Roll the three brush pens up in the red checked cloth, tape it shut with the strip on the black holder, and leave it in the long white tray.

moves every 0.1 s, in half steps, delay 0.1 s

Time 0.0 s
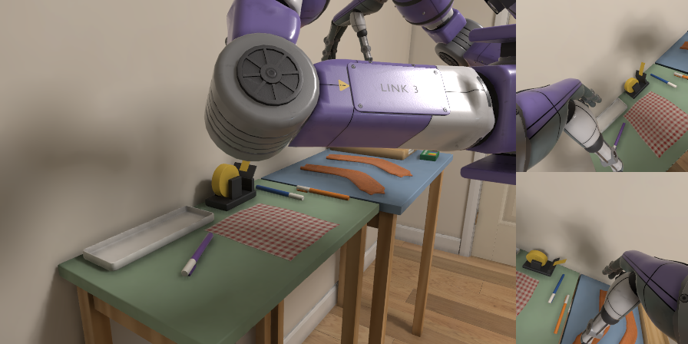C517 R551507489500600500434500575096t515488623i521606624m504606625r487607622e622500500 L504510411500600500566500425096t515512623i521394624m504394625r487393622e500515345

hold
B502501506
B505504521
B510507539
B513510553
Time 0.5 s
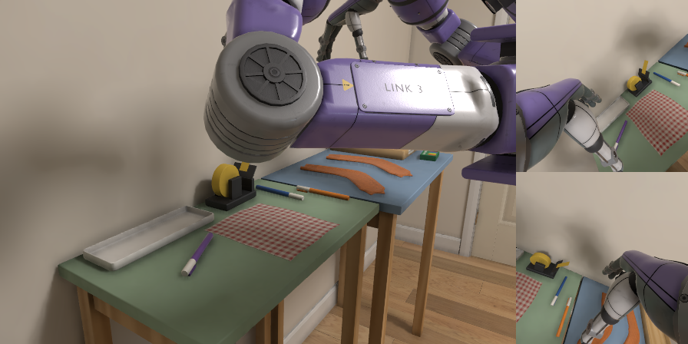C517 R545506486500600500431500572096t515488623i521606624m504606625r487607622e618500500 L502510407500600500569500428096t515512623i521394624m504394625r487393622e499515342

B514511556
B512509549
B508506532
B503502514
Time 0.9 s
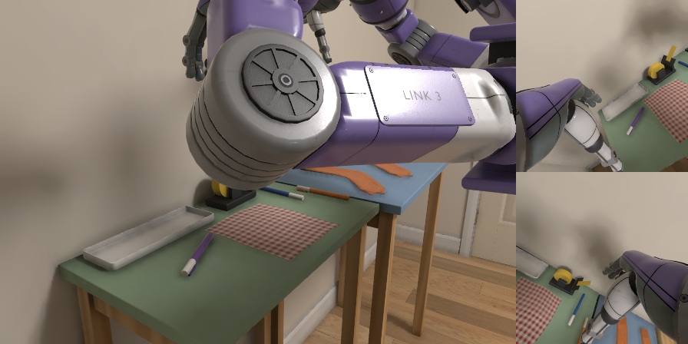C517 R522507473500600500421500561096t515488623i521606624m504606625r487607622e593500499 L491511389500600500579500439096t515512623i521394624m504394625r487393622e500515324

hold
hold
hold
hold
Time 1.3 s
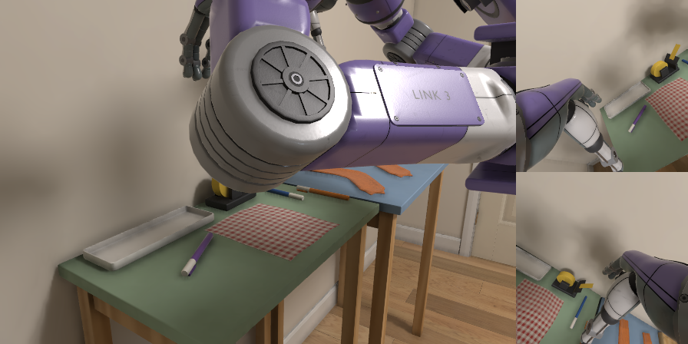C517 R522506473500600500420500560096t515488623i521606624m504606625r487607622e590500498 L492510388500600500580500440096t515512623i521394624m504394625r487393622e501515321

hold
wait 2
R500502500 L500502500
Re501498501 Le504496493
hold
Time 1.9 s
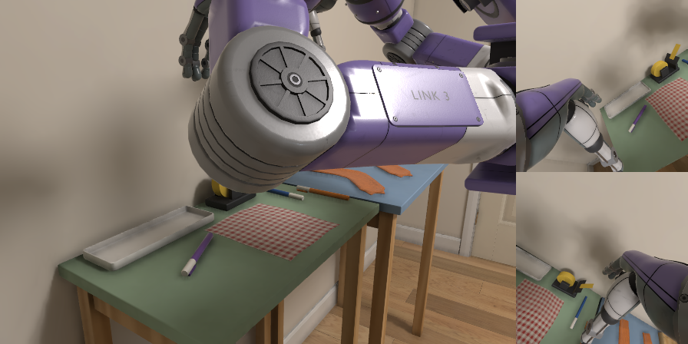C517 R522507473500600500420500560096t515488623i521606624m504606625r487607622e590500498 L491511387500600500580500440096t515512623i521394624m504394625r487393622e501515321

Re506492503 Le509488483
Re508490503 Le513486479
R500500500e510486505 L500500500e515480475
Re510486505 Le517478474
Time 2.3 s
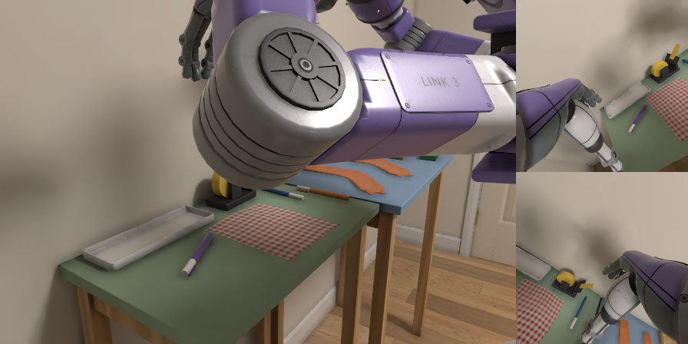C517 R522507473500600500420500560096t515488623i521606624m504606625r487607622e591499499 L491510387500600500580500440096t515512623i521394624m504394625r487393622e502513319

Re508486503 Le518476475
R499502501e510484505 Le519472474
Re513482505 Le524466470
Re514480503 L500502500e524462470
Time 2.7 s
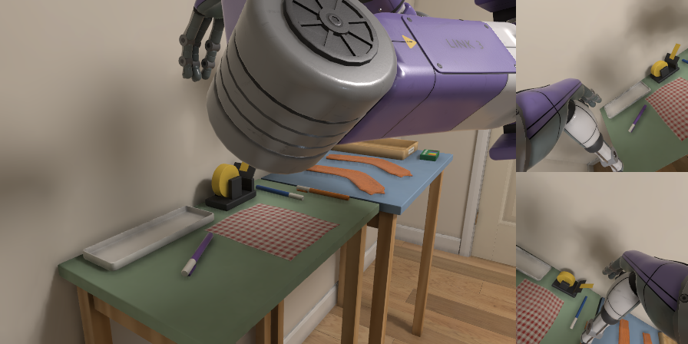C517 R522507473500600500420500560096t515488623i521606624m504606625r487607622e593495500 L491511387500600500580500440096t515512623i521394624m504394625r487393622e506508313

Re513480502 Le522462471
Re511482500 Le521464475
Re511480500 Le521462475
Re511480500 Le519464479
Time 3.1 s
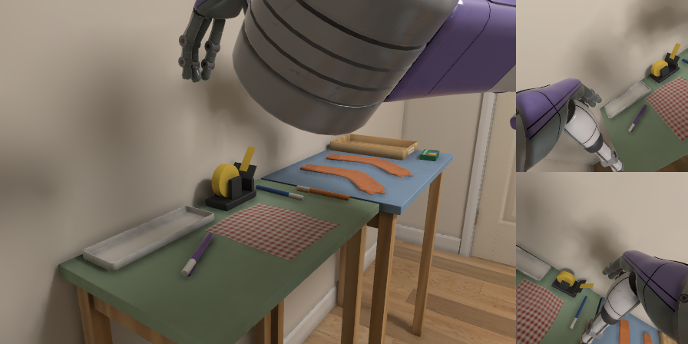C517 R522507473500600500420500560096t515488623i521606624m504606625r487607622e595491500 L491511387500600499580500440096t515512623i521394624m504394625r487393622e510500307

Re510482499 Le518468484
R501498499e514478498 Le518462484
Re514476498 Le518460484
R500498500e511480498 L500498500e515466486
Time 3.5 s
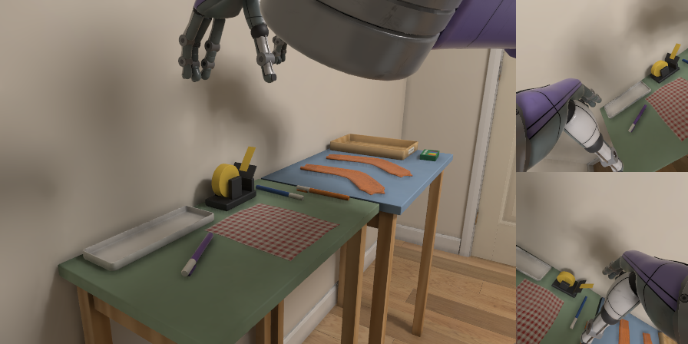C517 R522507473500600500420500560096t515488623i521606624m504606625r487607622e598487500 L491511387500600500580500440096t515512623i521394624m504394625r487393622e514492303

Re509488497 Le509480492
hold
R500498500 Le503492497
hold
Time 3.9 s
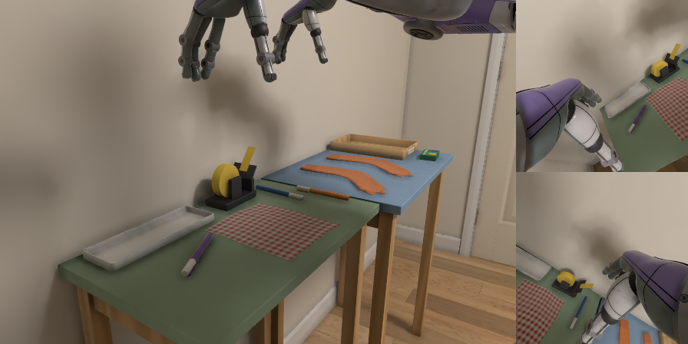C517 R521507473500600500420500560096t515488623i521606624m504606625r487607622e600484500 L491511387500600500580500440096t515512623i521394624m504394625r487393622e516487301

hold
hold
hold
hold
L498502504
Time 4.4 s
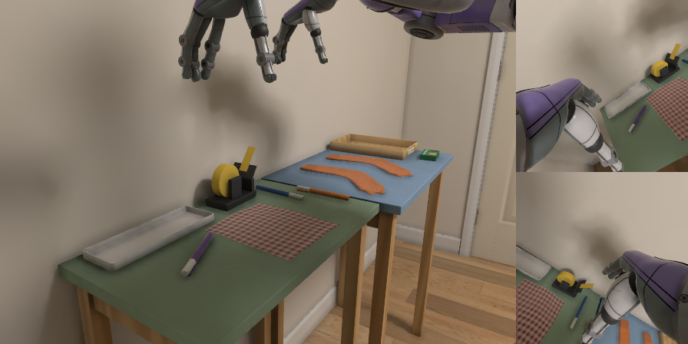C517 R522507473500600500420500560096t515488623i521606624m504606625r487607622e600483499 L491511387500600500580500440096t515512623i521394624m504394625r487393622e516487301

L492512512
L485532528504502499500
L479552545506504497500e482540528
L475572556507504496500e479560539
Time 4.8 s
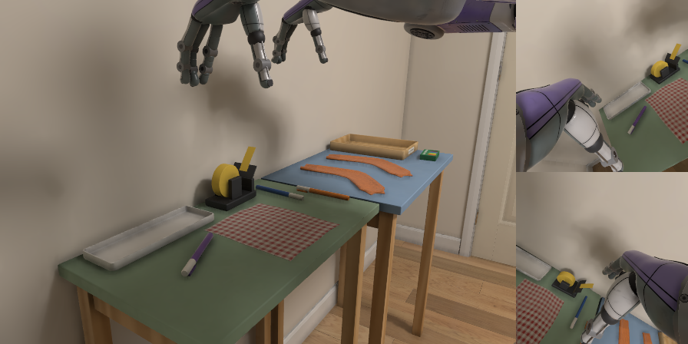C517 R522507473500600500420500560096t515488623i521606624m504606625r487607622e600483499 L490514390501600501580500439096t515512623i521394624m504394625r487393622e515488303

L477590560509502497500e484572542
L484602559509500497500e494580538
L492612553509498495500e504586537
L500610544507498493500e513584529
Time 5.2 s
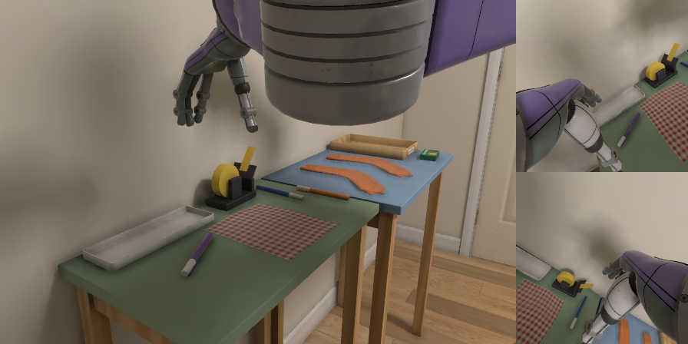C517 R522507473500600500420500560096t515488623i521606624m504606625r487607622e600483499 L485532403504600506578501438096t515512623i521394624m504394625r487393622e512503312

L506598533506498495500e520574522
L509580522506496497500e522560515
L508554512e517538506
L504524504e508518503
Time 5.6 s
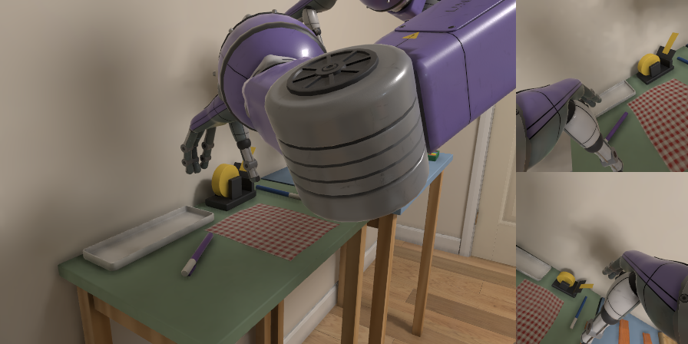C517 R522506473500600500420500560096t515488623i521606624m504606625r487607622e600483499 L486553410508599511580500439096t515512623i521394624m504394625r487393622e515519317

L501504501500500500500
L500500500
hold
hold
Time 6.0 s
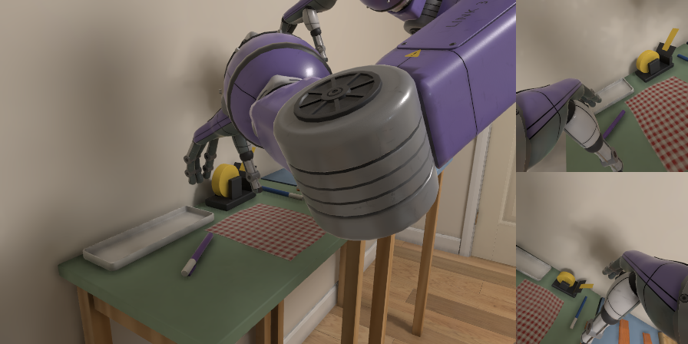C517 R522507473500600500420500560096t515488623i521606624m504606625r487607622e600483499 L487556411508599511580500440096t515512623i521394624m504394625r487393622e516521317

R500502500
R499506496497498500500
R496512490493496498500
R492520483487494498500e500508500
R490530474483492499500e500510500
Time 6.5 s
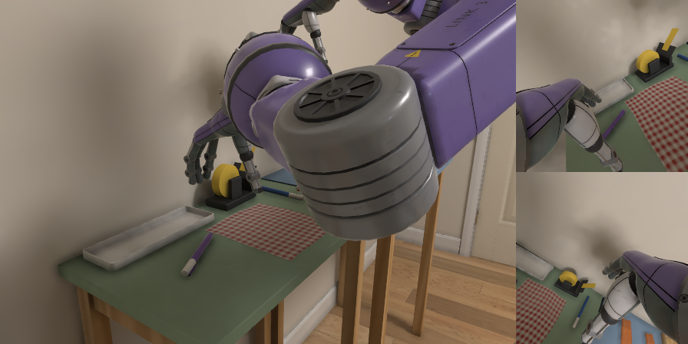C517 R521508472500600498419502559096t515488623i521606624m504606625r487607622e600484499 L487556411508599511580500440096t515512623i521394624m504394625r487393622e516521317

R488538467477490499500e504516502
R489542459472488499500e503520500
R488546451466488499500e503524500
R488550443460488499500e503528500
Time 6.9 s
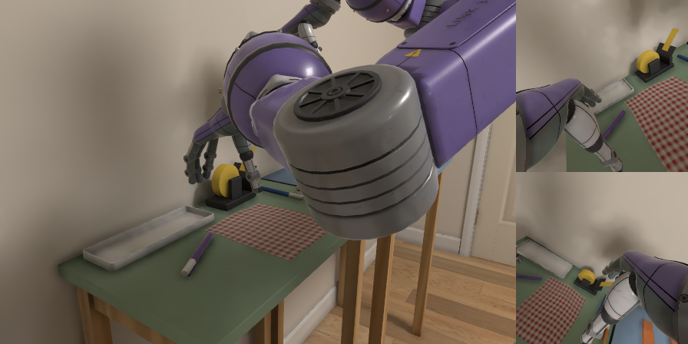C517 R519515464502598482415511552096t515488623i521606624m504606625r487607622e600487499 L487556411508599511580500440096t515512623i521394624m504394625r487393622e516521317

R487550436455490501500e504532499
R487544433449492501500e507534499
R487542430443496501500e509538497
R487538430439500502500e510542499
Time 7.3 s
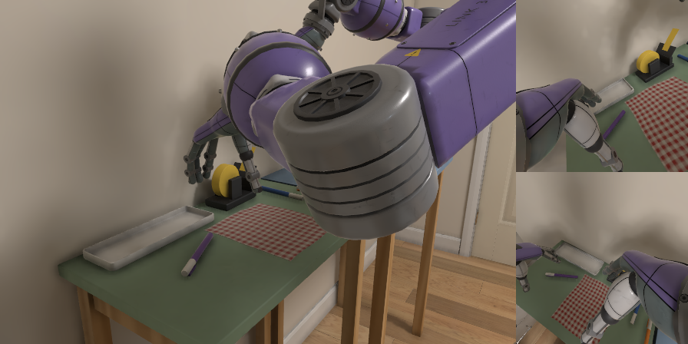C517 R516525449505588452412526538096t515488623i521606624m504606625r487607622e601494499 L487556411508599511580500440096t515512623i521394624m504394625r487393622e516521317

R484530436435506503500e511544498
R478526444430514505500e514546495
R472518455428522504500e516546493
R467518473425532502500e519550494
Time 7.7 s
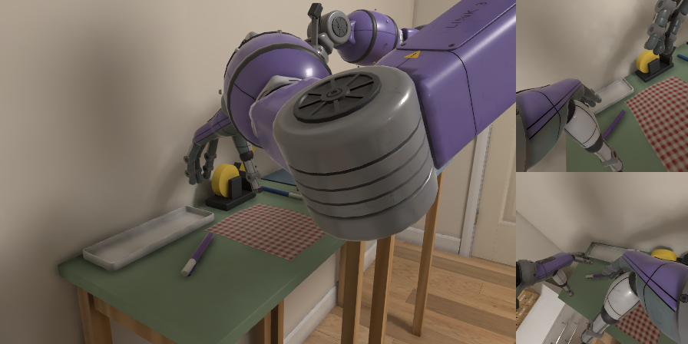C517 R512531434501556417412540526096t515488623i521606624m504606625r487607622e603503498 L487556411508599511580500440096t515512623i521394624m504394625r487393622e516521317

R462510492422542499500e522552491
R457474504408552492500e523550490
R459426511386558483500
R468394527372552477500
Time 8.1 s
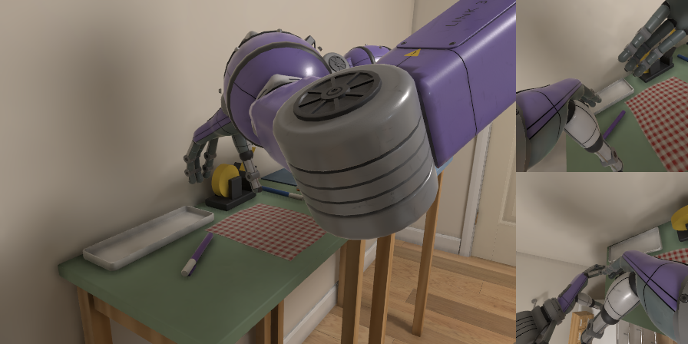C517 R503529430474500403420555522096t515488623i521606624m504606625r487607622e607513496 L487556411508599511580500440096t515512623i521394624m504394625r487393622e516521317

R478384547364546474500
R488400569361538474500
R498424583359532475500e523542484
R508450594356526478500e525542483
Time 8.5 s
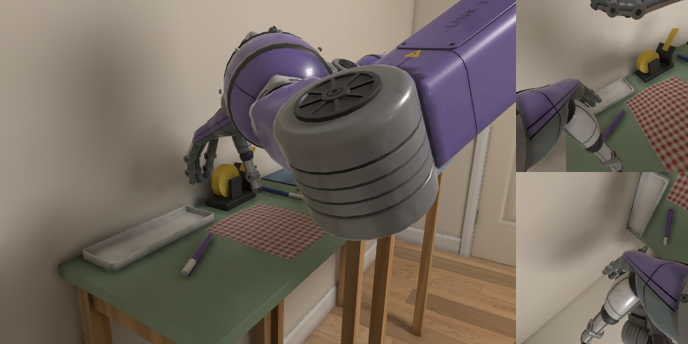C517 R497504442440434454434573481096t515488623i521606624m504606625r487607622e611521494 L487556411508599511580500440096t515512623i521394624m504394625r487393622e516521317

R516474597358522482500e525538483
R523498596356520483500e526538481
R532520590359520486500e526536481
R538536579366520491500e528532483
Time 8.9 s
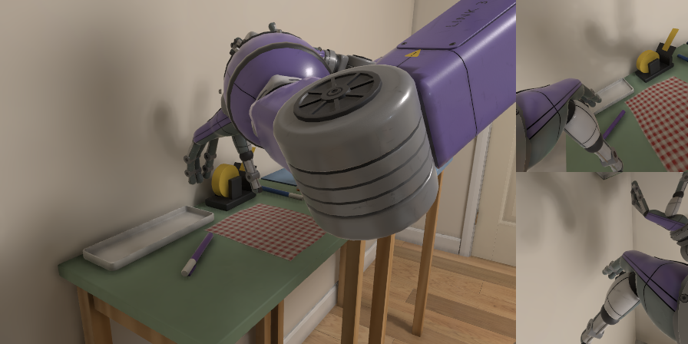C517 R499498465429442539435533431096t515488623i521606624m504606625r487607622e617529491 L487556411508599511580500440096t515512623i521394624m504394625r487393622e516521317

R543548567370520495500e528530483
R546558553373522498500e526528484
R547568538380524497500e525522485
R540576523390522493500e519510494
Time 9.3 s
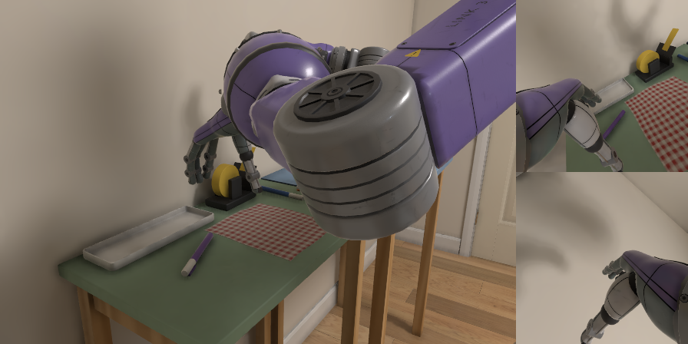C517 R508510482436507577425469441096t515488623i521606624m504606625r487607622e623535488 L487556411508599511580500440096t515512623i521394624m504394625r487393622e516521317

R531584510399520488500e513496505
R527590500404522482500e504488513
R527584494414524478500e501482516
R532576490422526477500e502480517
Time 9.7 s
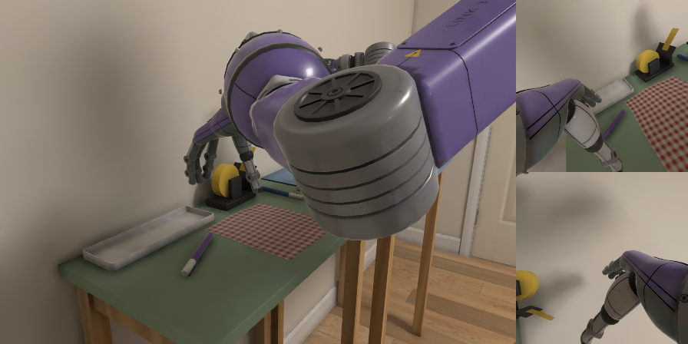C517 R516530484451566557416447489096t515488623i521606624m504606625r487607622e626535488 L487556411508599511580500440096t515512623i521394624m504394625r487393622e516521317

R534564487431528479500e501480516
R537558487439530478500e502482514
R536546489448528480500e502484511
R534538487454526480500e502484511
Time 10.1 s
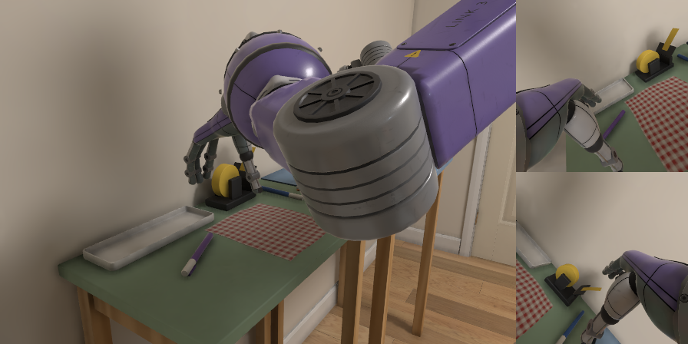C517 R524546480472593522411466531096t515488623i521606624m504606625r487607622e627531491 L487556411508599511580500440096t515512623i521394624m504394625r487393622e516521317

R533530488464524482500e501488510
R530524491471522483500e501490507
R523518492476518486500e500492506
R517512495483512491500e500492506
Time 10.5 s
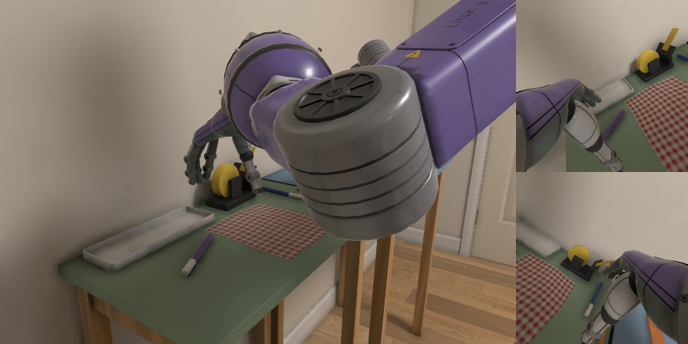C517 R532554476487599497416490554096t515488623i521606624m504606625r487607622e627528493 L487556411508599511580500440096t515512623i521394624m504394625r487393622e516521317

R513510496489508494500e500496503
R506504497493506496500e499498501
hold
R500500500
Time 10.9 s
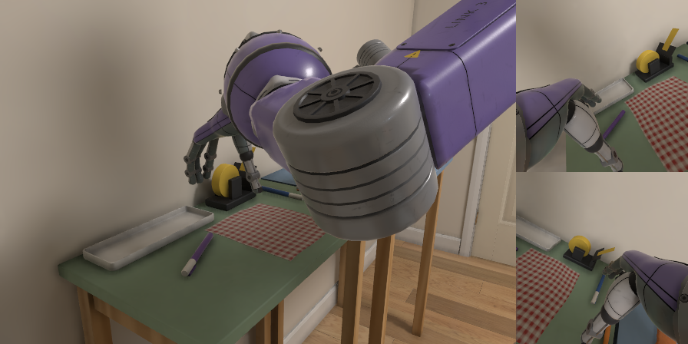C517 R535556475491599489420500560096t515488623i521606624m504606625r487607622e627527494 L487556411508599511580500440096t515512623i521394624m504394625r487393622e516521317

hold
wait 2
Li499500500m500509500r500502501
Li497500500m500530494r500525500
Li495500500m501552474r501555484
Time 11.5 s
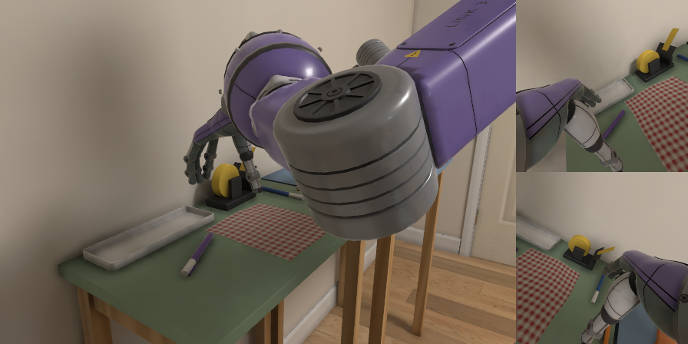C517 R535556475492599489420500560096t515488623i521606624m504606625r487607622e627527494 L487556411508599511580500440096t515512623i521394624m504396625r487393622e516521317

Li495500500m502550454r502559458
Lm502529458r502537446
Lr501511465
Lr501501485
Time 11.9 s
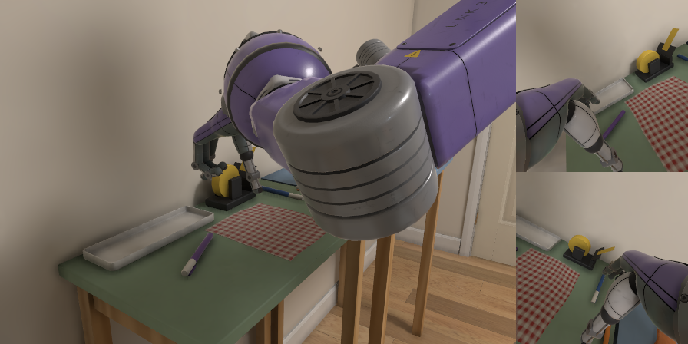C517 R535556475492599489420500560096t515488623i521606624m504606625r487607622e627527494 L487556411508599511580500440072t515512623i515395624m506455583r489459582e516521317

Lm500501498r501500495
hold
Rm500498500 Lm500500499
Ri498500500m500481499r500489501
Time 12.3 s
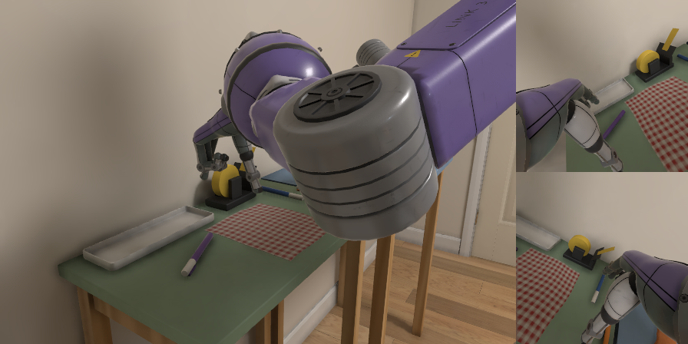C517 R535556475492599489420500560096t515488623i521606624m504606625r487607622e627527494 L487556411508599511580500440072t515512623i515395624m506457575r490459566e516521317

Ri496500500m500456485r500458494
Ri495500500m502445462r502437467
Rm502459456r503450448
Ri498500500m502483469r503477456
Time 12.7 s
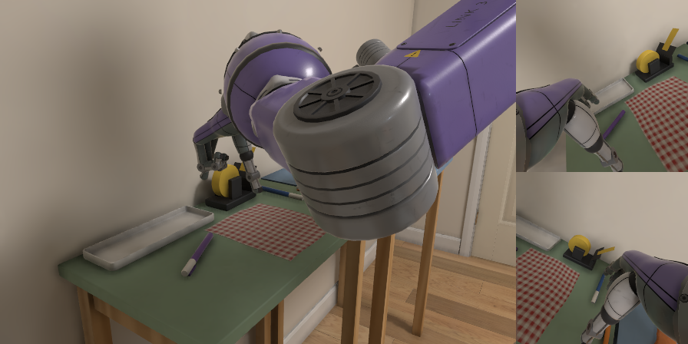C517 R535556475492599489420500560080t515488623i517606624m504561609r488562613e627527494 L487556411508599511580500440072t515512623i515395624m506456574r490459566e516521317

Rr501497477
Rm500499494r500500492
Rm500500496
hold
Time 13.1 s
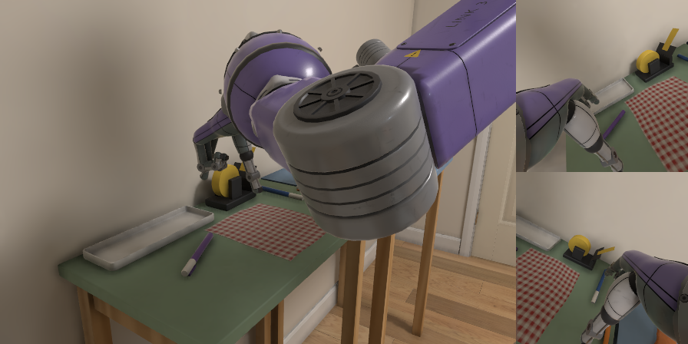C517 R535556475492599489420500560072t515488623i515605624m506544577r490540568e627527494 L487556411508599511580500440072t515512623i515395624m506456574r490459566e516521317

hold
R491508511500520500500t500504501i500497501 L483522508496484501500t500496501i500509502
R481518521501542501500t500509502i500491502 L466546513491468503500t500491502i500515502
R476524525501550501500t500511501i500489501 L457556515490460504500t500489501i500516501
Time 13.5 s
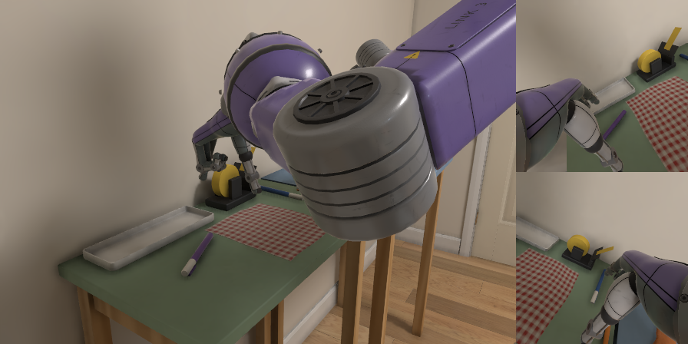C517 R535556476491599489424500564071t515489623i515605624m506544575r490540567e626528493 L486557411507599510582500443070t515511623i515397624m506456574r490459566e516523319

R476520525501550501500t500513500i500488500 L457556515488460505500t500487500i500512500
R476520525500552500500t500510500i500489500 L457558515487460507500t500490500i500511500
R476520525500550500500t500511500i500487500 L461556514488462505500t500489500i500512500
R474520525501550501500t500513500i500487500e450510473 L473564509493472504500t500488500i500511500
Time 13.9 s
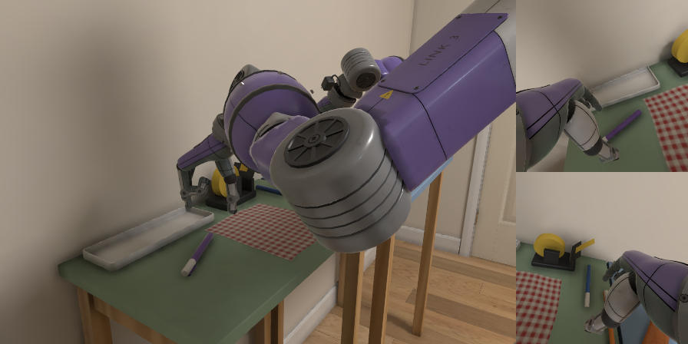C517 R529561482487599493452500588048t515504624i515590625m506544575r490540567e617533487 L476569414502600504595499469046t515496624i515416626m506456574r490459566e517531332

R475520523501550501500t500512500i500488500e450506473 L486564505496486504500t500490500i500511500
R478520523501552501500t500510500i500488500 L496542501497494503500t500490500i500506500
R476518525501550501500t500509500i500495500 L500514500t500491500i500504500
R475520526501550501500t500507500i500495500 L500502500500500500500t500500499i500504499
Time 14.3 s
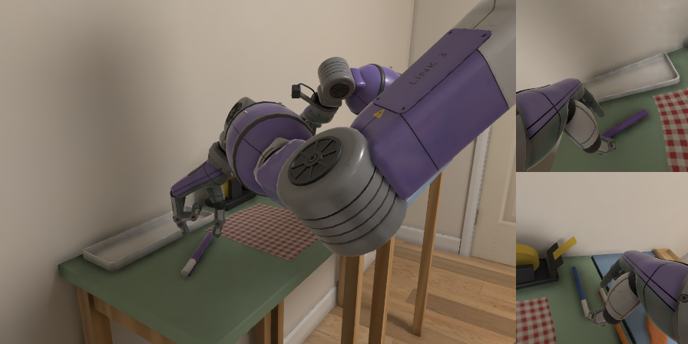C517 R524565487485599498488500599026t515517625i516574626m506544575r490540567e606535481 L472581416500600500598500482026t515484625i515429626m506456574r490459566e519536339

R475520523501550501500t500506498i500491498m500500499r500501499 Lt501490498i502515497m500500498r500500499
R475520523501552501500t500501500i500498500m500499500 L500500500t500497500i500501500m499500500r499500500
R474520525501550501500t500505499i500496499m500500499 Lt500492499i500505499m500500499
R475520526501550501500t501513497i501490497m500500497r500500497 Lt499500501i498493501m500500501r500500501
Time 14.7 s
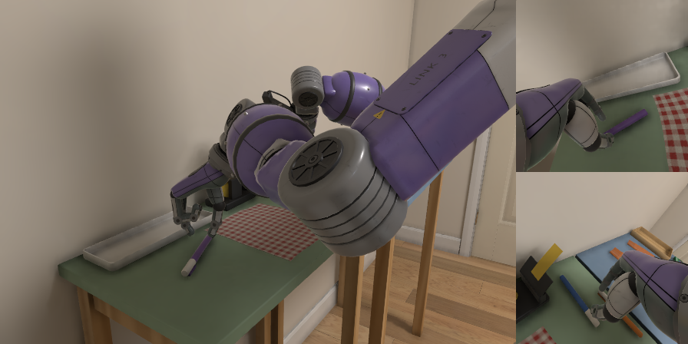C517 R519570493484599504526500597015t515525624i516566625m506543574r490541566e594535473 L472581416500600500598500483013t516475624i516438624m506456573r490459565e519536339

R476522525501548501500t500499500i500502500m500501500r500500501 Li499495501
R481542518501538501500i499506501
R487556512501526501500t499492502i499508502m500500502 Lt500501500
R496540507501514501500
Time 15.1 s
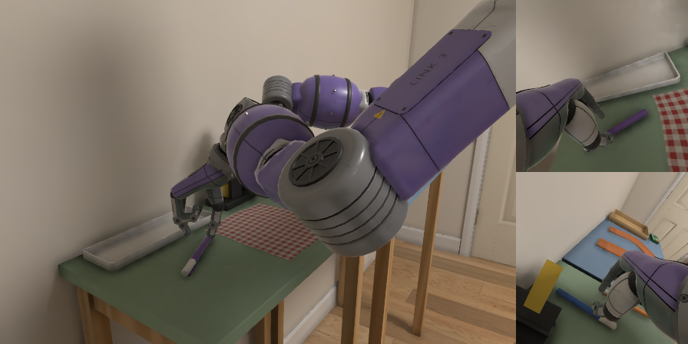C517 R514576498486599510557500582013t515527624i516566624m506544573r490541566e581530465 L472581416500600500598500483016t515475624i515432625m506456574r490460566e519536339

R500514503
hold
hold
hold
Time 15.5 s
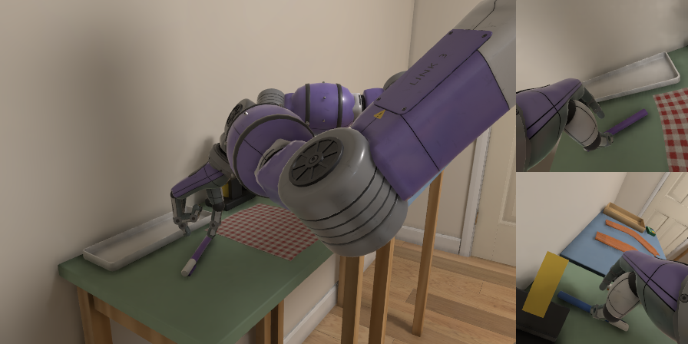C517 R513581499486598511562500579017t515524624i515569625m506544574r490541566e579528462 L472581416500600500598500482017t515476624i515431626m506456574r490459566e519536339

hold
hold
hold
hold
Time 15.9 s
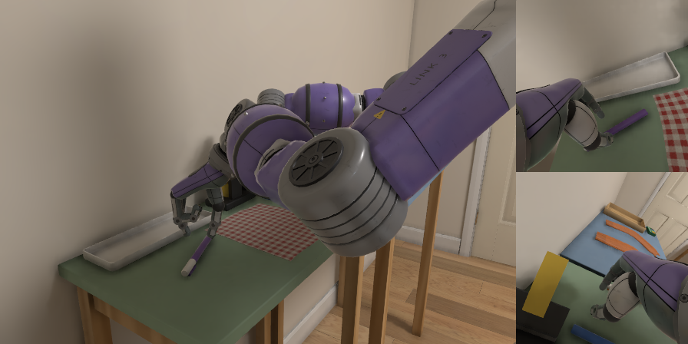C517 R513581499486598511562500579017t515524624i515569625m506544574r490541566e579529462 L472581416500600500598500482017t515476624i515431626m506456574r490459566e519536339

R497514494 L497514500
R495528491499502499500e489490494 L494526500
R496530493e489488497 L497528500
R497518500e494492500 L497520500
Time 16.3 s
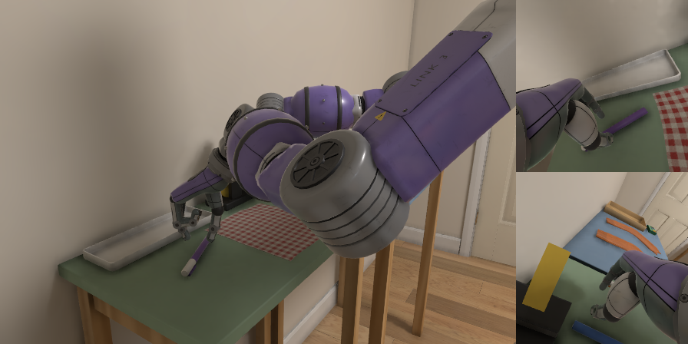C517 R513584498487599511562500579017t515524624i515569625m506544574r490541566e577528461 L472584416500600500598500482017t515476624i515431626m506456574r490459566e520537339

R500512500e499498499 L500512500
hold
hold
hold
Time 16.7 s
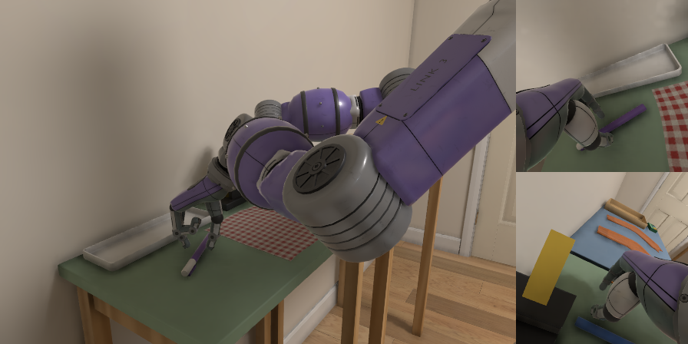C517 R513587497487599511562500578017t515524624i515569625m506544574r490541566e576527461 L472587416500600500598500482017t515476624i515431626m506456574r490459566e520538339

hold
R500504500 L499504501
R500508500 L499508501501502501500
R500510500e499494501 L500510500
R500510500e498492504 L500510500
R499508501499500501500e499494501 L500510500
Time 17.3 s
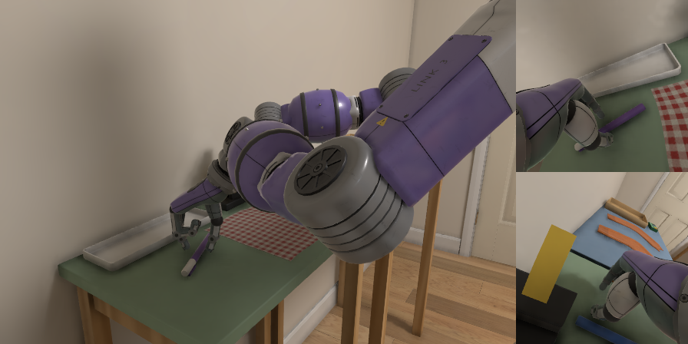C517 R513589497487599511562500578017t515524624i515569625m506544574r490541566e576527461 L471588416500600501598500482017t515476624i515431626m506456574r490459566e521538339

R500510500499500501500e500496500 L500512500
R500510500e497496500 L500512500
R500510500e497496500 L500512500
R500500500 L500500500
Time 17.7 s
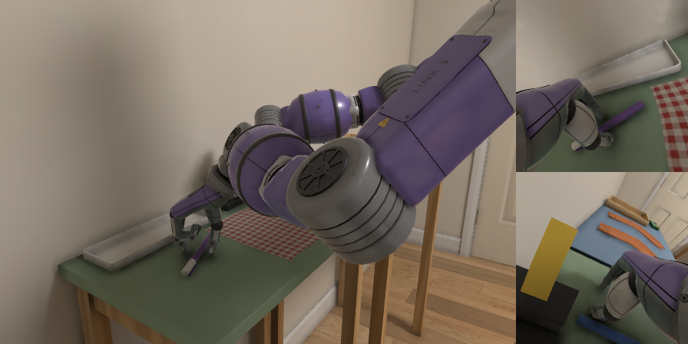C517 R513590497486598510562500578017t515524624i515569625m506544574r490541566e576525461 L471590416500600501598500482017t515476624i515431626m506456574r490459566e521539339

hold
hold
hold
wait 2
R500496500
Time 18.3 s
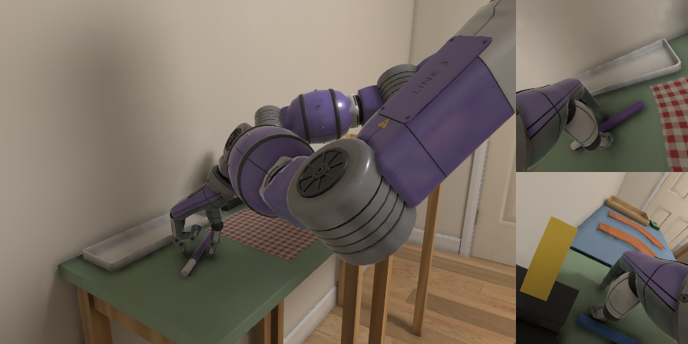C517 R513590498486599510562501578017t515524624i515569625m506544574r490541566e576525461 L471590416500600501598500482017t515476624i515431626m506456574r490459566e521539339

R502474496
R503454489499500499500 Li500499499
R508462465495500491500
R514484438489500485500 Li500499500
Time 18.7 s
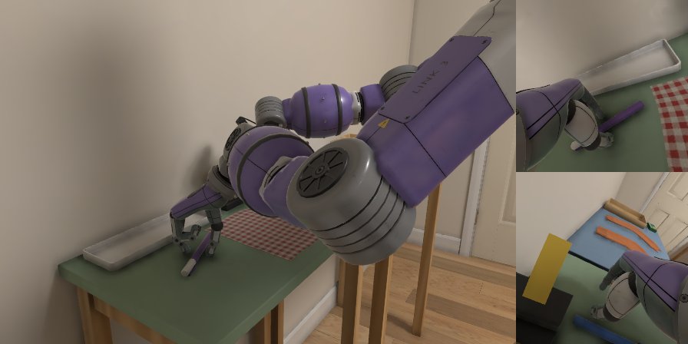C517 R513584496487599510562501578017t515524624i515569625m506544574r490541566e577526464 L471590416500600501598500482017t515476624i515431625m506456574r490459566e521539339

R516498423486498483500
R517502430486498483500e489496485
R513502455492500488500e489492494 Li500501500
R505500485
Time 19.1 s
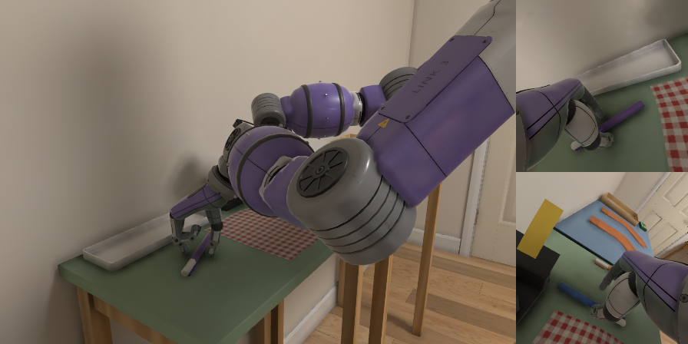C517 R517583481499600501561500579017t515524624i515569625m506544574r490541566e577527461 L471590416500600501598500482018t515476624i515430625m506456574r490459566e521539339

R500502497499500499500
hold
hold
R499514501
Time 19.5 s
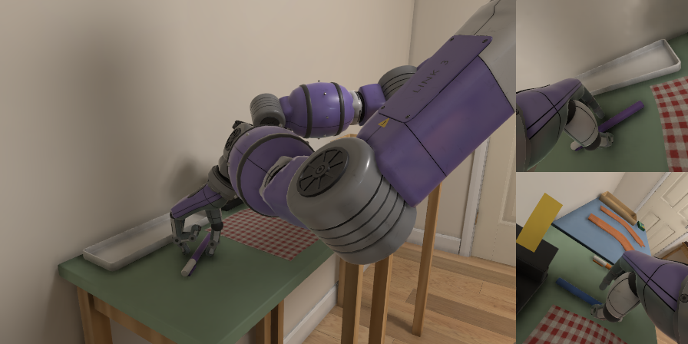C517 R517584480500600500562500579017t515524624i515569625m506544574r490541566e576526461 L471590416500600501598500482018t515476624i515430625m506456574r490459566e521538339

R499530501499500499500e490492495
R499534501e490490495
R500528503e492492497 L500500500
R500518500
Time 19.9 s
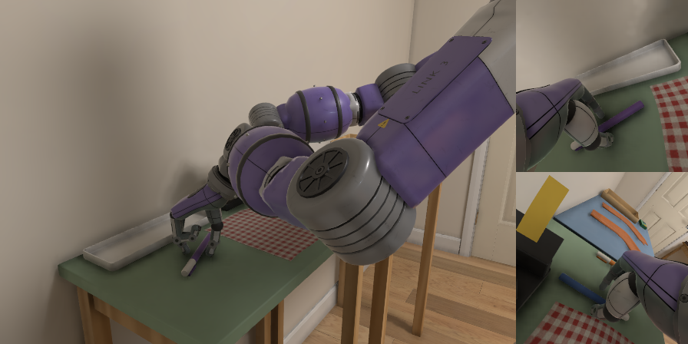C517 R517589480500600500562500579017t515524624i515569625m506544574r490541566e574525460 L471590416500600501598500482018t515476624i515430625m506456574r490459566e521539339

hold
hold
hold
Rt501506500i500496500 Lt500495500i500504500
hold
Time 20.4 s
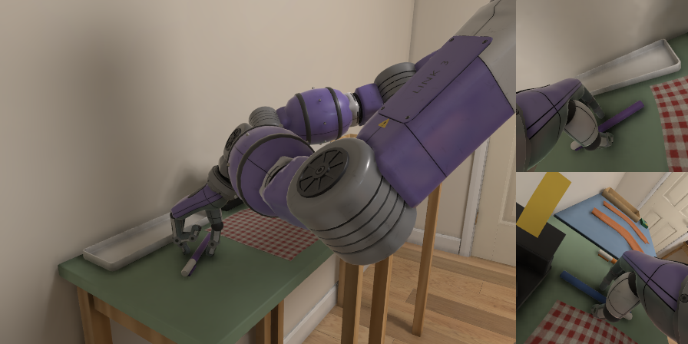C517 R517590480500600500561500579017t515525624i515569625m506544574r490541566e574524459 L471590416500600501598500482017t515476624i515431625m506456574r490459566e521539339

Ri500495500 Li500505500
Rt500505500i500495500 Lt500496500i500505500
Ri500495500 Lt500496500i500505500
Rt499504500i500494500 Li500505500
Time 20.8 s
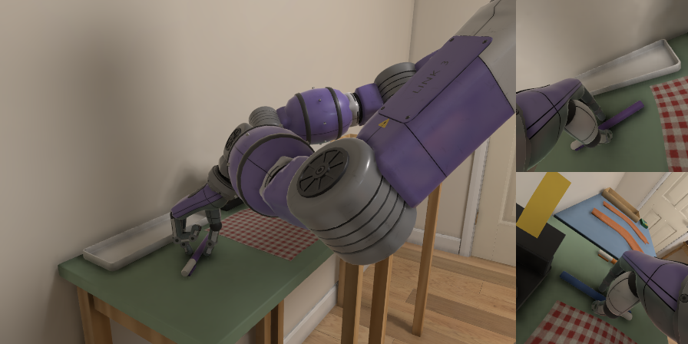C517 R517590480500600500562500579008t515531624i515566626m506543574r490541566e574524459 L471590416500600501598500482009t515470624i515436626m506456574r490459566e521539339

Rt500504500i501493500 Lt500496500i501505500
Rt500504500i501493500 Lt500496500i501505500
Rt500504500i501492499 Lt500496500i501506500
Rt500505500i501491499 Lt500499499i500503499
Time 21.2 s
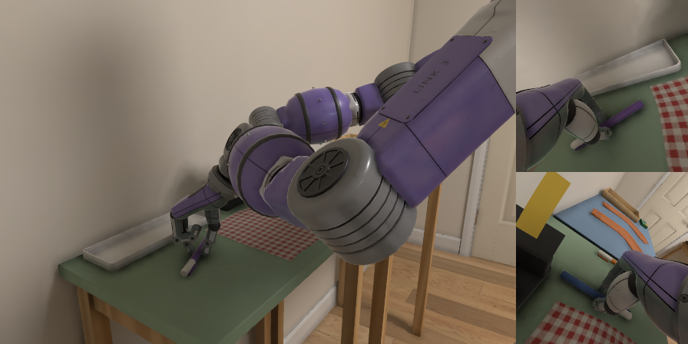C517 R517590480500600500562499579002t515536625i515561627m506543574r490541566e574524459 L471590416500600501598501482003t515466625i516441626m506456574r490459566e521539339

Rt500503499i501493498r500500499 Lt500495498i500506497m500500499r500500499
Rt501507497i502490496m500500498r500500498 Lt501490497i502510496m500500497r500500497
Rt501512495i502486494m500500497r500500497 Lt501488496i502510496
Ri502487495m500500497r500500497 Lm500500497r500500497
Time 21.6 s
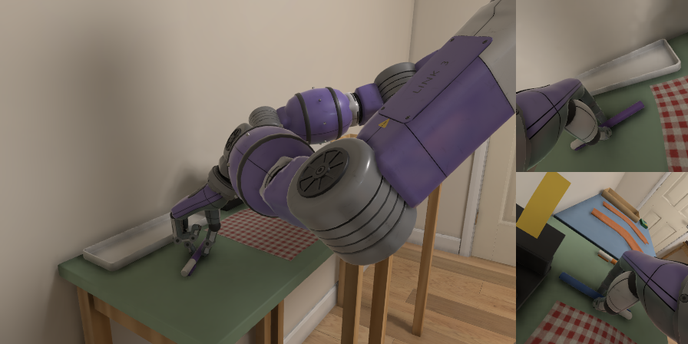C517 R517590480500600500562500579001t515535625i516558626m506544573r490541565e574524459 L472591416500600501598500482001t515466624i516443625m506456572r490459564e521539339

Rm500500497r500500497 Lm500500497r500500497
Ri502488496m500500497r500500497 L500500500m500500497
Rm500500497r500500497 Lt501490497m500500497r500500497
hold
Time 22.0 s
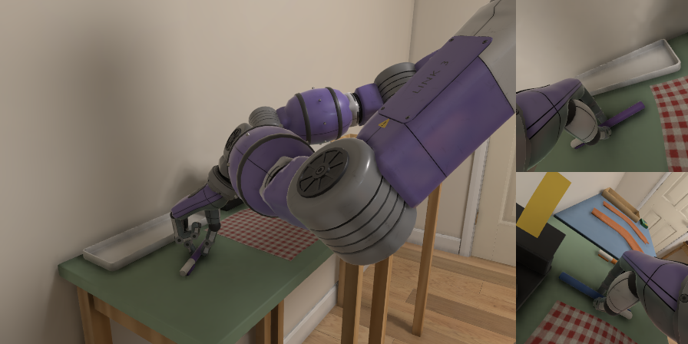C517 R517590480500600500562500579000t515536624i516558626m506544569r490541561e574524459 L472590416500600501598500482001t515465624i516443625m506456569r490459561e521539339

Rm500500497r500501497 Lm500500497r500499497
hold
R500488500 L500486500m500500497r500499498
R499464499500498500500m500500497r500501498e505486526 L500464500
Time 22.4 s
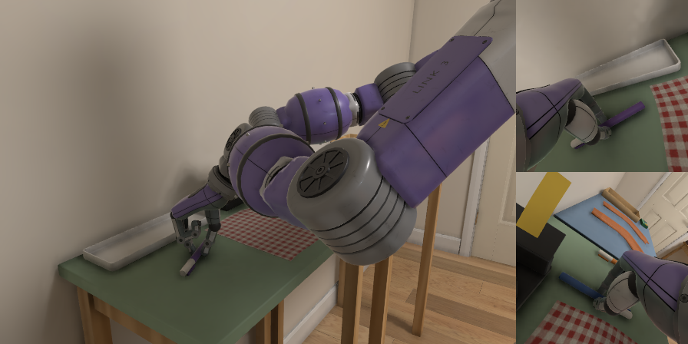C517 R517590480500600500561500579000t515536624i516558626m506544566r490542558e574524459 L472590416500600500598500482001t515465624i516443625m506456566r490458558e521539339

R495452491500486500500e509484536 L506452492500506500500m500499498r500499498
R489460480500466500500e513492532 L518456478500514500500
R483476470500452500500t502512496m500501498r500501499 L528470463497524500500
R479490465500446500500 L536482453499530499500
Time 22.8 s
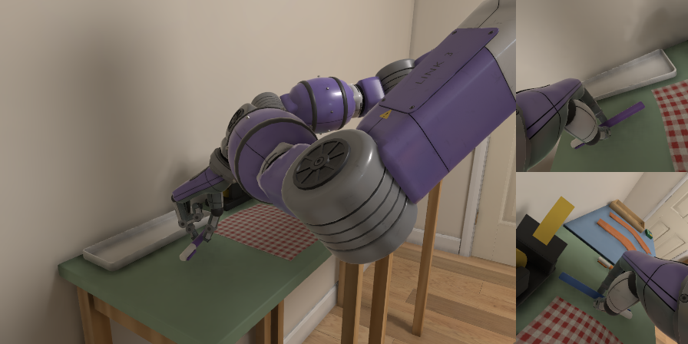C517 R515582477500600500547500588000t515536624i516558626m506544564r490543556e576522465 L474581413499600501597501475001t515465624i516443625m506455563r490457556e520536335

R479500465499446499500 L539492450499532499500
R477500467500444500500 L539494448500532500500
R477500467499444501500 L539494448501534499500
R479500465499446501500e511494520 L540494449500534497500
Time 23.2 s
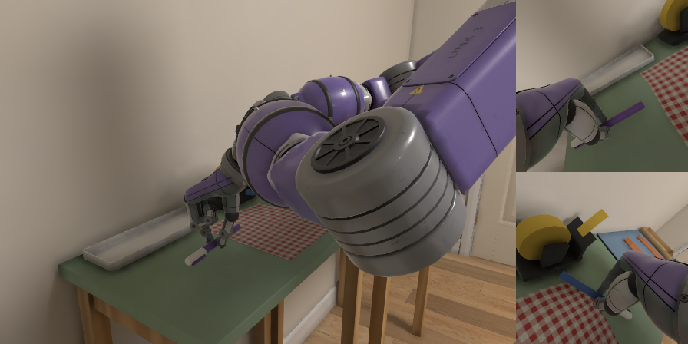C517 R510581470500600501508499600001t515536624i516558626m506545562r490543556e579523468 L482579402499600500588501453001t515465624i516443625m506455563r490457556e521529318

R480500467500444500500e509490522 L531496460499526499500
R479500465500444500500 L515498481
R479500468499446501500
R477500467499444501500
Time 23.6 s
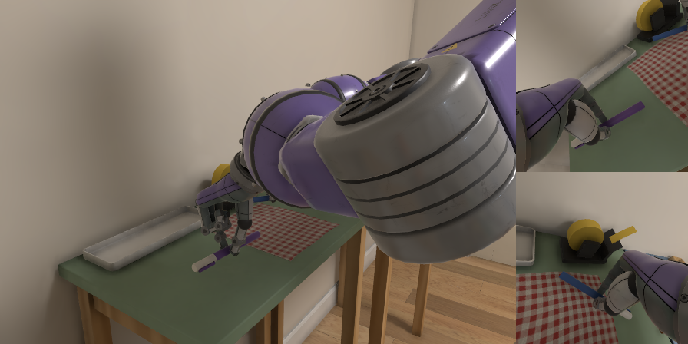C517 R506581462500600501468500595001t515536624i516558626m506545562r490543556e581522472 L487578395499600500580500440001t515465624i516443625m506455563r490457555e523520307

R480500467499444501500
R479500465500444500500
R480508467500448500500
R483524472499456501500
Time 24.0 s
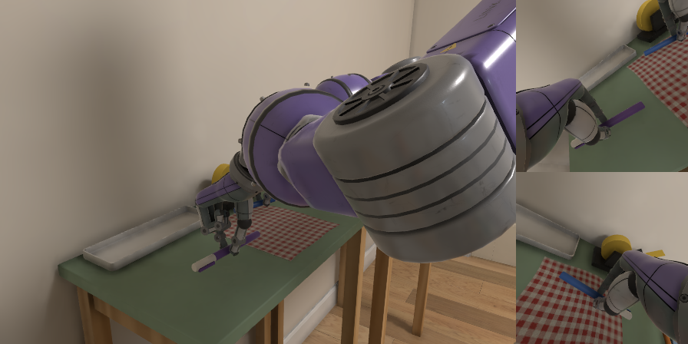C517 R501581455500600501432499574001t515536624i516558626m506545562r490543556e583521475 L487578395500600499580500440001t515465624i516443625m506455563r490457555e523520307

R488538481497470500500
R495542491
R500534497500496500500
R501516501
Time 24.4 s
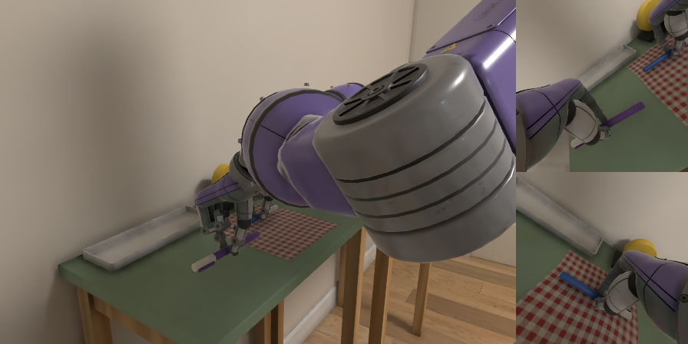C517 R499589452500600500420500560001t515536624i516558626m506545562r490543556e583523474 L487578395500600499580500440001t515465624i516443625m506455563r490457555e523520307

Lt502489497m500500499
hold
hold
Rt501506498i501494498
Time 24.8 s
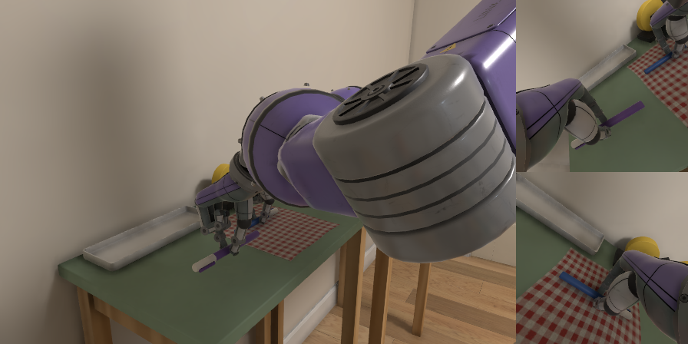C517 R499590452500600500420500560001t515536624i516558626m506545562r490543556e584524474 L487578395500600499580500440001t516465624i516443625m506455563r490457555e523520307

Rt499500500i500499500
Rt500499500i500501500
Rt500499500i500502500
Rt501498500i500502500
Rt500498500i499503500
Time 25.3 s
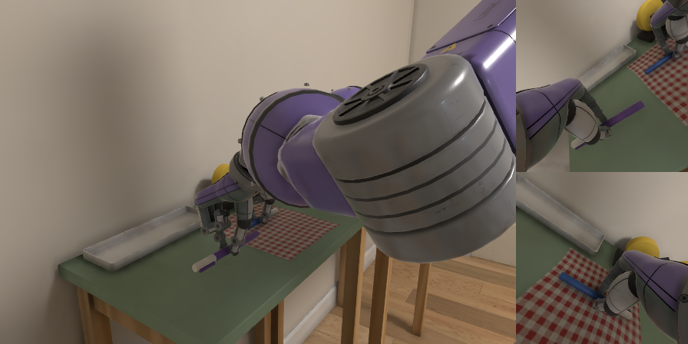C517 R499590452500600500420500560003t515534625i516560626m506545562r490543556e584524474 L487578395500600499580500440001t516465624i516443625m506455562r490457555e523520307

Rt500496500i499504500m500499504r500498504
Rr500497506
Rm500499508r500497507
Rm500500505r500499506
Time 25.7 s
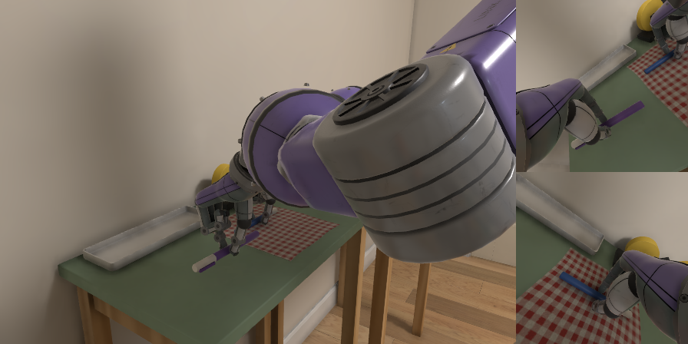C517 R499590452500600500420500560008t515530624i515564626m507544565r490541559e584524474 L487578395500600499580500440001t516465624i516443625m506455562r490457555e523520307

Rm500500503r500500504
Rm500500502
R500486500500502500500m500500502r500500501
R503458503500504500500r500500501
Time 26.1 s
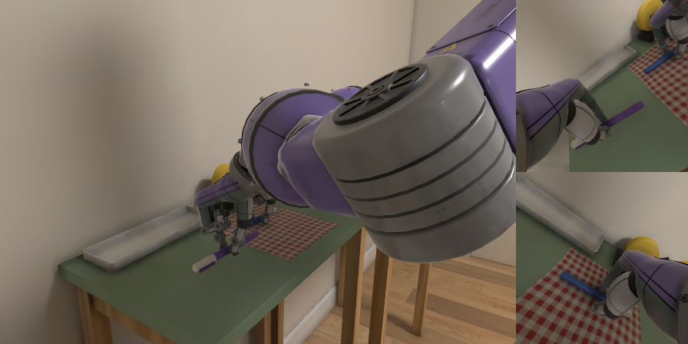C517 R499590452500600500420500560009t515530624i515565626m507544570r490540565e584524474 L487578395500600499580500440001t516465624i516443625m506455562r490457555e523520307

R515446516500516500500m500500502
R534460537500534500500m499500502e513486526
R546476550500548500500e518494522
R552488558500556500500m500500502e521502519
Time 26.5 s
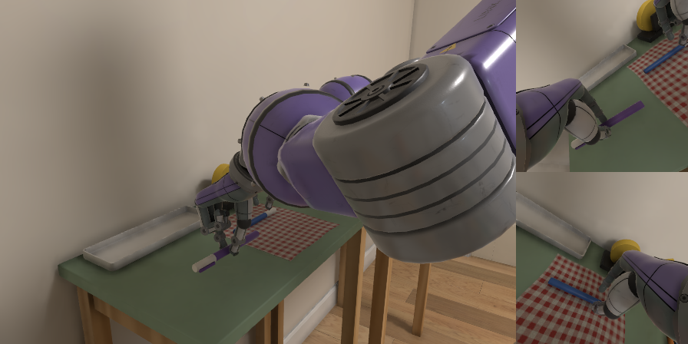C517 R503581455499600500428500569009t515530624i515565626m506543573r490540566e585521478 L487578395500600499580500440001t516465624i516443625m506455562r490457555e523520307

R553492557499556499500m500500501 L508502523
R553494557499556499500 L522504567500502500500
R550494557501556499500 L532504602e491566587
R552496558500556497500 L537506613e492566603
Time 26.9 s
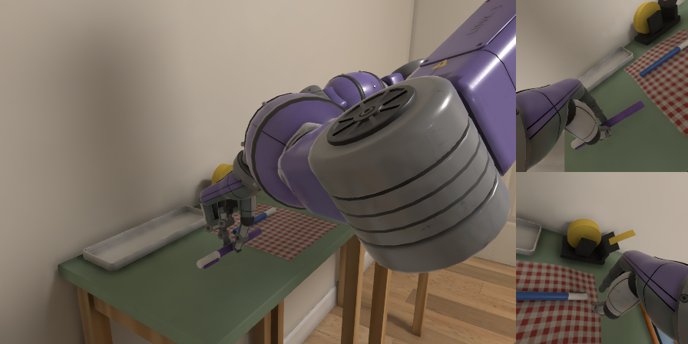C517 R513579467499600499461500592009t515530624i515565626m506543574r490540566e590522481 L489579401500600500580500440001t516465624i516443625m506455562r490457555e522525312

R552494556500556497500 L534504610e496558605
R553494554501556499500 L537506610e502550608
R553492557501556499500 L537504613
R552494558499556499500 L537504613
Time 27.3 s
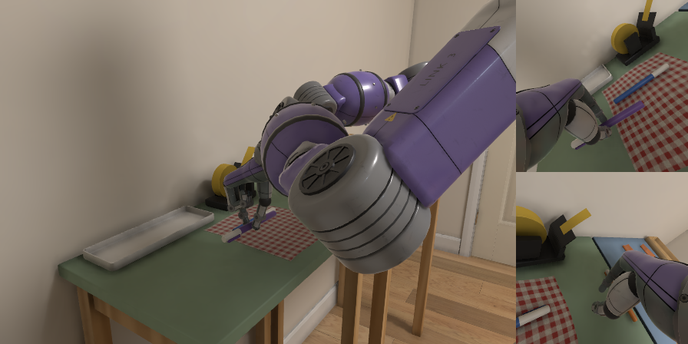C517 R525577479499600500502500600009t515530624i515565626m506543574r490540566e594524483 L497580425500600499580500440001t516465624i516443625m506455562r490457555e521537335

R550494557499554499500e518500513 L530512597
R552494556501554499500e513480523 L523526572
R546506550501550499500e510476523 L515538546
R534532537500538500500e508496506 L506544519503500500500
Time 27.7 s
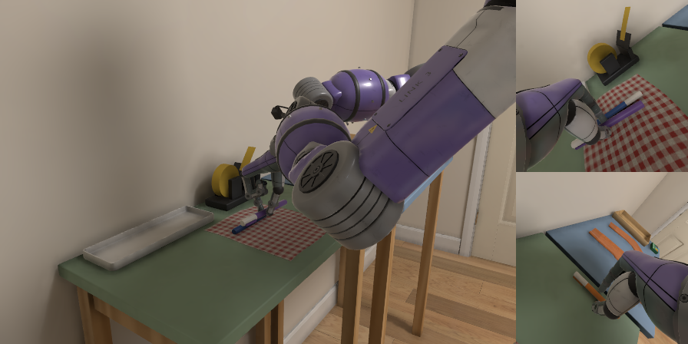C517 R536576492499600499542501591009t515530624i515565626m506543574r490540566e598523487 L503583446500600499580499440001t516465624i516443625m506455562r490457555e524543356

R522542523500522500500e507510496 L501538501
R508522509500510500500 L500518497
R501504501
hold
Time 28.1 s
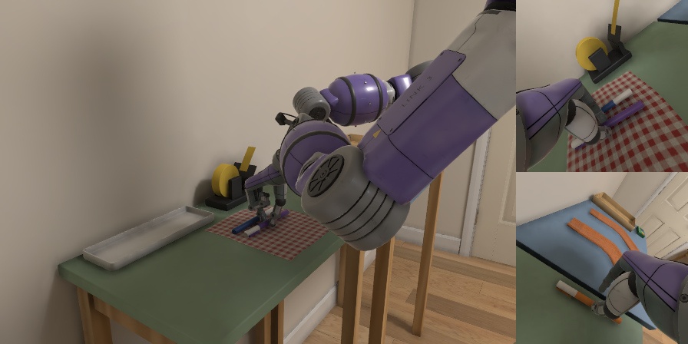C517 R541582497499600499558501581009t515530624i515565626m506543574r490540566e600523487 L504590448500600500580500440001t516465624i516443625m506455562r490457555e527544357

hold
R499520499501498499500t500496500i500503500 Lt501494499i500505499
R496538498 Lt500501500i500501500
R497542497 Li500499500
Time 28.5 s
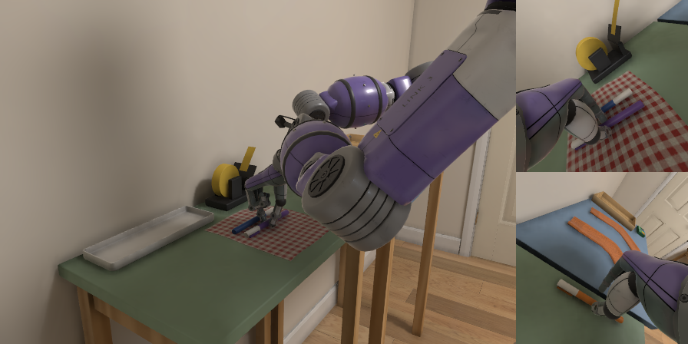C517 R541585497500600500558500582012t515528624i515566626m506543574r490540566e599523487 L504590448500600500580500440002t516465624i516442625m506455562r490457555e527544357

R499534499 Lt500502500i500499500
R500520500 Lt500502500i500498500
Lt500502500i500497500
Lm500500502r500501502
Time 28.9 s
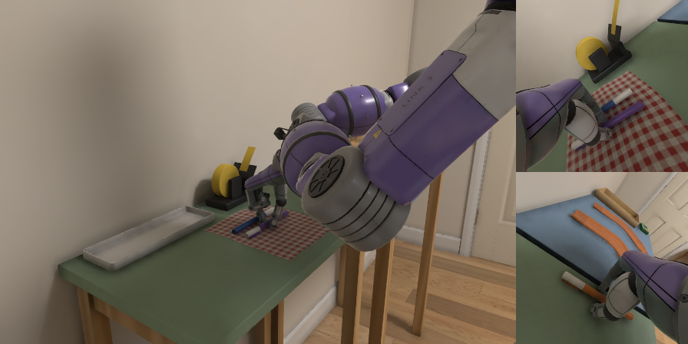C517 R541590497500600500558500582014t515526624i515567626m506544574r490540566e598526484 L504590448500600500580500440005t515468624i516440625m506455562r490457555e527545357

Lt500501500i499497500r500501505
Ri500501499 Lt500501500m500501507r500501505
Rt500502500i500498499 Lm500501504r500501506
Rt500506500i500495500 L499486501i500499500m500501507r500501505
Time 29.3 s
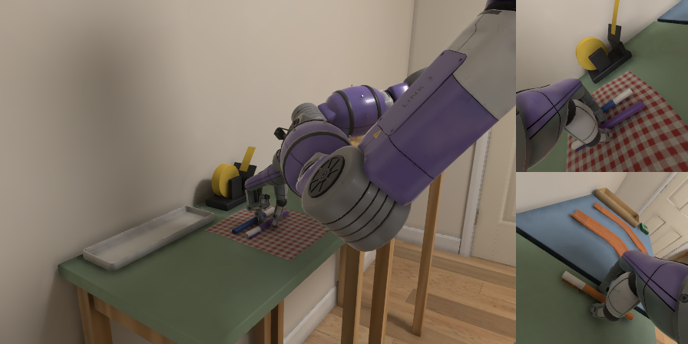C517 R541590497500600500558500582014t515526624i515568625m506544574r490540566e598526484 L504590448500600500580500440008t515469624i515437625m507456567r490459560e527545357

Ri500497500 L500466500m500500505r500501504
Rt500506500i500496500 L496456490m500500505r500500503
Rt500505500i500495500 L490460474
Rt500505500 L485472457r500500501
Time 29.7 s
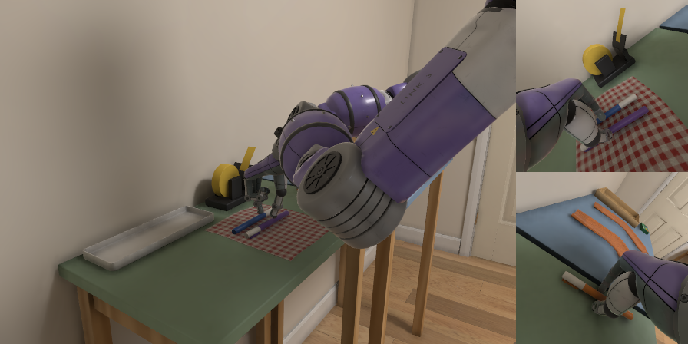C517 R541590497500600500558500582007t515531625i515563625m506543574r490540566e599526484 L504583447500600500580500440009t515470624i516436626m507456573r490460566e526543356

Rt500506499i500495500 L482486443
Rt500506500i501495500 L480496437e485484437
Rt500501500i500497500 L478498436
R500486500t501505498i501495498r500500499 L478498436
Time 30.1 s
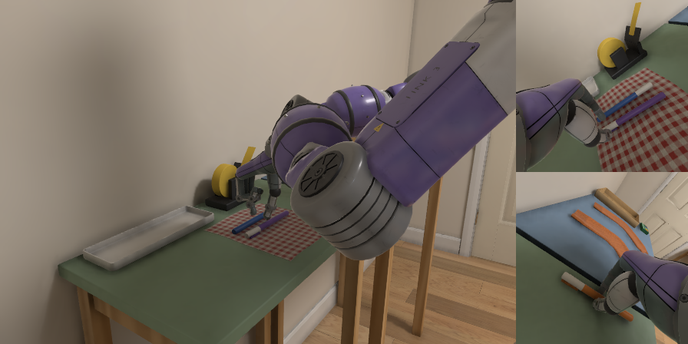C517 R541590497500600500558500582001t515535625i516559626m506543574r490540566e599526484 L500580435500600500580500440009t515470624i516436625m507456574r490460566e523541346

R499462499501498499500t501509496i502491496m500500497r500500497 L478496436
R491452484501486499500t501513496i502489496 L480496434
R477462461499468499500t501512496m500500497r500500497 L480498434
R467478444499454499500m500500497r500500497e489486502 L477498434
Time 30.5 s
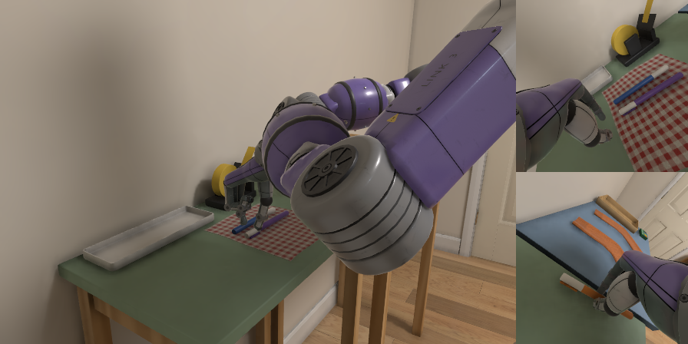C517 R539583494500600501552499586000t515536624i516558625m506544572r490540563e599524486 L495580421500600500580500440009t515470624i516436625m507456574r490460566e522537332

R464492435500446500500m500500497e486490499 L478498436
R461498432499444501500m500500497r500500497e486494494 L478498436
R461500432499444501500e485496492 L478496436
R463500434500446500500m500500497r500501497e483494491 L480496437
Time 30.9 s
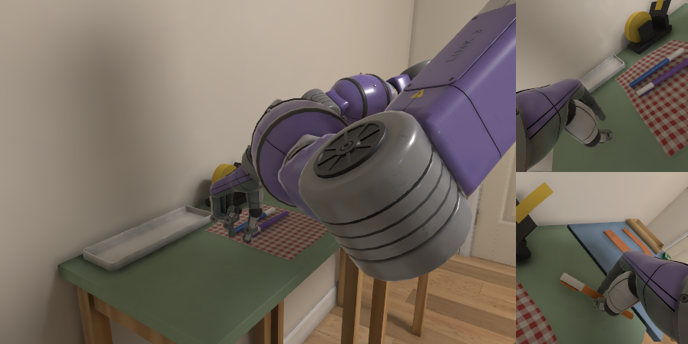C517 R531581481500600500515500599000t515536624i516558625m506544568r490540560e596522486 L491579407500600500580500440009t515470624i516436625m507456574r490460566e522529318

R463502431500444500500e483496491 L478498436
R463498434497444500500e482494492 L483498453
R463500434497446500500m500500497r500501498e482494492 L494500479
R463500434499446501500e481492491 L499500496
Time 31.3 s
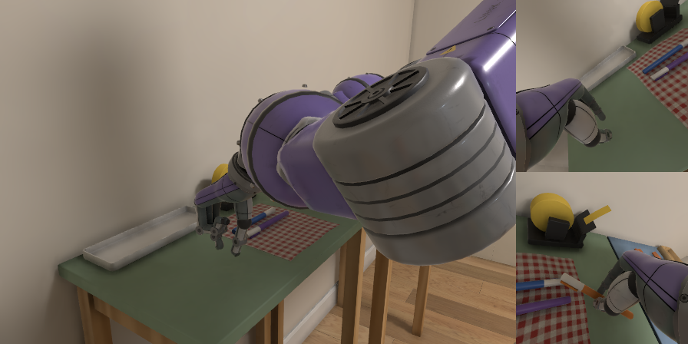C517 R523581466501600500473500596000t515536624i516558625m506544566r490541557e592521484 L487579395500600500580500440009t515470624i516436625m507456574r490460566e523520308

R463500436500446500500e482490489
R464500435500446500500m500501499r500501500e482490489
R463500434499444501500e482490489
R467510438499450501500e485496490
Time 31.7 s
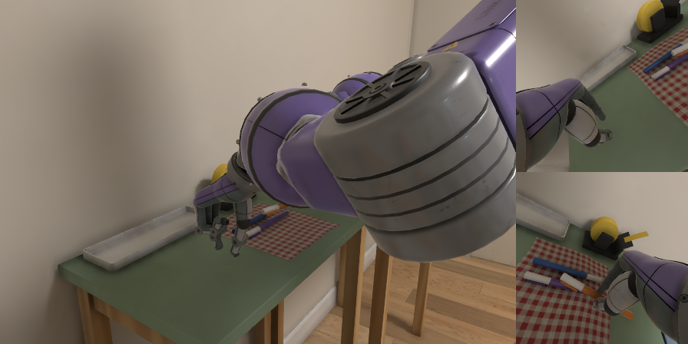C517 R516581454501600501442500581000t515536624i516558625m506544563r490542556e588519481 L487578395500600500580500440009t515470624i516436625m507456574r490460566e523519307

R475524455499462501500
R484538471497474500500
R493544490
R500536497
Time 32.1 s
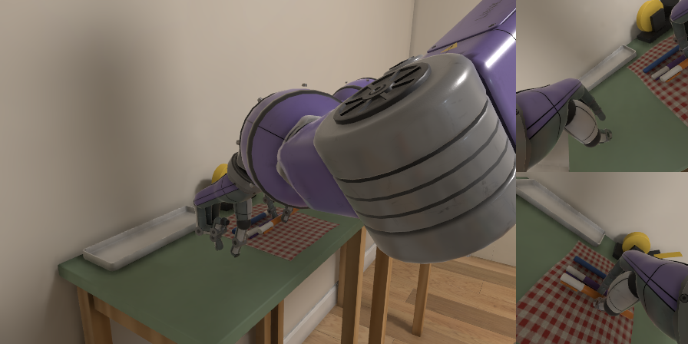C517 R510587443501600500420501560001t515536624i516558625m506545563r490543556e585520479 L487579395500600500580500440009t515470624i516436625m507456574r490460566e523520307

hold
hold
hold
Lt500503500i500498500
Rt501506498i501494498m500500502r500499502
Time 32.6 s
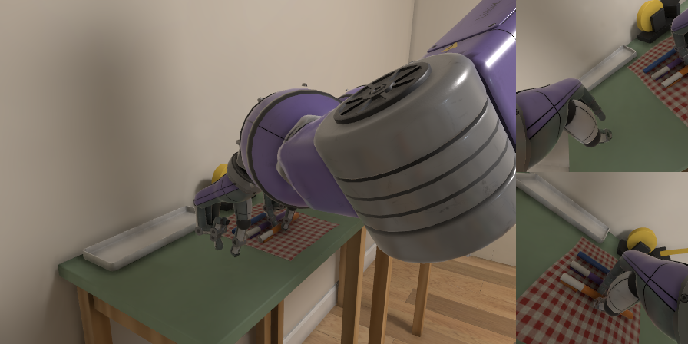C517 R510590443501600500420501560001t515536624i516558625m506545563r490543556e586522477 L487578395500600500580500440009t515470624i516436625m507456574r490460566e523520307

Rt500497500i499502499m500499504r500499505 Lt500502500
Rt500492500i499507500m500499509r500497507
Rt500492500i499507500m500499505r500498507 Li499500500
Rr500499505
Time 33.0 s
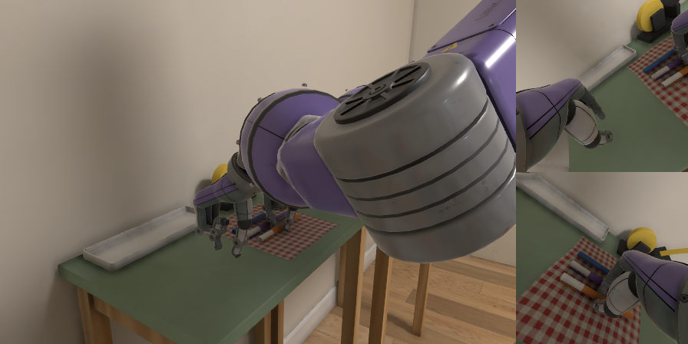C517 R511590443501600500420501560007t515531624i515563625m506544570r490541562e586522477 L487579395500600500580500440012t515472624i516434625m507456574r490460566e523520307

Rt500498500m500500502
hold
hold
Rm500500502
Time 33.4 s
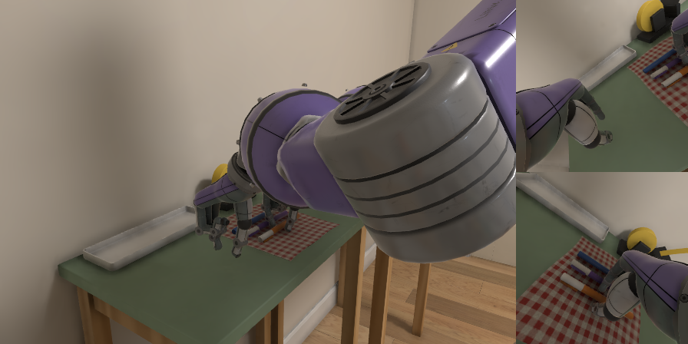C517 R511590443501600500420501560012t515528624i515566625m507544572r490540566e586522477 L487578395500600500580500440012t515472624i515434626m507456574r490460566e523520307

R499496501
R499474501m500500502
R498456510e499474517 L500500508
R494462535496500501500e507470529 L490502539500500497500
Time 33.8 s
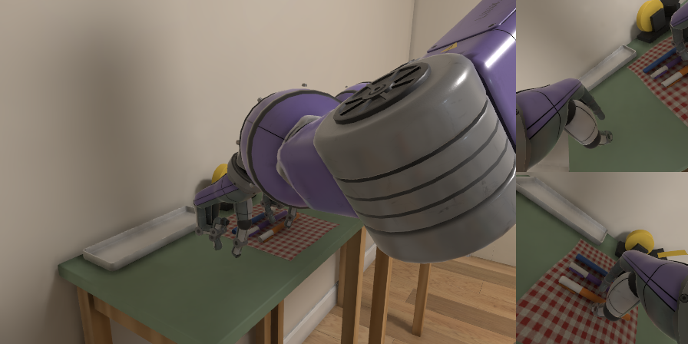C517 R510587444500600499420501560012t515528624i515566625m507543574r490540566e586521478 L487579395500600500580500440012t515472624i515434626m507456574r490460566e523520307

R488478560492500500500 L483506570502500493500
R484490577489502500500 L480508587502500490500
R484496583489502502500 L480508590502500490500
R486500582489500502500 L481508586503498492500
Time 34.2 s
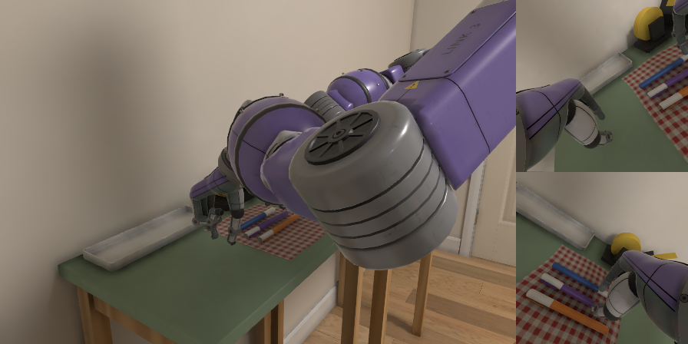C517 R508582456500600494420504560012t515528624i515566625m507543574r490540566e589516484 L483580410506600501580496440012t515472624i515434626m507456574r490460566e520528319

R486500584489500502500 L480506587504498493500e483520587
R484498583487502501500 L478506586503500492500
R486500576490502501500 L478506586503500492500
R491500546 L481508586503500492500
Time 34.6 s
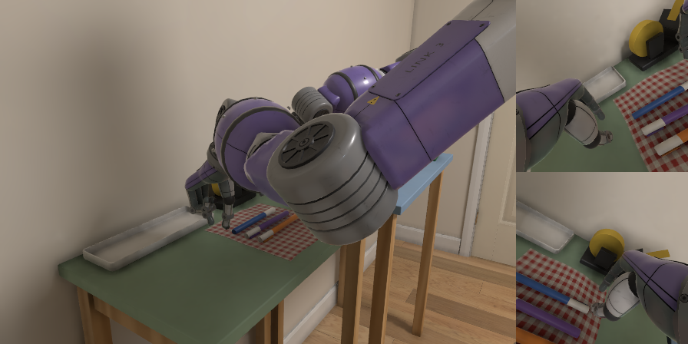C517 R505582474499599485421509560012t515528624i515566625m507543574r490540566e594514489 L479581429512599503580492440012t515472624i515434626m507456574r490460566e516533338

R498500515499500501500 L483506579503500494500
L490504545
L495502513
L499500499501498501500
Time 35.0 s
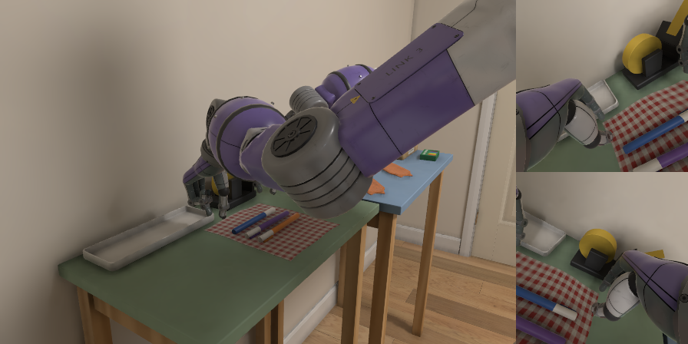C517 R504582477499599483421509560012t515528624i515566625m507543574r490540566e595513490 L477583442516599504579489440012t515472624i515434626m507456574r490460566e515533354

hold
R500500500 L500500500
R500504500 L500504500
R499522499499498499500e493502496 L501522499501498499500
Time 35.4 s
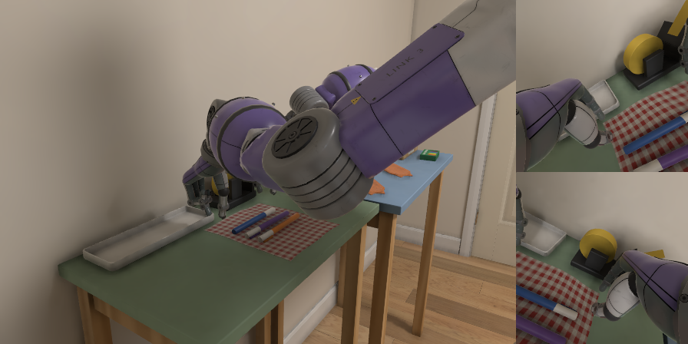C517 R504582477499599484421509560012t515528624i515566625m507543574r490540566e595513490 L477583442516599505580490440012t515472624i515434626m507456574r490460566e516534354

R499540499499496499500 L503538497
R499538501 L503538497500498500500
R500526500500498500500 L501524499
R500514500 L500514500
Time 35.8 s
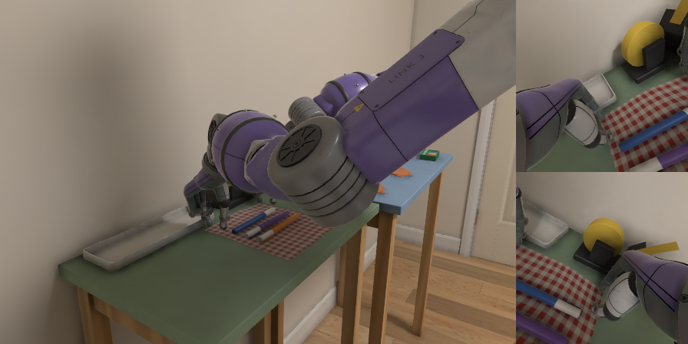C517 R504589477500599483420510559012t515528624i515566625m507543574r490540566e594515489 L477589441516599505580490441012t515472624i515434626m507456574r490460566e517536354

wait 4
Li500499500
hold
R501504499 L500502500
hold
L501504499
R506504497 L506504497
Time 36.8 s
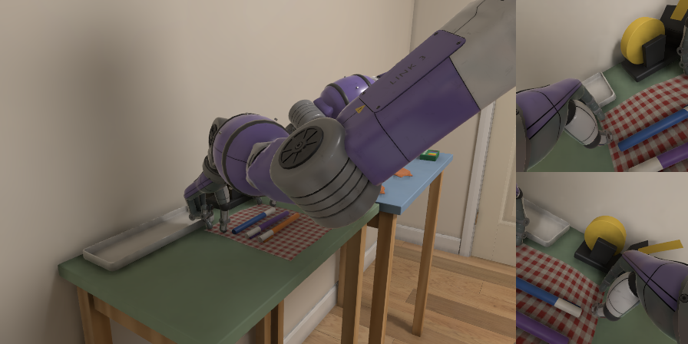C517 R504590477499599483419509558012t515528624i515566625m507543574r490540566e594516488 L477590441516599506580490441012t515472624i515435625m507456574r490460566e518536354

R509504495 L509502495
R510504493 L510502493
R510504493 L507504493
R510504493 L507504493
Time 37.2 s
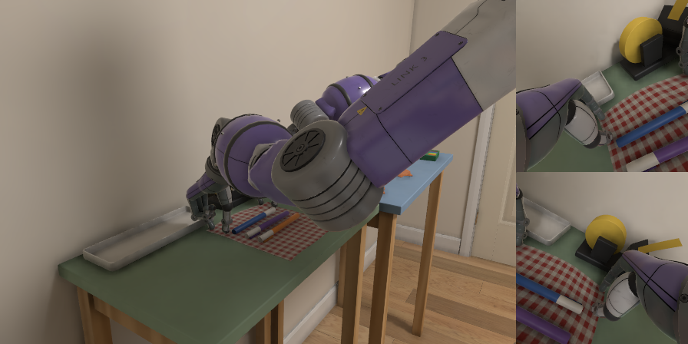C517 R505590476499599483419509558012t515528624i515566625m507543574r490540566e595517489 L479590441516599506580491441012t515472624i515434625m507456574r490460566e518537353

R510504493 L509502492
R510504493i499499501 L509502492
R510504493 L509502492
R510504493 L510504493
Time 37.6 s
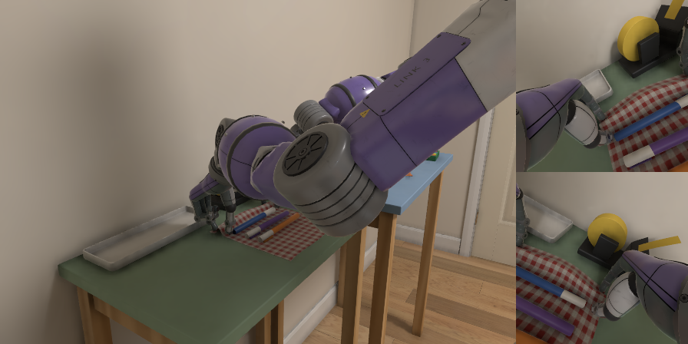C517 R507590475499599483419509558012t515528624i515566625m507543574r490540566e597517489 L480590439516599506580491441012t515472624i515434625m507456574r490460566e519537351

R510504493i500499500 L509504495
hold
hold
Ri500498499
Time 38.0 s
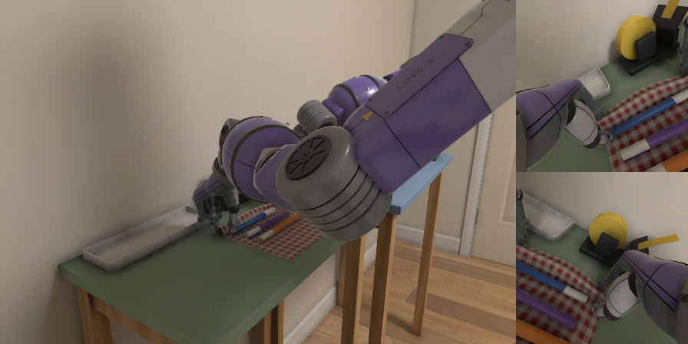C517 R508590474499599483419509558012t515528624i515565626m507543574r490540566e598517490 L482590438516599506580491441012t515472624i515434625m507456574r490460566e519538350

Rt500504500i501492499 L500502500500500500500t500495500i500504500
R500504500503500500500i501493500 L497502500
R499502501t500504500 L497502500501500501500t500495500i500505500
R499502501501500501500t500504500i500495500 L496502501t500496500i501504500
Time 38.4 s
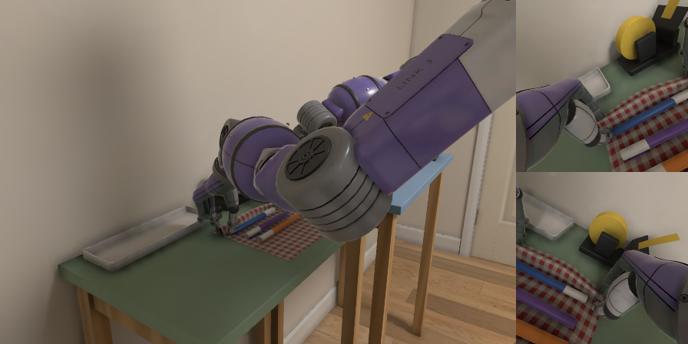C517 R508590474499599484419509558006t515530624i516559625m507543574r490540566e598517490 L482590438515599506581491441007t515469624i515437625m507456574r490460566e519538350

R499502501i501495500 L496502501501500501500t500496500i501504500
R499502501501500501500t500504500i501494500 L499502501501500501500t500496500i501504500
R496502501t500504500i501495499 L499500501503500503500t500496500i500504500
R496500501501500501500t500504500i501495499 Lt500496500i500504500
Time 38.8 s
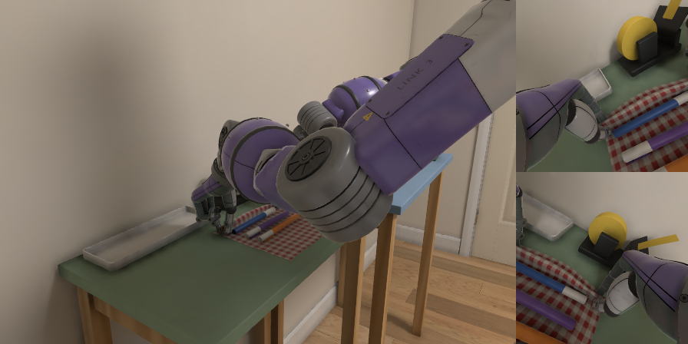C517 R508590474498599485419507558000t515534624i517553626m507543574r490540566e598517490 L481590438514599507581493441000t515464624i516442625m507456574r490460566e519538349

R497500503503500503500t500504500i500496499 L496500501501500501500t500496500i500504500
Rt500506500 L496500501501498501500t500495500i501504500
Rt500506500i500496499 Lt500495500i501505500
Rt501508500 Lt500493500i501506499
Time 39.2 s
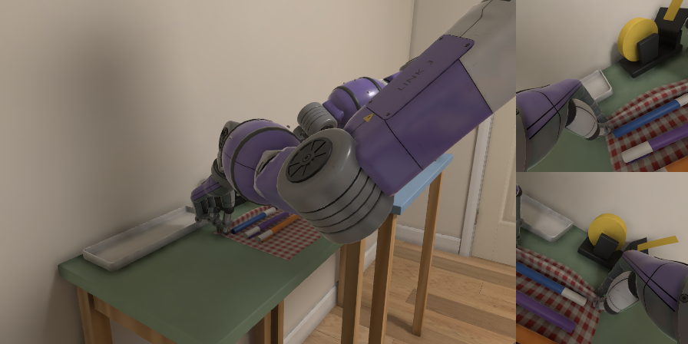C517 R507590475497599486419506558000t514536625i517551625m507543574r490540566e598518490 L480590439513599509581495442000t515461625i516445626m507456574r490460566e520538349

Rt501508498i501495499 Li501507498
R500498500t502514495i502487496m500500497r500500498 L500500500t499495498i500505498
R503490497t502520492i503481492r500500497 L503490497t501487496i502514496m500500499r500500499
R504482496t503522491i504480491m500500497 L507480496t501481493i503520493m500500497r500500497
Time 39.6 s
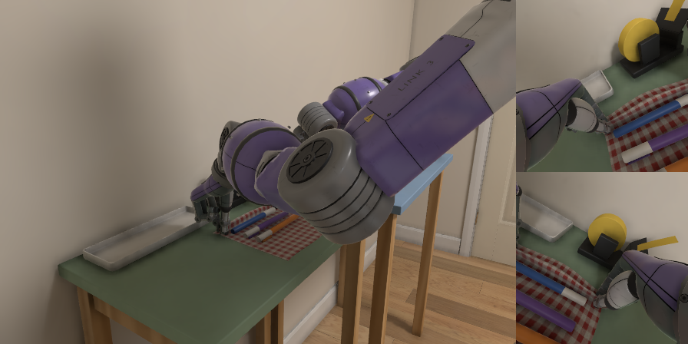C517 R507590475497599486419505558000t514537626i517551626m507544574r490540565e598518490 L480590439513599509581495442000t515460626i516445626m507456574r490460566e520538349

R507476496m500500497r500500497 L509476495t502476492i504523491
R509476495m500500497r500500497 L509478495m500500497r500500497
Rt503522492m500500497 L504486496m500500497r500500497
Rm500500497r500500497 Lt502477491m500500497r500500497
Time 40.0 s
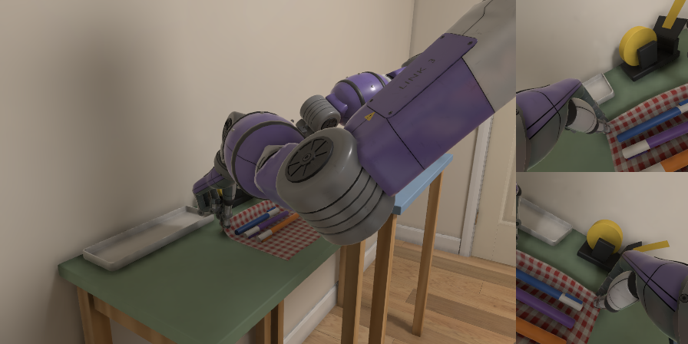C517 R509586474497599486419505558000t514537625i517550625m507544569r490540561e599516491 L482586438513599509581495442000t515459626i517446626m507456571r490460563e519538347

R500500500m500500497 Lm500500497r500500497
Rm500500497r500501497 Lm500500497r500500497
Rm500500497 Lm500500497
Lm500500497r500499498
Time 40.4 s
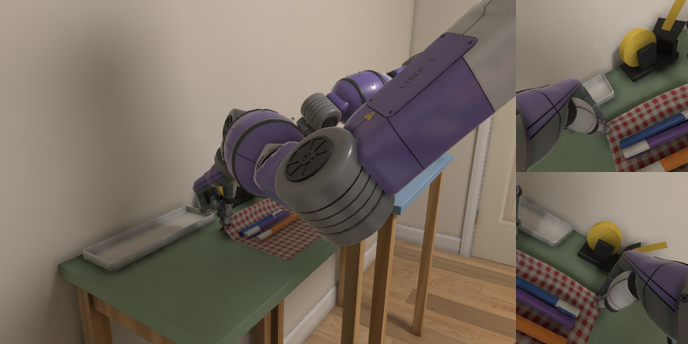C517 R509585473497599486419505558000t514537625i517551625m507544566r490541558e599516492 L482585438513599509581495442000t514459626i517447626m507456567r490460559e519537347

Rm500501498r500501499 Lr500499498
Lm500499498
R504496496m500501499r500501499 L507498496r500499499
R517490486r500501499 L519490485
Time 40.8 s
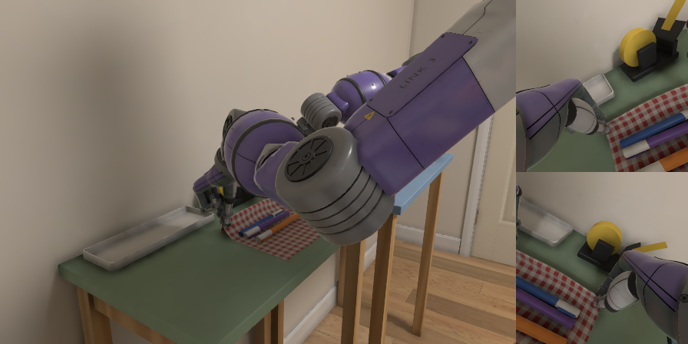C517 R509585474497599486419505558000t514537625i517551625m507545563r490542556e599516492 L482585438513599509581495442000t514460626i517447626m507456564r490459557e519537347

R529486478 L529486478r499498499
R535486476e521494513 L535486476
R536492474e519496512 L536492474
R535500476e521502508 L536498474
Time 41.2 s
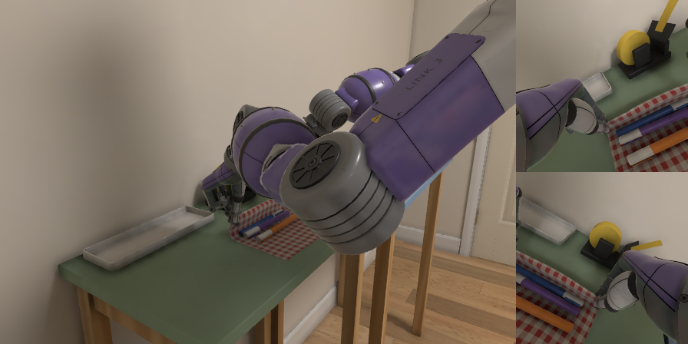C517 R514583470496599486419505558000t514537625i517551625m507545563r490543556e603515494 L487583434512599509581495442000t514459626i517447626m507455563r490457556e520538342

R533508474e520508504 L536506474
R533512477e517510503 L533512477500502500500
R529518478e514512501 L528518480
R523520484e511512498 L523520484
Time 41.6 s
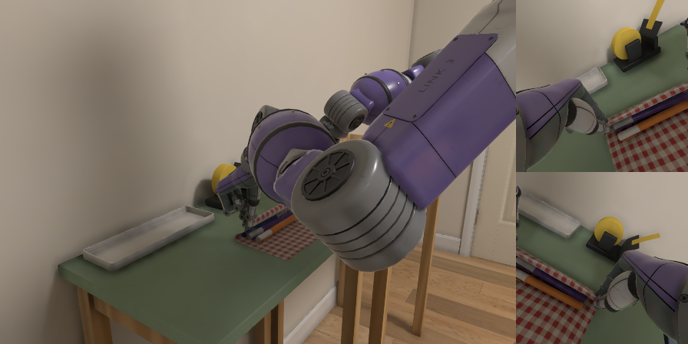C517 R521583464496599486419505558000t514537625i517551625m507545563r490543556e607517495 L495583428512599509581495442000t514459626i517447626m507455563r489456555e522538335

R515516489 L516516488
hold
L501504499
hold
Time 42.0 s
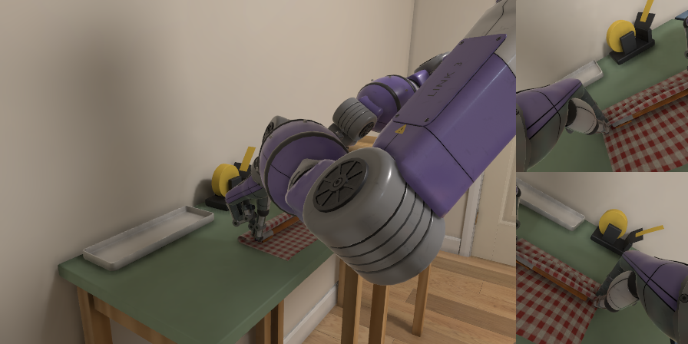C517 R525587462497599486419505558000t514537625i517550625m507545563r490543556e608519494 L498587426512599509581495441000t514459626i517447626m507455563r489456555e525539332

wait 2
Rt503518493i503485493m500500501r500500501 Lt503481493i503518492m500500501r500501501
Rt502507497i501497498m500499505r500498505 Lt502494497i500506497m500501505r501502505
Rt501495499i499511501m500499506r500500507 Lt502508499i499493500m500502508r501504507
Rt501492499i498513500m500498508r500498508 Lt502512499i499490499m500500506r500501506
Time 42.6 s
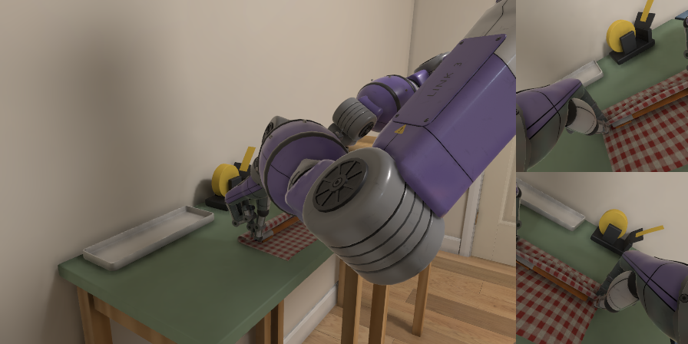C517 R525587462497599486419505558000t514537625i517551625m507545564r490542557e608519494 L498587426512599509581495441000t513459625i516445626m507456565r490458557e524539332

Rt501490500i498514500m500500507 Lt502513499i499489499m500500503r500501506
Rt500494500i499507500r500498504 Lt500507500i499493500m500500502
Rt500498500i500502500 Lt500502500i500498500m500500502
Ri500499500r500500501 Lm499500502
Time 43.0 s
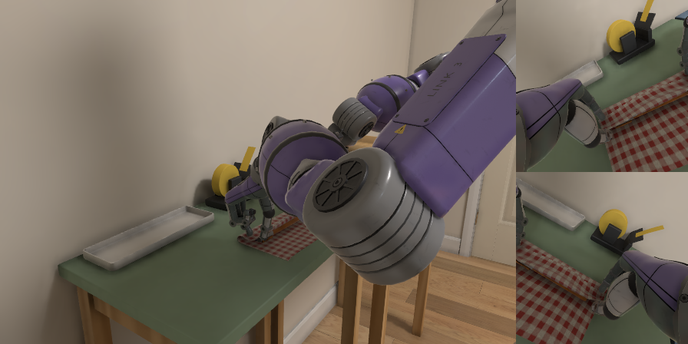C517 R525587462497599486419505558010t515529624i515565625m507544573r490540565e608519494 L498587426512599509581495441010t515471624i515435625m507456571r490460565e524539332

Li500501500m499500502
hold
R504500496 L504498496
R512498492 L512496492m500500501
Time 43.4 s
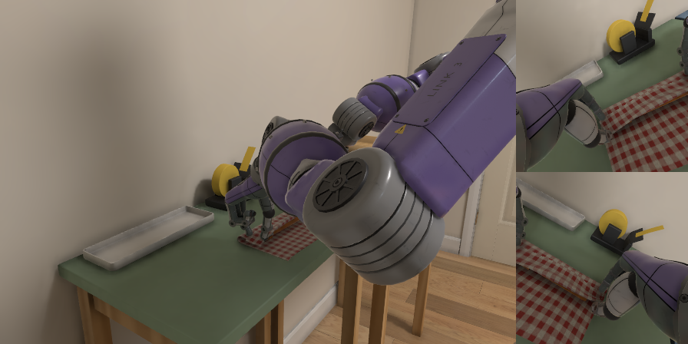C517 R525587462497599486419505558010t515529624i515565625m507544574r490540566e608519494 L498587426512599509581495441010t515471624i515435625m506457573r490460566e524539332

R520492487 L519492485
R528488480 L528488480
R535486473499500499500 L535486476499500499500
R541488468496502496500 L542486472496500496500
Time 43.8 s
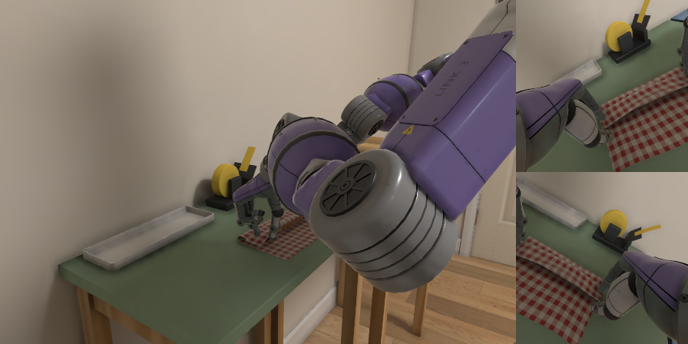C517 R530585458497599486419505558010t515529624i515564625m507544574r490540566e611519495 L503585422512599509581495441010t515471624i515435625m506457574r490460566e525539329

R542494463492502491500e507498504 L549492468492500488500e499490479
R544502456488500487500e501498501 L551502466488500484500e498490483
R534506466491500487500 L539506475489500485500
R518504484495500491500 L520504487
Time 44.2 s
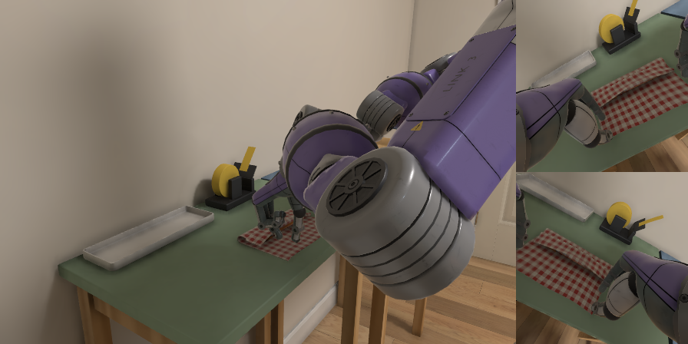C517 R539584450503598480420515558010t515529624i515564625m507544574r490540566e613519496 L514584415520598503580485442010t515471624i515436625m506457574r490460566e526537324

hold
hold
R499502501 L497502500
R499510499500502500500 L494510500500502500500
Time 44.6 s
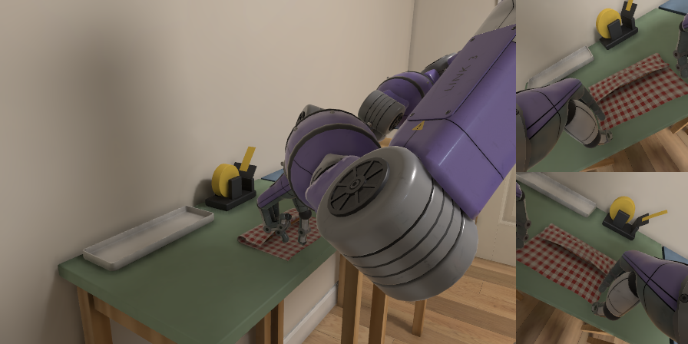C517 R540584449505598479421517558010t515529624i515564625m507544574r490540566e613519495 L515584414522598501580483442010t515471624i515436625m506457574r490460566e526537323

R497520494500504500500 L492520500500504500500
R497526494500504500500 L490526498500506500500
R497524494500504500500 L490524498500506500500
R499514496 L493516498
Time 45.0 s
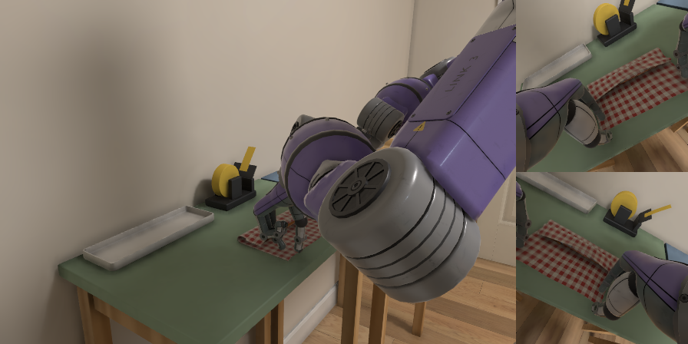C517 R540588448505598479422517560010t515529624i515564625m507544574r490540566e612522494 L513588414522598500578483440010t515471624i515436625m506457574r490460566e527537323

hold
R500502500
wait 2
R500502500 L500502500
hold
R500504500 L501502501
R501504499 L503502500
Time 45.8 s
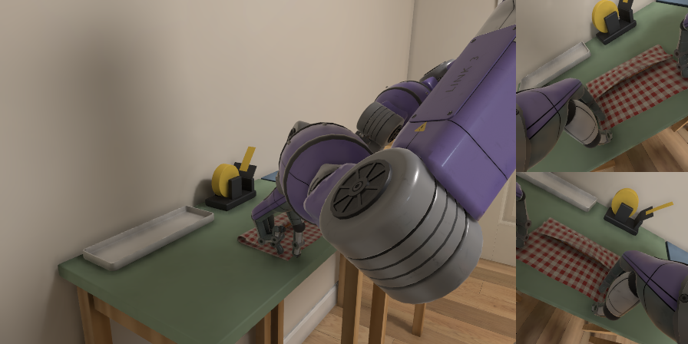C517 R539590448505598478422517561010t515529624i515564625m507544574r490540566e612523493 L513590414522598500577483439010t515471624i515436625m506457574r490460566e527537323

R507504493 L510504493
R515504489 L516502485
R517502486 L519502482
R519502485 L519502485
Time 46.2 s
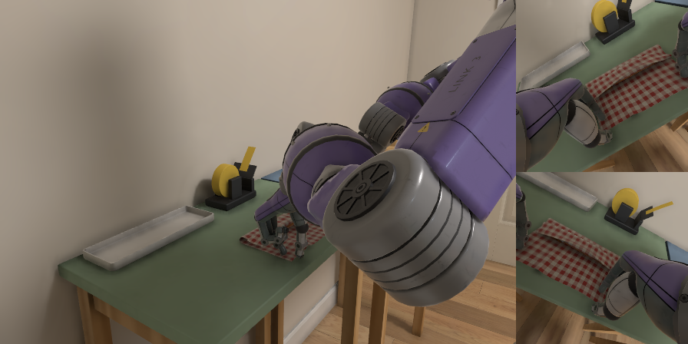C517 R540590447504598479422517561010t515529624i515564625m507544574r490540566e612524493 L514590413522598501577483439010t515471624i515436625m506457574r490460566e528537321

R519502488i500501500 L520500484
R519502488 L520500484
R517502486i499501501 L519500485
R517502486 L519500485i499500500
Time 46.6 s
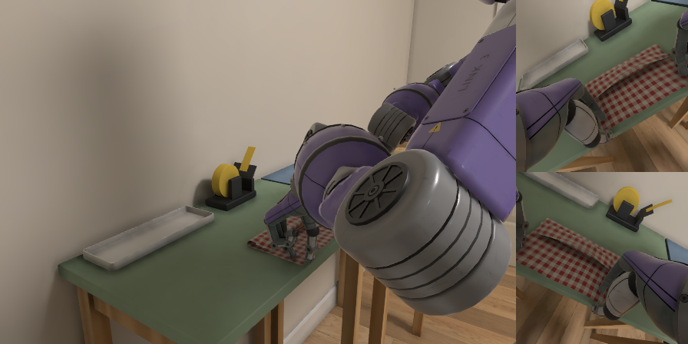C517 R544590444504598478422517561010t515529624i515564625m507544574r490540566e614525493 L519590409522598501577483439010t515471624i515436625m506457574r490460566e529536318

R517502486 L520500484
R519502488 L519500485
L512500492
R506504497
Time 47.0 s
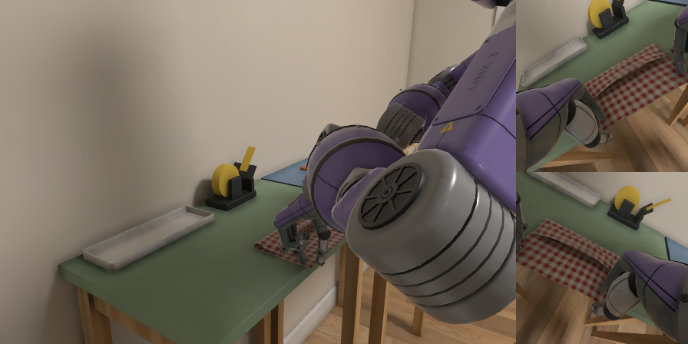C517 R548589441504598479422517561010t515529624i515565626m507544574r490540566e615526492 L523590406522598501577483439010t515471624i515435625m506457574r490460566e531536315

hold
Ri500500499
R501500499500500500500t500498500i500502499 L500498500t500503500i500497500
R503488497504498507500t500493500i500509499 L503484497505502506500t500508500i500490500
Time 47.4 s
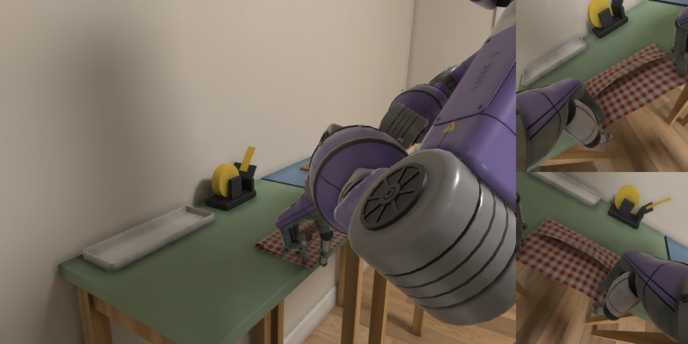C517 R548590441504598479422517561010t515529624i515564625m507544574r490540566e615526492 L523590406522598500577483439010t515471624i515435625m506457574r490460566e531536314

R504474496508496517500t500488500i500515499 L506472497514504515500t500512500i500487500
R509480492514490530500i500510500 L510480493525506524500i500491500
R513494488520488542500e537520496 L514494492536506530500
R513504485522486548500e543526490 L517502492541508535500
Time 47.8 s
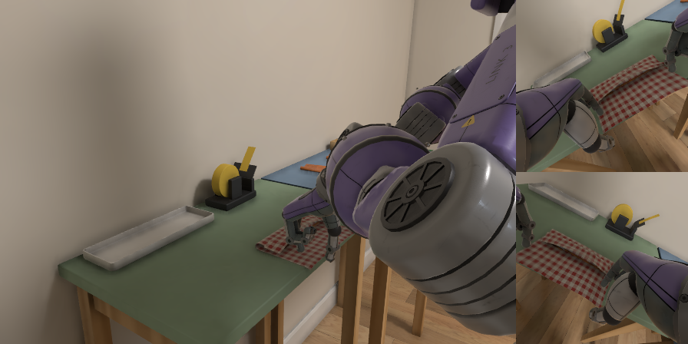C517 R549586440490598486418499558028t515518624i515577625m507544574r490540566e619527492 L524586405510599513577500436027t515482624i515423626m506457574r490460566e533533309

R513506485522486550500e544528486 L519504494543510537500
R513508488522486550500e543528485 L519506494543510537500
R513508488521486546500 L519508494540510534500
R512506489516488535500 L514508495529508525500
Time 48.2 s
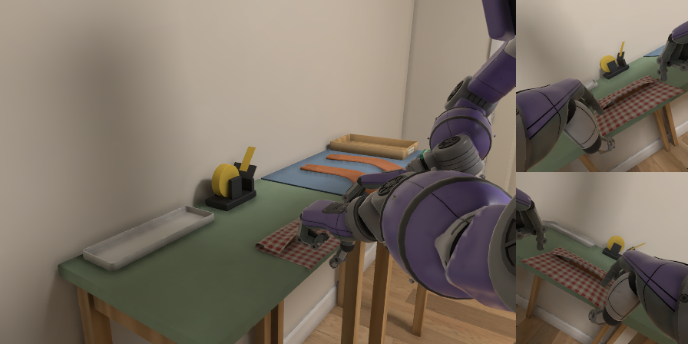C517 R550587437456590499420462546029t515516624i515577625m507544574r490540566e627533490 L527586405487590542567539437029t515483624i515423625m506457574r490460566e547532297

R507506493512492524500 L510508493519504518500
R504504496508496517500 L504504499515502513500
R503504497507496516500 L504504496514502512500
R504504496507496516500 L503504494514502512500e579520511
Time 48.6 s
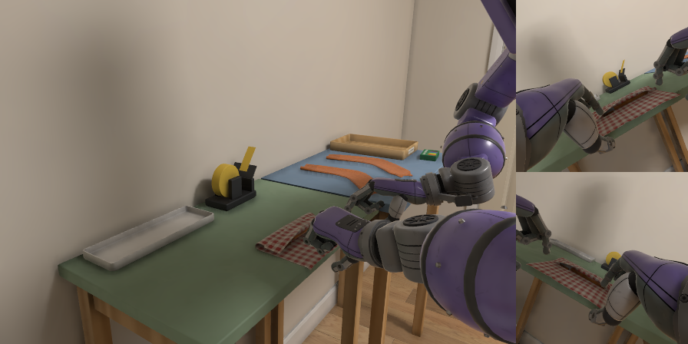C517 R551587436441581504426444538029t515516624i515577625m507544574r490540566e632536487 L528586405478580556558557442029t515483624i515423625m506457574r490460566e566537295

R504504496507496516500 L506506495511502512500e558514512
R503502497504496510500 L504506499507502507500e534510510
hold
hold
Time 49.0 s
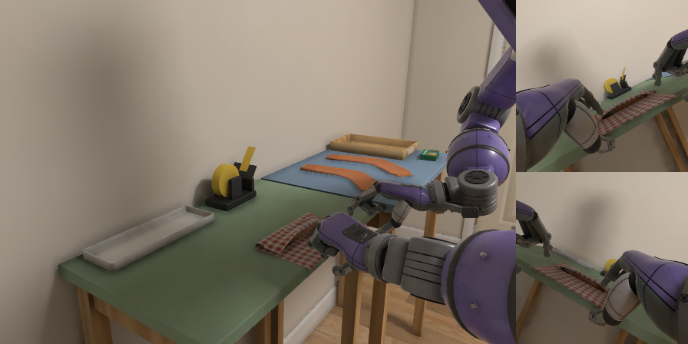C517 R552587435434575505430436533029t515516624i515577625m507544574r490540566e633537486 L529587404474575561554564445029t515483624i515423625m506457574r490460566e579540297

hold
R494520503501500501500 L496518504
R488538508e485510490 L491536508
R481536512 L484534512
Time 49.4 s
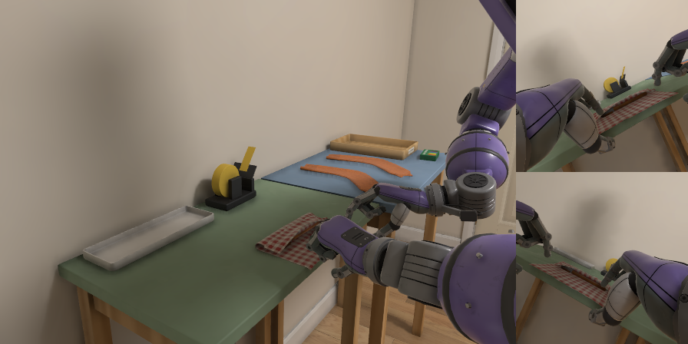C517 R551590436434575505431436533029t515516624i515577625m507544574r490540566e633538486 L528590405474575561554564445029t515483624i515423625m506457574r490460566e577540297

R478522515 L480522513
R480510516 L478512515500500500500
R481502515 L481504515
R478500515 L481500515
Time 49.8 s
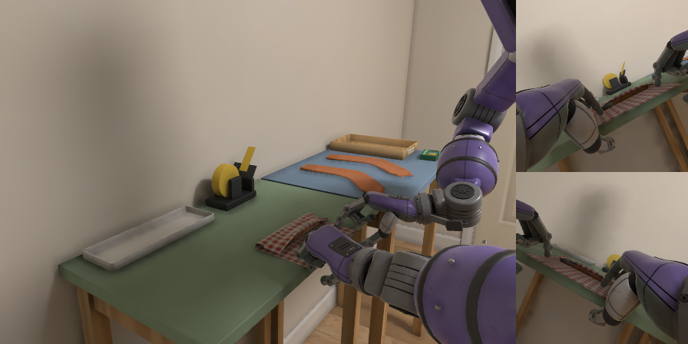C517 R547594439433574505431436533029t515516624i515577625m507544574r490540566e630539485 L524594408473574561554564445029t515483624i515423625m506457574r490460566e571543300

R480500513 L483498514
R488498508 L488500508
L494500503
R500500500
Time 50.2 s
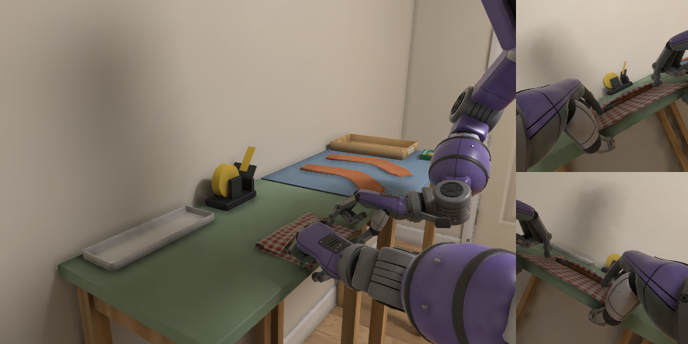C517 R543594441433574505431436533029t515516624i515577625m507544574r490540566e629538486 L521594410474575561554564445029t515483624i515423625m506457574r490460566e571545303

hold
Rt500503500i500498500 Lt500496500i500503500
R503498500t500505500i500496500 L501498499t500494500i500505500
R504496499t500505500i500496500 L503496497t500494500i500505500
R506496497t500504500i500496500 L504494496t500495500i500505500
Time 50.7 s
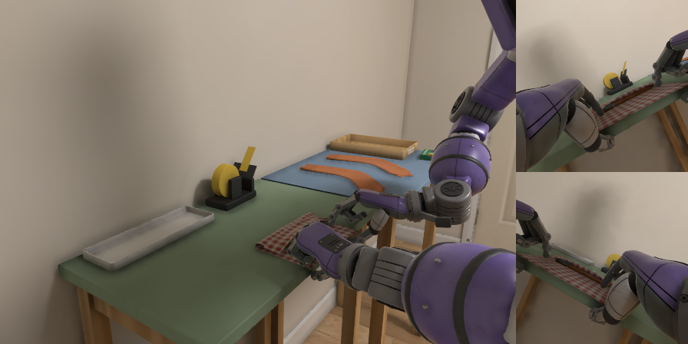C517 R544594441433574505431436533024t515520624i515574625m507544574r490540566e629538486 L521594410474575561554564445023t515479624i515426626m506457574r490460566e571545303

R506496497t500504500i500496500 L504494496t500496500i500505500
R506496497i500496500 L504494496t500496500i500505500
R506496497t500503500i500496500 L503494494t500496500i500506500
R504496499t500503500i500496500 L502494496t500496500i500506500
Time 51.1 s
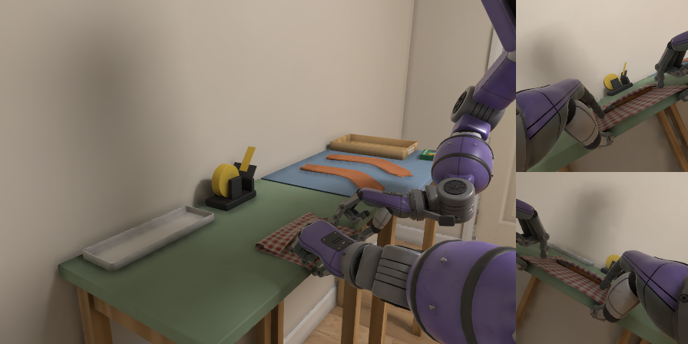C517 R545593441433575505431436533018t515524624i515570625m507544574r490540566e630538486 L522592409474575561554564445015t515474624i516432626m506457574r490460566e572545302

R504494499t500504500i500496500 L503494497t500496500i500506500
R504494499t500504500i500496500e497496503 L503494497t500496500i500506500
R504496499t500504500i500496500 L503494497t499496500i500506500
R504496499t500504500i500496500 L503496497t500496500i501506500e506498497
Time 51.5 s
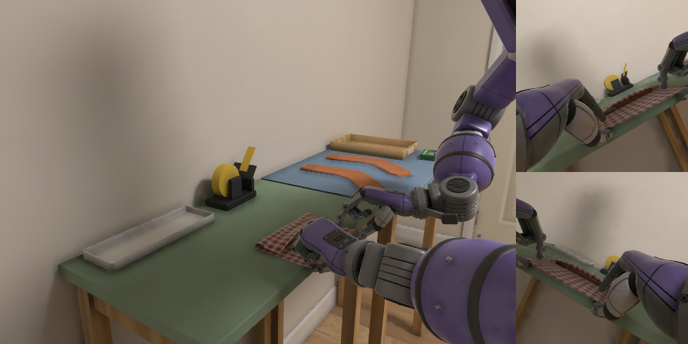C517 R546592440433574505431436533011t515528624i515565625m507544574r490540566e630537486 L523591408474575561554564445006t515469624i516439626m506457574r490460566e574544301

R506496497t500504500i500496500 L503498497t500496500i501506500e506498497
R506494497t499504500i500496500 L502498496t500495500i501506500e504498499
R506494497t499504500i500496500 L500496497t500495500i501506499
Rt500504500i501496500 Lt500495500i501507498
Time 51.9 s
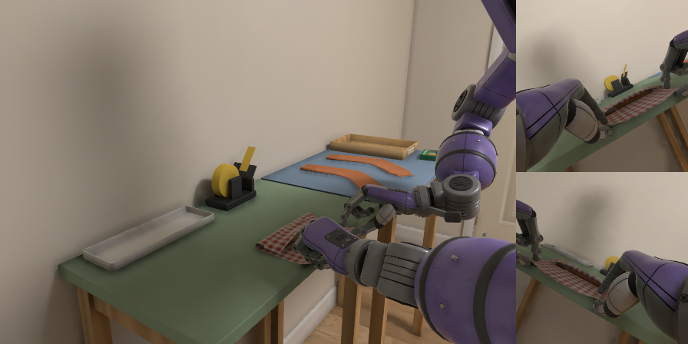C517 R547591440433574505431436533004t515533624i516560625m507544574r490540566e630537487 L523590407474575561554564445000t515464624i517446626m506457574r490460566e575543301

Rt500504500i500496500 Lt500495500
Rt500504500i500496500 Lt500494500
Rt500504500i500496500 Lt500493499
Rt500504500i501495500 Lt500492499
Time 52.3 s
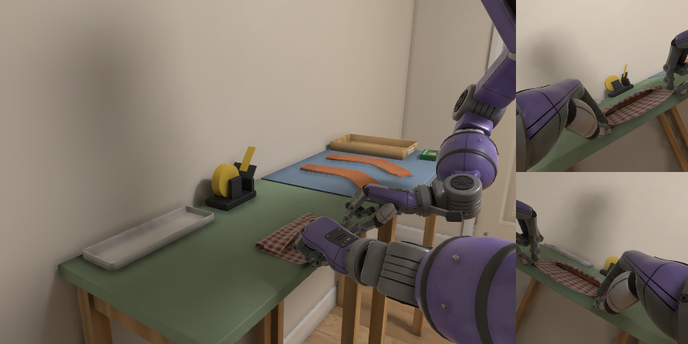C517 R547591440433574505431436533000t515538624i516556626m507544574r490540566e631537487 L523590407474575561554564445000t515462626i517448626m506457574r490460566e575543301

Rt500504500i501495500 L500496506t501491497i501507498m500500499e510506505
R496496501497500494500t500505500i501495499 L498488515500502497500t501486495i502512496m500500497r500500497e576528541
R491490505495500488500t500506499i501494498 L494486508493500493500t501489496i501510497e636542584
R491486508493500487500t500507499i501494498 L490490501488498490500m500500497r500500497e627536598
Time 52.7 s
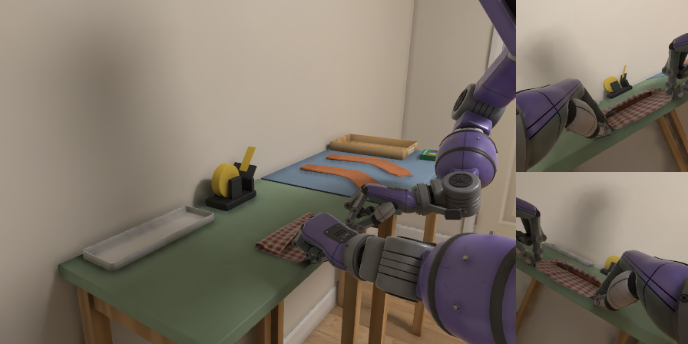C517 R547590440435576504429438534000t515539625i517552626m507544574r490540566e631536487 L523589409475575561554563444000t515462626i517449625m506457572r490460564e582546304

R490484510493500484500t501510497i501492498r500500499 L490492498484498485500t501487496i501509497m500500497r500500497e588528598
R488482508491500478500t501518494i502485494m500500497r500500497 L487486504482500484500t502486495i502510496m500500497e553526593
R488480505489500480500t502524491i503480491 L487484504485498484500t502484495i502511496m500500497r500499498
Ri504479491m500500497r500500497 L494492503490498490500t502483494i502512495r500499498
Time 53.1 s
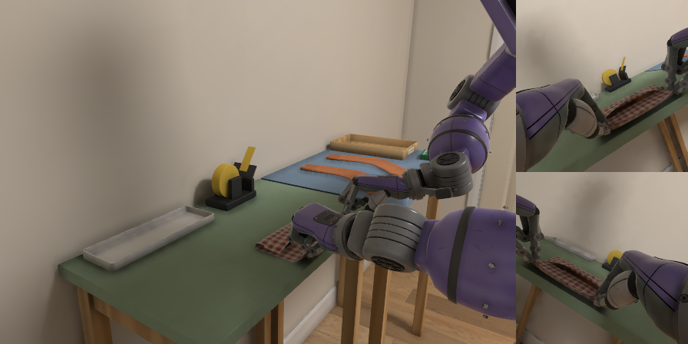C517 R545587441446584499422450537000t514539626i516552626m507544572r490540564e629532491 L521586409483584552560551438000t514461625i517449625m506457569r490460561e602553324

Rm500500497r500500497 Lt502482494i502514495m500499498
Rm500500497r500500497 Lt502486496i502511496m500500497r500499498
Rt504522492m500500497r500500497 Lt502488497i501510497r500499498
Rm500500497r500500497 Lm500499498
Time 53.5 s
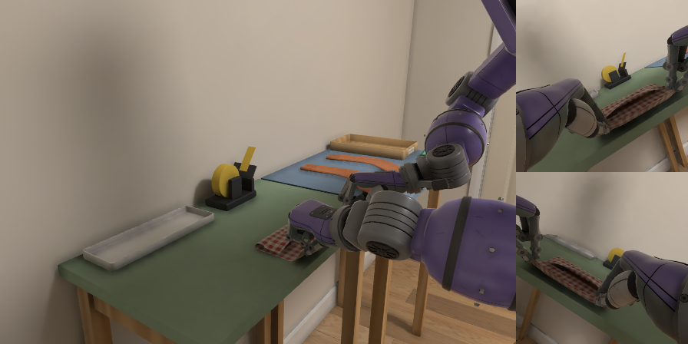C517 R545586442448585498420453538000t512541625i517551626m507544568r490540561e629530492 L521586409485586550562547437000t514460625i517448626m506456566r490458559e603554329

Rm500500497 Lt502489496r500499498
Rm500500497r500501498 Li502510497
Rm500500497r500501498
Rm500501498
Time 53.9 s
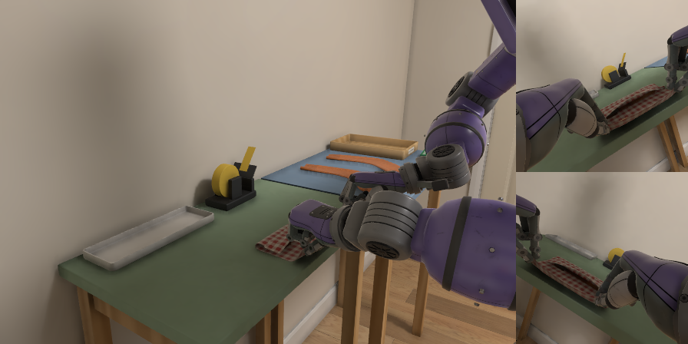C517 R545586442448585498421453538000t512541625i517551626m507544565r490541558e629530492 L521586409485586550562547437000t514460625i517449626m506455564r490457556e603554329

Rr500501499
R496494504497504494500m500501499 L496494504497504497500
R481480512492516480500r500502499 L481482515489512485500
R467470517487524466500 L468472524478518474500
R460468521483524458500e436468510 L459470527473520468500t502487496i501511496m500500499
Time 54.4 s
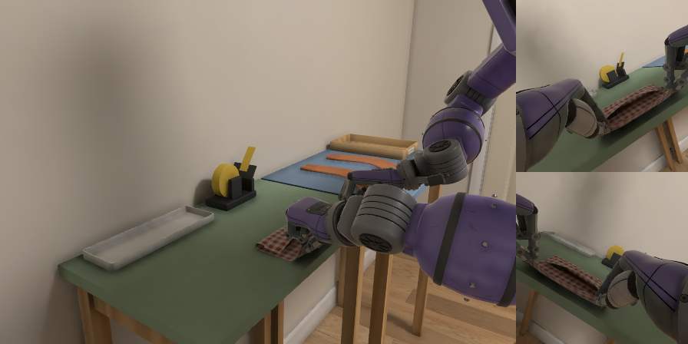C517 R543584443453588498420459543000t512541625i517551626m507545563r490542556e627529492 L520584411491588547561543433000t514460625i517449626m506455564r490457556e599556331

R458472525482518457500 L458474528472520466500t502485495i501513495
R458482528479510457500 L458482531470518468500t502483494i502515494
R456492530475504458500 L455490534469516469500t503481494i503516494
R455500531470502456500 L454500532467512471500t503480493i503518493
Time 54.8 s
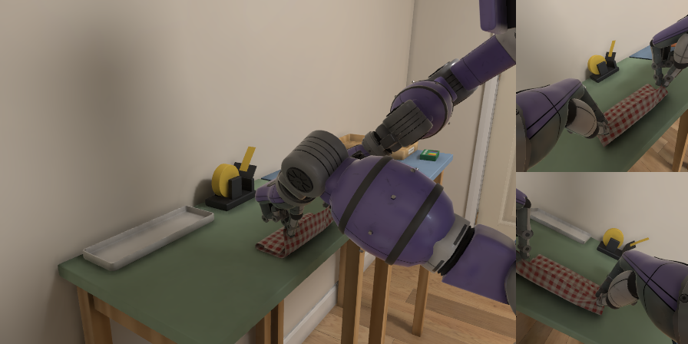C517 R536580448481598490419490557000t510542625i517551625m507545563r490543556e614522495 L512579416517594528557514419000t513460625i516448626m506455563r490457556e573562342

R456510530469502455500e450458502 L458510531464510470500t503479492i503519492e399480580
R461518528468500456500 L462518530461508473500i502519492e422474592
R467524526469500458500 L468524530461504476500e436468590
R471528522473500462500 L474526525465502480500e448468570
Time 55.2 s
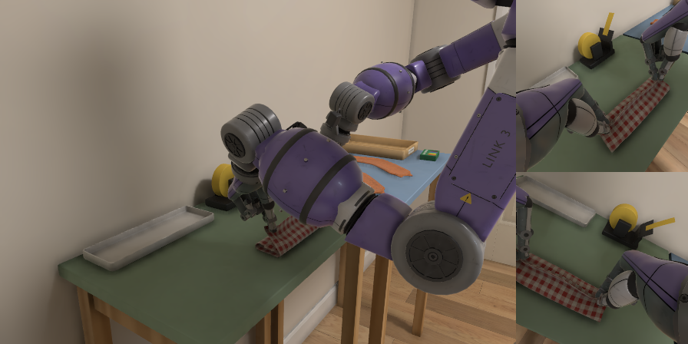C517 R528581453512594469422529556000t509542624i517550625m507545563r490543556e604514495 L504581422539592501550480416000t514459625i519449626m506455563r490457556e551558359

R477528516476500468500 L478524518471502483500e456468555
R480526513480502472500 L481524515475500485500e463472545
R485520511485502478500 L487518512481500491500e473476533
R494512505492500488500 L494510505
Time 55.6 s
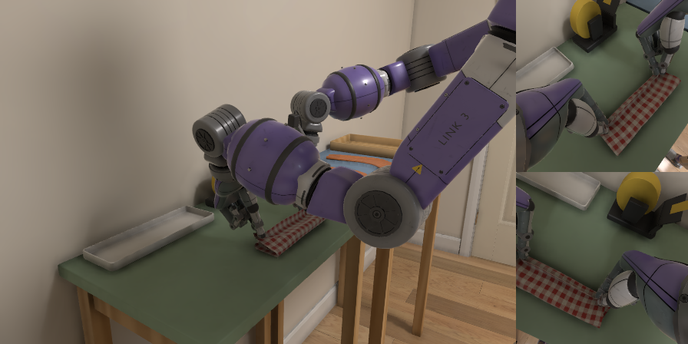C517 R523587457534581452433556548000t509543624i517549625m507545563r490543556e594514489 L499586425552583481545454423000t512459625i517448626m506455563r490457556e541551372

L497502503t504486495i502513495m500500499r500499499
L501502499500500500500t504489497i501510497
hold
R499500501 Lm500500501r500501501
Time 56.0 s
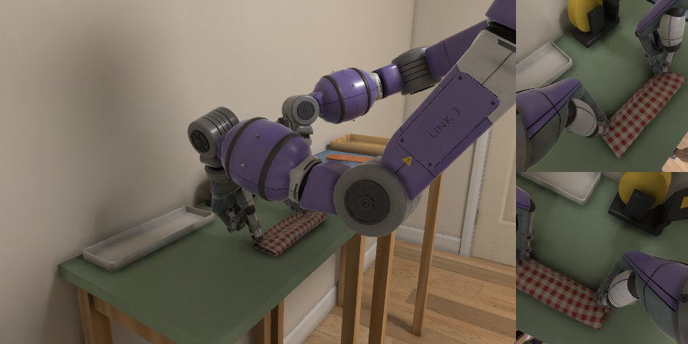C517 R522588457538577449436562546000t509543624i517549625m507545563r490543556e591515487 L498588426553582477544450425000t513459625i518448626m506455562r490456556e539549374

hold
hold
Lt504487497
hold
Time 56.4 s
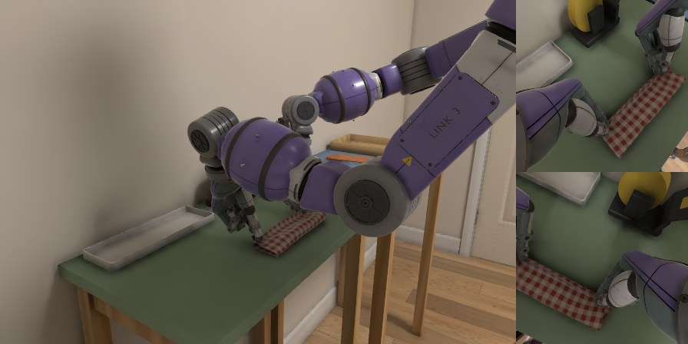C517 R522588457538577449436561546000t509543624i517549625m507545563r490543556e591515487 L498588426553582477544450425000t512460625i517449625m506455563r490457556e539549374

Lt504486496i502511496
Lt504488496i502510496
Ri503482492
Rt507512495i502489495m500499502r500499502 Lt503493498i500505498m500501502r500500502
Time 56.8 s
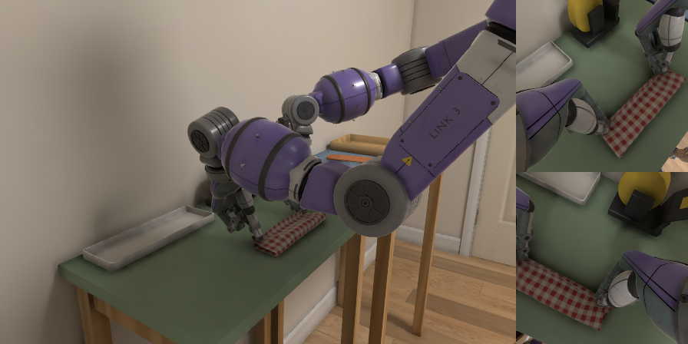C517 R522588457538578449436561546000t509543624i517549625m507545563r490543556e591515487 L498588426553582477544450425000t513459626i518449625m506455563r490457556e539549374

Rt507498499i499505500m500499506r500499505 Lt502503499i498494500m500501507r500501505
Rt506487500i497516501m500499510r500497509 Lt502510499i497484501m500501509r500503507
Rt507486501i497518501m499501507r500499506 Lt503511499i498484500m500501508r500502507
Rt505487500i498515500m499500506r500499505 Lt501510499i498487498m500500505r500501505
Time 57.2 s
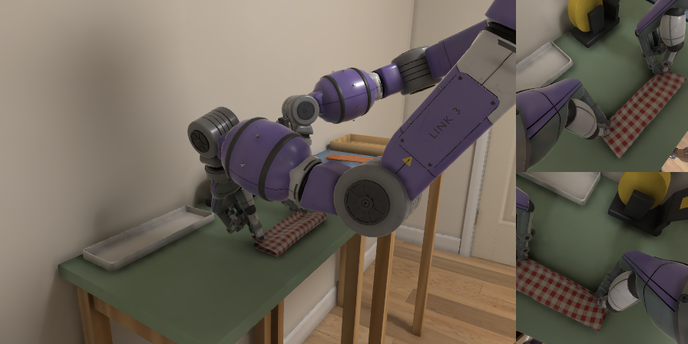C517 R522588457538578449436561546000t512539624i517553625m507544569r490542561e591515487 L498588426553582477544450425000t514463625i516445626m506456570r490459561e539549374

Rt501495500i499505500m500500502 Lt500504500i499495499m500500502
Lt500501500i500499500
Ri500499500m500499501
Li500501500
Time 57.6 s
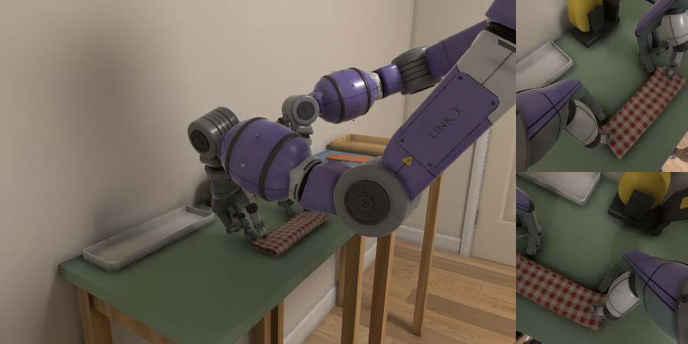C517 R522588457538578449436561546012t515528624i515566625m506544574r490541566e591515487 L498588426553582477544450425012t515472624i516434625m506457574r490460566e539549374

L499500501
R491502505501500501500 L491502505501500501500
R481502512504500504500 L483502514504500502500
R475496517505500509500 L477498516507500504500e480490496
R475488517509500513500 L474490516512500508500e482494487
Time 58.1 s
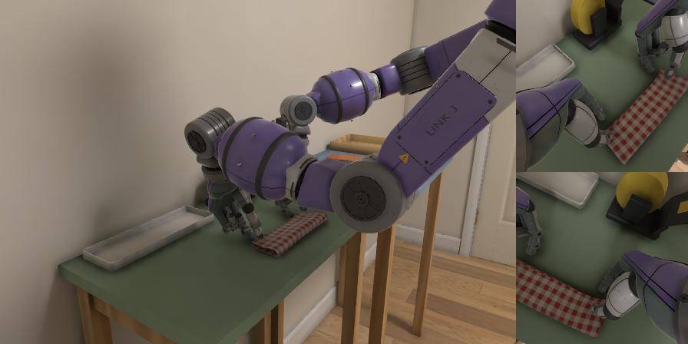C517 R520588459536579451435559547012t515528624i515566625m506543575r490541566e590515486 L496588428552582478544452424011t515472624i515435625m506457574r490460566e538548374

R481470515515500519500 L480472511519498512500e495504477
R487456509517502525500 L488456505528498515500
R492460515510518523500 L499458490530500518500e523526457
R496476523499538517500 L506468478530500518500e531530439
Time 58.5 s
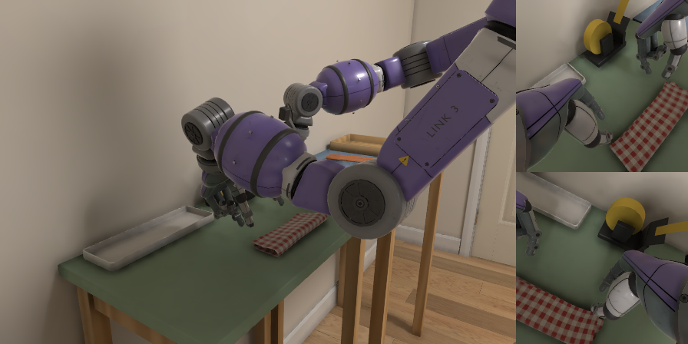C517 R515582462523588459428544554012t515528624i515566625m506543575r490541566e592512489 L492581430544589492548469418011t515472624i515435625m506457574r490460566e536549371

R498486527492548512500 L514472474530500518500e538530438
R498488527490550512500 L515472472532500517500
R498490527490550512500 L515476469532500517500
R498488527490550512500 L515476469530500518500
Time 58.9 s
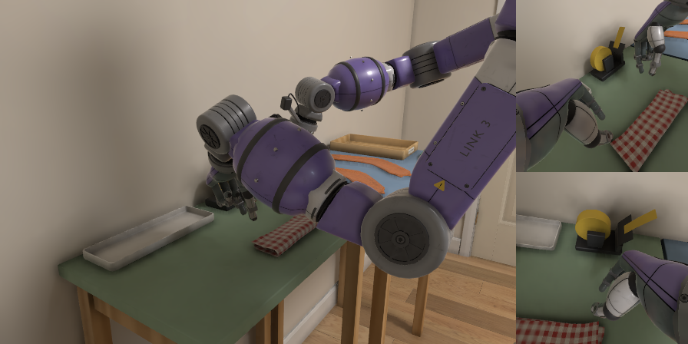C517 R514578468498587451446541574012t515528624i515566625m506543575r490541566e599512493 L494575425532594514551495414011t515472624i515435625m506457574r490460566e544555359

R498488527491548511500 L514476471529500517500
R496486528491548511500 L512478472528500515500
R498484530491550511500e517502506 L508486482518500511500
R496482534491550511500e515500508
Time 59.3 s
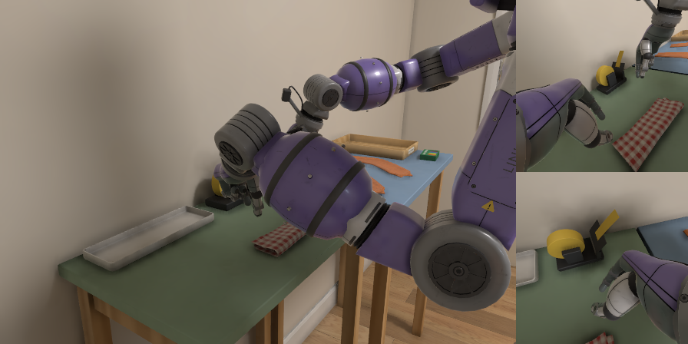C517 R512575474473582450472543586012t515528624i515566625m506543575r490541566e605514495 L497570420520592533550519415011t515472624i515435625m506457574r490460566e555559350

R494478541491550511500e513502505 L500500500
R493476548491550511500e511502503
R491468552490550512500
R492468553491550511500
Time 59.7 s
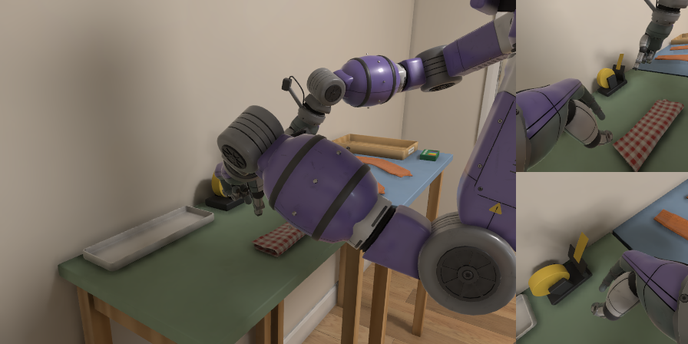C517 R510570483449576459500548588012t515528624i515566625m506543575r490541566e608514496 L497570420519592534550521416011t515472624i515435625m506457574r490460566e556560349

R492466556491550511500
R489466556492550512500
R489466556492550512500
R488468552491550511500e486492499
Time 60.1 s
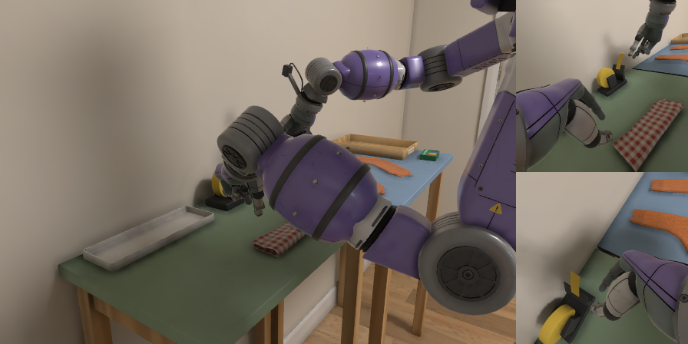C517 R507562496430568477528555579012t515528624i515566625m506543575r490541566e608514496 L497570420519592534550521416011t515472624i515435625m506457574r490460566e556560349

R480480543493542510500e475492493
R471494533494532508500
R477502519496518504500
hold
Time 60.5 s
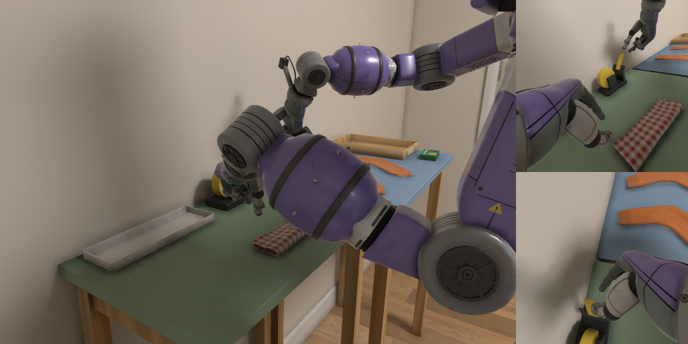C517 R502559505422562494544561566012t515528624i515566625m506543575r490541566e603513495 L497570420519592534550521416011t515472624i515435625m506457574r490460566e556560349

hold
hold
hold
L501500501503500500500
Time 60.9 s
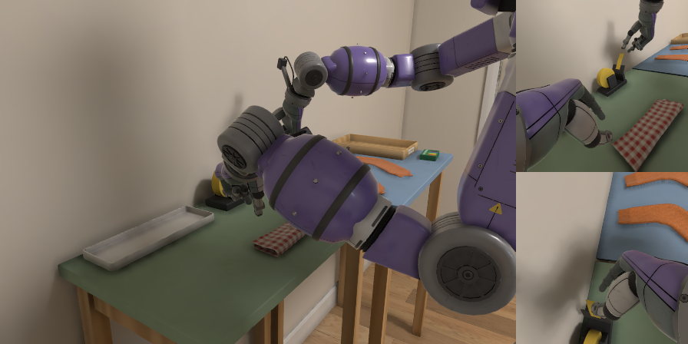C517 R502559505422562495544561565012t515528624i515566625m506543575r490541566e602513494 L497570420519592534550521416011t515472624i515435625m506457574r490460566e556560349

L503500503506502500500
L504502504508506500500
L504504507511508500500e502500493
L504504510515508502500e503502489
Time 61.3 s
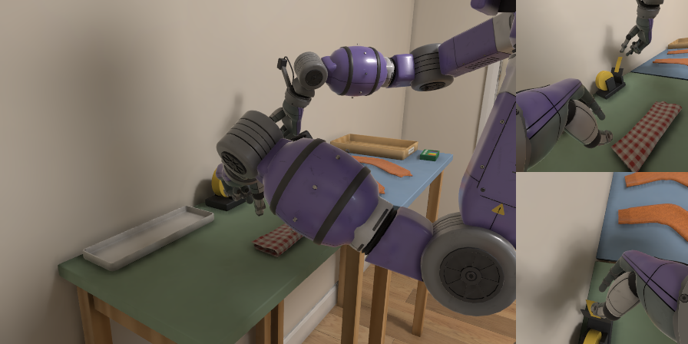C517 R502559505422562495544561565012t515528624i515566625m506543575r490541566e602513494 L497570421520590538547525415011t515472624i515435625m506457574r490460566e557560349

L502502511523508504500e508502488
L502502511528506504500e510502485
L498500510531504504500e512500483
L494492514532500505500e508500485
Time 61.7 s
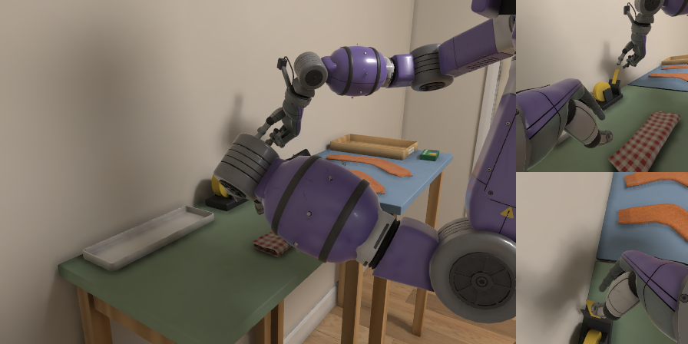C517 R502559505422562494544561565012t515528624i515566625m506543575r490541566e602514494 L498570424520583552542540419011t515472624i515435625m506457574r490460566e558560346

R500500500 L494460541535500517500e496498484
L503424571537500528500e481494485
L517400586539500530500e472490485
L532398582540500526500e472490485
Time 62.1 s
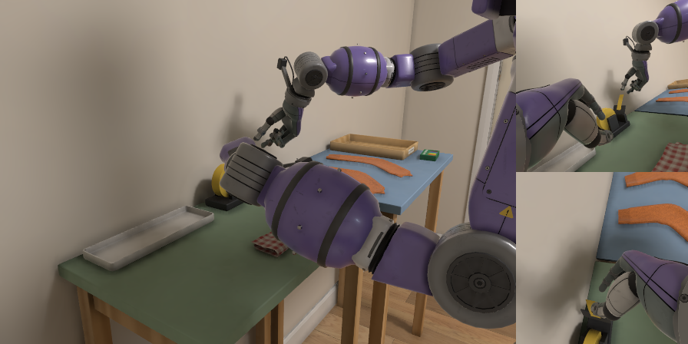C517 R502559505422562494544561565012t515528624i515566625m506543575r490541566e602514494 L497559435510569572534565432011t515472624i515435625m506457574r490460566e557560343

L544404574542500521500e471490483
L553408566541498514500e470488482
L559416555537496507500e471486481
L562434540533494500500e474484481
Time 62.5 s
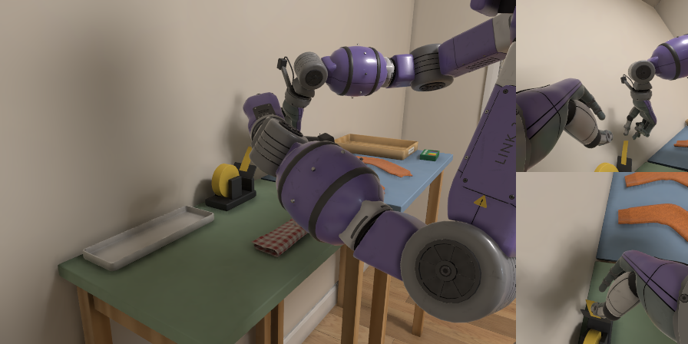C517 R502559505422562494544561565012t515528624i515566625m506543575r490541566e602514494 L507538451501547588525585454011t515472624i515435625m506457574r490460566e550557339

L561452531529490493500e472484479
L557472520522486485500e474484478
L545490510513482482500e477486484
L522496506508476482500
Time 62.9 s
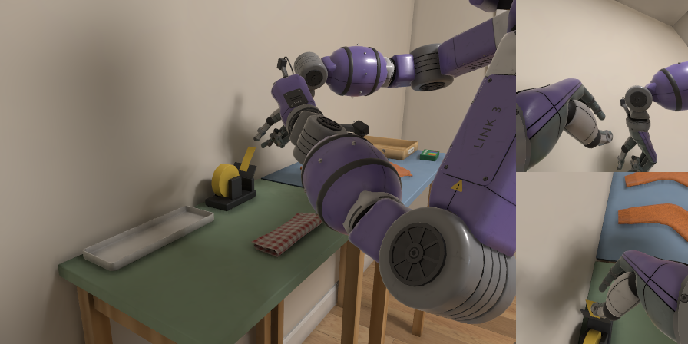C517 R502559505422562494544561565012t515528624i515566625m506543575r490541566e602513494 L519529457496531595534590472011t515472624i515435625m506457574r490460566e544553334

L503510506499470482500
L493526501489468483500e477488508
L495546494479468484500e474486505
L499560487472470485500e474488505
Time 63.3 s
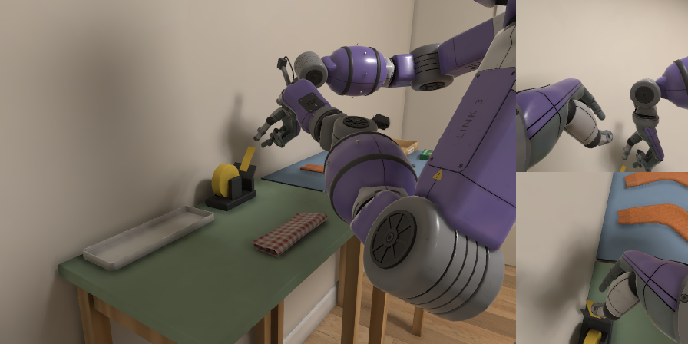C517 R502558505422562495544561565012t515528624i515566625m506543575r490541566e602513494 L519533457480536591551583478011t515472624i515435625m506457574r490460566e540551334

L504572480465472486500e477490505
L508580473458476487500e480488505
L511578468457480489500e483488502
L514578462455484490500e484490504
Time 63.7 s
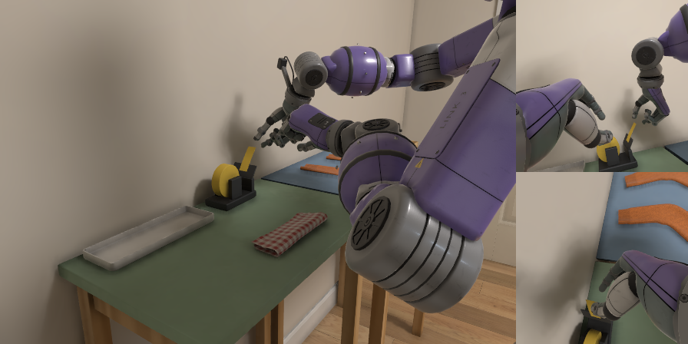C517 R502558505422562495544561565012t515528624i515566625m506543575r490541566e602514494 L519549452469560573563571469011t515472624i515435625m506457574r490460566e535549335

L516574458456486491500e486492502
L516564455458490493500e486492502
L516552458463492496500e489492502
L514544462469494496500e491494503
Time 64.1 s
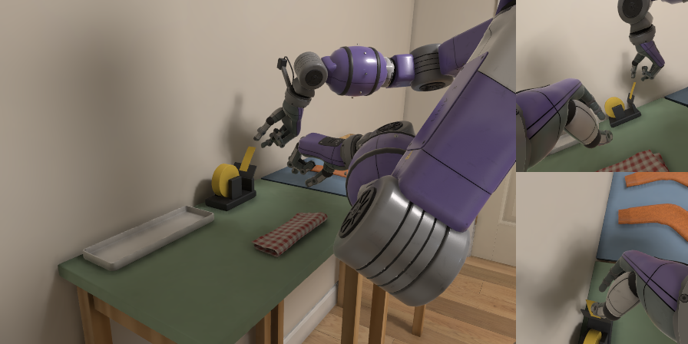C517 R502559505422562494544561565012t515528624i515566625m506543575r490541566e602514494 L523565442467581549570556455011t515472624i515435625m506457574r490460566e532547335

L512534469473496498500e494496503
L509524478480498496500e494498503
L505512487487498498500e497498503
L500504494e499498501
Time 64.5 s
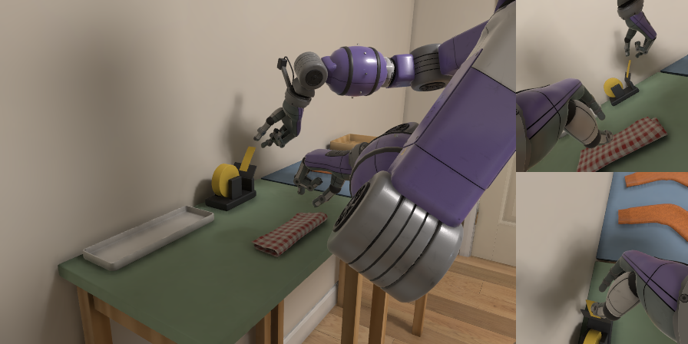C517 R502559505422562494544561565012t515528624i515566625m506543575r490541566e602514494 L525572435467589533573546449011t515472624i515435625m506457574r490460566e531546335

hold
L500502500
hold
hold
Lt509496500i500496501m500500502
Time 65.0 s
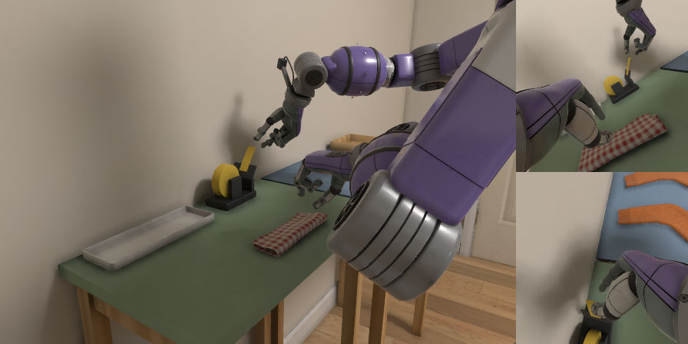C517 R502559505422562494544561565012t515528624i515566625m506543575r490541566e602513494 L525572434467589532573545448011t515472624i515435625m506457574r490460566e530545336

Lt534480494i500469499m499493526r500500513
Lt548462480i505440487m497455550r497483542
Lt540447464i506436476m498410537r494434551
Lt508443456i509456475m499400499r493404521
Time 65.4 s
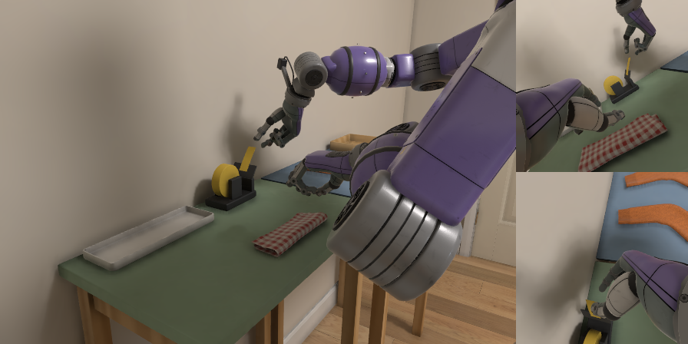C517 R502559505422562494544561565012t515528624i515566625m506543575r490541566e602513494 L525572434467589532573545448020t558446614i518389621m505433618r489454597e531545336

Lt490459466i507482485m500435477r496418491
Lt488479482i505493493m501475481
Lt494493494i502496495m501493493r500488490
L500502500t498498499r499494493
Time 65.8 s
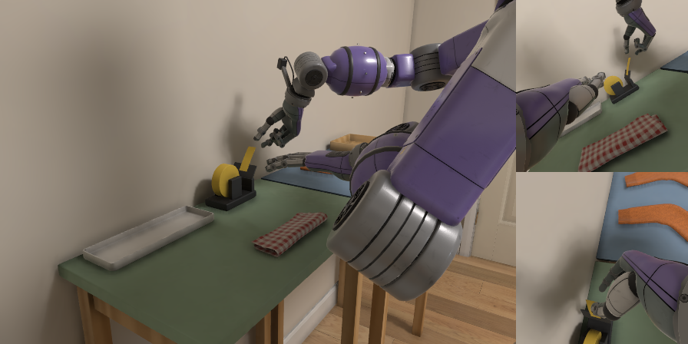C517 R502559505422562494544561565012t515528624i515566625m506543575r490541566e602513494 L525572434467589532573545448028t558397573i526359599m504348604r483360603e531545336

L504526499501500501500t498499501
L507558496504500504500
L507576496505500506500t499500501m500500499
L506578495505502506500t497499501e520512492
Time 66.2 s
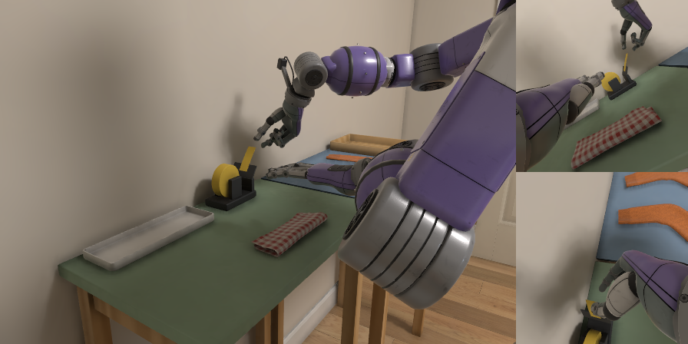C517 R502559505422562494544561565012t515528624i515566625m506543575r490541566e602513494 L526580434465588533572548449029t556396574i526357597m505346602r482356597e533547335

L507582493505502506500t496499501m499500500e520512498
L506578495504500507500t498500500e523514504
L507572496503500506500t500501500m500500501e524516508
L506560497503500503500t502501500e519514509
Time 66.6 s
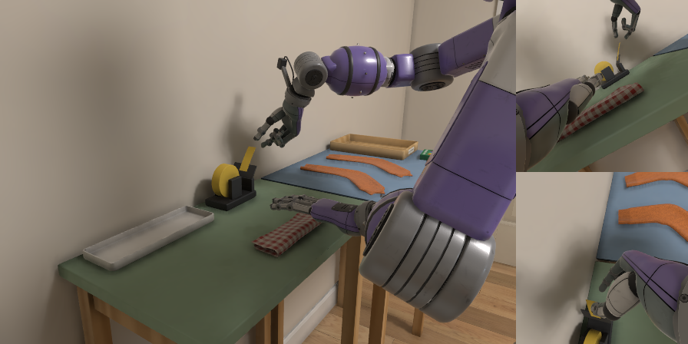C517 R502559505422562495544561565012t515528624i515566625m506543575r490541566e602513494 L527597433461585536569553450029t553395574i526357596m504346602r482356597e538550334

L504550499
L500534500m500499498
L499518499
hold
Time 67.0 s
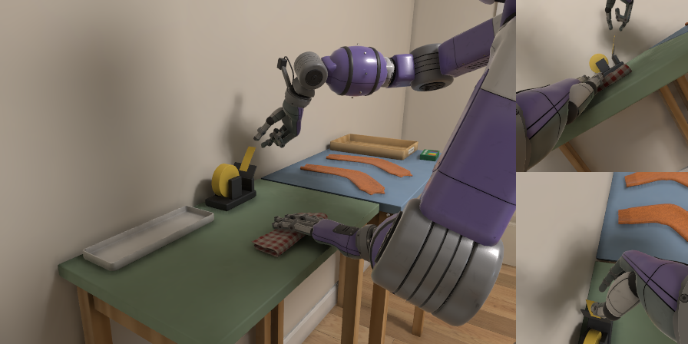C517 R502559505422562494544561565012t515528624i515566625m506543575r490541566e602513494 L528606433461584537569554451030t555396574i526357596m504347603r482356597e541552336

L500502500
hold
hold
Lm500498497
L504500499m500498496
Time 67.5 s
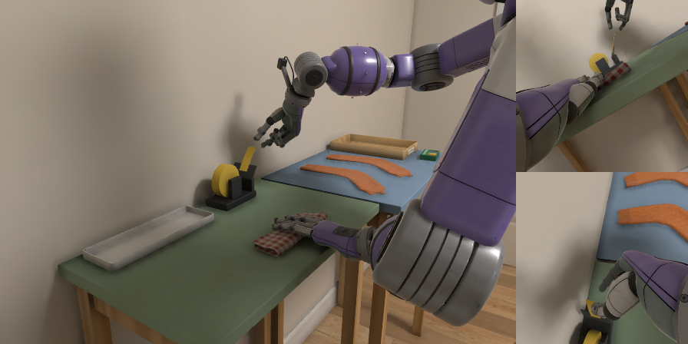C517 R502559505422562494544561565012t515528624i515566625m506543575r490541566e602513494 L528607433460584537568554451030t555396574i526357596m504347602r482356597e541552336

L512502492m500498496
L517502486m500498495
L519502485m500498494
L519502488m500496493
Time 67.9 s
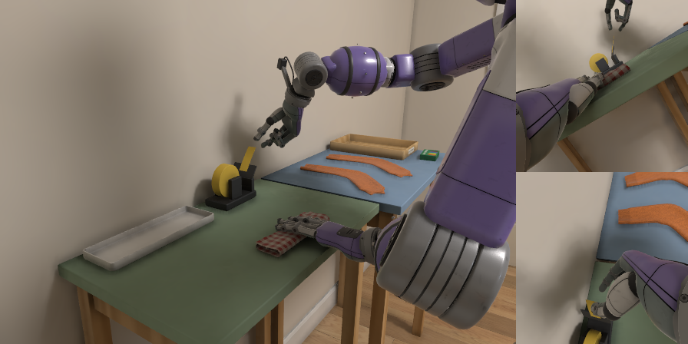C517 R502559505422562494544561565012t515528624i515566625m506543575r490541566e602514494 L530607431461584537569554451030t555396574i526357596m504346602r482355597e542553334

L519502488m500499497
L520502487m500502503r501501502
L519502485m500502504
L519502485m500503504r501501502
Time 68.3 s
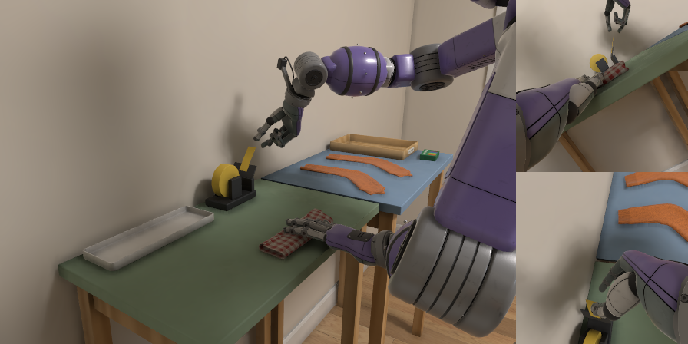C517 R502559505422562494544561565012t515528624i515566625m506543575r490541566e602514494 L534607429461584537569554451031t555396574i526356596m504344598r482354596e544553332

L520502487r500502503
L520504487
L520504487m500501501
L515502489m500500501
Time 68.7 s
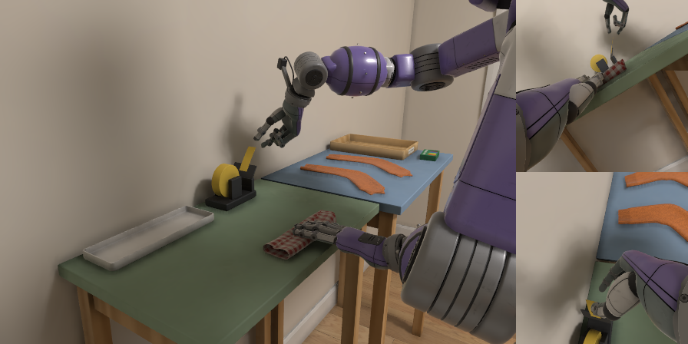C517 R502559505422562494544561565012t515528624i515566625m506543575r490541566e602513494 L538607426460584537568554451030t555396574i526356596m504347601r483353595e547553330

L507502493
hold
Li501500501
Lr499503503
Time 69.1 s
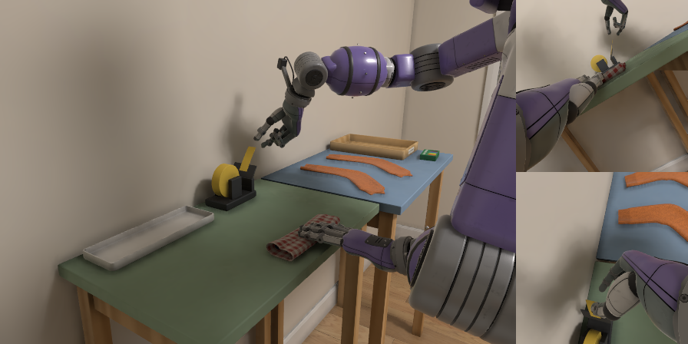C517 R502559505422562494544561565012t515528624i515566625m506543575r490541566e602513494 L540607424460584537568554451030t555396574i526356596m504346601r483354596e548553329

hold
Li500501501m500501501r499504504
Lr500504504
Lr500504504
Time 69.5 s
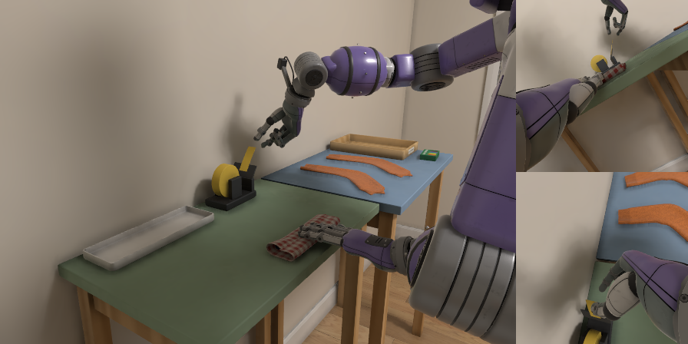C517 R502559505422562494544561565012t515528624i515566625m506543575r490541566e602513494 L540607424460584537568554451030t555396574i527356596m504346602r482354596e548553329

Lr500504504
hold
Li499501501r500504505
Lm500501501
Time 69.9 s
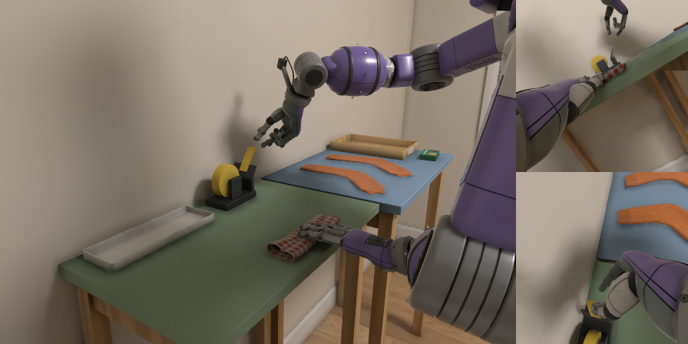C517 R502559505422562494544561565012t515528624i515566625m506543575r490541566e602513494 L540607424460584537568554451030t555396574i527356597m504346602r482355597e548553329

hold
hold
Li500501501
hold
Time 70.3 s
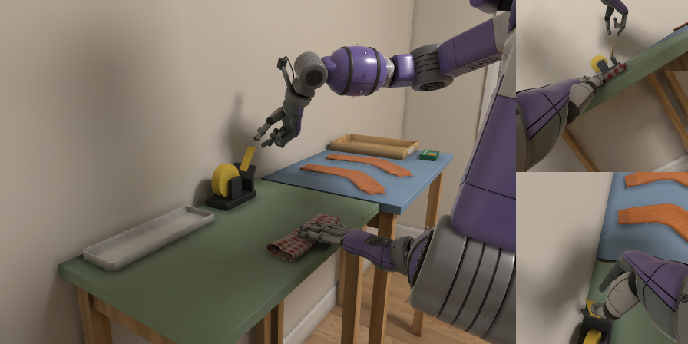C517 R502559505422562494544561565012t515528624i515566625m506543575r490541566e602513494 L540607424460584537568554451030t555396574i526357597m504347602r482355597e548553329

Lr499505505
hold
hold
hold
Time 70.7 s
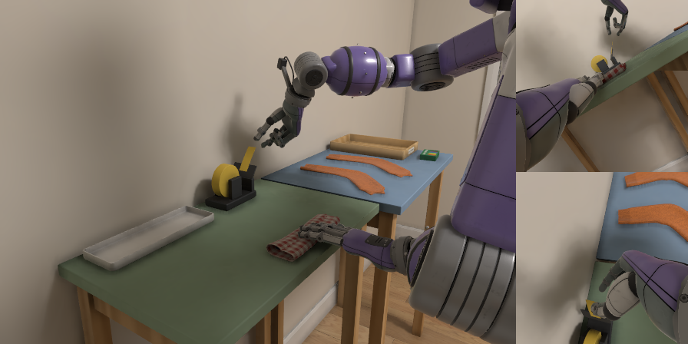C517 R502559505422562494544561565012t515528624i515566625m506543575r490541566e602513494 L540607424460584537568554451029t555396574i526357597m504347602r482355597e548553329

Lm500500499
Lm500500499r500504504
Lm500499500
Li501500501
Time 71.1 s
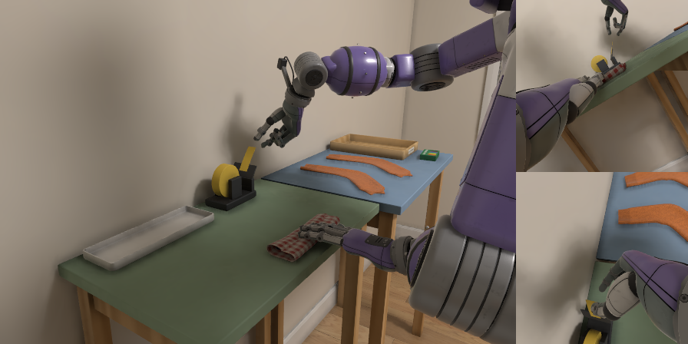C517 R502559505422562494544561565012t515528624i515566625m506543575r490541566e602513494 L540607424460584537568554451029t555396574i526357597m504347602r482355597e548553329

hold
Lm500500499
Li500500499r501504505
Li500499498m500499498
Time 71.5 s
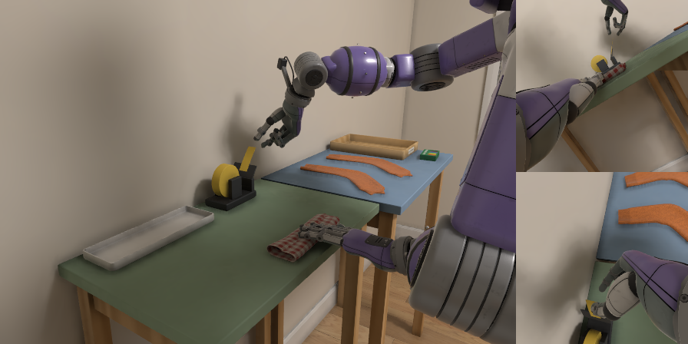C517 R502559505422562494544561565012t515528624i515566625m506543575r490541566e602513494 L540607424460584537568554451030t555396574i527356597m504346602r482355597e548553329

hold
Li500499498r501503504
R494504500 L500492500m500498497
R489508500 L499476499i500499497m500498496
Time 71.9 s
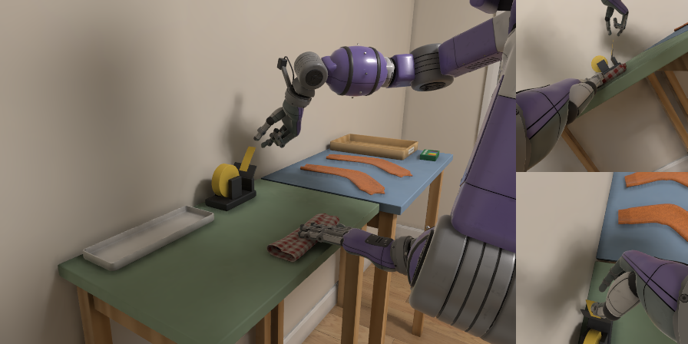C517 R502559505422562494544561565012t515528624i515566625m506543575r490541566e602513494 L540607424460584537568555451030t555396574i527357598m504346602r482355598e548553329

R486512497 L483460491496500493500i500499498m500498497r500502502
R486512497 L466450475489500485500i500498497m500499498r500498498
R485512495 L452448463487500480500r499497496e443452460
R483512497503502500500 L446448460485500478500i500498497e438444460
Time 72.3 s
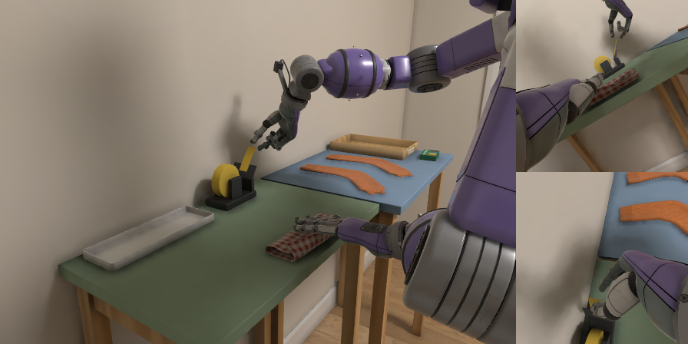C517 R499561505422562494544561565012t515528624i515566625m506543575r490541566e600514492 L537599421465587534571549449028t555396574i527359600m504348604r483358601e543550324

R485514498 L444448457485500478500r500500499e441438460
R485514498 L444448454484500477500r500501500e443430460
R490508498 L445450456482500478500r500497496e448426464
L445450458484500480500m500497497e450422467
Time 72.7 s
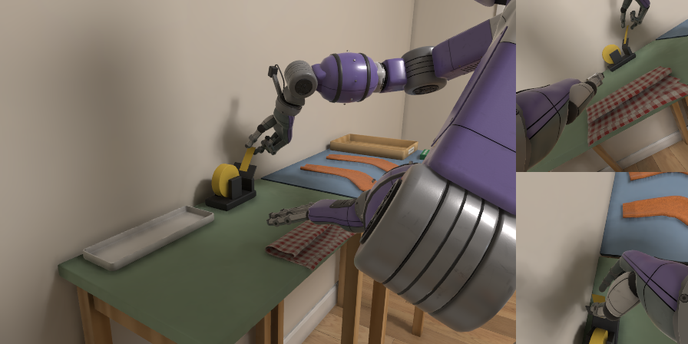C517 R496564504422562496545561566012t515528624i515566625m506543575r490541566e596515490 L526589412480595524578530445027t555396574i526359600m504349605r483359603e531536316

L460464469488500484500
L485484487m500497496
R500500500 Lm500498497
L500500500m500500499
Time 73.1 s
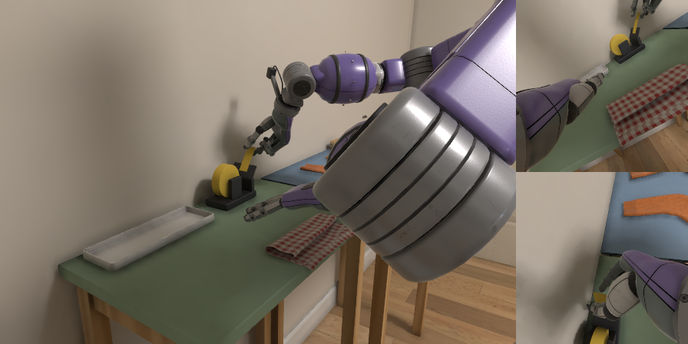C517 R495564504422562496545561566012t515528624i515566625m506543575r490541566e596515490 L518581405490598515580517442028t555396574i526359600m504346602r483358602e523525311

Lm500501501
L524510499503500503500m500501501
L559524502507500507500
L582534503508498512500
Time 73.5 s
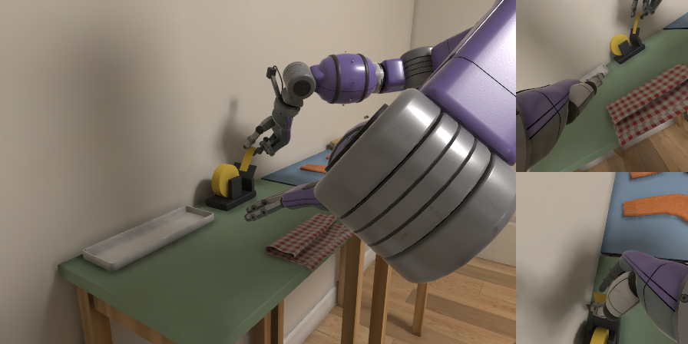C517 R495564504422562496545561566012t515528624i515566625m506543575r490541566e596515490 L520582405489598516580518443028t555396574i526359600m504347602r483358602e524526311

L586534502508498512500
L585534503508500512500
L585534503508500512500e555550512
L585536503508500512500e556546516
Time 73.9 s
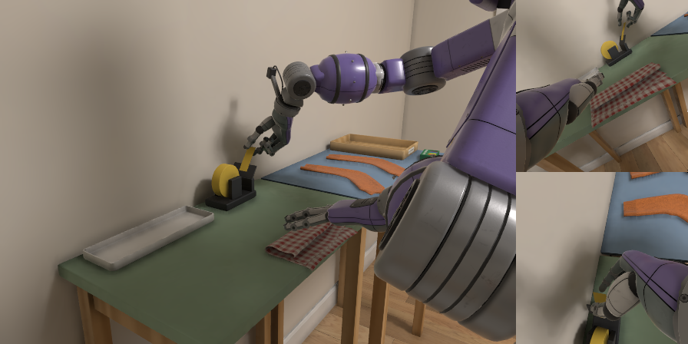C517 R495564504422562496545561566012t515528624i515566625m506543575r490541566e596515490 L537589406481596522578528445028t555396574i526359600m504347602r483358602e536538312

L582536503508500512500e557542515
L571542503505500509500
L549548503
L535552506
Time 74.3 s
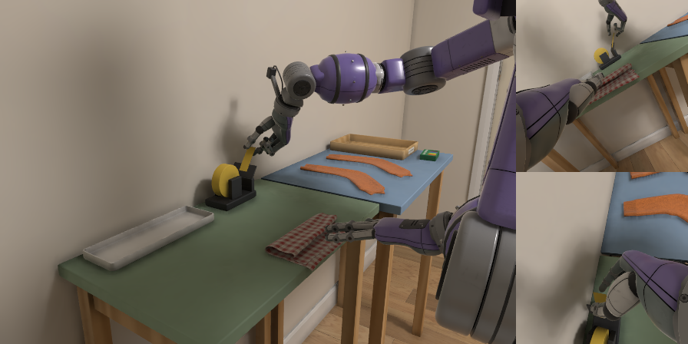C517 R495564504422562496545561566012t515528624i515566625m506543575r490541566e596515490 L554597406474593527576537447028t555396574i526359600m504347602r483358602e548547316

L530554505
L520548506
L504540507
L490526510
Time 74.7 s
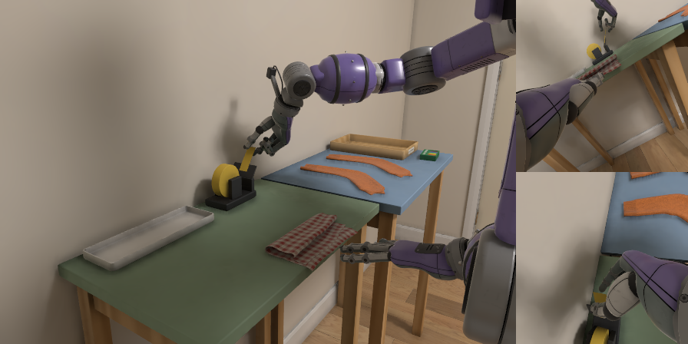C517 R495564504422562496545561566012t515528624i515566625m506543575r490541566e596515490 L560608408473592527576538447028t555396574i526359600m504347602r483358602e554551319

L483514514e487502512
L481504515
L481500512
L487492509
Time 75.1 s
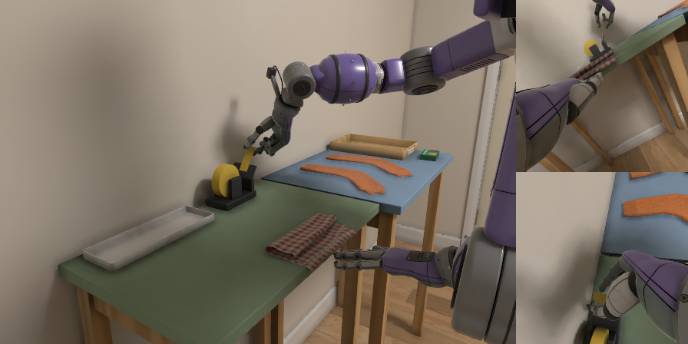C517 R495564504422562496545561566012t515528624i515566625m506543575r490541566e596515490 L557611410473592527576538447028t555396574i526359600m504347602r483358602e553552322

L494484503
L496482501
L496482504
L493480507501500501500m500498498
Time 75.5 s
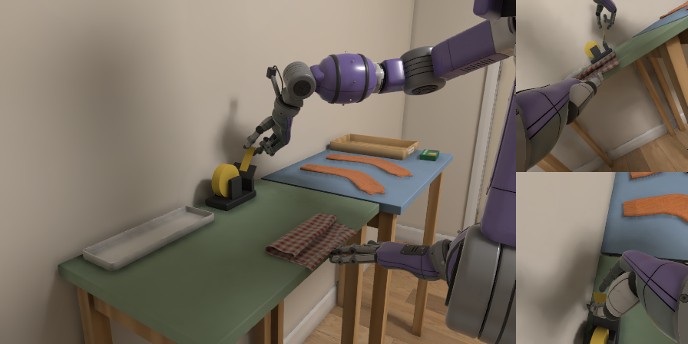C517 R495564504422562496545561566012t515528624i515566625m506543575r490541566e596515490 L556609411474593527576537447027t555396574i526359600m504348604r483358602e552552321

L490480507
L484482509503500503500
L480484513503500506500m501492491
L475484517504500507500m501489488
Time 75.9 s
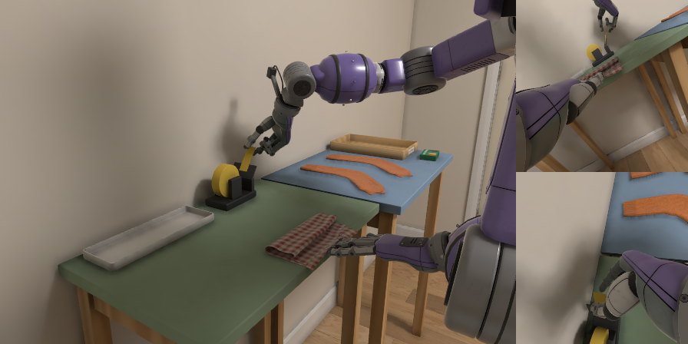C517 R496564504422562496545561566012t515528624i515566625m506543575r490541566e596515490 L555605412473592528576538447024t555396574i526359600m504356611r483358602e551551321

L472484520m501484483
L474488519503500503500m501479479
Lm502476477e483498508
Lm502472474
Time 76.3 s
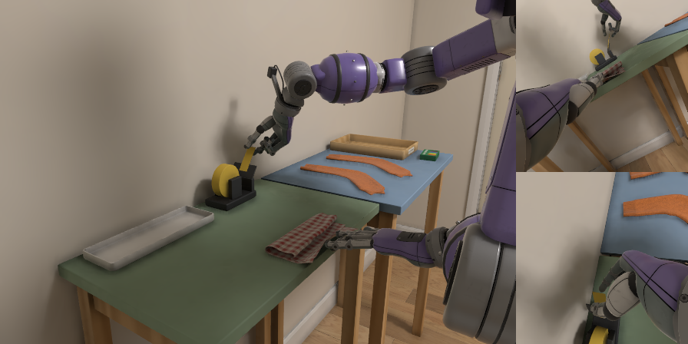C517 R496563504422562496545561566012t515528624i515566625m506543575r490541566e596515490 L553603413470590530574542448018t555396575i526359600m503366618r483358602e551552321

Lm502471471
Lm503469468
L484500509m503468465
L491506503m503467464
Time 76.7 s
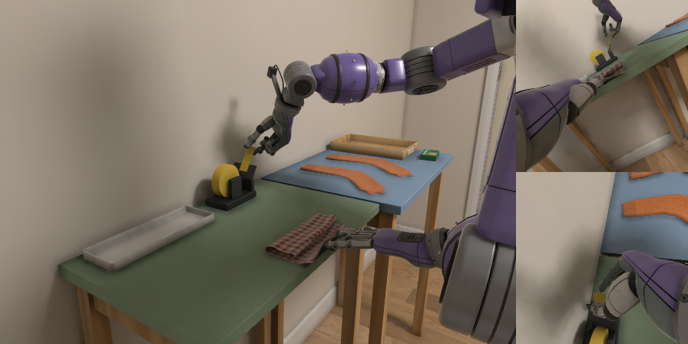C517 R496563504422562496545561566012t515528624i515566625m506543575r490541566e596515490 L553603413469590530574543449019t555396575i526359600m503366618r483358602e550552322

L496508501m503469462
L509518495m500492488
L517520489m498506510
L515516489m498509514
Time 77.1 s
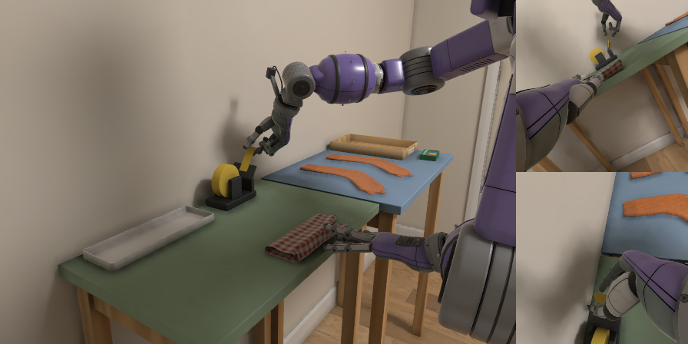C517 R495564504422562496545561566012t515528624i515566625m506543575r490541566e596515490 L553606413469590530574543448034t555396574i526359600m506334583r483358602e551552322

L510510493m499507510
Lm500506508
hold
hold
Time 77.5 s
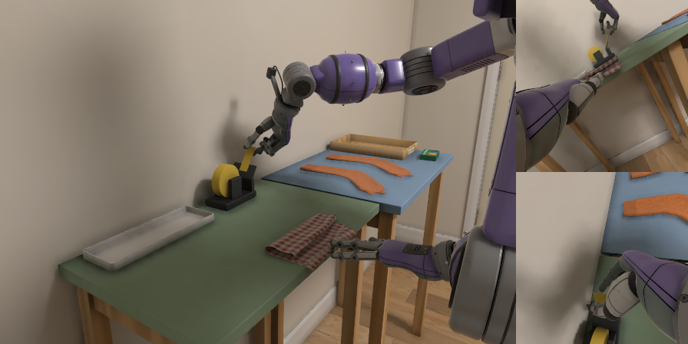C517 R495564504422562496545561566012t515528624i515566625m506543575r490541566e596515490 L555608412469590530574542448029t555396574i526359600m505344599r483358602e552552321

hold
L501500499
L513502488500502500500
L525508480
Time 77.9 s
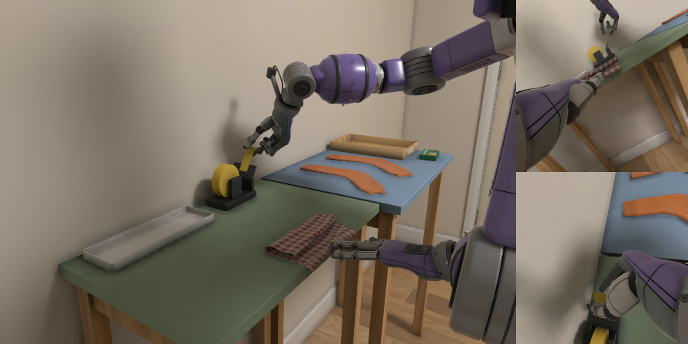C517 R495564504422562496545561566012t515528624i515566625m506543575r490541566e596515490 L556608411469590530574542448028t555396574i526359600m505347602r483358602e553552321

L523520484
L510532493
L496528504e495504513
L487516509
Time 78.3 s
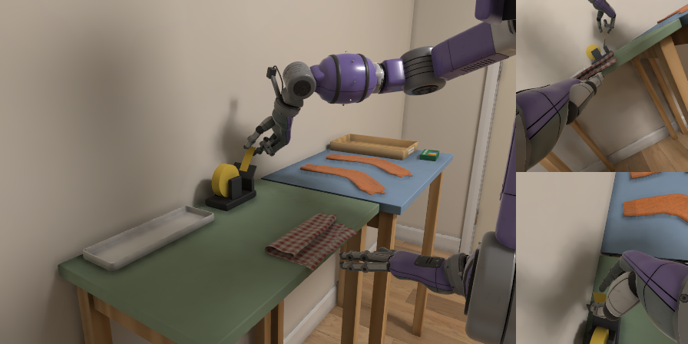C517 R495564504422562496545561566012t515528624i515566625m506543575r490541566e596515490 L559613408470590530574542447028t555396574i526359600m505347602r483358602e555553320

L481506512
L483502511
L488500508
hold
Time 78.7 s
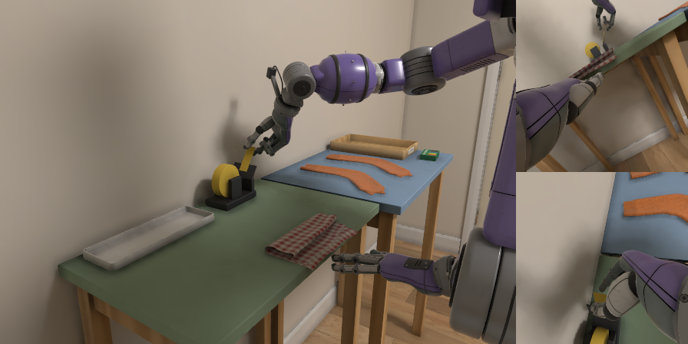C517 R495564504422562496545561566012t515528624i515566625m506543575r490541566e596515490 L556614411470590530574542447028t555396574i526359600m505347602r483358602e553553322

hold
hold
L501496499
L503492500
L503490500
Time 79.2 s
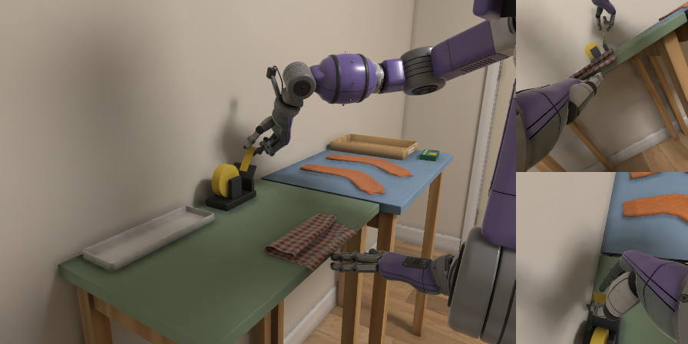C517 R495564504422562496545561566012t515528624i515566625m506543575r490541566e596515490 L556613411470590530574542447028t555396574i526359600m505347602r483358602e553553323

L500488500
L500488500
L500488500
L500490500
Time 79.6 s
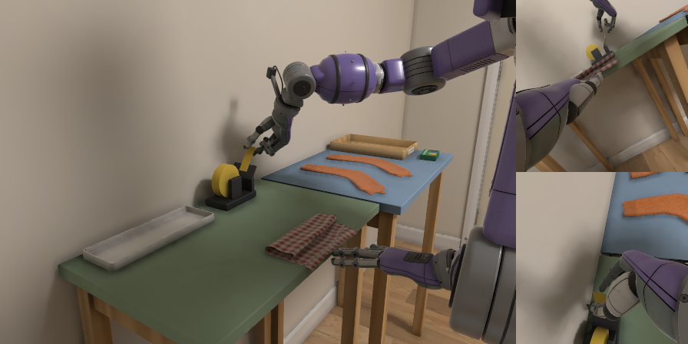C517 R495564504422562496545561566012t515528624i515566625m506543575r490541566e596515490 L556611411470590530574542447028t555396574i526359600m505347602r483358602e553552322

L499490501
L499488501
L499488501
L499488501
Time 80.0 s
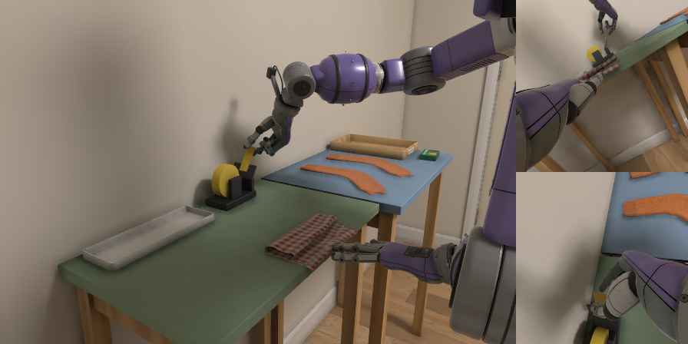C517 R495564504422562496545561566012t515528624i515566625m506543575r490541566e596515490 L556609411470590530574542447028t555396574i526359600m505347602r483358602e553552321

L496490501
L494490503
L494490505
L494490505
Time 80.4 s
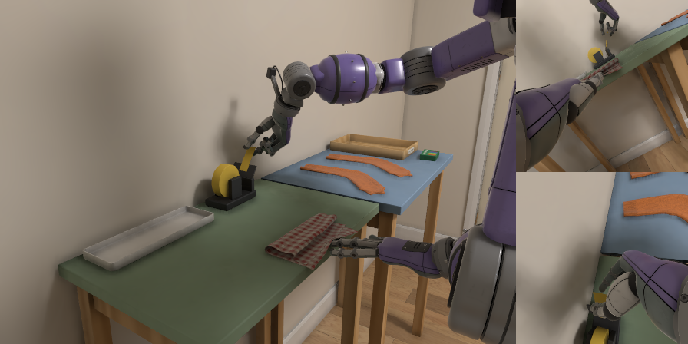C517 R495564504422562496545561566012t515528624i515566625m506543575r490541566e596515490 L555606412470590530574542447028t555396574i526359600m505347602r483358602e552552321

L494492505
L493492504
L493492504
L493494504
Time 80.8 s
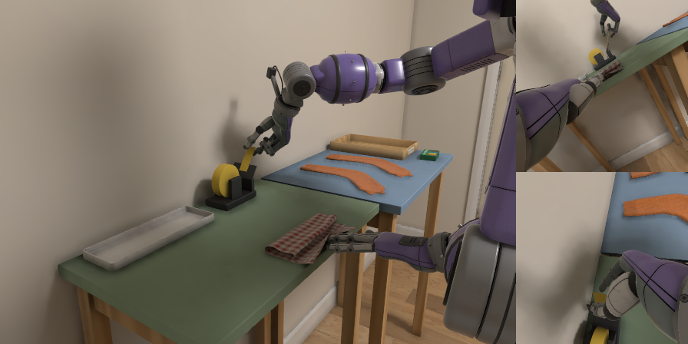C517 R495564504422562496545561566012t515528624i515566625m506543575r490541566e596515490 L554604413470590530574542447028t555396574i526359600m505347602r483358602e551551321

L494494505
L494492505
L494494505
hold
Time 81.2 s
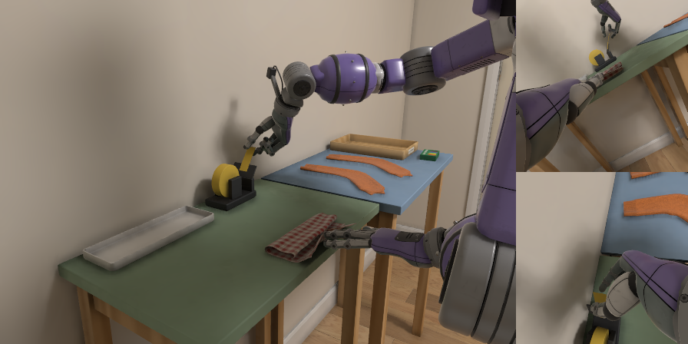C517 R495564504422562496545561566012t515528624i515566625m506543575r490541566e596515490 L552603414470590530574542447028t555396574i526359600m505347602r483358602e550551321

hold
hold
L491502505500500503500e491500508
L485504511501500507500
L483504514501498507500
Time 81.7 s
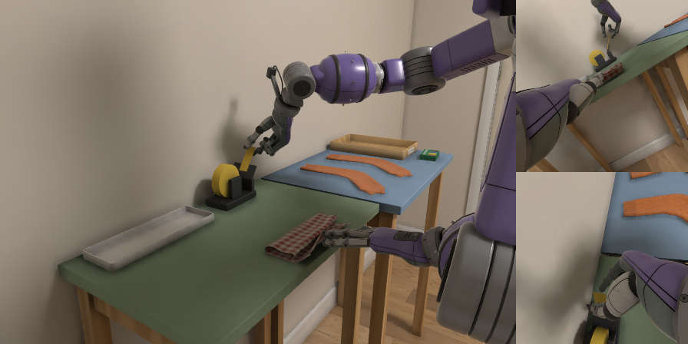C517 R495564504422562496545561566012t515528624i515566625m506543575r490541566e596515490 L551603414469590530573543447028t555396574i526359600m505347602r483358602e549551322

L483506511503498506500
L481504512504500507500
L481504512503500506500
L481504512504500504500
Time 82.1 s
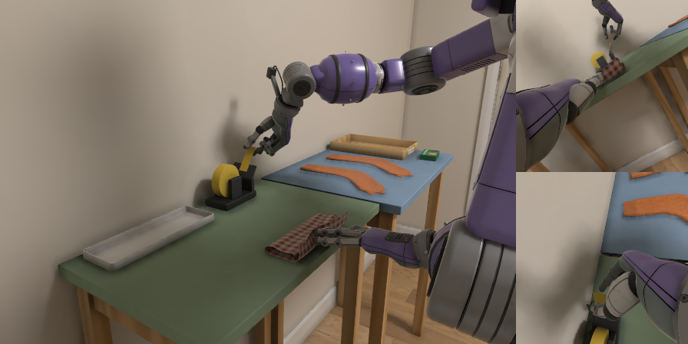C517 R495564504422562496545561566012t515528624i515566625m506543575r490541566e596515490 L547604417464588532571548449028t555396574i526359600m505347602r483358602e549552324

L483504514503500503500
L483504514503500503500
L483504514501500504500
L481504512503500506500
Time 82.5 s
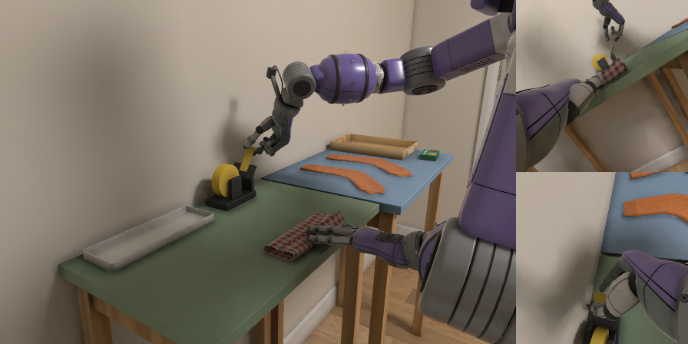C517 R495564504422562496545561566012t515528624i515566625m506543575r490541566e596515490 L543605420462586534570551450028t555396574i526359600m505347602r483358602e548552326

L483502511
L490502507501500501500
Lr500501500
Lr499497495
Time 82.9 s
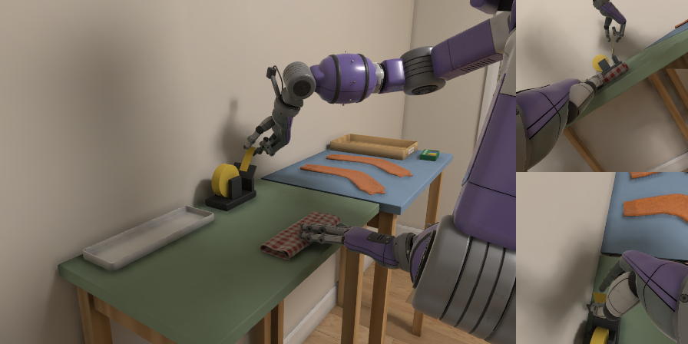C517 R495564504422562496545561566012t515528624i515566625m506543575r490541566e596515490 L540605422459584535569553450028t555396574i526359600m505347602r483358601e548553328

Lr500500498
Lr499495493
Lr500499497
Lr499495491
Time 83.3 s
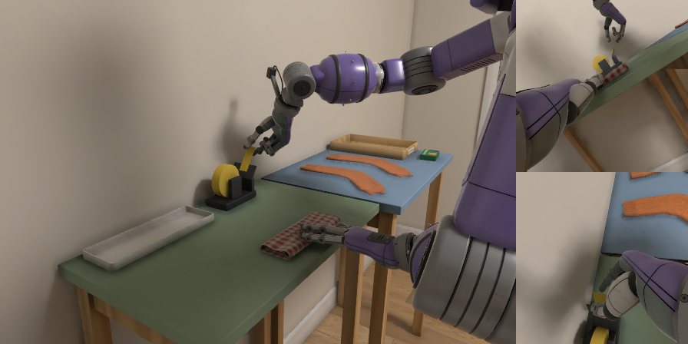C517 R495564504422562496545561566012t515528624i515566625m506543575r490541566e596515490 L540605422459584535568554451028t555396574i526359600m505347602r483358601e548553328

Lr500500499
Lr500499497
Lr500500501
L496502501r500499500
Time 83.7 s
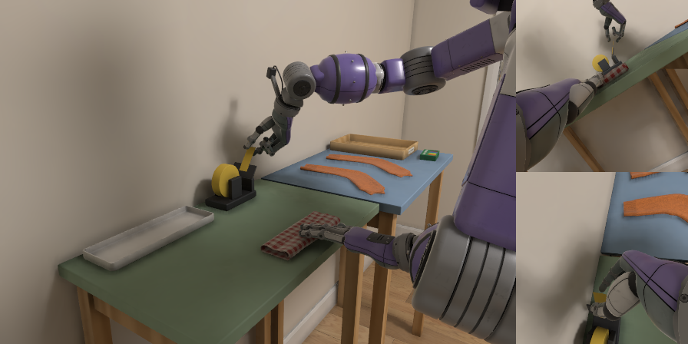C517 R495564504422562496545561566012t515528624i515566625m506543575r490541566e596515490 L540605422459585535569553451028t555396574i526359600m505347602r482356598e548553328

L493506504499498501500
L490508507497496503500
L487506509i500497496
L484504512i500497496
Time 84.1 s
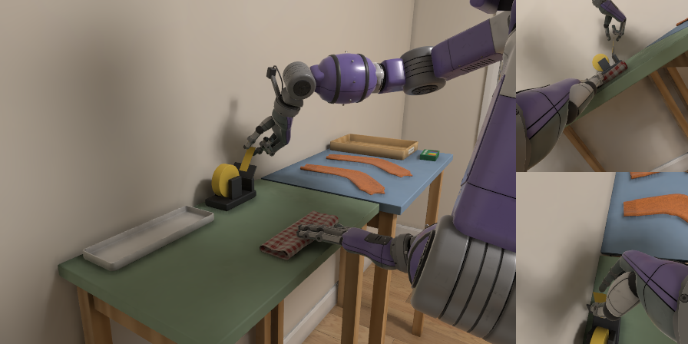C517 R495564504422562496545561566012t515528624i515566625m506543575r490541566e596515490 L539606423458584534569554451029t555396574i527358599m505347602r482355597e548553329

L481502512i500498497
L481500512i501498497
L481500512i501498496
L483500514i501498496
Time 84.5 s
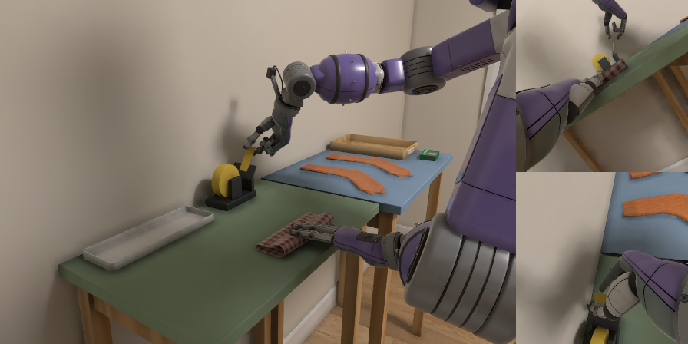C517 R495564504422562496545561566012t515528624i515566625m506543575r490541566e596515490 L535607426458584533569554451030t555396574i527357597m505347602r482355597e547554331

L483500514i501498495
L483500514i501497494
L483500514i500496492
L485500511i500497495r500501500
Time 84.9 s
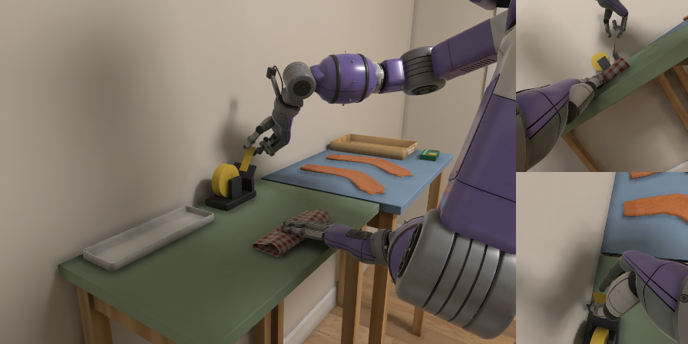C517 R495564504422562496545561566012t515528624i515566625m506543575r490541566e596515490 L531607428458584533569554451030t555396574i527356596m505347602r483355597e546554333

L491500505i500499499
hold
hold
Li500501500
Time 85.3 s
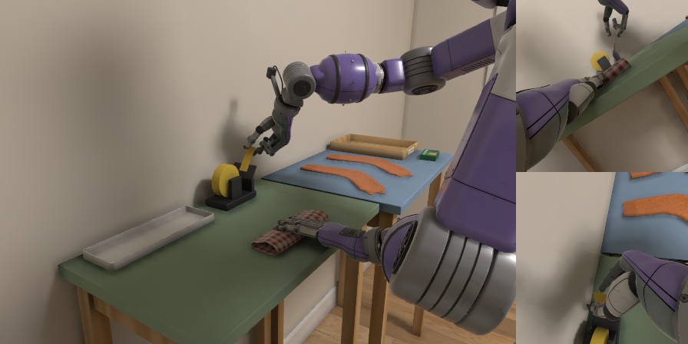C517 R495564504422562496545561566012t515528624i515566625m506543575r490541566e596515490 L529607430458584533569554451031t555396574i527354595m505347602r483355597e545553334

Li500501501
Li500502502
hold
L500496500
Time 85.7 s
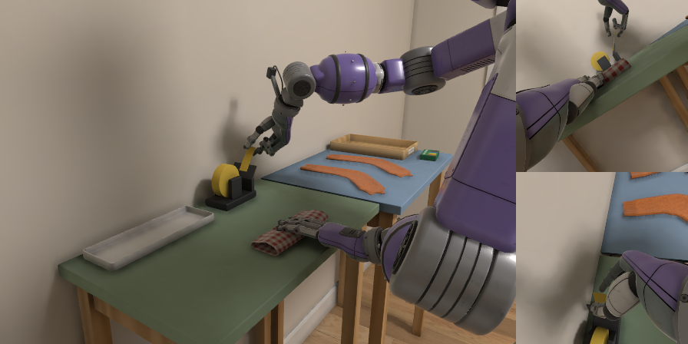C517 R495564504422562496545561566012t515528624i515566625m506543575r490541566e596515490 L529607430458584533569554451030t555396574i527355595m505347602r483355597e545553334

L500490500
L500484500
L500478500
L500472500
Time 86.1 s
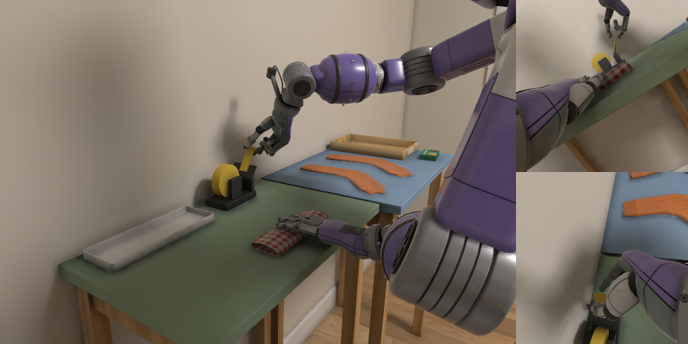C517 R495564504422562496545561566012t515528624i515566625m506543575r490541566e596515490 L529605430458584533569554451030t555396574i527356597m505347602r483355597e545553333

L500468500
L500472500
L500484500
hold
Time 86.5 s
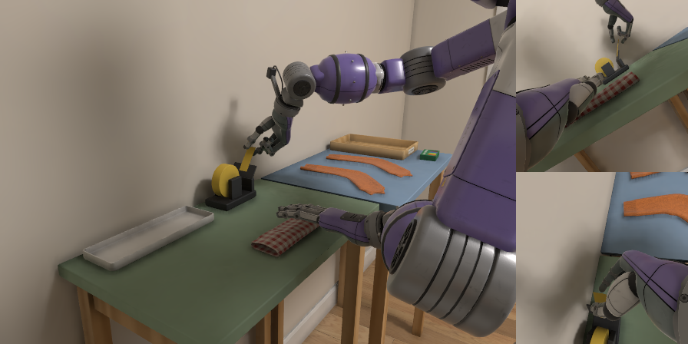C517 R495564504422562496545561566012t515528624i515566625m506543575r490541566e596515490 L529598430458585533569553451030t555396574i527356597m505347602r483355597e544552332

hold
Rt500502500i500499500 L492480488
Rt499505500i500496500 L484462477499500499500
L470454465495500491500e463466463
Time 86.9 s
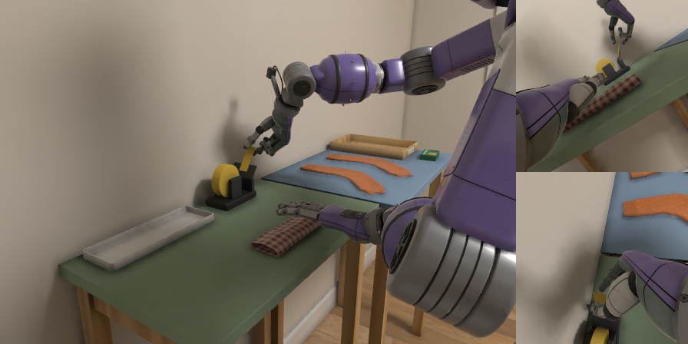C517 R495564504422562496545561566011t515528624i515565625m506543575r490541566e596515490 L529596429458584533569553451030t555396574i527357597m505347602r483355597e543552331

Rt500504500i500496500 L462456459489500483500e451454459
Rt500504500i500496500 L452458452485502475500e444440454
Rt500504500i500496500 L448464447481502468500e439430453
Rt500504500i500495500 L443464444480502464500e438418454
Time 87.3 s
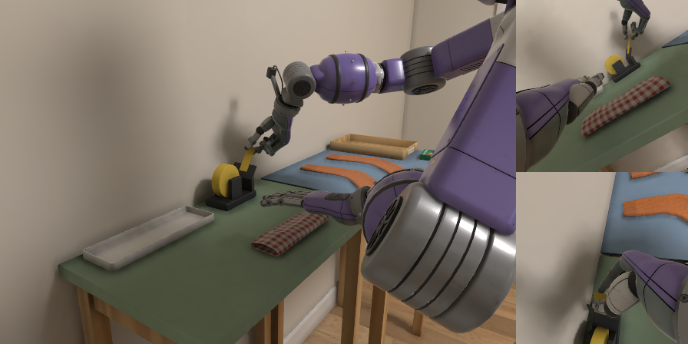C517 R495564504422562496545561566003t515534624i515561625m506543575r490541566e596515489 L521587420468591527574542447030t555396574i527357597m505347602r483355597e534542322

R499500499501500499500t500504500i501495500 L450466449481502465500e446420460
R493494490517500486500t500504500i501495500 L470476468488500478500e468446475
R485490478535498476500t500504500i501495500 L492492488e490482493
R480486472544498470500t500504500i500495500
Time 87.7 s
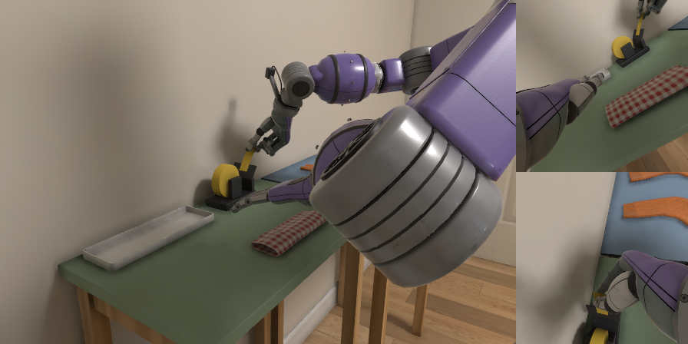C517 R495564503425566499547555568000t515539624i516555626m506543575r490541566e593514488 L513581410489598516580518443030t555396574i527357597m505347602r483355597e523527314

R481492471546500468500t500505500i500495499
R480492472544502470500t500506500i501493498
R480498472539502475500i500498499
R481502471535500476500t501510496i502489496m500500499
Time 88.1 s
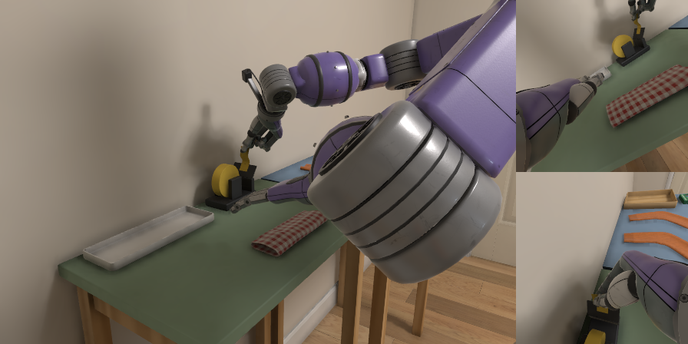C517 R492562499440577521555520581000t515540626i516553626m506543575r490541566e579511477 L512581410489598515580518443030t555396574i527357597m505347602r483355597e523527314

R483504472532500479500t502518492i503481492m500500497r500500497
R484502477528500483500t503525489i505475489
R487500480520500487500t502527489m500500497r500500497
R489498483513500491500m500500497r500500497
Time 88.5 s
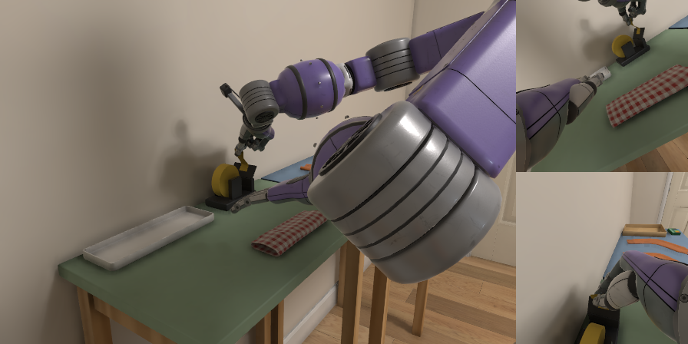C517 R488563494453579540556492583000t516539625i519550626m506543572r490541563e569511462 L512581410489598515580518443030t555396574i527357597m505347602r483355597e523527314

R491500484510500493500i504477489m500500497
R491498487507500496500m500500497r500500497
R493498487506500497500m500500497r500500497
R492496488506500497500m500500497
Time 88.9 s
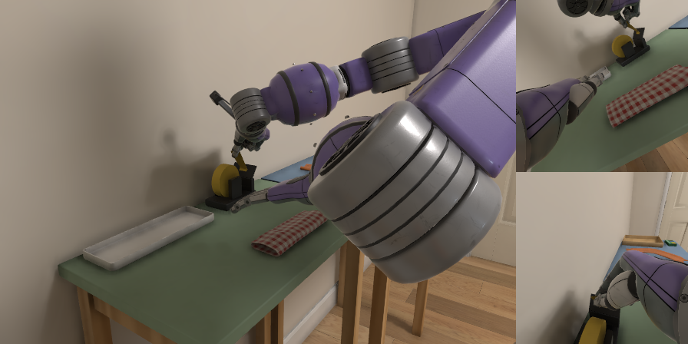C517 R486562491457578546555482581000t514539625i517551625m506543569r490541560e564511453 L512581410489598515580518443030t555396574i527357597m505347602r483355597e523527314

R492496488504500496500m500500497r500501498
R492490488504500496500m500500497r500501498
R495482491
R497470497500500500500m500501498r500501499
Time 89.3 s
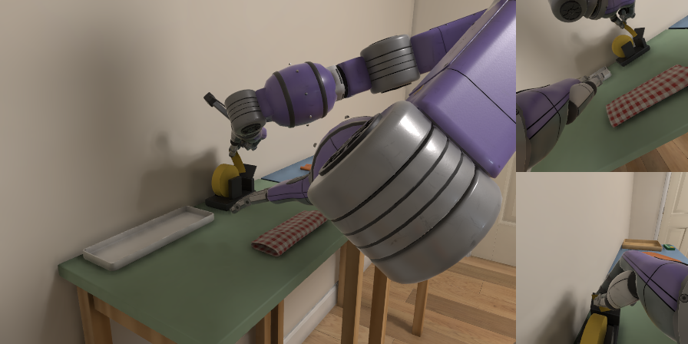C517 R485561488459577549555478581000t514539625i517550625m506544565r490541557e562510445 L512581410489598515580518443030t555396574i527357597m505347602r483355597e523527314

R501460501497500503500
R503446503m500501499r499501499e505472553
R503442500497498500500e505466550
R510458488490486498500
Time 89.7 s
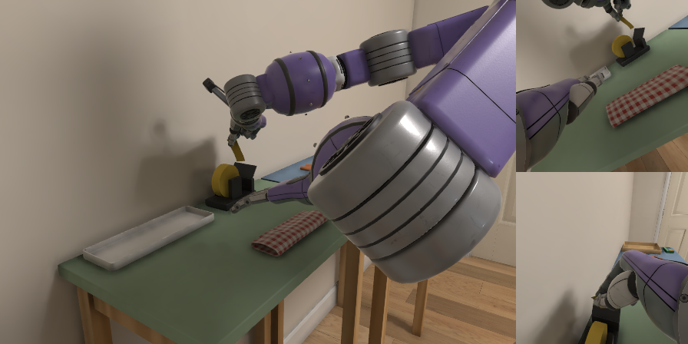C517 R485553488458577548555479581000t514539625i517551625m506545563r490543556e563506453 L512581410489598515580518443030t555396574i527357597m505347602r483355597e523527314

R522488474480474496500
R529500467475466496500
R533504462472462496500
R534504457470458495500
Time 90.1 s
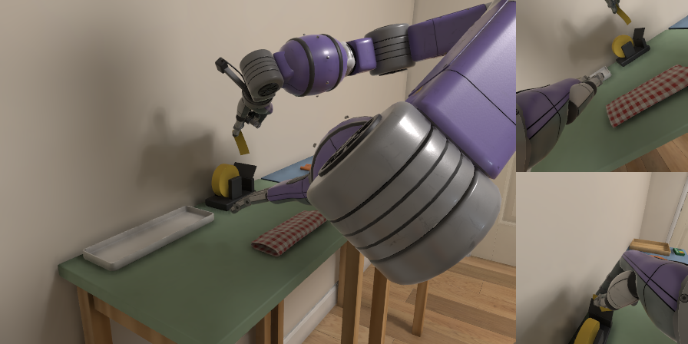C517 R488548483453582532541488591000t514539625i517551625m506545563r489543555e570503470 L512581410489598515580518443030t555396574i527357597m505347602r483355597e523527314

R533504456468456495500
R531504457468458495500e555500556
R531506457469458493500e553502549
R531508457470456495500e551504543
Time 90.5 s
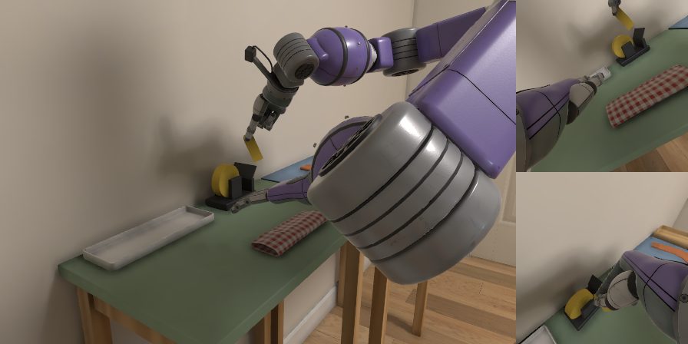C517 R495548472452587499511508599000t513539625i517551625m506545563r489543555e582504483 L512581410489598515580518443030t555396574i527357597m505347602r483355597e523527314

R531512457469456496500e552510539
R530516459468458495500e550512533
R527524461468458495500e544516524
R525536463468456495500e540520517
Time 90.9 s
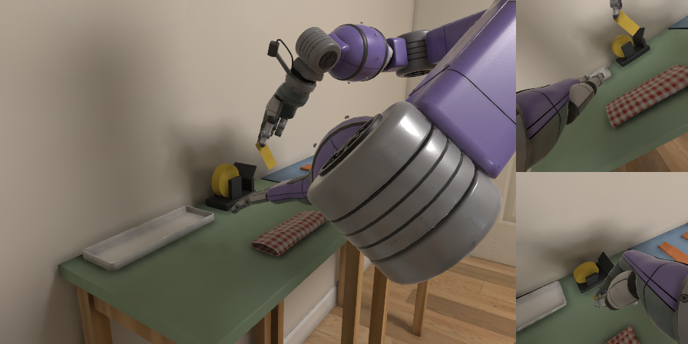C517 R502551462460585466482529594000t513539625i517551625m506545563r489543555e592506491 L512581410489598515580518443030t555396574i527357597m505347602r483355597e523527314

R523542463469458496500
R524550464469458496500 L500502500
R522554465469458496500
R520554465469458496500
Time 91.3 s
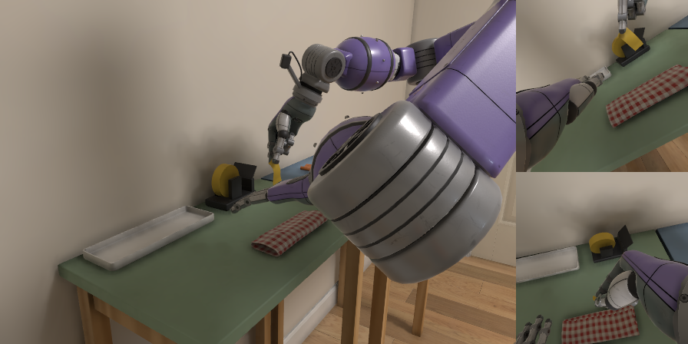C517 R508559453479575438456549575000t513540625i517550625m506545563r489543555e600511494 L512581410489598515580518443030t555396574i527357597m505347602r483355597e523527314

R521554464470458495500
R517542471476466498500
R508520488489484500500
hold
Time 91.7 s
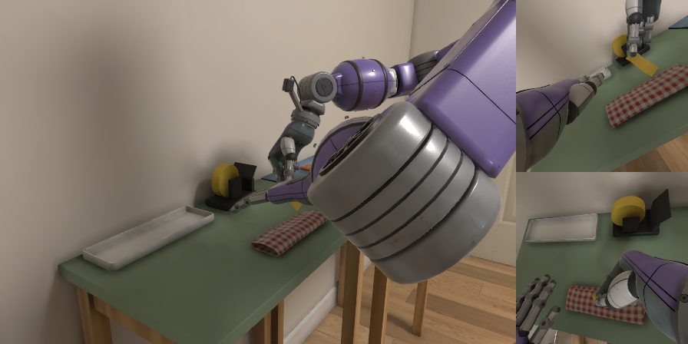C517 R513569445501561421440564548000t513540625i517551625m506545563r489543555e601518491 L512581410489598515580518443030t555396574i527357597m505347602r483355597e523527314

R500500500
hold
R499504501496510493500
R497512506487524480500
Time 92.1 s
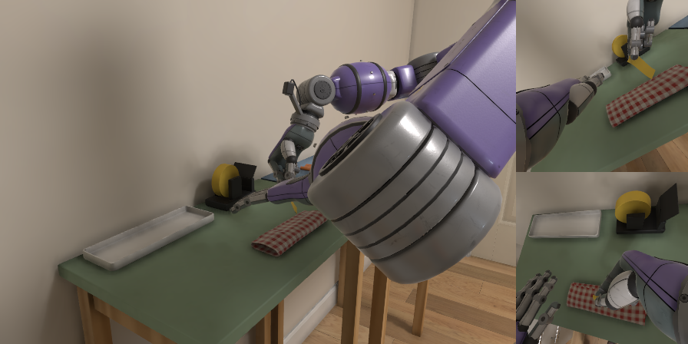C517 R514570445503560420439565546000t513540625i517551625m506545563r489543555e601518491 L512581410489598515580518443030t555396574i527357597m505347602r483355597e523527314

R496516507480536472500
R496518507477540469500
R496518507477540469500e492504494
R496518507480540470500
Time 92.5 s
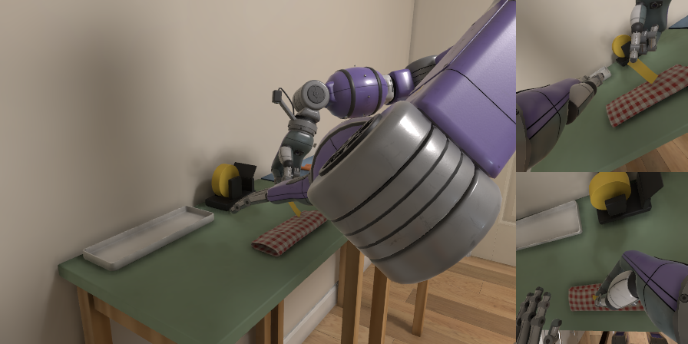C517 R512573446492548413467581548000t513540625i517550625m506545563r489543555e600520489 L512581410489598515580518443030t555396574i527357597m505347602r483355597e523527314

R496518507480540470500
R497518506480540470500
R497514506484530477500
R498506504492514488500
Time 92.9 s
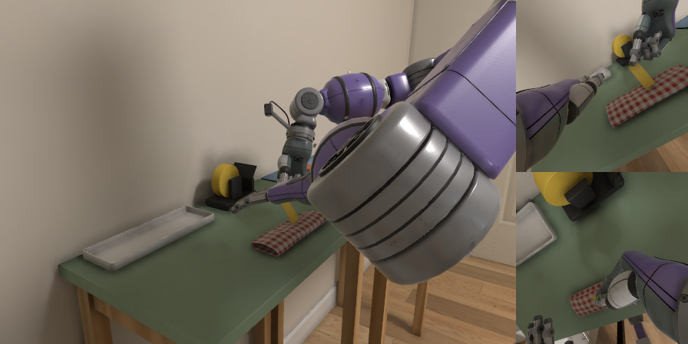C517 R511576447475538411499592540000t512540625i517550625m506545563r489543555e598522487 L512581410489598515580518443030t555396574i527357597m505347602r483355597e523527314

R500502500497504497500
hold
R500500500
hold
L503502500
R500506500499500499500 L531510507504502502500
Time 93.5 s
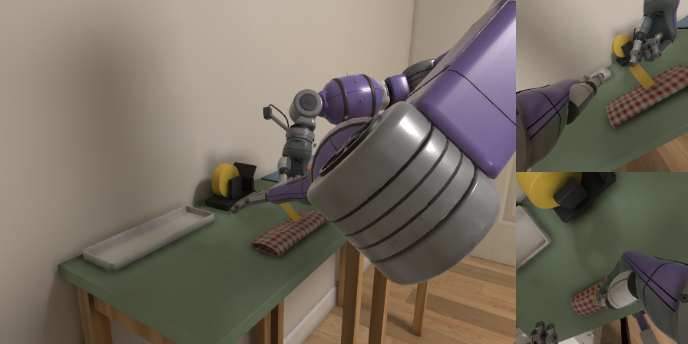C517 R511576447473537411503593537000t512540625i517550625m506545563r489543555e598522487 L512581410489598515580518443030t555396574i527357597m505347602r483355597e523527314

R500512500497500497500 L562520514505504506500
R500514500497500497500 L577526516507504510500
R499514501499500496500 L581528517508502509500
R499516501499500496500 L581528517507502507500
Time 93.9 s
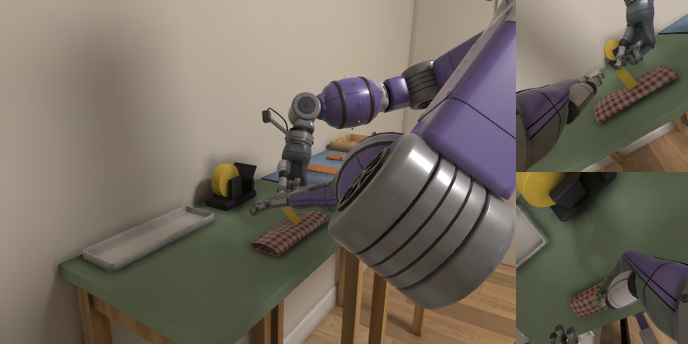C517 R511578447474536410504593536000t512540625i517550625m506545563r489543555e597523486 L523584412486597519578523442030t555396574i527357597m505347602r483355597e528534316

R499516501497500497500 L576528517507502507500e545544521
R497516500497500497500 L561528525507502507500e537538525
R499514501497500497500 L540528534505502509500e531536531
R500510500 L520526542505502509500e524532535
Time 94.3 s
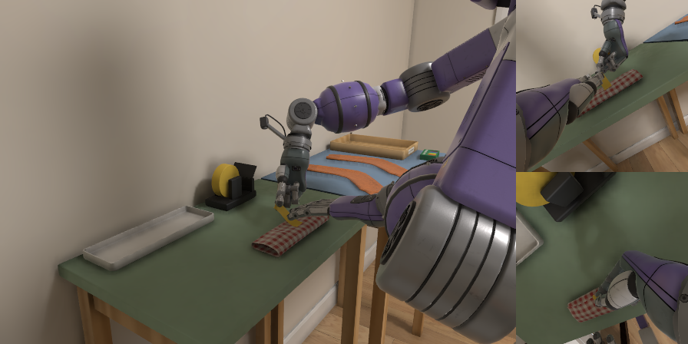C517 R510581447475535410506594534000t512540625i517550625m506545563r489543555e595524484 L538590416480595524576530443030t555396574i527357597m505347602r483355597e538544320

R500504500499500499500 L504524543505502506500e516524535
L497524541504500504500e510520534
L493524534501500504500
L489522524501500504500
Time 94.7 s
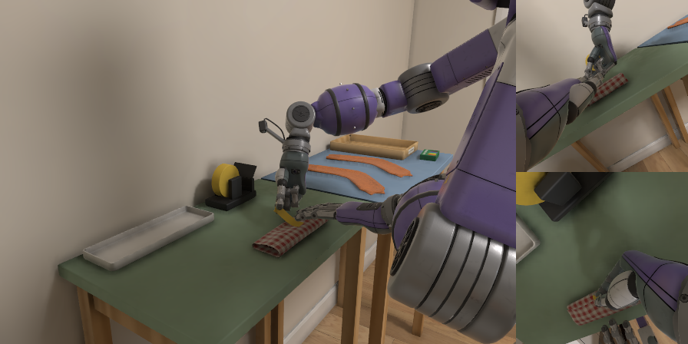C517 R510583448475534409508594533000t512540625i517550625m506545563r489543555e594525483 L540596425476593528574536443030t555396574i527357597m505347602r483356597e542550328

L487522515500498503500
L491522508
L496520504
L499514501
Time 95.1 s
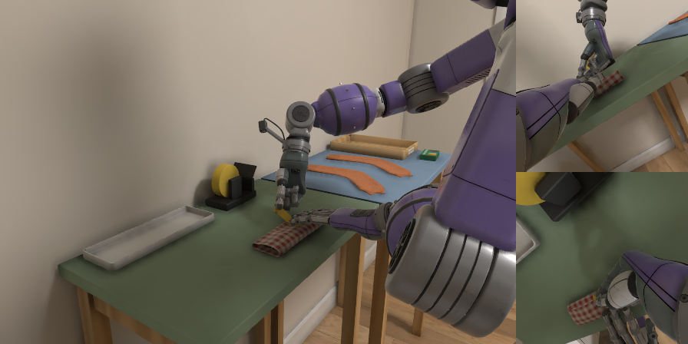C517 R510583448475534409508594533000t512540625i517550625m506545563r489543555e594525483 L538601429474592527574538444030t555396574i527357597m505347602r483355597e543552332

hold
L500500500
hold
hold
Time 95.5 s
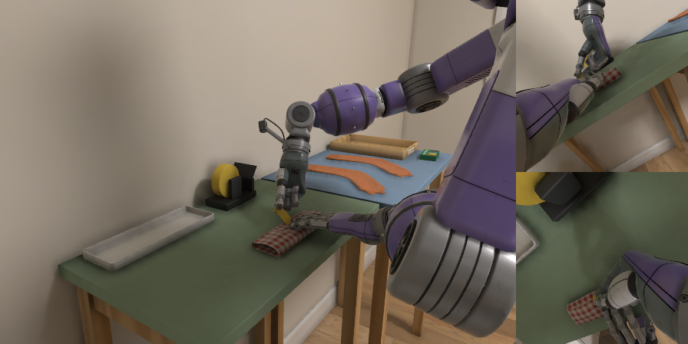C517 R510583448475534409508594533000t512540625i517550625m506545563r489543555e594525483 L538602429474592528574538444030t555396574i527357597m505347602r483355597e544552332

L500502500
L500504500
L500504500
L501504499
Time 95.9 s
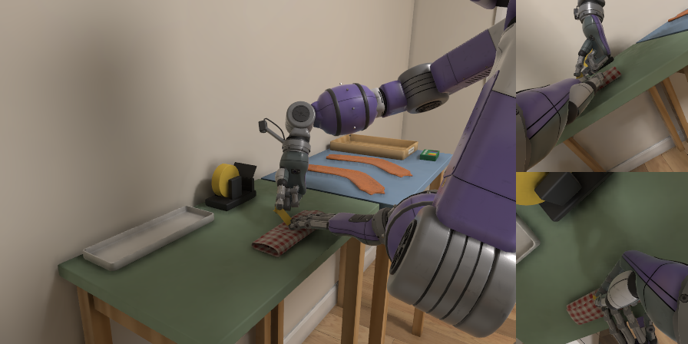C517 R510583448475534409508594533000t512540625i517550625m506545563r489543555e594525483 L538603429474592528574538444030t555396574i527357597m505346601r483355597e544552332

L501506499
hold
Lr500500501
Lm499502502
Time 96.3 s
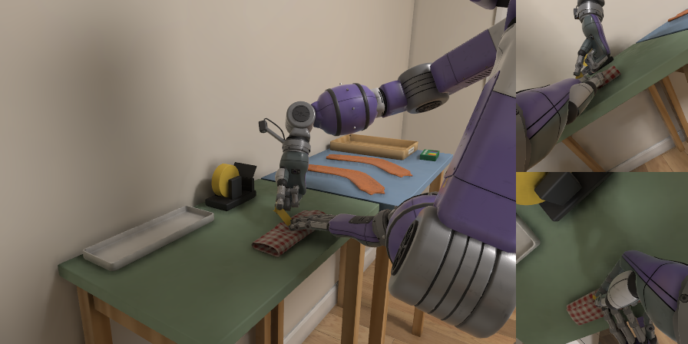C517 R510583447475534409508594533000t512540625i517550625m506545563r489543555e594525483 L538603429473592528573538444030t555396574i527357597m505345600r483355596e544553332

Lm499502503
L500502500m499503503
Lm500503504
hold
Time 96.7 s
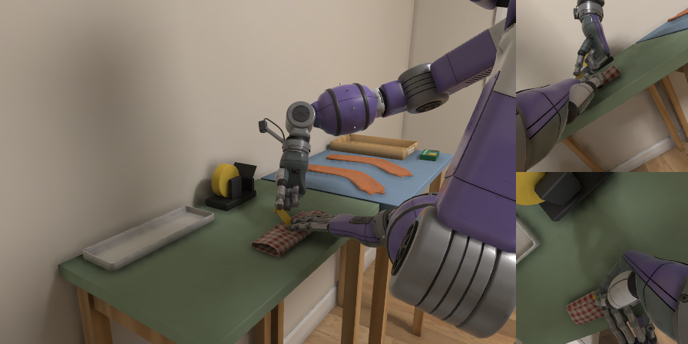C517 R510583447475534409508594533000t512540625i517550625m506545563r489543555e594525483 L538603429473592528573538444030t555396574i527357597m504345600r483355597e544553332

Lm500504504r500501501
hold
L500502500497500497500m499504504
L501500499493500496500m499504505r499501501
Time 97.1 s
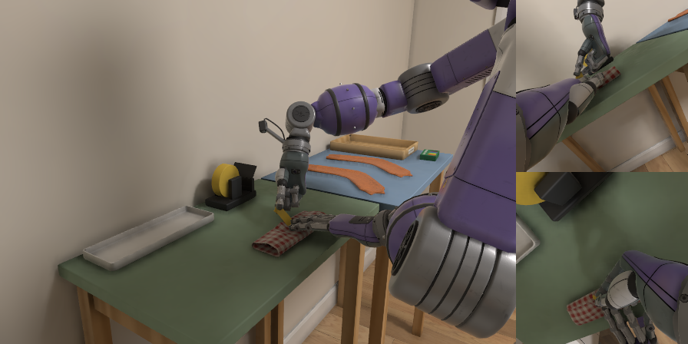C517 R510583447475534409508594533000t512540625i517550625m506545563r489543555e594525483 L538603429473592528573538444030t555396574i527357597m504345600r483355598e544553332

L503498497489498494500
L503498497488498492500m500505506
L503500497490498493500m500506507
L501504499m500507508
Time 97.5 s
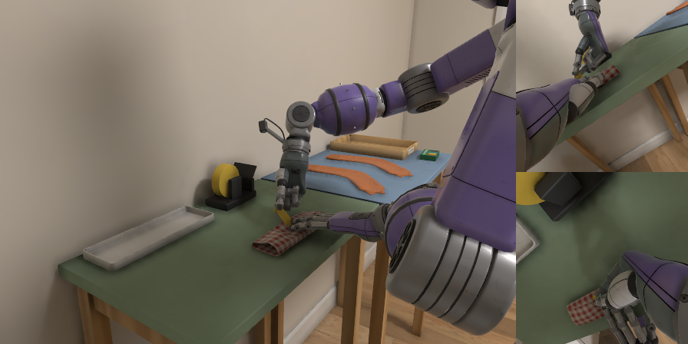C517 R510583447475534409508594533000t512540625i517550625m506545563r489543555e594525483 L539602429476595522575532442031t555396574i527356597m504344599r482355598e544553333

L501506499
Lm500508509r500501501
L501506499497500497500i499500501m500509509
Lm500509510
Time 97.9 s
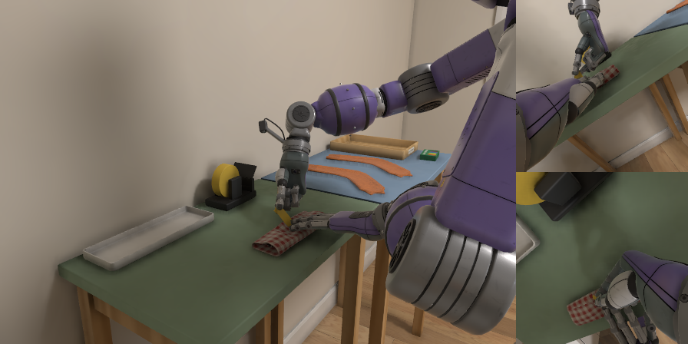C517 R510583447475534409508594533000t512540625i517550625m506545563r489543555e594525483 L539602429476595521575532442031t555396574i527356596m504344599r482355597e544553333

Lm500510510
Li500501500m500510511
hold
R499500501 Lm500511511
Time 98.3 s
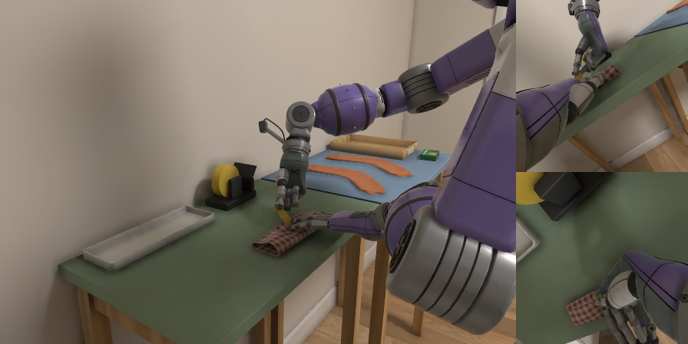C517 R510583447475534409508594533000t512540625i517550625m506545563r489543555e594525483 L539602429475595521575532442030t555396574i526357597m504345600r482356598e544553333

R496506504499500499500 Lm500511512r500499500
R491512505497500494500
R488516508496500493500 Lm500512512
R490514507496498496500
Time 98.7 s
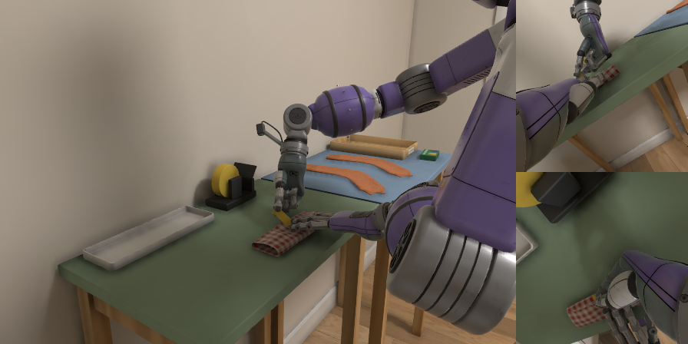C517 R509584448476533409510594532000t512540625i517550625m506545563r489543555e593525481 L539602429475595521575532442030t555396574i526357597m504345600r482355597e544553333

R494508505497500497500 Lm500512512
Lm500513513
hold
hold
Lm500514513
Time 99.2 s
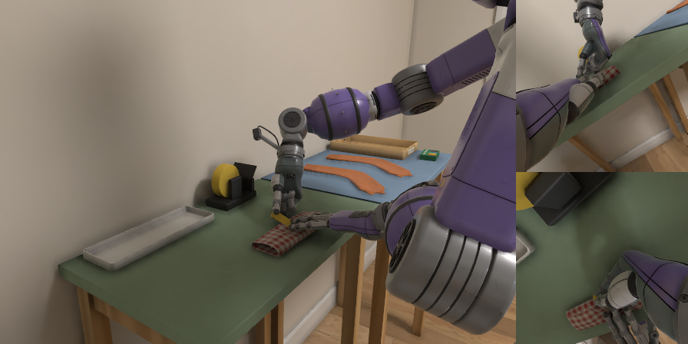C517 R509586449477532408512595530000t512540625i517550625m506545563r489543555e589525479 L539602429475595521575532442030t555396574i526357597m504345600r482355598e544553333

Lm500514514
hold
R500500500
Lm500514514
Lm500515514
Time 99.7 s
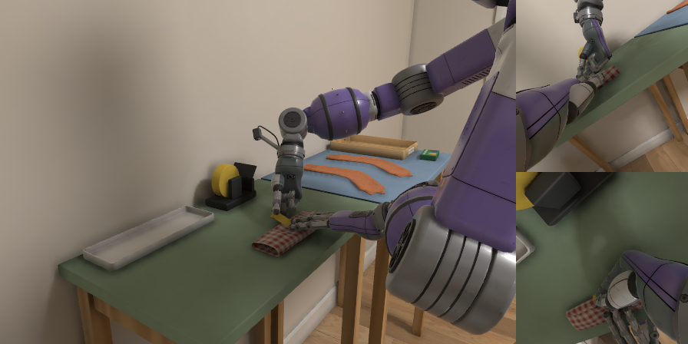C517 R509586449477532408512595530000t512540625i517550625m506545563r489543555e590525479 L539602429475595521575533442030t555396574i526357597m504346601r482355598e544553333

hold
hold
hold
hold
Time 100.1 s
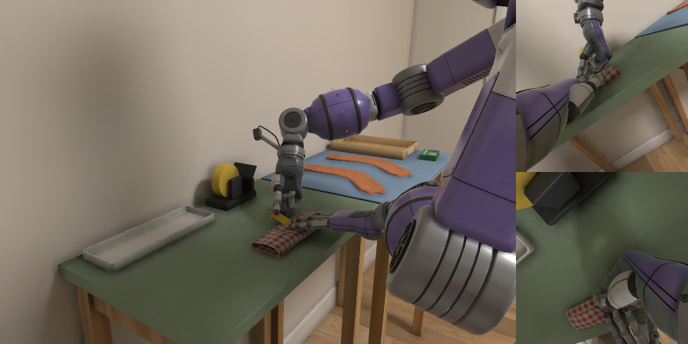C517 R509586449477532408512595530000t512540625i517550625m506545563r489543555e590525479 L539602429475594521575533442030t555396574i526357597m504346602r482355598e544553333

hold
Lm501515514
Rt505522491i504481491m500500501r500500501
Rt504508496i501495497m500499505r501499505
Rt503493499i498513501m500500506
Rt503489500i498513500m500498508r501497507
Rt503487501i498513500m500500507r500498507
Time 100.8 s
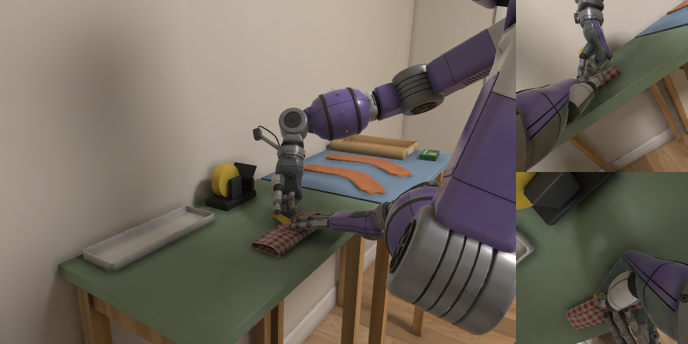C517 R509586449477532408512595530000t512540624i516553625m506544567r490542559e590525479 L539602429475594521575533442029t555396574i526357597m505346602r482355598e544553333

Rt501493500
Ri500502500
Rm500500501
Ri500499500
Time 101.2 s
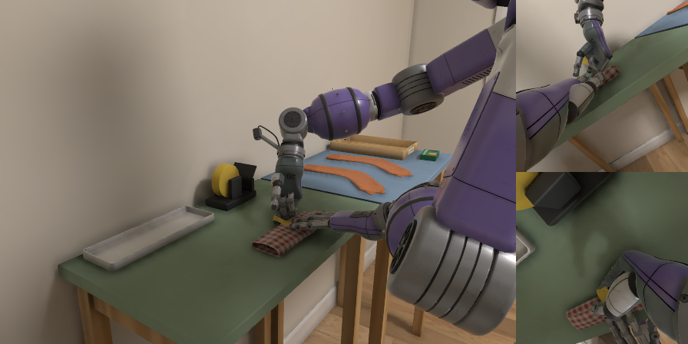C517 R509586449477532408512595530011t515529624i515565625m506544574r490540566e590525479 L539602429475594522575533443029t555396574i526357597m505347602r482355598e544553333

Lm500514514
hold
hold
R496500504
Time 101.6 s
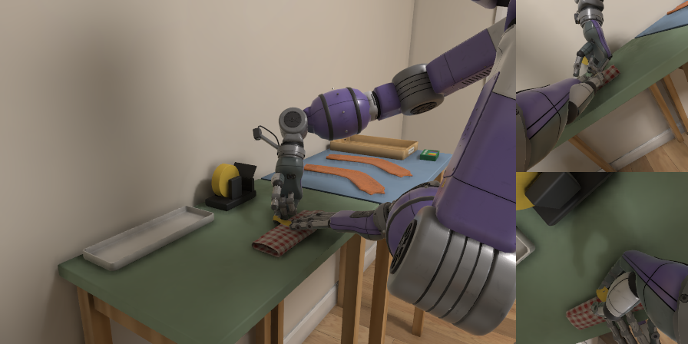C517 R509586449477532408512595530010t515529624i515564625m506544574r490540566e590525479 L539602429475594522575533443029t555396574i526357597m504346602r482355598e544553333

R490498512
R484496521 Lm500515513
R483494526
R492488532
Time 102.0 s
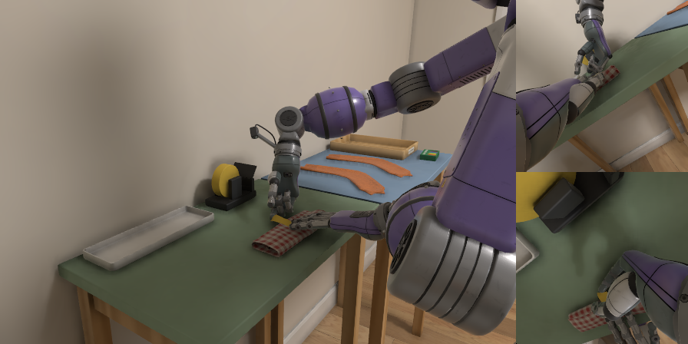C517 R506586452477532408512595530010t515529624i515564625m506544574r490540566e587524477 L539602429475594522575533443029t555396574i526357597m504347602r482355598e544553333

R500482541
R510478548510496505500
R518480549524490511500 Lm500513512
R525484545535484517500
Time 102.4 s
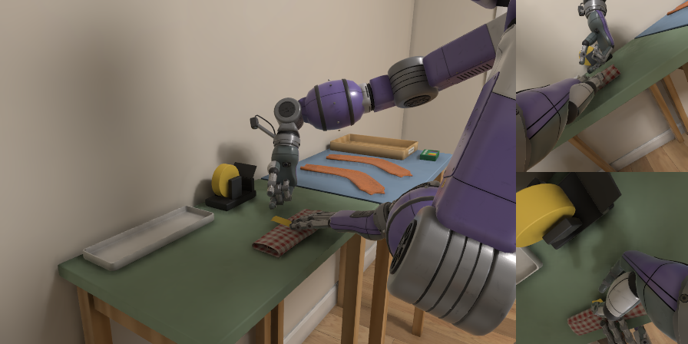C517 R507582460478536409509593535010t515529624i515564625m506544574r490540566e587521479 L539602429474594522575534443029t555396574i526357597m504347603r482355598e544553333

R528490539540482520500
R530492532543482520500 Lm501513512
R531494531543480520500e554478543
R530494532543480520500 Lm501512512
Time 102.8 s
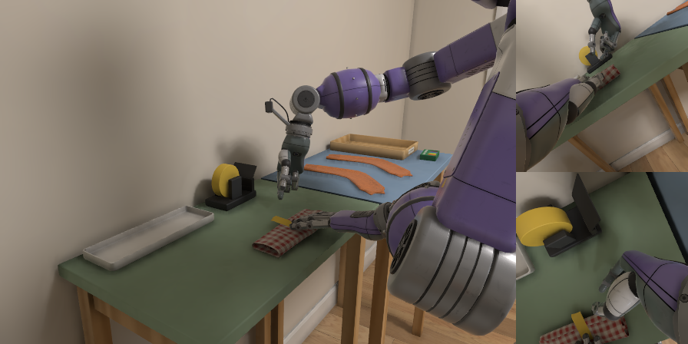C517 R514580469482560422490578562010t515529624i515564625m506544574r490540566e598518490 L539602429474594522575534443029t555396574i526357597m504347602r482355598e544553333

R531494534543480520500
R525494524532486517500
hold
R501502501501498501500
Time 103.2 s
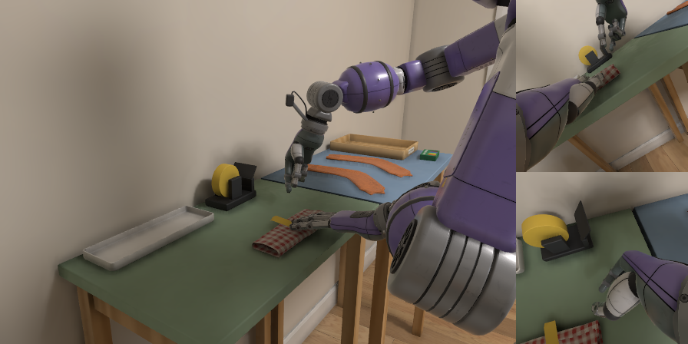C517 R519579475482576438473557577010t515529624i515564625m506544574r490540566e608514496 L539602429475594522575533443030t555396574i526357597m504346602r482355598e544553333

hold
hold
hold
hold
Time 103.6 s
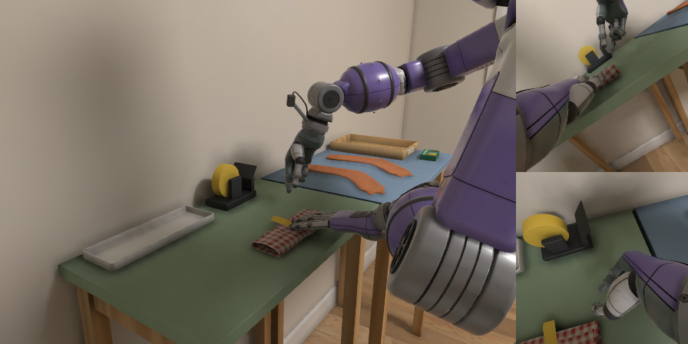C517 R519580475482576437472557577010t515529624i515564625m506544574r490540566e609514497 L539602429475594522575533443030t555396574i526357597m504346602r482355598e544553333

hold
hold
L497500503500502497500
L493492507503502500500
L484496512504502502500
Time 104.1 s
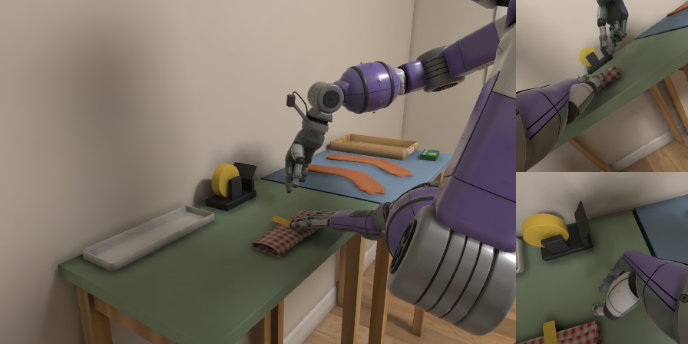C517 R519580475482576437472557577010t515529624i515564625m506544574r490540566e609514497 L538601429474594523574535443028t555396574i526357597m504350605r482355598e544553333

L475502517506502503500m501508507
L471506522507500504500m501505504
L469508523508500506500m500503502
L471510522508502506500m500500499
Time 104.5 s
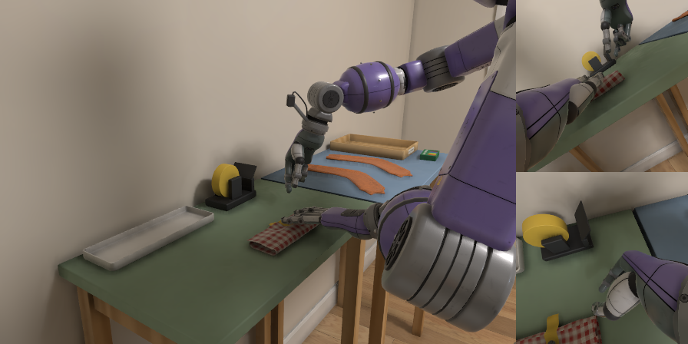C517 R519580475482576437472557577010t515529624i515564625m506544574r490540566e609514497 L533601433470591528572541444025t555396574i526357597m505356611r482355598e543553334

L474514519508502506500m500497497
L478518515505500506500m500497497
L483520511504500504500m500498498e497502514
L490520507m499497497e497502511
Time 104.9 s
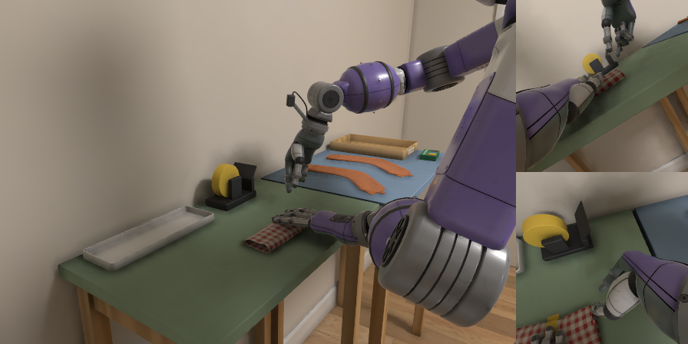C517 R519580475482576437472557577010t515529624i515564625m506544574r490540566e609514497 L528604437466588533570547446027t555396574i526357597m505351606r482355598e543553336

L497518503m499497497e501502507
L500514500m499498498
L501510499
L501506499499500499500r500503502
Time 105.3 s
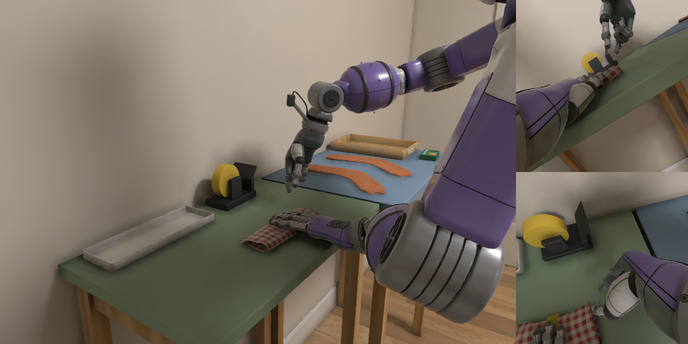C517 R519580475482576437472557577010t515529624i515564625m506544574r490540566e609514497 L527606437465587534569549447030t555396574i526355595m505347602r482353595e543553338

Li501502503m499500501r500504503
hold
Li501502504r500503504
Lr500503504
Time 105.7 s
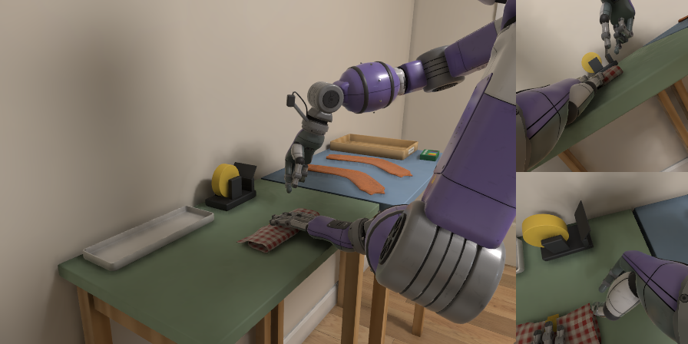C517 R519580475482576437472557577010t515529624i515564625m506544574r490540566e609514497 L527607438464587534569549447031t555396574i527355595m504345601r482354595e543554338

Li500503504m500501501
Lr500504505
L507506496500500500500i500502503m500501501
L513508493504498504500m500502501
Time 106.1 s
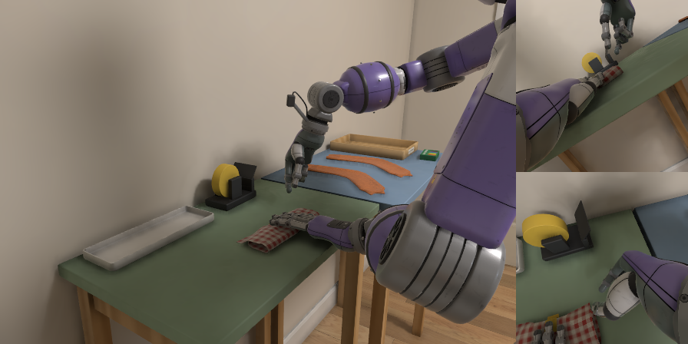C517 R519580475482576437472557577010t515529624i515564625m506544574r490540566e609514497 L527606438464587534569550447030t555396574i527355596m504346602r482354596e543554338

L517506489504498504500i500502502m500501501r500504505
L517504486
L519504485r501504505
L519506485i500502501
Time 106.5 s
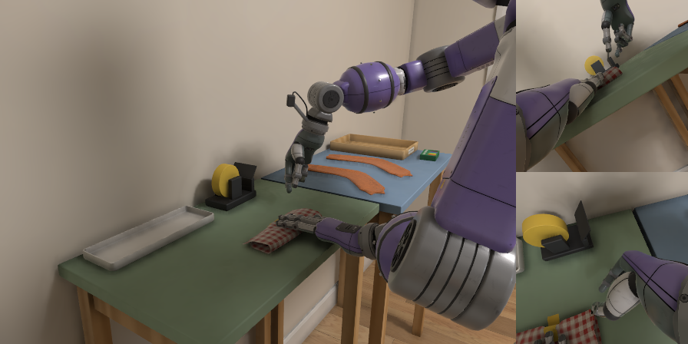C517 R519580475482576437472557577010t515529624i515564625m506544574r490540566e609514497 L530606436461584537567554449029t555396574i527358599m504347602r482355598e546554337

L517504486i500503501
L520504487r500503503
L520504487i500501498r500503502
L519504485i501499498
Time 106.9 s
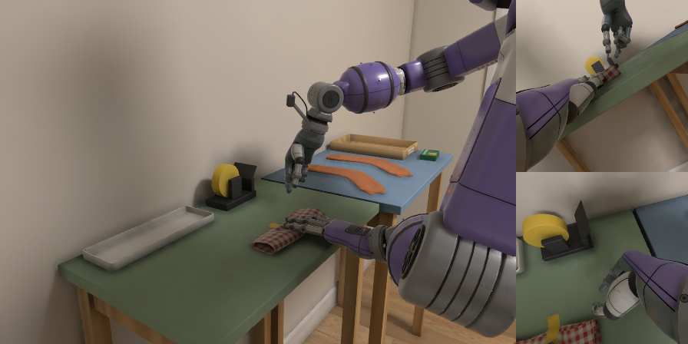C517 R519580475482576437472557577010t515529624i515564625m506544574r490540566e609514497 L534606433461584536567553449029t555396574i527359598m504347602r483356598e547555334

L515504489i500501500m500500499
Li500501501m500501500r499503503
Li500501502
Lm500500501
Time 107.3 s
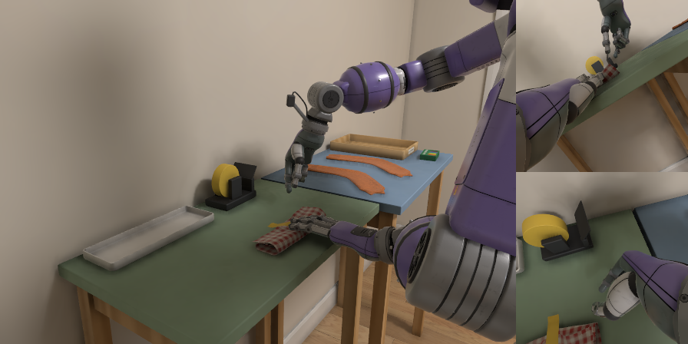C517 R519580475482576437472557577010t515529624i515564625m506544574r490540566e609514497 L536606431461585536567553449029t555396574i527358597m504347601r483355597e548555333

hold
Li500500501
Lr499503504
Li500499500m500501501
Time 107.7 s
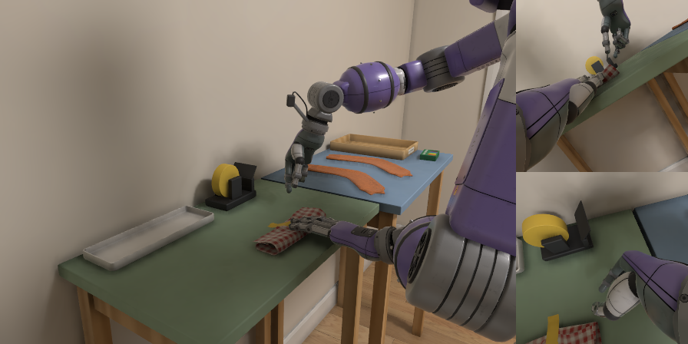C517 R519580475482576437472557577010t515529624i515564625m506544574r490540566e609514497 L536606431461585536567553449030t555396574i527357597m504346601r483355597e548555333

Lr499504505
hold
Lm500501501
hold
L501506499
hold
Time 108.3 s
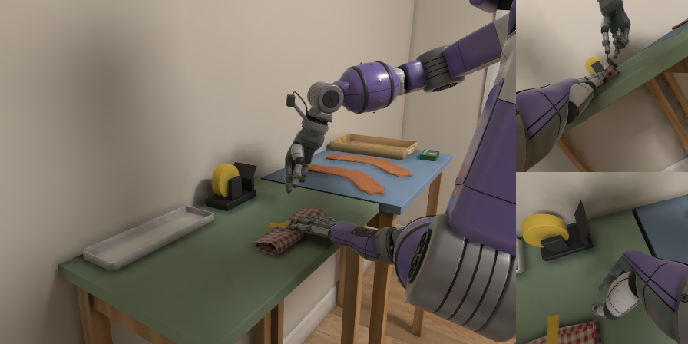C517 R519580475482576437472557577010t515529624i515564625m506544574r490540566e609514497 L536607431461585536567553449030t555396574i527357597m504346602r482355597e548555333

L501506499
L501506499r499505505
L501508499m500502501
hold
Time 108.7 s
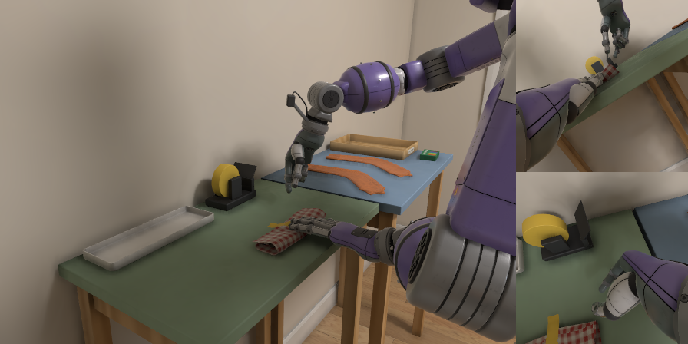C517 R519580475482576437472557577010t515529624i515564625m506544574r490540566e609514497 L536607431460584536567554449030t555396574i527356597m504346601r482354596e549555333

Li500501500m500502502r499506506
L506508497r499506507
hold
L504508496r499507508
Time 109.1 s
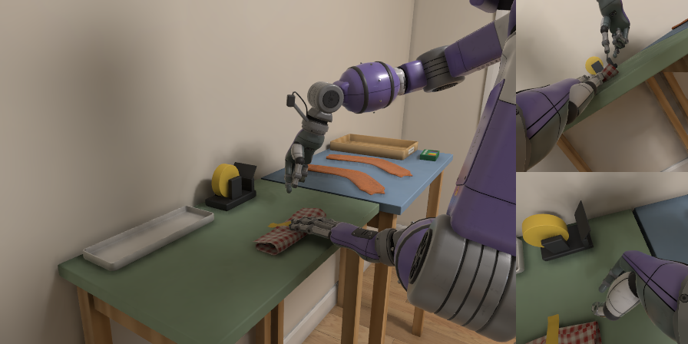C517 R519580475482576437472557577010t515529624i515564625m506544574r490540566e609514497 L536607431460584536567554449030t555396574i527356596m504346601r482354595e549555333

L504506496m501502503
L506508495r499508508
Li499501502m501503504r499508509
L507508496r499509509
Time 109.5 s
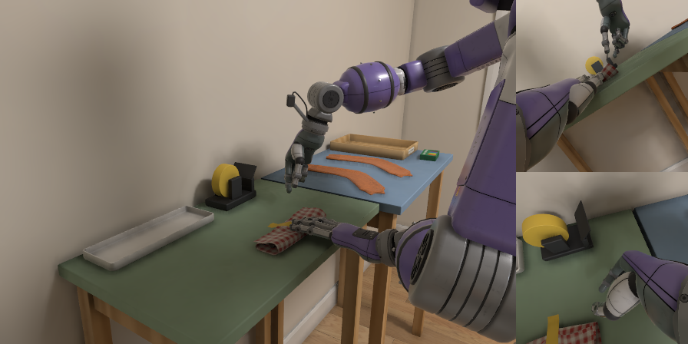C517 R519580475482576437472557577010t515529624i515564625m506544574r490540566e609514497 L536607431460584536567554449030t555396574i527356596m504345601r482354595e549555333

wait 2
Lm500504504r500509509
Li500501501
Rt500496500i500504500 L503508497r500510510
Rt500491500i500509500 L500506500i501501501m501504504
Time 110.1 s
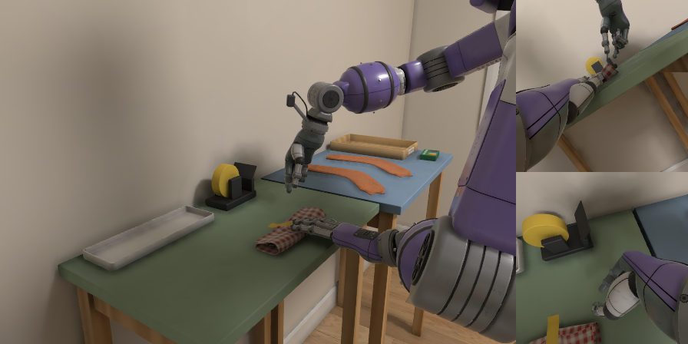C517 R519580475482576437472557577010t515529624i515564625m506544574r490540566e609514497 L537607431460584537567554449030t555396574i526357597m504346601r482354596e549555333

Rt500486500i500514500 L497504500
Rt500483500i500517500 L494498503
Rt500482500i500518500 L493492504
Rt500482500i500518500 L496484504i500499500m500501502r500508509
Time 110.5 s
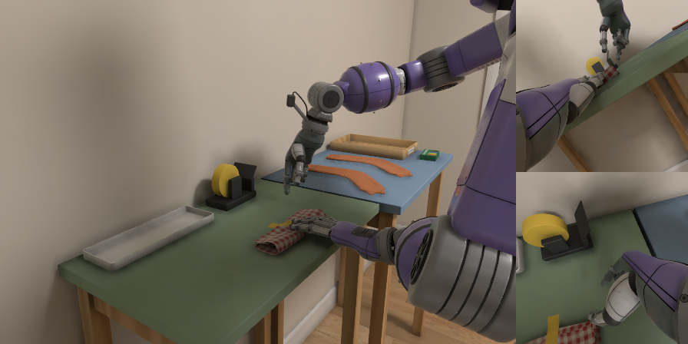C517 R519580475482576437472557577035t515512624i515582625m506544575r490540566e609514497 L536606432460584536567554449028t555396574i527357598m505349604r482357599e549555333

Rt500486500i500514500 L497476500m500499500r500506507
L496466498m499498498r501504503
L490458495m499498497r501500499
L483454488499500499500i500499499r500493493e475484482
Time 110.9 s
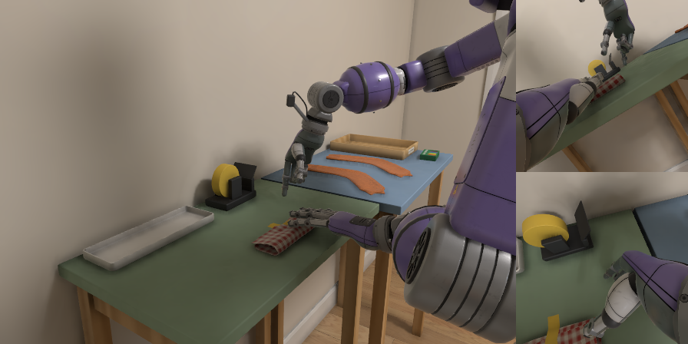C517 R519580475482576437472557577060t515496624i515599625m506544575r490540566e609514497 L535600432461585536568553448029t555396574i527356597m505348604r483364606e548554332

L475454479499500496500i500500499r500492492
L460464466496500490500
R499500496503498500500 L445474453493500487500
R497498473515486502500 L441478448492500486500r500499499e451446450
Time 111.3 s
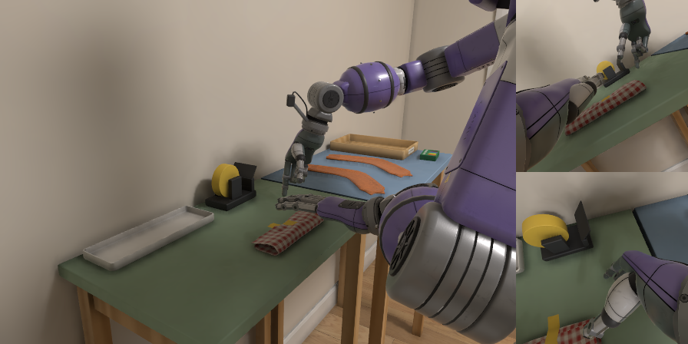C517 R519580475482576437472557577061t515495624i515599626m506544575r490540566e609514497 L528592426466588534570548447029t555396574i527357597m504347602r483356598e541549326

R495496447528474507500 L441480448492500486500e451442453
R494496435534468510500 L440480447492500486500e454436453
R494496432535468508500 L441480445492498486500i500500501e458432455
R494496435535468508500 L441478445492498486500
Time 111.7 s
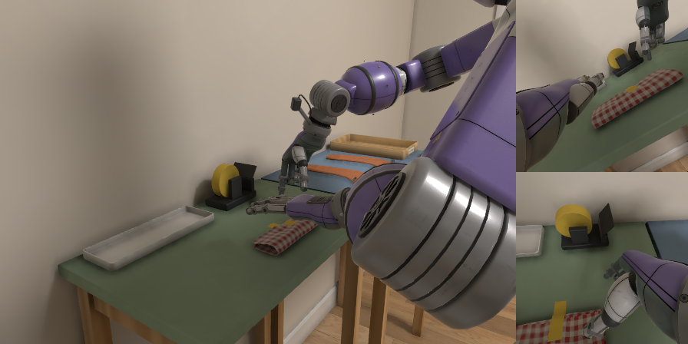C517 R519579465489587451455539580061t515495624i515599626m506544575r490540566e606514496 L516588414475593529575537445030t555396574i527356596m504347602r483355597e531537316

R493498433534466507500 L440480447491500484500
R495498433532466508500e461500479 L440482447491500484500
R495496433534466510500e460498477 L438480445491500484500
R497498435535468508500e459502473 L440480447492500486500
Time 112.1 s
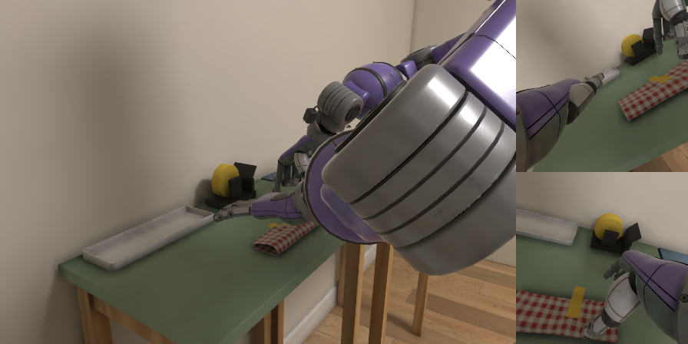C517 R517579452492596472434516574061t515495624i515599626m506544575r490540566e599514492 L503584403486597522579524443030t555396574i527356597m504347602r483355598e524521307

R497498438532470508500e457504469 L442480450492500486500
R497498459521480505500 L464486468
hold
L500500500500498500500
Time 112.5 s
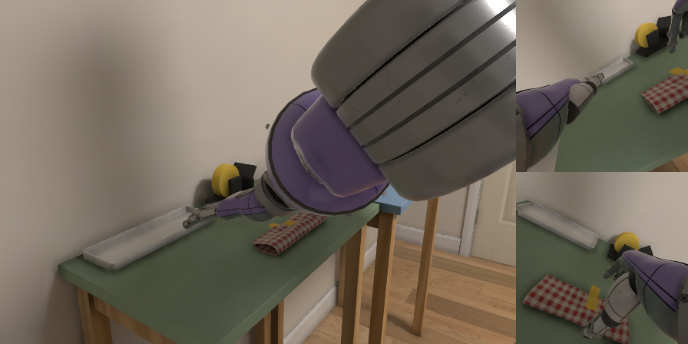C517 R516578442491599490422499562061t515495624i515599626m506544575r490540566e591514487 L494580394494598518580516442030t555396574i527356597m504347602r483355598e521508301

hold
L500502500
hold
hold
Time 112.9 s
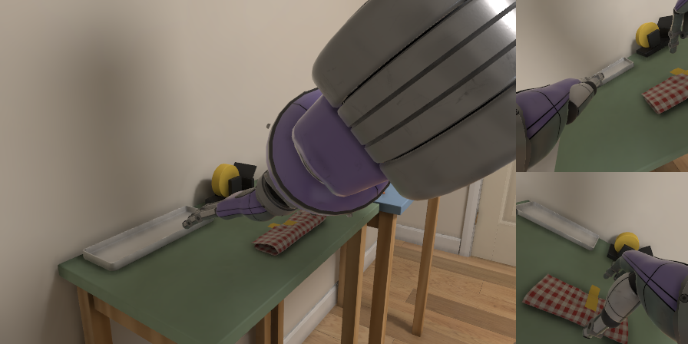C517 R517578442491599490422500562061t515495624i515599626m506544575r490540566e591514487 L494580394494598518580516443030t555396574i527356597m504347602r483355598e521508301

R501516499t500506500i500495500
R503530494499500499500
R502534493t500506500
R500530494t500501500i500499500
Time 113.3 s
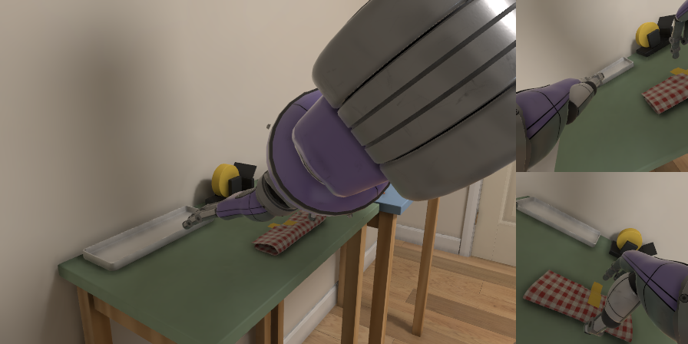C517 R517582442492599489422501562053t515501624i515594626m506544575r490540566e591516486 L494580394494598518580516443030t555396574i527356597m504347602r483355598e521508301

R503528497t500507501i500494501m500500499r500500499
R503524500t500501500i500499500m500499500r500501500
R500522500t500504500i500498500
R501520499t500509500i500493500m500500498r500500498e500506497
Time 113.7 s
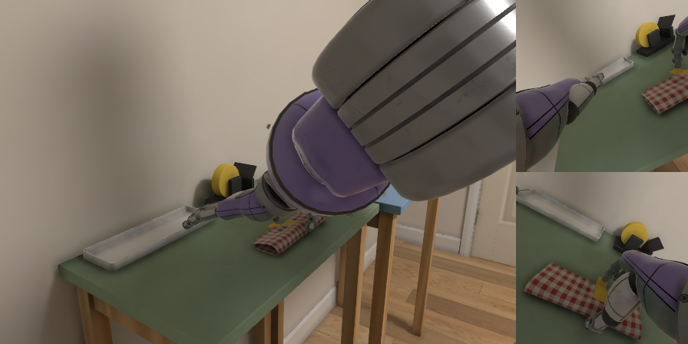C517 R517588441492599489422500562047t515505625i515591626m506543574r490540566e591520484 L494580394494598518580516443030t555396574i527356597m504347602r483355598e521508301

R501512499t500498500i500500499m500501500r500499500e499500499
hold
Rm500500501r500500501
hold
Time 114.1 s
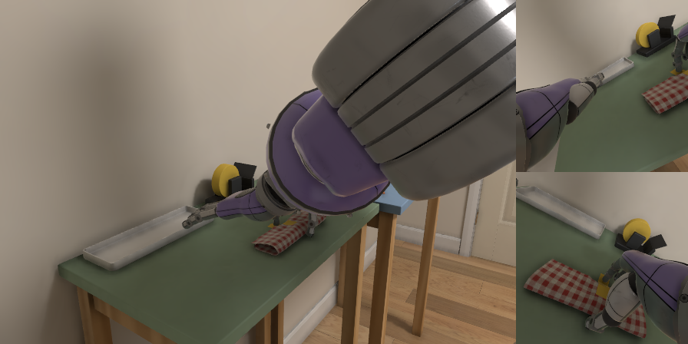C517 R517590441492599489422500562048t515504625i515590625m506544574r490540566e591520483 L494580394494598518580516443030t555396574i527356597m504347602r483355598e521508301

Rt500502500i500495501
R499500501t500504500i500493501
R497500503i500494500
R496500504499500501500t500504500i500496500
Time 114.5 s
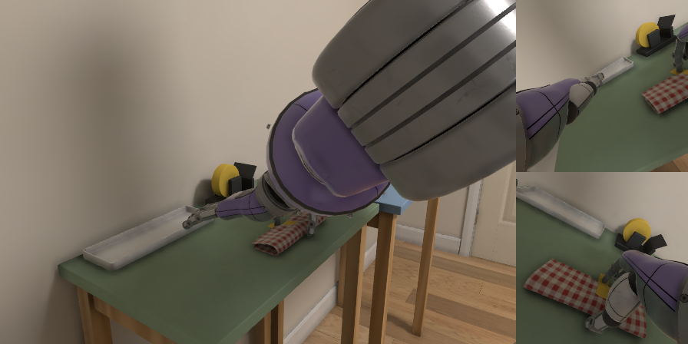C517 R517590441492599489422500562044t515506625i515586626m506544574r490540566e591520483 L494580394494598518580516443030t555396574i527356597m504347602r483355598e521508301

Rt500504500i500496500
R497500503i500495500
R497500503t500503500
R497498503t500503500i500495500
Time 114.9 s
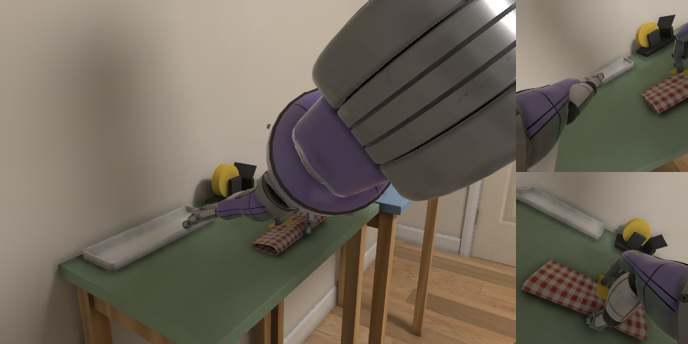C517 R516590442491599488422500562037t516510625i515580626m506544574r490540566e591520484 L494580394494598518580516443030t555396574i527356597m504347602r483355598e521508301

R497498503t500504500i500495500
R496500504t500504500i500495500
Rt500504500i500495500
R496500501t500504500i500495500
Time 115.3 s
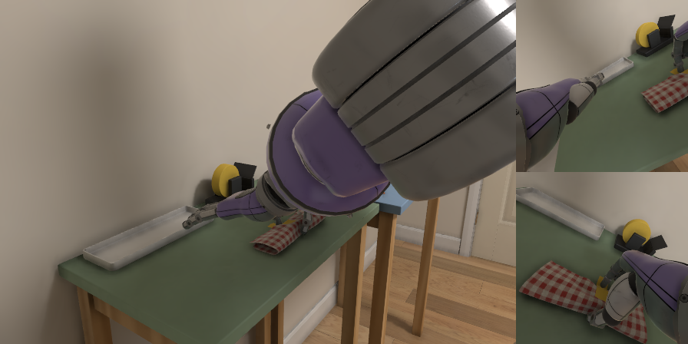C517 R516590442491599489422500562030t515514625i515575626m506544574r490540566e591520484 L494580394494598518580516443030t555396574i527356597m504347602r483355598e521508301

R496500501t500505500i500494500
R497500503t500505500i500494500
R497500503t500505500i500494500
R497500503t500506500i500493500
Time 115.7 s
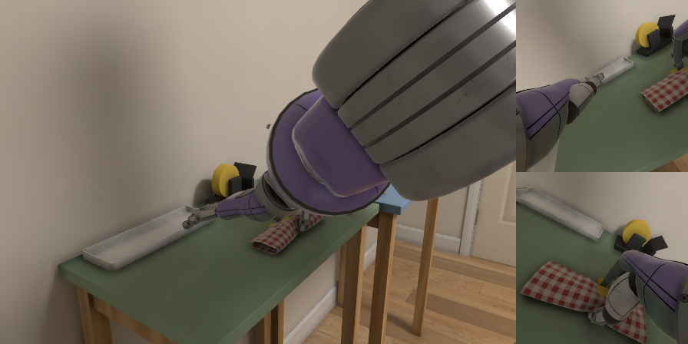C517 R515590443491599489422500562025t515517625i515570626m506544574r490540566e591520483 L494580394494598518580516443030t555396574i527356597m504347602r483355598e521508301

R497500503i500492499
Rt500504499i500494499
Rt500510498i501489497m500500499r500500499
Rt500512498i501488497m500500497r500500497
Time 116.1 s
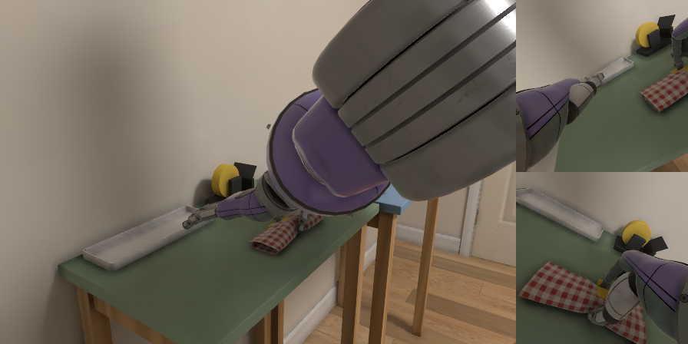C517 R515590443491599488422500562025t515516625i515568626m506544574r490540566e591520484 L494580394494598518580516443030t555396574i527356597m504347602r483355598e521508301

hold
Rm500500497r500500497
Rm500500497r500500497
Rm500500497
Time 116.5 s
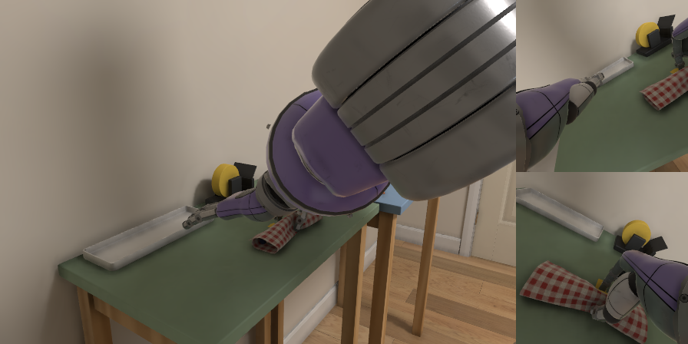C517 R514590443491599489422500562015t515523624i515563625m506544570r490540562e591520484 L494580394494598518580516443030t555396574i527356597m504347602r483355598e521508301

Rt500505499i501492498m500500497r500500497
Rt500506499m500500497
Rm500500497r500501498
hold
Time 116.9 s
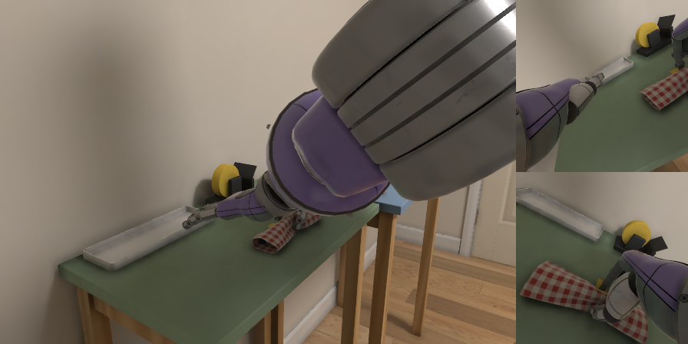C517 R515590443491599489422500562015t515524624i515564625m507544567r490540559e591520484 L494580394494598518580516443030t555396574i527356597m504347602r483355598e521508301

Rm500501498r500501499
Rr500501499
R499500501t500507499i501490498
R494500505m500500499r500501499
R490500507r500501499
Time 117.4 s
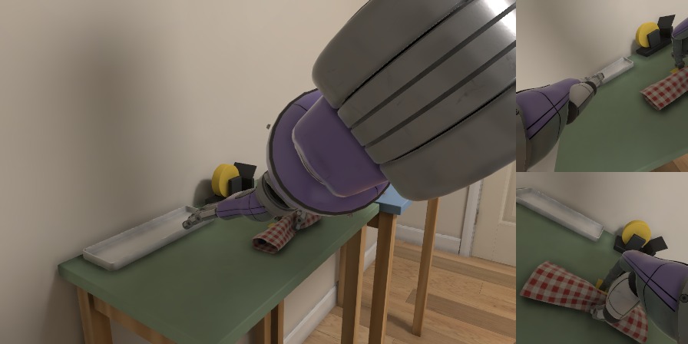C517 R514590444491599488422500562015t515524624i515563625m507545564r490542558e591520484 L494580394494598518580516443030t555396574i527356597m504347602r483355598e521508301

R488500508t501509499i502490498r500501499
R488498508r500501499
R490498510
R488500508t501512498i501491497m500501499
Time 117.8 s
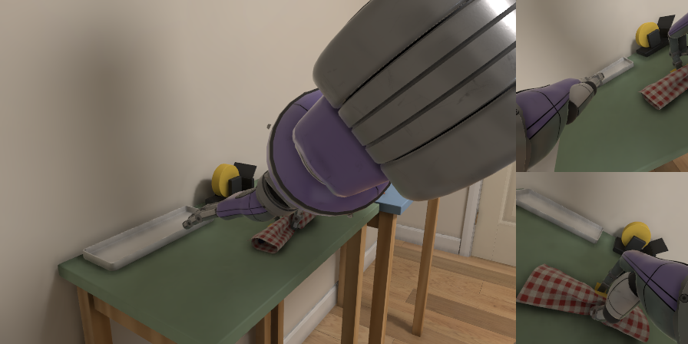C517 R512589445492599488422501562016t515521625i516559625m507545563r490543556e590519483 L494580394494598518580516443030t555396574i527356597m504347602r483355598e521508301

R487500509
R490502510t500509499i500495499m500500501
R488502511r500499501
R487502512m500499502
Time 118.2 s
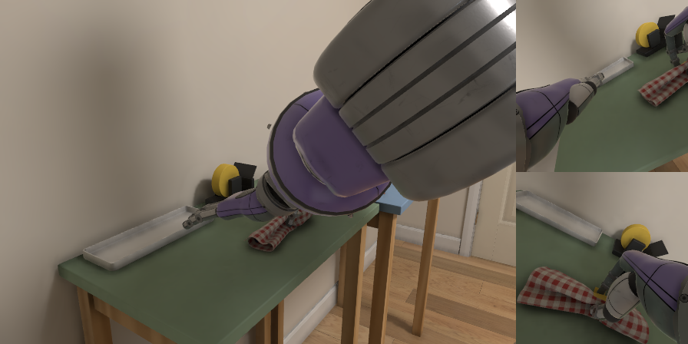C517 R511588446492599488422501562012t515523625i516556624m507545563r490543556e590519484 L494580394494598518580516443030t555396574i527356597m504347602r483355598e521508301

R488504511t500510498i500496499r500499502
R488504511i501495498m500500501e493494498
R488506511t500509498
R488508511t500506499i501496499
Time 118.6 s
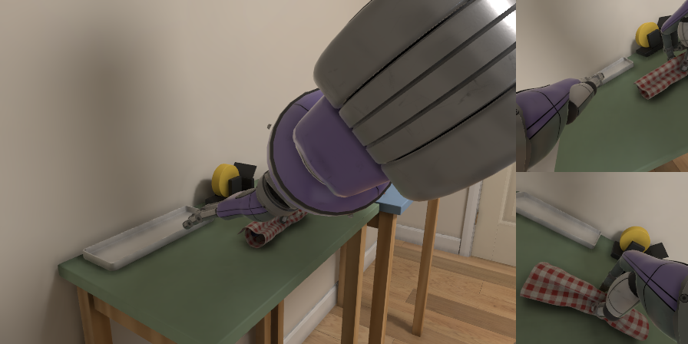C517 R508588448492599488422501562006t516528624i517554624m507544565r490542558e589517484 L494580394494598518580516443030t555396574i527356597m504347602r483355598e521508301

R490508510
R493508510
Rt500506499i500496499
R498510504
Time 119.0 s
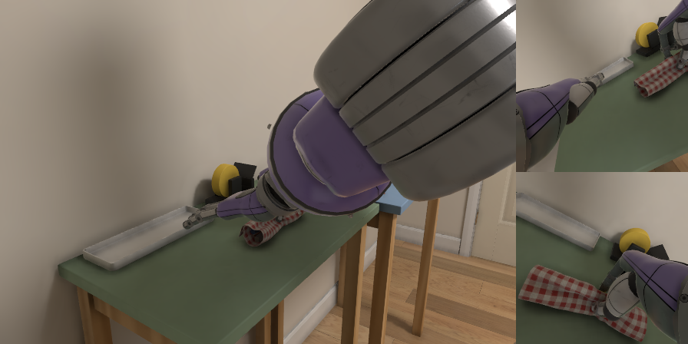C517 R507588449492599488422501562005t515529624i517553624m507545565r490542558e588517483 L494580394494598518580516443030t555396574i527356597m504347602r483355598e521508301

Rt500507499
Ri501496499
hold
hold
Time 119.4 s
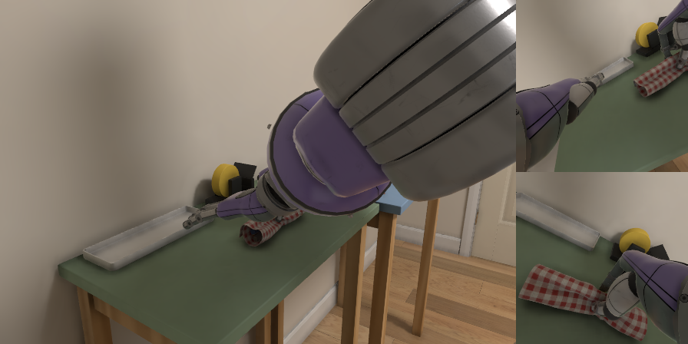C517 R506588449492599488422501562004t515529624i517554625m507545565r490542558e588517483 L494580394494598518580516443030t555396574i527356597m504347602r483355598e521508301

Rt500507498i500494498
hold
Ri501494498
hold
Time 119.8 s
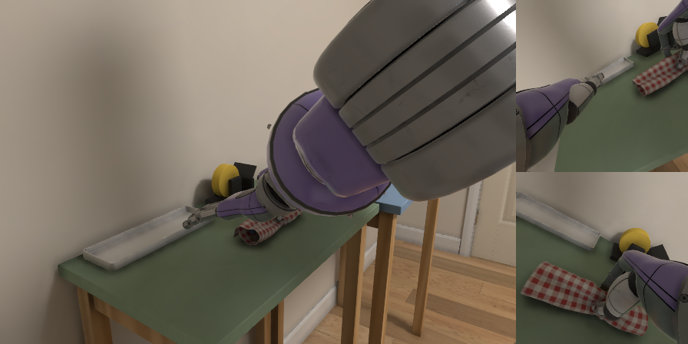C517 R506588449492599488422501562005t515529624i516554625m507545565r490542558e588517483 L494580394494598518580516443030t555396574i527356597m504347602r483355598e521508301

hold
hold
hold
Rt501507499
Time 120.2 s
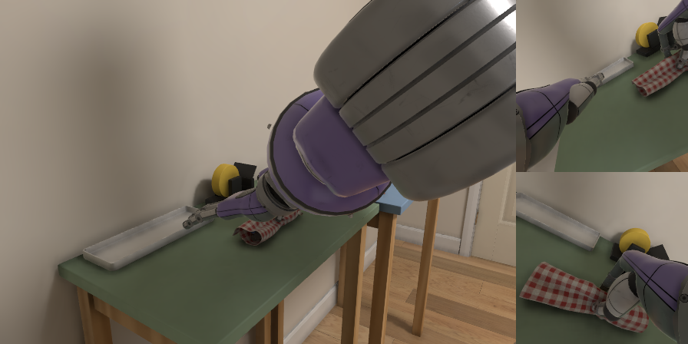C517 R506588449492599488422501562004t515530623i517553625m507545565r490542558e588517483 L494580394494598518580516443030t555396574i527356597m504347602r483355598e521508301

hold
hold
hold
hold
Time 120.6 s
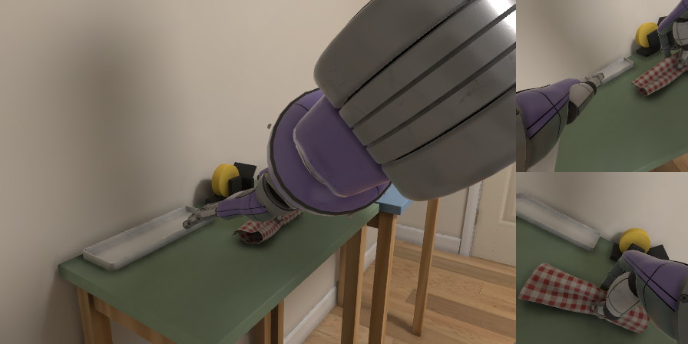C517 R506588449492599488422501562004t515530624i517553625m507545565r490542558e588517483 L494580394494598518580516443030t555396574i527356597m504347602r483355598e521508301

hold
R500510503
hold
hold
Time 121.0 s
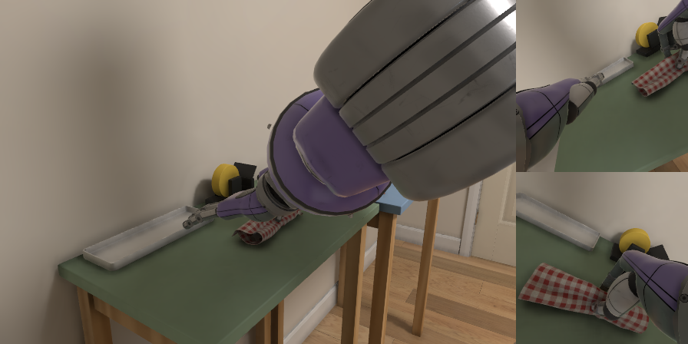C517 R506587449492599488422501562004t515530624i517553625m507545565r490542558e588517483 L494580394494598518580516443030t555396574i527356597m504347602r483355598e521508301

hold
hold
R500508503
R500504503
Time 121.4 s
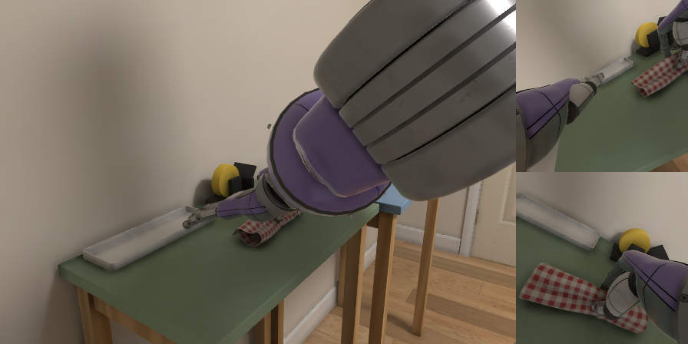C517 R506587449492599488422501562004t516530624i517553625m507545565r490542558e588517483 L494580394494598518580516443030t555396574i527356597m504347602r483355598e521508301

R498502504
R494500505501500501500
R491500508r500500499
R488498508
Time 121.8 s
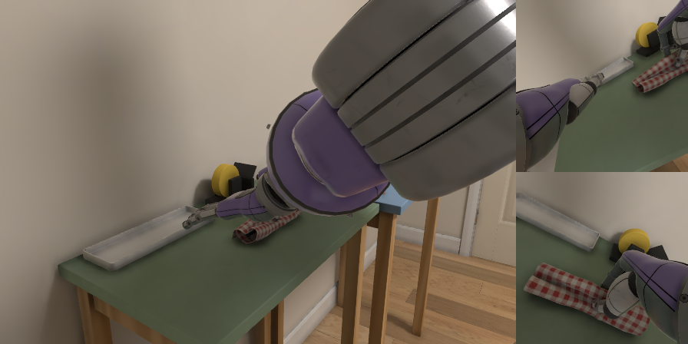C517 R506587450492599488422501562000t516533623i517552625m507545565r490542558e588517483 L494580394494598518580516443030t555396574i527356597m504347602r483355598e521508301

R487498509t500504499i501495498
R485498511
R485500511
R487500512
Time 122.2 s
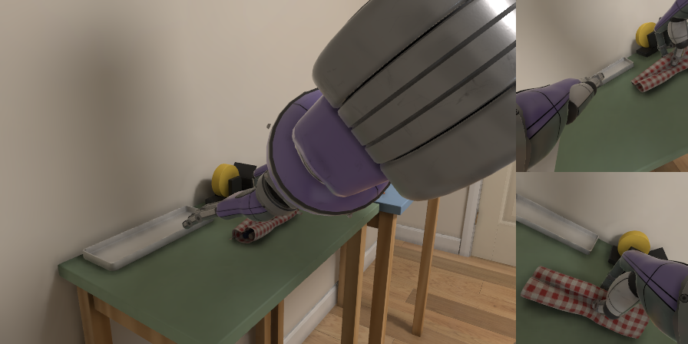C517 R503587452491599489422500562001t516532624i517552624m507545565r490542557e587516483 L494580394494598518580516443030t555396574i527356597m504347602r483355598e521508301

R487500512m500500499
R485498511
R484498512
R484500512
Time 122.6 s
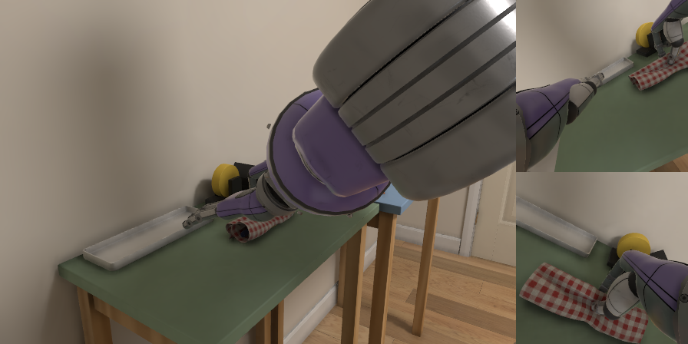C517 R501587454491599488422500562004t515529624i517552625m507545564r490542557e586516482 L494580394494598518580516443030t555396574i527356597m504347602r483355598e521508301

R487500512e493492498
R488500511
hold
hold
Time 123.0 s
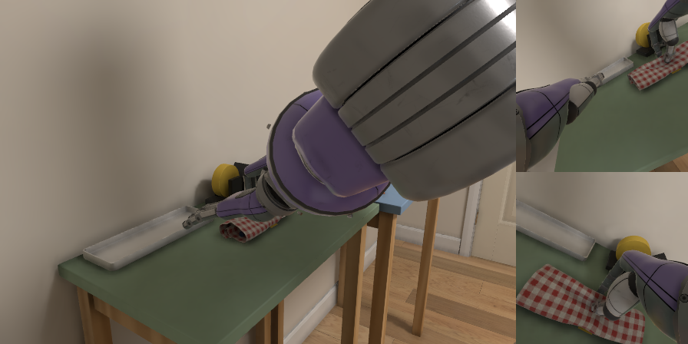C517 R498587456491599488422500562005t515529624i517553625m507545564r490542557e585515481 L494580394494598518580516443030t555396574i527356597m504347602r483355598e521508301

hold
hold
hold
hold
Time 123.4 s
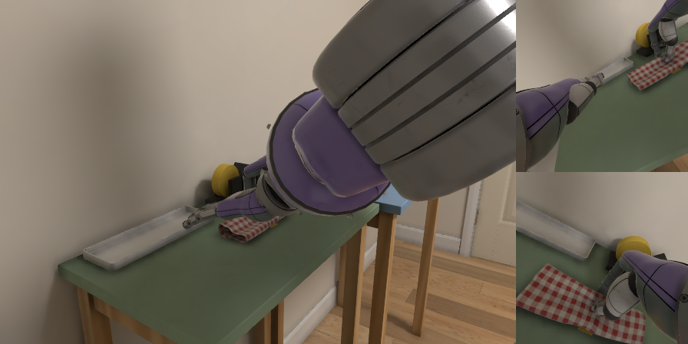C517 R498587456491599489422500562005t516529624i517553625m507545564r490542557e585515481 L494580394494598518580516443030t555396574i527356597m504347602r483355598e521508301

hold
hold
hold
hold
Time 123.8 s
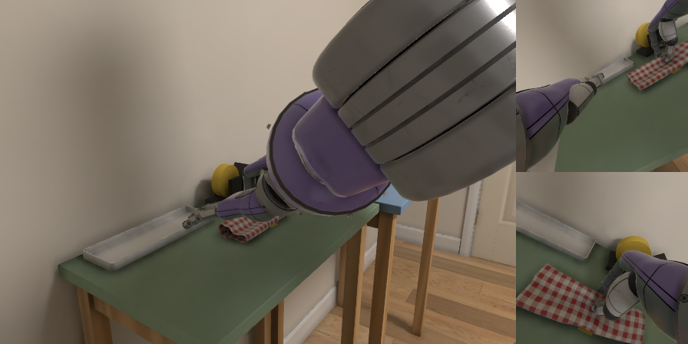C517 R498587456491599489422500562005t516529624i517553625m507545564r490542557e585515481 L494580394494598518580516443030t555396574i527356597m504347602r483355598e521508301

hold
hold
hold
hold
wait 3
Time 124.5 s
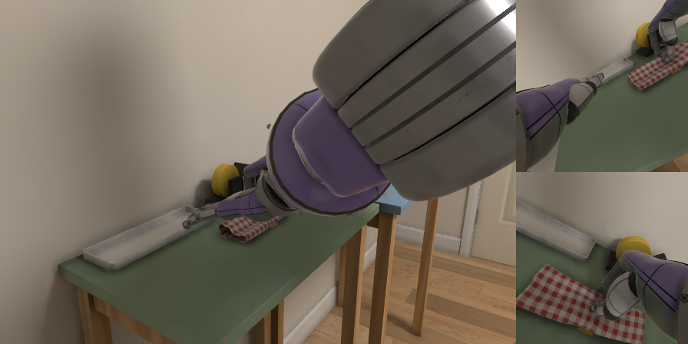C517 R498587456491599489422500562005t516529624i517553625m507545564r490542557e585515481 L494580394494598518580516443030t555396574i527356597m504347602r483355598e521508301

hold
hold
hold
hold
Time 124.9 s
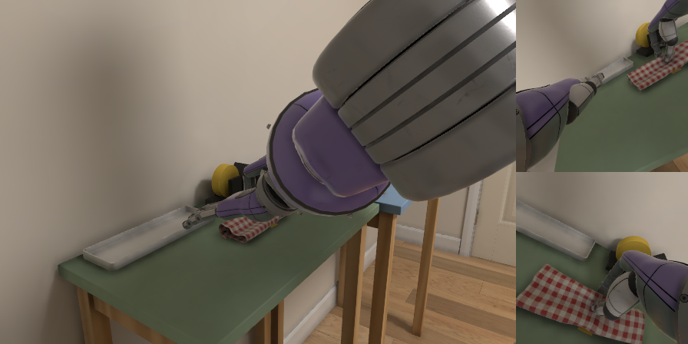C517 R498587456491599489422500562005t516529624i517553625m507545564r490542557e585515481 L494580394494598518580516443030t555396574i527356597m504347602r483355598e521508301

hold
hold
hold
hold
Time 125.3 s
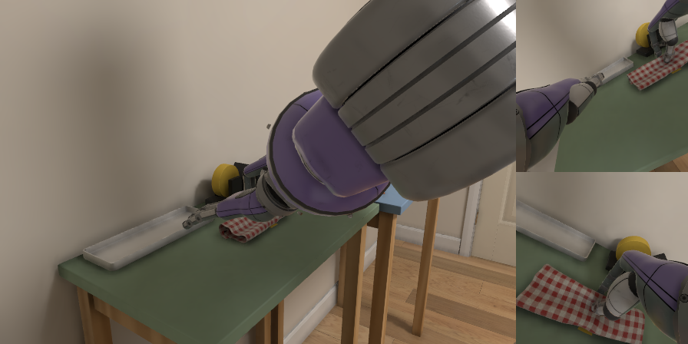C517 R498587456491599489422500562005t516529624i517553625m507545564r490542557e585515481 L494580394494598518580516443030t555396574i527356597m504347602r483355598e521508301

hold
hold
hold
hold
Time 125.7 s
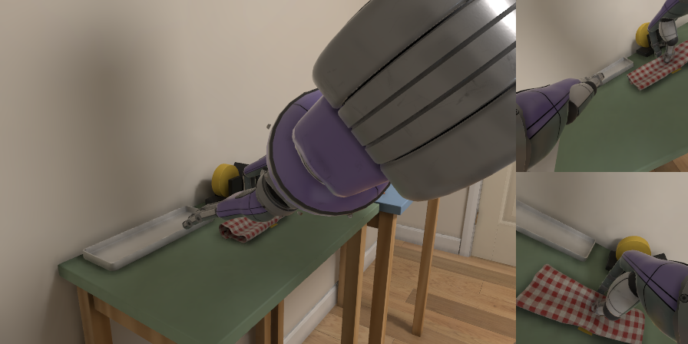C517 R498587456491599489422500562005t516529624i517553625m507545564r490542557e585515481 L494580394494598518580516443030t555396574i527356597m504347602r483355598e521508301

hold
hold
hold
hold
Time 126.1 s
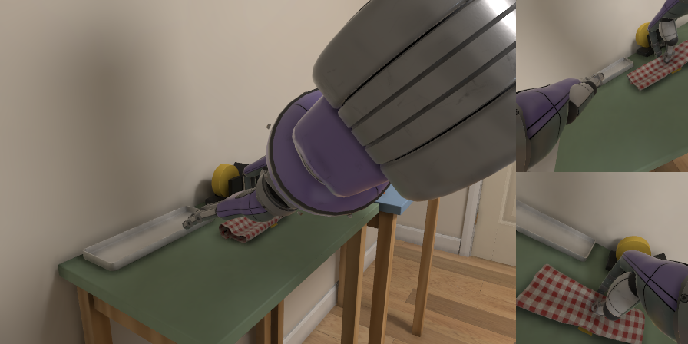C517 R498587456491599489422500562005t516529624i517553625m507545564r490542557e585515481 L494580394494598518580516443030t555396574i527356597m504347602r483355598e521508301

hold
hold
hold
hold
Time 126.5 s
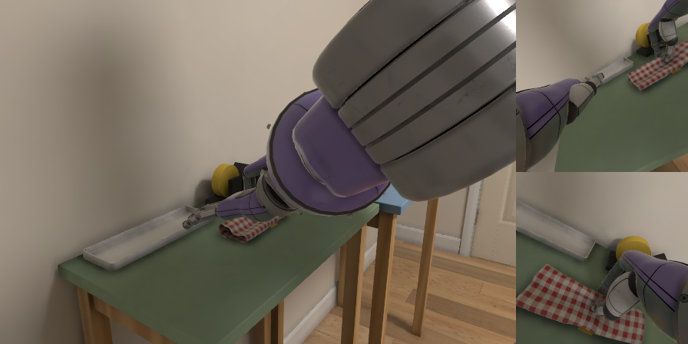C517 R498587456491599489422500562005t516529624i517553625m507545564r490542557e585515481 L494580394494598518580516443030t555396574i527356597m504347602r483355598e521508301

hold
hold
hold
hold
hold
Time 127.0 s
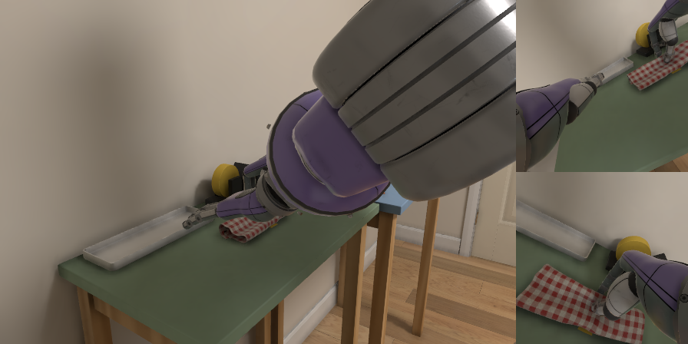C517 R498587456491599489422500562005t516529624i517553625m507545564r490542557e585515481 L494580394494598518580516443030t555396574i527356597m504347602r483355598e521508301

hold
hold
hold
hold
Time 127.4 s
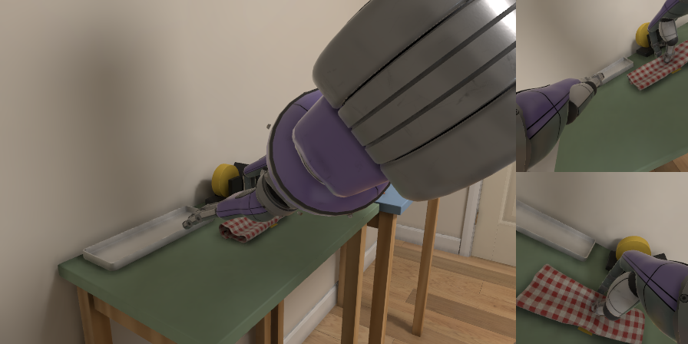C517 R498587456491599489422500562005t516529624i517553625m507545564r490542557e585515481 L494580394494598518580516443030t555396574i527356597m504347602r483355598e521508301

hold
hold
hold
hold
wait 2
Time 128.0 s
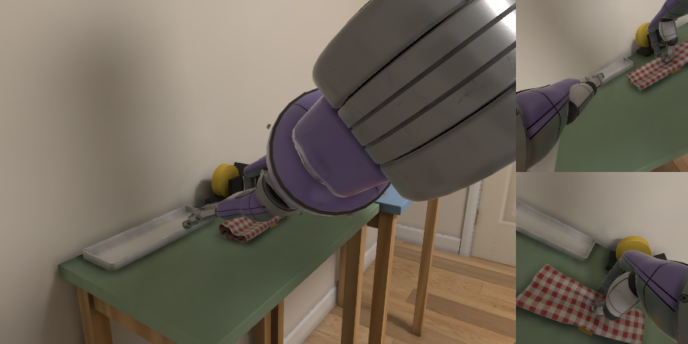C517 R498587456491599489422500562005t516529624i517553625m507545564r490542557e585515481 L494580394494598518580516443030t555396574i527356597m504347602r483355598e521508301

hold
hold
hold
hold
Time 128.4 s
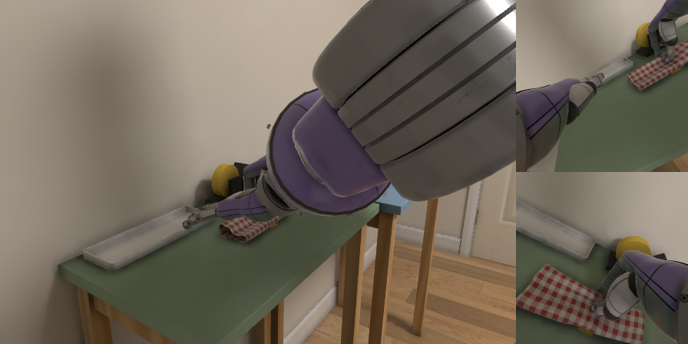C517 R498587456491599489422500562005t516529624i517553625m507545564r490542557e585515481 L494580394494598518580516443030t555396574i527356597m504347602r483355598e521508301

hold
hold
hold
hold
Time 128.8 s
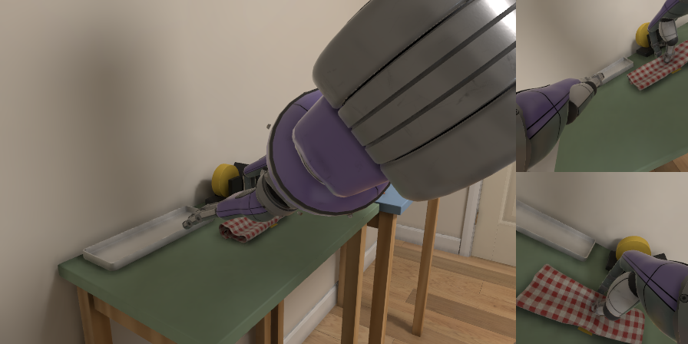C517 R498587456491599489422500562005t516529624i517553625m507545564r490542557e585515481 L494580394494598518580516443030t555396574i527356597m504347602r483355598e521508301

hold
hold
hold
hold
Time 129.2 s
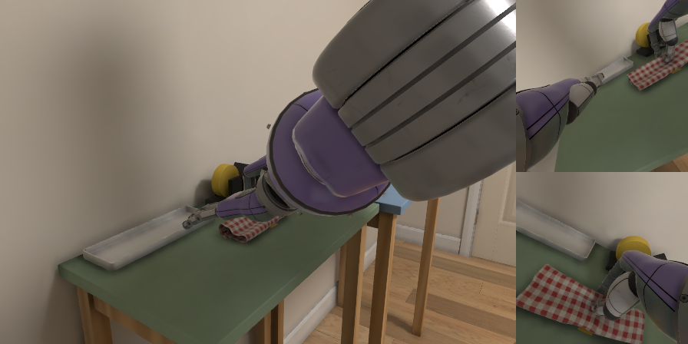C517 R498587456491599489422500562005t516529624i517553625m507545564r490542557e585515481 L494580394494598518580516443030t555396574i527356597m504347602r483355598e521508301

hold
hold
R504496499
R509490495t500512498i501490497
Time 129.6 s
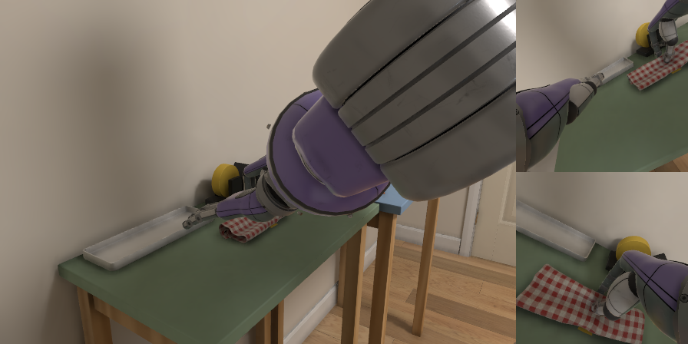C517 R498587456491599489422500562005t516529624i517553625m507545564r490542557e585515481 L494580394494598518580516443030t555396574i527356597m504347602r483355598e521508301

R510488493t500511498i501491497m500500499r500501499
R510488493t500506499i500494498
R510488493i501494498m500500501r500500501
R509486492m500500502
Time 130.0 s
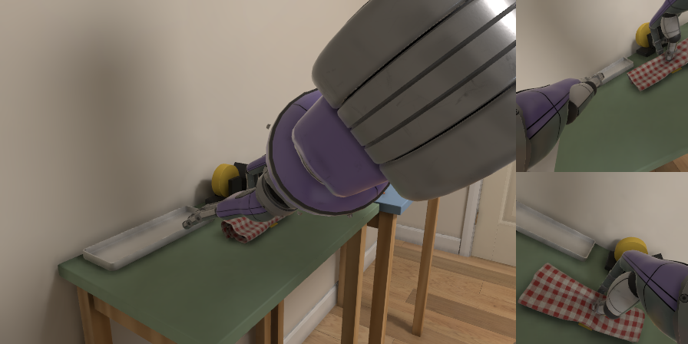C517 R500585455491599489422500562004t515530624i516554626m507545563r490543557e586514483 L494580394494598518580516443030t555396574i527356597m504347602r483355598e521508301

R510486490m500500503r500499502
R509486492
R509488495
R507488496r500500501
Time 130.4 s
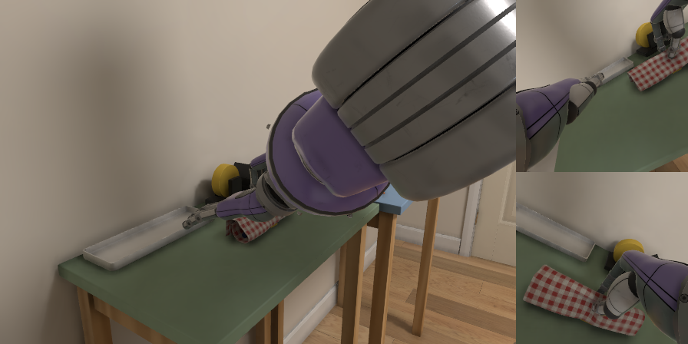C517 R502582453491599489422500562004t515530624i516554626m507545566r490542558e587513484 L494580394494598518580516443030t555396574i527356597m504347602r483355598e521508301

R504488496
R501488499
R500488500m500499500
R500488500
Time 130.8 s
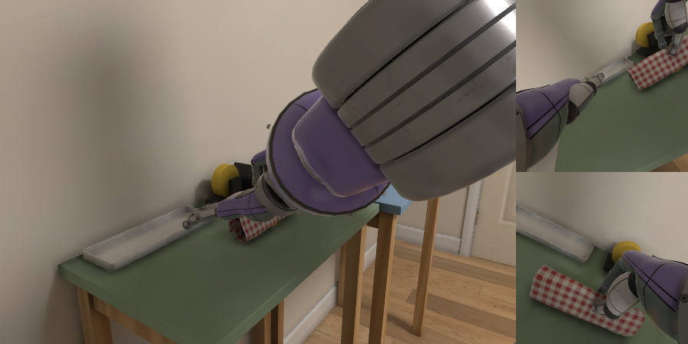C517 R503579452491599489422500562004t515530624i516554626m507545566r490542559e587512485 L494580394494598518580516443030t555396574i527356597m504347602r483355598e521508301

hold
hold
hold
hold
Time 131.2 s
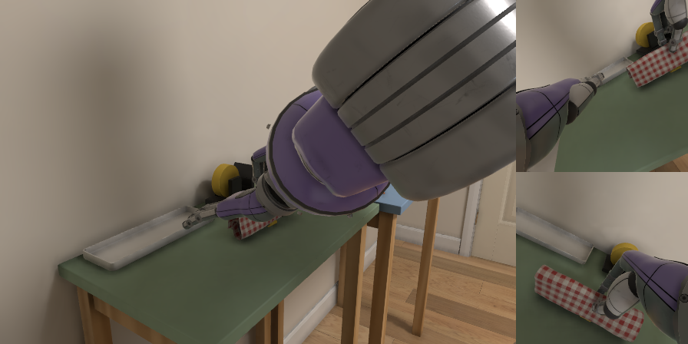C517 R503578452491599489422500562004t515530624i516554626m507544567r490542559e587512485 L494580394494598518580516443030t555396574i527356597m504347602r483355598e521508301

hold
hold
hold
hold
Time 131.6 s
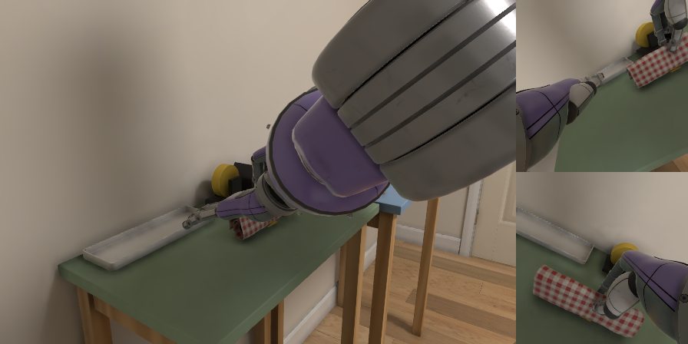C517 R503578452491599489422500562004t515530624i516554626m507544567r490542559e587512485 L494580394494598518580516443030t555396574i527356597m504347602r483355598e521508301

hold
hold
hold
hold
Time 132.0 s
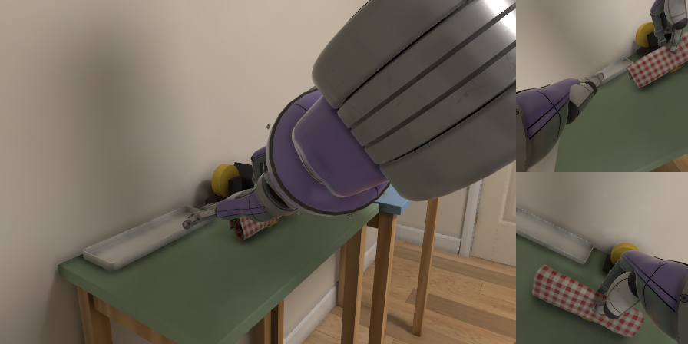C517 R503578452491599489422500562004t515530624i516554626m507544567r490542559e587512485 L494580394494598518580516443030t555396574i527356597m504347602r483355598e521508301

hold
hold
hold
hold
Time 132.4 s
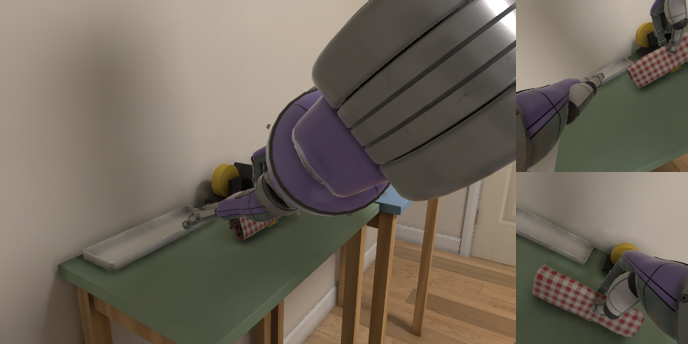C517 R503578452491599489422500562004t515530624i516554626m507544567r490542559e587512485 L494580394494598518580516443030t555396574i527356597m504347602r483355598e521508301

hold
hold
R500496500t501507498i501493498
R500492500
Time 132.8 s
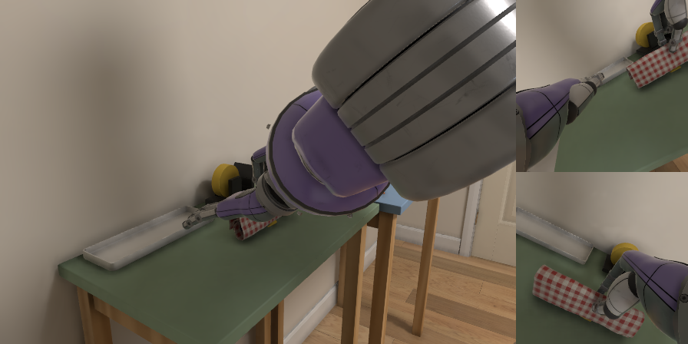C517 R503578452491599489422500562004t515530624i516554626m507544567r490542559e587512485 L494580394494598518580516443030t555396574i527356597m504347602r483355598e521508301

R499490501r500500499e497488503
R499490501i501492497m500501499
R499488501
R499490501
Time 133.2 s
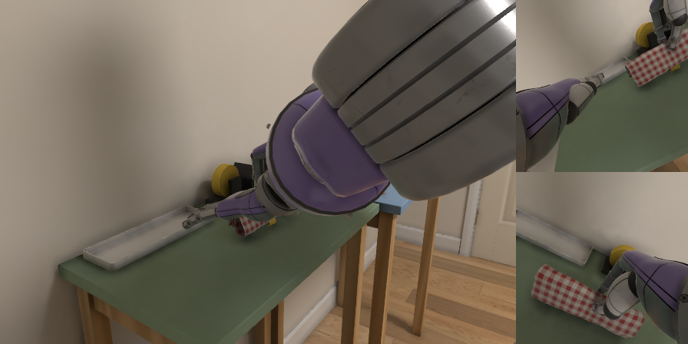C517 R503576453491599489422500562004t515530624i516554626m507544566r490542559e587510486 L494580394494598518580516443030t555396574i527356597m504347602r483355598e521508301

R499490501
R499490501
R499490501i501493498
R499490501
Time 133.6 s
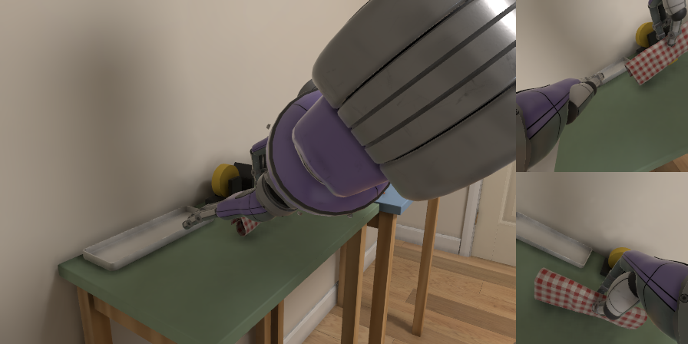C517 R503574453491599489422500562004t515530624i516554625m507545566r490542558e587509486 L494580394494598518580516443030t555396574i527356597m504347602r483355598e521508301

hold
hold
hold
hold
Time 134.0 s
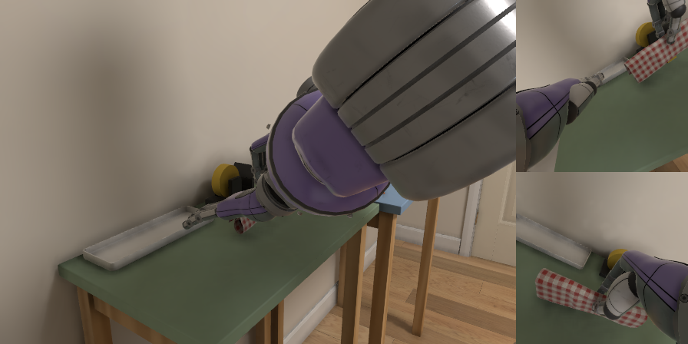C517 R502573453491599489422500562004t515530624i516554626m507545566r490542558e587508486 L494580394494598518580516443030t555396574i527356597m504347602r483355598e521508301

hold
hold
hold
hold
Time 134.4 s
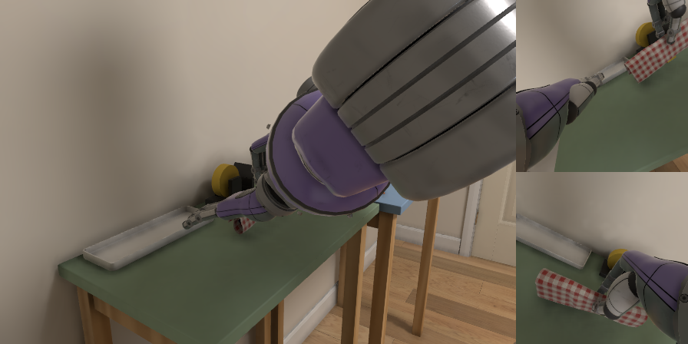C517 R502573453491599489422500562004t515530624i516554626m507545566r490542558e587508486 L494580394494598518580516443030t555396574i527356597m504347602r483355598e521508301

hold
hold
hold
hold
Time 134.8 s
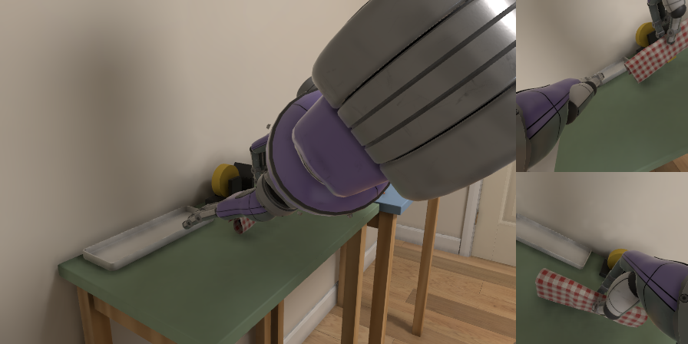C517 R502573453491599489422500562004t515530624i516554626m507545566r490542558e587508486 L494580394494598518580516443030t555396574i527356597m504347602r483355598e521508301

hold
hold
hold
R501492499 L515516508504504507500
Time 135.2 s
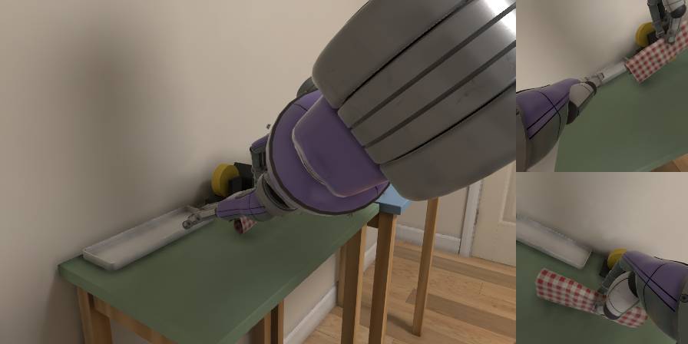C517 R502573453491599489422500562004t515530624i516554626m507545566r490542558e587508486 L494580394494598518580516443030t555396574i527356597m504347602r483355598e521508301

R504486496 L531532512509506513500
R509482495 L539542516512506516500
R509484495 L540540517511506517500
R507484496 L539540518511508517500
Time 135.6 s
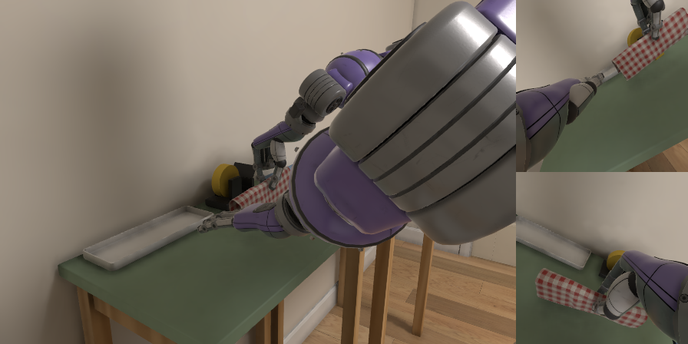C517 R504570452491599489422500562004t515530624i516554626m507545566r490542558e587508487 L500587397485596525576527441030t555396574i527356597m504347602r483355598e524514302

R506484495 L536540515511508517500
R506482495 L538540517512506516500
R507484496 L538538517511506515500
R504490499 L539540518511506517500e532548514
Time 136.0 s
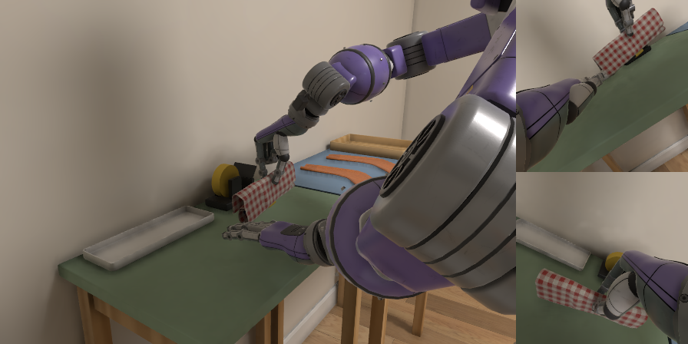C517 R505566451491599489422500562004t515530624i516554626m507545566r490542558e588506488 L508595401476591533569541440030t555396574i527356597m504347602r483355598e531525303

L535536517509506516500
L522524509507504510500
L508508503503502503500
hold
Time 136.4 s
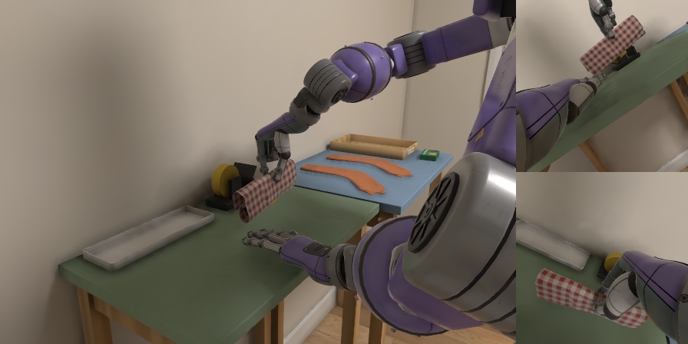C517 R505566451491599489422500562004t515530624i516554626m507545566r490542558e588506488 L513601404469586540563550440030t555396574i527356597m504347602r483355598e537534306

hold
L499500499
hold
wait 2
R500500500490500490500e496488501
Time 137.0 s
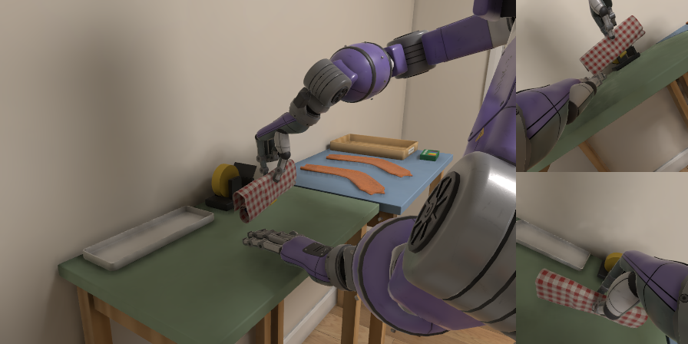C517 R505566451491599489422500562004t515530624i516554626m507545566r490542558e588506488 L513601404469587540563550440030t555396574i527356597m504347602r483355598e537533306

R499500501481500479500
R497500503475502476500t501508498i502492497r500500499
R497502503475502476500i501492498m500500499
R497502503477500475500
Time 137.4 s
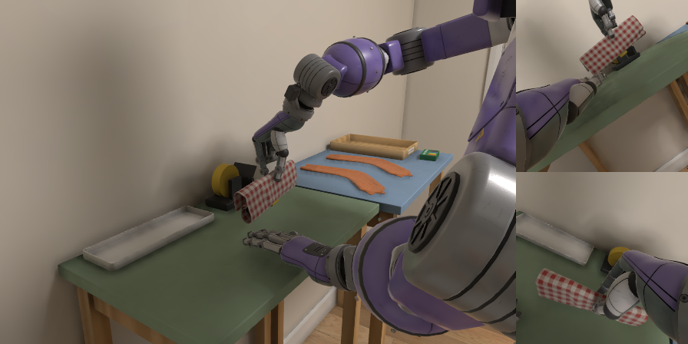C517 R506566451502597478423516562004t515530624i516554626m507545566r490542558e587504488 L513601404469587539563550440030t555396574i527356597m504347602r483355598e537533305

R497500503475500476500
R499500501475500476500
R500504503477502475500
R500504503477502475500
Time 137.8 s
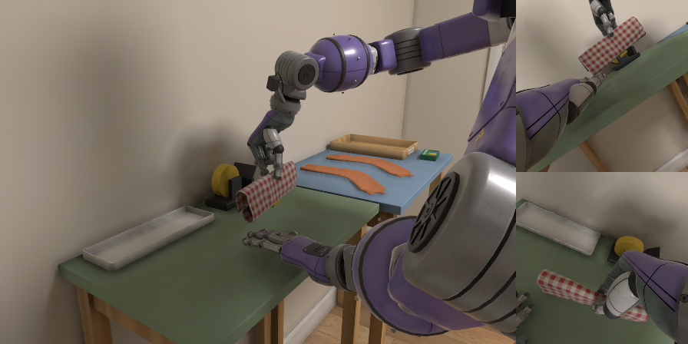C517 R506566450519590461428540557004t515530624i516555626m507545565r490542558e584504486 L513601404469587539563550440030t555396574i527356597m504347602r483355598e537533305

R499504501477500478500
R499504501475500476500
R499504501477500475500
R499504501477500475500
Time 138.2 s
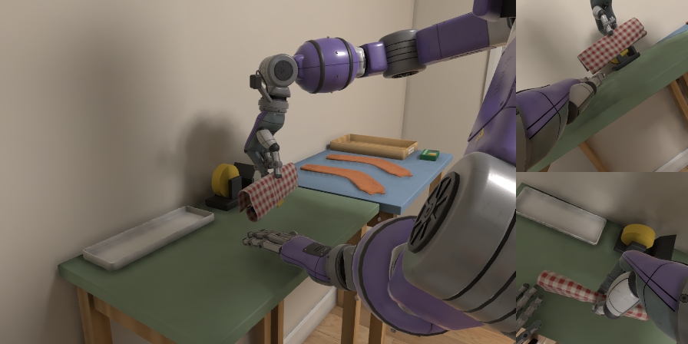C517 R506566450534577446438561548004t515530624i516555626m507545565r490542558e579506481 L513601404469587539563550440030t555396574i527356597m504347602r483355598e537533305

R499504501480502478500
R500502500488502487500
R500500500496500496500
hold
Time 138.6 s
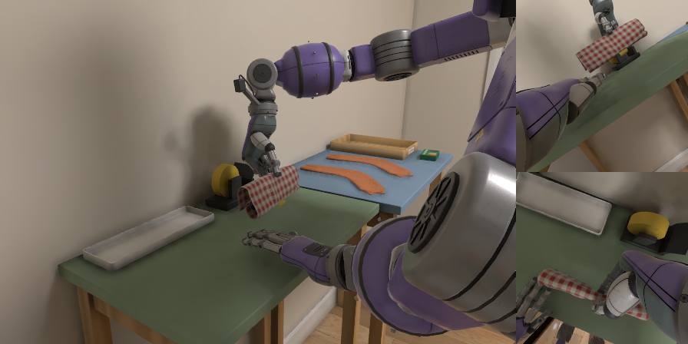C517 R506567450544562435448576539004t515530624i516554626m507545565r490542558e573506473 L513601404469587539563550440030t555396574i527356597m504347602r483355598e537533305

hold
hold
hold
hold
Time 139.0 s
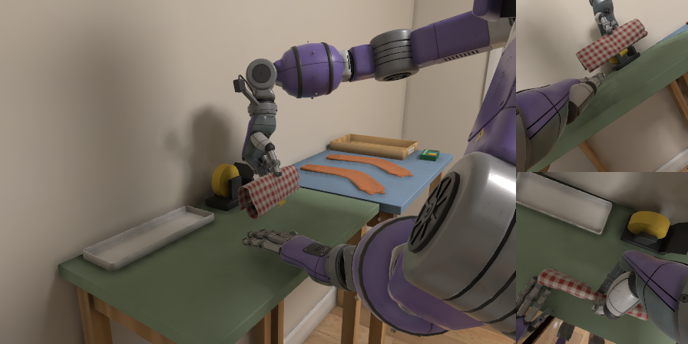C517 R506567450544562435448577538004t515530624i516554626m507545565r490542558e573506472 L513601404469587539563550440030t555396574i527356597m504347602r483355598e537533306

hold
hold
L484498480497504497500
L466494461493510496500
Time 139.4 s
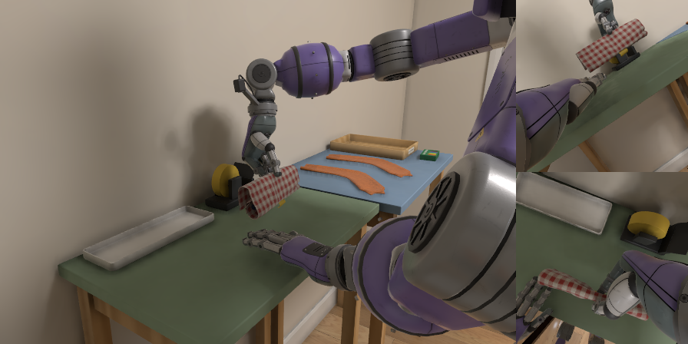C517 R506567450544562435448576539004t515530624i516554626m507545565r490542558e573506472 L513601404469587539563550440030t555396574i527356597m504347602r483355598e537533305

L457492450493512496500
R503502497 L458492449495510494500
R520504487e519502523 L458492449493510493500
R538508473e535508541 L463494455493510493500
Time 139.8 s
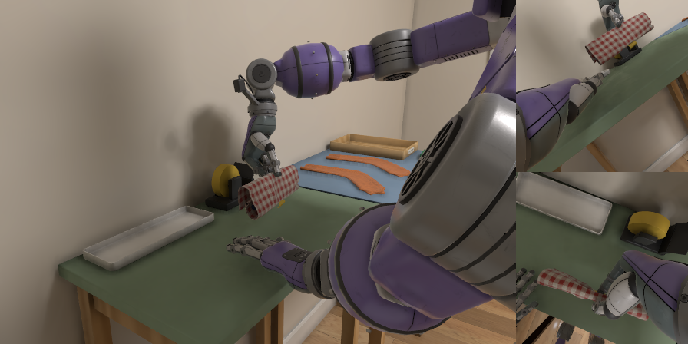C517 R507567450544562435448576538004t515530624i516554626m507545565r490542558e573506473 L506600394475589538560545434030t555396574i527356597m504347602r483355598e532523300

R551508466 L476496471
R551510464 L490498490499502499500
R548506466t501510498i502490496
R546508468t501508499i502491497
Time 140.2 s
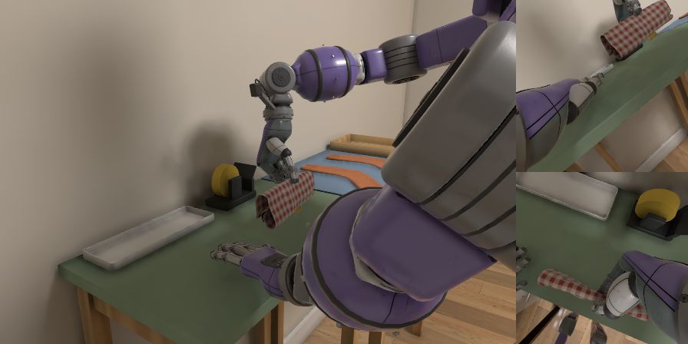C517 R516568443544563436448576539004t515530624i516554626m507545565r490542558e581509481 L500599388480591536558541430030t555396574i527356597m504347602r483355598e530516297

R548508466
R548508466
R545508469t501509498i501491497
R539510472e521504513
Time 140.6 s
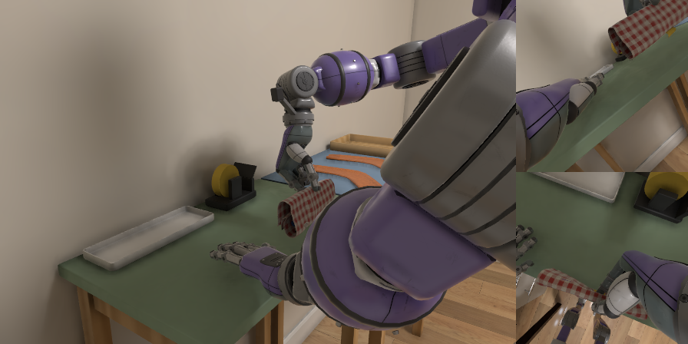C517 R526570436544563436448576539004t515530625i517554626m507545565r490542558e588512486 L500599388480591536558541430030t555396574i527356597m504347602r483355598e530516297

R532508479
R526508481
R522512485
R517514486
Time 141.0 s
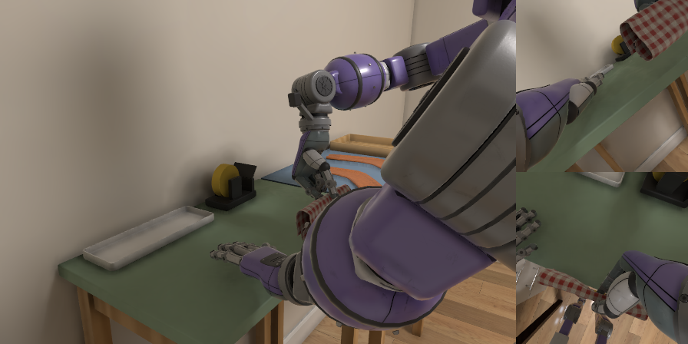C517 R533572431544563435448576539004t515530625i517554626m507545565r490542558e592513488 L500599388480591536558541430030t555396574i527356597m504347602r483355598e530516297

R510518493
R503522497
R500522500
R500522500
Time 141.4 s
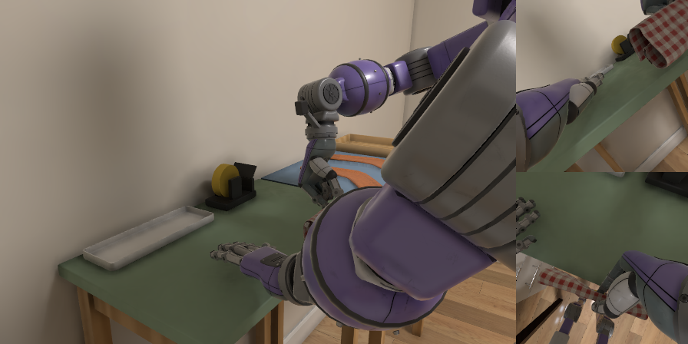C517 R536576429544562435448576538004t515530625i517554626m507545565r490542558e593515488 L500599388480591536558541430030t555396574i527356597m504347602r483355598e530516297

R497520503
R491518505
R487512509
R485506511
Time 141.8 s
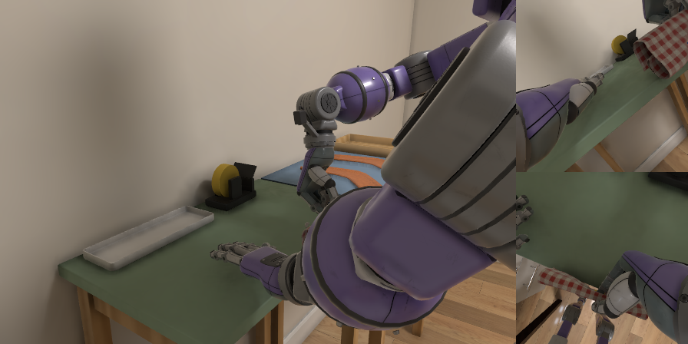C517 R535580430544562435448576538004t515530625i517554626m507545565r490542558e593517487 L500599388480591536558541430030t555396574i527356597m504347602r483355598e530516297

R484502512
R484502512
R483504511
R483504511
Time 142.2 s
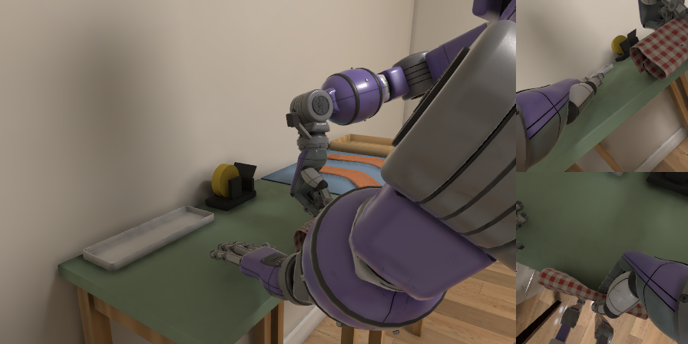C517 R532581432544562435448577538004t515530625i517554626m507545565r490542558e591518485 L500599388480591536558541430030t555396574i527356597m504347602r483355598e530516297

R484506512
R484506512
R483506511
R483506511
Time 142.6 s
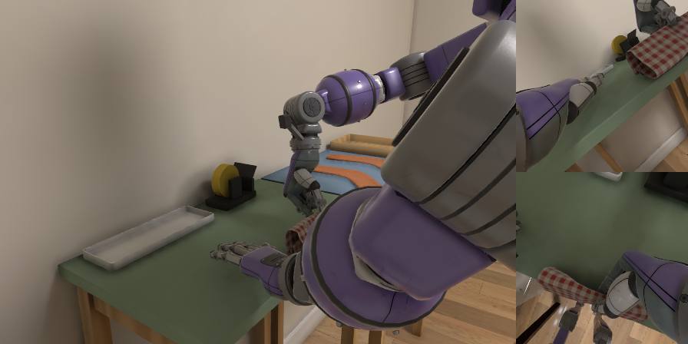C517 R528582435544562435448577538004t515530625i517554626m507545565r490542558e589518484 L500599388480591536558541430030t555396574i527356597m504347602r483355598e530516297

R484506512
R484506512500502503500
R484506512503500506500
R484506512505500506500
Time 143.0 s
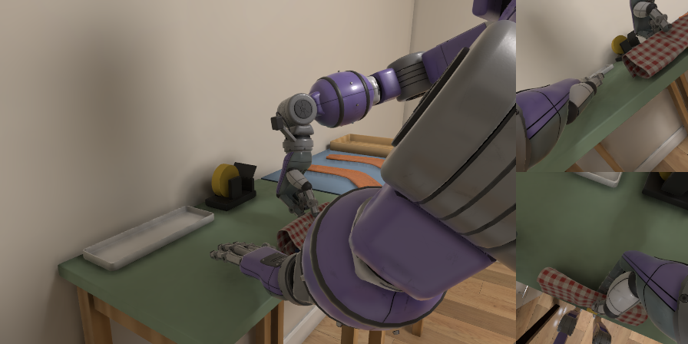C517 R524584437543562435448576538004t515530625i517554626m507545565r490542558e587518482 L500599388480591536558541430030t555396574i527356597m504347602r483355598e530516297

R484506512505500506500
R483506514504500504500
R483506514503500503500e489492494
R481506512503500503500
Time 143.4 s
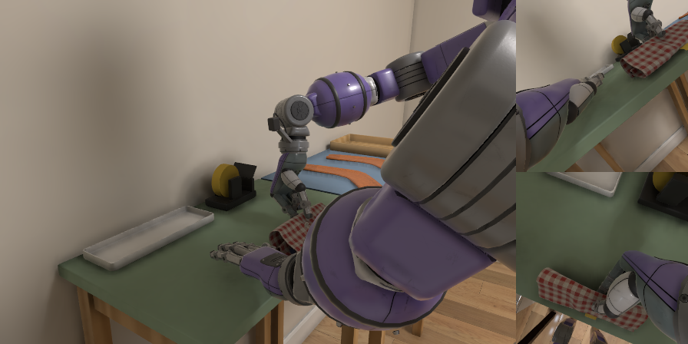C517 R521585440541566437445573541004t515530625i517554626m507545565r490542558e586518481 L500599388480591536558541430030t555396574i527356597m504347602r483355598e530516297

R481506512
R481506512
R481506512
R484506512
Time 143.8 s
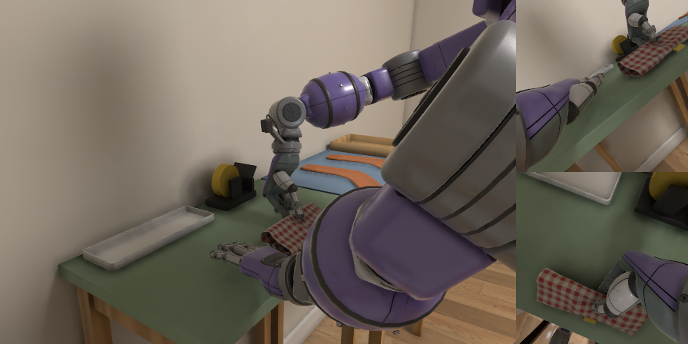C517 R517587443541567438444572541004t515530625i517554626m507545565r490542558e583517478 L500599388480591536558541430030t555396574i527356597m504347602r483355598e530516297

R491504508
R497500503
hold
hold
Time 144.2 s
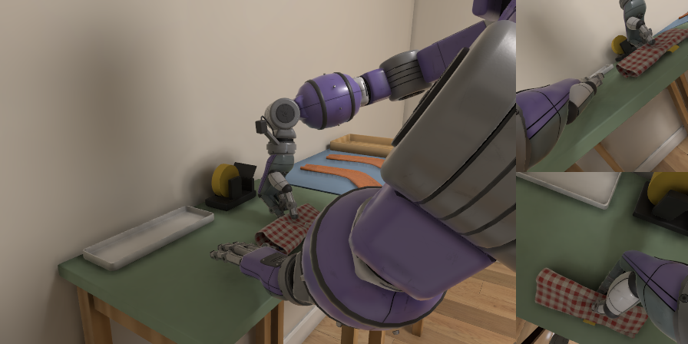C517 R515587444541567438444572541004t515530625i517554626m507545565r490542558e581517477 L500599388480591536558541430030t555396574i527356597m504347602r483355598e530516297

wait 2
Rm500500501
Rt500506498i500495498m500499503r500500502
Rt500502499i499504499m499500506r500499505
Rt500499500i499510500m499500506r500499506
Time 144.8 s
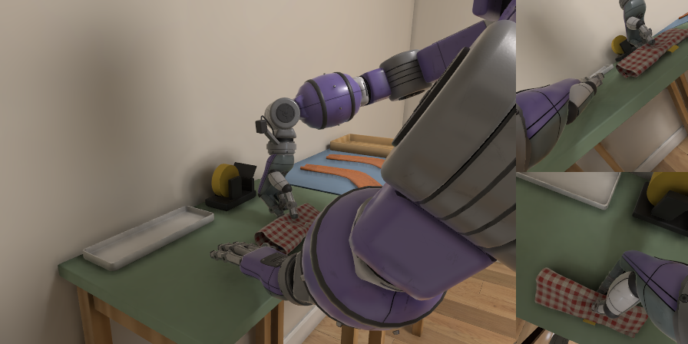C517 R515587444540567438444572542004t515530625i516554626m507544566r490542558e581517477 L500599388480591536558541430030t555396574i527356597m504347602r483355598e530516297

Ri499509499m500501504r500499506
Rt500498500i499507499m500500502r500499504
Ri499503500m500500502
hold
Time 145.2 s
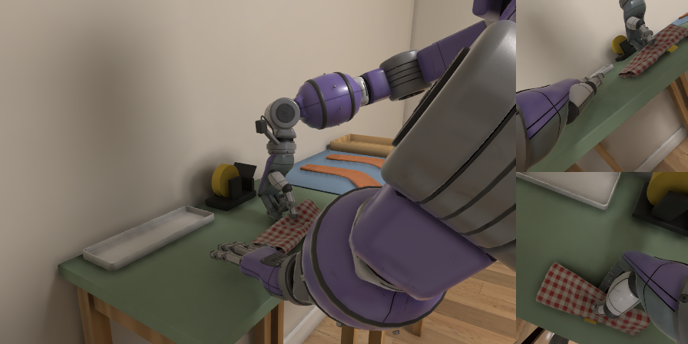C517 R515587444540567438444572542009t515530625i515564625m506545572r490540565e581517477 L500599388480591536558541430030t555396574i527356597m504347602r483355598e530516297

Rm500499501
Ri500499500m500499501
hold
hold
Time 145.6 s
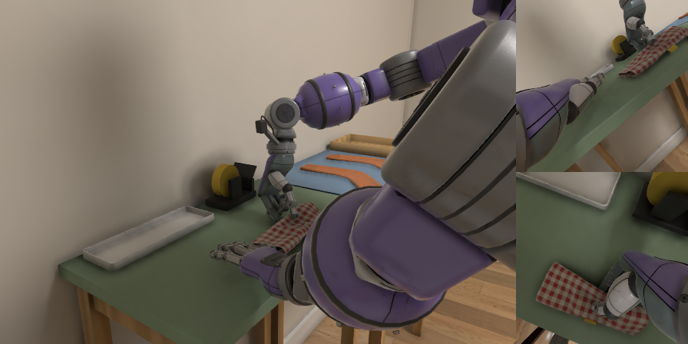C517 R515587444540567438444572542010t515529624i515565626m506544574r490540566e581517477 L500599388480591536558541430030t555396574i527356597m504347602r483355598e530516297

R497500500
R491500505
R484500512
R480496516500500503500
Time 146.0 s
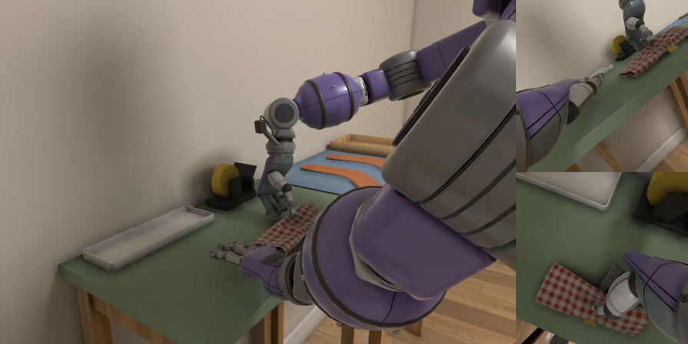C517 R514587445540567438444572542010t515529624i515565626m506543574r490540566e581517476 L500599388480591536558541430030t555396574i527356597m504347602r483355598e530516297

R477490519503500506500
R482474522511498512500
R492458524518496519500
R514452530523496525500
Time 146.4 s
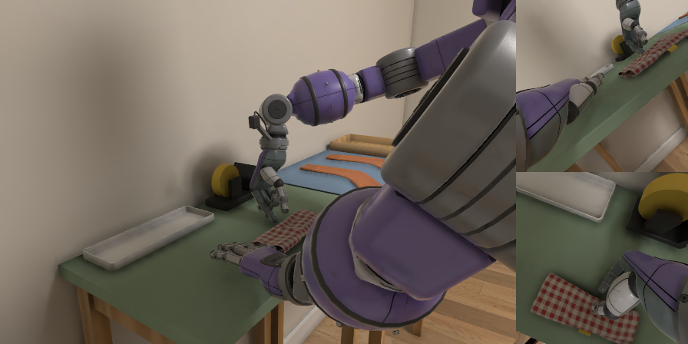C517 R510585449538571440441568543010t515529624i515565626m506543574r490540566e579515475 L500599388480591536558541430030t555396574i527356597m504347602r483355598e530516297

R541456535526496528500e572468580
R562464538526496531500e588468582
R571472535524496529500
R575480534525498526500
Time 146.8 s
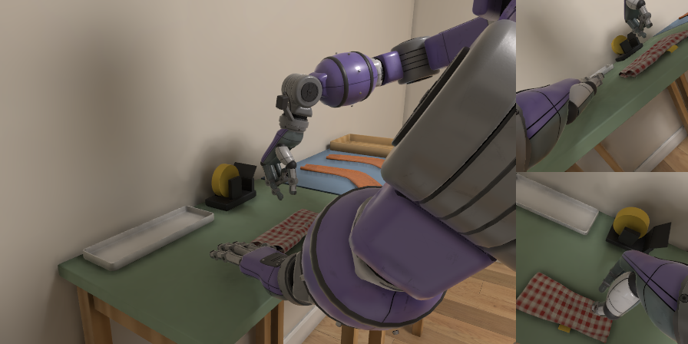C517 R516576457523587456428545552010t515529624i515565626m506543574r490540566e593508491 L500599388480591536558541430030t555396574i527356597m504347602r483355598e530516297

R575482531523498525500
R580494524520498525500
R583506519520498525500
R584512517520498525500
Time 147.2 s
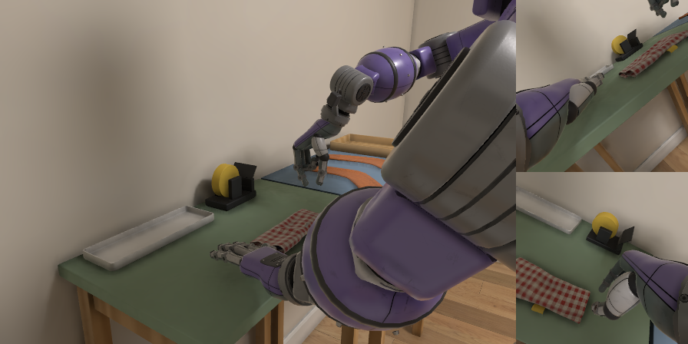C517 R532573464505596473421520557010t515529624i515565626m506543574r490540566e614507501 L500599388480591536558541430030t555396574i527356597m504347602r483355598e530516297

R577512516518500522500
R549506509512500513500e554502505
hold
hold
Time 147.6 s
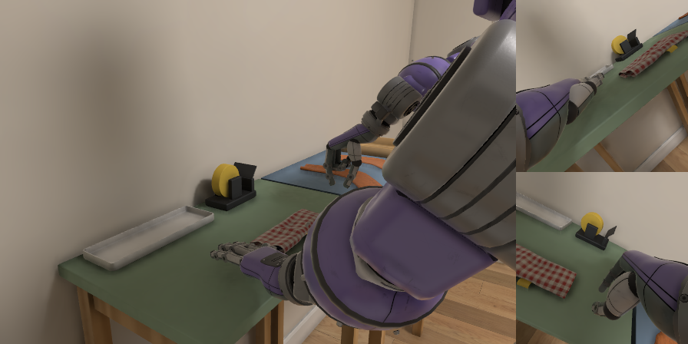C517 R547575468489598485419500558010t515529624i515565626m506543574r490540566e632509503 L501599388480591536558541430030t555396574i527356597m504347602r483355598e530516297

hold
L520500528503500503500
L540500555505500506500
L547500568507500507500e509548527
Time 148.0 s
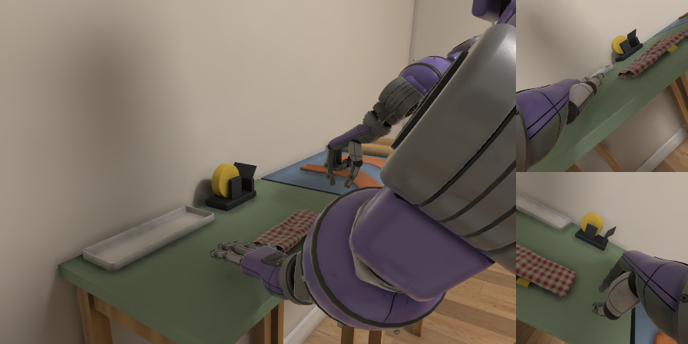C517 R546575468490598486419500558010t515529624i515565626m506543574r490540566e632509503 L502599390479591537558542430030t555396574i527356597m504347602r483355598e530518298

L546498567507500507500
L547498568507500504500
L546502564507500504500
L540506561
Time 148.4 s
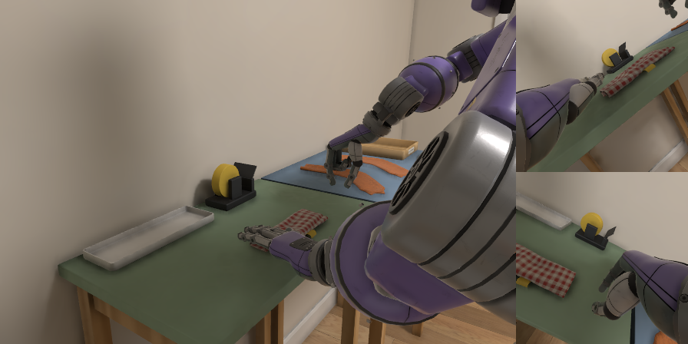C517 R546575468490598486419500558010t515529624i515565626m506543574r490540566e632508503 L512599404475588541556547432030t555396574i527356597m504347602r483355598e533529304

L534514551504502504500
L525520539
L520526528501500501500e512530527
L511528515
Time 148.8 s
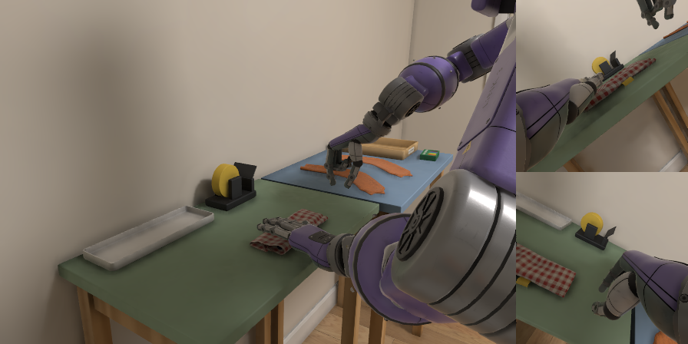C517 R547575468490598486419500558010t515529624i515565626m506543574r490540566e632508503 L519601416473586544554551433030t555396574i527356597m504347602r483355598e537539311

L504526504
L501516499
hold
hold
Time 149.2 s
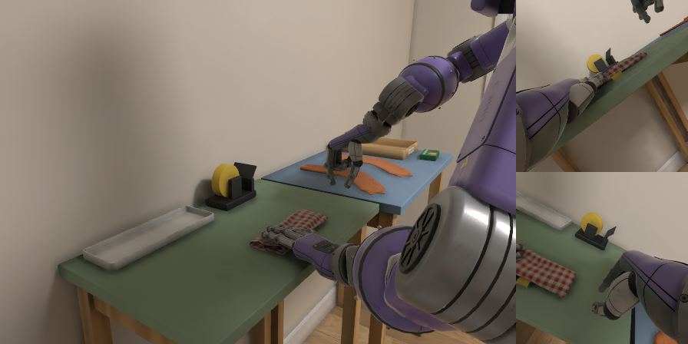C517 R547575468490598486419500558010t515529624i515565626m506543574r490540566e632508503 L521606418472586544554551433030t555396574i527356597m504347602r483355598e539542314

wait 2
L500502500
L500504500
L499504501
L496502504
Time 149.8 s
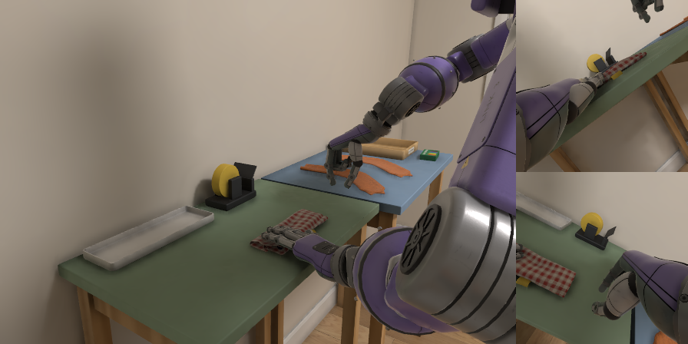C517 R547575468490598486419500558010t515529624i515565626m506543574r490540566e632508503 L521606417472585544554552433030t555396574i527356597m504346601r483355597e539542314

L493502507
L490502507i500500499m500501502
L488502508
L488502508
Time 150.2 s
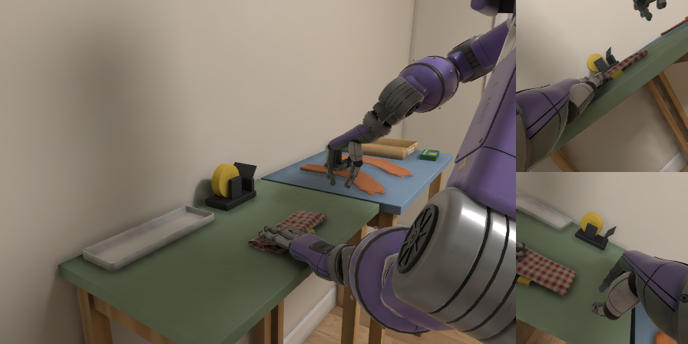C517 R547575468490598486419500558010t515529624i515565626m506543574r490540566e632508503 L519607419472585544554552434030t555396574i527357597m504346601r483354596e539542315

L488502508
L490502507m501501501r499502502
L490500507i500500501m501502502
hold
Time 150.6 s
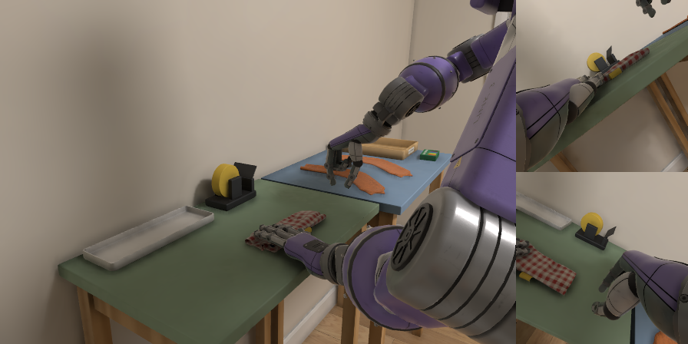C517 R547575468490598486419500558010t515529624i515565626m506543574r490540566e632508503 L517607420472585544554552434030t555396574i527356596m505345601r483355597e538543317

Lm500502503
L500502500i499500500
Li500499499
Lm500505505
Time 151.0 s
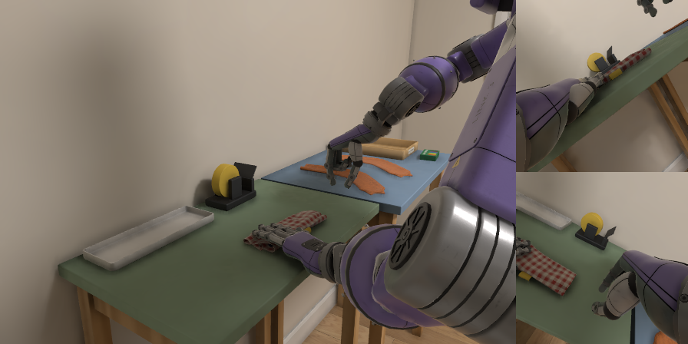C517 R547575468490598486419500558010t515529624i515565626m506543574r490540566e632508503 L516607421472585544554552434030t555396574i527356597m505346602r482355597e538543317

Li500500499m500502502
Li500500499r500501501
Li500501500m499501500r501500501
Li500501501m499503502r501500500
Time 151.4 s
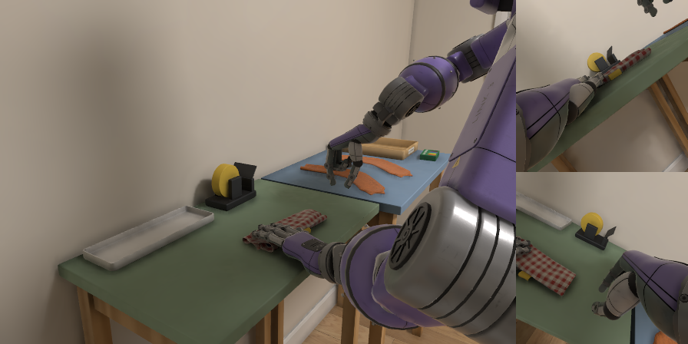C517 R547575468490598486419500558010t515529624i515565626m506543574r490540566e632508503 L516607421472585544554552434030t555396574i527356595m505346601r482356598e538543317

hold
hold
hold
Lm500503503
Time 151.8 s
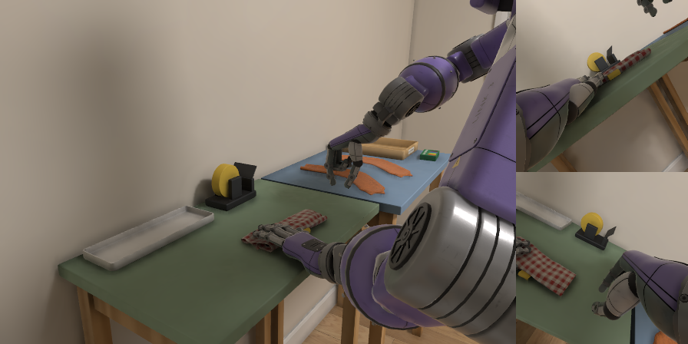C517 R547575468490598486419500558010t515529624i515565626m506543574r490540566e632508503 L516607421472585544554552434030t555396574i527357597m504347601r483356598e538543317

Lm500503504
hold
hold
hold
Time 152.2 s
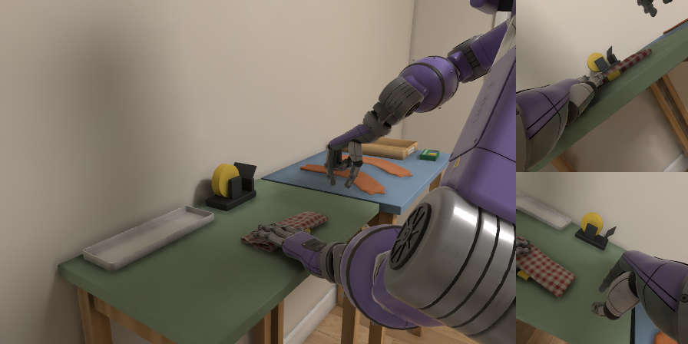C517 R547575468490598486419500558010t515529624i515565626m506543574r490540566e632508503 L516607421472585544554552434029t555396574i527357597m504347601r483356598e538543317

hold
hold
L500482500m500501501
L497462503499500499500
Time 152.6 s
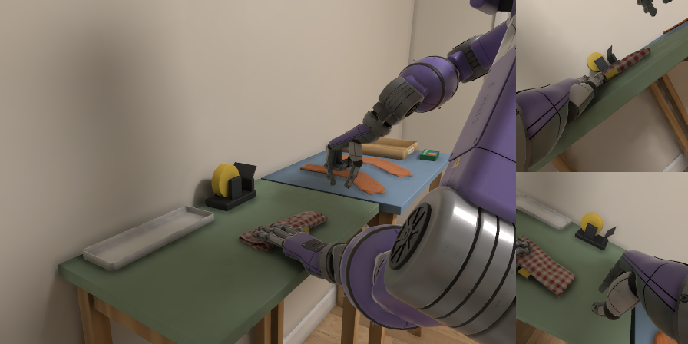C517 R547575468490598486419500558010t515529624i515565626m506543574r490540566e632508503 L516607421472585544554552433029t555396574i527357597m504348603r483356598e538543317

L492444512493496493500m500499499
L491432525485490484500m500498498
L487426539477486475500e439474540
L486424546470486471500e430476565
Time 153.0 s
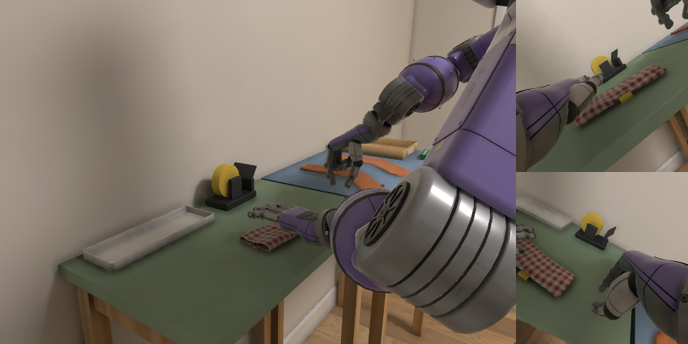C517 R547575468490598486419500558010t515529624i515565626m506543574r490540566e632508503 L515594424477590536561542433029t555396574i527357597m504348603r483356598e533539317

L485422549466486466500e435480583
L491430544467486468500e447484587
L496454528481492479500e468488560
L501482510
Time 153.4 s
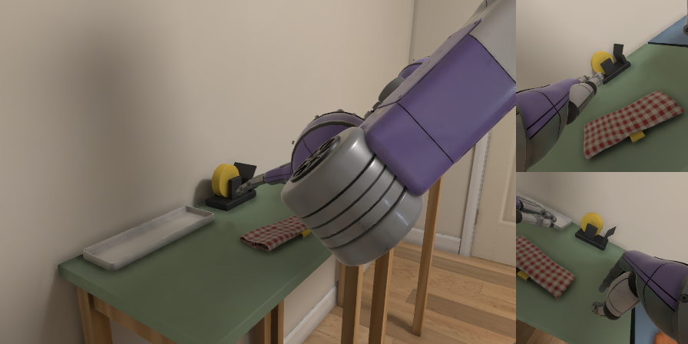C517 R546575468490598486419500558010t515529624i515565626m506543574r490540566e632508503 L513579433496599514574513434029t555396574i527357597m504347602r483356598e520535333

hold
L500500500500500500500
hold
hold
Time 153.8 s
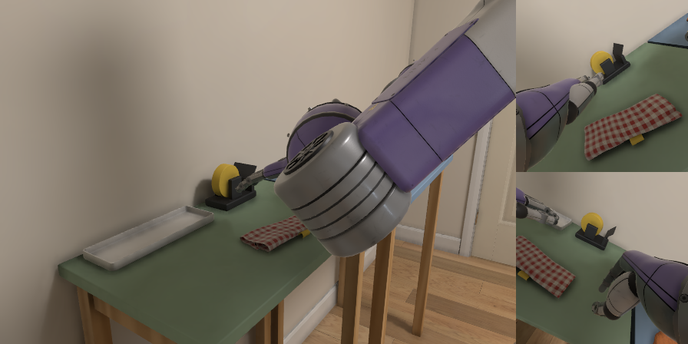C517 R547575468490598486419500558010t515529624i515565626m506543574r490540566e632509503 L513578433497599512574510434029t555396574i527357597m504347602r483356598e518534336

Lt511508504i499504505m500502502r500501502
Lt523533520i499514514m501513511r500519514
Lt514562538i498528523m502529519r503571520
Lt480585544i498530520m502535518r507598486
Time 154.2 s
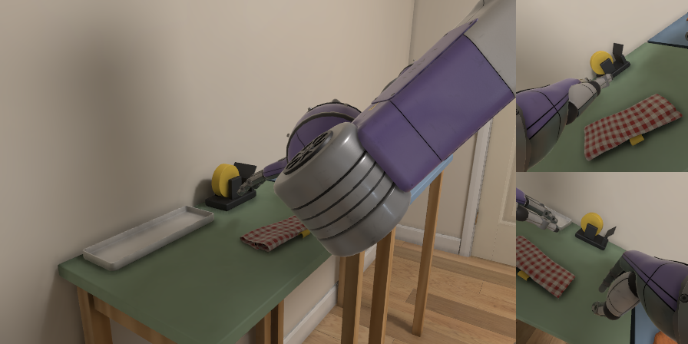C517 R547575468490598486419500558010t515529624i515565626m506543574r490540566e632509503 L513578433497599512574510434039t573415586i526366607m505355610r483368609e518534336

Lt441585530i498520512m501532512r507577451
Lt450556512i499512506
Lt467528499
Lt488510497m500503500r500500494
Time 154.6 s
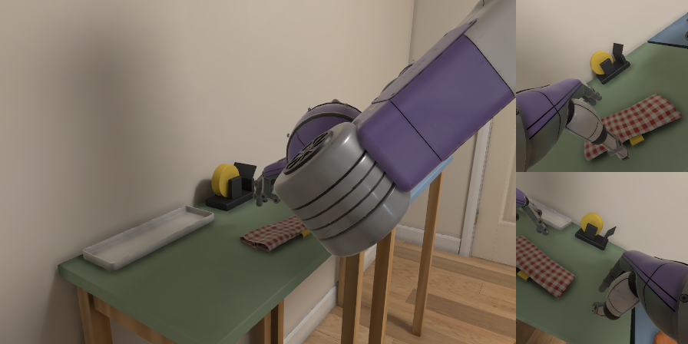C517 R547575468490598486419500558010t515529624i515565626m506543574r490540566e632509503 L513578433497599512574510434096t524506625i524392624m506392626r490460569e518534336

Lt493498500i500507502m500504500
Lt497490500i500512501m500509499
Lt499485501i500514501m500511500
Lt500488500i500511500m500512500
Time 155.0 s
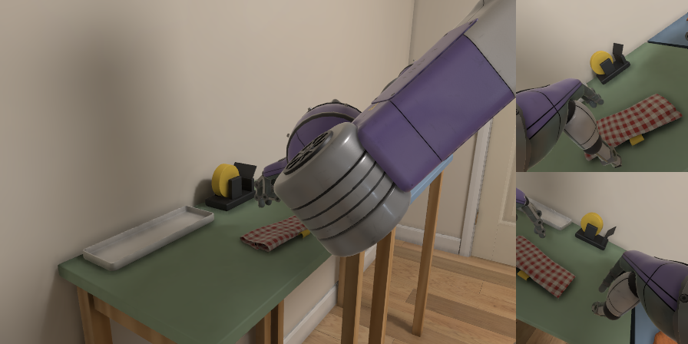C517 R547575468490598486419500558010t515529624i515565626m506543574r490540566e632509503 L513578433497599512574510434087t515503624i524404626m506400625r490460566e518534336

Lt500488500i500511500m500512500
Lt500489500i500511500m500512500
Lt500489500i500510500m500512500
Lt500490500i500511500m500512500
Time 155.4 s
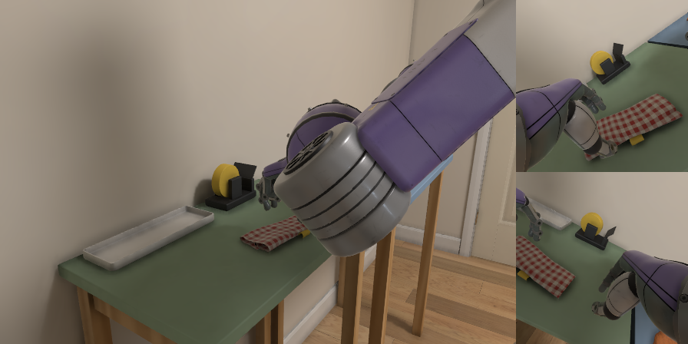C517 R547575468490598486419500558010t515529624i515565626m506543574r490540566e632509503 L513578433497599512574510434057t515488625i524418626m506415625r490460566e518534336

Lt500491500i500505500m500512500
Lt500498500i500506500m500505500
Lt500498500m500504500
hold
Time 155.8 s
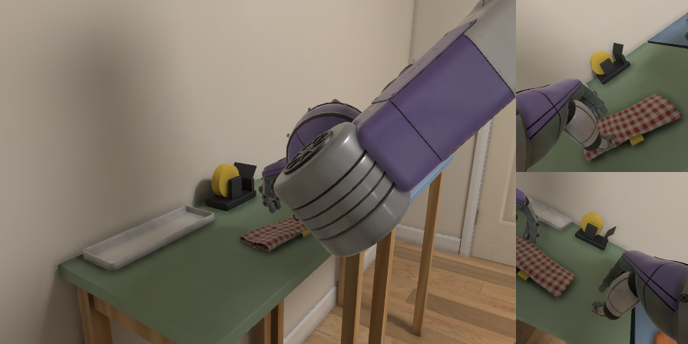C517 R547575468490598486419500558010t515529624i515565626m506543574r490540566e632509503 L513578433497599512574510434038t515480625i524427626m506427625r490460566e518534336

Lt500491499i500505499m500505499r500500498
Lt500499500i500501500m500501500r499500500
Lt499500500i500499500r500500501
Lt500503500r500500501
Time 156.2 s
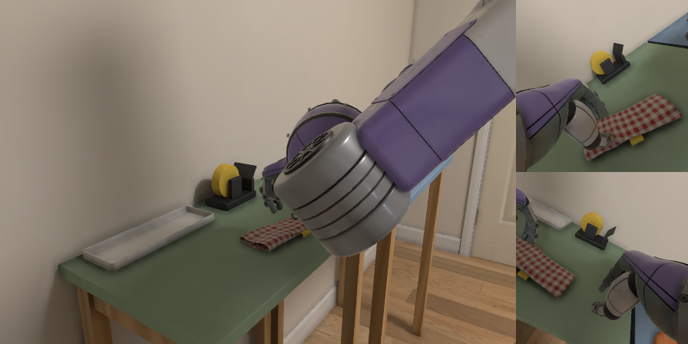C517 R547575468490598486419500558010t515529624i515565626m506543574r490540566e632509503 L513578433497599512574510434031t515476624i524430625m506430625r490460565e518534336

Lt500501500
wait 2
L500506497499500501500
L502510496497502503500
L502512496496502501500
L502512496496502501500
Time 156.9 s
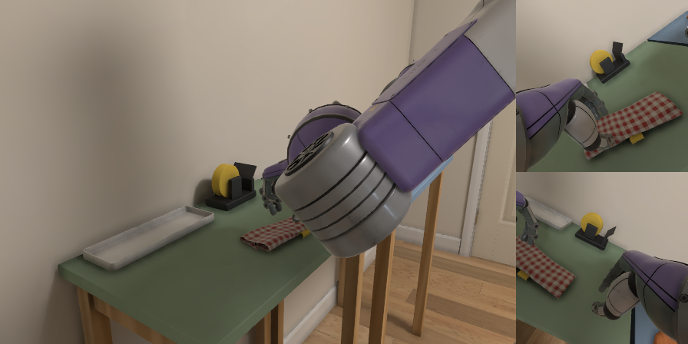C517 R547575468490598486419500558010t515529624i515565626m506543574r490540566e632509503 L513579433497599511574510433034t515478624i524429626m506429625r490460566e518535336

L502514496497502503500
L503514494497504503500
L503514494496504501500
L500512494496502501500
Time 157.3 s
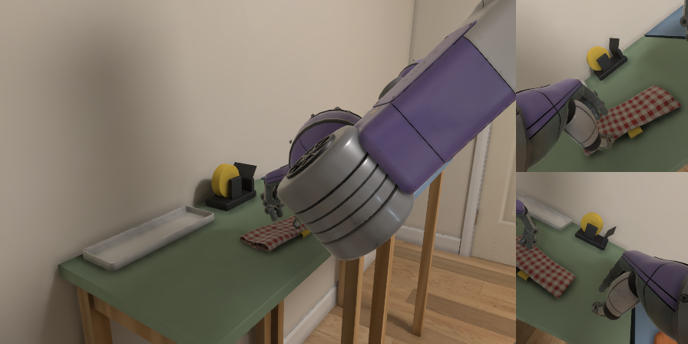C517 R547575468490598486419500558010t515529624i515565626m506543574r490540566e632509503 L514582432495600509572509432034t515478624i524429626m506429625r490460566e519535336

L500514497497502503500
L500516497497502503500
L501518499
L501520499
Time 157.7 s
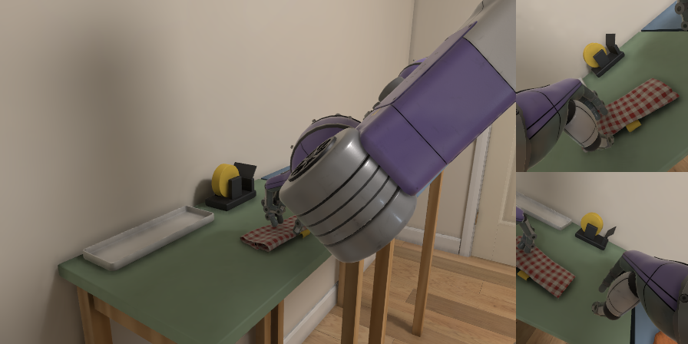C517 R547575468490598486419500558010t515529624i515565626m506543574r490540566e632509503 L514585431494600506571509430034t515478624i524429626m506429625r490460566e519536336

L500520500
L500520500
L500512500
hold
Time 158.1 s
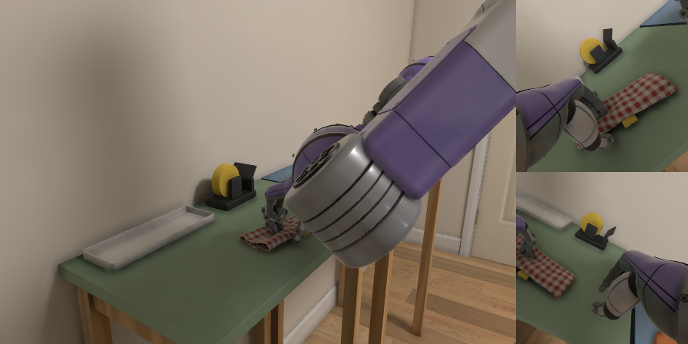C517 R547575468490598486419500558010t515529624i515565626m506543574r490540566e632509503 L514589431494600506571509430034t515478624i524428626m506429625r490460566e521537336

hold
Lm501499500
Li500501500
hold
hold
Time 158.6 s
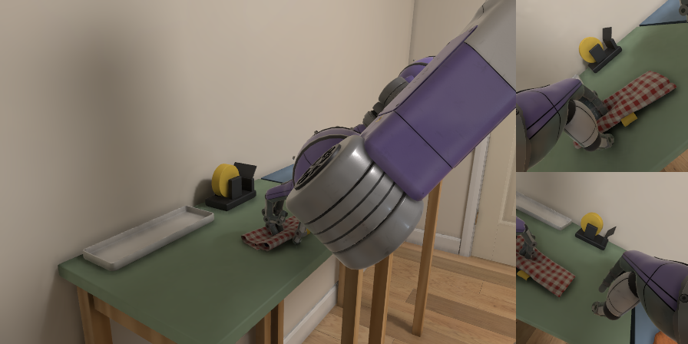C517 R547575468490598486419500558010t515529624i515565626m506543574r490540566e632509503 L514590430494600506571509430034t515478624i524429626m507428625r490460566e521537336

L499502501t500495500i500506500m500505500
L497502503
L496502504t500495500i500506500m499505500
L496502504t500496500i500506500m500505500
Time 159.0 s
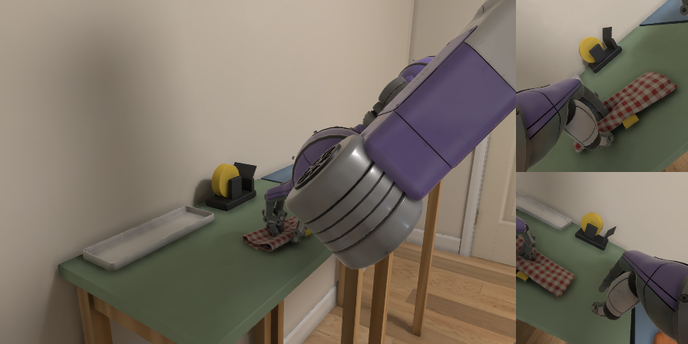C517 R547575468490598486419500558010t515529624i515565626m506543574r490540566e632509503 L513590431494600506571509430027t515474624i524433626m507433625r490460566e521537336

L496502504t500495500i500507500m500505500
L496504504i500508499m500505500
L497504503t500493500i499503499m500506500
L497504503t501494498i499505498m500502499
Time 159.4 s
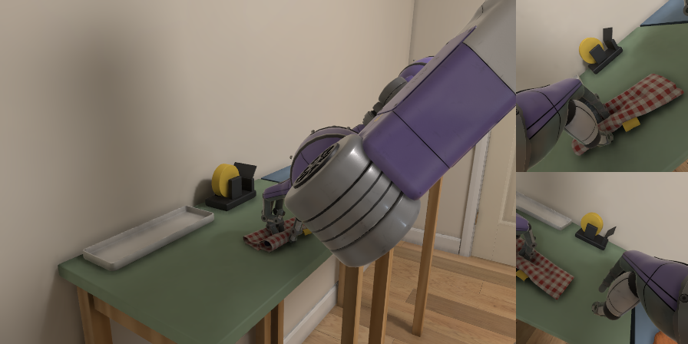C517 R547575468490598486419500558010t515529624i515565626m506543574r490540566e632509503 L512590432494600506571509430021t514474625i524438626m506438626r490460566e521537337

Lt501489497i499507498m500504498r500500498
Lt502486496i499509498m499505498r500500497
Lt501488497r500500497
L500502500r500500497
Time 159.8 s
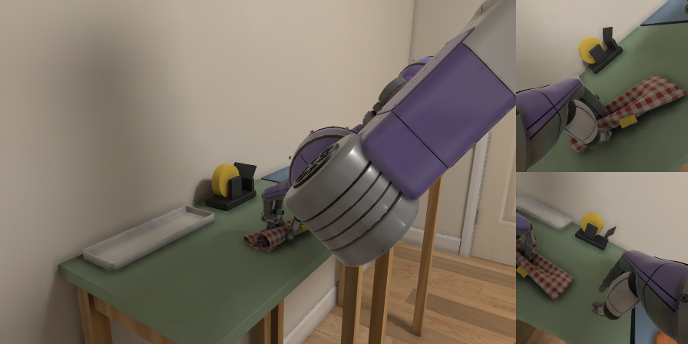C517 R547575468490598486419500558010t515529624i515565626m506543574r490540566e632509503 L512590432494600506571509430011t515467623i524441625m506441624r490460564e521537337

Li498508498m500504498r500500497
Lm500505498r500500497
Lt501489497i499509497r500500497
Li499509497r500499497
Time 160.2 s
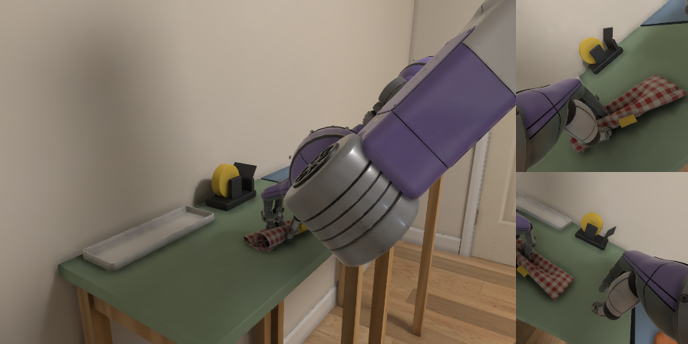C517 R547575468490598486419500558010t515529624i515565626m506543574r490540566e632509503 L512590432494600506571509430010t515467624i523441626m506441625r490460560e521537337

L500496500497500497500r500499497
L499490501496500496500m500505498
L496484504495500494500t501488496r500499498e485486511
L496482504495500494500t501493498i499506498m500502499r500498499
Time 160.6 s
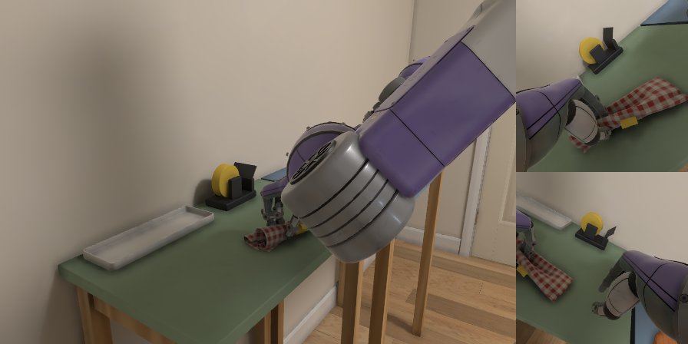C517 R547575468490598486419500558010t515529624i515565626m506543574r490540566e632509503 L512589432496600504571506430006t515464623i524444625m506443624r490459557e520537338

L496482504495500494500t501496499i499504499m500501500r500499501
L498484504495502494500t501496499m500501500
L497488503t501495499i499504499
Lt500502501i500501500m500499501r500502509
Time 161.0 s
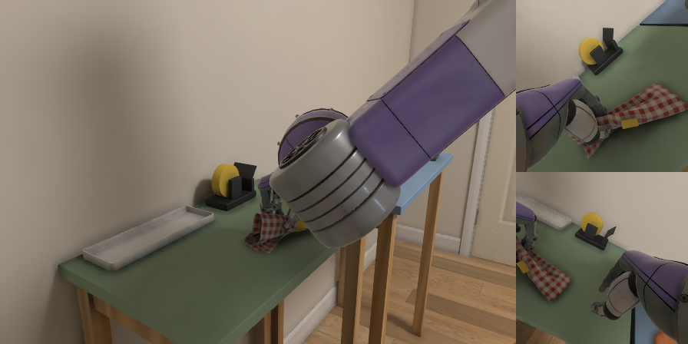C517 R547575468490598486419500558010t515529624i515565626m506543574r490540566e632508503 L511585433500600500571500430003t515463623i523445625m506445624r490458557e517534340

Lt500504502m500502502
Li501500500
Lm500504500
Lm500505500
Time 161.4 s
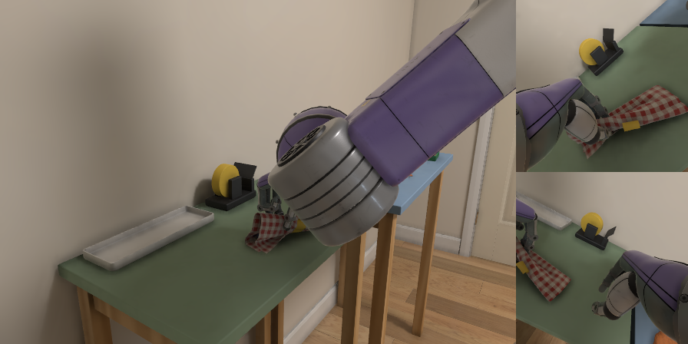C517 R547575468490598486419500558010t515529624i515565626m506543574r490540566e632508503 L511585433500600500571500429006t514466625i524445625m506446626r490460566e517534340

Li499500500m500505500
Lm500505500
Lt501493498i499503499m500502498
Lt501488497i499505498m500503497r500500498
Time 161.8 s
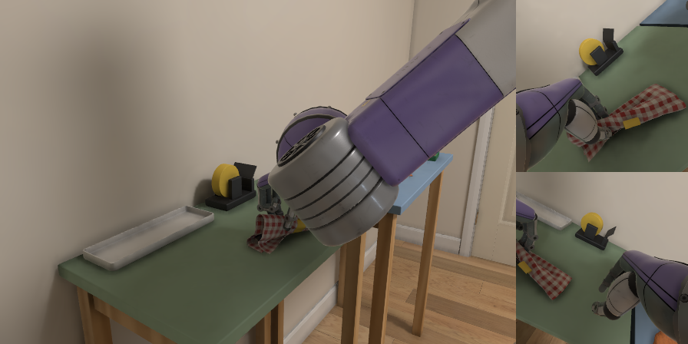C517 R547575468490598486419500558010t515529624i515565626m506543574r490540566e632508503 L511585433500600500571500429005t514467625i524445625m506450626r490459566e517534340

Lt502484495i499507498m499505496r500500497
hold
Lr500500497
Lt501490497i499506498m500504498r500500497
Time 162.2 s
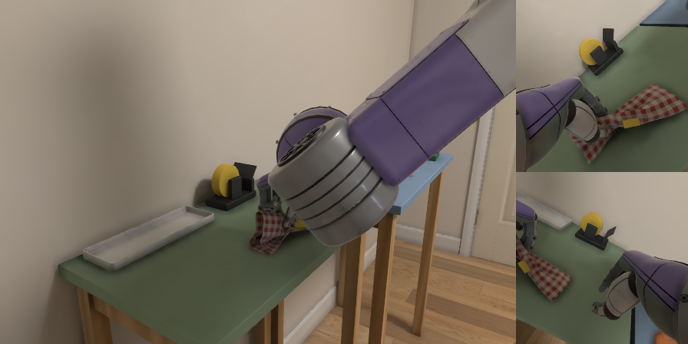C517 R547575468490598486419500558010t515529624i515565626m506543574r490540566e632508503 L511585433500600500571500429000t515462624i524445626m506451625r490459563e517534340

Lt501494498i499504498m500502499
Lt501495499i499503499r500500497
Rt504502500i500503500m500500501 Lr500499498
Rt527512498i499522500m499502517r500499507
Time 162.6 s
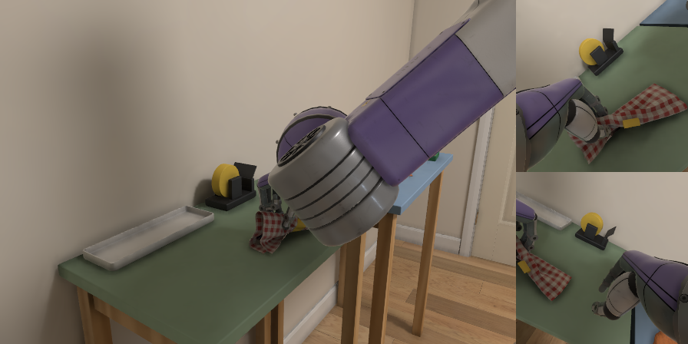C517 R547575468490598486419500558010t515529624i515565626m506543574r490540566e632508503 L511585433500600500571500429000t515463624i524445626m506451625r490459560e517534340

Rt546531485i501550492m497527545r498508533
Rt545548469i509566478m496579544r495549553
Rt521556458i511554473m497599514r492593531
Rt496546464i508525483m501581481r494590500
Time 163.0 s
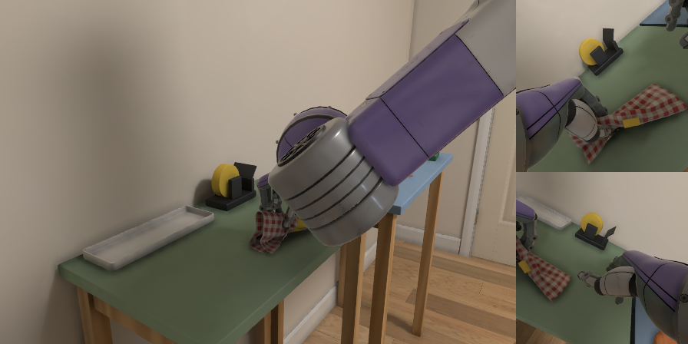C517 R547575468490598486419500558028t567567604i519625613m502595627r486566615e632508503 L511585433500600500571500429000t515463624i524445626m506451625r490458559e517534340

Rt491525479i504507493r499553481
Rt491510493i502504495r500517488
Rt493504498r500508492
R506510483503500503500m500501499r500506494
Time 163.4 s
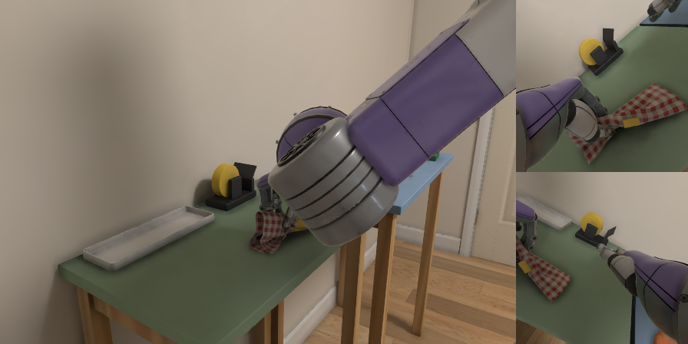C517 R547575468490598486419500558030t560602575i526641599m504653603r483640603e632508503 L511585433500600500571500429000t515463624i524445626m506451625r490458559e517534340

R513524452508500509500t499501500r500504496
R520534427512500516500t499501500 Lt501494498
R520536421514500517500
R521538420514500517500e482570463 Lt501493498i499504498r500499499
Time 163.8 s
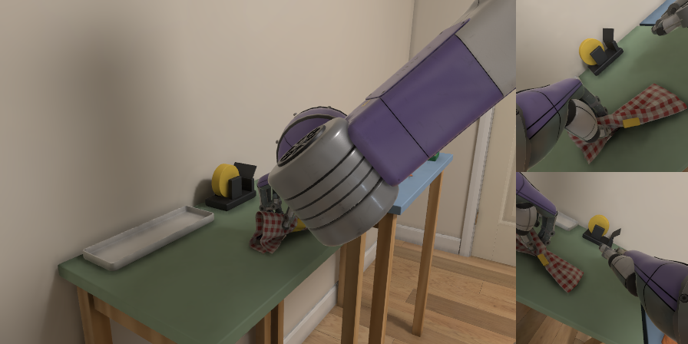C517 R549580457482598492419490558030t557604574i526643597m504654602r483645597e630516500 L511585433500600500571500429000t515463624i524445626m506450625r490458559e517534340

R521536423514500517500t497501500e479568457
R521538423514500517500t496501500e481570450 Lm500503499
R521538423514500517500t498501500e482572443 Li499504499r500500499
R514534424512500516500t502499500e480566440
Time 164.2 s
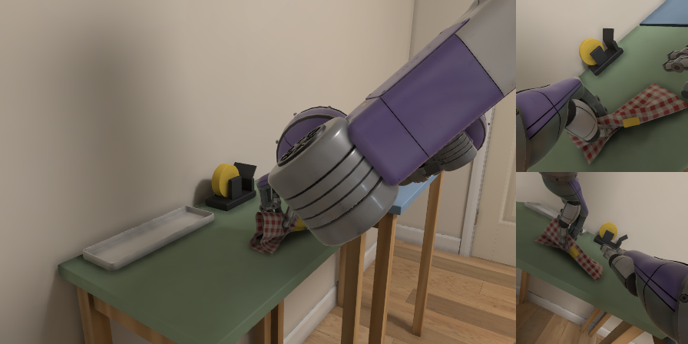C517 R553588441470595502422474556029t553605574i526643597m504654602r483645598e626531491 L511585433500600500571500429000t515462624i524445625m506450625r490458558e517534340

R501532431509500513500t502499500e475556441
R488528434508500509500e471548442 Lt501492498
R481524441505500506500e469538447 Li499505499
R478524444504498504500e469532449 Li499505498r500499499
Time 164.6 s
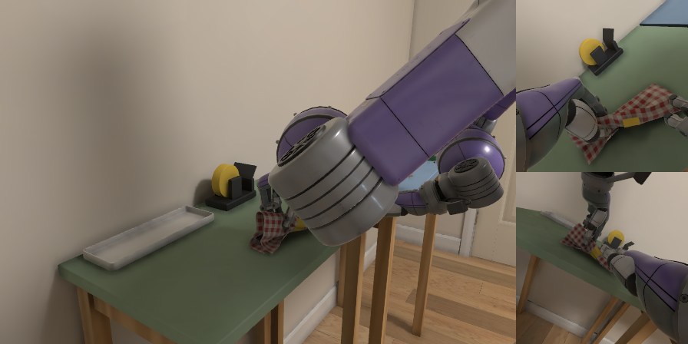C517 R552594427461592508425463554029t555604574i526643597m504654602r483645598e621543479 L511585433500600500571500429000t515463624i524445626m506451625r490458557e517534340

R476524448504500504500e472528449 Lm500504498
R479524457501500504500e478522455 Lt501491497i499506498
R481526471 Lt500493498i499504499m500503499
R488528484 Lt500494498r500501501
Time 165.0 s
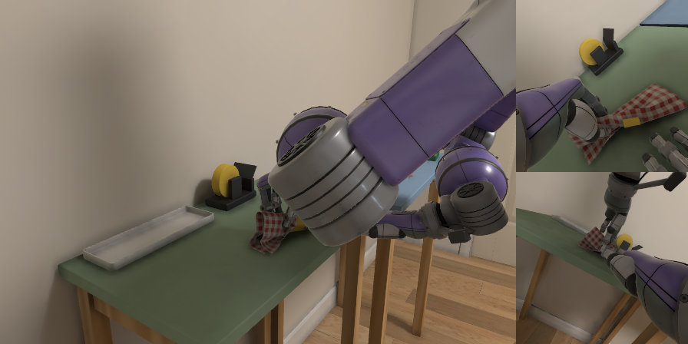C517 R547599417458590510426460554029t555604574i526643597m504654602r483645598e615549468 L511585433500600500571500429000t515462624i524445626m507451625r490457556e517534340

R490528493500500500500
R493522496 Lr500501502
hold
hold
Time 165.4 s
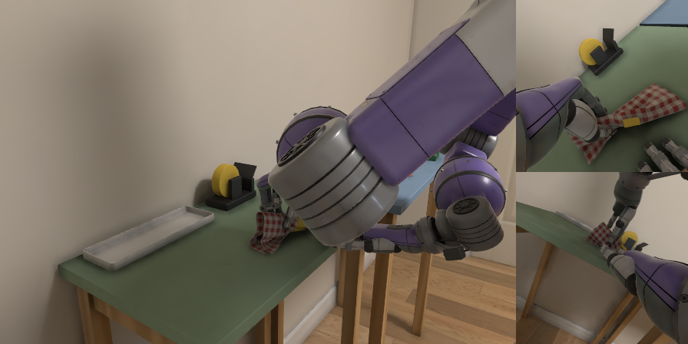C517 R546604415458590510426460553029t555604574i526643597m504654602r483645598e614551464 L511585433500600500571500429000t515463624i524445626m507451625r490458558e517534340

hold
Lt500493498
hold
Lt500492498
Li499505499r500500499
hold
Li499505498
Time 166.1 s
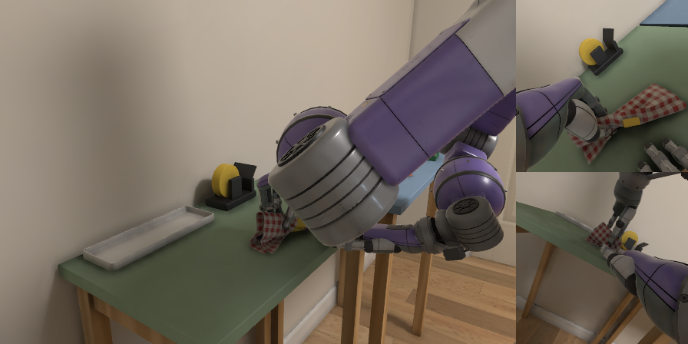C517 R546604415458590510426460553029t555604574i526643597m504654602r483645598e614551464 L511585433500600500571500429000t515463624i524445626m507451625r490458558e517534340

Li499506498m499504498
hold
R499502501 Lt500493498i499505499m499503499
R491502505 Lr500500501
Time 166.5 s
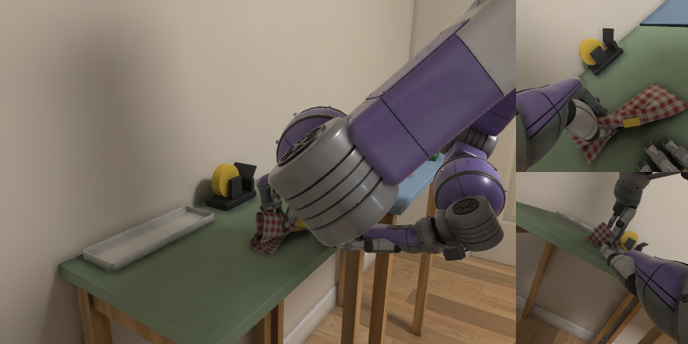C517 R546604415458590510426460553029t555604574i526643597m504654602r483645598e614551464 L511585433500600500571500429000t515463625i524446626m506451625r490458557e517534340

R485500511 Li499505498
R484500512
R484500512
R485500511501500501500e487494507
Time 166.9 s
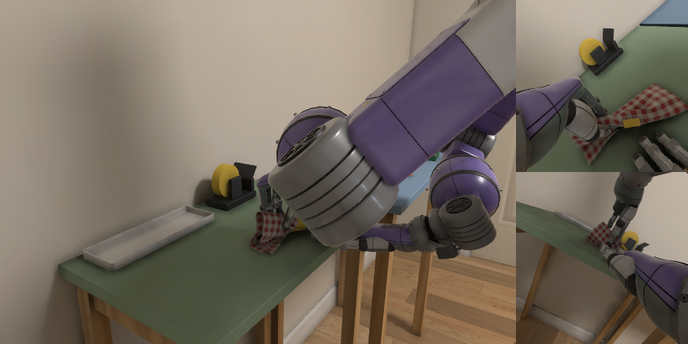C517 R543604417458590510426460553029t555604574i526643597m504654602r483645598e613551464 L511585433500600500571500429000t515463625i524446626m506451625r490458558e517534340

R485500511
R484498509
R488494508
R494490505
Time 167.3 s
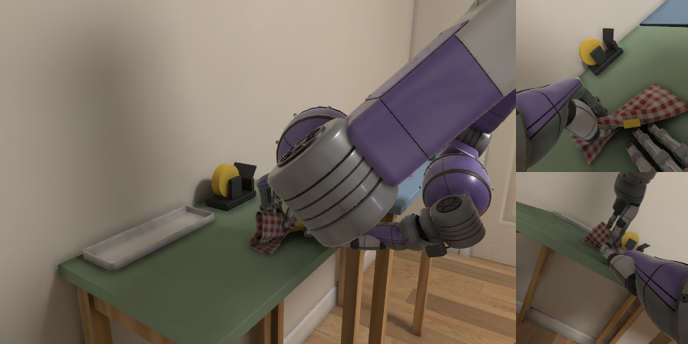C517 R540604419458590511426459553029t555604574i526643597m504654602r483645598e611550466 L511585433500600500571500429000t515463625i524446626m506451625r490458558e517534340

R497486503
R499486501500498500500
R499486501499498501500
R499488501497498503500
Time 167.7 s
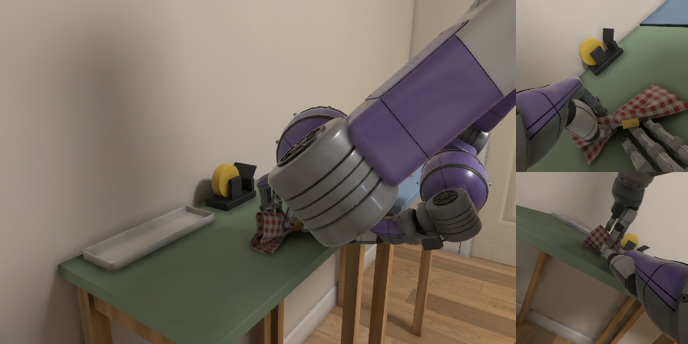C517 R539602420458590510426459553029t555604574i526643597m504654602r483645598e611549467 L511585433500600500571500429000t515463625i524446626m506451625r490458558e517534340

R497488503497498503500
R497488506497498503500
R496490507
R494492508498500504500m500500499
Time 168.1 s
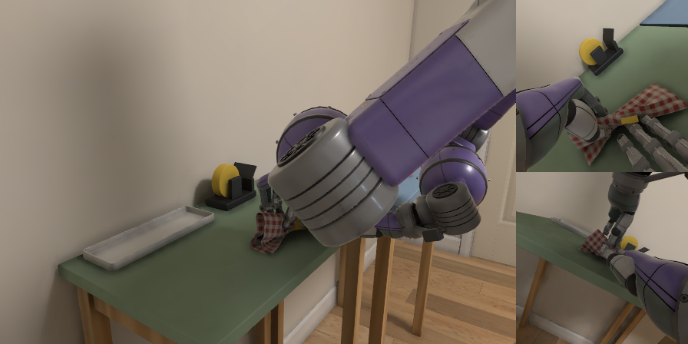C517 R538599420456589508426459553029t555604574i526643597m504654602r483645598e612548469 L511585433500600500571500430000t515463625i524446626m506451625r490458558e517534340

R494494508500498506500
R493496510 Lt500492498m500503498
R493498510500500503500m500501498
R494498511500500503500e496492507
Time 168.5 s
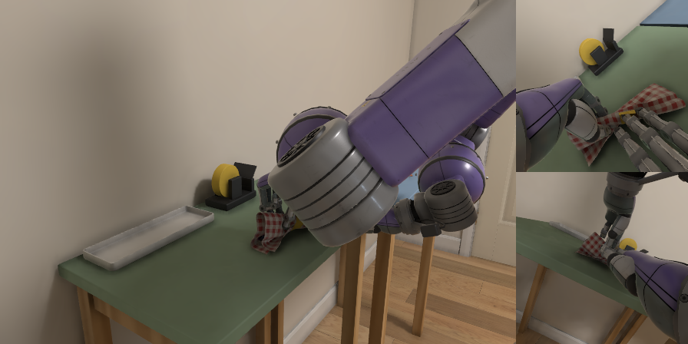C517 R537598422453588507426457552029t555604574i526643597m504653602r483645598e612547471 L511585433500600500571500430000t515463625i524446626m506451625r490458558e517534340

R494500511500500503500
R493502510500500503500 Lt501492497r500500499
R493504510501500504500m500500501
hold
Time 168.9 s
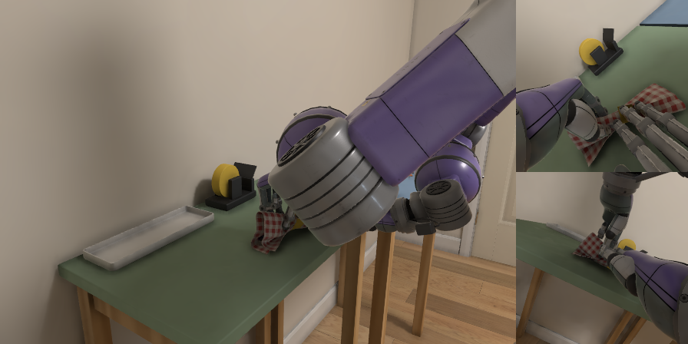C517 R535598424452587507427455552030t555604574i526643597m504654601r483645598e612546472 L511585433500600500571500430000t515463625i524446626m506451625r490458558e517534340

R499502501500500500500
R500500500 Li499505498
Lt500491498
Lm500504498
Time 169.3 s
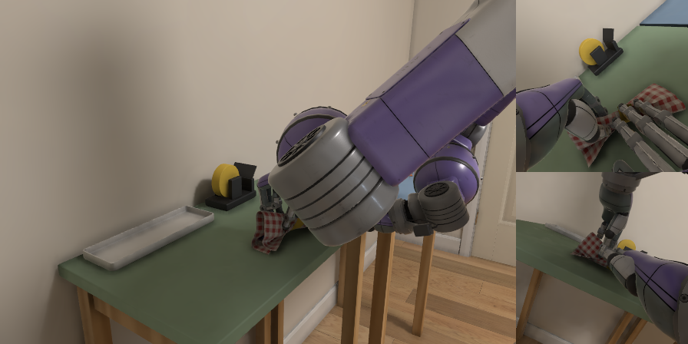C517 R535598425451587507428454552030t555604574i526643597m504654601r483645598e612546472 L511585433500600500571500429000t515463624i524446626m506451625r490458557e517534340

hold
R500502500
R500504500 Lr500499499
R500504497 Lt500493498m499503499
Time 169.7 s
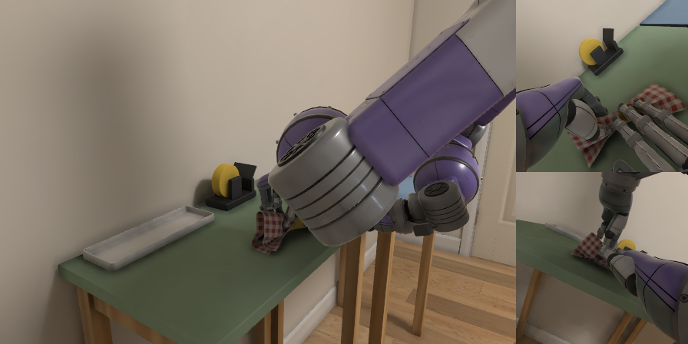C517 R535598425451587508428454552030t555604574i526643597m504654602r483645598e612546472 L511585433500600500571500429000t515463625i524446626m506451625r490458557e517534340

R500504497 Lr500500501
R500506500
R500506500
R499506499
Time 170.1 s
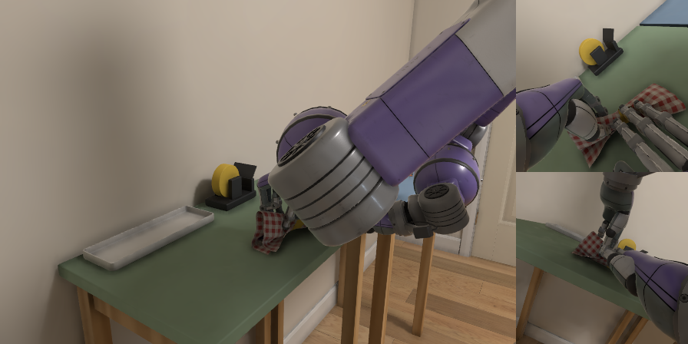C517 R535599425451587508428454552030t555604574i526643597m504654601r483645598e612546471 L511585433500600500571500429000t515463625i524446626m506451625r490458558e517534340

R500504497m500499501
R499504499
R499504501
Rm500497503
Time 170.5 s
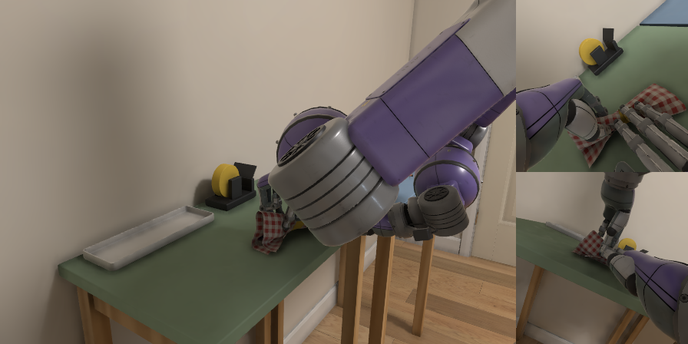C517 R535600425450587508428454552030t555604574i526643597m504655600r483645598e612546471 L511585433500600500571500430000t515463625i524446626m506451625r490458558e517534340

R499504501m500497504
R497504503m500497504
R497504503m500496504
R498504504m500496505 Lt501492497m500504498
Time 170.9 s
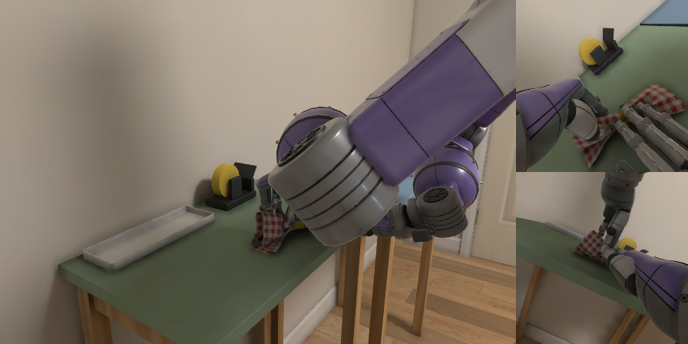C517 R534600425450586508428454552030t555604574i527644596m504655600r483645598e612546471 L511585433500600500571500430000t515463625i524446626m506451626r490458558e517534340

Rm500496505 Lt501490497i498506498r500500499
R499504501i500500501m500495505 Lt501489496i498507498m500505497
Lt501488496r500499498
Rm500495506 Lt501487496i498508497m500506497
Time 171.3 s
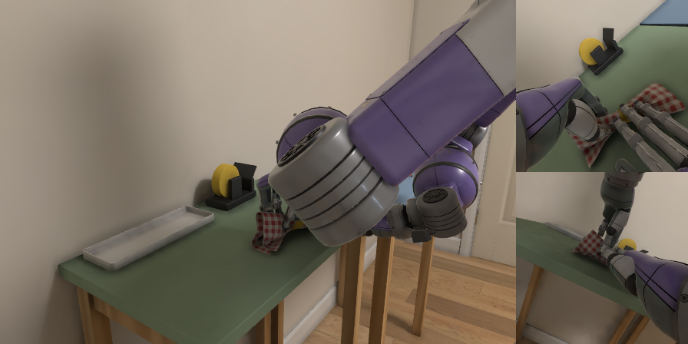C517 R534600425450586508428453551030t555604574i527644596m504655600r483645598e612546471 L511585433500600500571500430000t515462624i524445626m506451625r490458557e517534340

R500506500i500498502 Lt501486496i498509497
Ri499497503m501495506
Ri499498502m501494507 Lt501486495m499507496
Ri500500499m501494507 Li498510497m498508496
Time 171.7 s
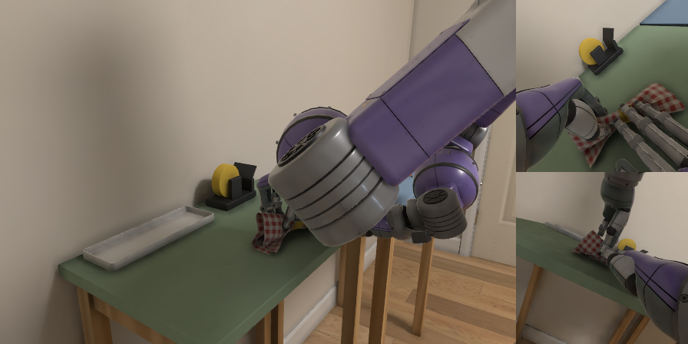C517 R534600425449586508428453551030t555604574i527644597m504655600r483645598e612547471 L511585433500600500571500430000t516462625i524445626m507451626r490457556e517534340

Ri499500500m501494506
Ri499500500m501493507
Lt501485495
hold
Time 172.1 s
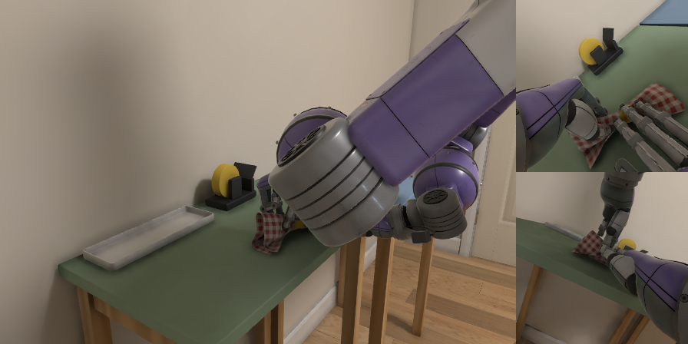C517 R534600425449586508429453551030t555604574i527644596m504654601r483645598e612547471 L511585433500600500571500430000t515462625i524445627m506451625r490457556e517534340

Ri499499501
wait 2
R500490500499500499500
R500480500499498496500i499498502
R508474500497498494500i499499501 Lt501487496i498508497m500506497
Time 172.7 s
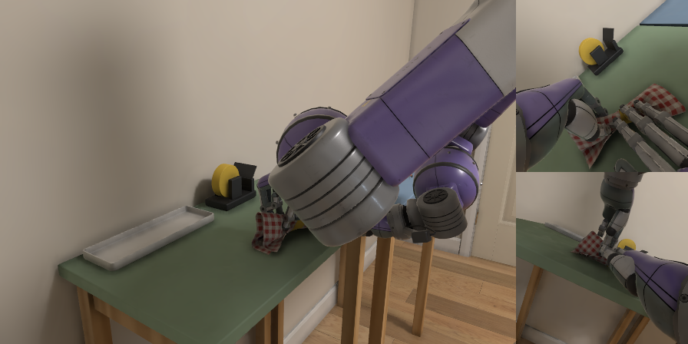C517 R534599425449586509429452552029t555604574i527644596m504652604r483645598e612546471 L511585433500600500571500429000t515462625i524446626m505451625r490457556e517534340

R521472499497500494500i500501500 L500500500t501491497i499506497m500504498
R535476500499502493500m500503497 Lt501492498i499505498r500501501
R548482499499502490500m500505495e519494515
R552486500499502490500e521494516 Lr500501502
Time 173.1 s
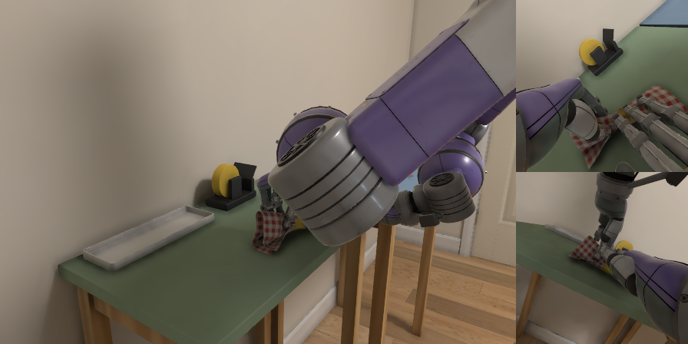C517 R539594425453588507427456552027t555604574i526644597m505648607r483645598e615545474 L511585433500600500571500429000t515463625i524446626m506451625r490457556e517534340

R550486500499502493500e522496515
R531494498499500496500m500501499
R510498499
hold
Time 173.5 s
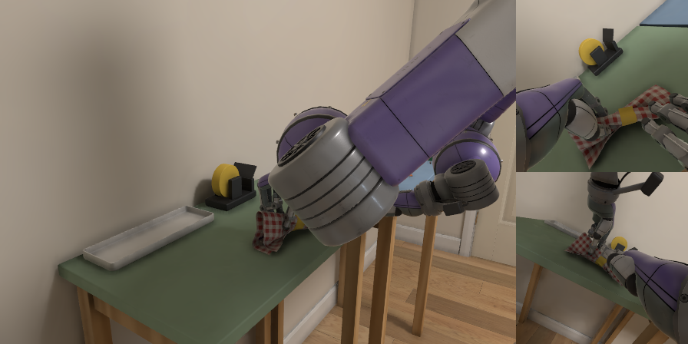C517 R548592425458590507425461553029t555604574i526644597m505653603r483645598e619544477 L511585433500600500571500429000t515463625i524446626m506451625r490458558e517534340

hold
L501506499
L503514497
L504518496
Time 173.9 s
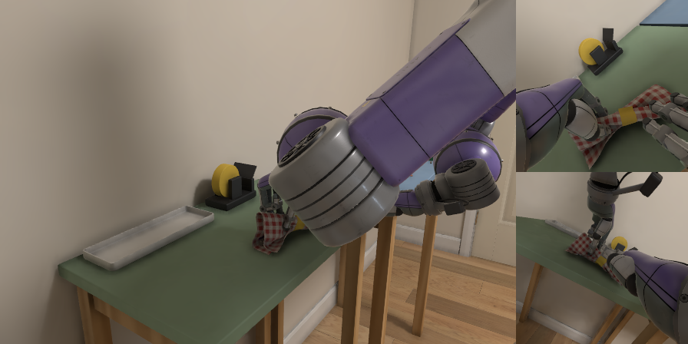C517 R548592425458590507425461553030t555604574i526644597m505653602r483645598e619544477 L511586433500600500571500429000t515463625i524446626m506451626r490458558e517534340

L503516497m500504498
L503516497
L503518494t500490497i499505498
L503518494t500488496i499506498m500503499r500500499
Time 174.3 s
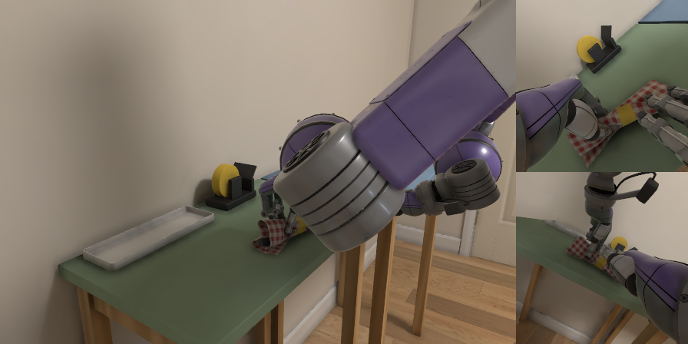C517 R549591425458590507425461553030t555604574i526644597m505653602r483645598e619544477 L512588433500600501571501429000t516464625i524447626m506453624r490458558e518535340

Lt500487496m500503499r500499499
L502516496t500485495i498506498r500499498
Lt500484494m500503499
hold
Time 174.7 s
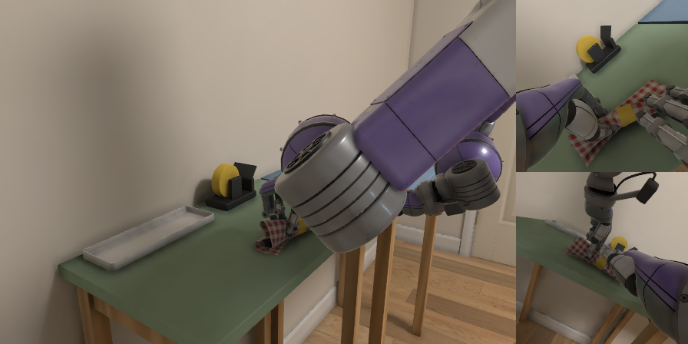C517 R549592425458590507425461553030t555604574i526644597m505653602r483645598e619544476 L512588433500600501571501429000t516464625i524448626m506455623r490457557e518535339

Li499507497
L500512494t500487495i499504498m500501500r500500501
L500504494t499498499i501493501m500489503r500502504
L502500496t499512500i501482502m502478503r500503507
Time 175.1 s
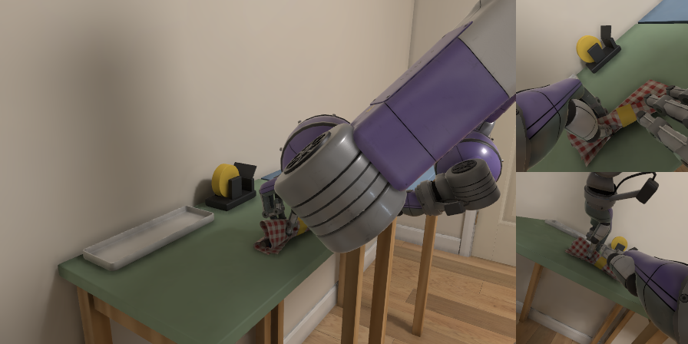C517 R549592425458590507425461553030t555604574i526644597m505653602r483645598e619544477 L512588432500600501571501429000t517464625i524448625m506454623r490457557e518535339

L501498499t498518500i501479500m500473503r500501505
L500498500i499482499m499476501r500501506
Li499487498m499490500
Li499491499
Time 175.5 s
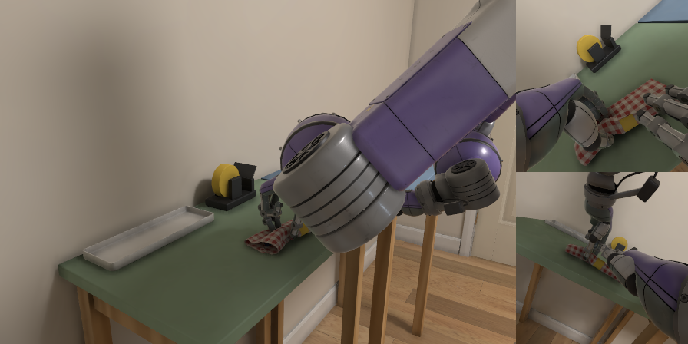C517 R548591425458590507425461553030t555604574i526644597m505653602r483645598e619544477 L512587432500600500571500429039t515479624i524427625m506425625r490460564e518535339

Li500498500m500501500
Li500503501m500501500
hold
L500496500i500503500
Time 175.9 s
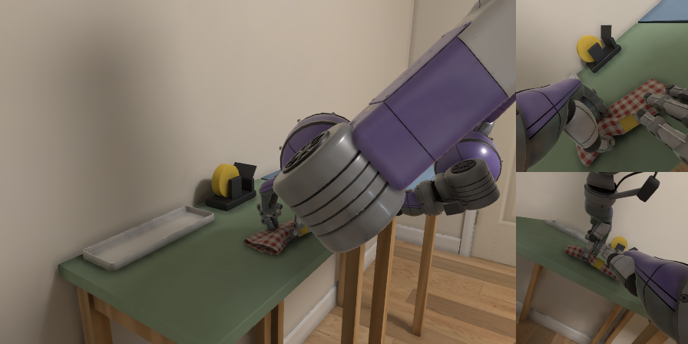C517 R548591425458590507425461553030t555604574i526644597m505653602r483645598e619544477 L512587432500600500571500429042t515481624i523423625m506425625r490460566e518535339

L500488500
L500482500
L500480500
L497478497500498497500
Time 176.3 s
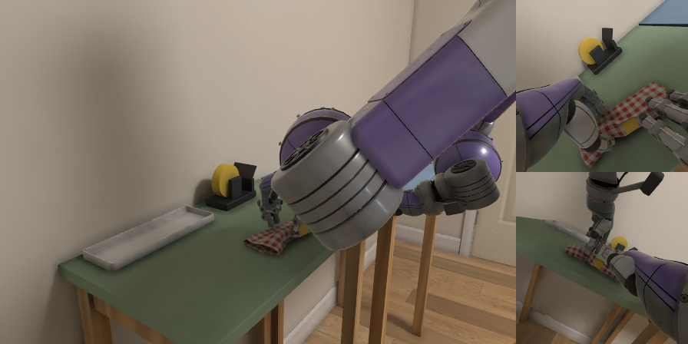C517 R548592425458590507425461553030t555604574i526644597m505653602r483645598e619544477 L512585432500600500571500429041t515481624i523426625m506426625r490460566e518534339

L492474494500498492500
L486474488501498483500
L484474485501498475500
L485476487502498476500
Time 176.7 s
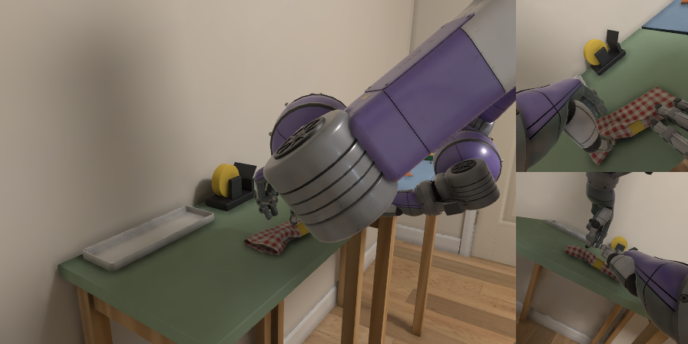C517 R548592425458590507425461553030t555604574i526644597m505653602r483645598e619544477 L511579430509600501572494430041t515481624i523426625m506426625r490460566e516532338

L490486493502500487500
hold
hold
R509488524499502496500 Lt500503500i500497500m500497500
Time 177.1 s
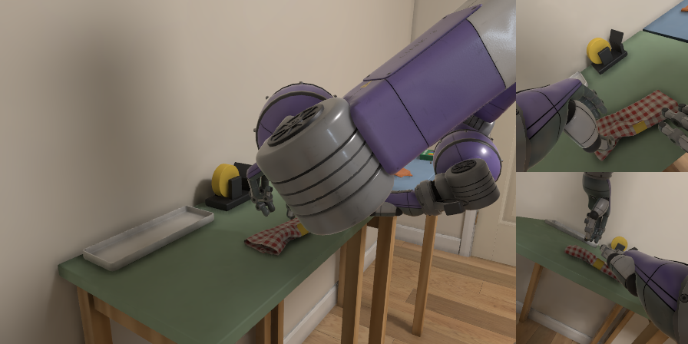C517 R548592425458590507425461553030t555604574i526644597m505653602r483645598e619544477 L509577429517599502571489431041t515481624i523426625m506426625r490460566e514529335

R515476549499502493500 Lt500509500i500491500m500491500
R519470559499502493500 Lt500514500i500486500m500486500
R520470560497502494500e531456551 L503502503t500514500i500487500m500487500
R521470557496502493500e529452549 L507504507500500503500
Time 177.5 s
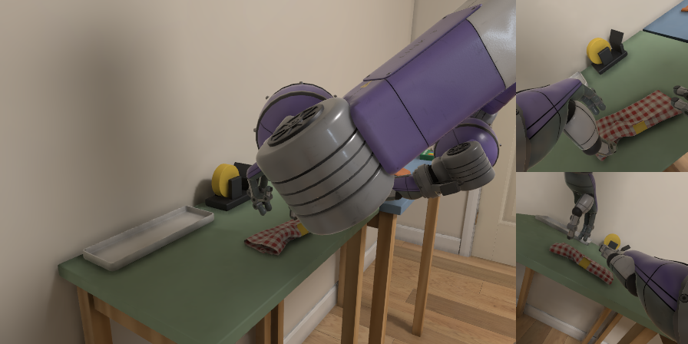C517 R552587435462592506424465554030t555604574i526644597m505653602r483645598e623540483 L509577429517599502571489431062t515492624i523414625m506414626r490460566e514529335

R521470557497502491500e534450545 L512506513500502508500m500496500e501506516
R522468559497500491500e539450542 L515506516500502511500e502508520
R523470557497500491500e545446540 L516506518498502513500e503512521
R525470556496502490500e547444536 L518508516498502513500
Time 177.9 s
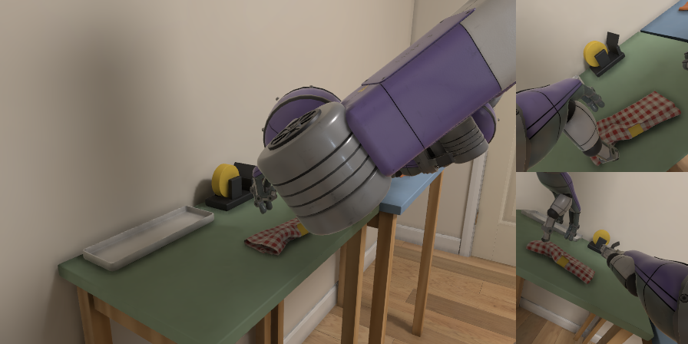C517 R557580447467594504422471555030t555604574i526644597m505653602r483645598e631529493 L512578432511599501571493430074t515498624i523409625m506409625r490460566e514530338

R525468556496502490500e548440531 L515506516500502511500
R526468558495500491500e554438529 L516508515500502511500
R525472550495500491500e550442522 L516506515500502511500
R516480532 L511504512
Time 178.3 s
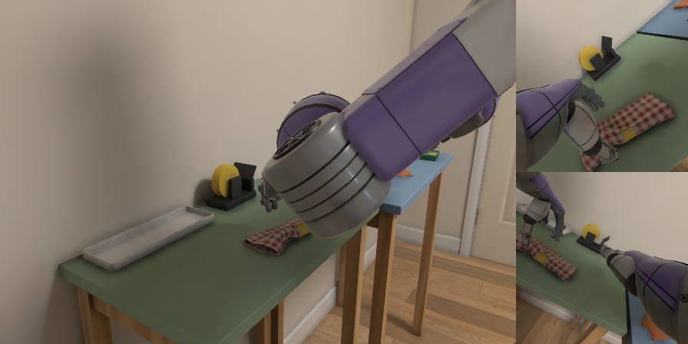C517 R563574459474597501421478557030t555604574i526644597m505653602r483645598e641516500 L515580435502600500570499429074t515498624i523409625m506409625r490460566e516533342

R505492512 L504500504500500503500
hold
L499500499
R500500500
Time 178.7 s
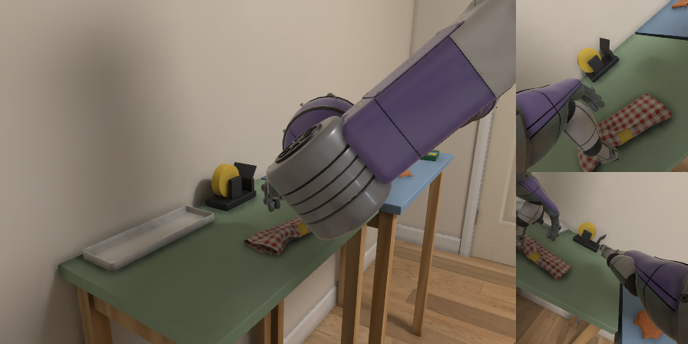C517 R564572461475597501420479557030t555604574i526644597m505653602r483645598e646512501 L516580436500600500570500429074t515498624i523409625m506409625r490460566e517534344

hold
L500510500
L501526501
L503534500
L500534500
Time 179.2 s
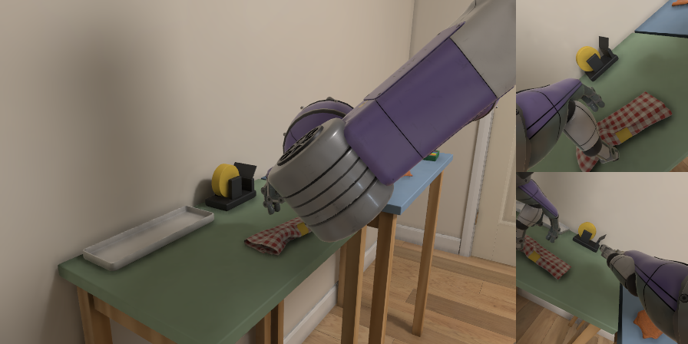C517 R564572461475597501421479557030t555604574i526644597m505653602r483645598e646512501 L516582436500600500570500429074t515498624i523409625m506409625r490460566e517535344

L500532500
L500528500
L500520500
hold
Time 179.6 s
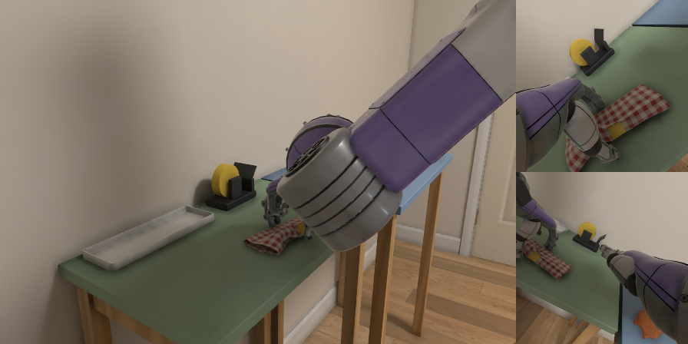C517 R564572461475597501421479557030t555604574i526644597m505653602r483645598e646512501 L516589436500600500570500429074t515498624i523409625m506409625r490460566e519537344

L503502500
hold
hold
Lt500497500i500503500m500502500
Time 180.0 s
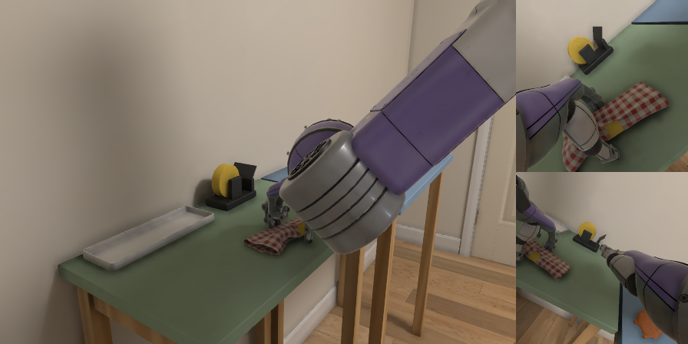C517 R564572461475597501421479557030t555604574i526644597m505653602r483645598e646512501 L516590436500600500570500429074t515498624i523409625m506409625r490460566e520538344

Lt500494500i500506500m500505500
Li500506500
Lt500495500i500506500m500505500
Lt500495500i500506500m500505500
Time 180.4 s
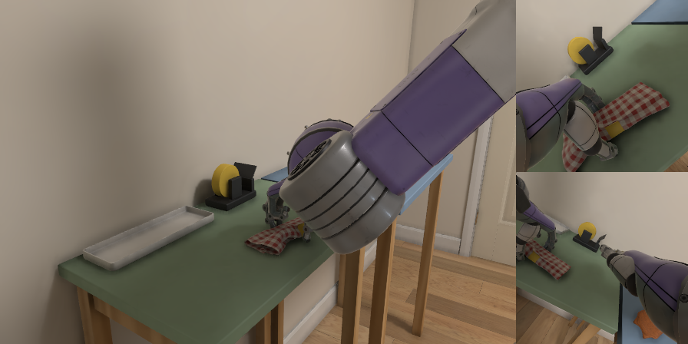C517 R564572461475597501421479557030t555604574i526644597m505653602r483645598e646512501 L516590436500600500570500429064t515493624i523415625m506413626r490460566e520538344

Lt500495500i500505500m500505500
Lt500495500i500505500m500505500
Lt500496500i500505500m500505500
Lt500496500i500505500m500505500
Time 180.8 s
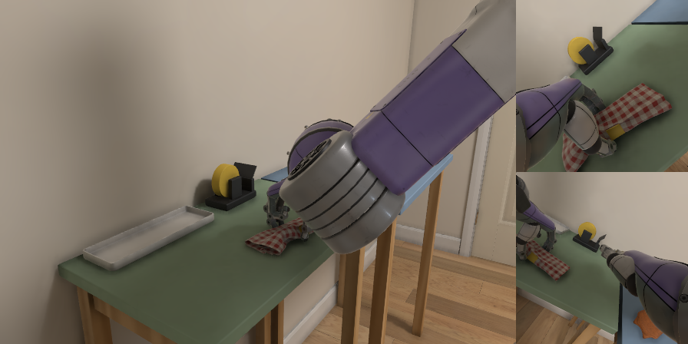C517 R564572461475597501421479557030t555604574i526644597m505653602r483645598e646512501 L516590436500600500570500429052t515487624i523421625m506419626r490460566e520538344

Lt500496500i500505500m500505500
Lt500496500i500505500m500506500
Lt500496500i500504500m500506500
Lt500496500i500504500m500506500
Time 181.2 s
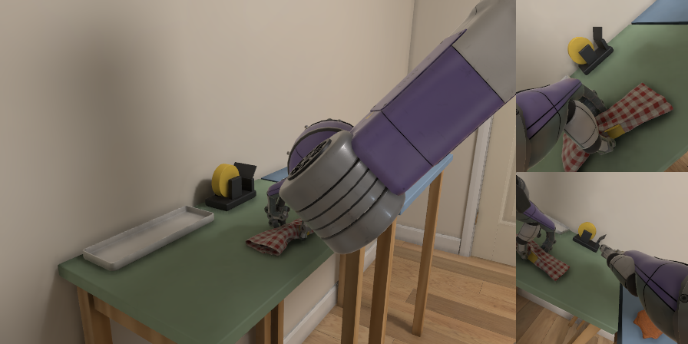C517 R564572461475597501421479557030t555604574i526644597m505653602r483645598e646512501 L516590436500600500570500429042t515483624i524427625m506426626r490460566e520538344

Lt500496500i500504500m500506500
Lt500495500i500504500m500506500
Lt500495500i500504500m500506500
Lt500495500i500504500m500506499
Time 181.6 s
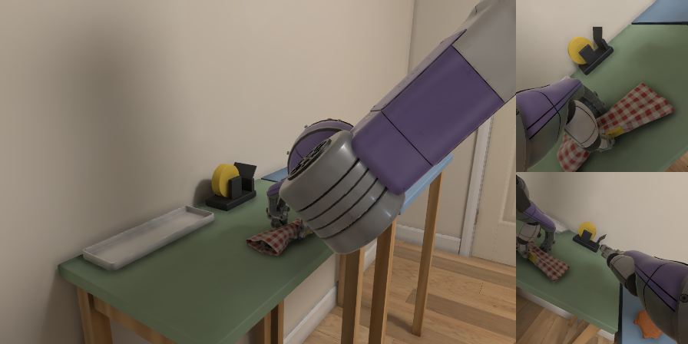C517 R564572461475597501421479557030t555604574i526644597m505653602r483645598e646512501 L516590436500600500570500429033t515480624i523431625m506432626r490460566e520538344

Lt500495500i500504500m500506499
Lt500495500i500505500m500506500
Lt500494500i500505500m500505500
Lt500493500i500505500m500506500
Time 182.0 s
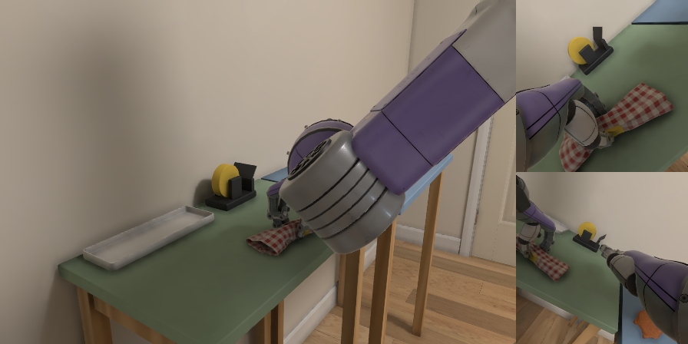C517 R564572461475597501421479557030t555604574i526644597m505653602r483645598e646512501 L516590436500600500570500429024t515476625i524436626m506438626r490460566e520538344

Lt500497499i500506500m500507499
Li500506500m500507499
Li500507499m500507499
Li500507499m500507499
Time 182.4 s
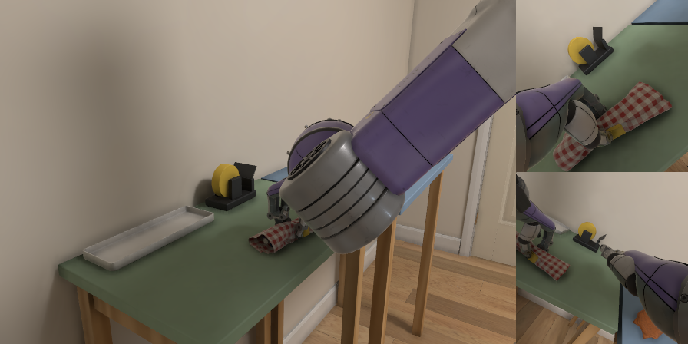C517 R564572461475597501421479557030t555604574i526644597m505653602r483645598e646512501 L516590436500600500570500429016t515474624i524442626m506444626r490460566e520538344

Li500507499m500507499
Lm500506499
Li499505499m500505499
Li499505499
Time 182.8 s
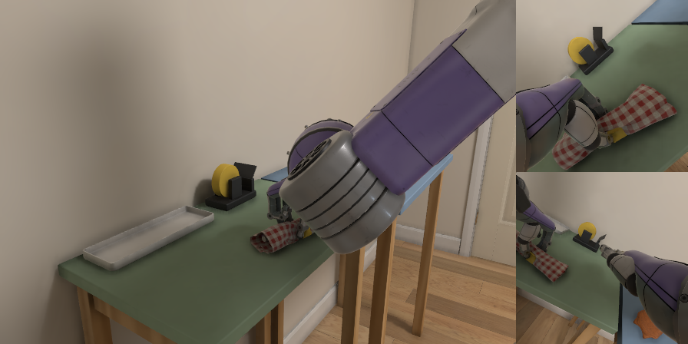C517 R564572461475597501421479557030t555604574i526644597m505653602r483645598e646512501 L516590436500600500570500429013t514476625i525447626m507450626r490460566e520538344

Li499505499
Lt501492499i499501499
Lt501487498i498503499m499505498r500500499
Lt501494499i500503499m499502499r500499500
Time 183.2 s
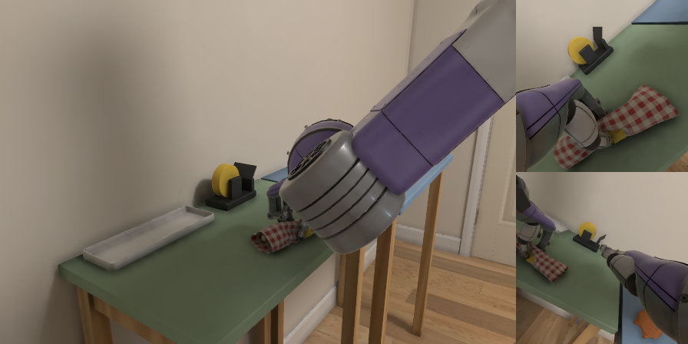C517 R564572461475597501421479557030t555604574i526644597m505653602r483645598e646512501 L516590436500600500570500429011t515476625i524449625m507451626r490460566e520538344

Lt501491499i499504499m499504498
Lt501486498i498507498m499507497r500500498
Lt501483496i497508497m499508496r500500497
Lt501483496
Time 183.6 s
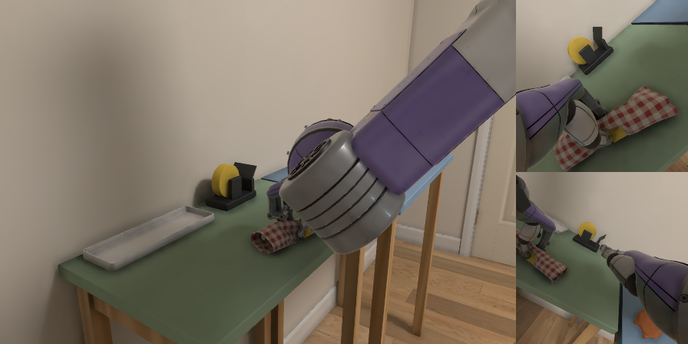C517 R564572461475597501421479557030t555604574i526644597m505653602r483645598e646512501 L516590436500600500570500429011t515476625i524449626m507451626r490459565e520538344

Lt501482496i498508497r500500497
Lr500500497
hold
Lr500500497
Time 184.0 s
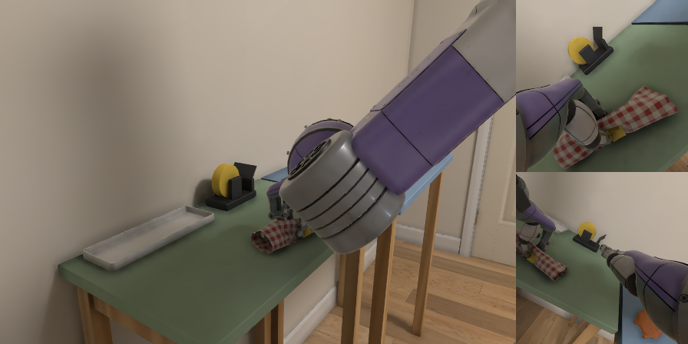C517 R564572461475597501421479557030t555604574i526644597m505653602r483645598e646512501 L516590436500600500570500429009t515475625i524450626m507451626r490459561e520538344

hold
Lr500499497
Li498508497
hold
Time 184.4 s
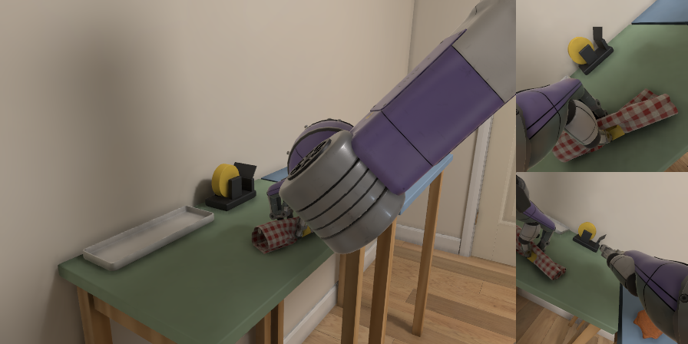C517 R564572461475597501421479557030t555604574i526644597m505653602r483645598e646512501 L516590436500600500570500429007t514473625i524450626m507452626r490459557e520538344

Lr500499499
hold
Lr500499499
hold
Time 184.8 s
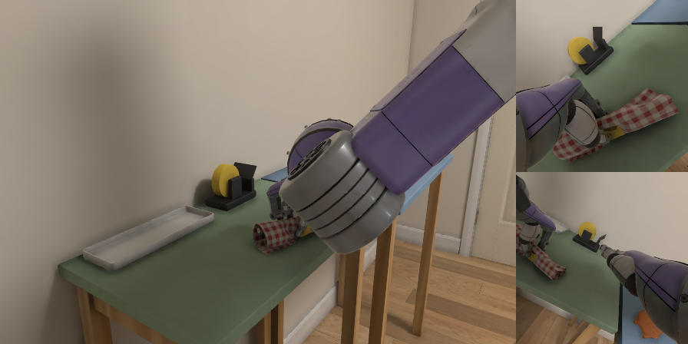C517 R564572461475597501421479557030t555604574i526644597m505653602r483645598e646512501 L516590436500600500570500429007t514472625i525450626m507452626r490458556e520538344

hold
hold
hold
hold
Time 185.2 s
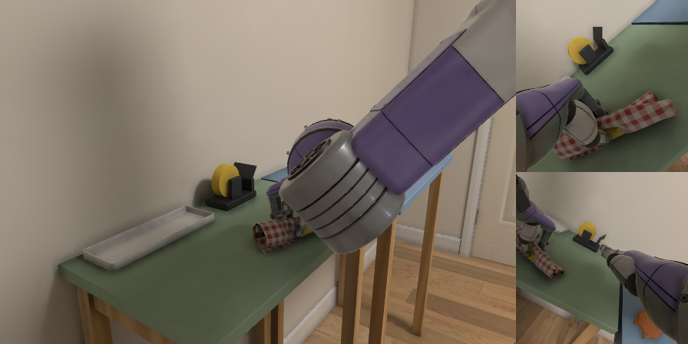C517 R564572461475597501421479557030t555604574i526644597m505653602r483645598e646512501 L516590436500600500570500429006t513472625i525450626m507452626r490457556e520538344

hold
hold
hold
hold
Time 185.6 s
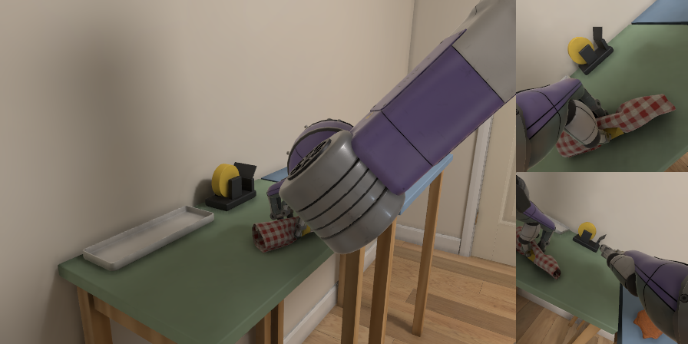C517 R564572461475597501421479557030t555604574i526644597m505653602r483645598e646512501 L516590436500600500570500429006t513472625i525450626m507452626r490457556e520538344

hold
hold
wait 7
L500500500
L500490500
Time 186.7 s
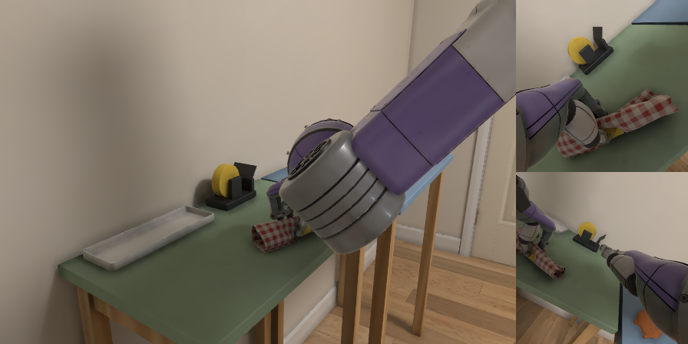C517 R564572461475597501421479557030t555604574i526644597m505653602r483645598e646512501 L516590436500600500570500429006t514472625i525450626m507452626r490457556e520538343

L500480500
L500474500
L500472500e487486504
L499470501
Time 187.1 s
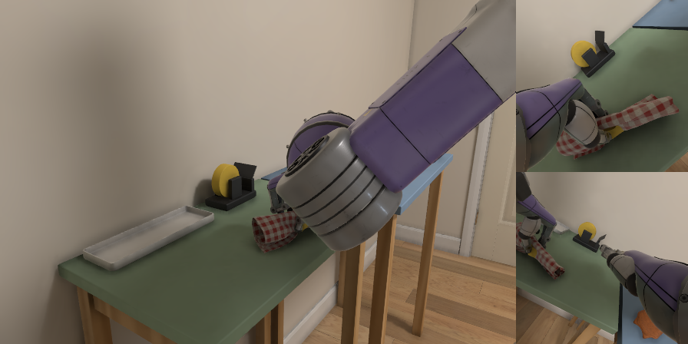C517 R564572461475597501421479557030t555604574i526644597m505653602r483645598e646512501 L516586436500600500570500429006t514472625i525450626m507452626r490457556e519537343

L499472501497500500500
L500472500
L500472500
L500484500
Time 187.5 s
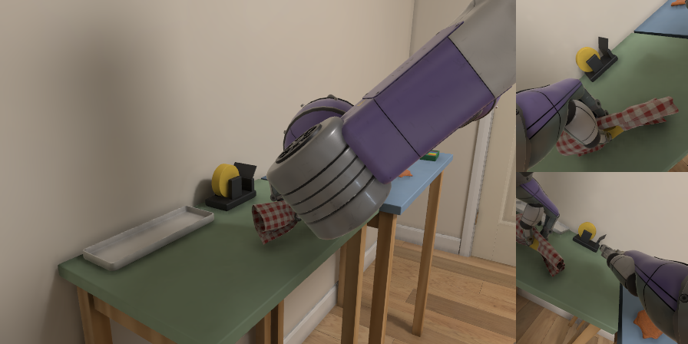C517 R564572462475597501421479557030t555604574i526644597m505653602r483645598e646512501 L516580436500600499570499429006t514472625i525450626m507452626r490457556e517534345

L500494500
hold
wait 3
L475490493503496503500
L449480490504490504500
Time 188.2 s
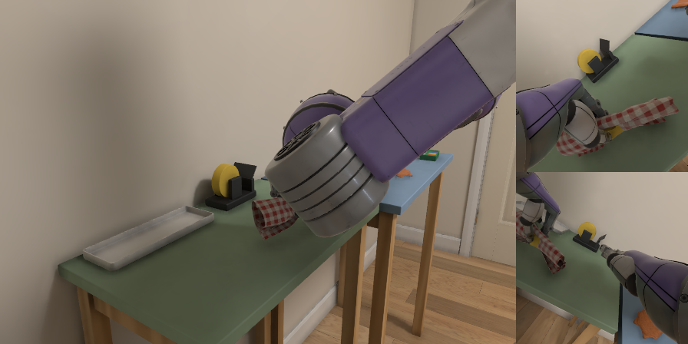C517 R564572461475597501421479557030t555604574i526644597m505653602r483645598e646512501 L516579436500600499570499429006t514472625i525450626m507452626r490457556e516534345

L434478488506486503500
L432482489506486503500
L427488492504486504500
L420492493503486506500
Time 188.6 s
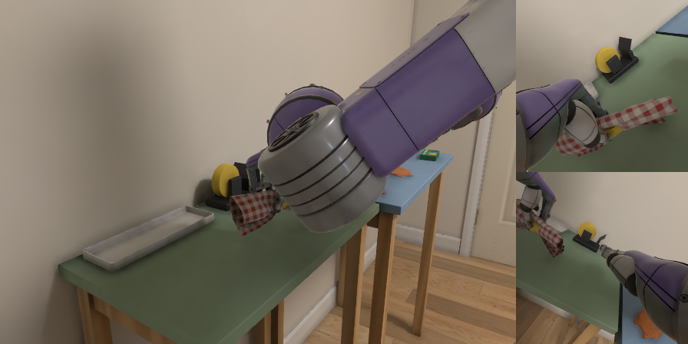C517 R564572461475597501420479557030t555604574i526644597m505653602r483645598e646512501 L504575434498600503576504435006t514472625i525450626m507452626r490457556e514531341

L417496493504486507500e489484497
L418500494504486507500
L419500496503484506500
L419498496503484506500
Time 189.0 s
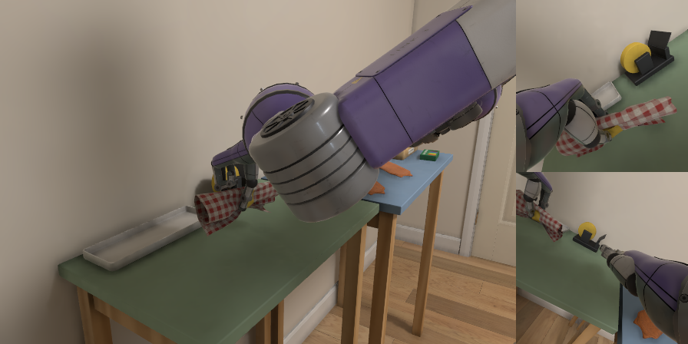C517 R564572461475597501420479557030t555604574i526644597m505653602r483645598e646512501 L486574433493600505582509443006t514472625i525450626m507452626r490457556e512528340

L418496497504484507500
L419498496505486506500
L419500496504486504500
L425502496503488506500
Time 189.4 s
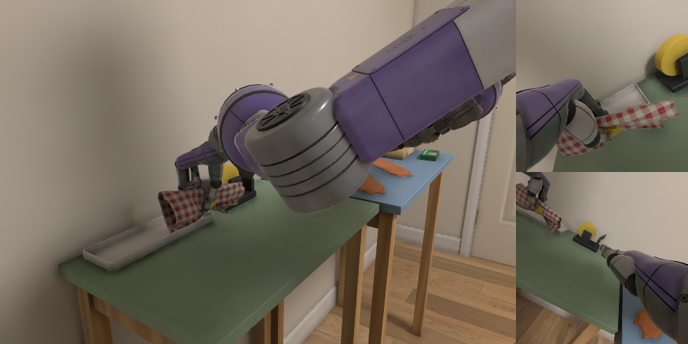C517 R564572462475597501421479557030t555604574i526644597m505653602r483645598e646512501 L468573432489599506588513454004t514471624i525450626m506454625r490457556e511527343

L436506502501492504500e492490524
L443510506
L450514508501498501500
L456516508
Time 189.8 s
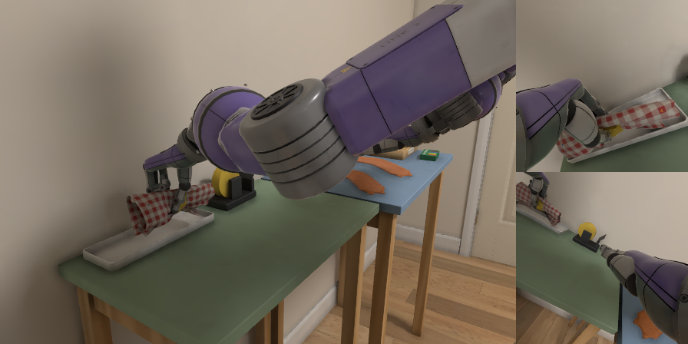C517 R564572462475597501421479557030t555604574i526644597m505653602r483645598e646512501 L454575432486599506590515459004t514471624i525450626m506454625r490457556e510525348

L472508505
hold
hold
hold
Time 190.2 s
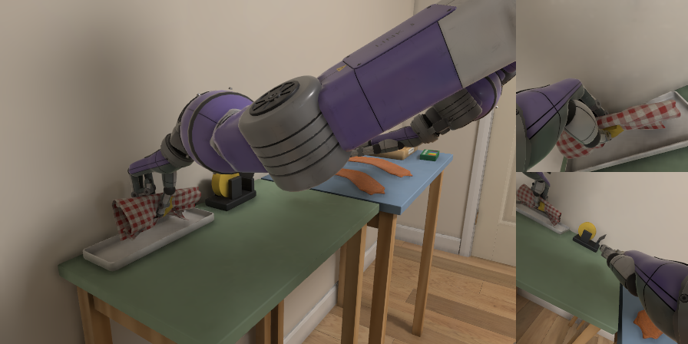C517 R564572462475597501420479557030t555604574i526644597m505653602r483645598e646512501 L447577434486599507590516460004t514471624i525450626m506454625r490457556e509525352

hold
hold
hold
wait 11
L499514501
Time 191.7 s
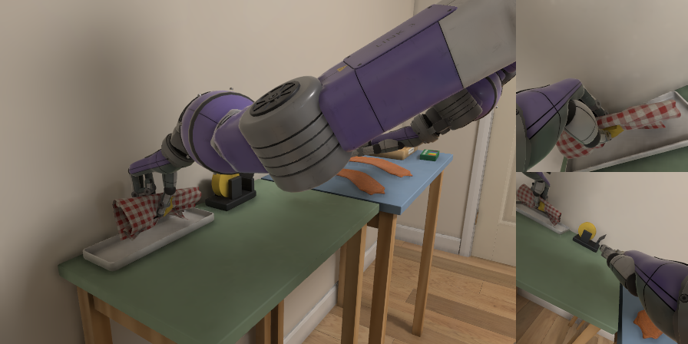C517 R564572461475597501421479557030t555604574i526644597m505653602r483645598e646512501 L448577433486599507590516460004t514471624i525450626m506454625r490457556e509525352

L498526504
L500532503
L500528503499500501500
L499526501
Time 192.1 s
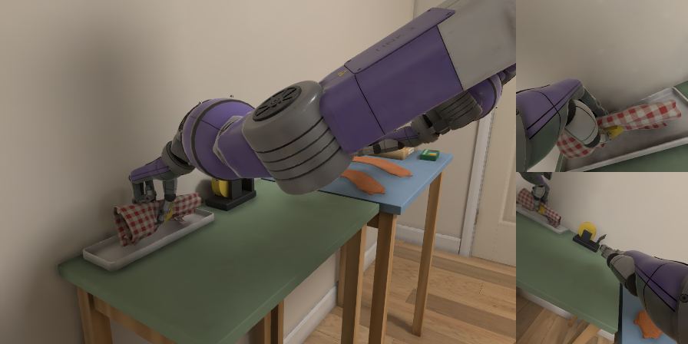C517 R564572462475597501421479557030t555604574i526644597m505653602r483645598e646512501 L447581434486599507590516460004t514471624i525450626m506454625r490457556e510526354

L497522503
L497522503
L497520503
L500512503
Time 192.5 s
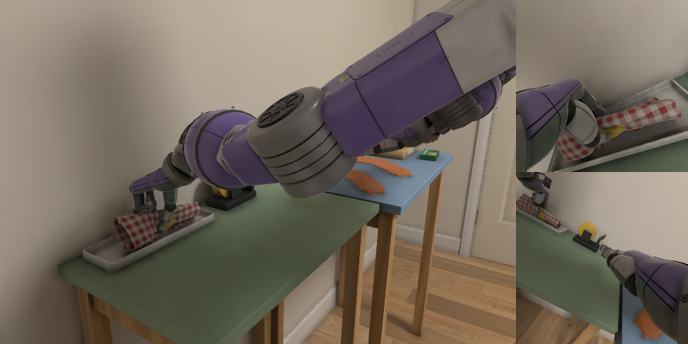C517 R564572461475597501421479557030t555604574i526644597m505653602r483645598e646512501 L447586434485599506590516460004t514471624i525450626m506454625r490457556e512528356

hold
hold
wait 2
Lt502492498i499501499m500497499r500501502
Lt501502500i501488501m500484501r500502506
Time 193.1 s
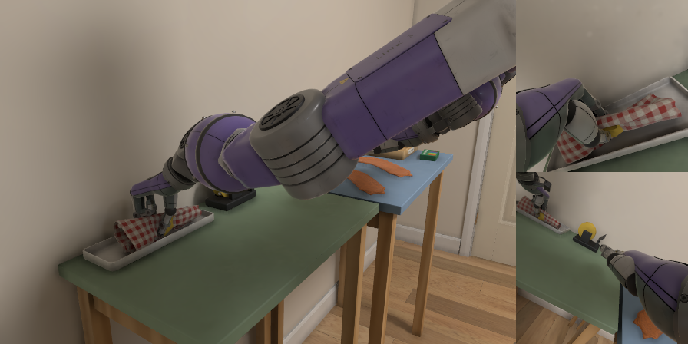C517 R564572461475597501421479557030t555604574i526644597m505653602r483645598e646512501 L447588435485599506590516460004t514471624i525450626m506454625r490457556e512529357

Lt501508500i500477501m500472502r500501507
Lt501511500i501479499m500479500r500500507
Lt500508500i499487499m500488499r500501505
hold
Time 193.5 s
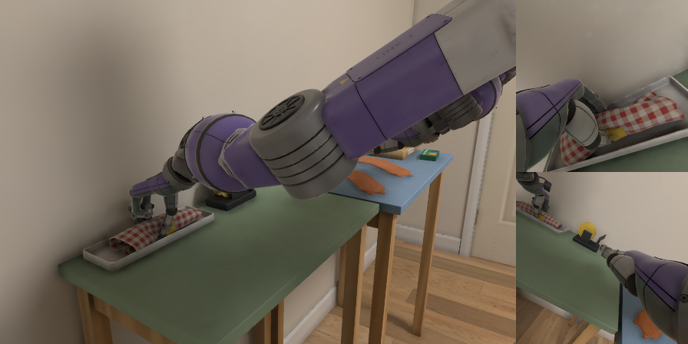C517 R564572461475597501421479557030t555604574i526644597m505653602r483645598e646512501 L447588435485599506590516460031t515476624i525431626m507430626r490459563e512529357

hold
Li499500500
hold
hold
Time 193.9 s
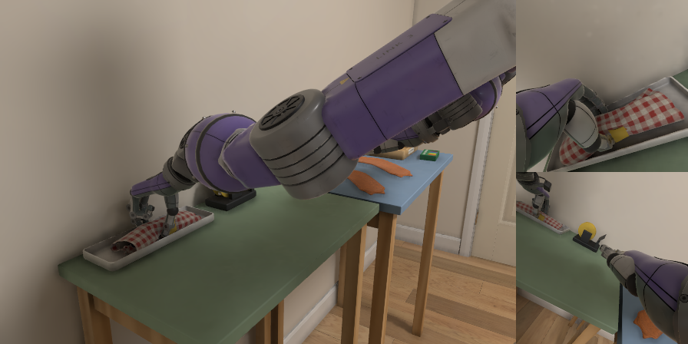C517 R564572461475597501421479557030t555604574i526644597m505653602r483645598e646512501 L447588435485599506590516460039t515480624i524426625m507427625r490460566e512529357

hold
hold
hold
hold
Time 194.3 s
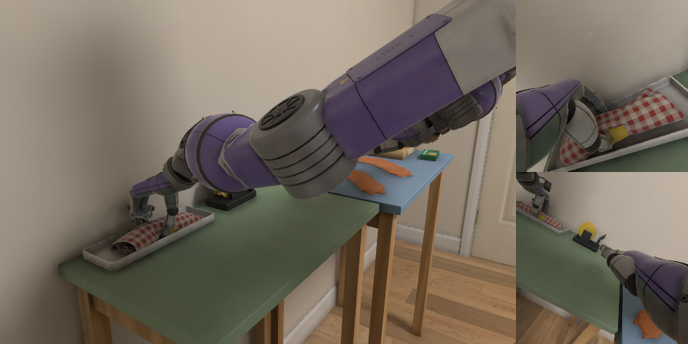C517 R564572461475597501421479557030t555604574i526644597m505653602r483645598e646512501 L447588435485599506590516460039t515480624i523427625m507427625r490460566e512529357

hold
hold
hold
hold
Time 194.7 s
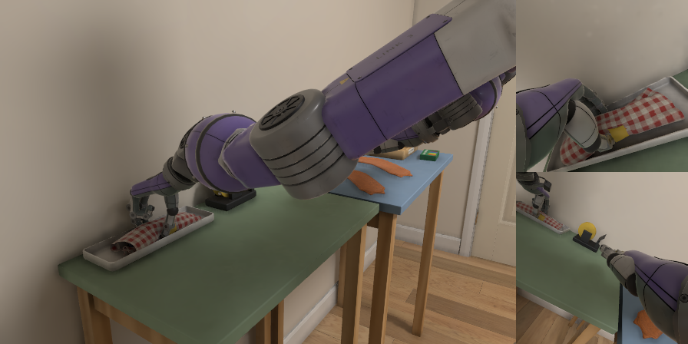C517 R564572461475597501421479557030t555604574i526644597m505653602r483645598e646512501 L447588435485599506590516460039t515480624i523427625m507427625r490460566e512529357

hold
hold
hold
hold
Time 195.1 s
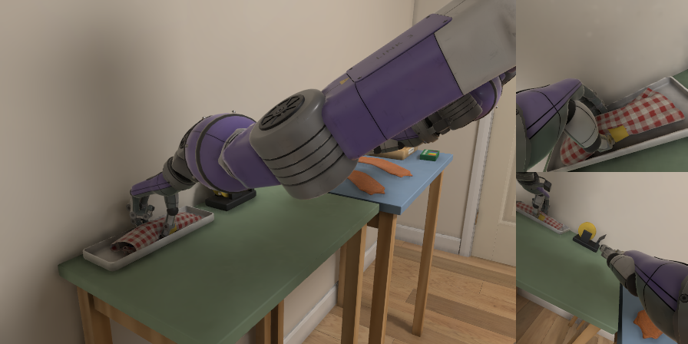C517 R564572461475597501421479557030t555604574i526644597m505653602r483645598e646512501 L447588435485599506590516460039t515480624i523427625m507427625r490460566e512529357

L500492500
L501482499
L500476497
L500476497
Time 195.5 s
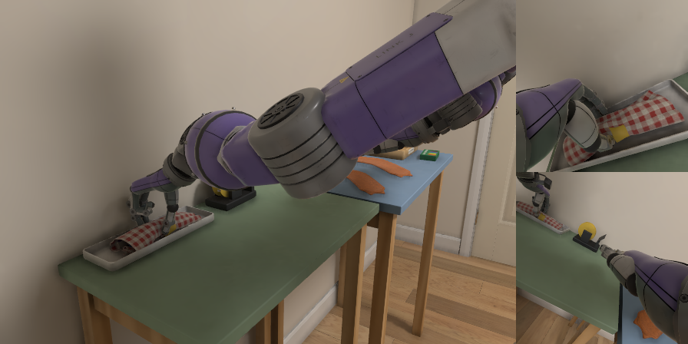C517 R564572461475597501421479557030t555604574i526644597m505653602r483645598e646512501 L447586435485599506590516460039t515480624i523427625m507427625r490460566e512528356

L500476500
L500476500
L501476499e490486490
L501478499
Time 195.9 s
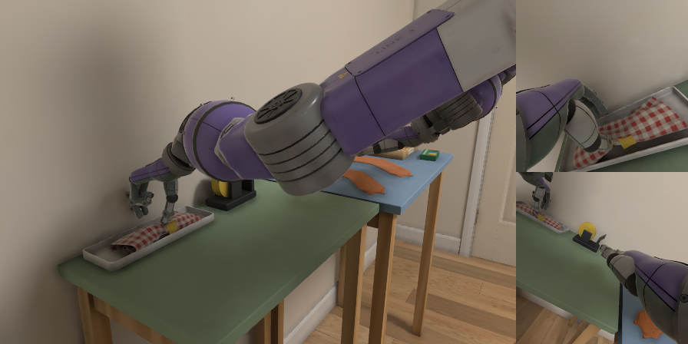C517 R564572462475597501421479557030t555604574i526644597m505653602r483645598e646512501 L447580434485599506590516460039t515480624i523427625m507427625r490460566e511527355

L501488499
hold
L500498500
hold
L501496499
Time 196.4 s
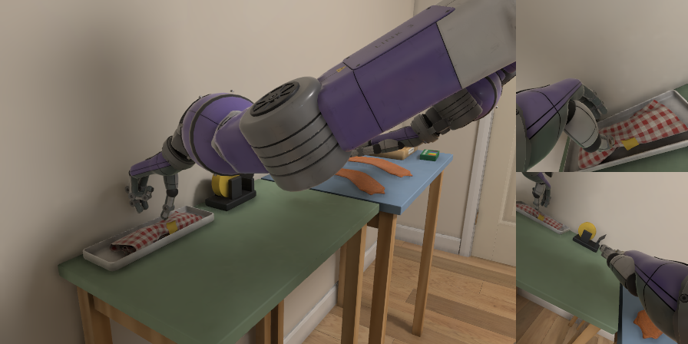C517 R564572461475597501421479557030t555604574i526644597m505653602r483645598e646512501 L447578434485599506590516460039t515480624i523427625m507427625r490460566e509525353

L513484491
L525472477501502499500
L534468457503508500500
L539472439506514500500
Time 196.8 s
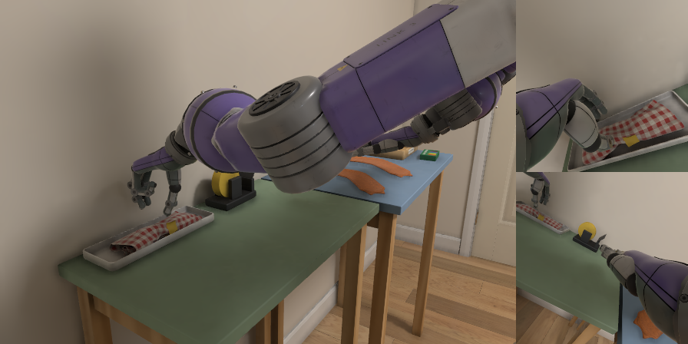C517 R564572462475597501420479557030t555604574i526644597m505653602r483645598e646512501 L450575432485599507590516459039t515480624i523427625m507427625r490460566e509524349

L541474429507518499500
L542476422507520499500
L542478422508520500500e517454392
L539480428508518500500
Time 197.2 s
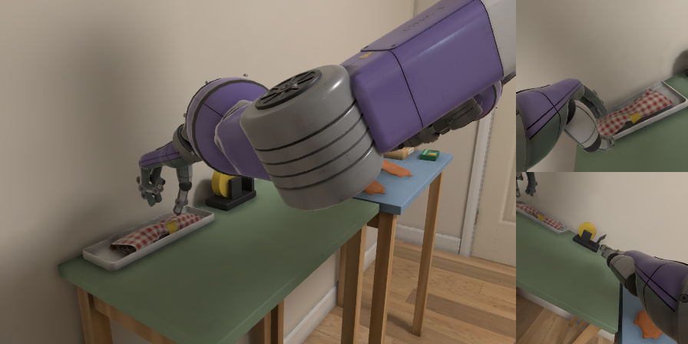C517 R564572461475597501420479557030t555604574i526644597m505653602r483645598e646512501 L459569418486598513584519450039t515480624i523427625m507427625r490460566e511520328

L526488454504512499500
L511494482
hold
hold
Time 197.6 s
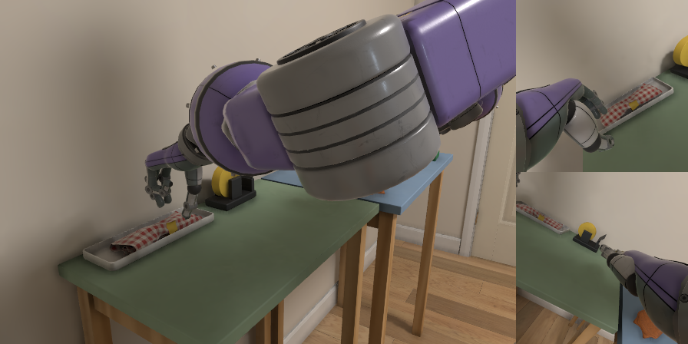C517 R564572461475597501421479557030t555604574i526644597m505653602r483645598e646512501 L464566408487598518580521443039t515480624i523427625m507427625r490460566e514513315

hold
hold
hold
hold
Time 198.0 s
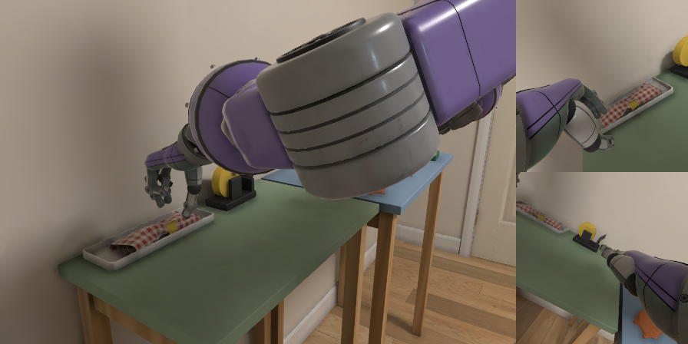C517 R564572461475597501421479557030t555604574i526644597m505653602r483645598e646512501 L464566408487598517580521443039t515480624i523427625m507427625r490460566e514513315

hold
hold
hold
hold
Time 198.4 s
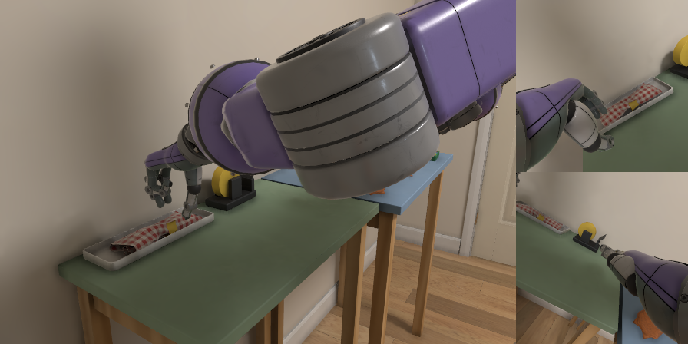C517 R564572461475597501421479557030t555604574i526644597m505653602r483645598e646512501 L464566408487598517580521443039t515480624i523427625m507427625r490460566e514513315

done
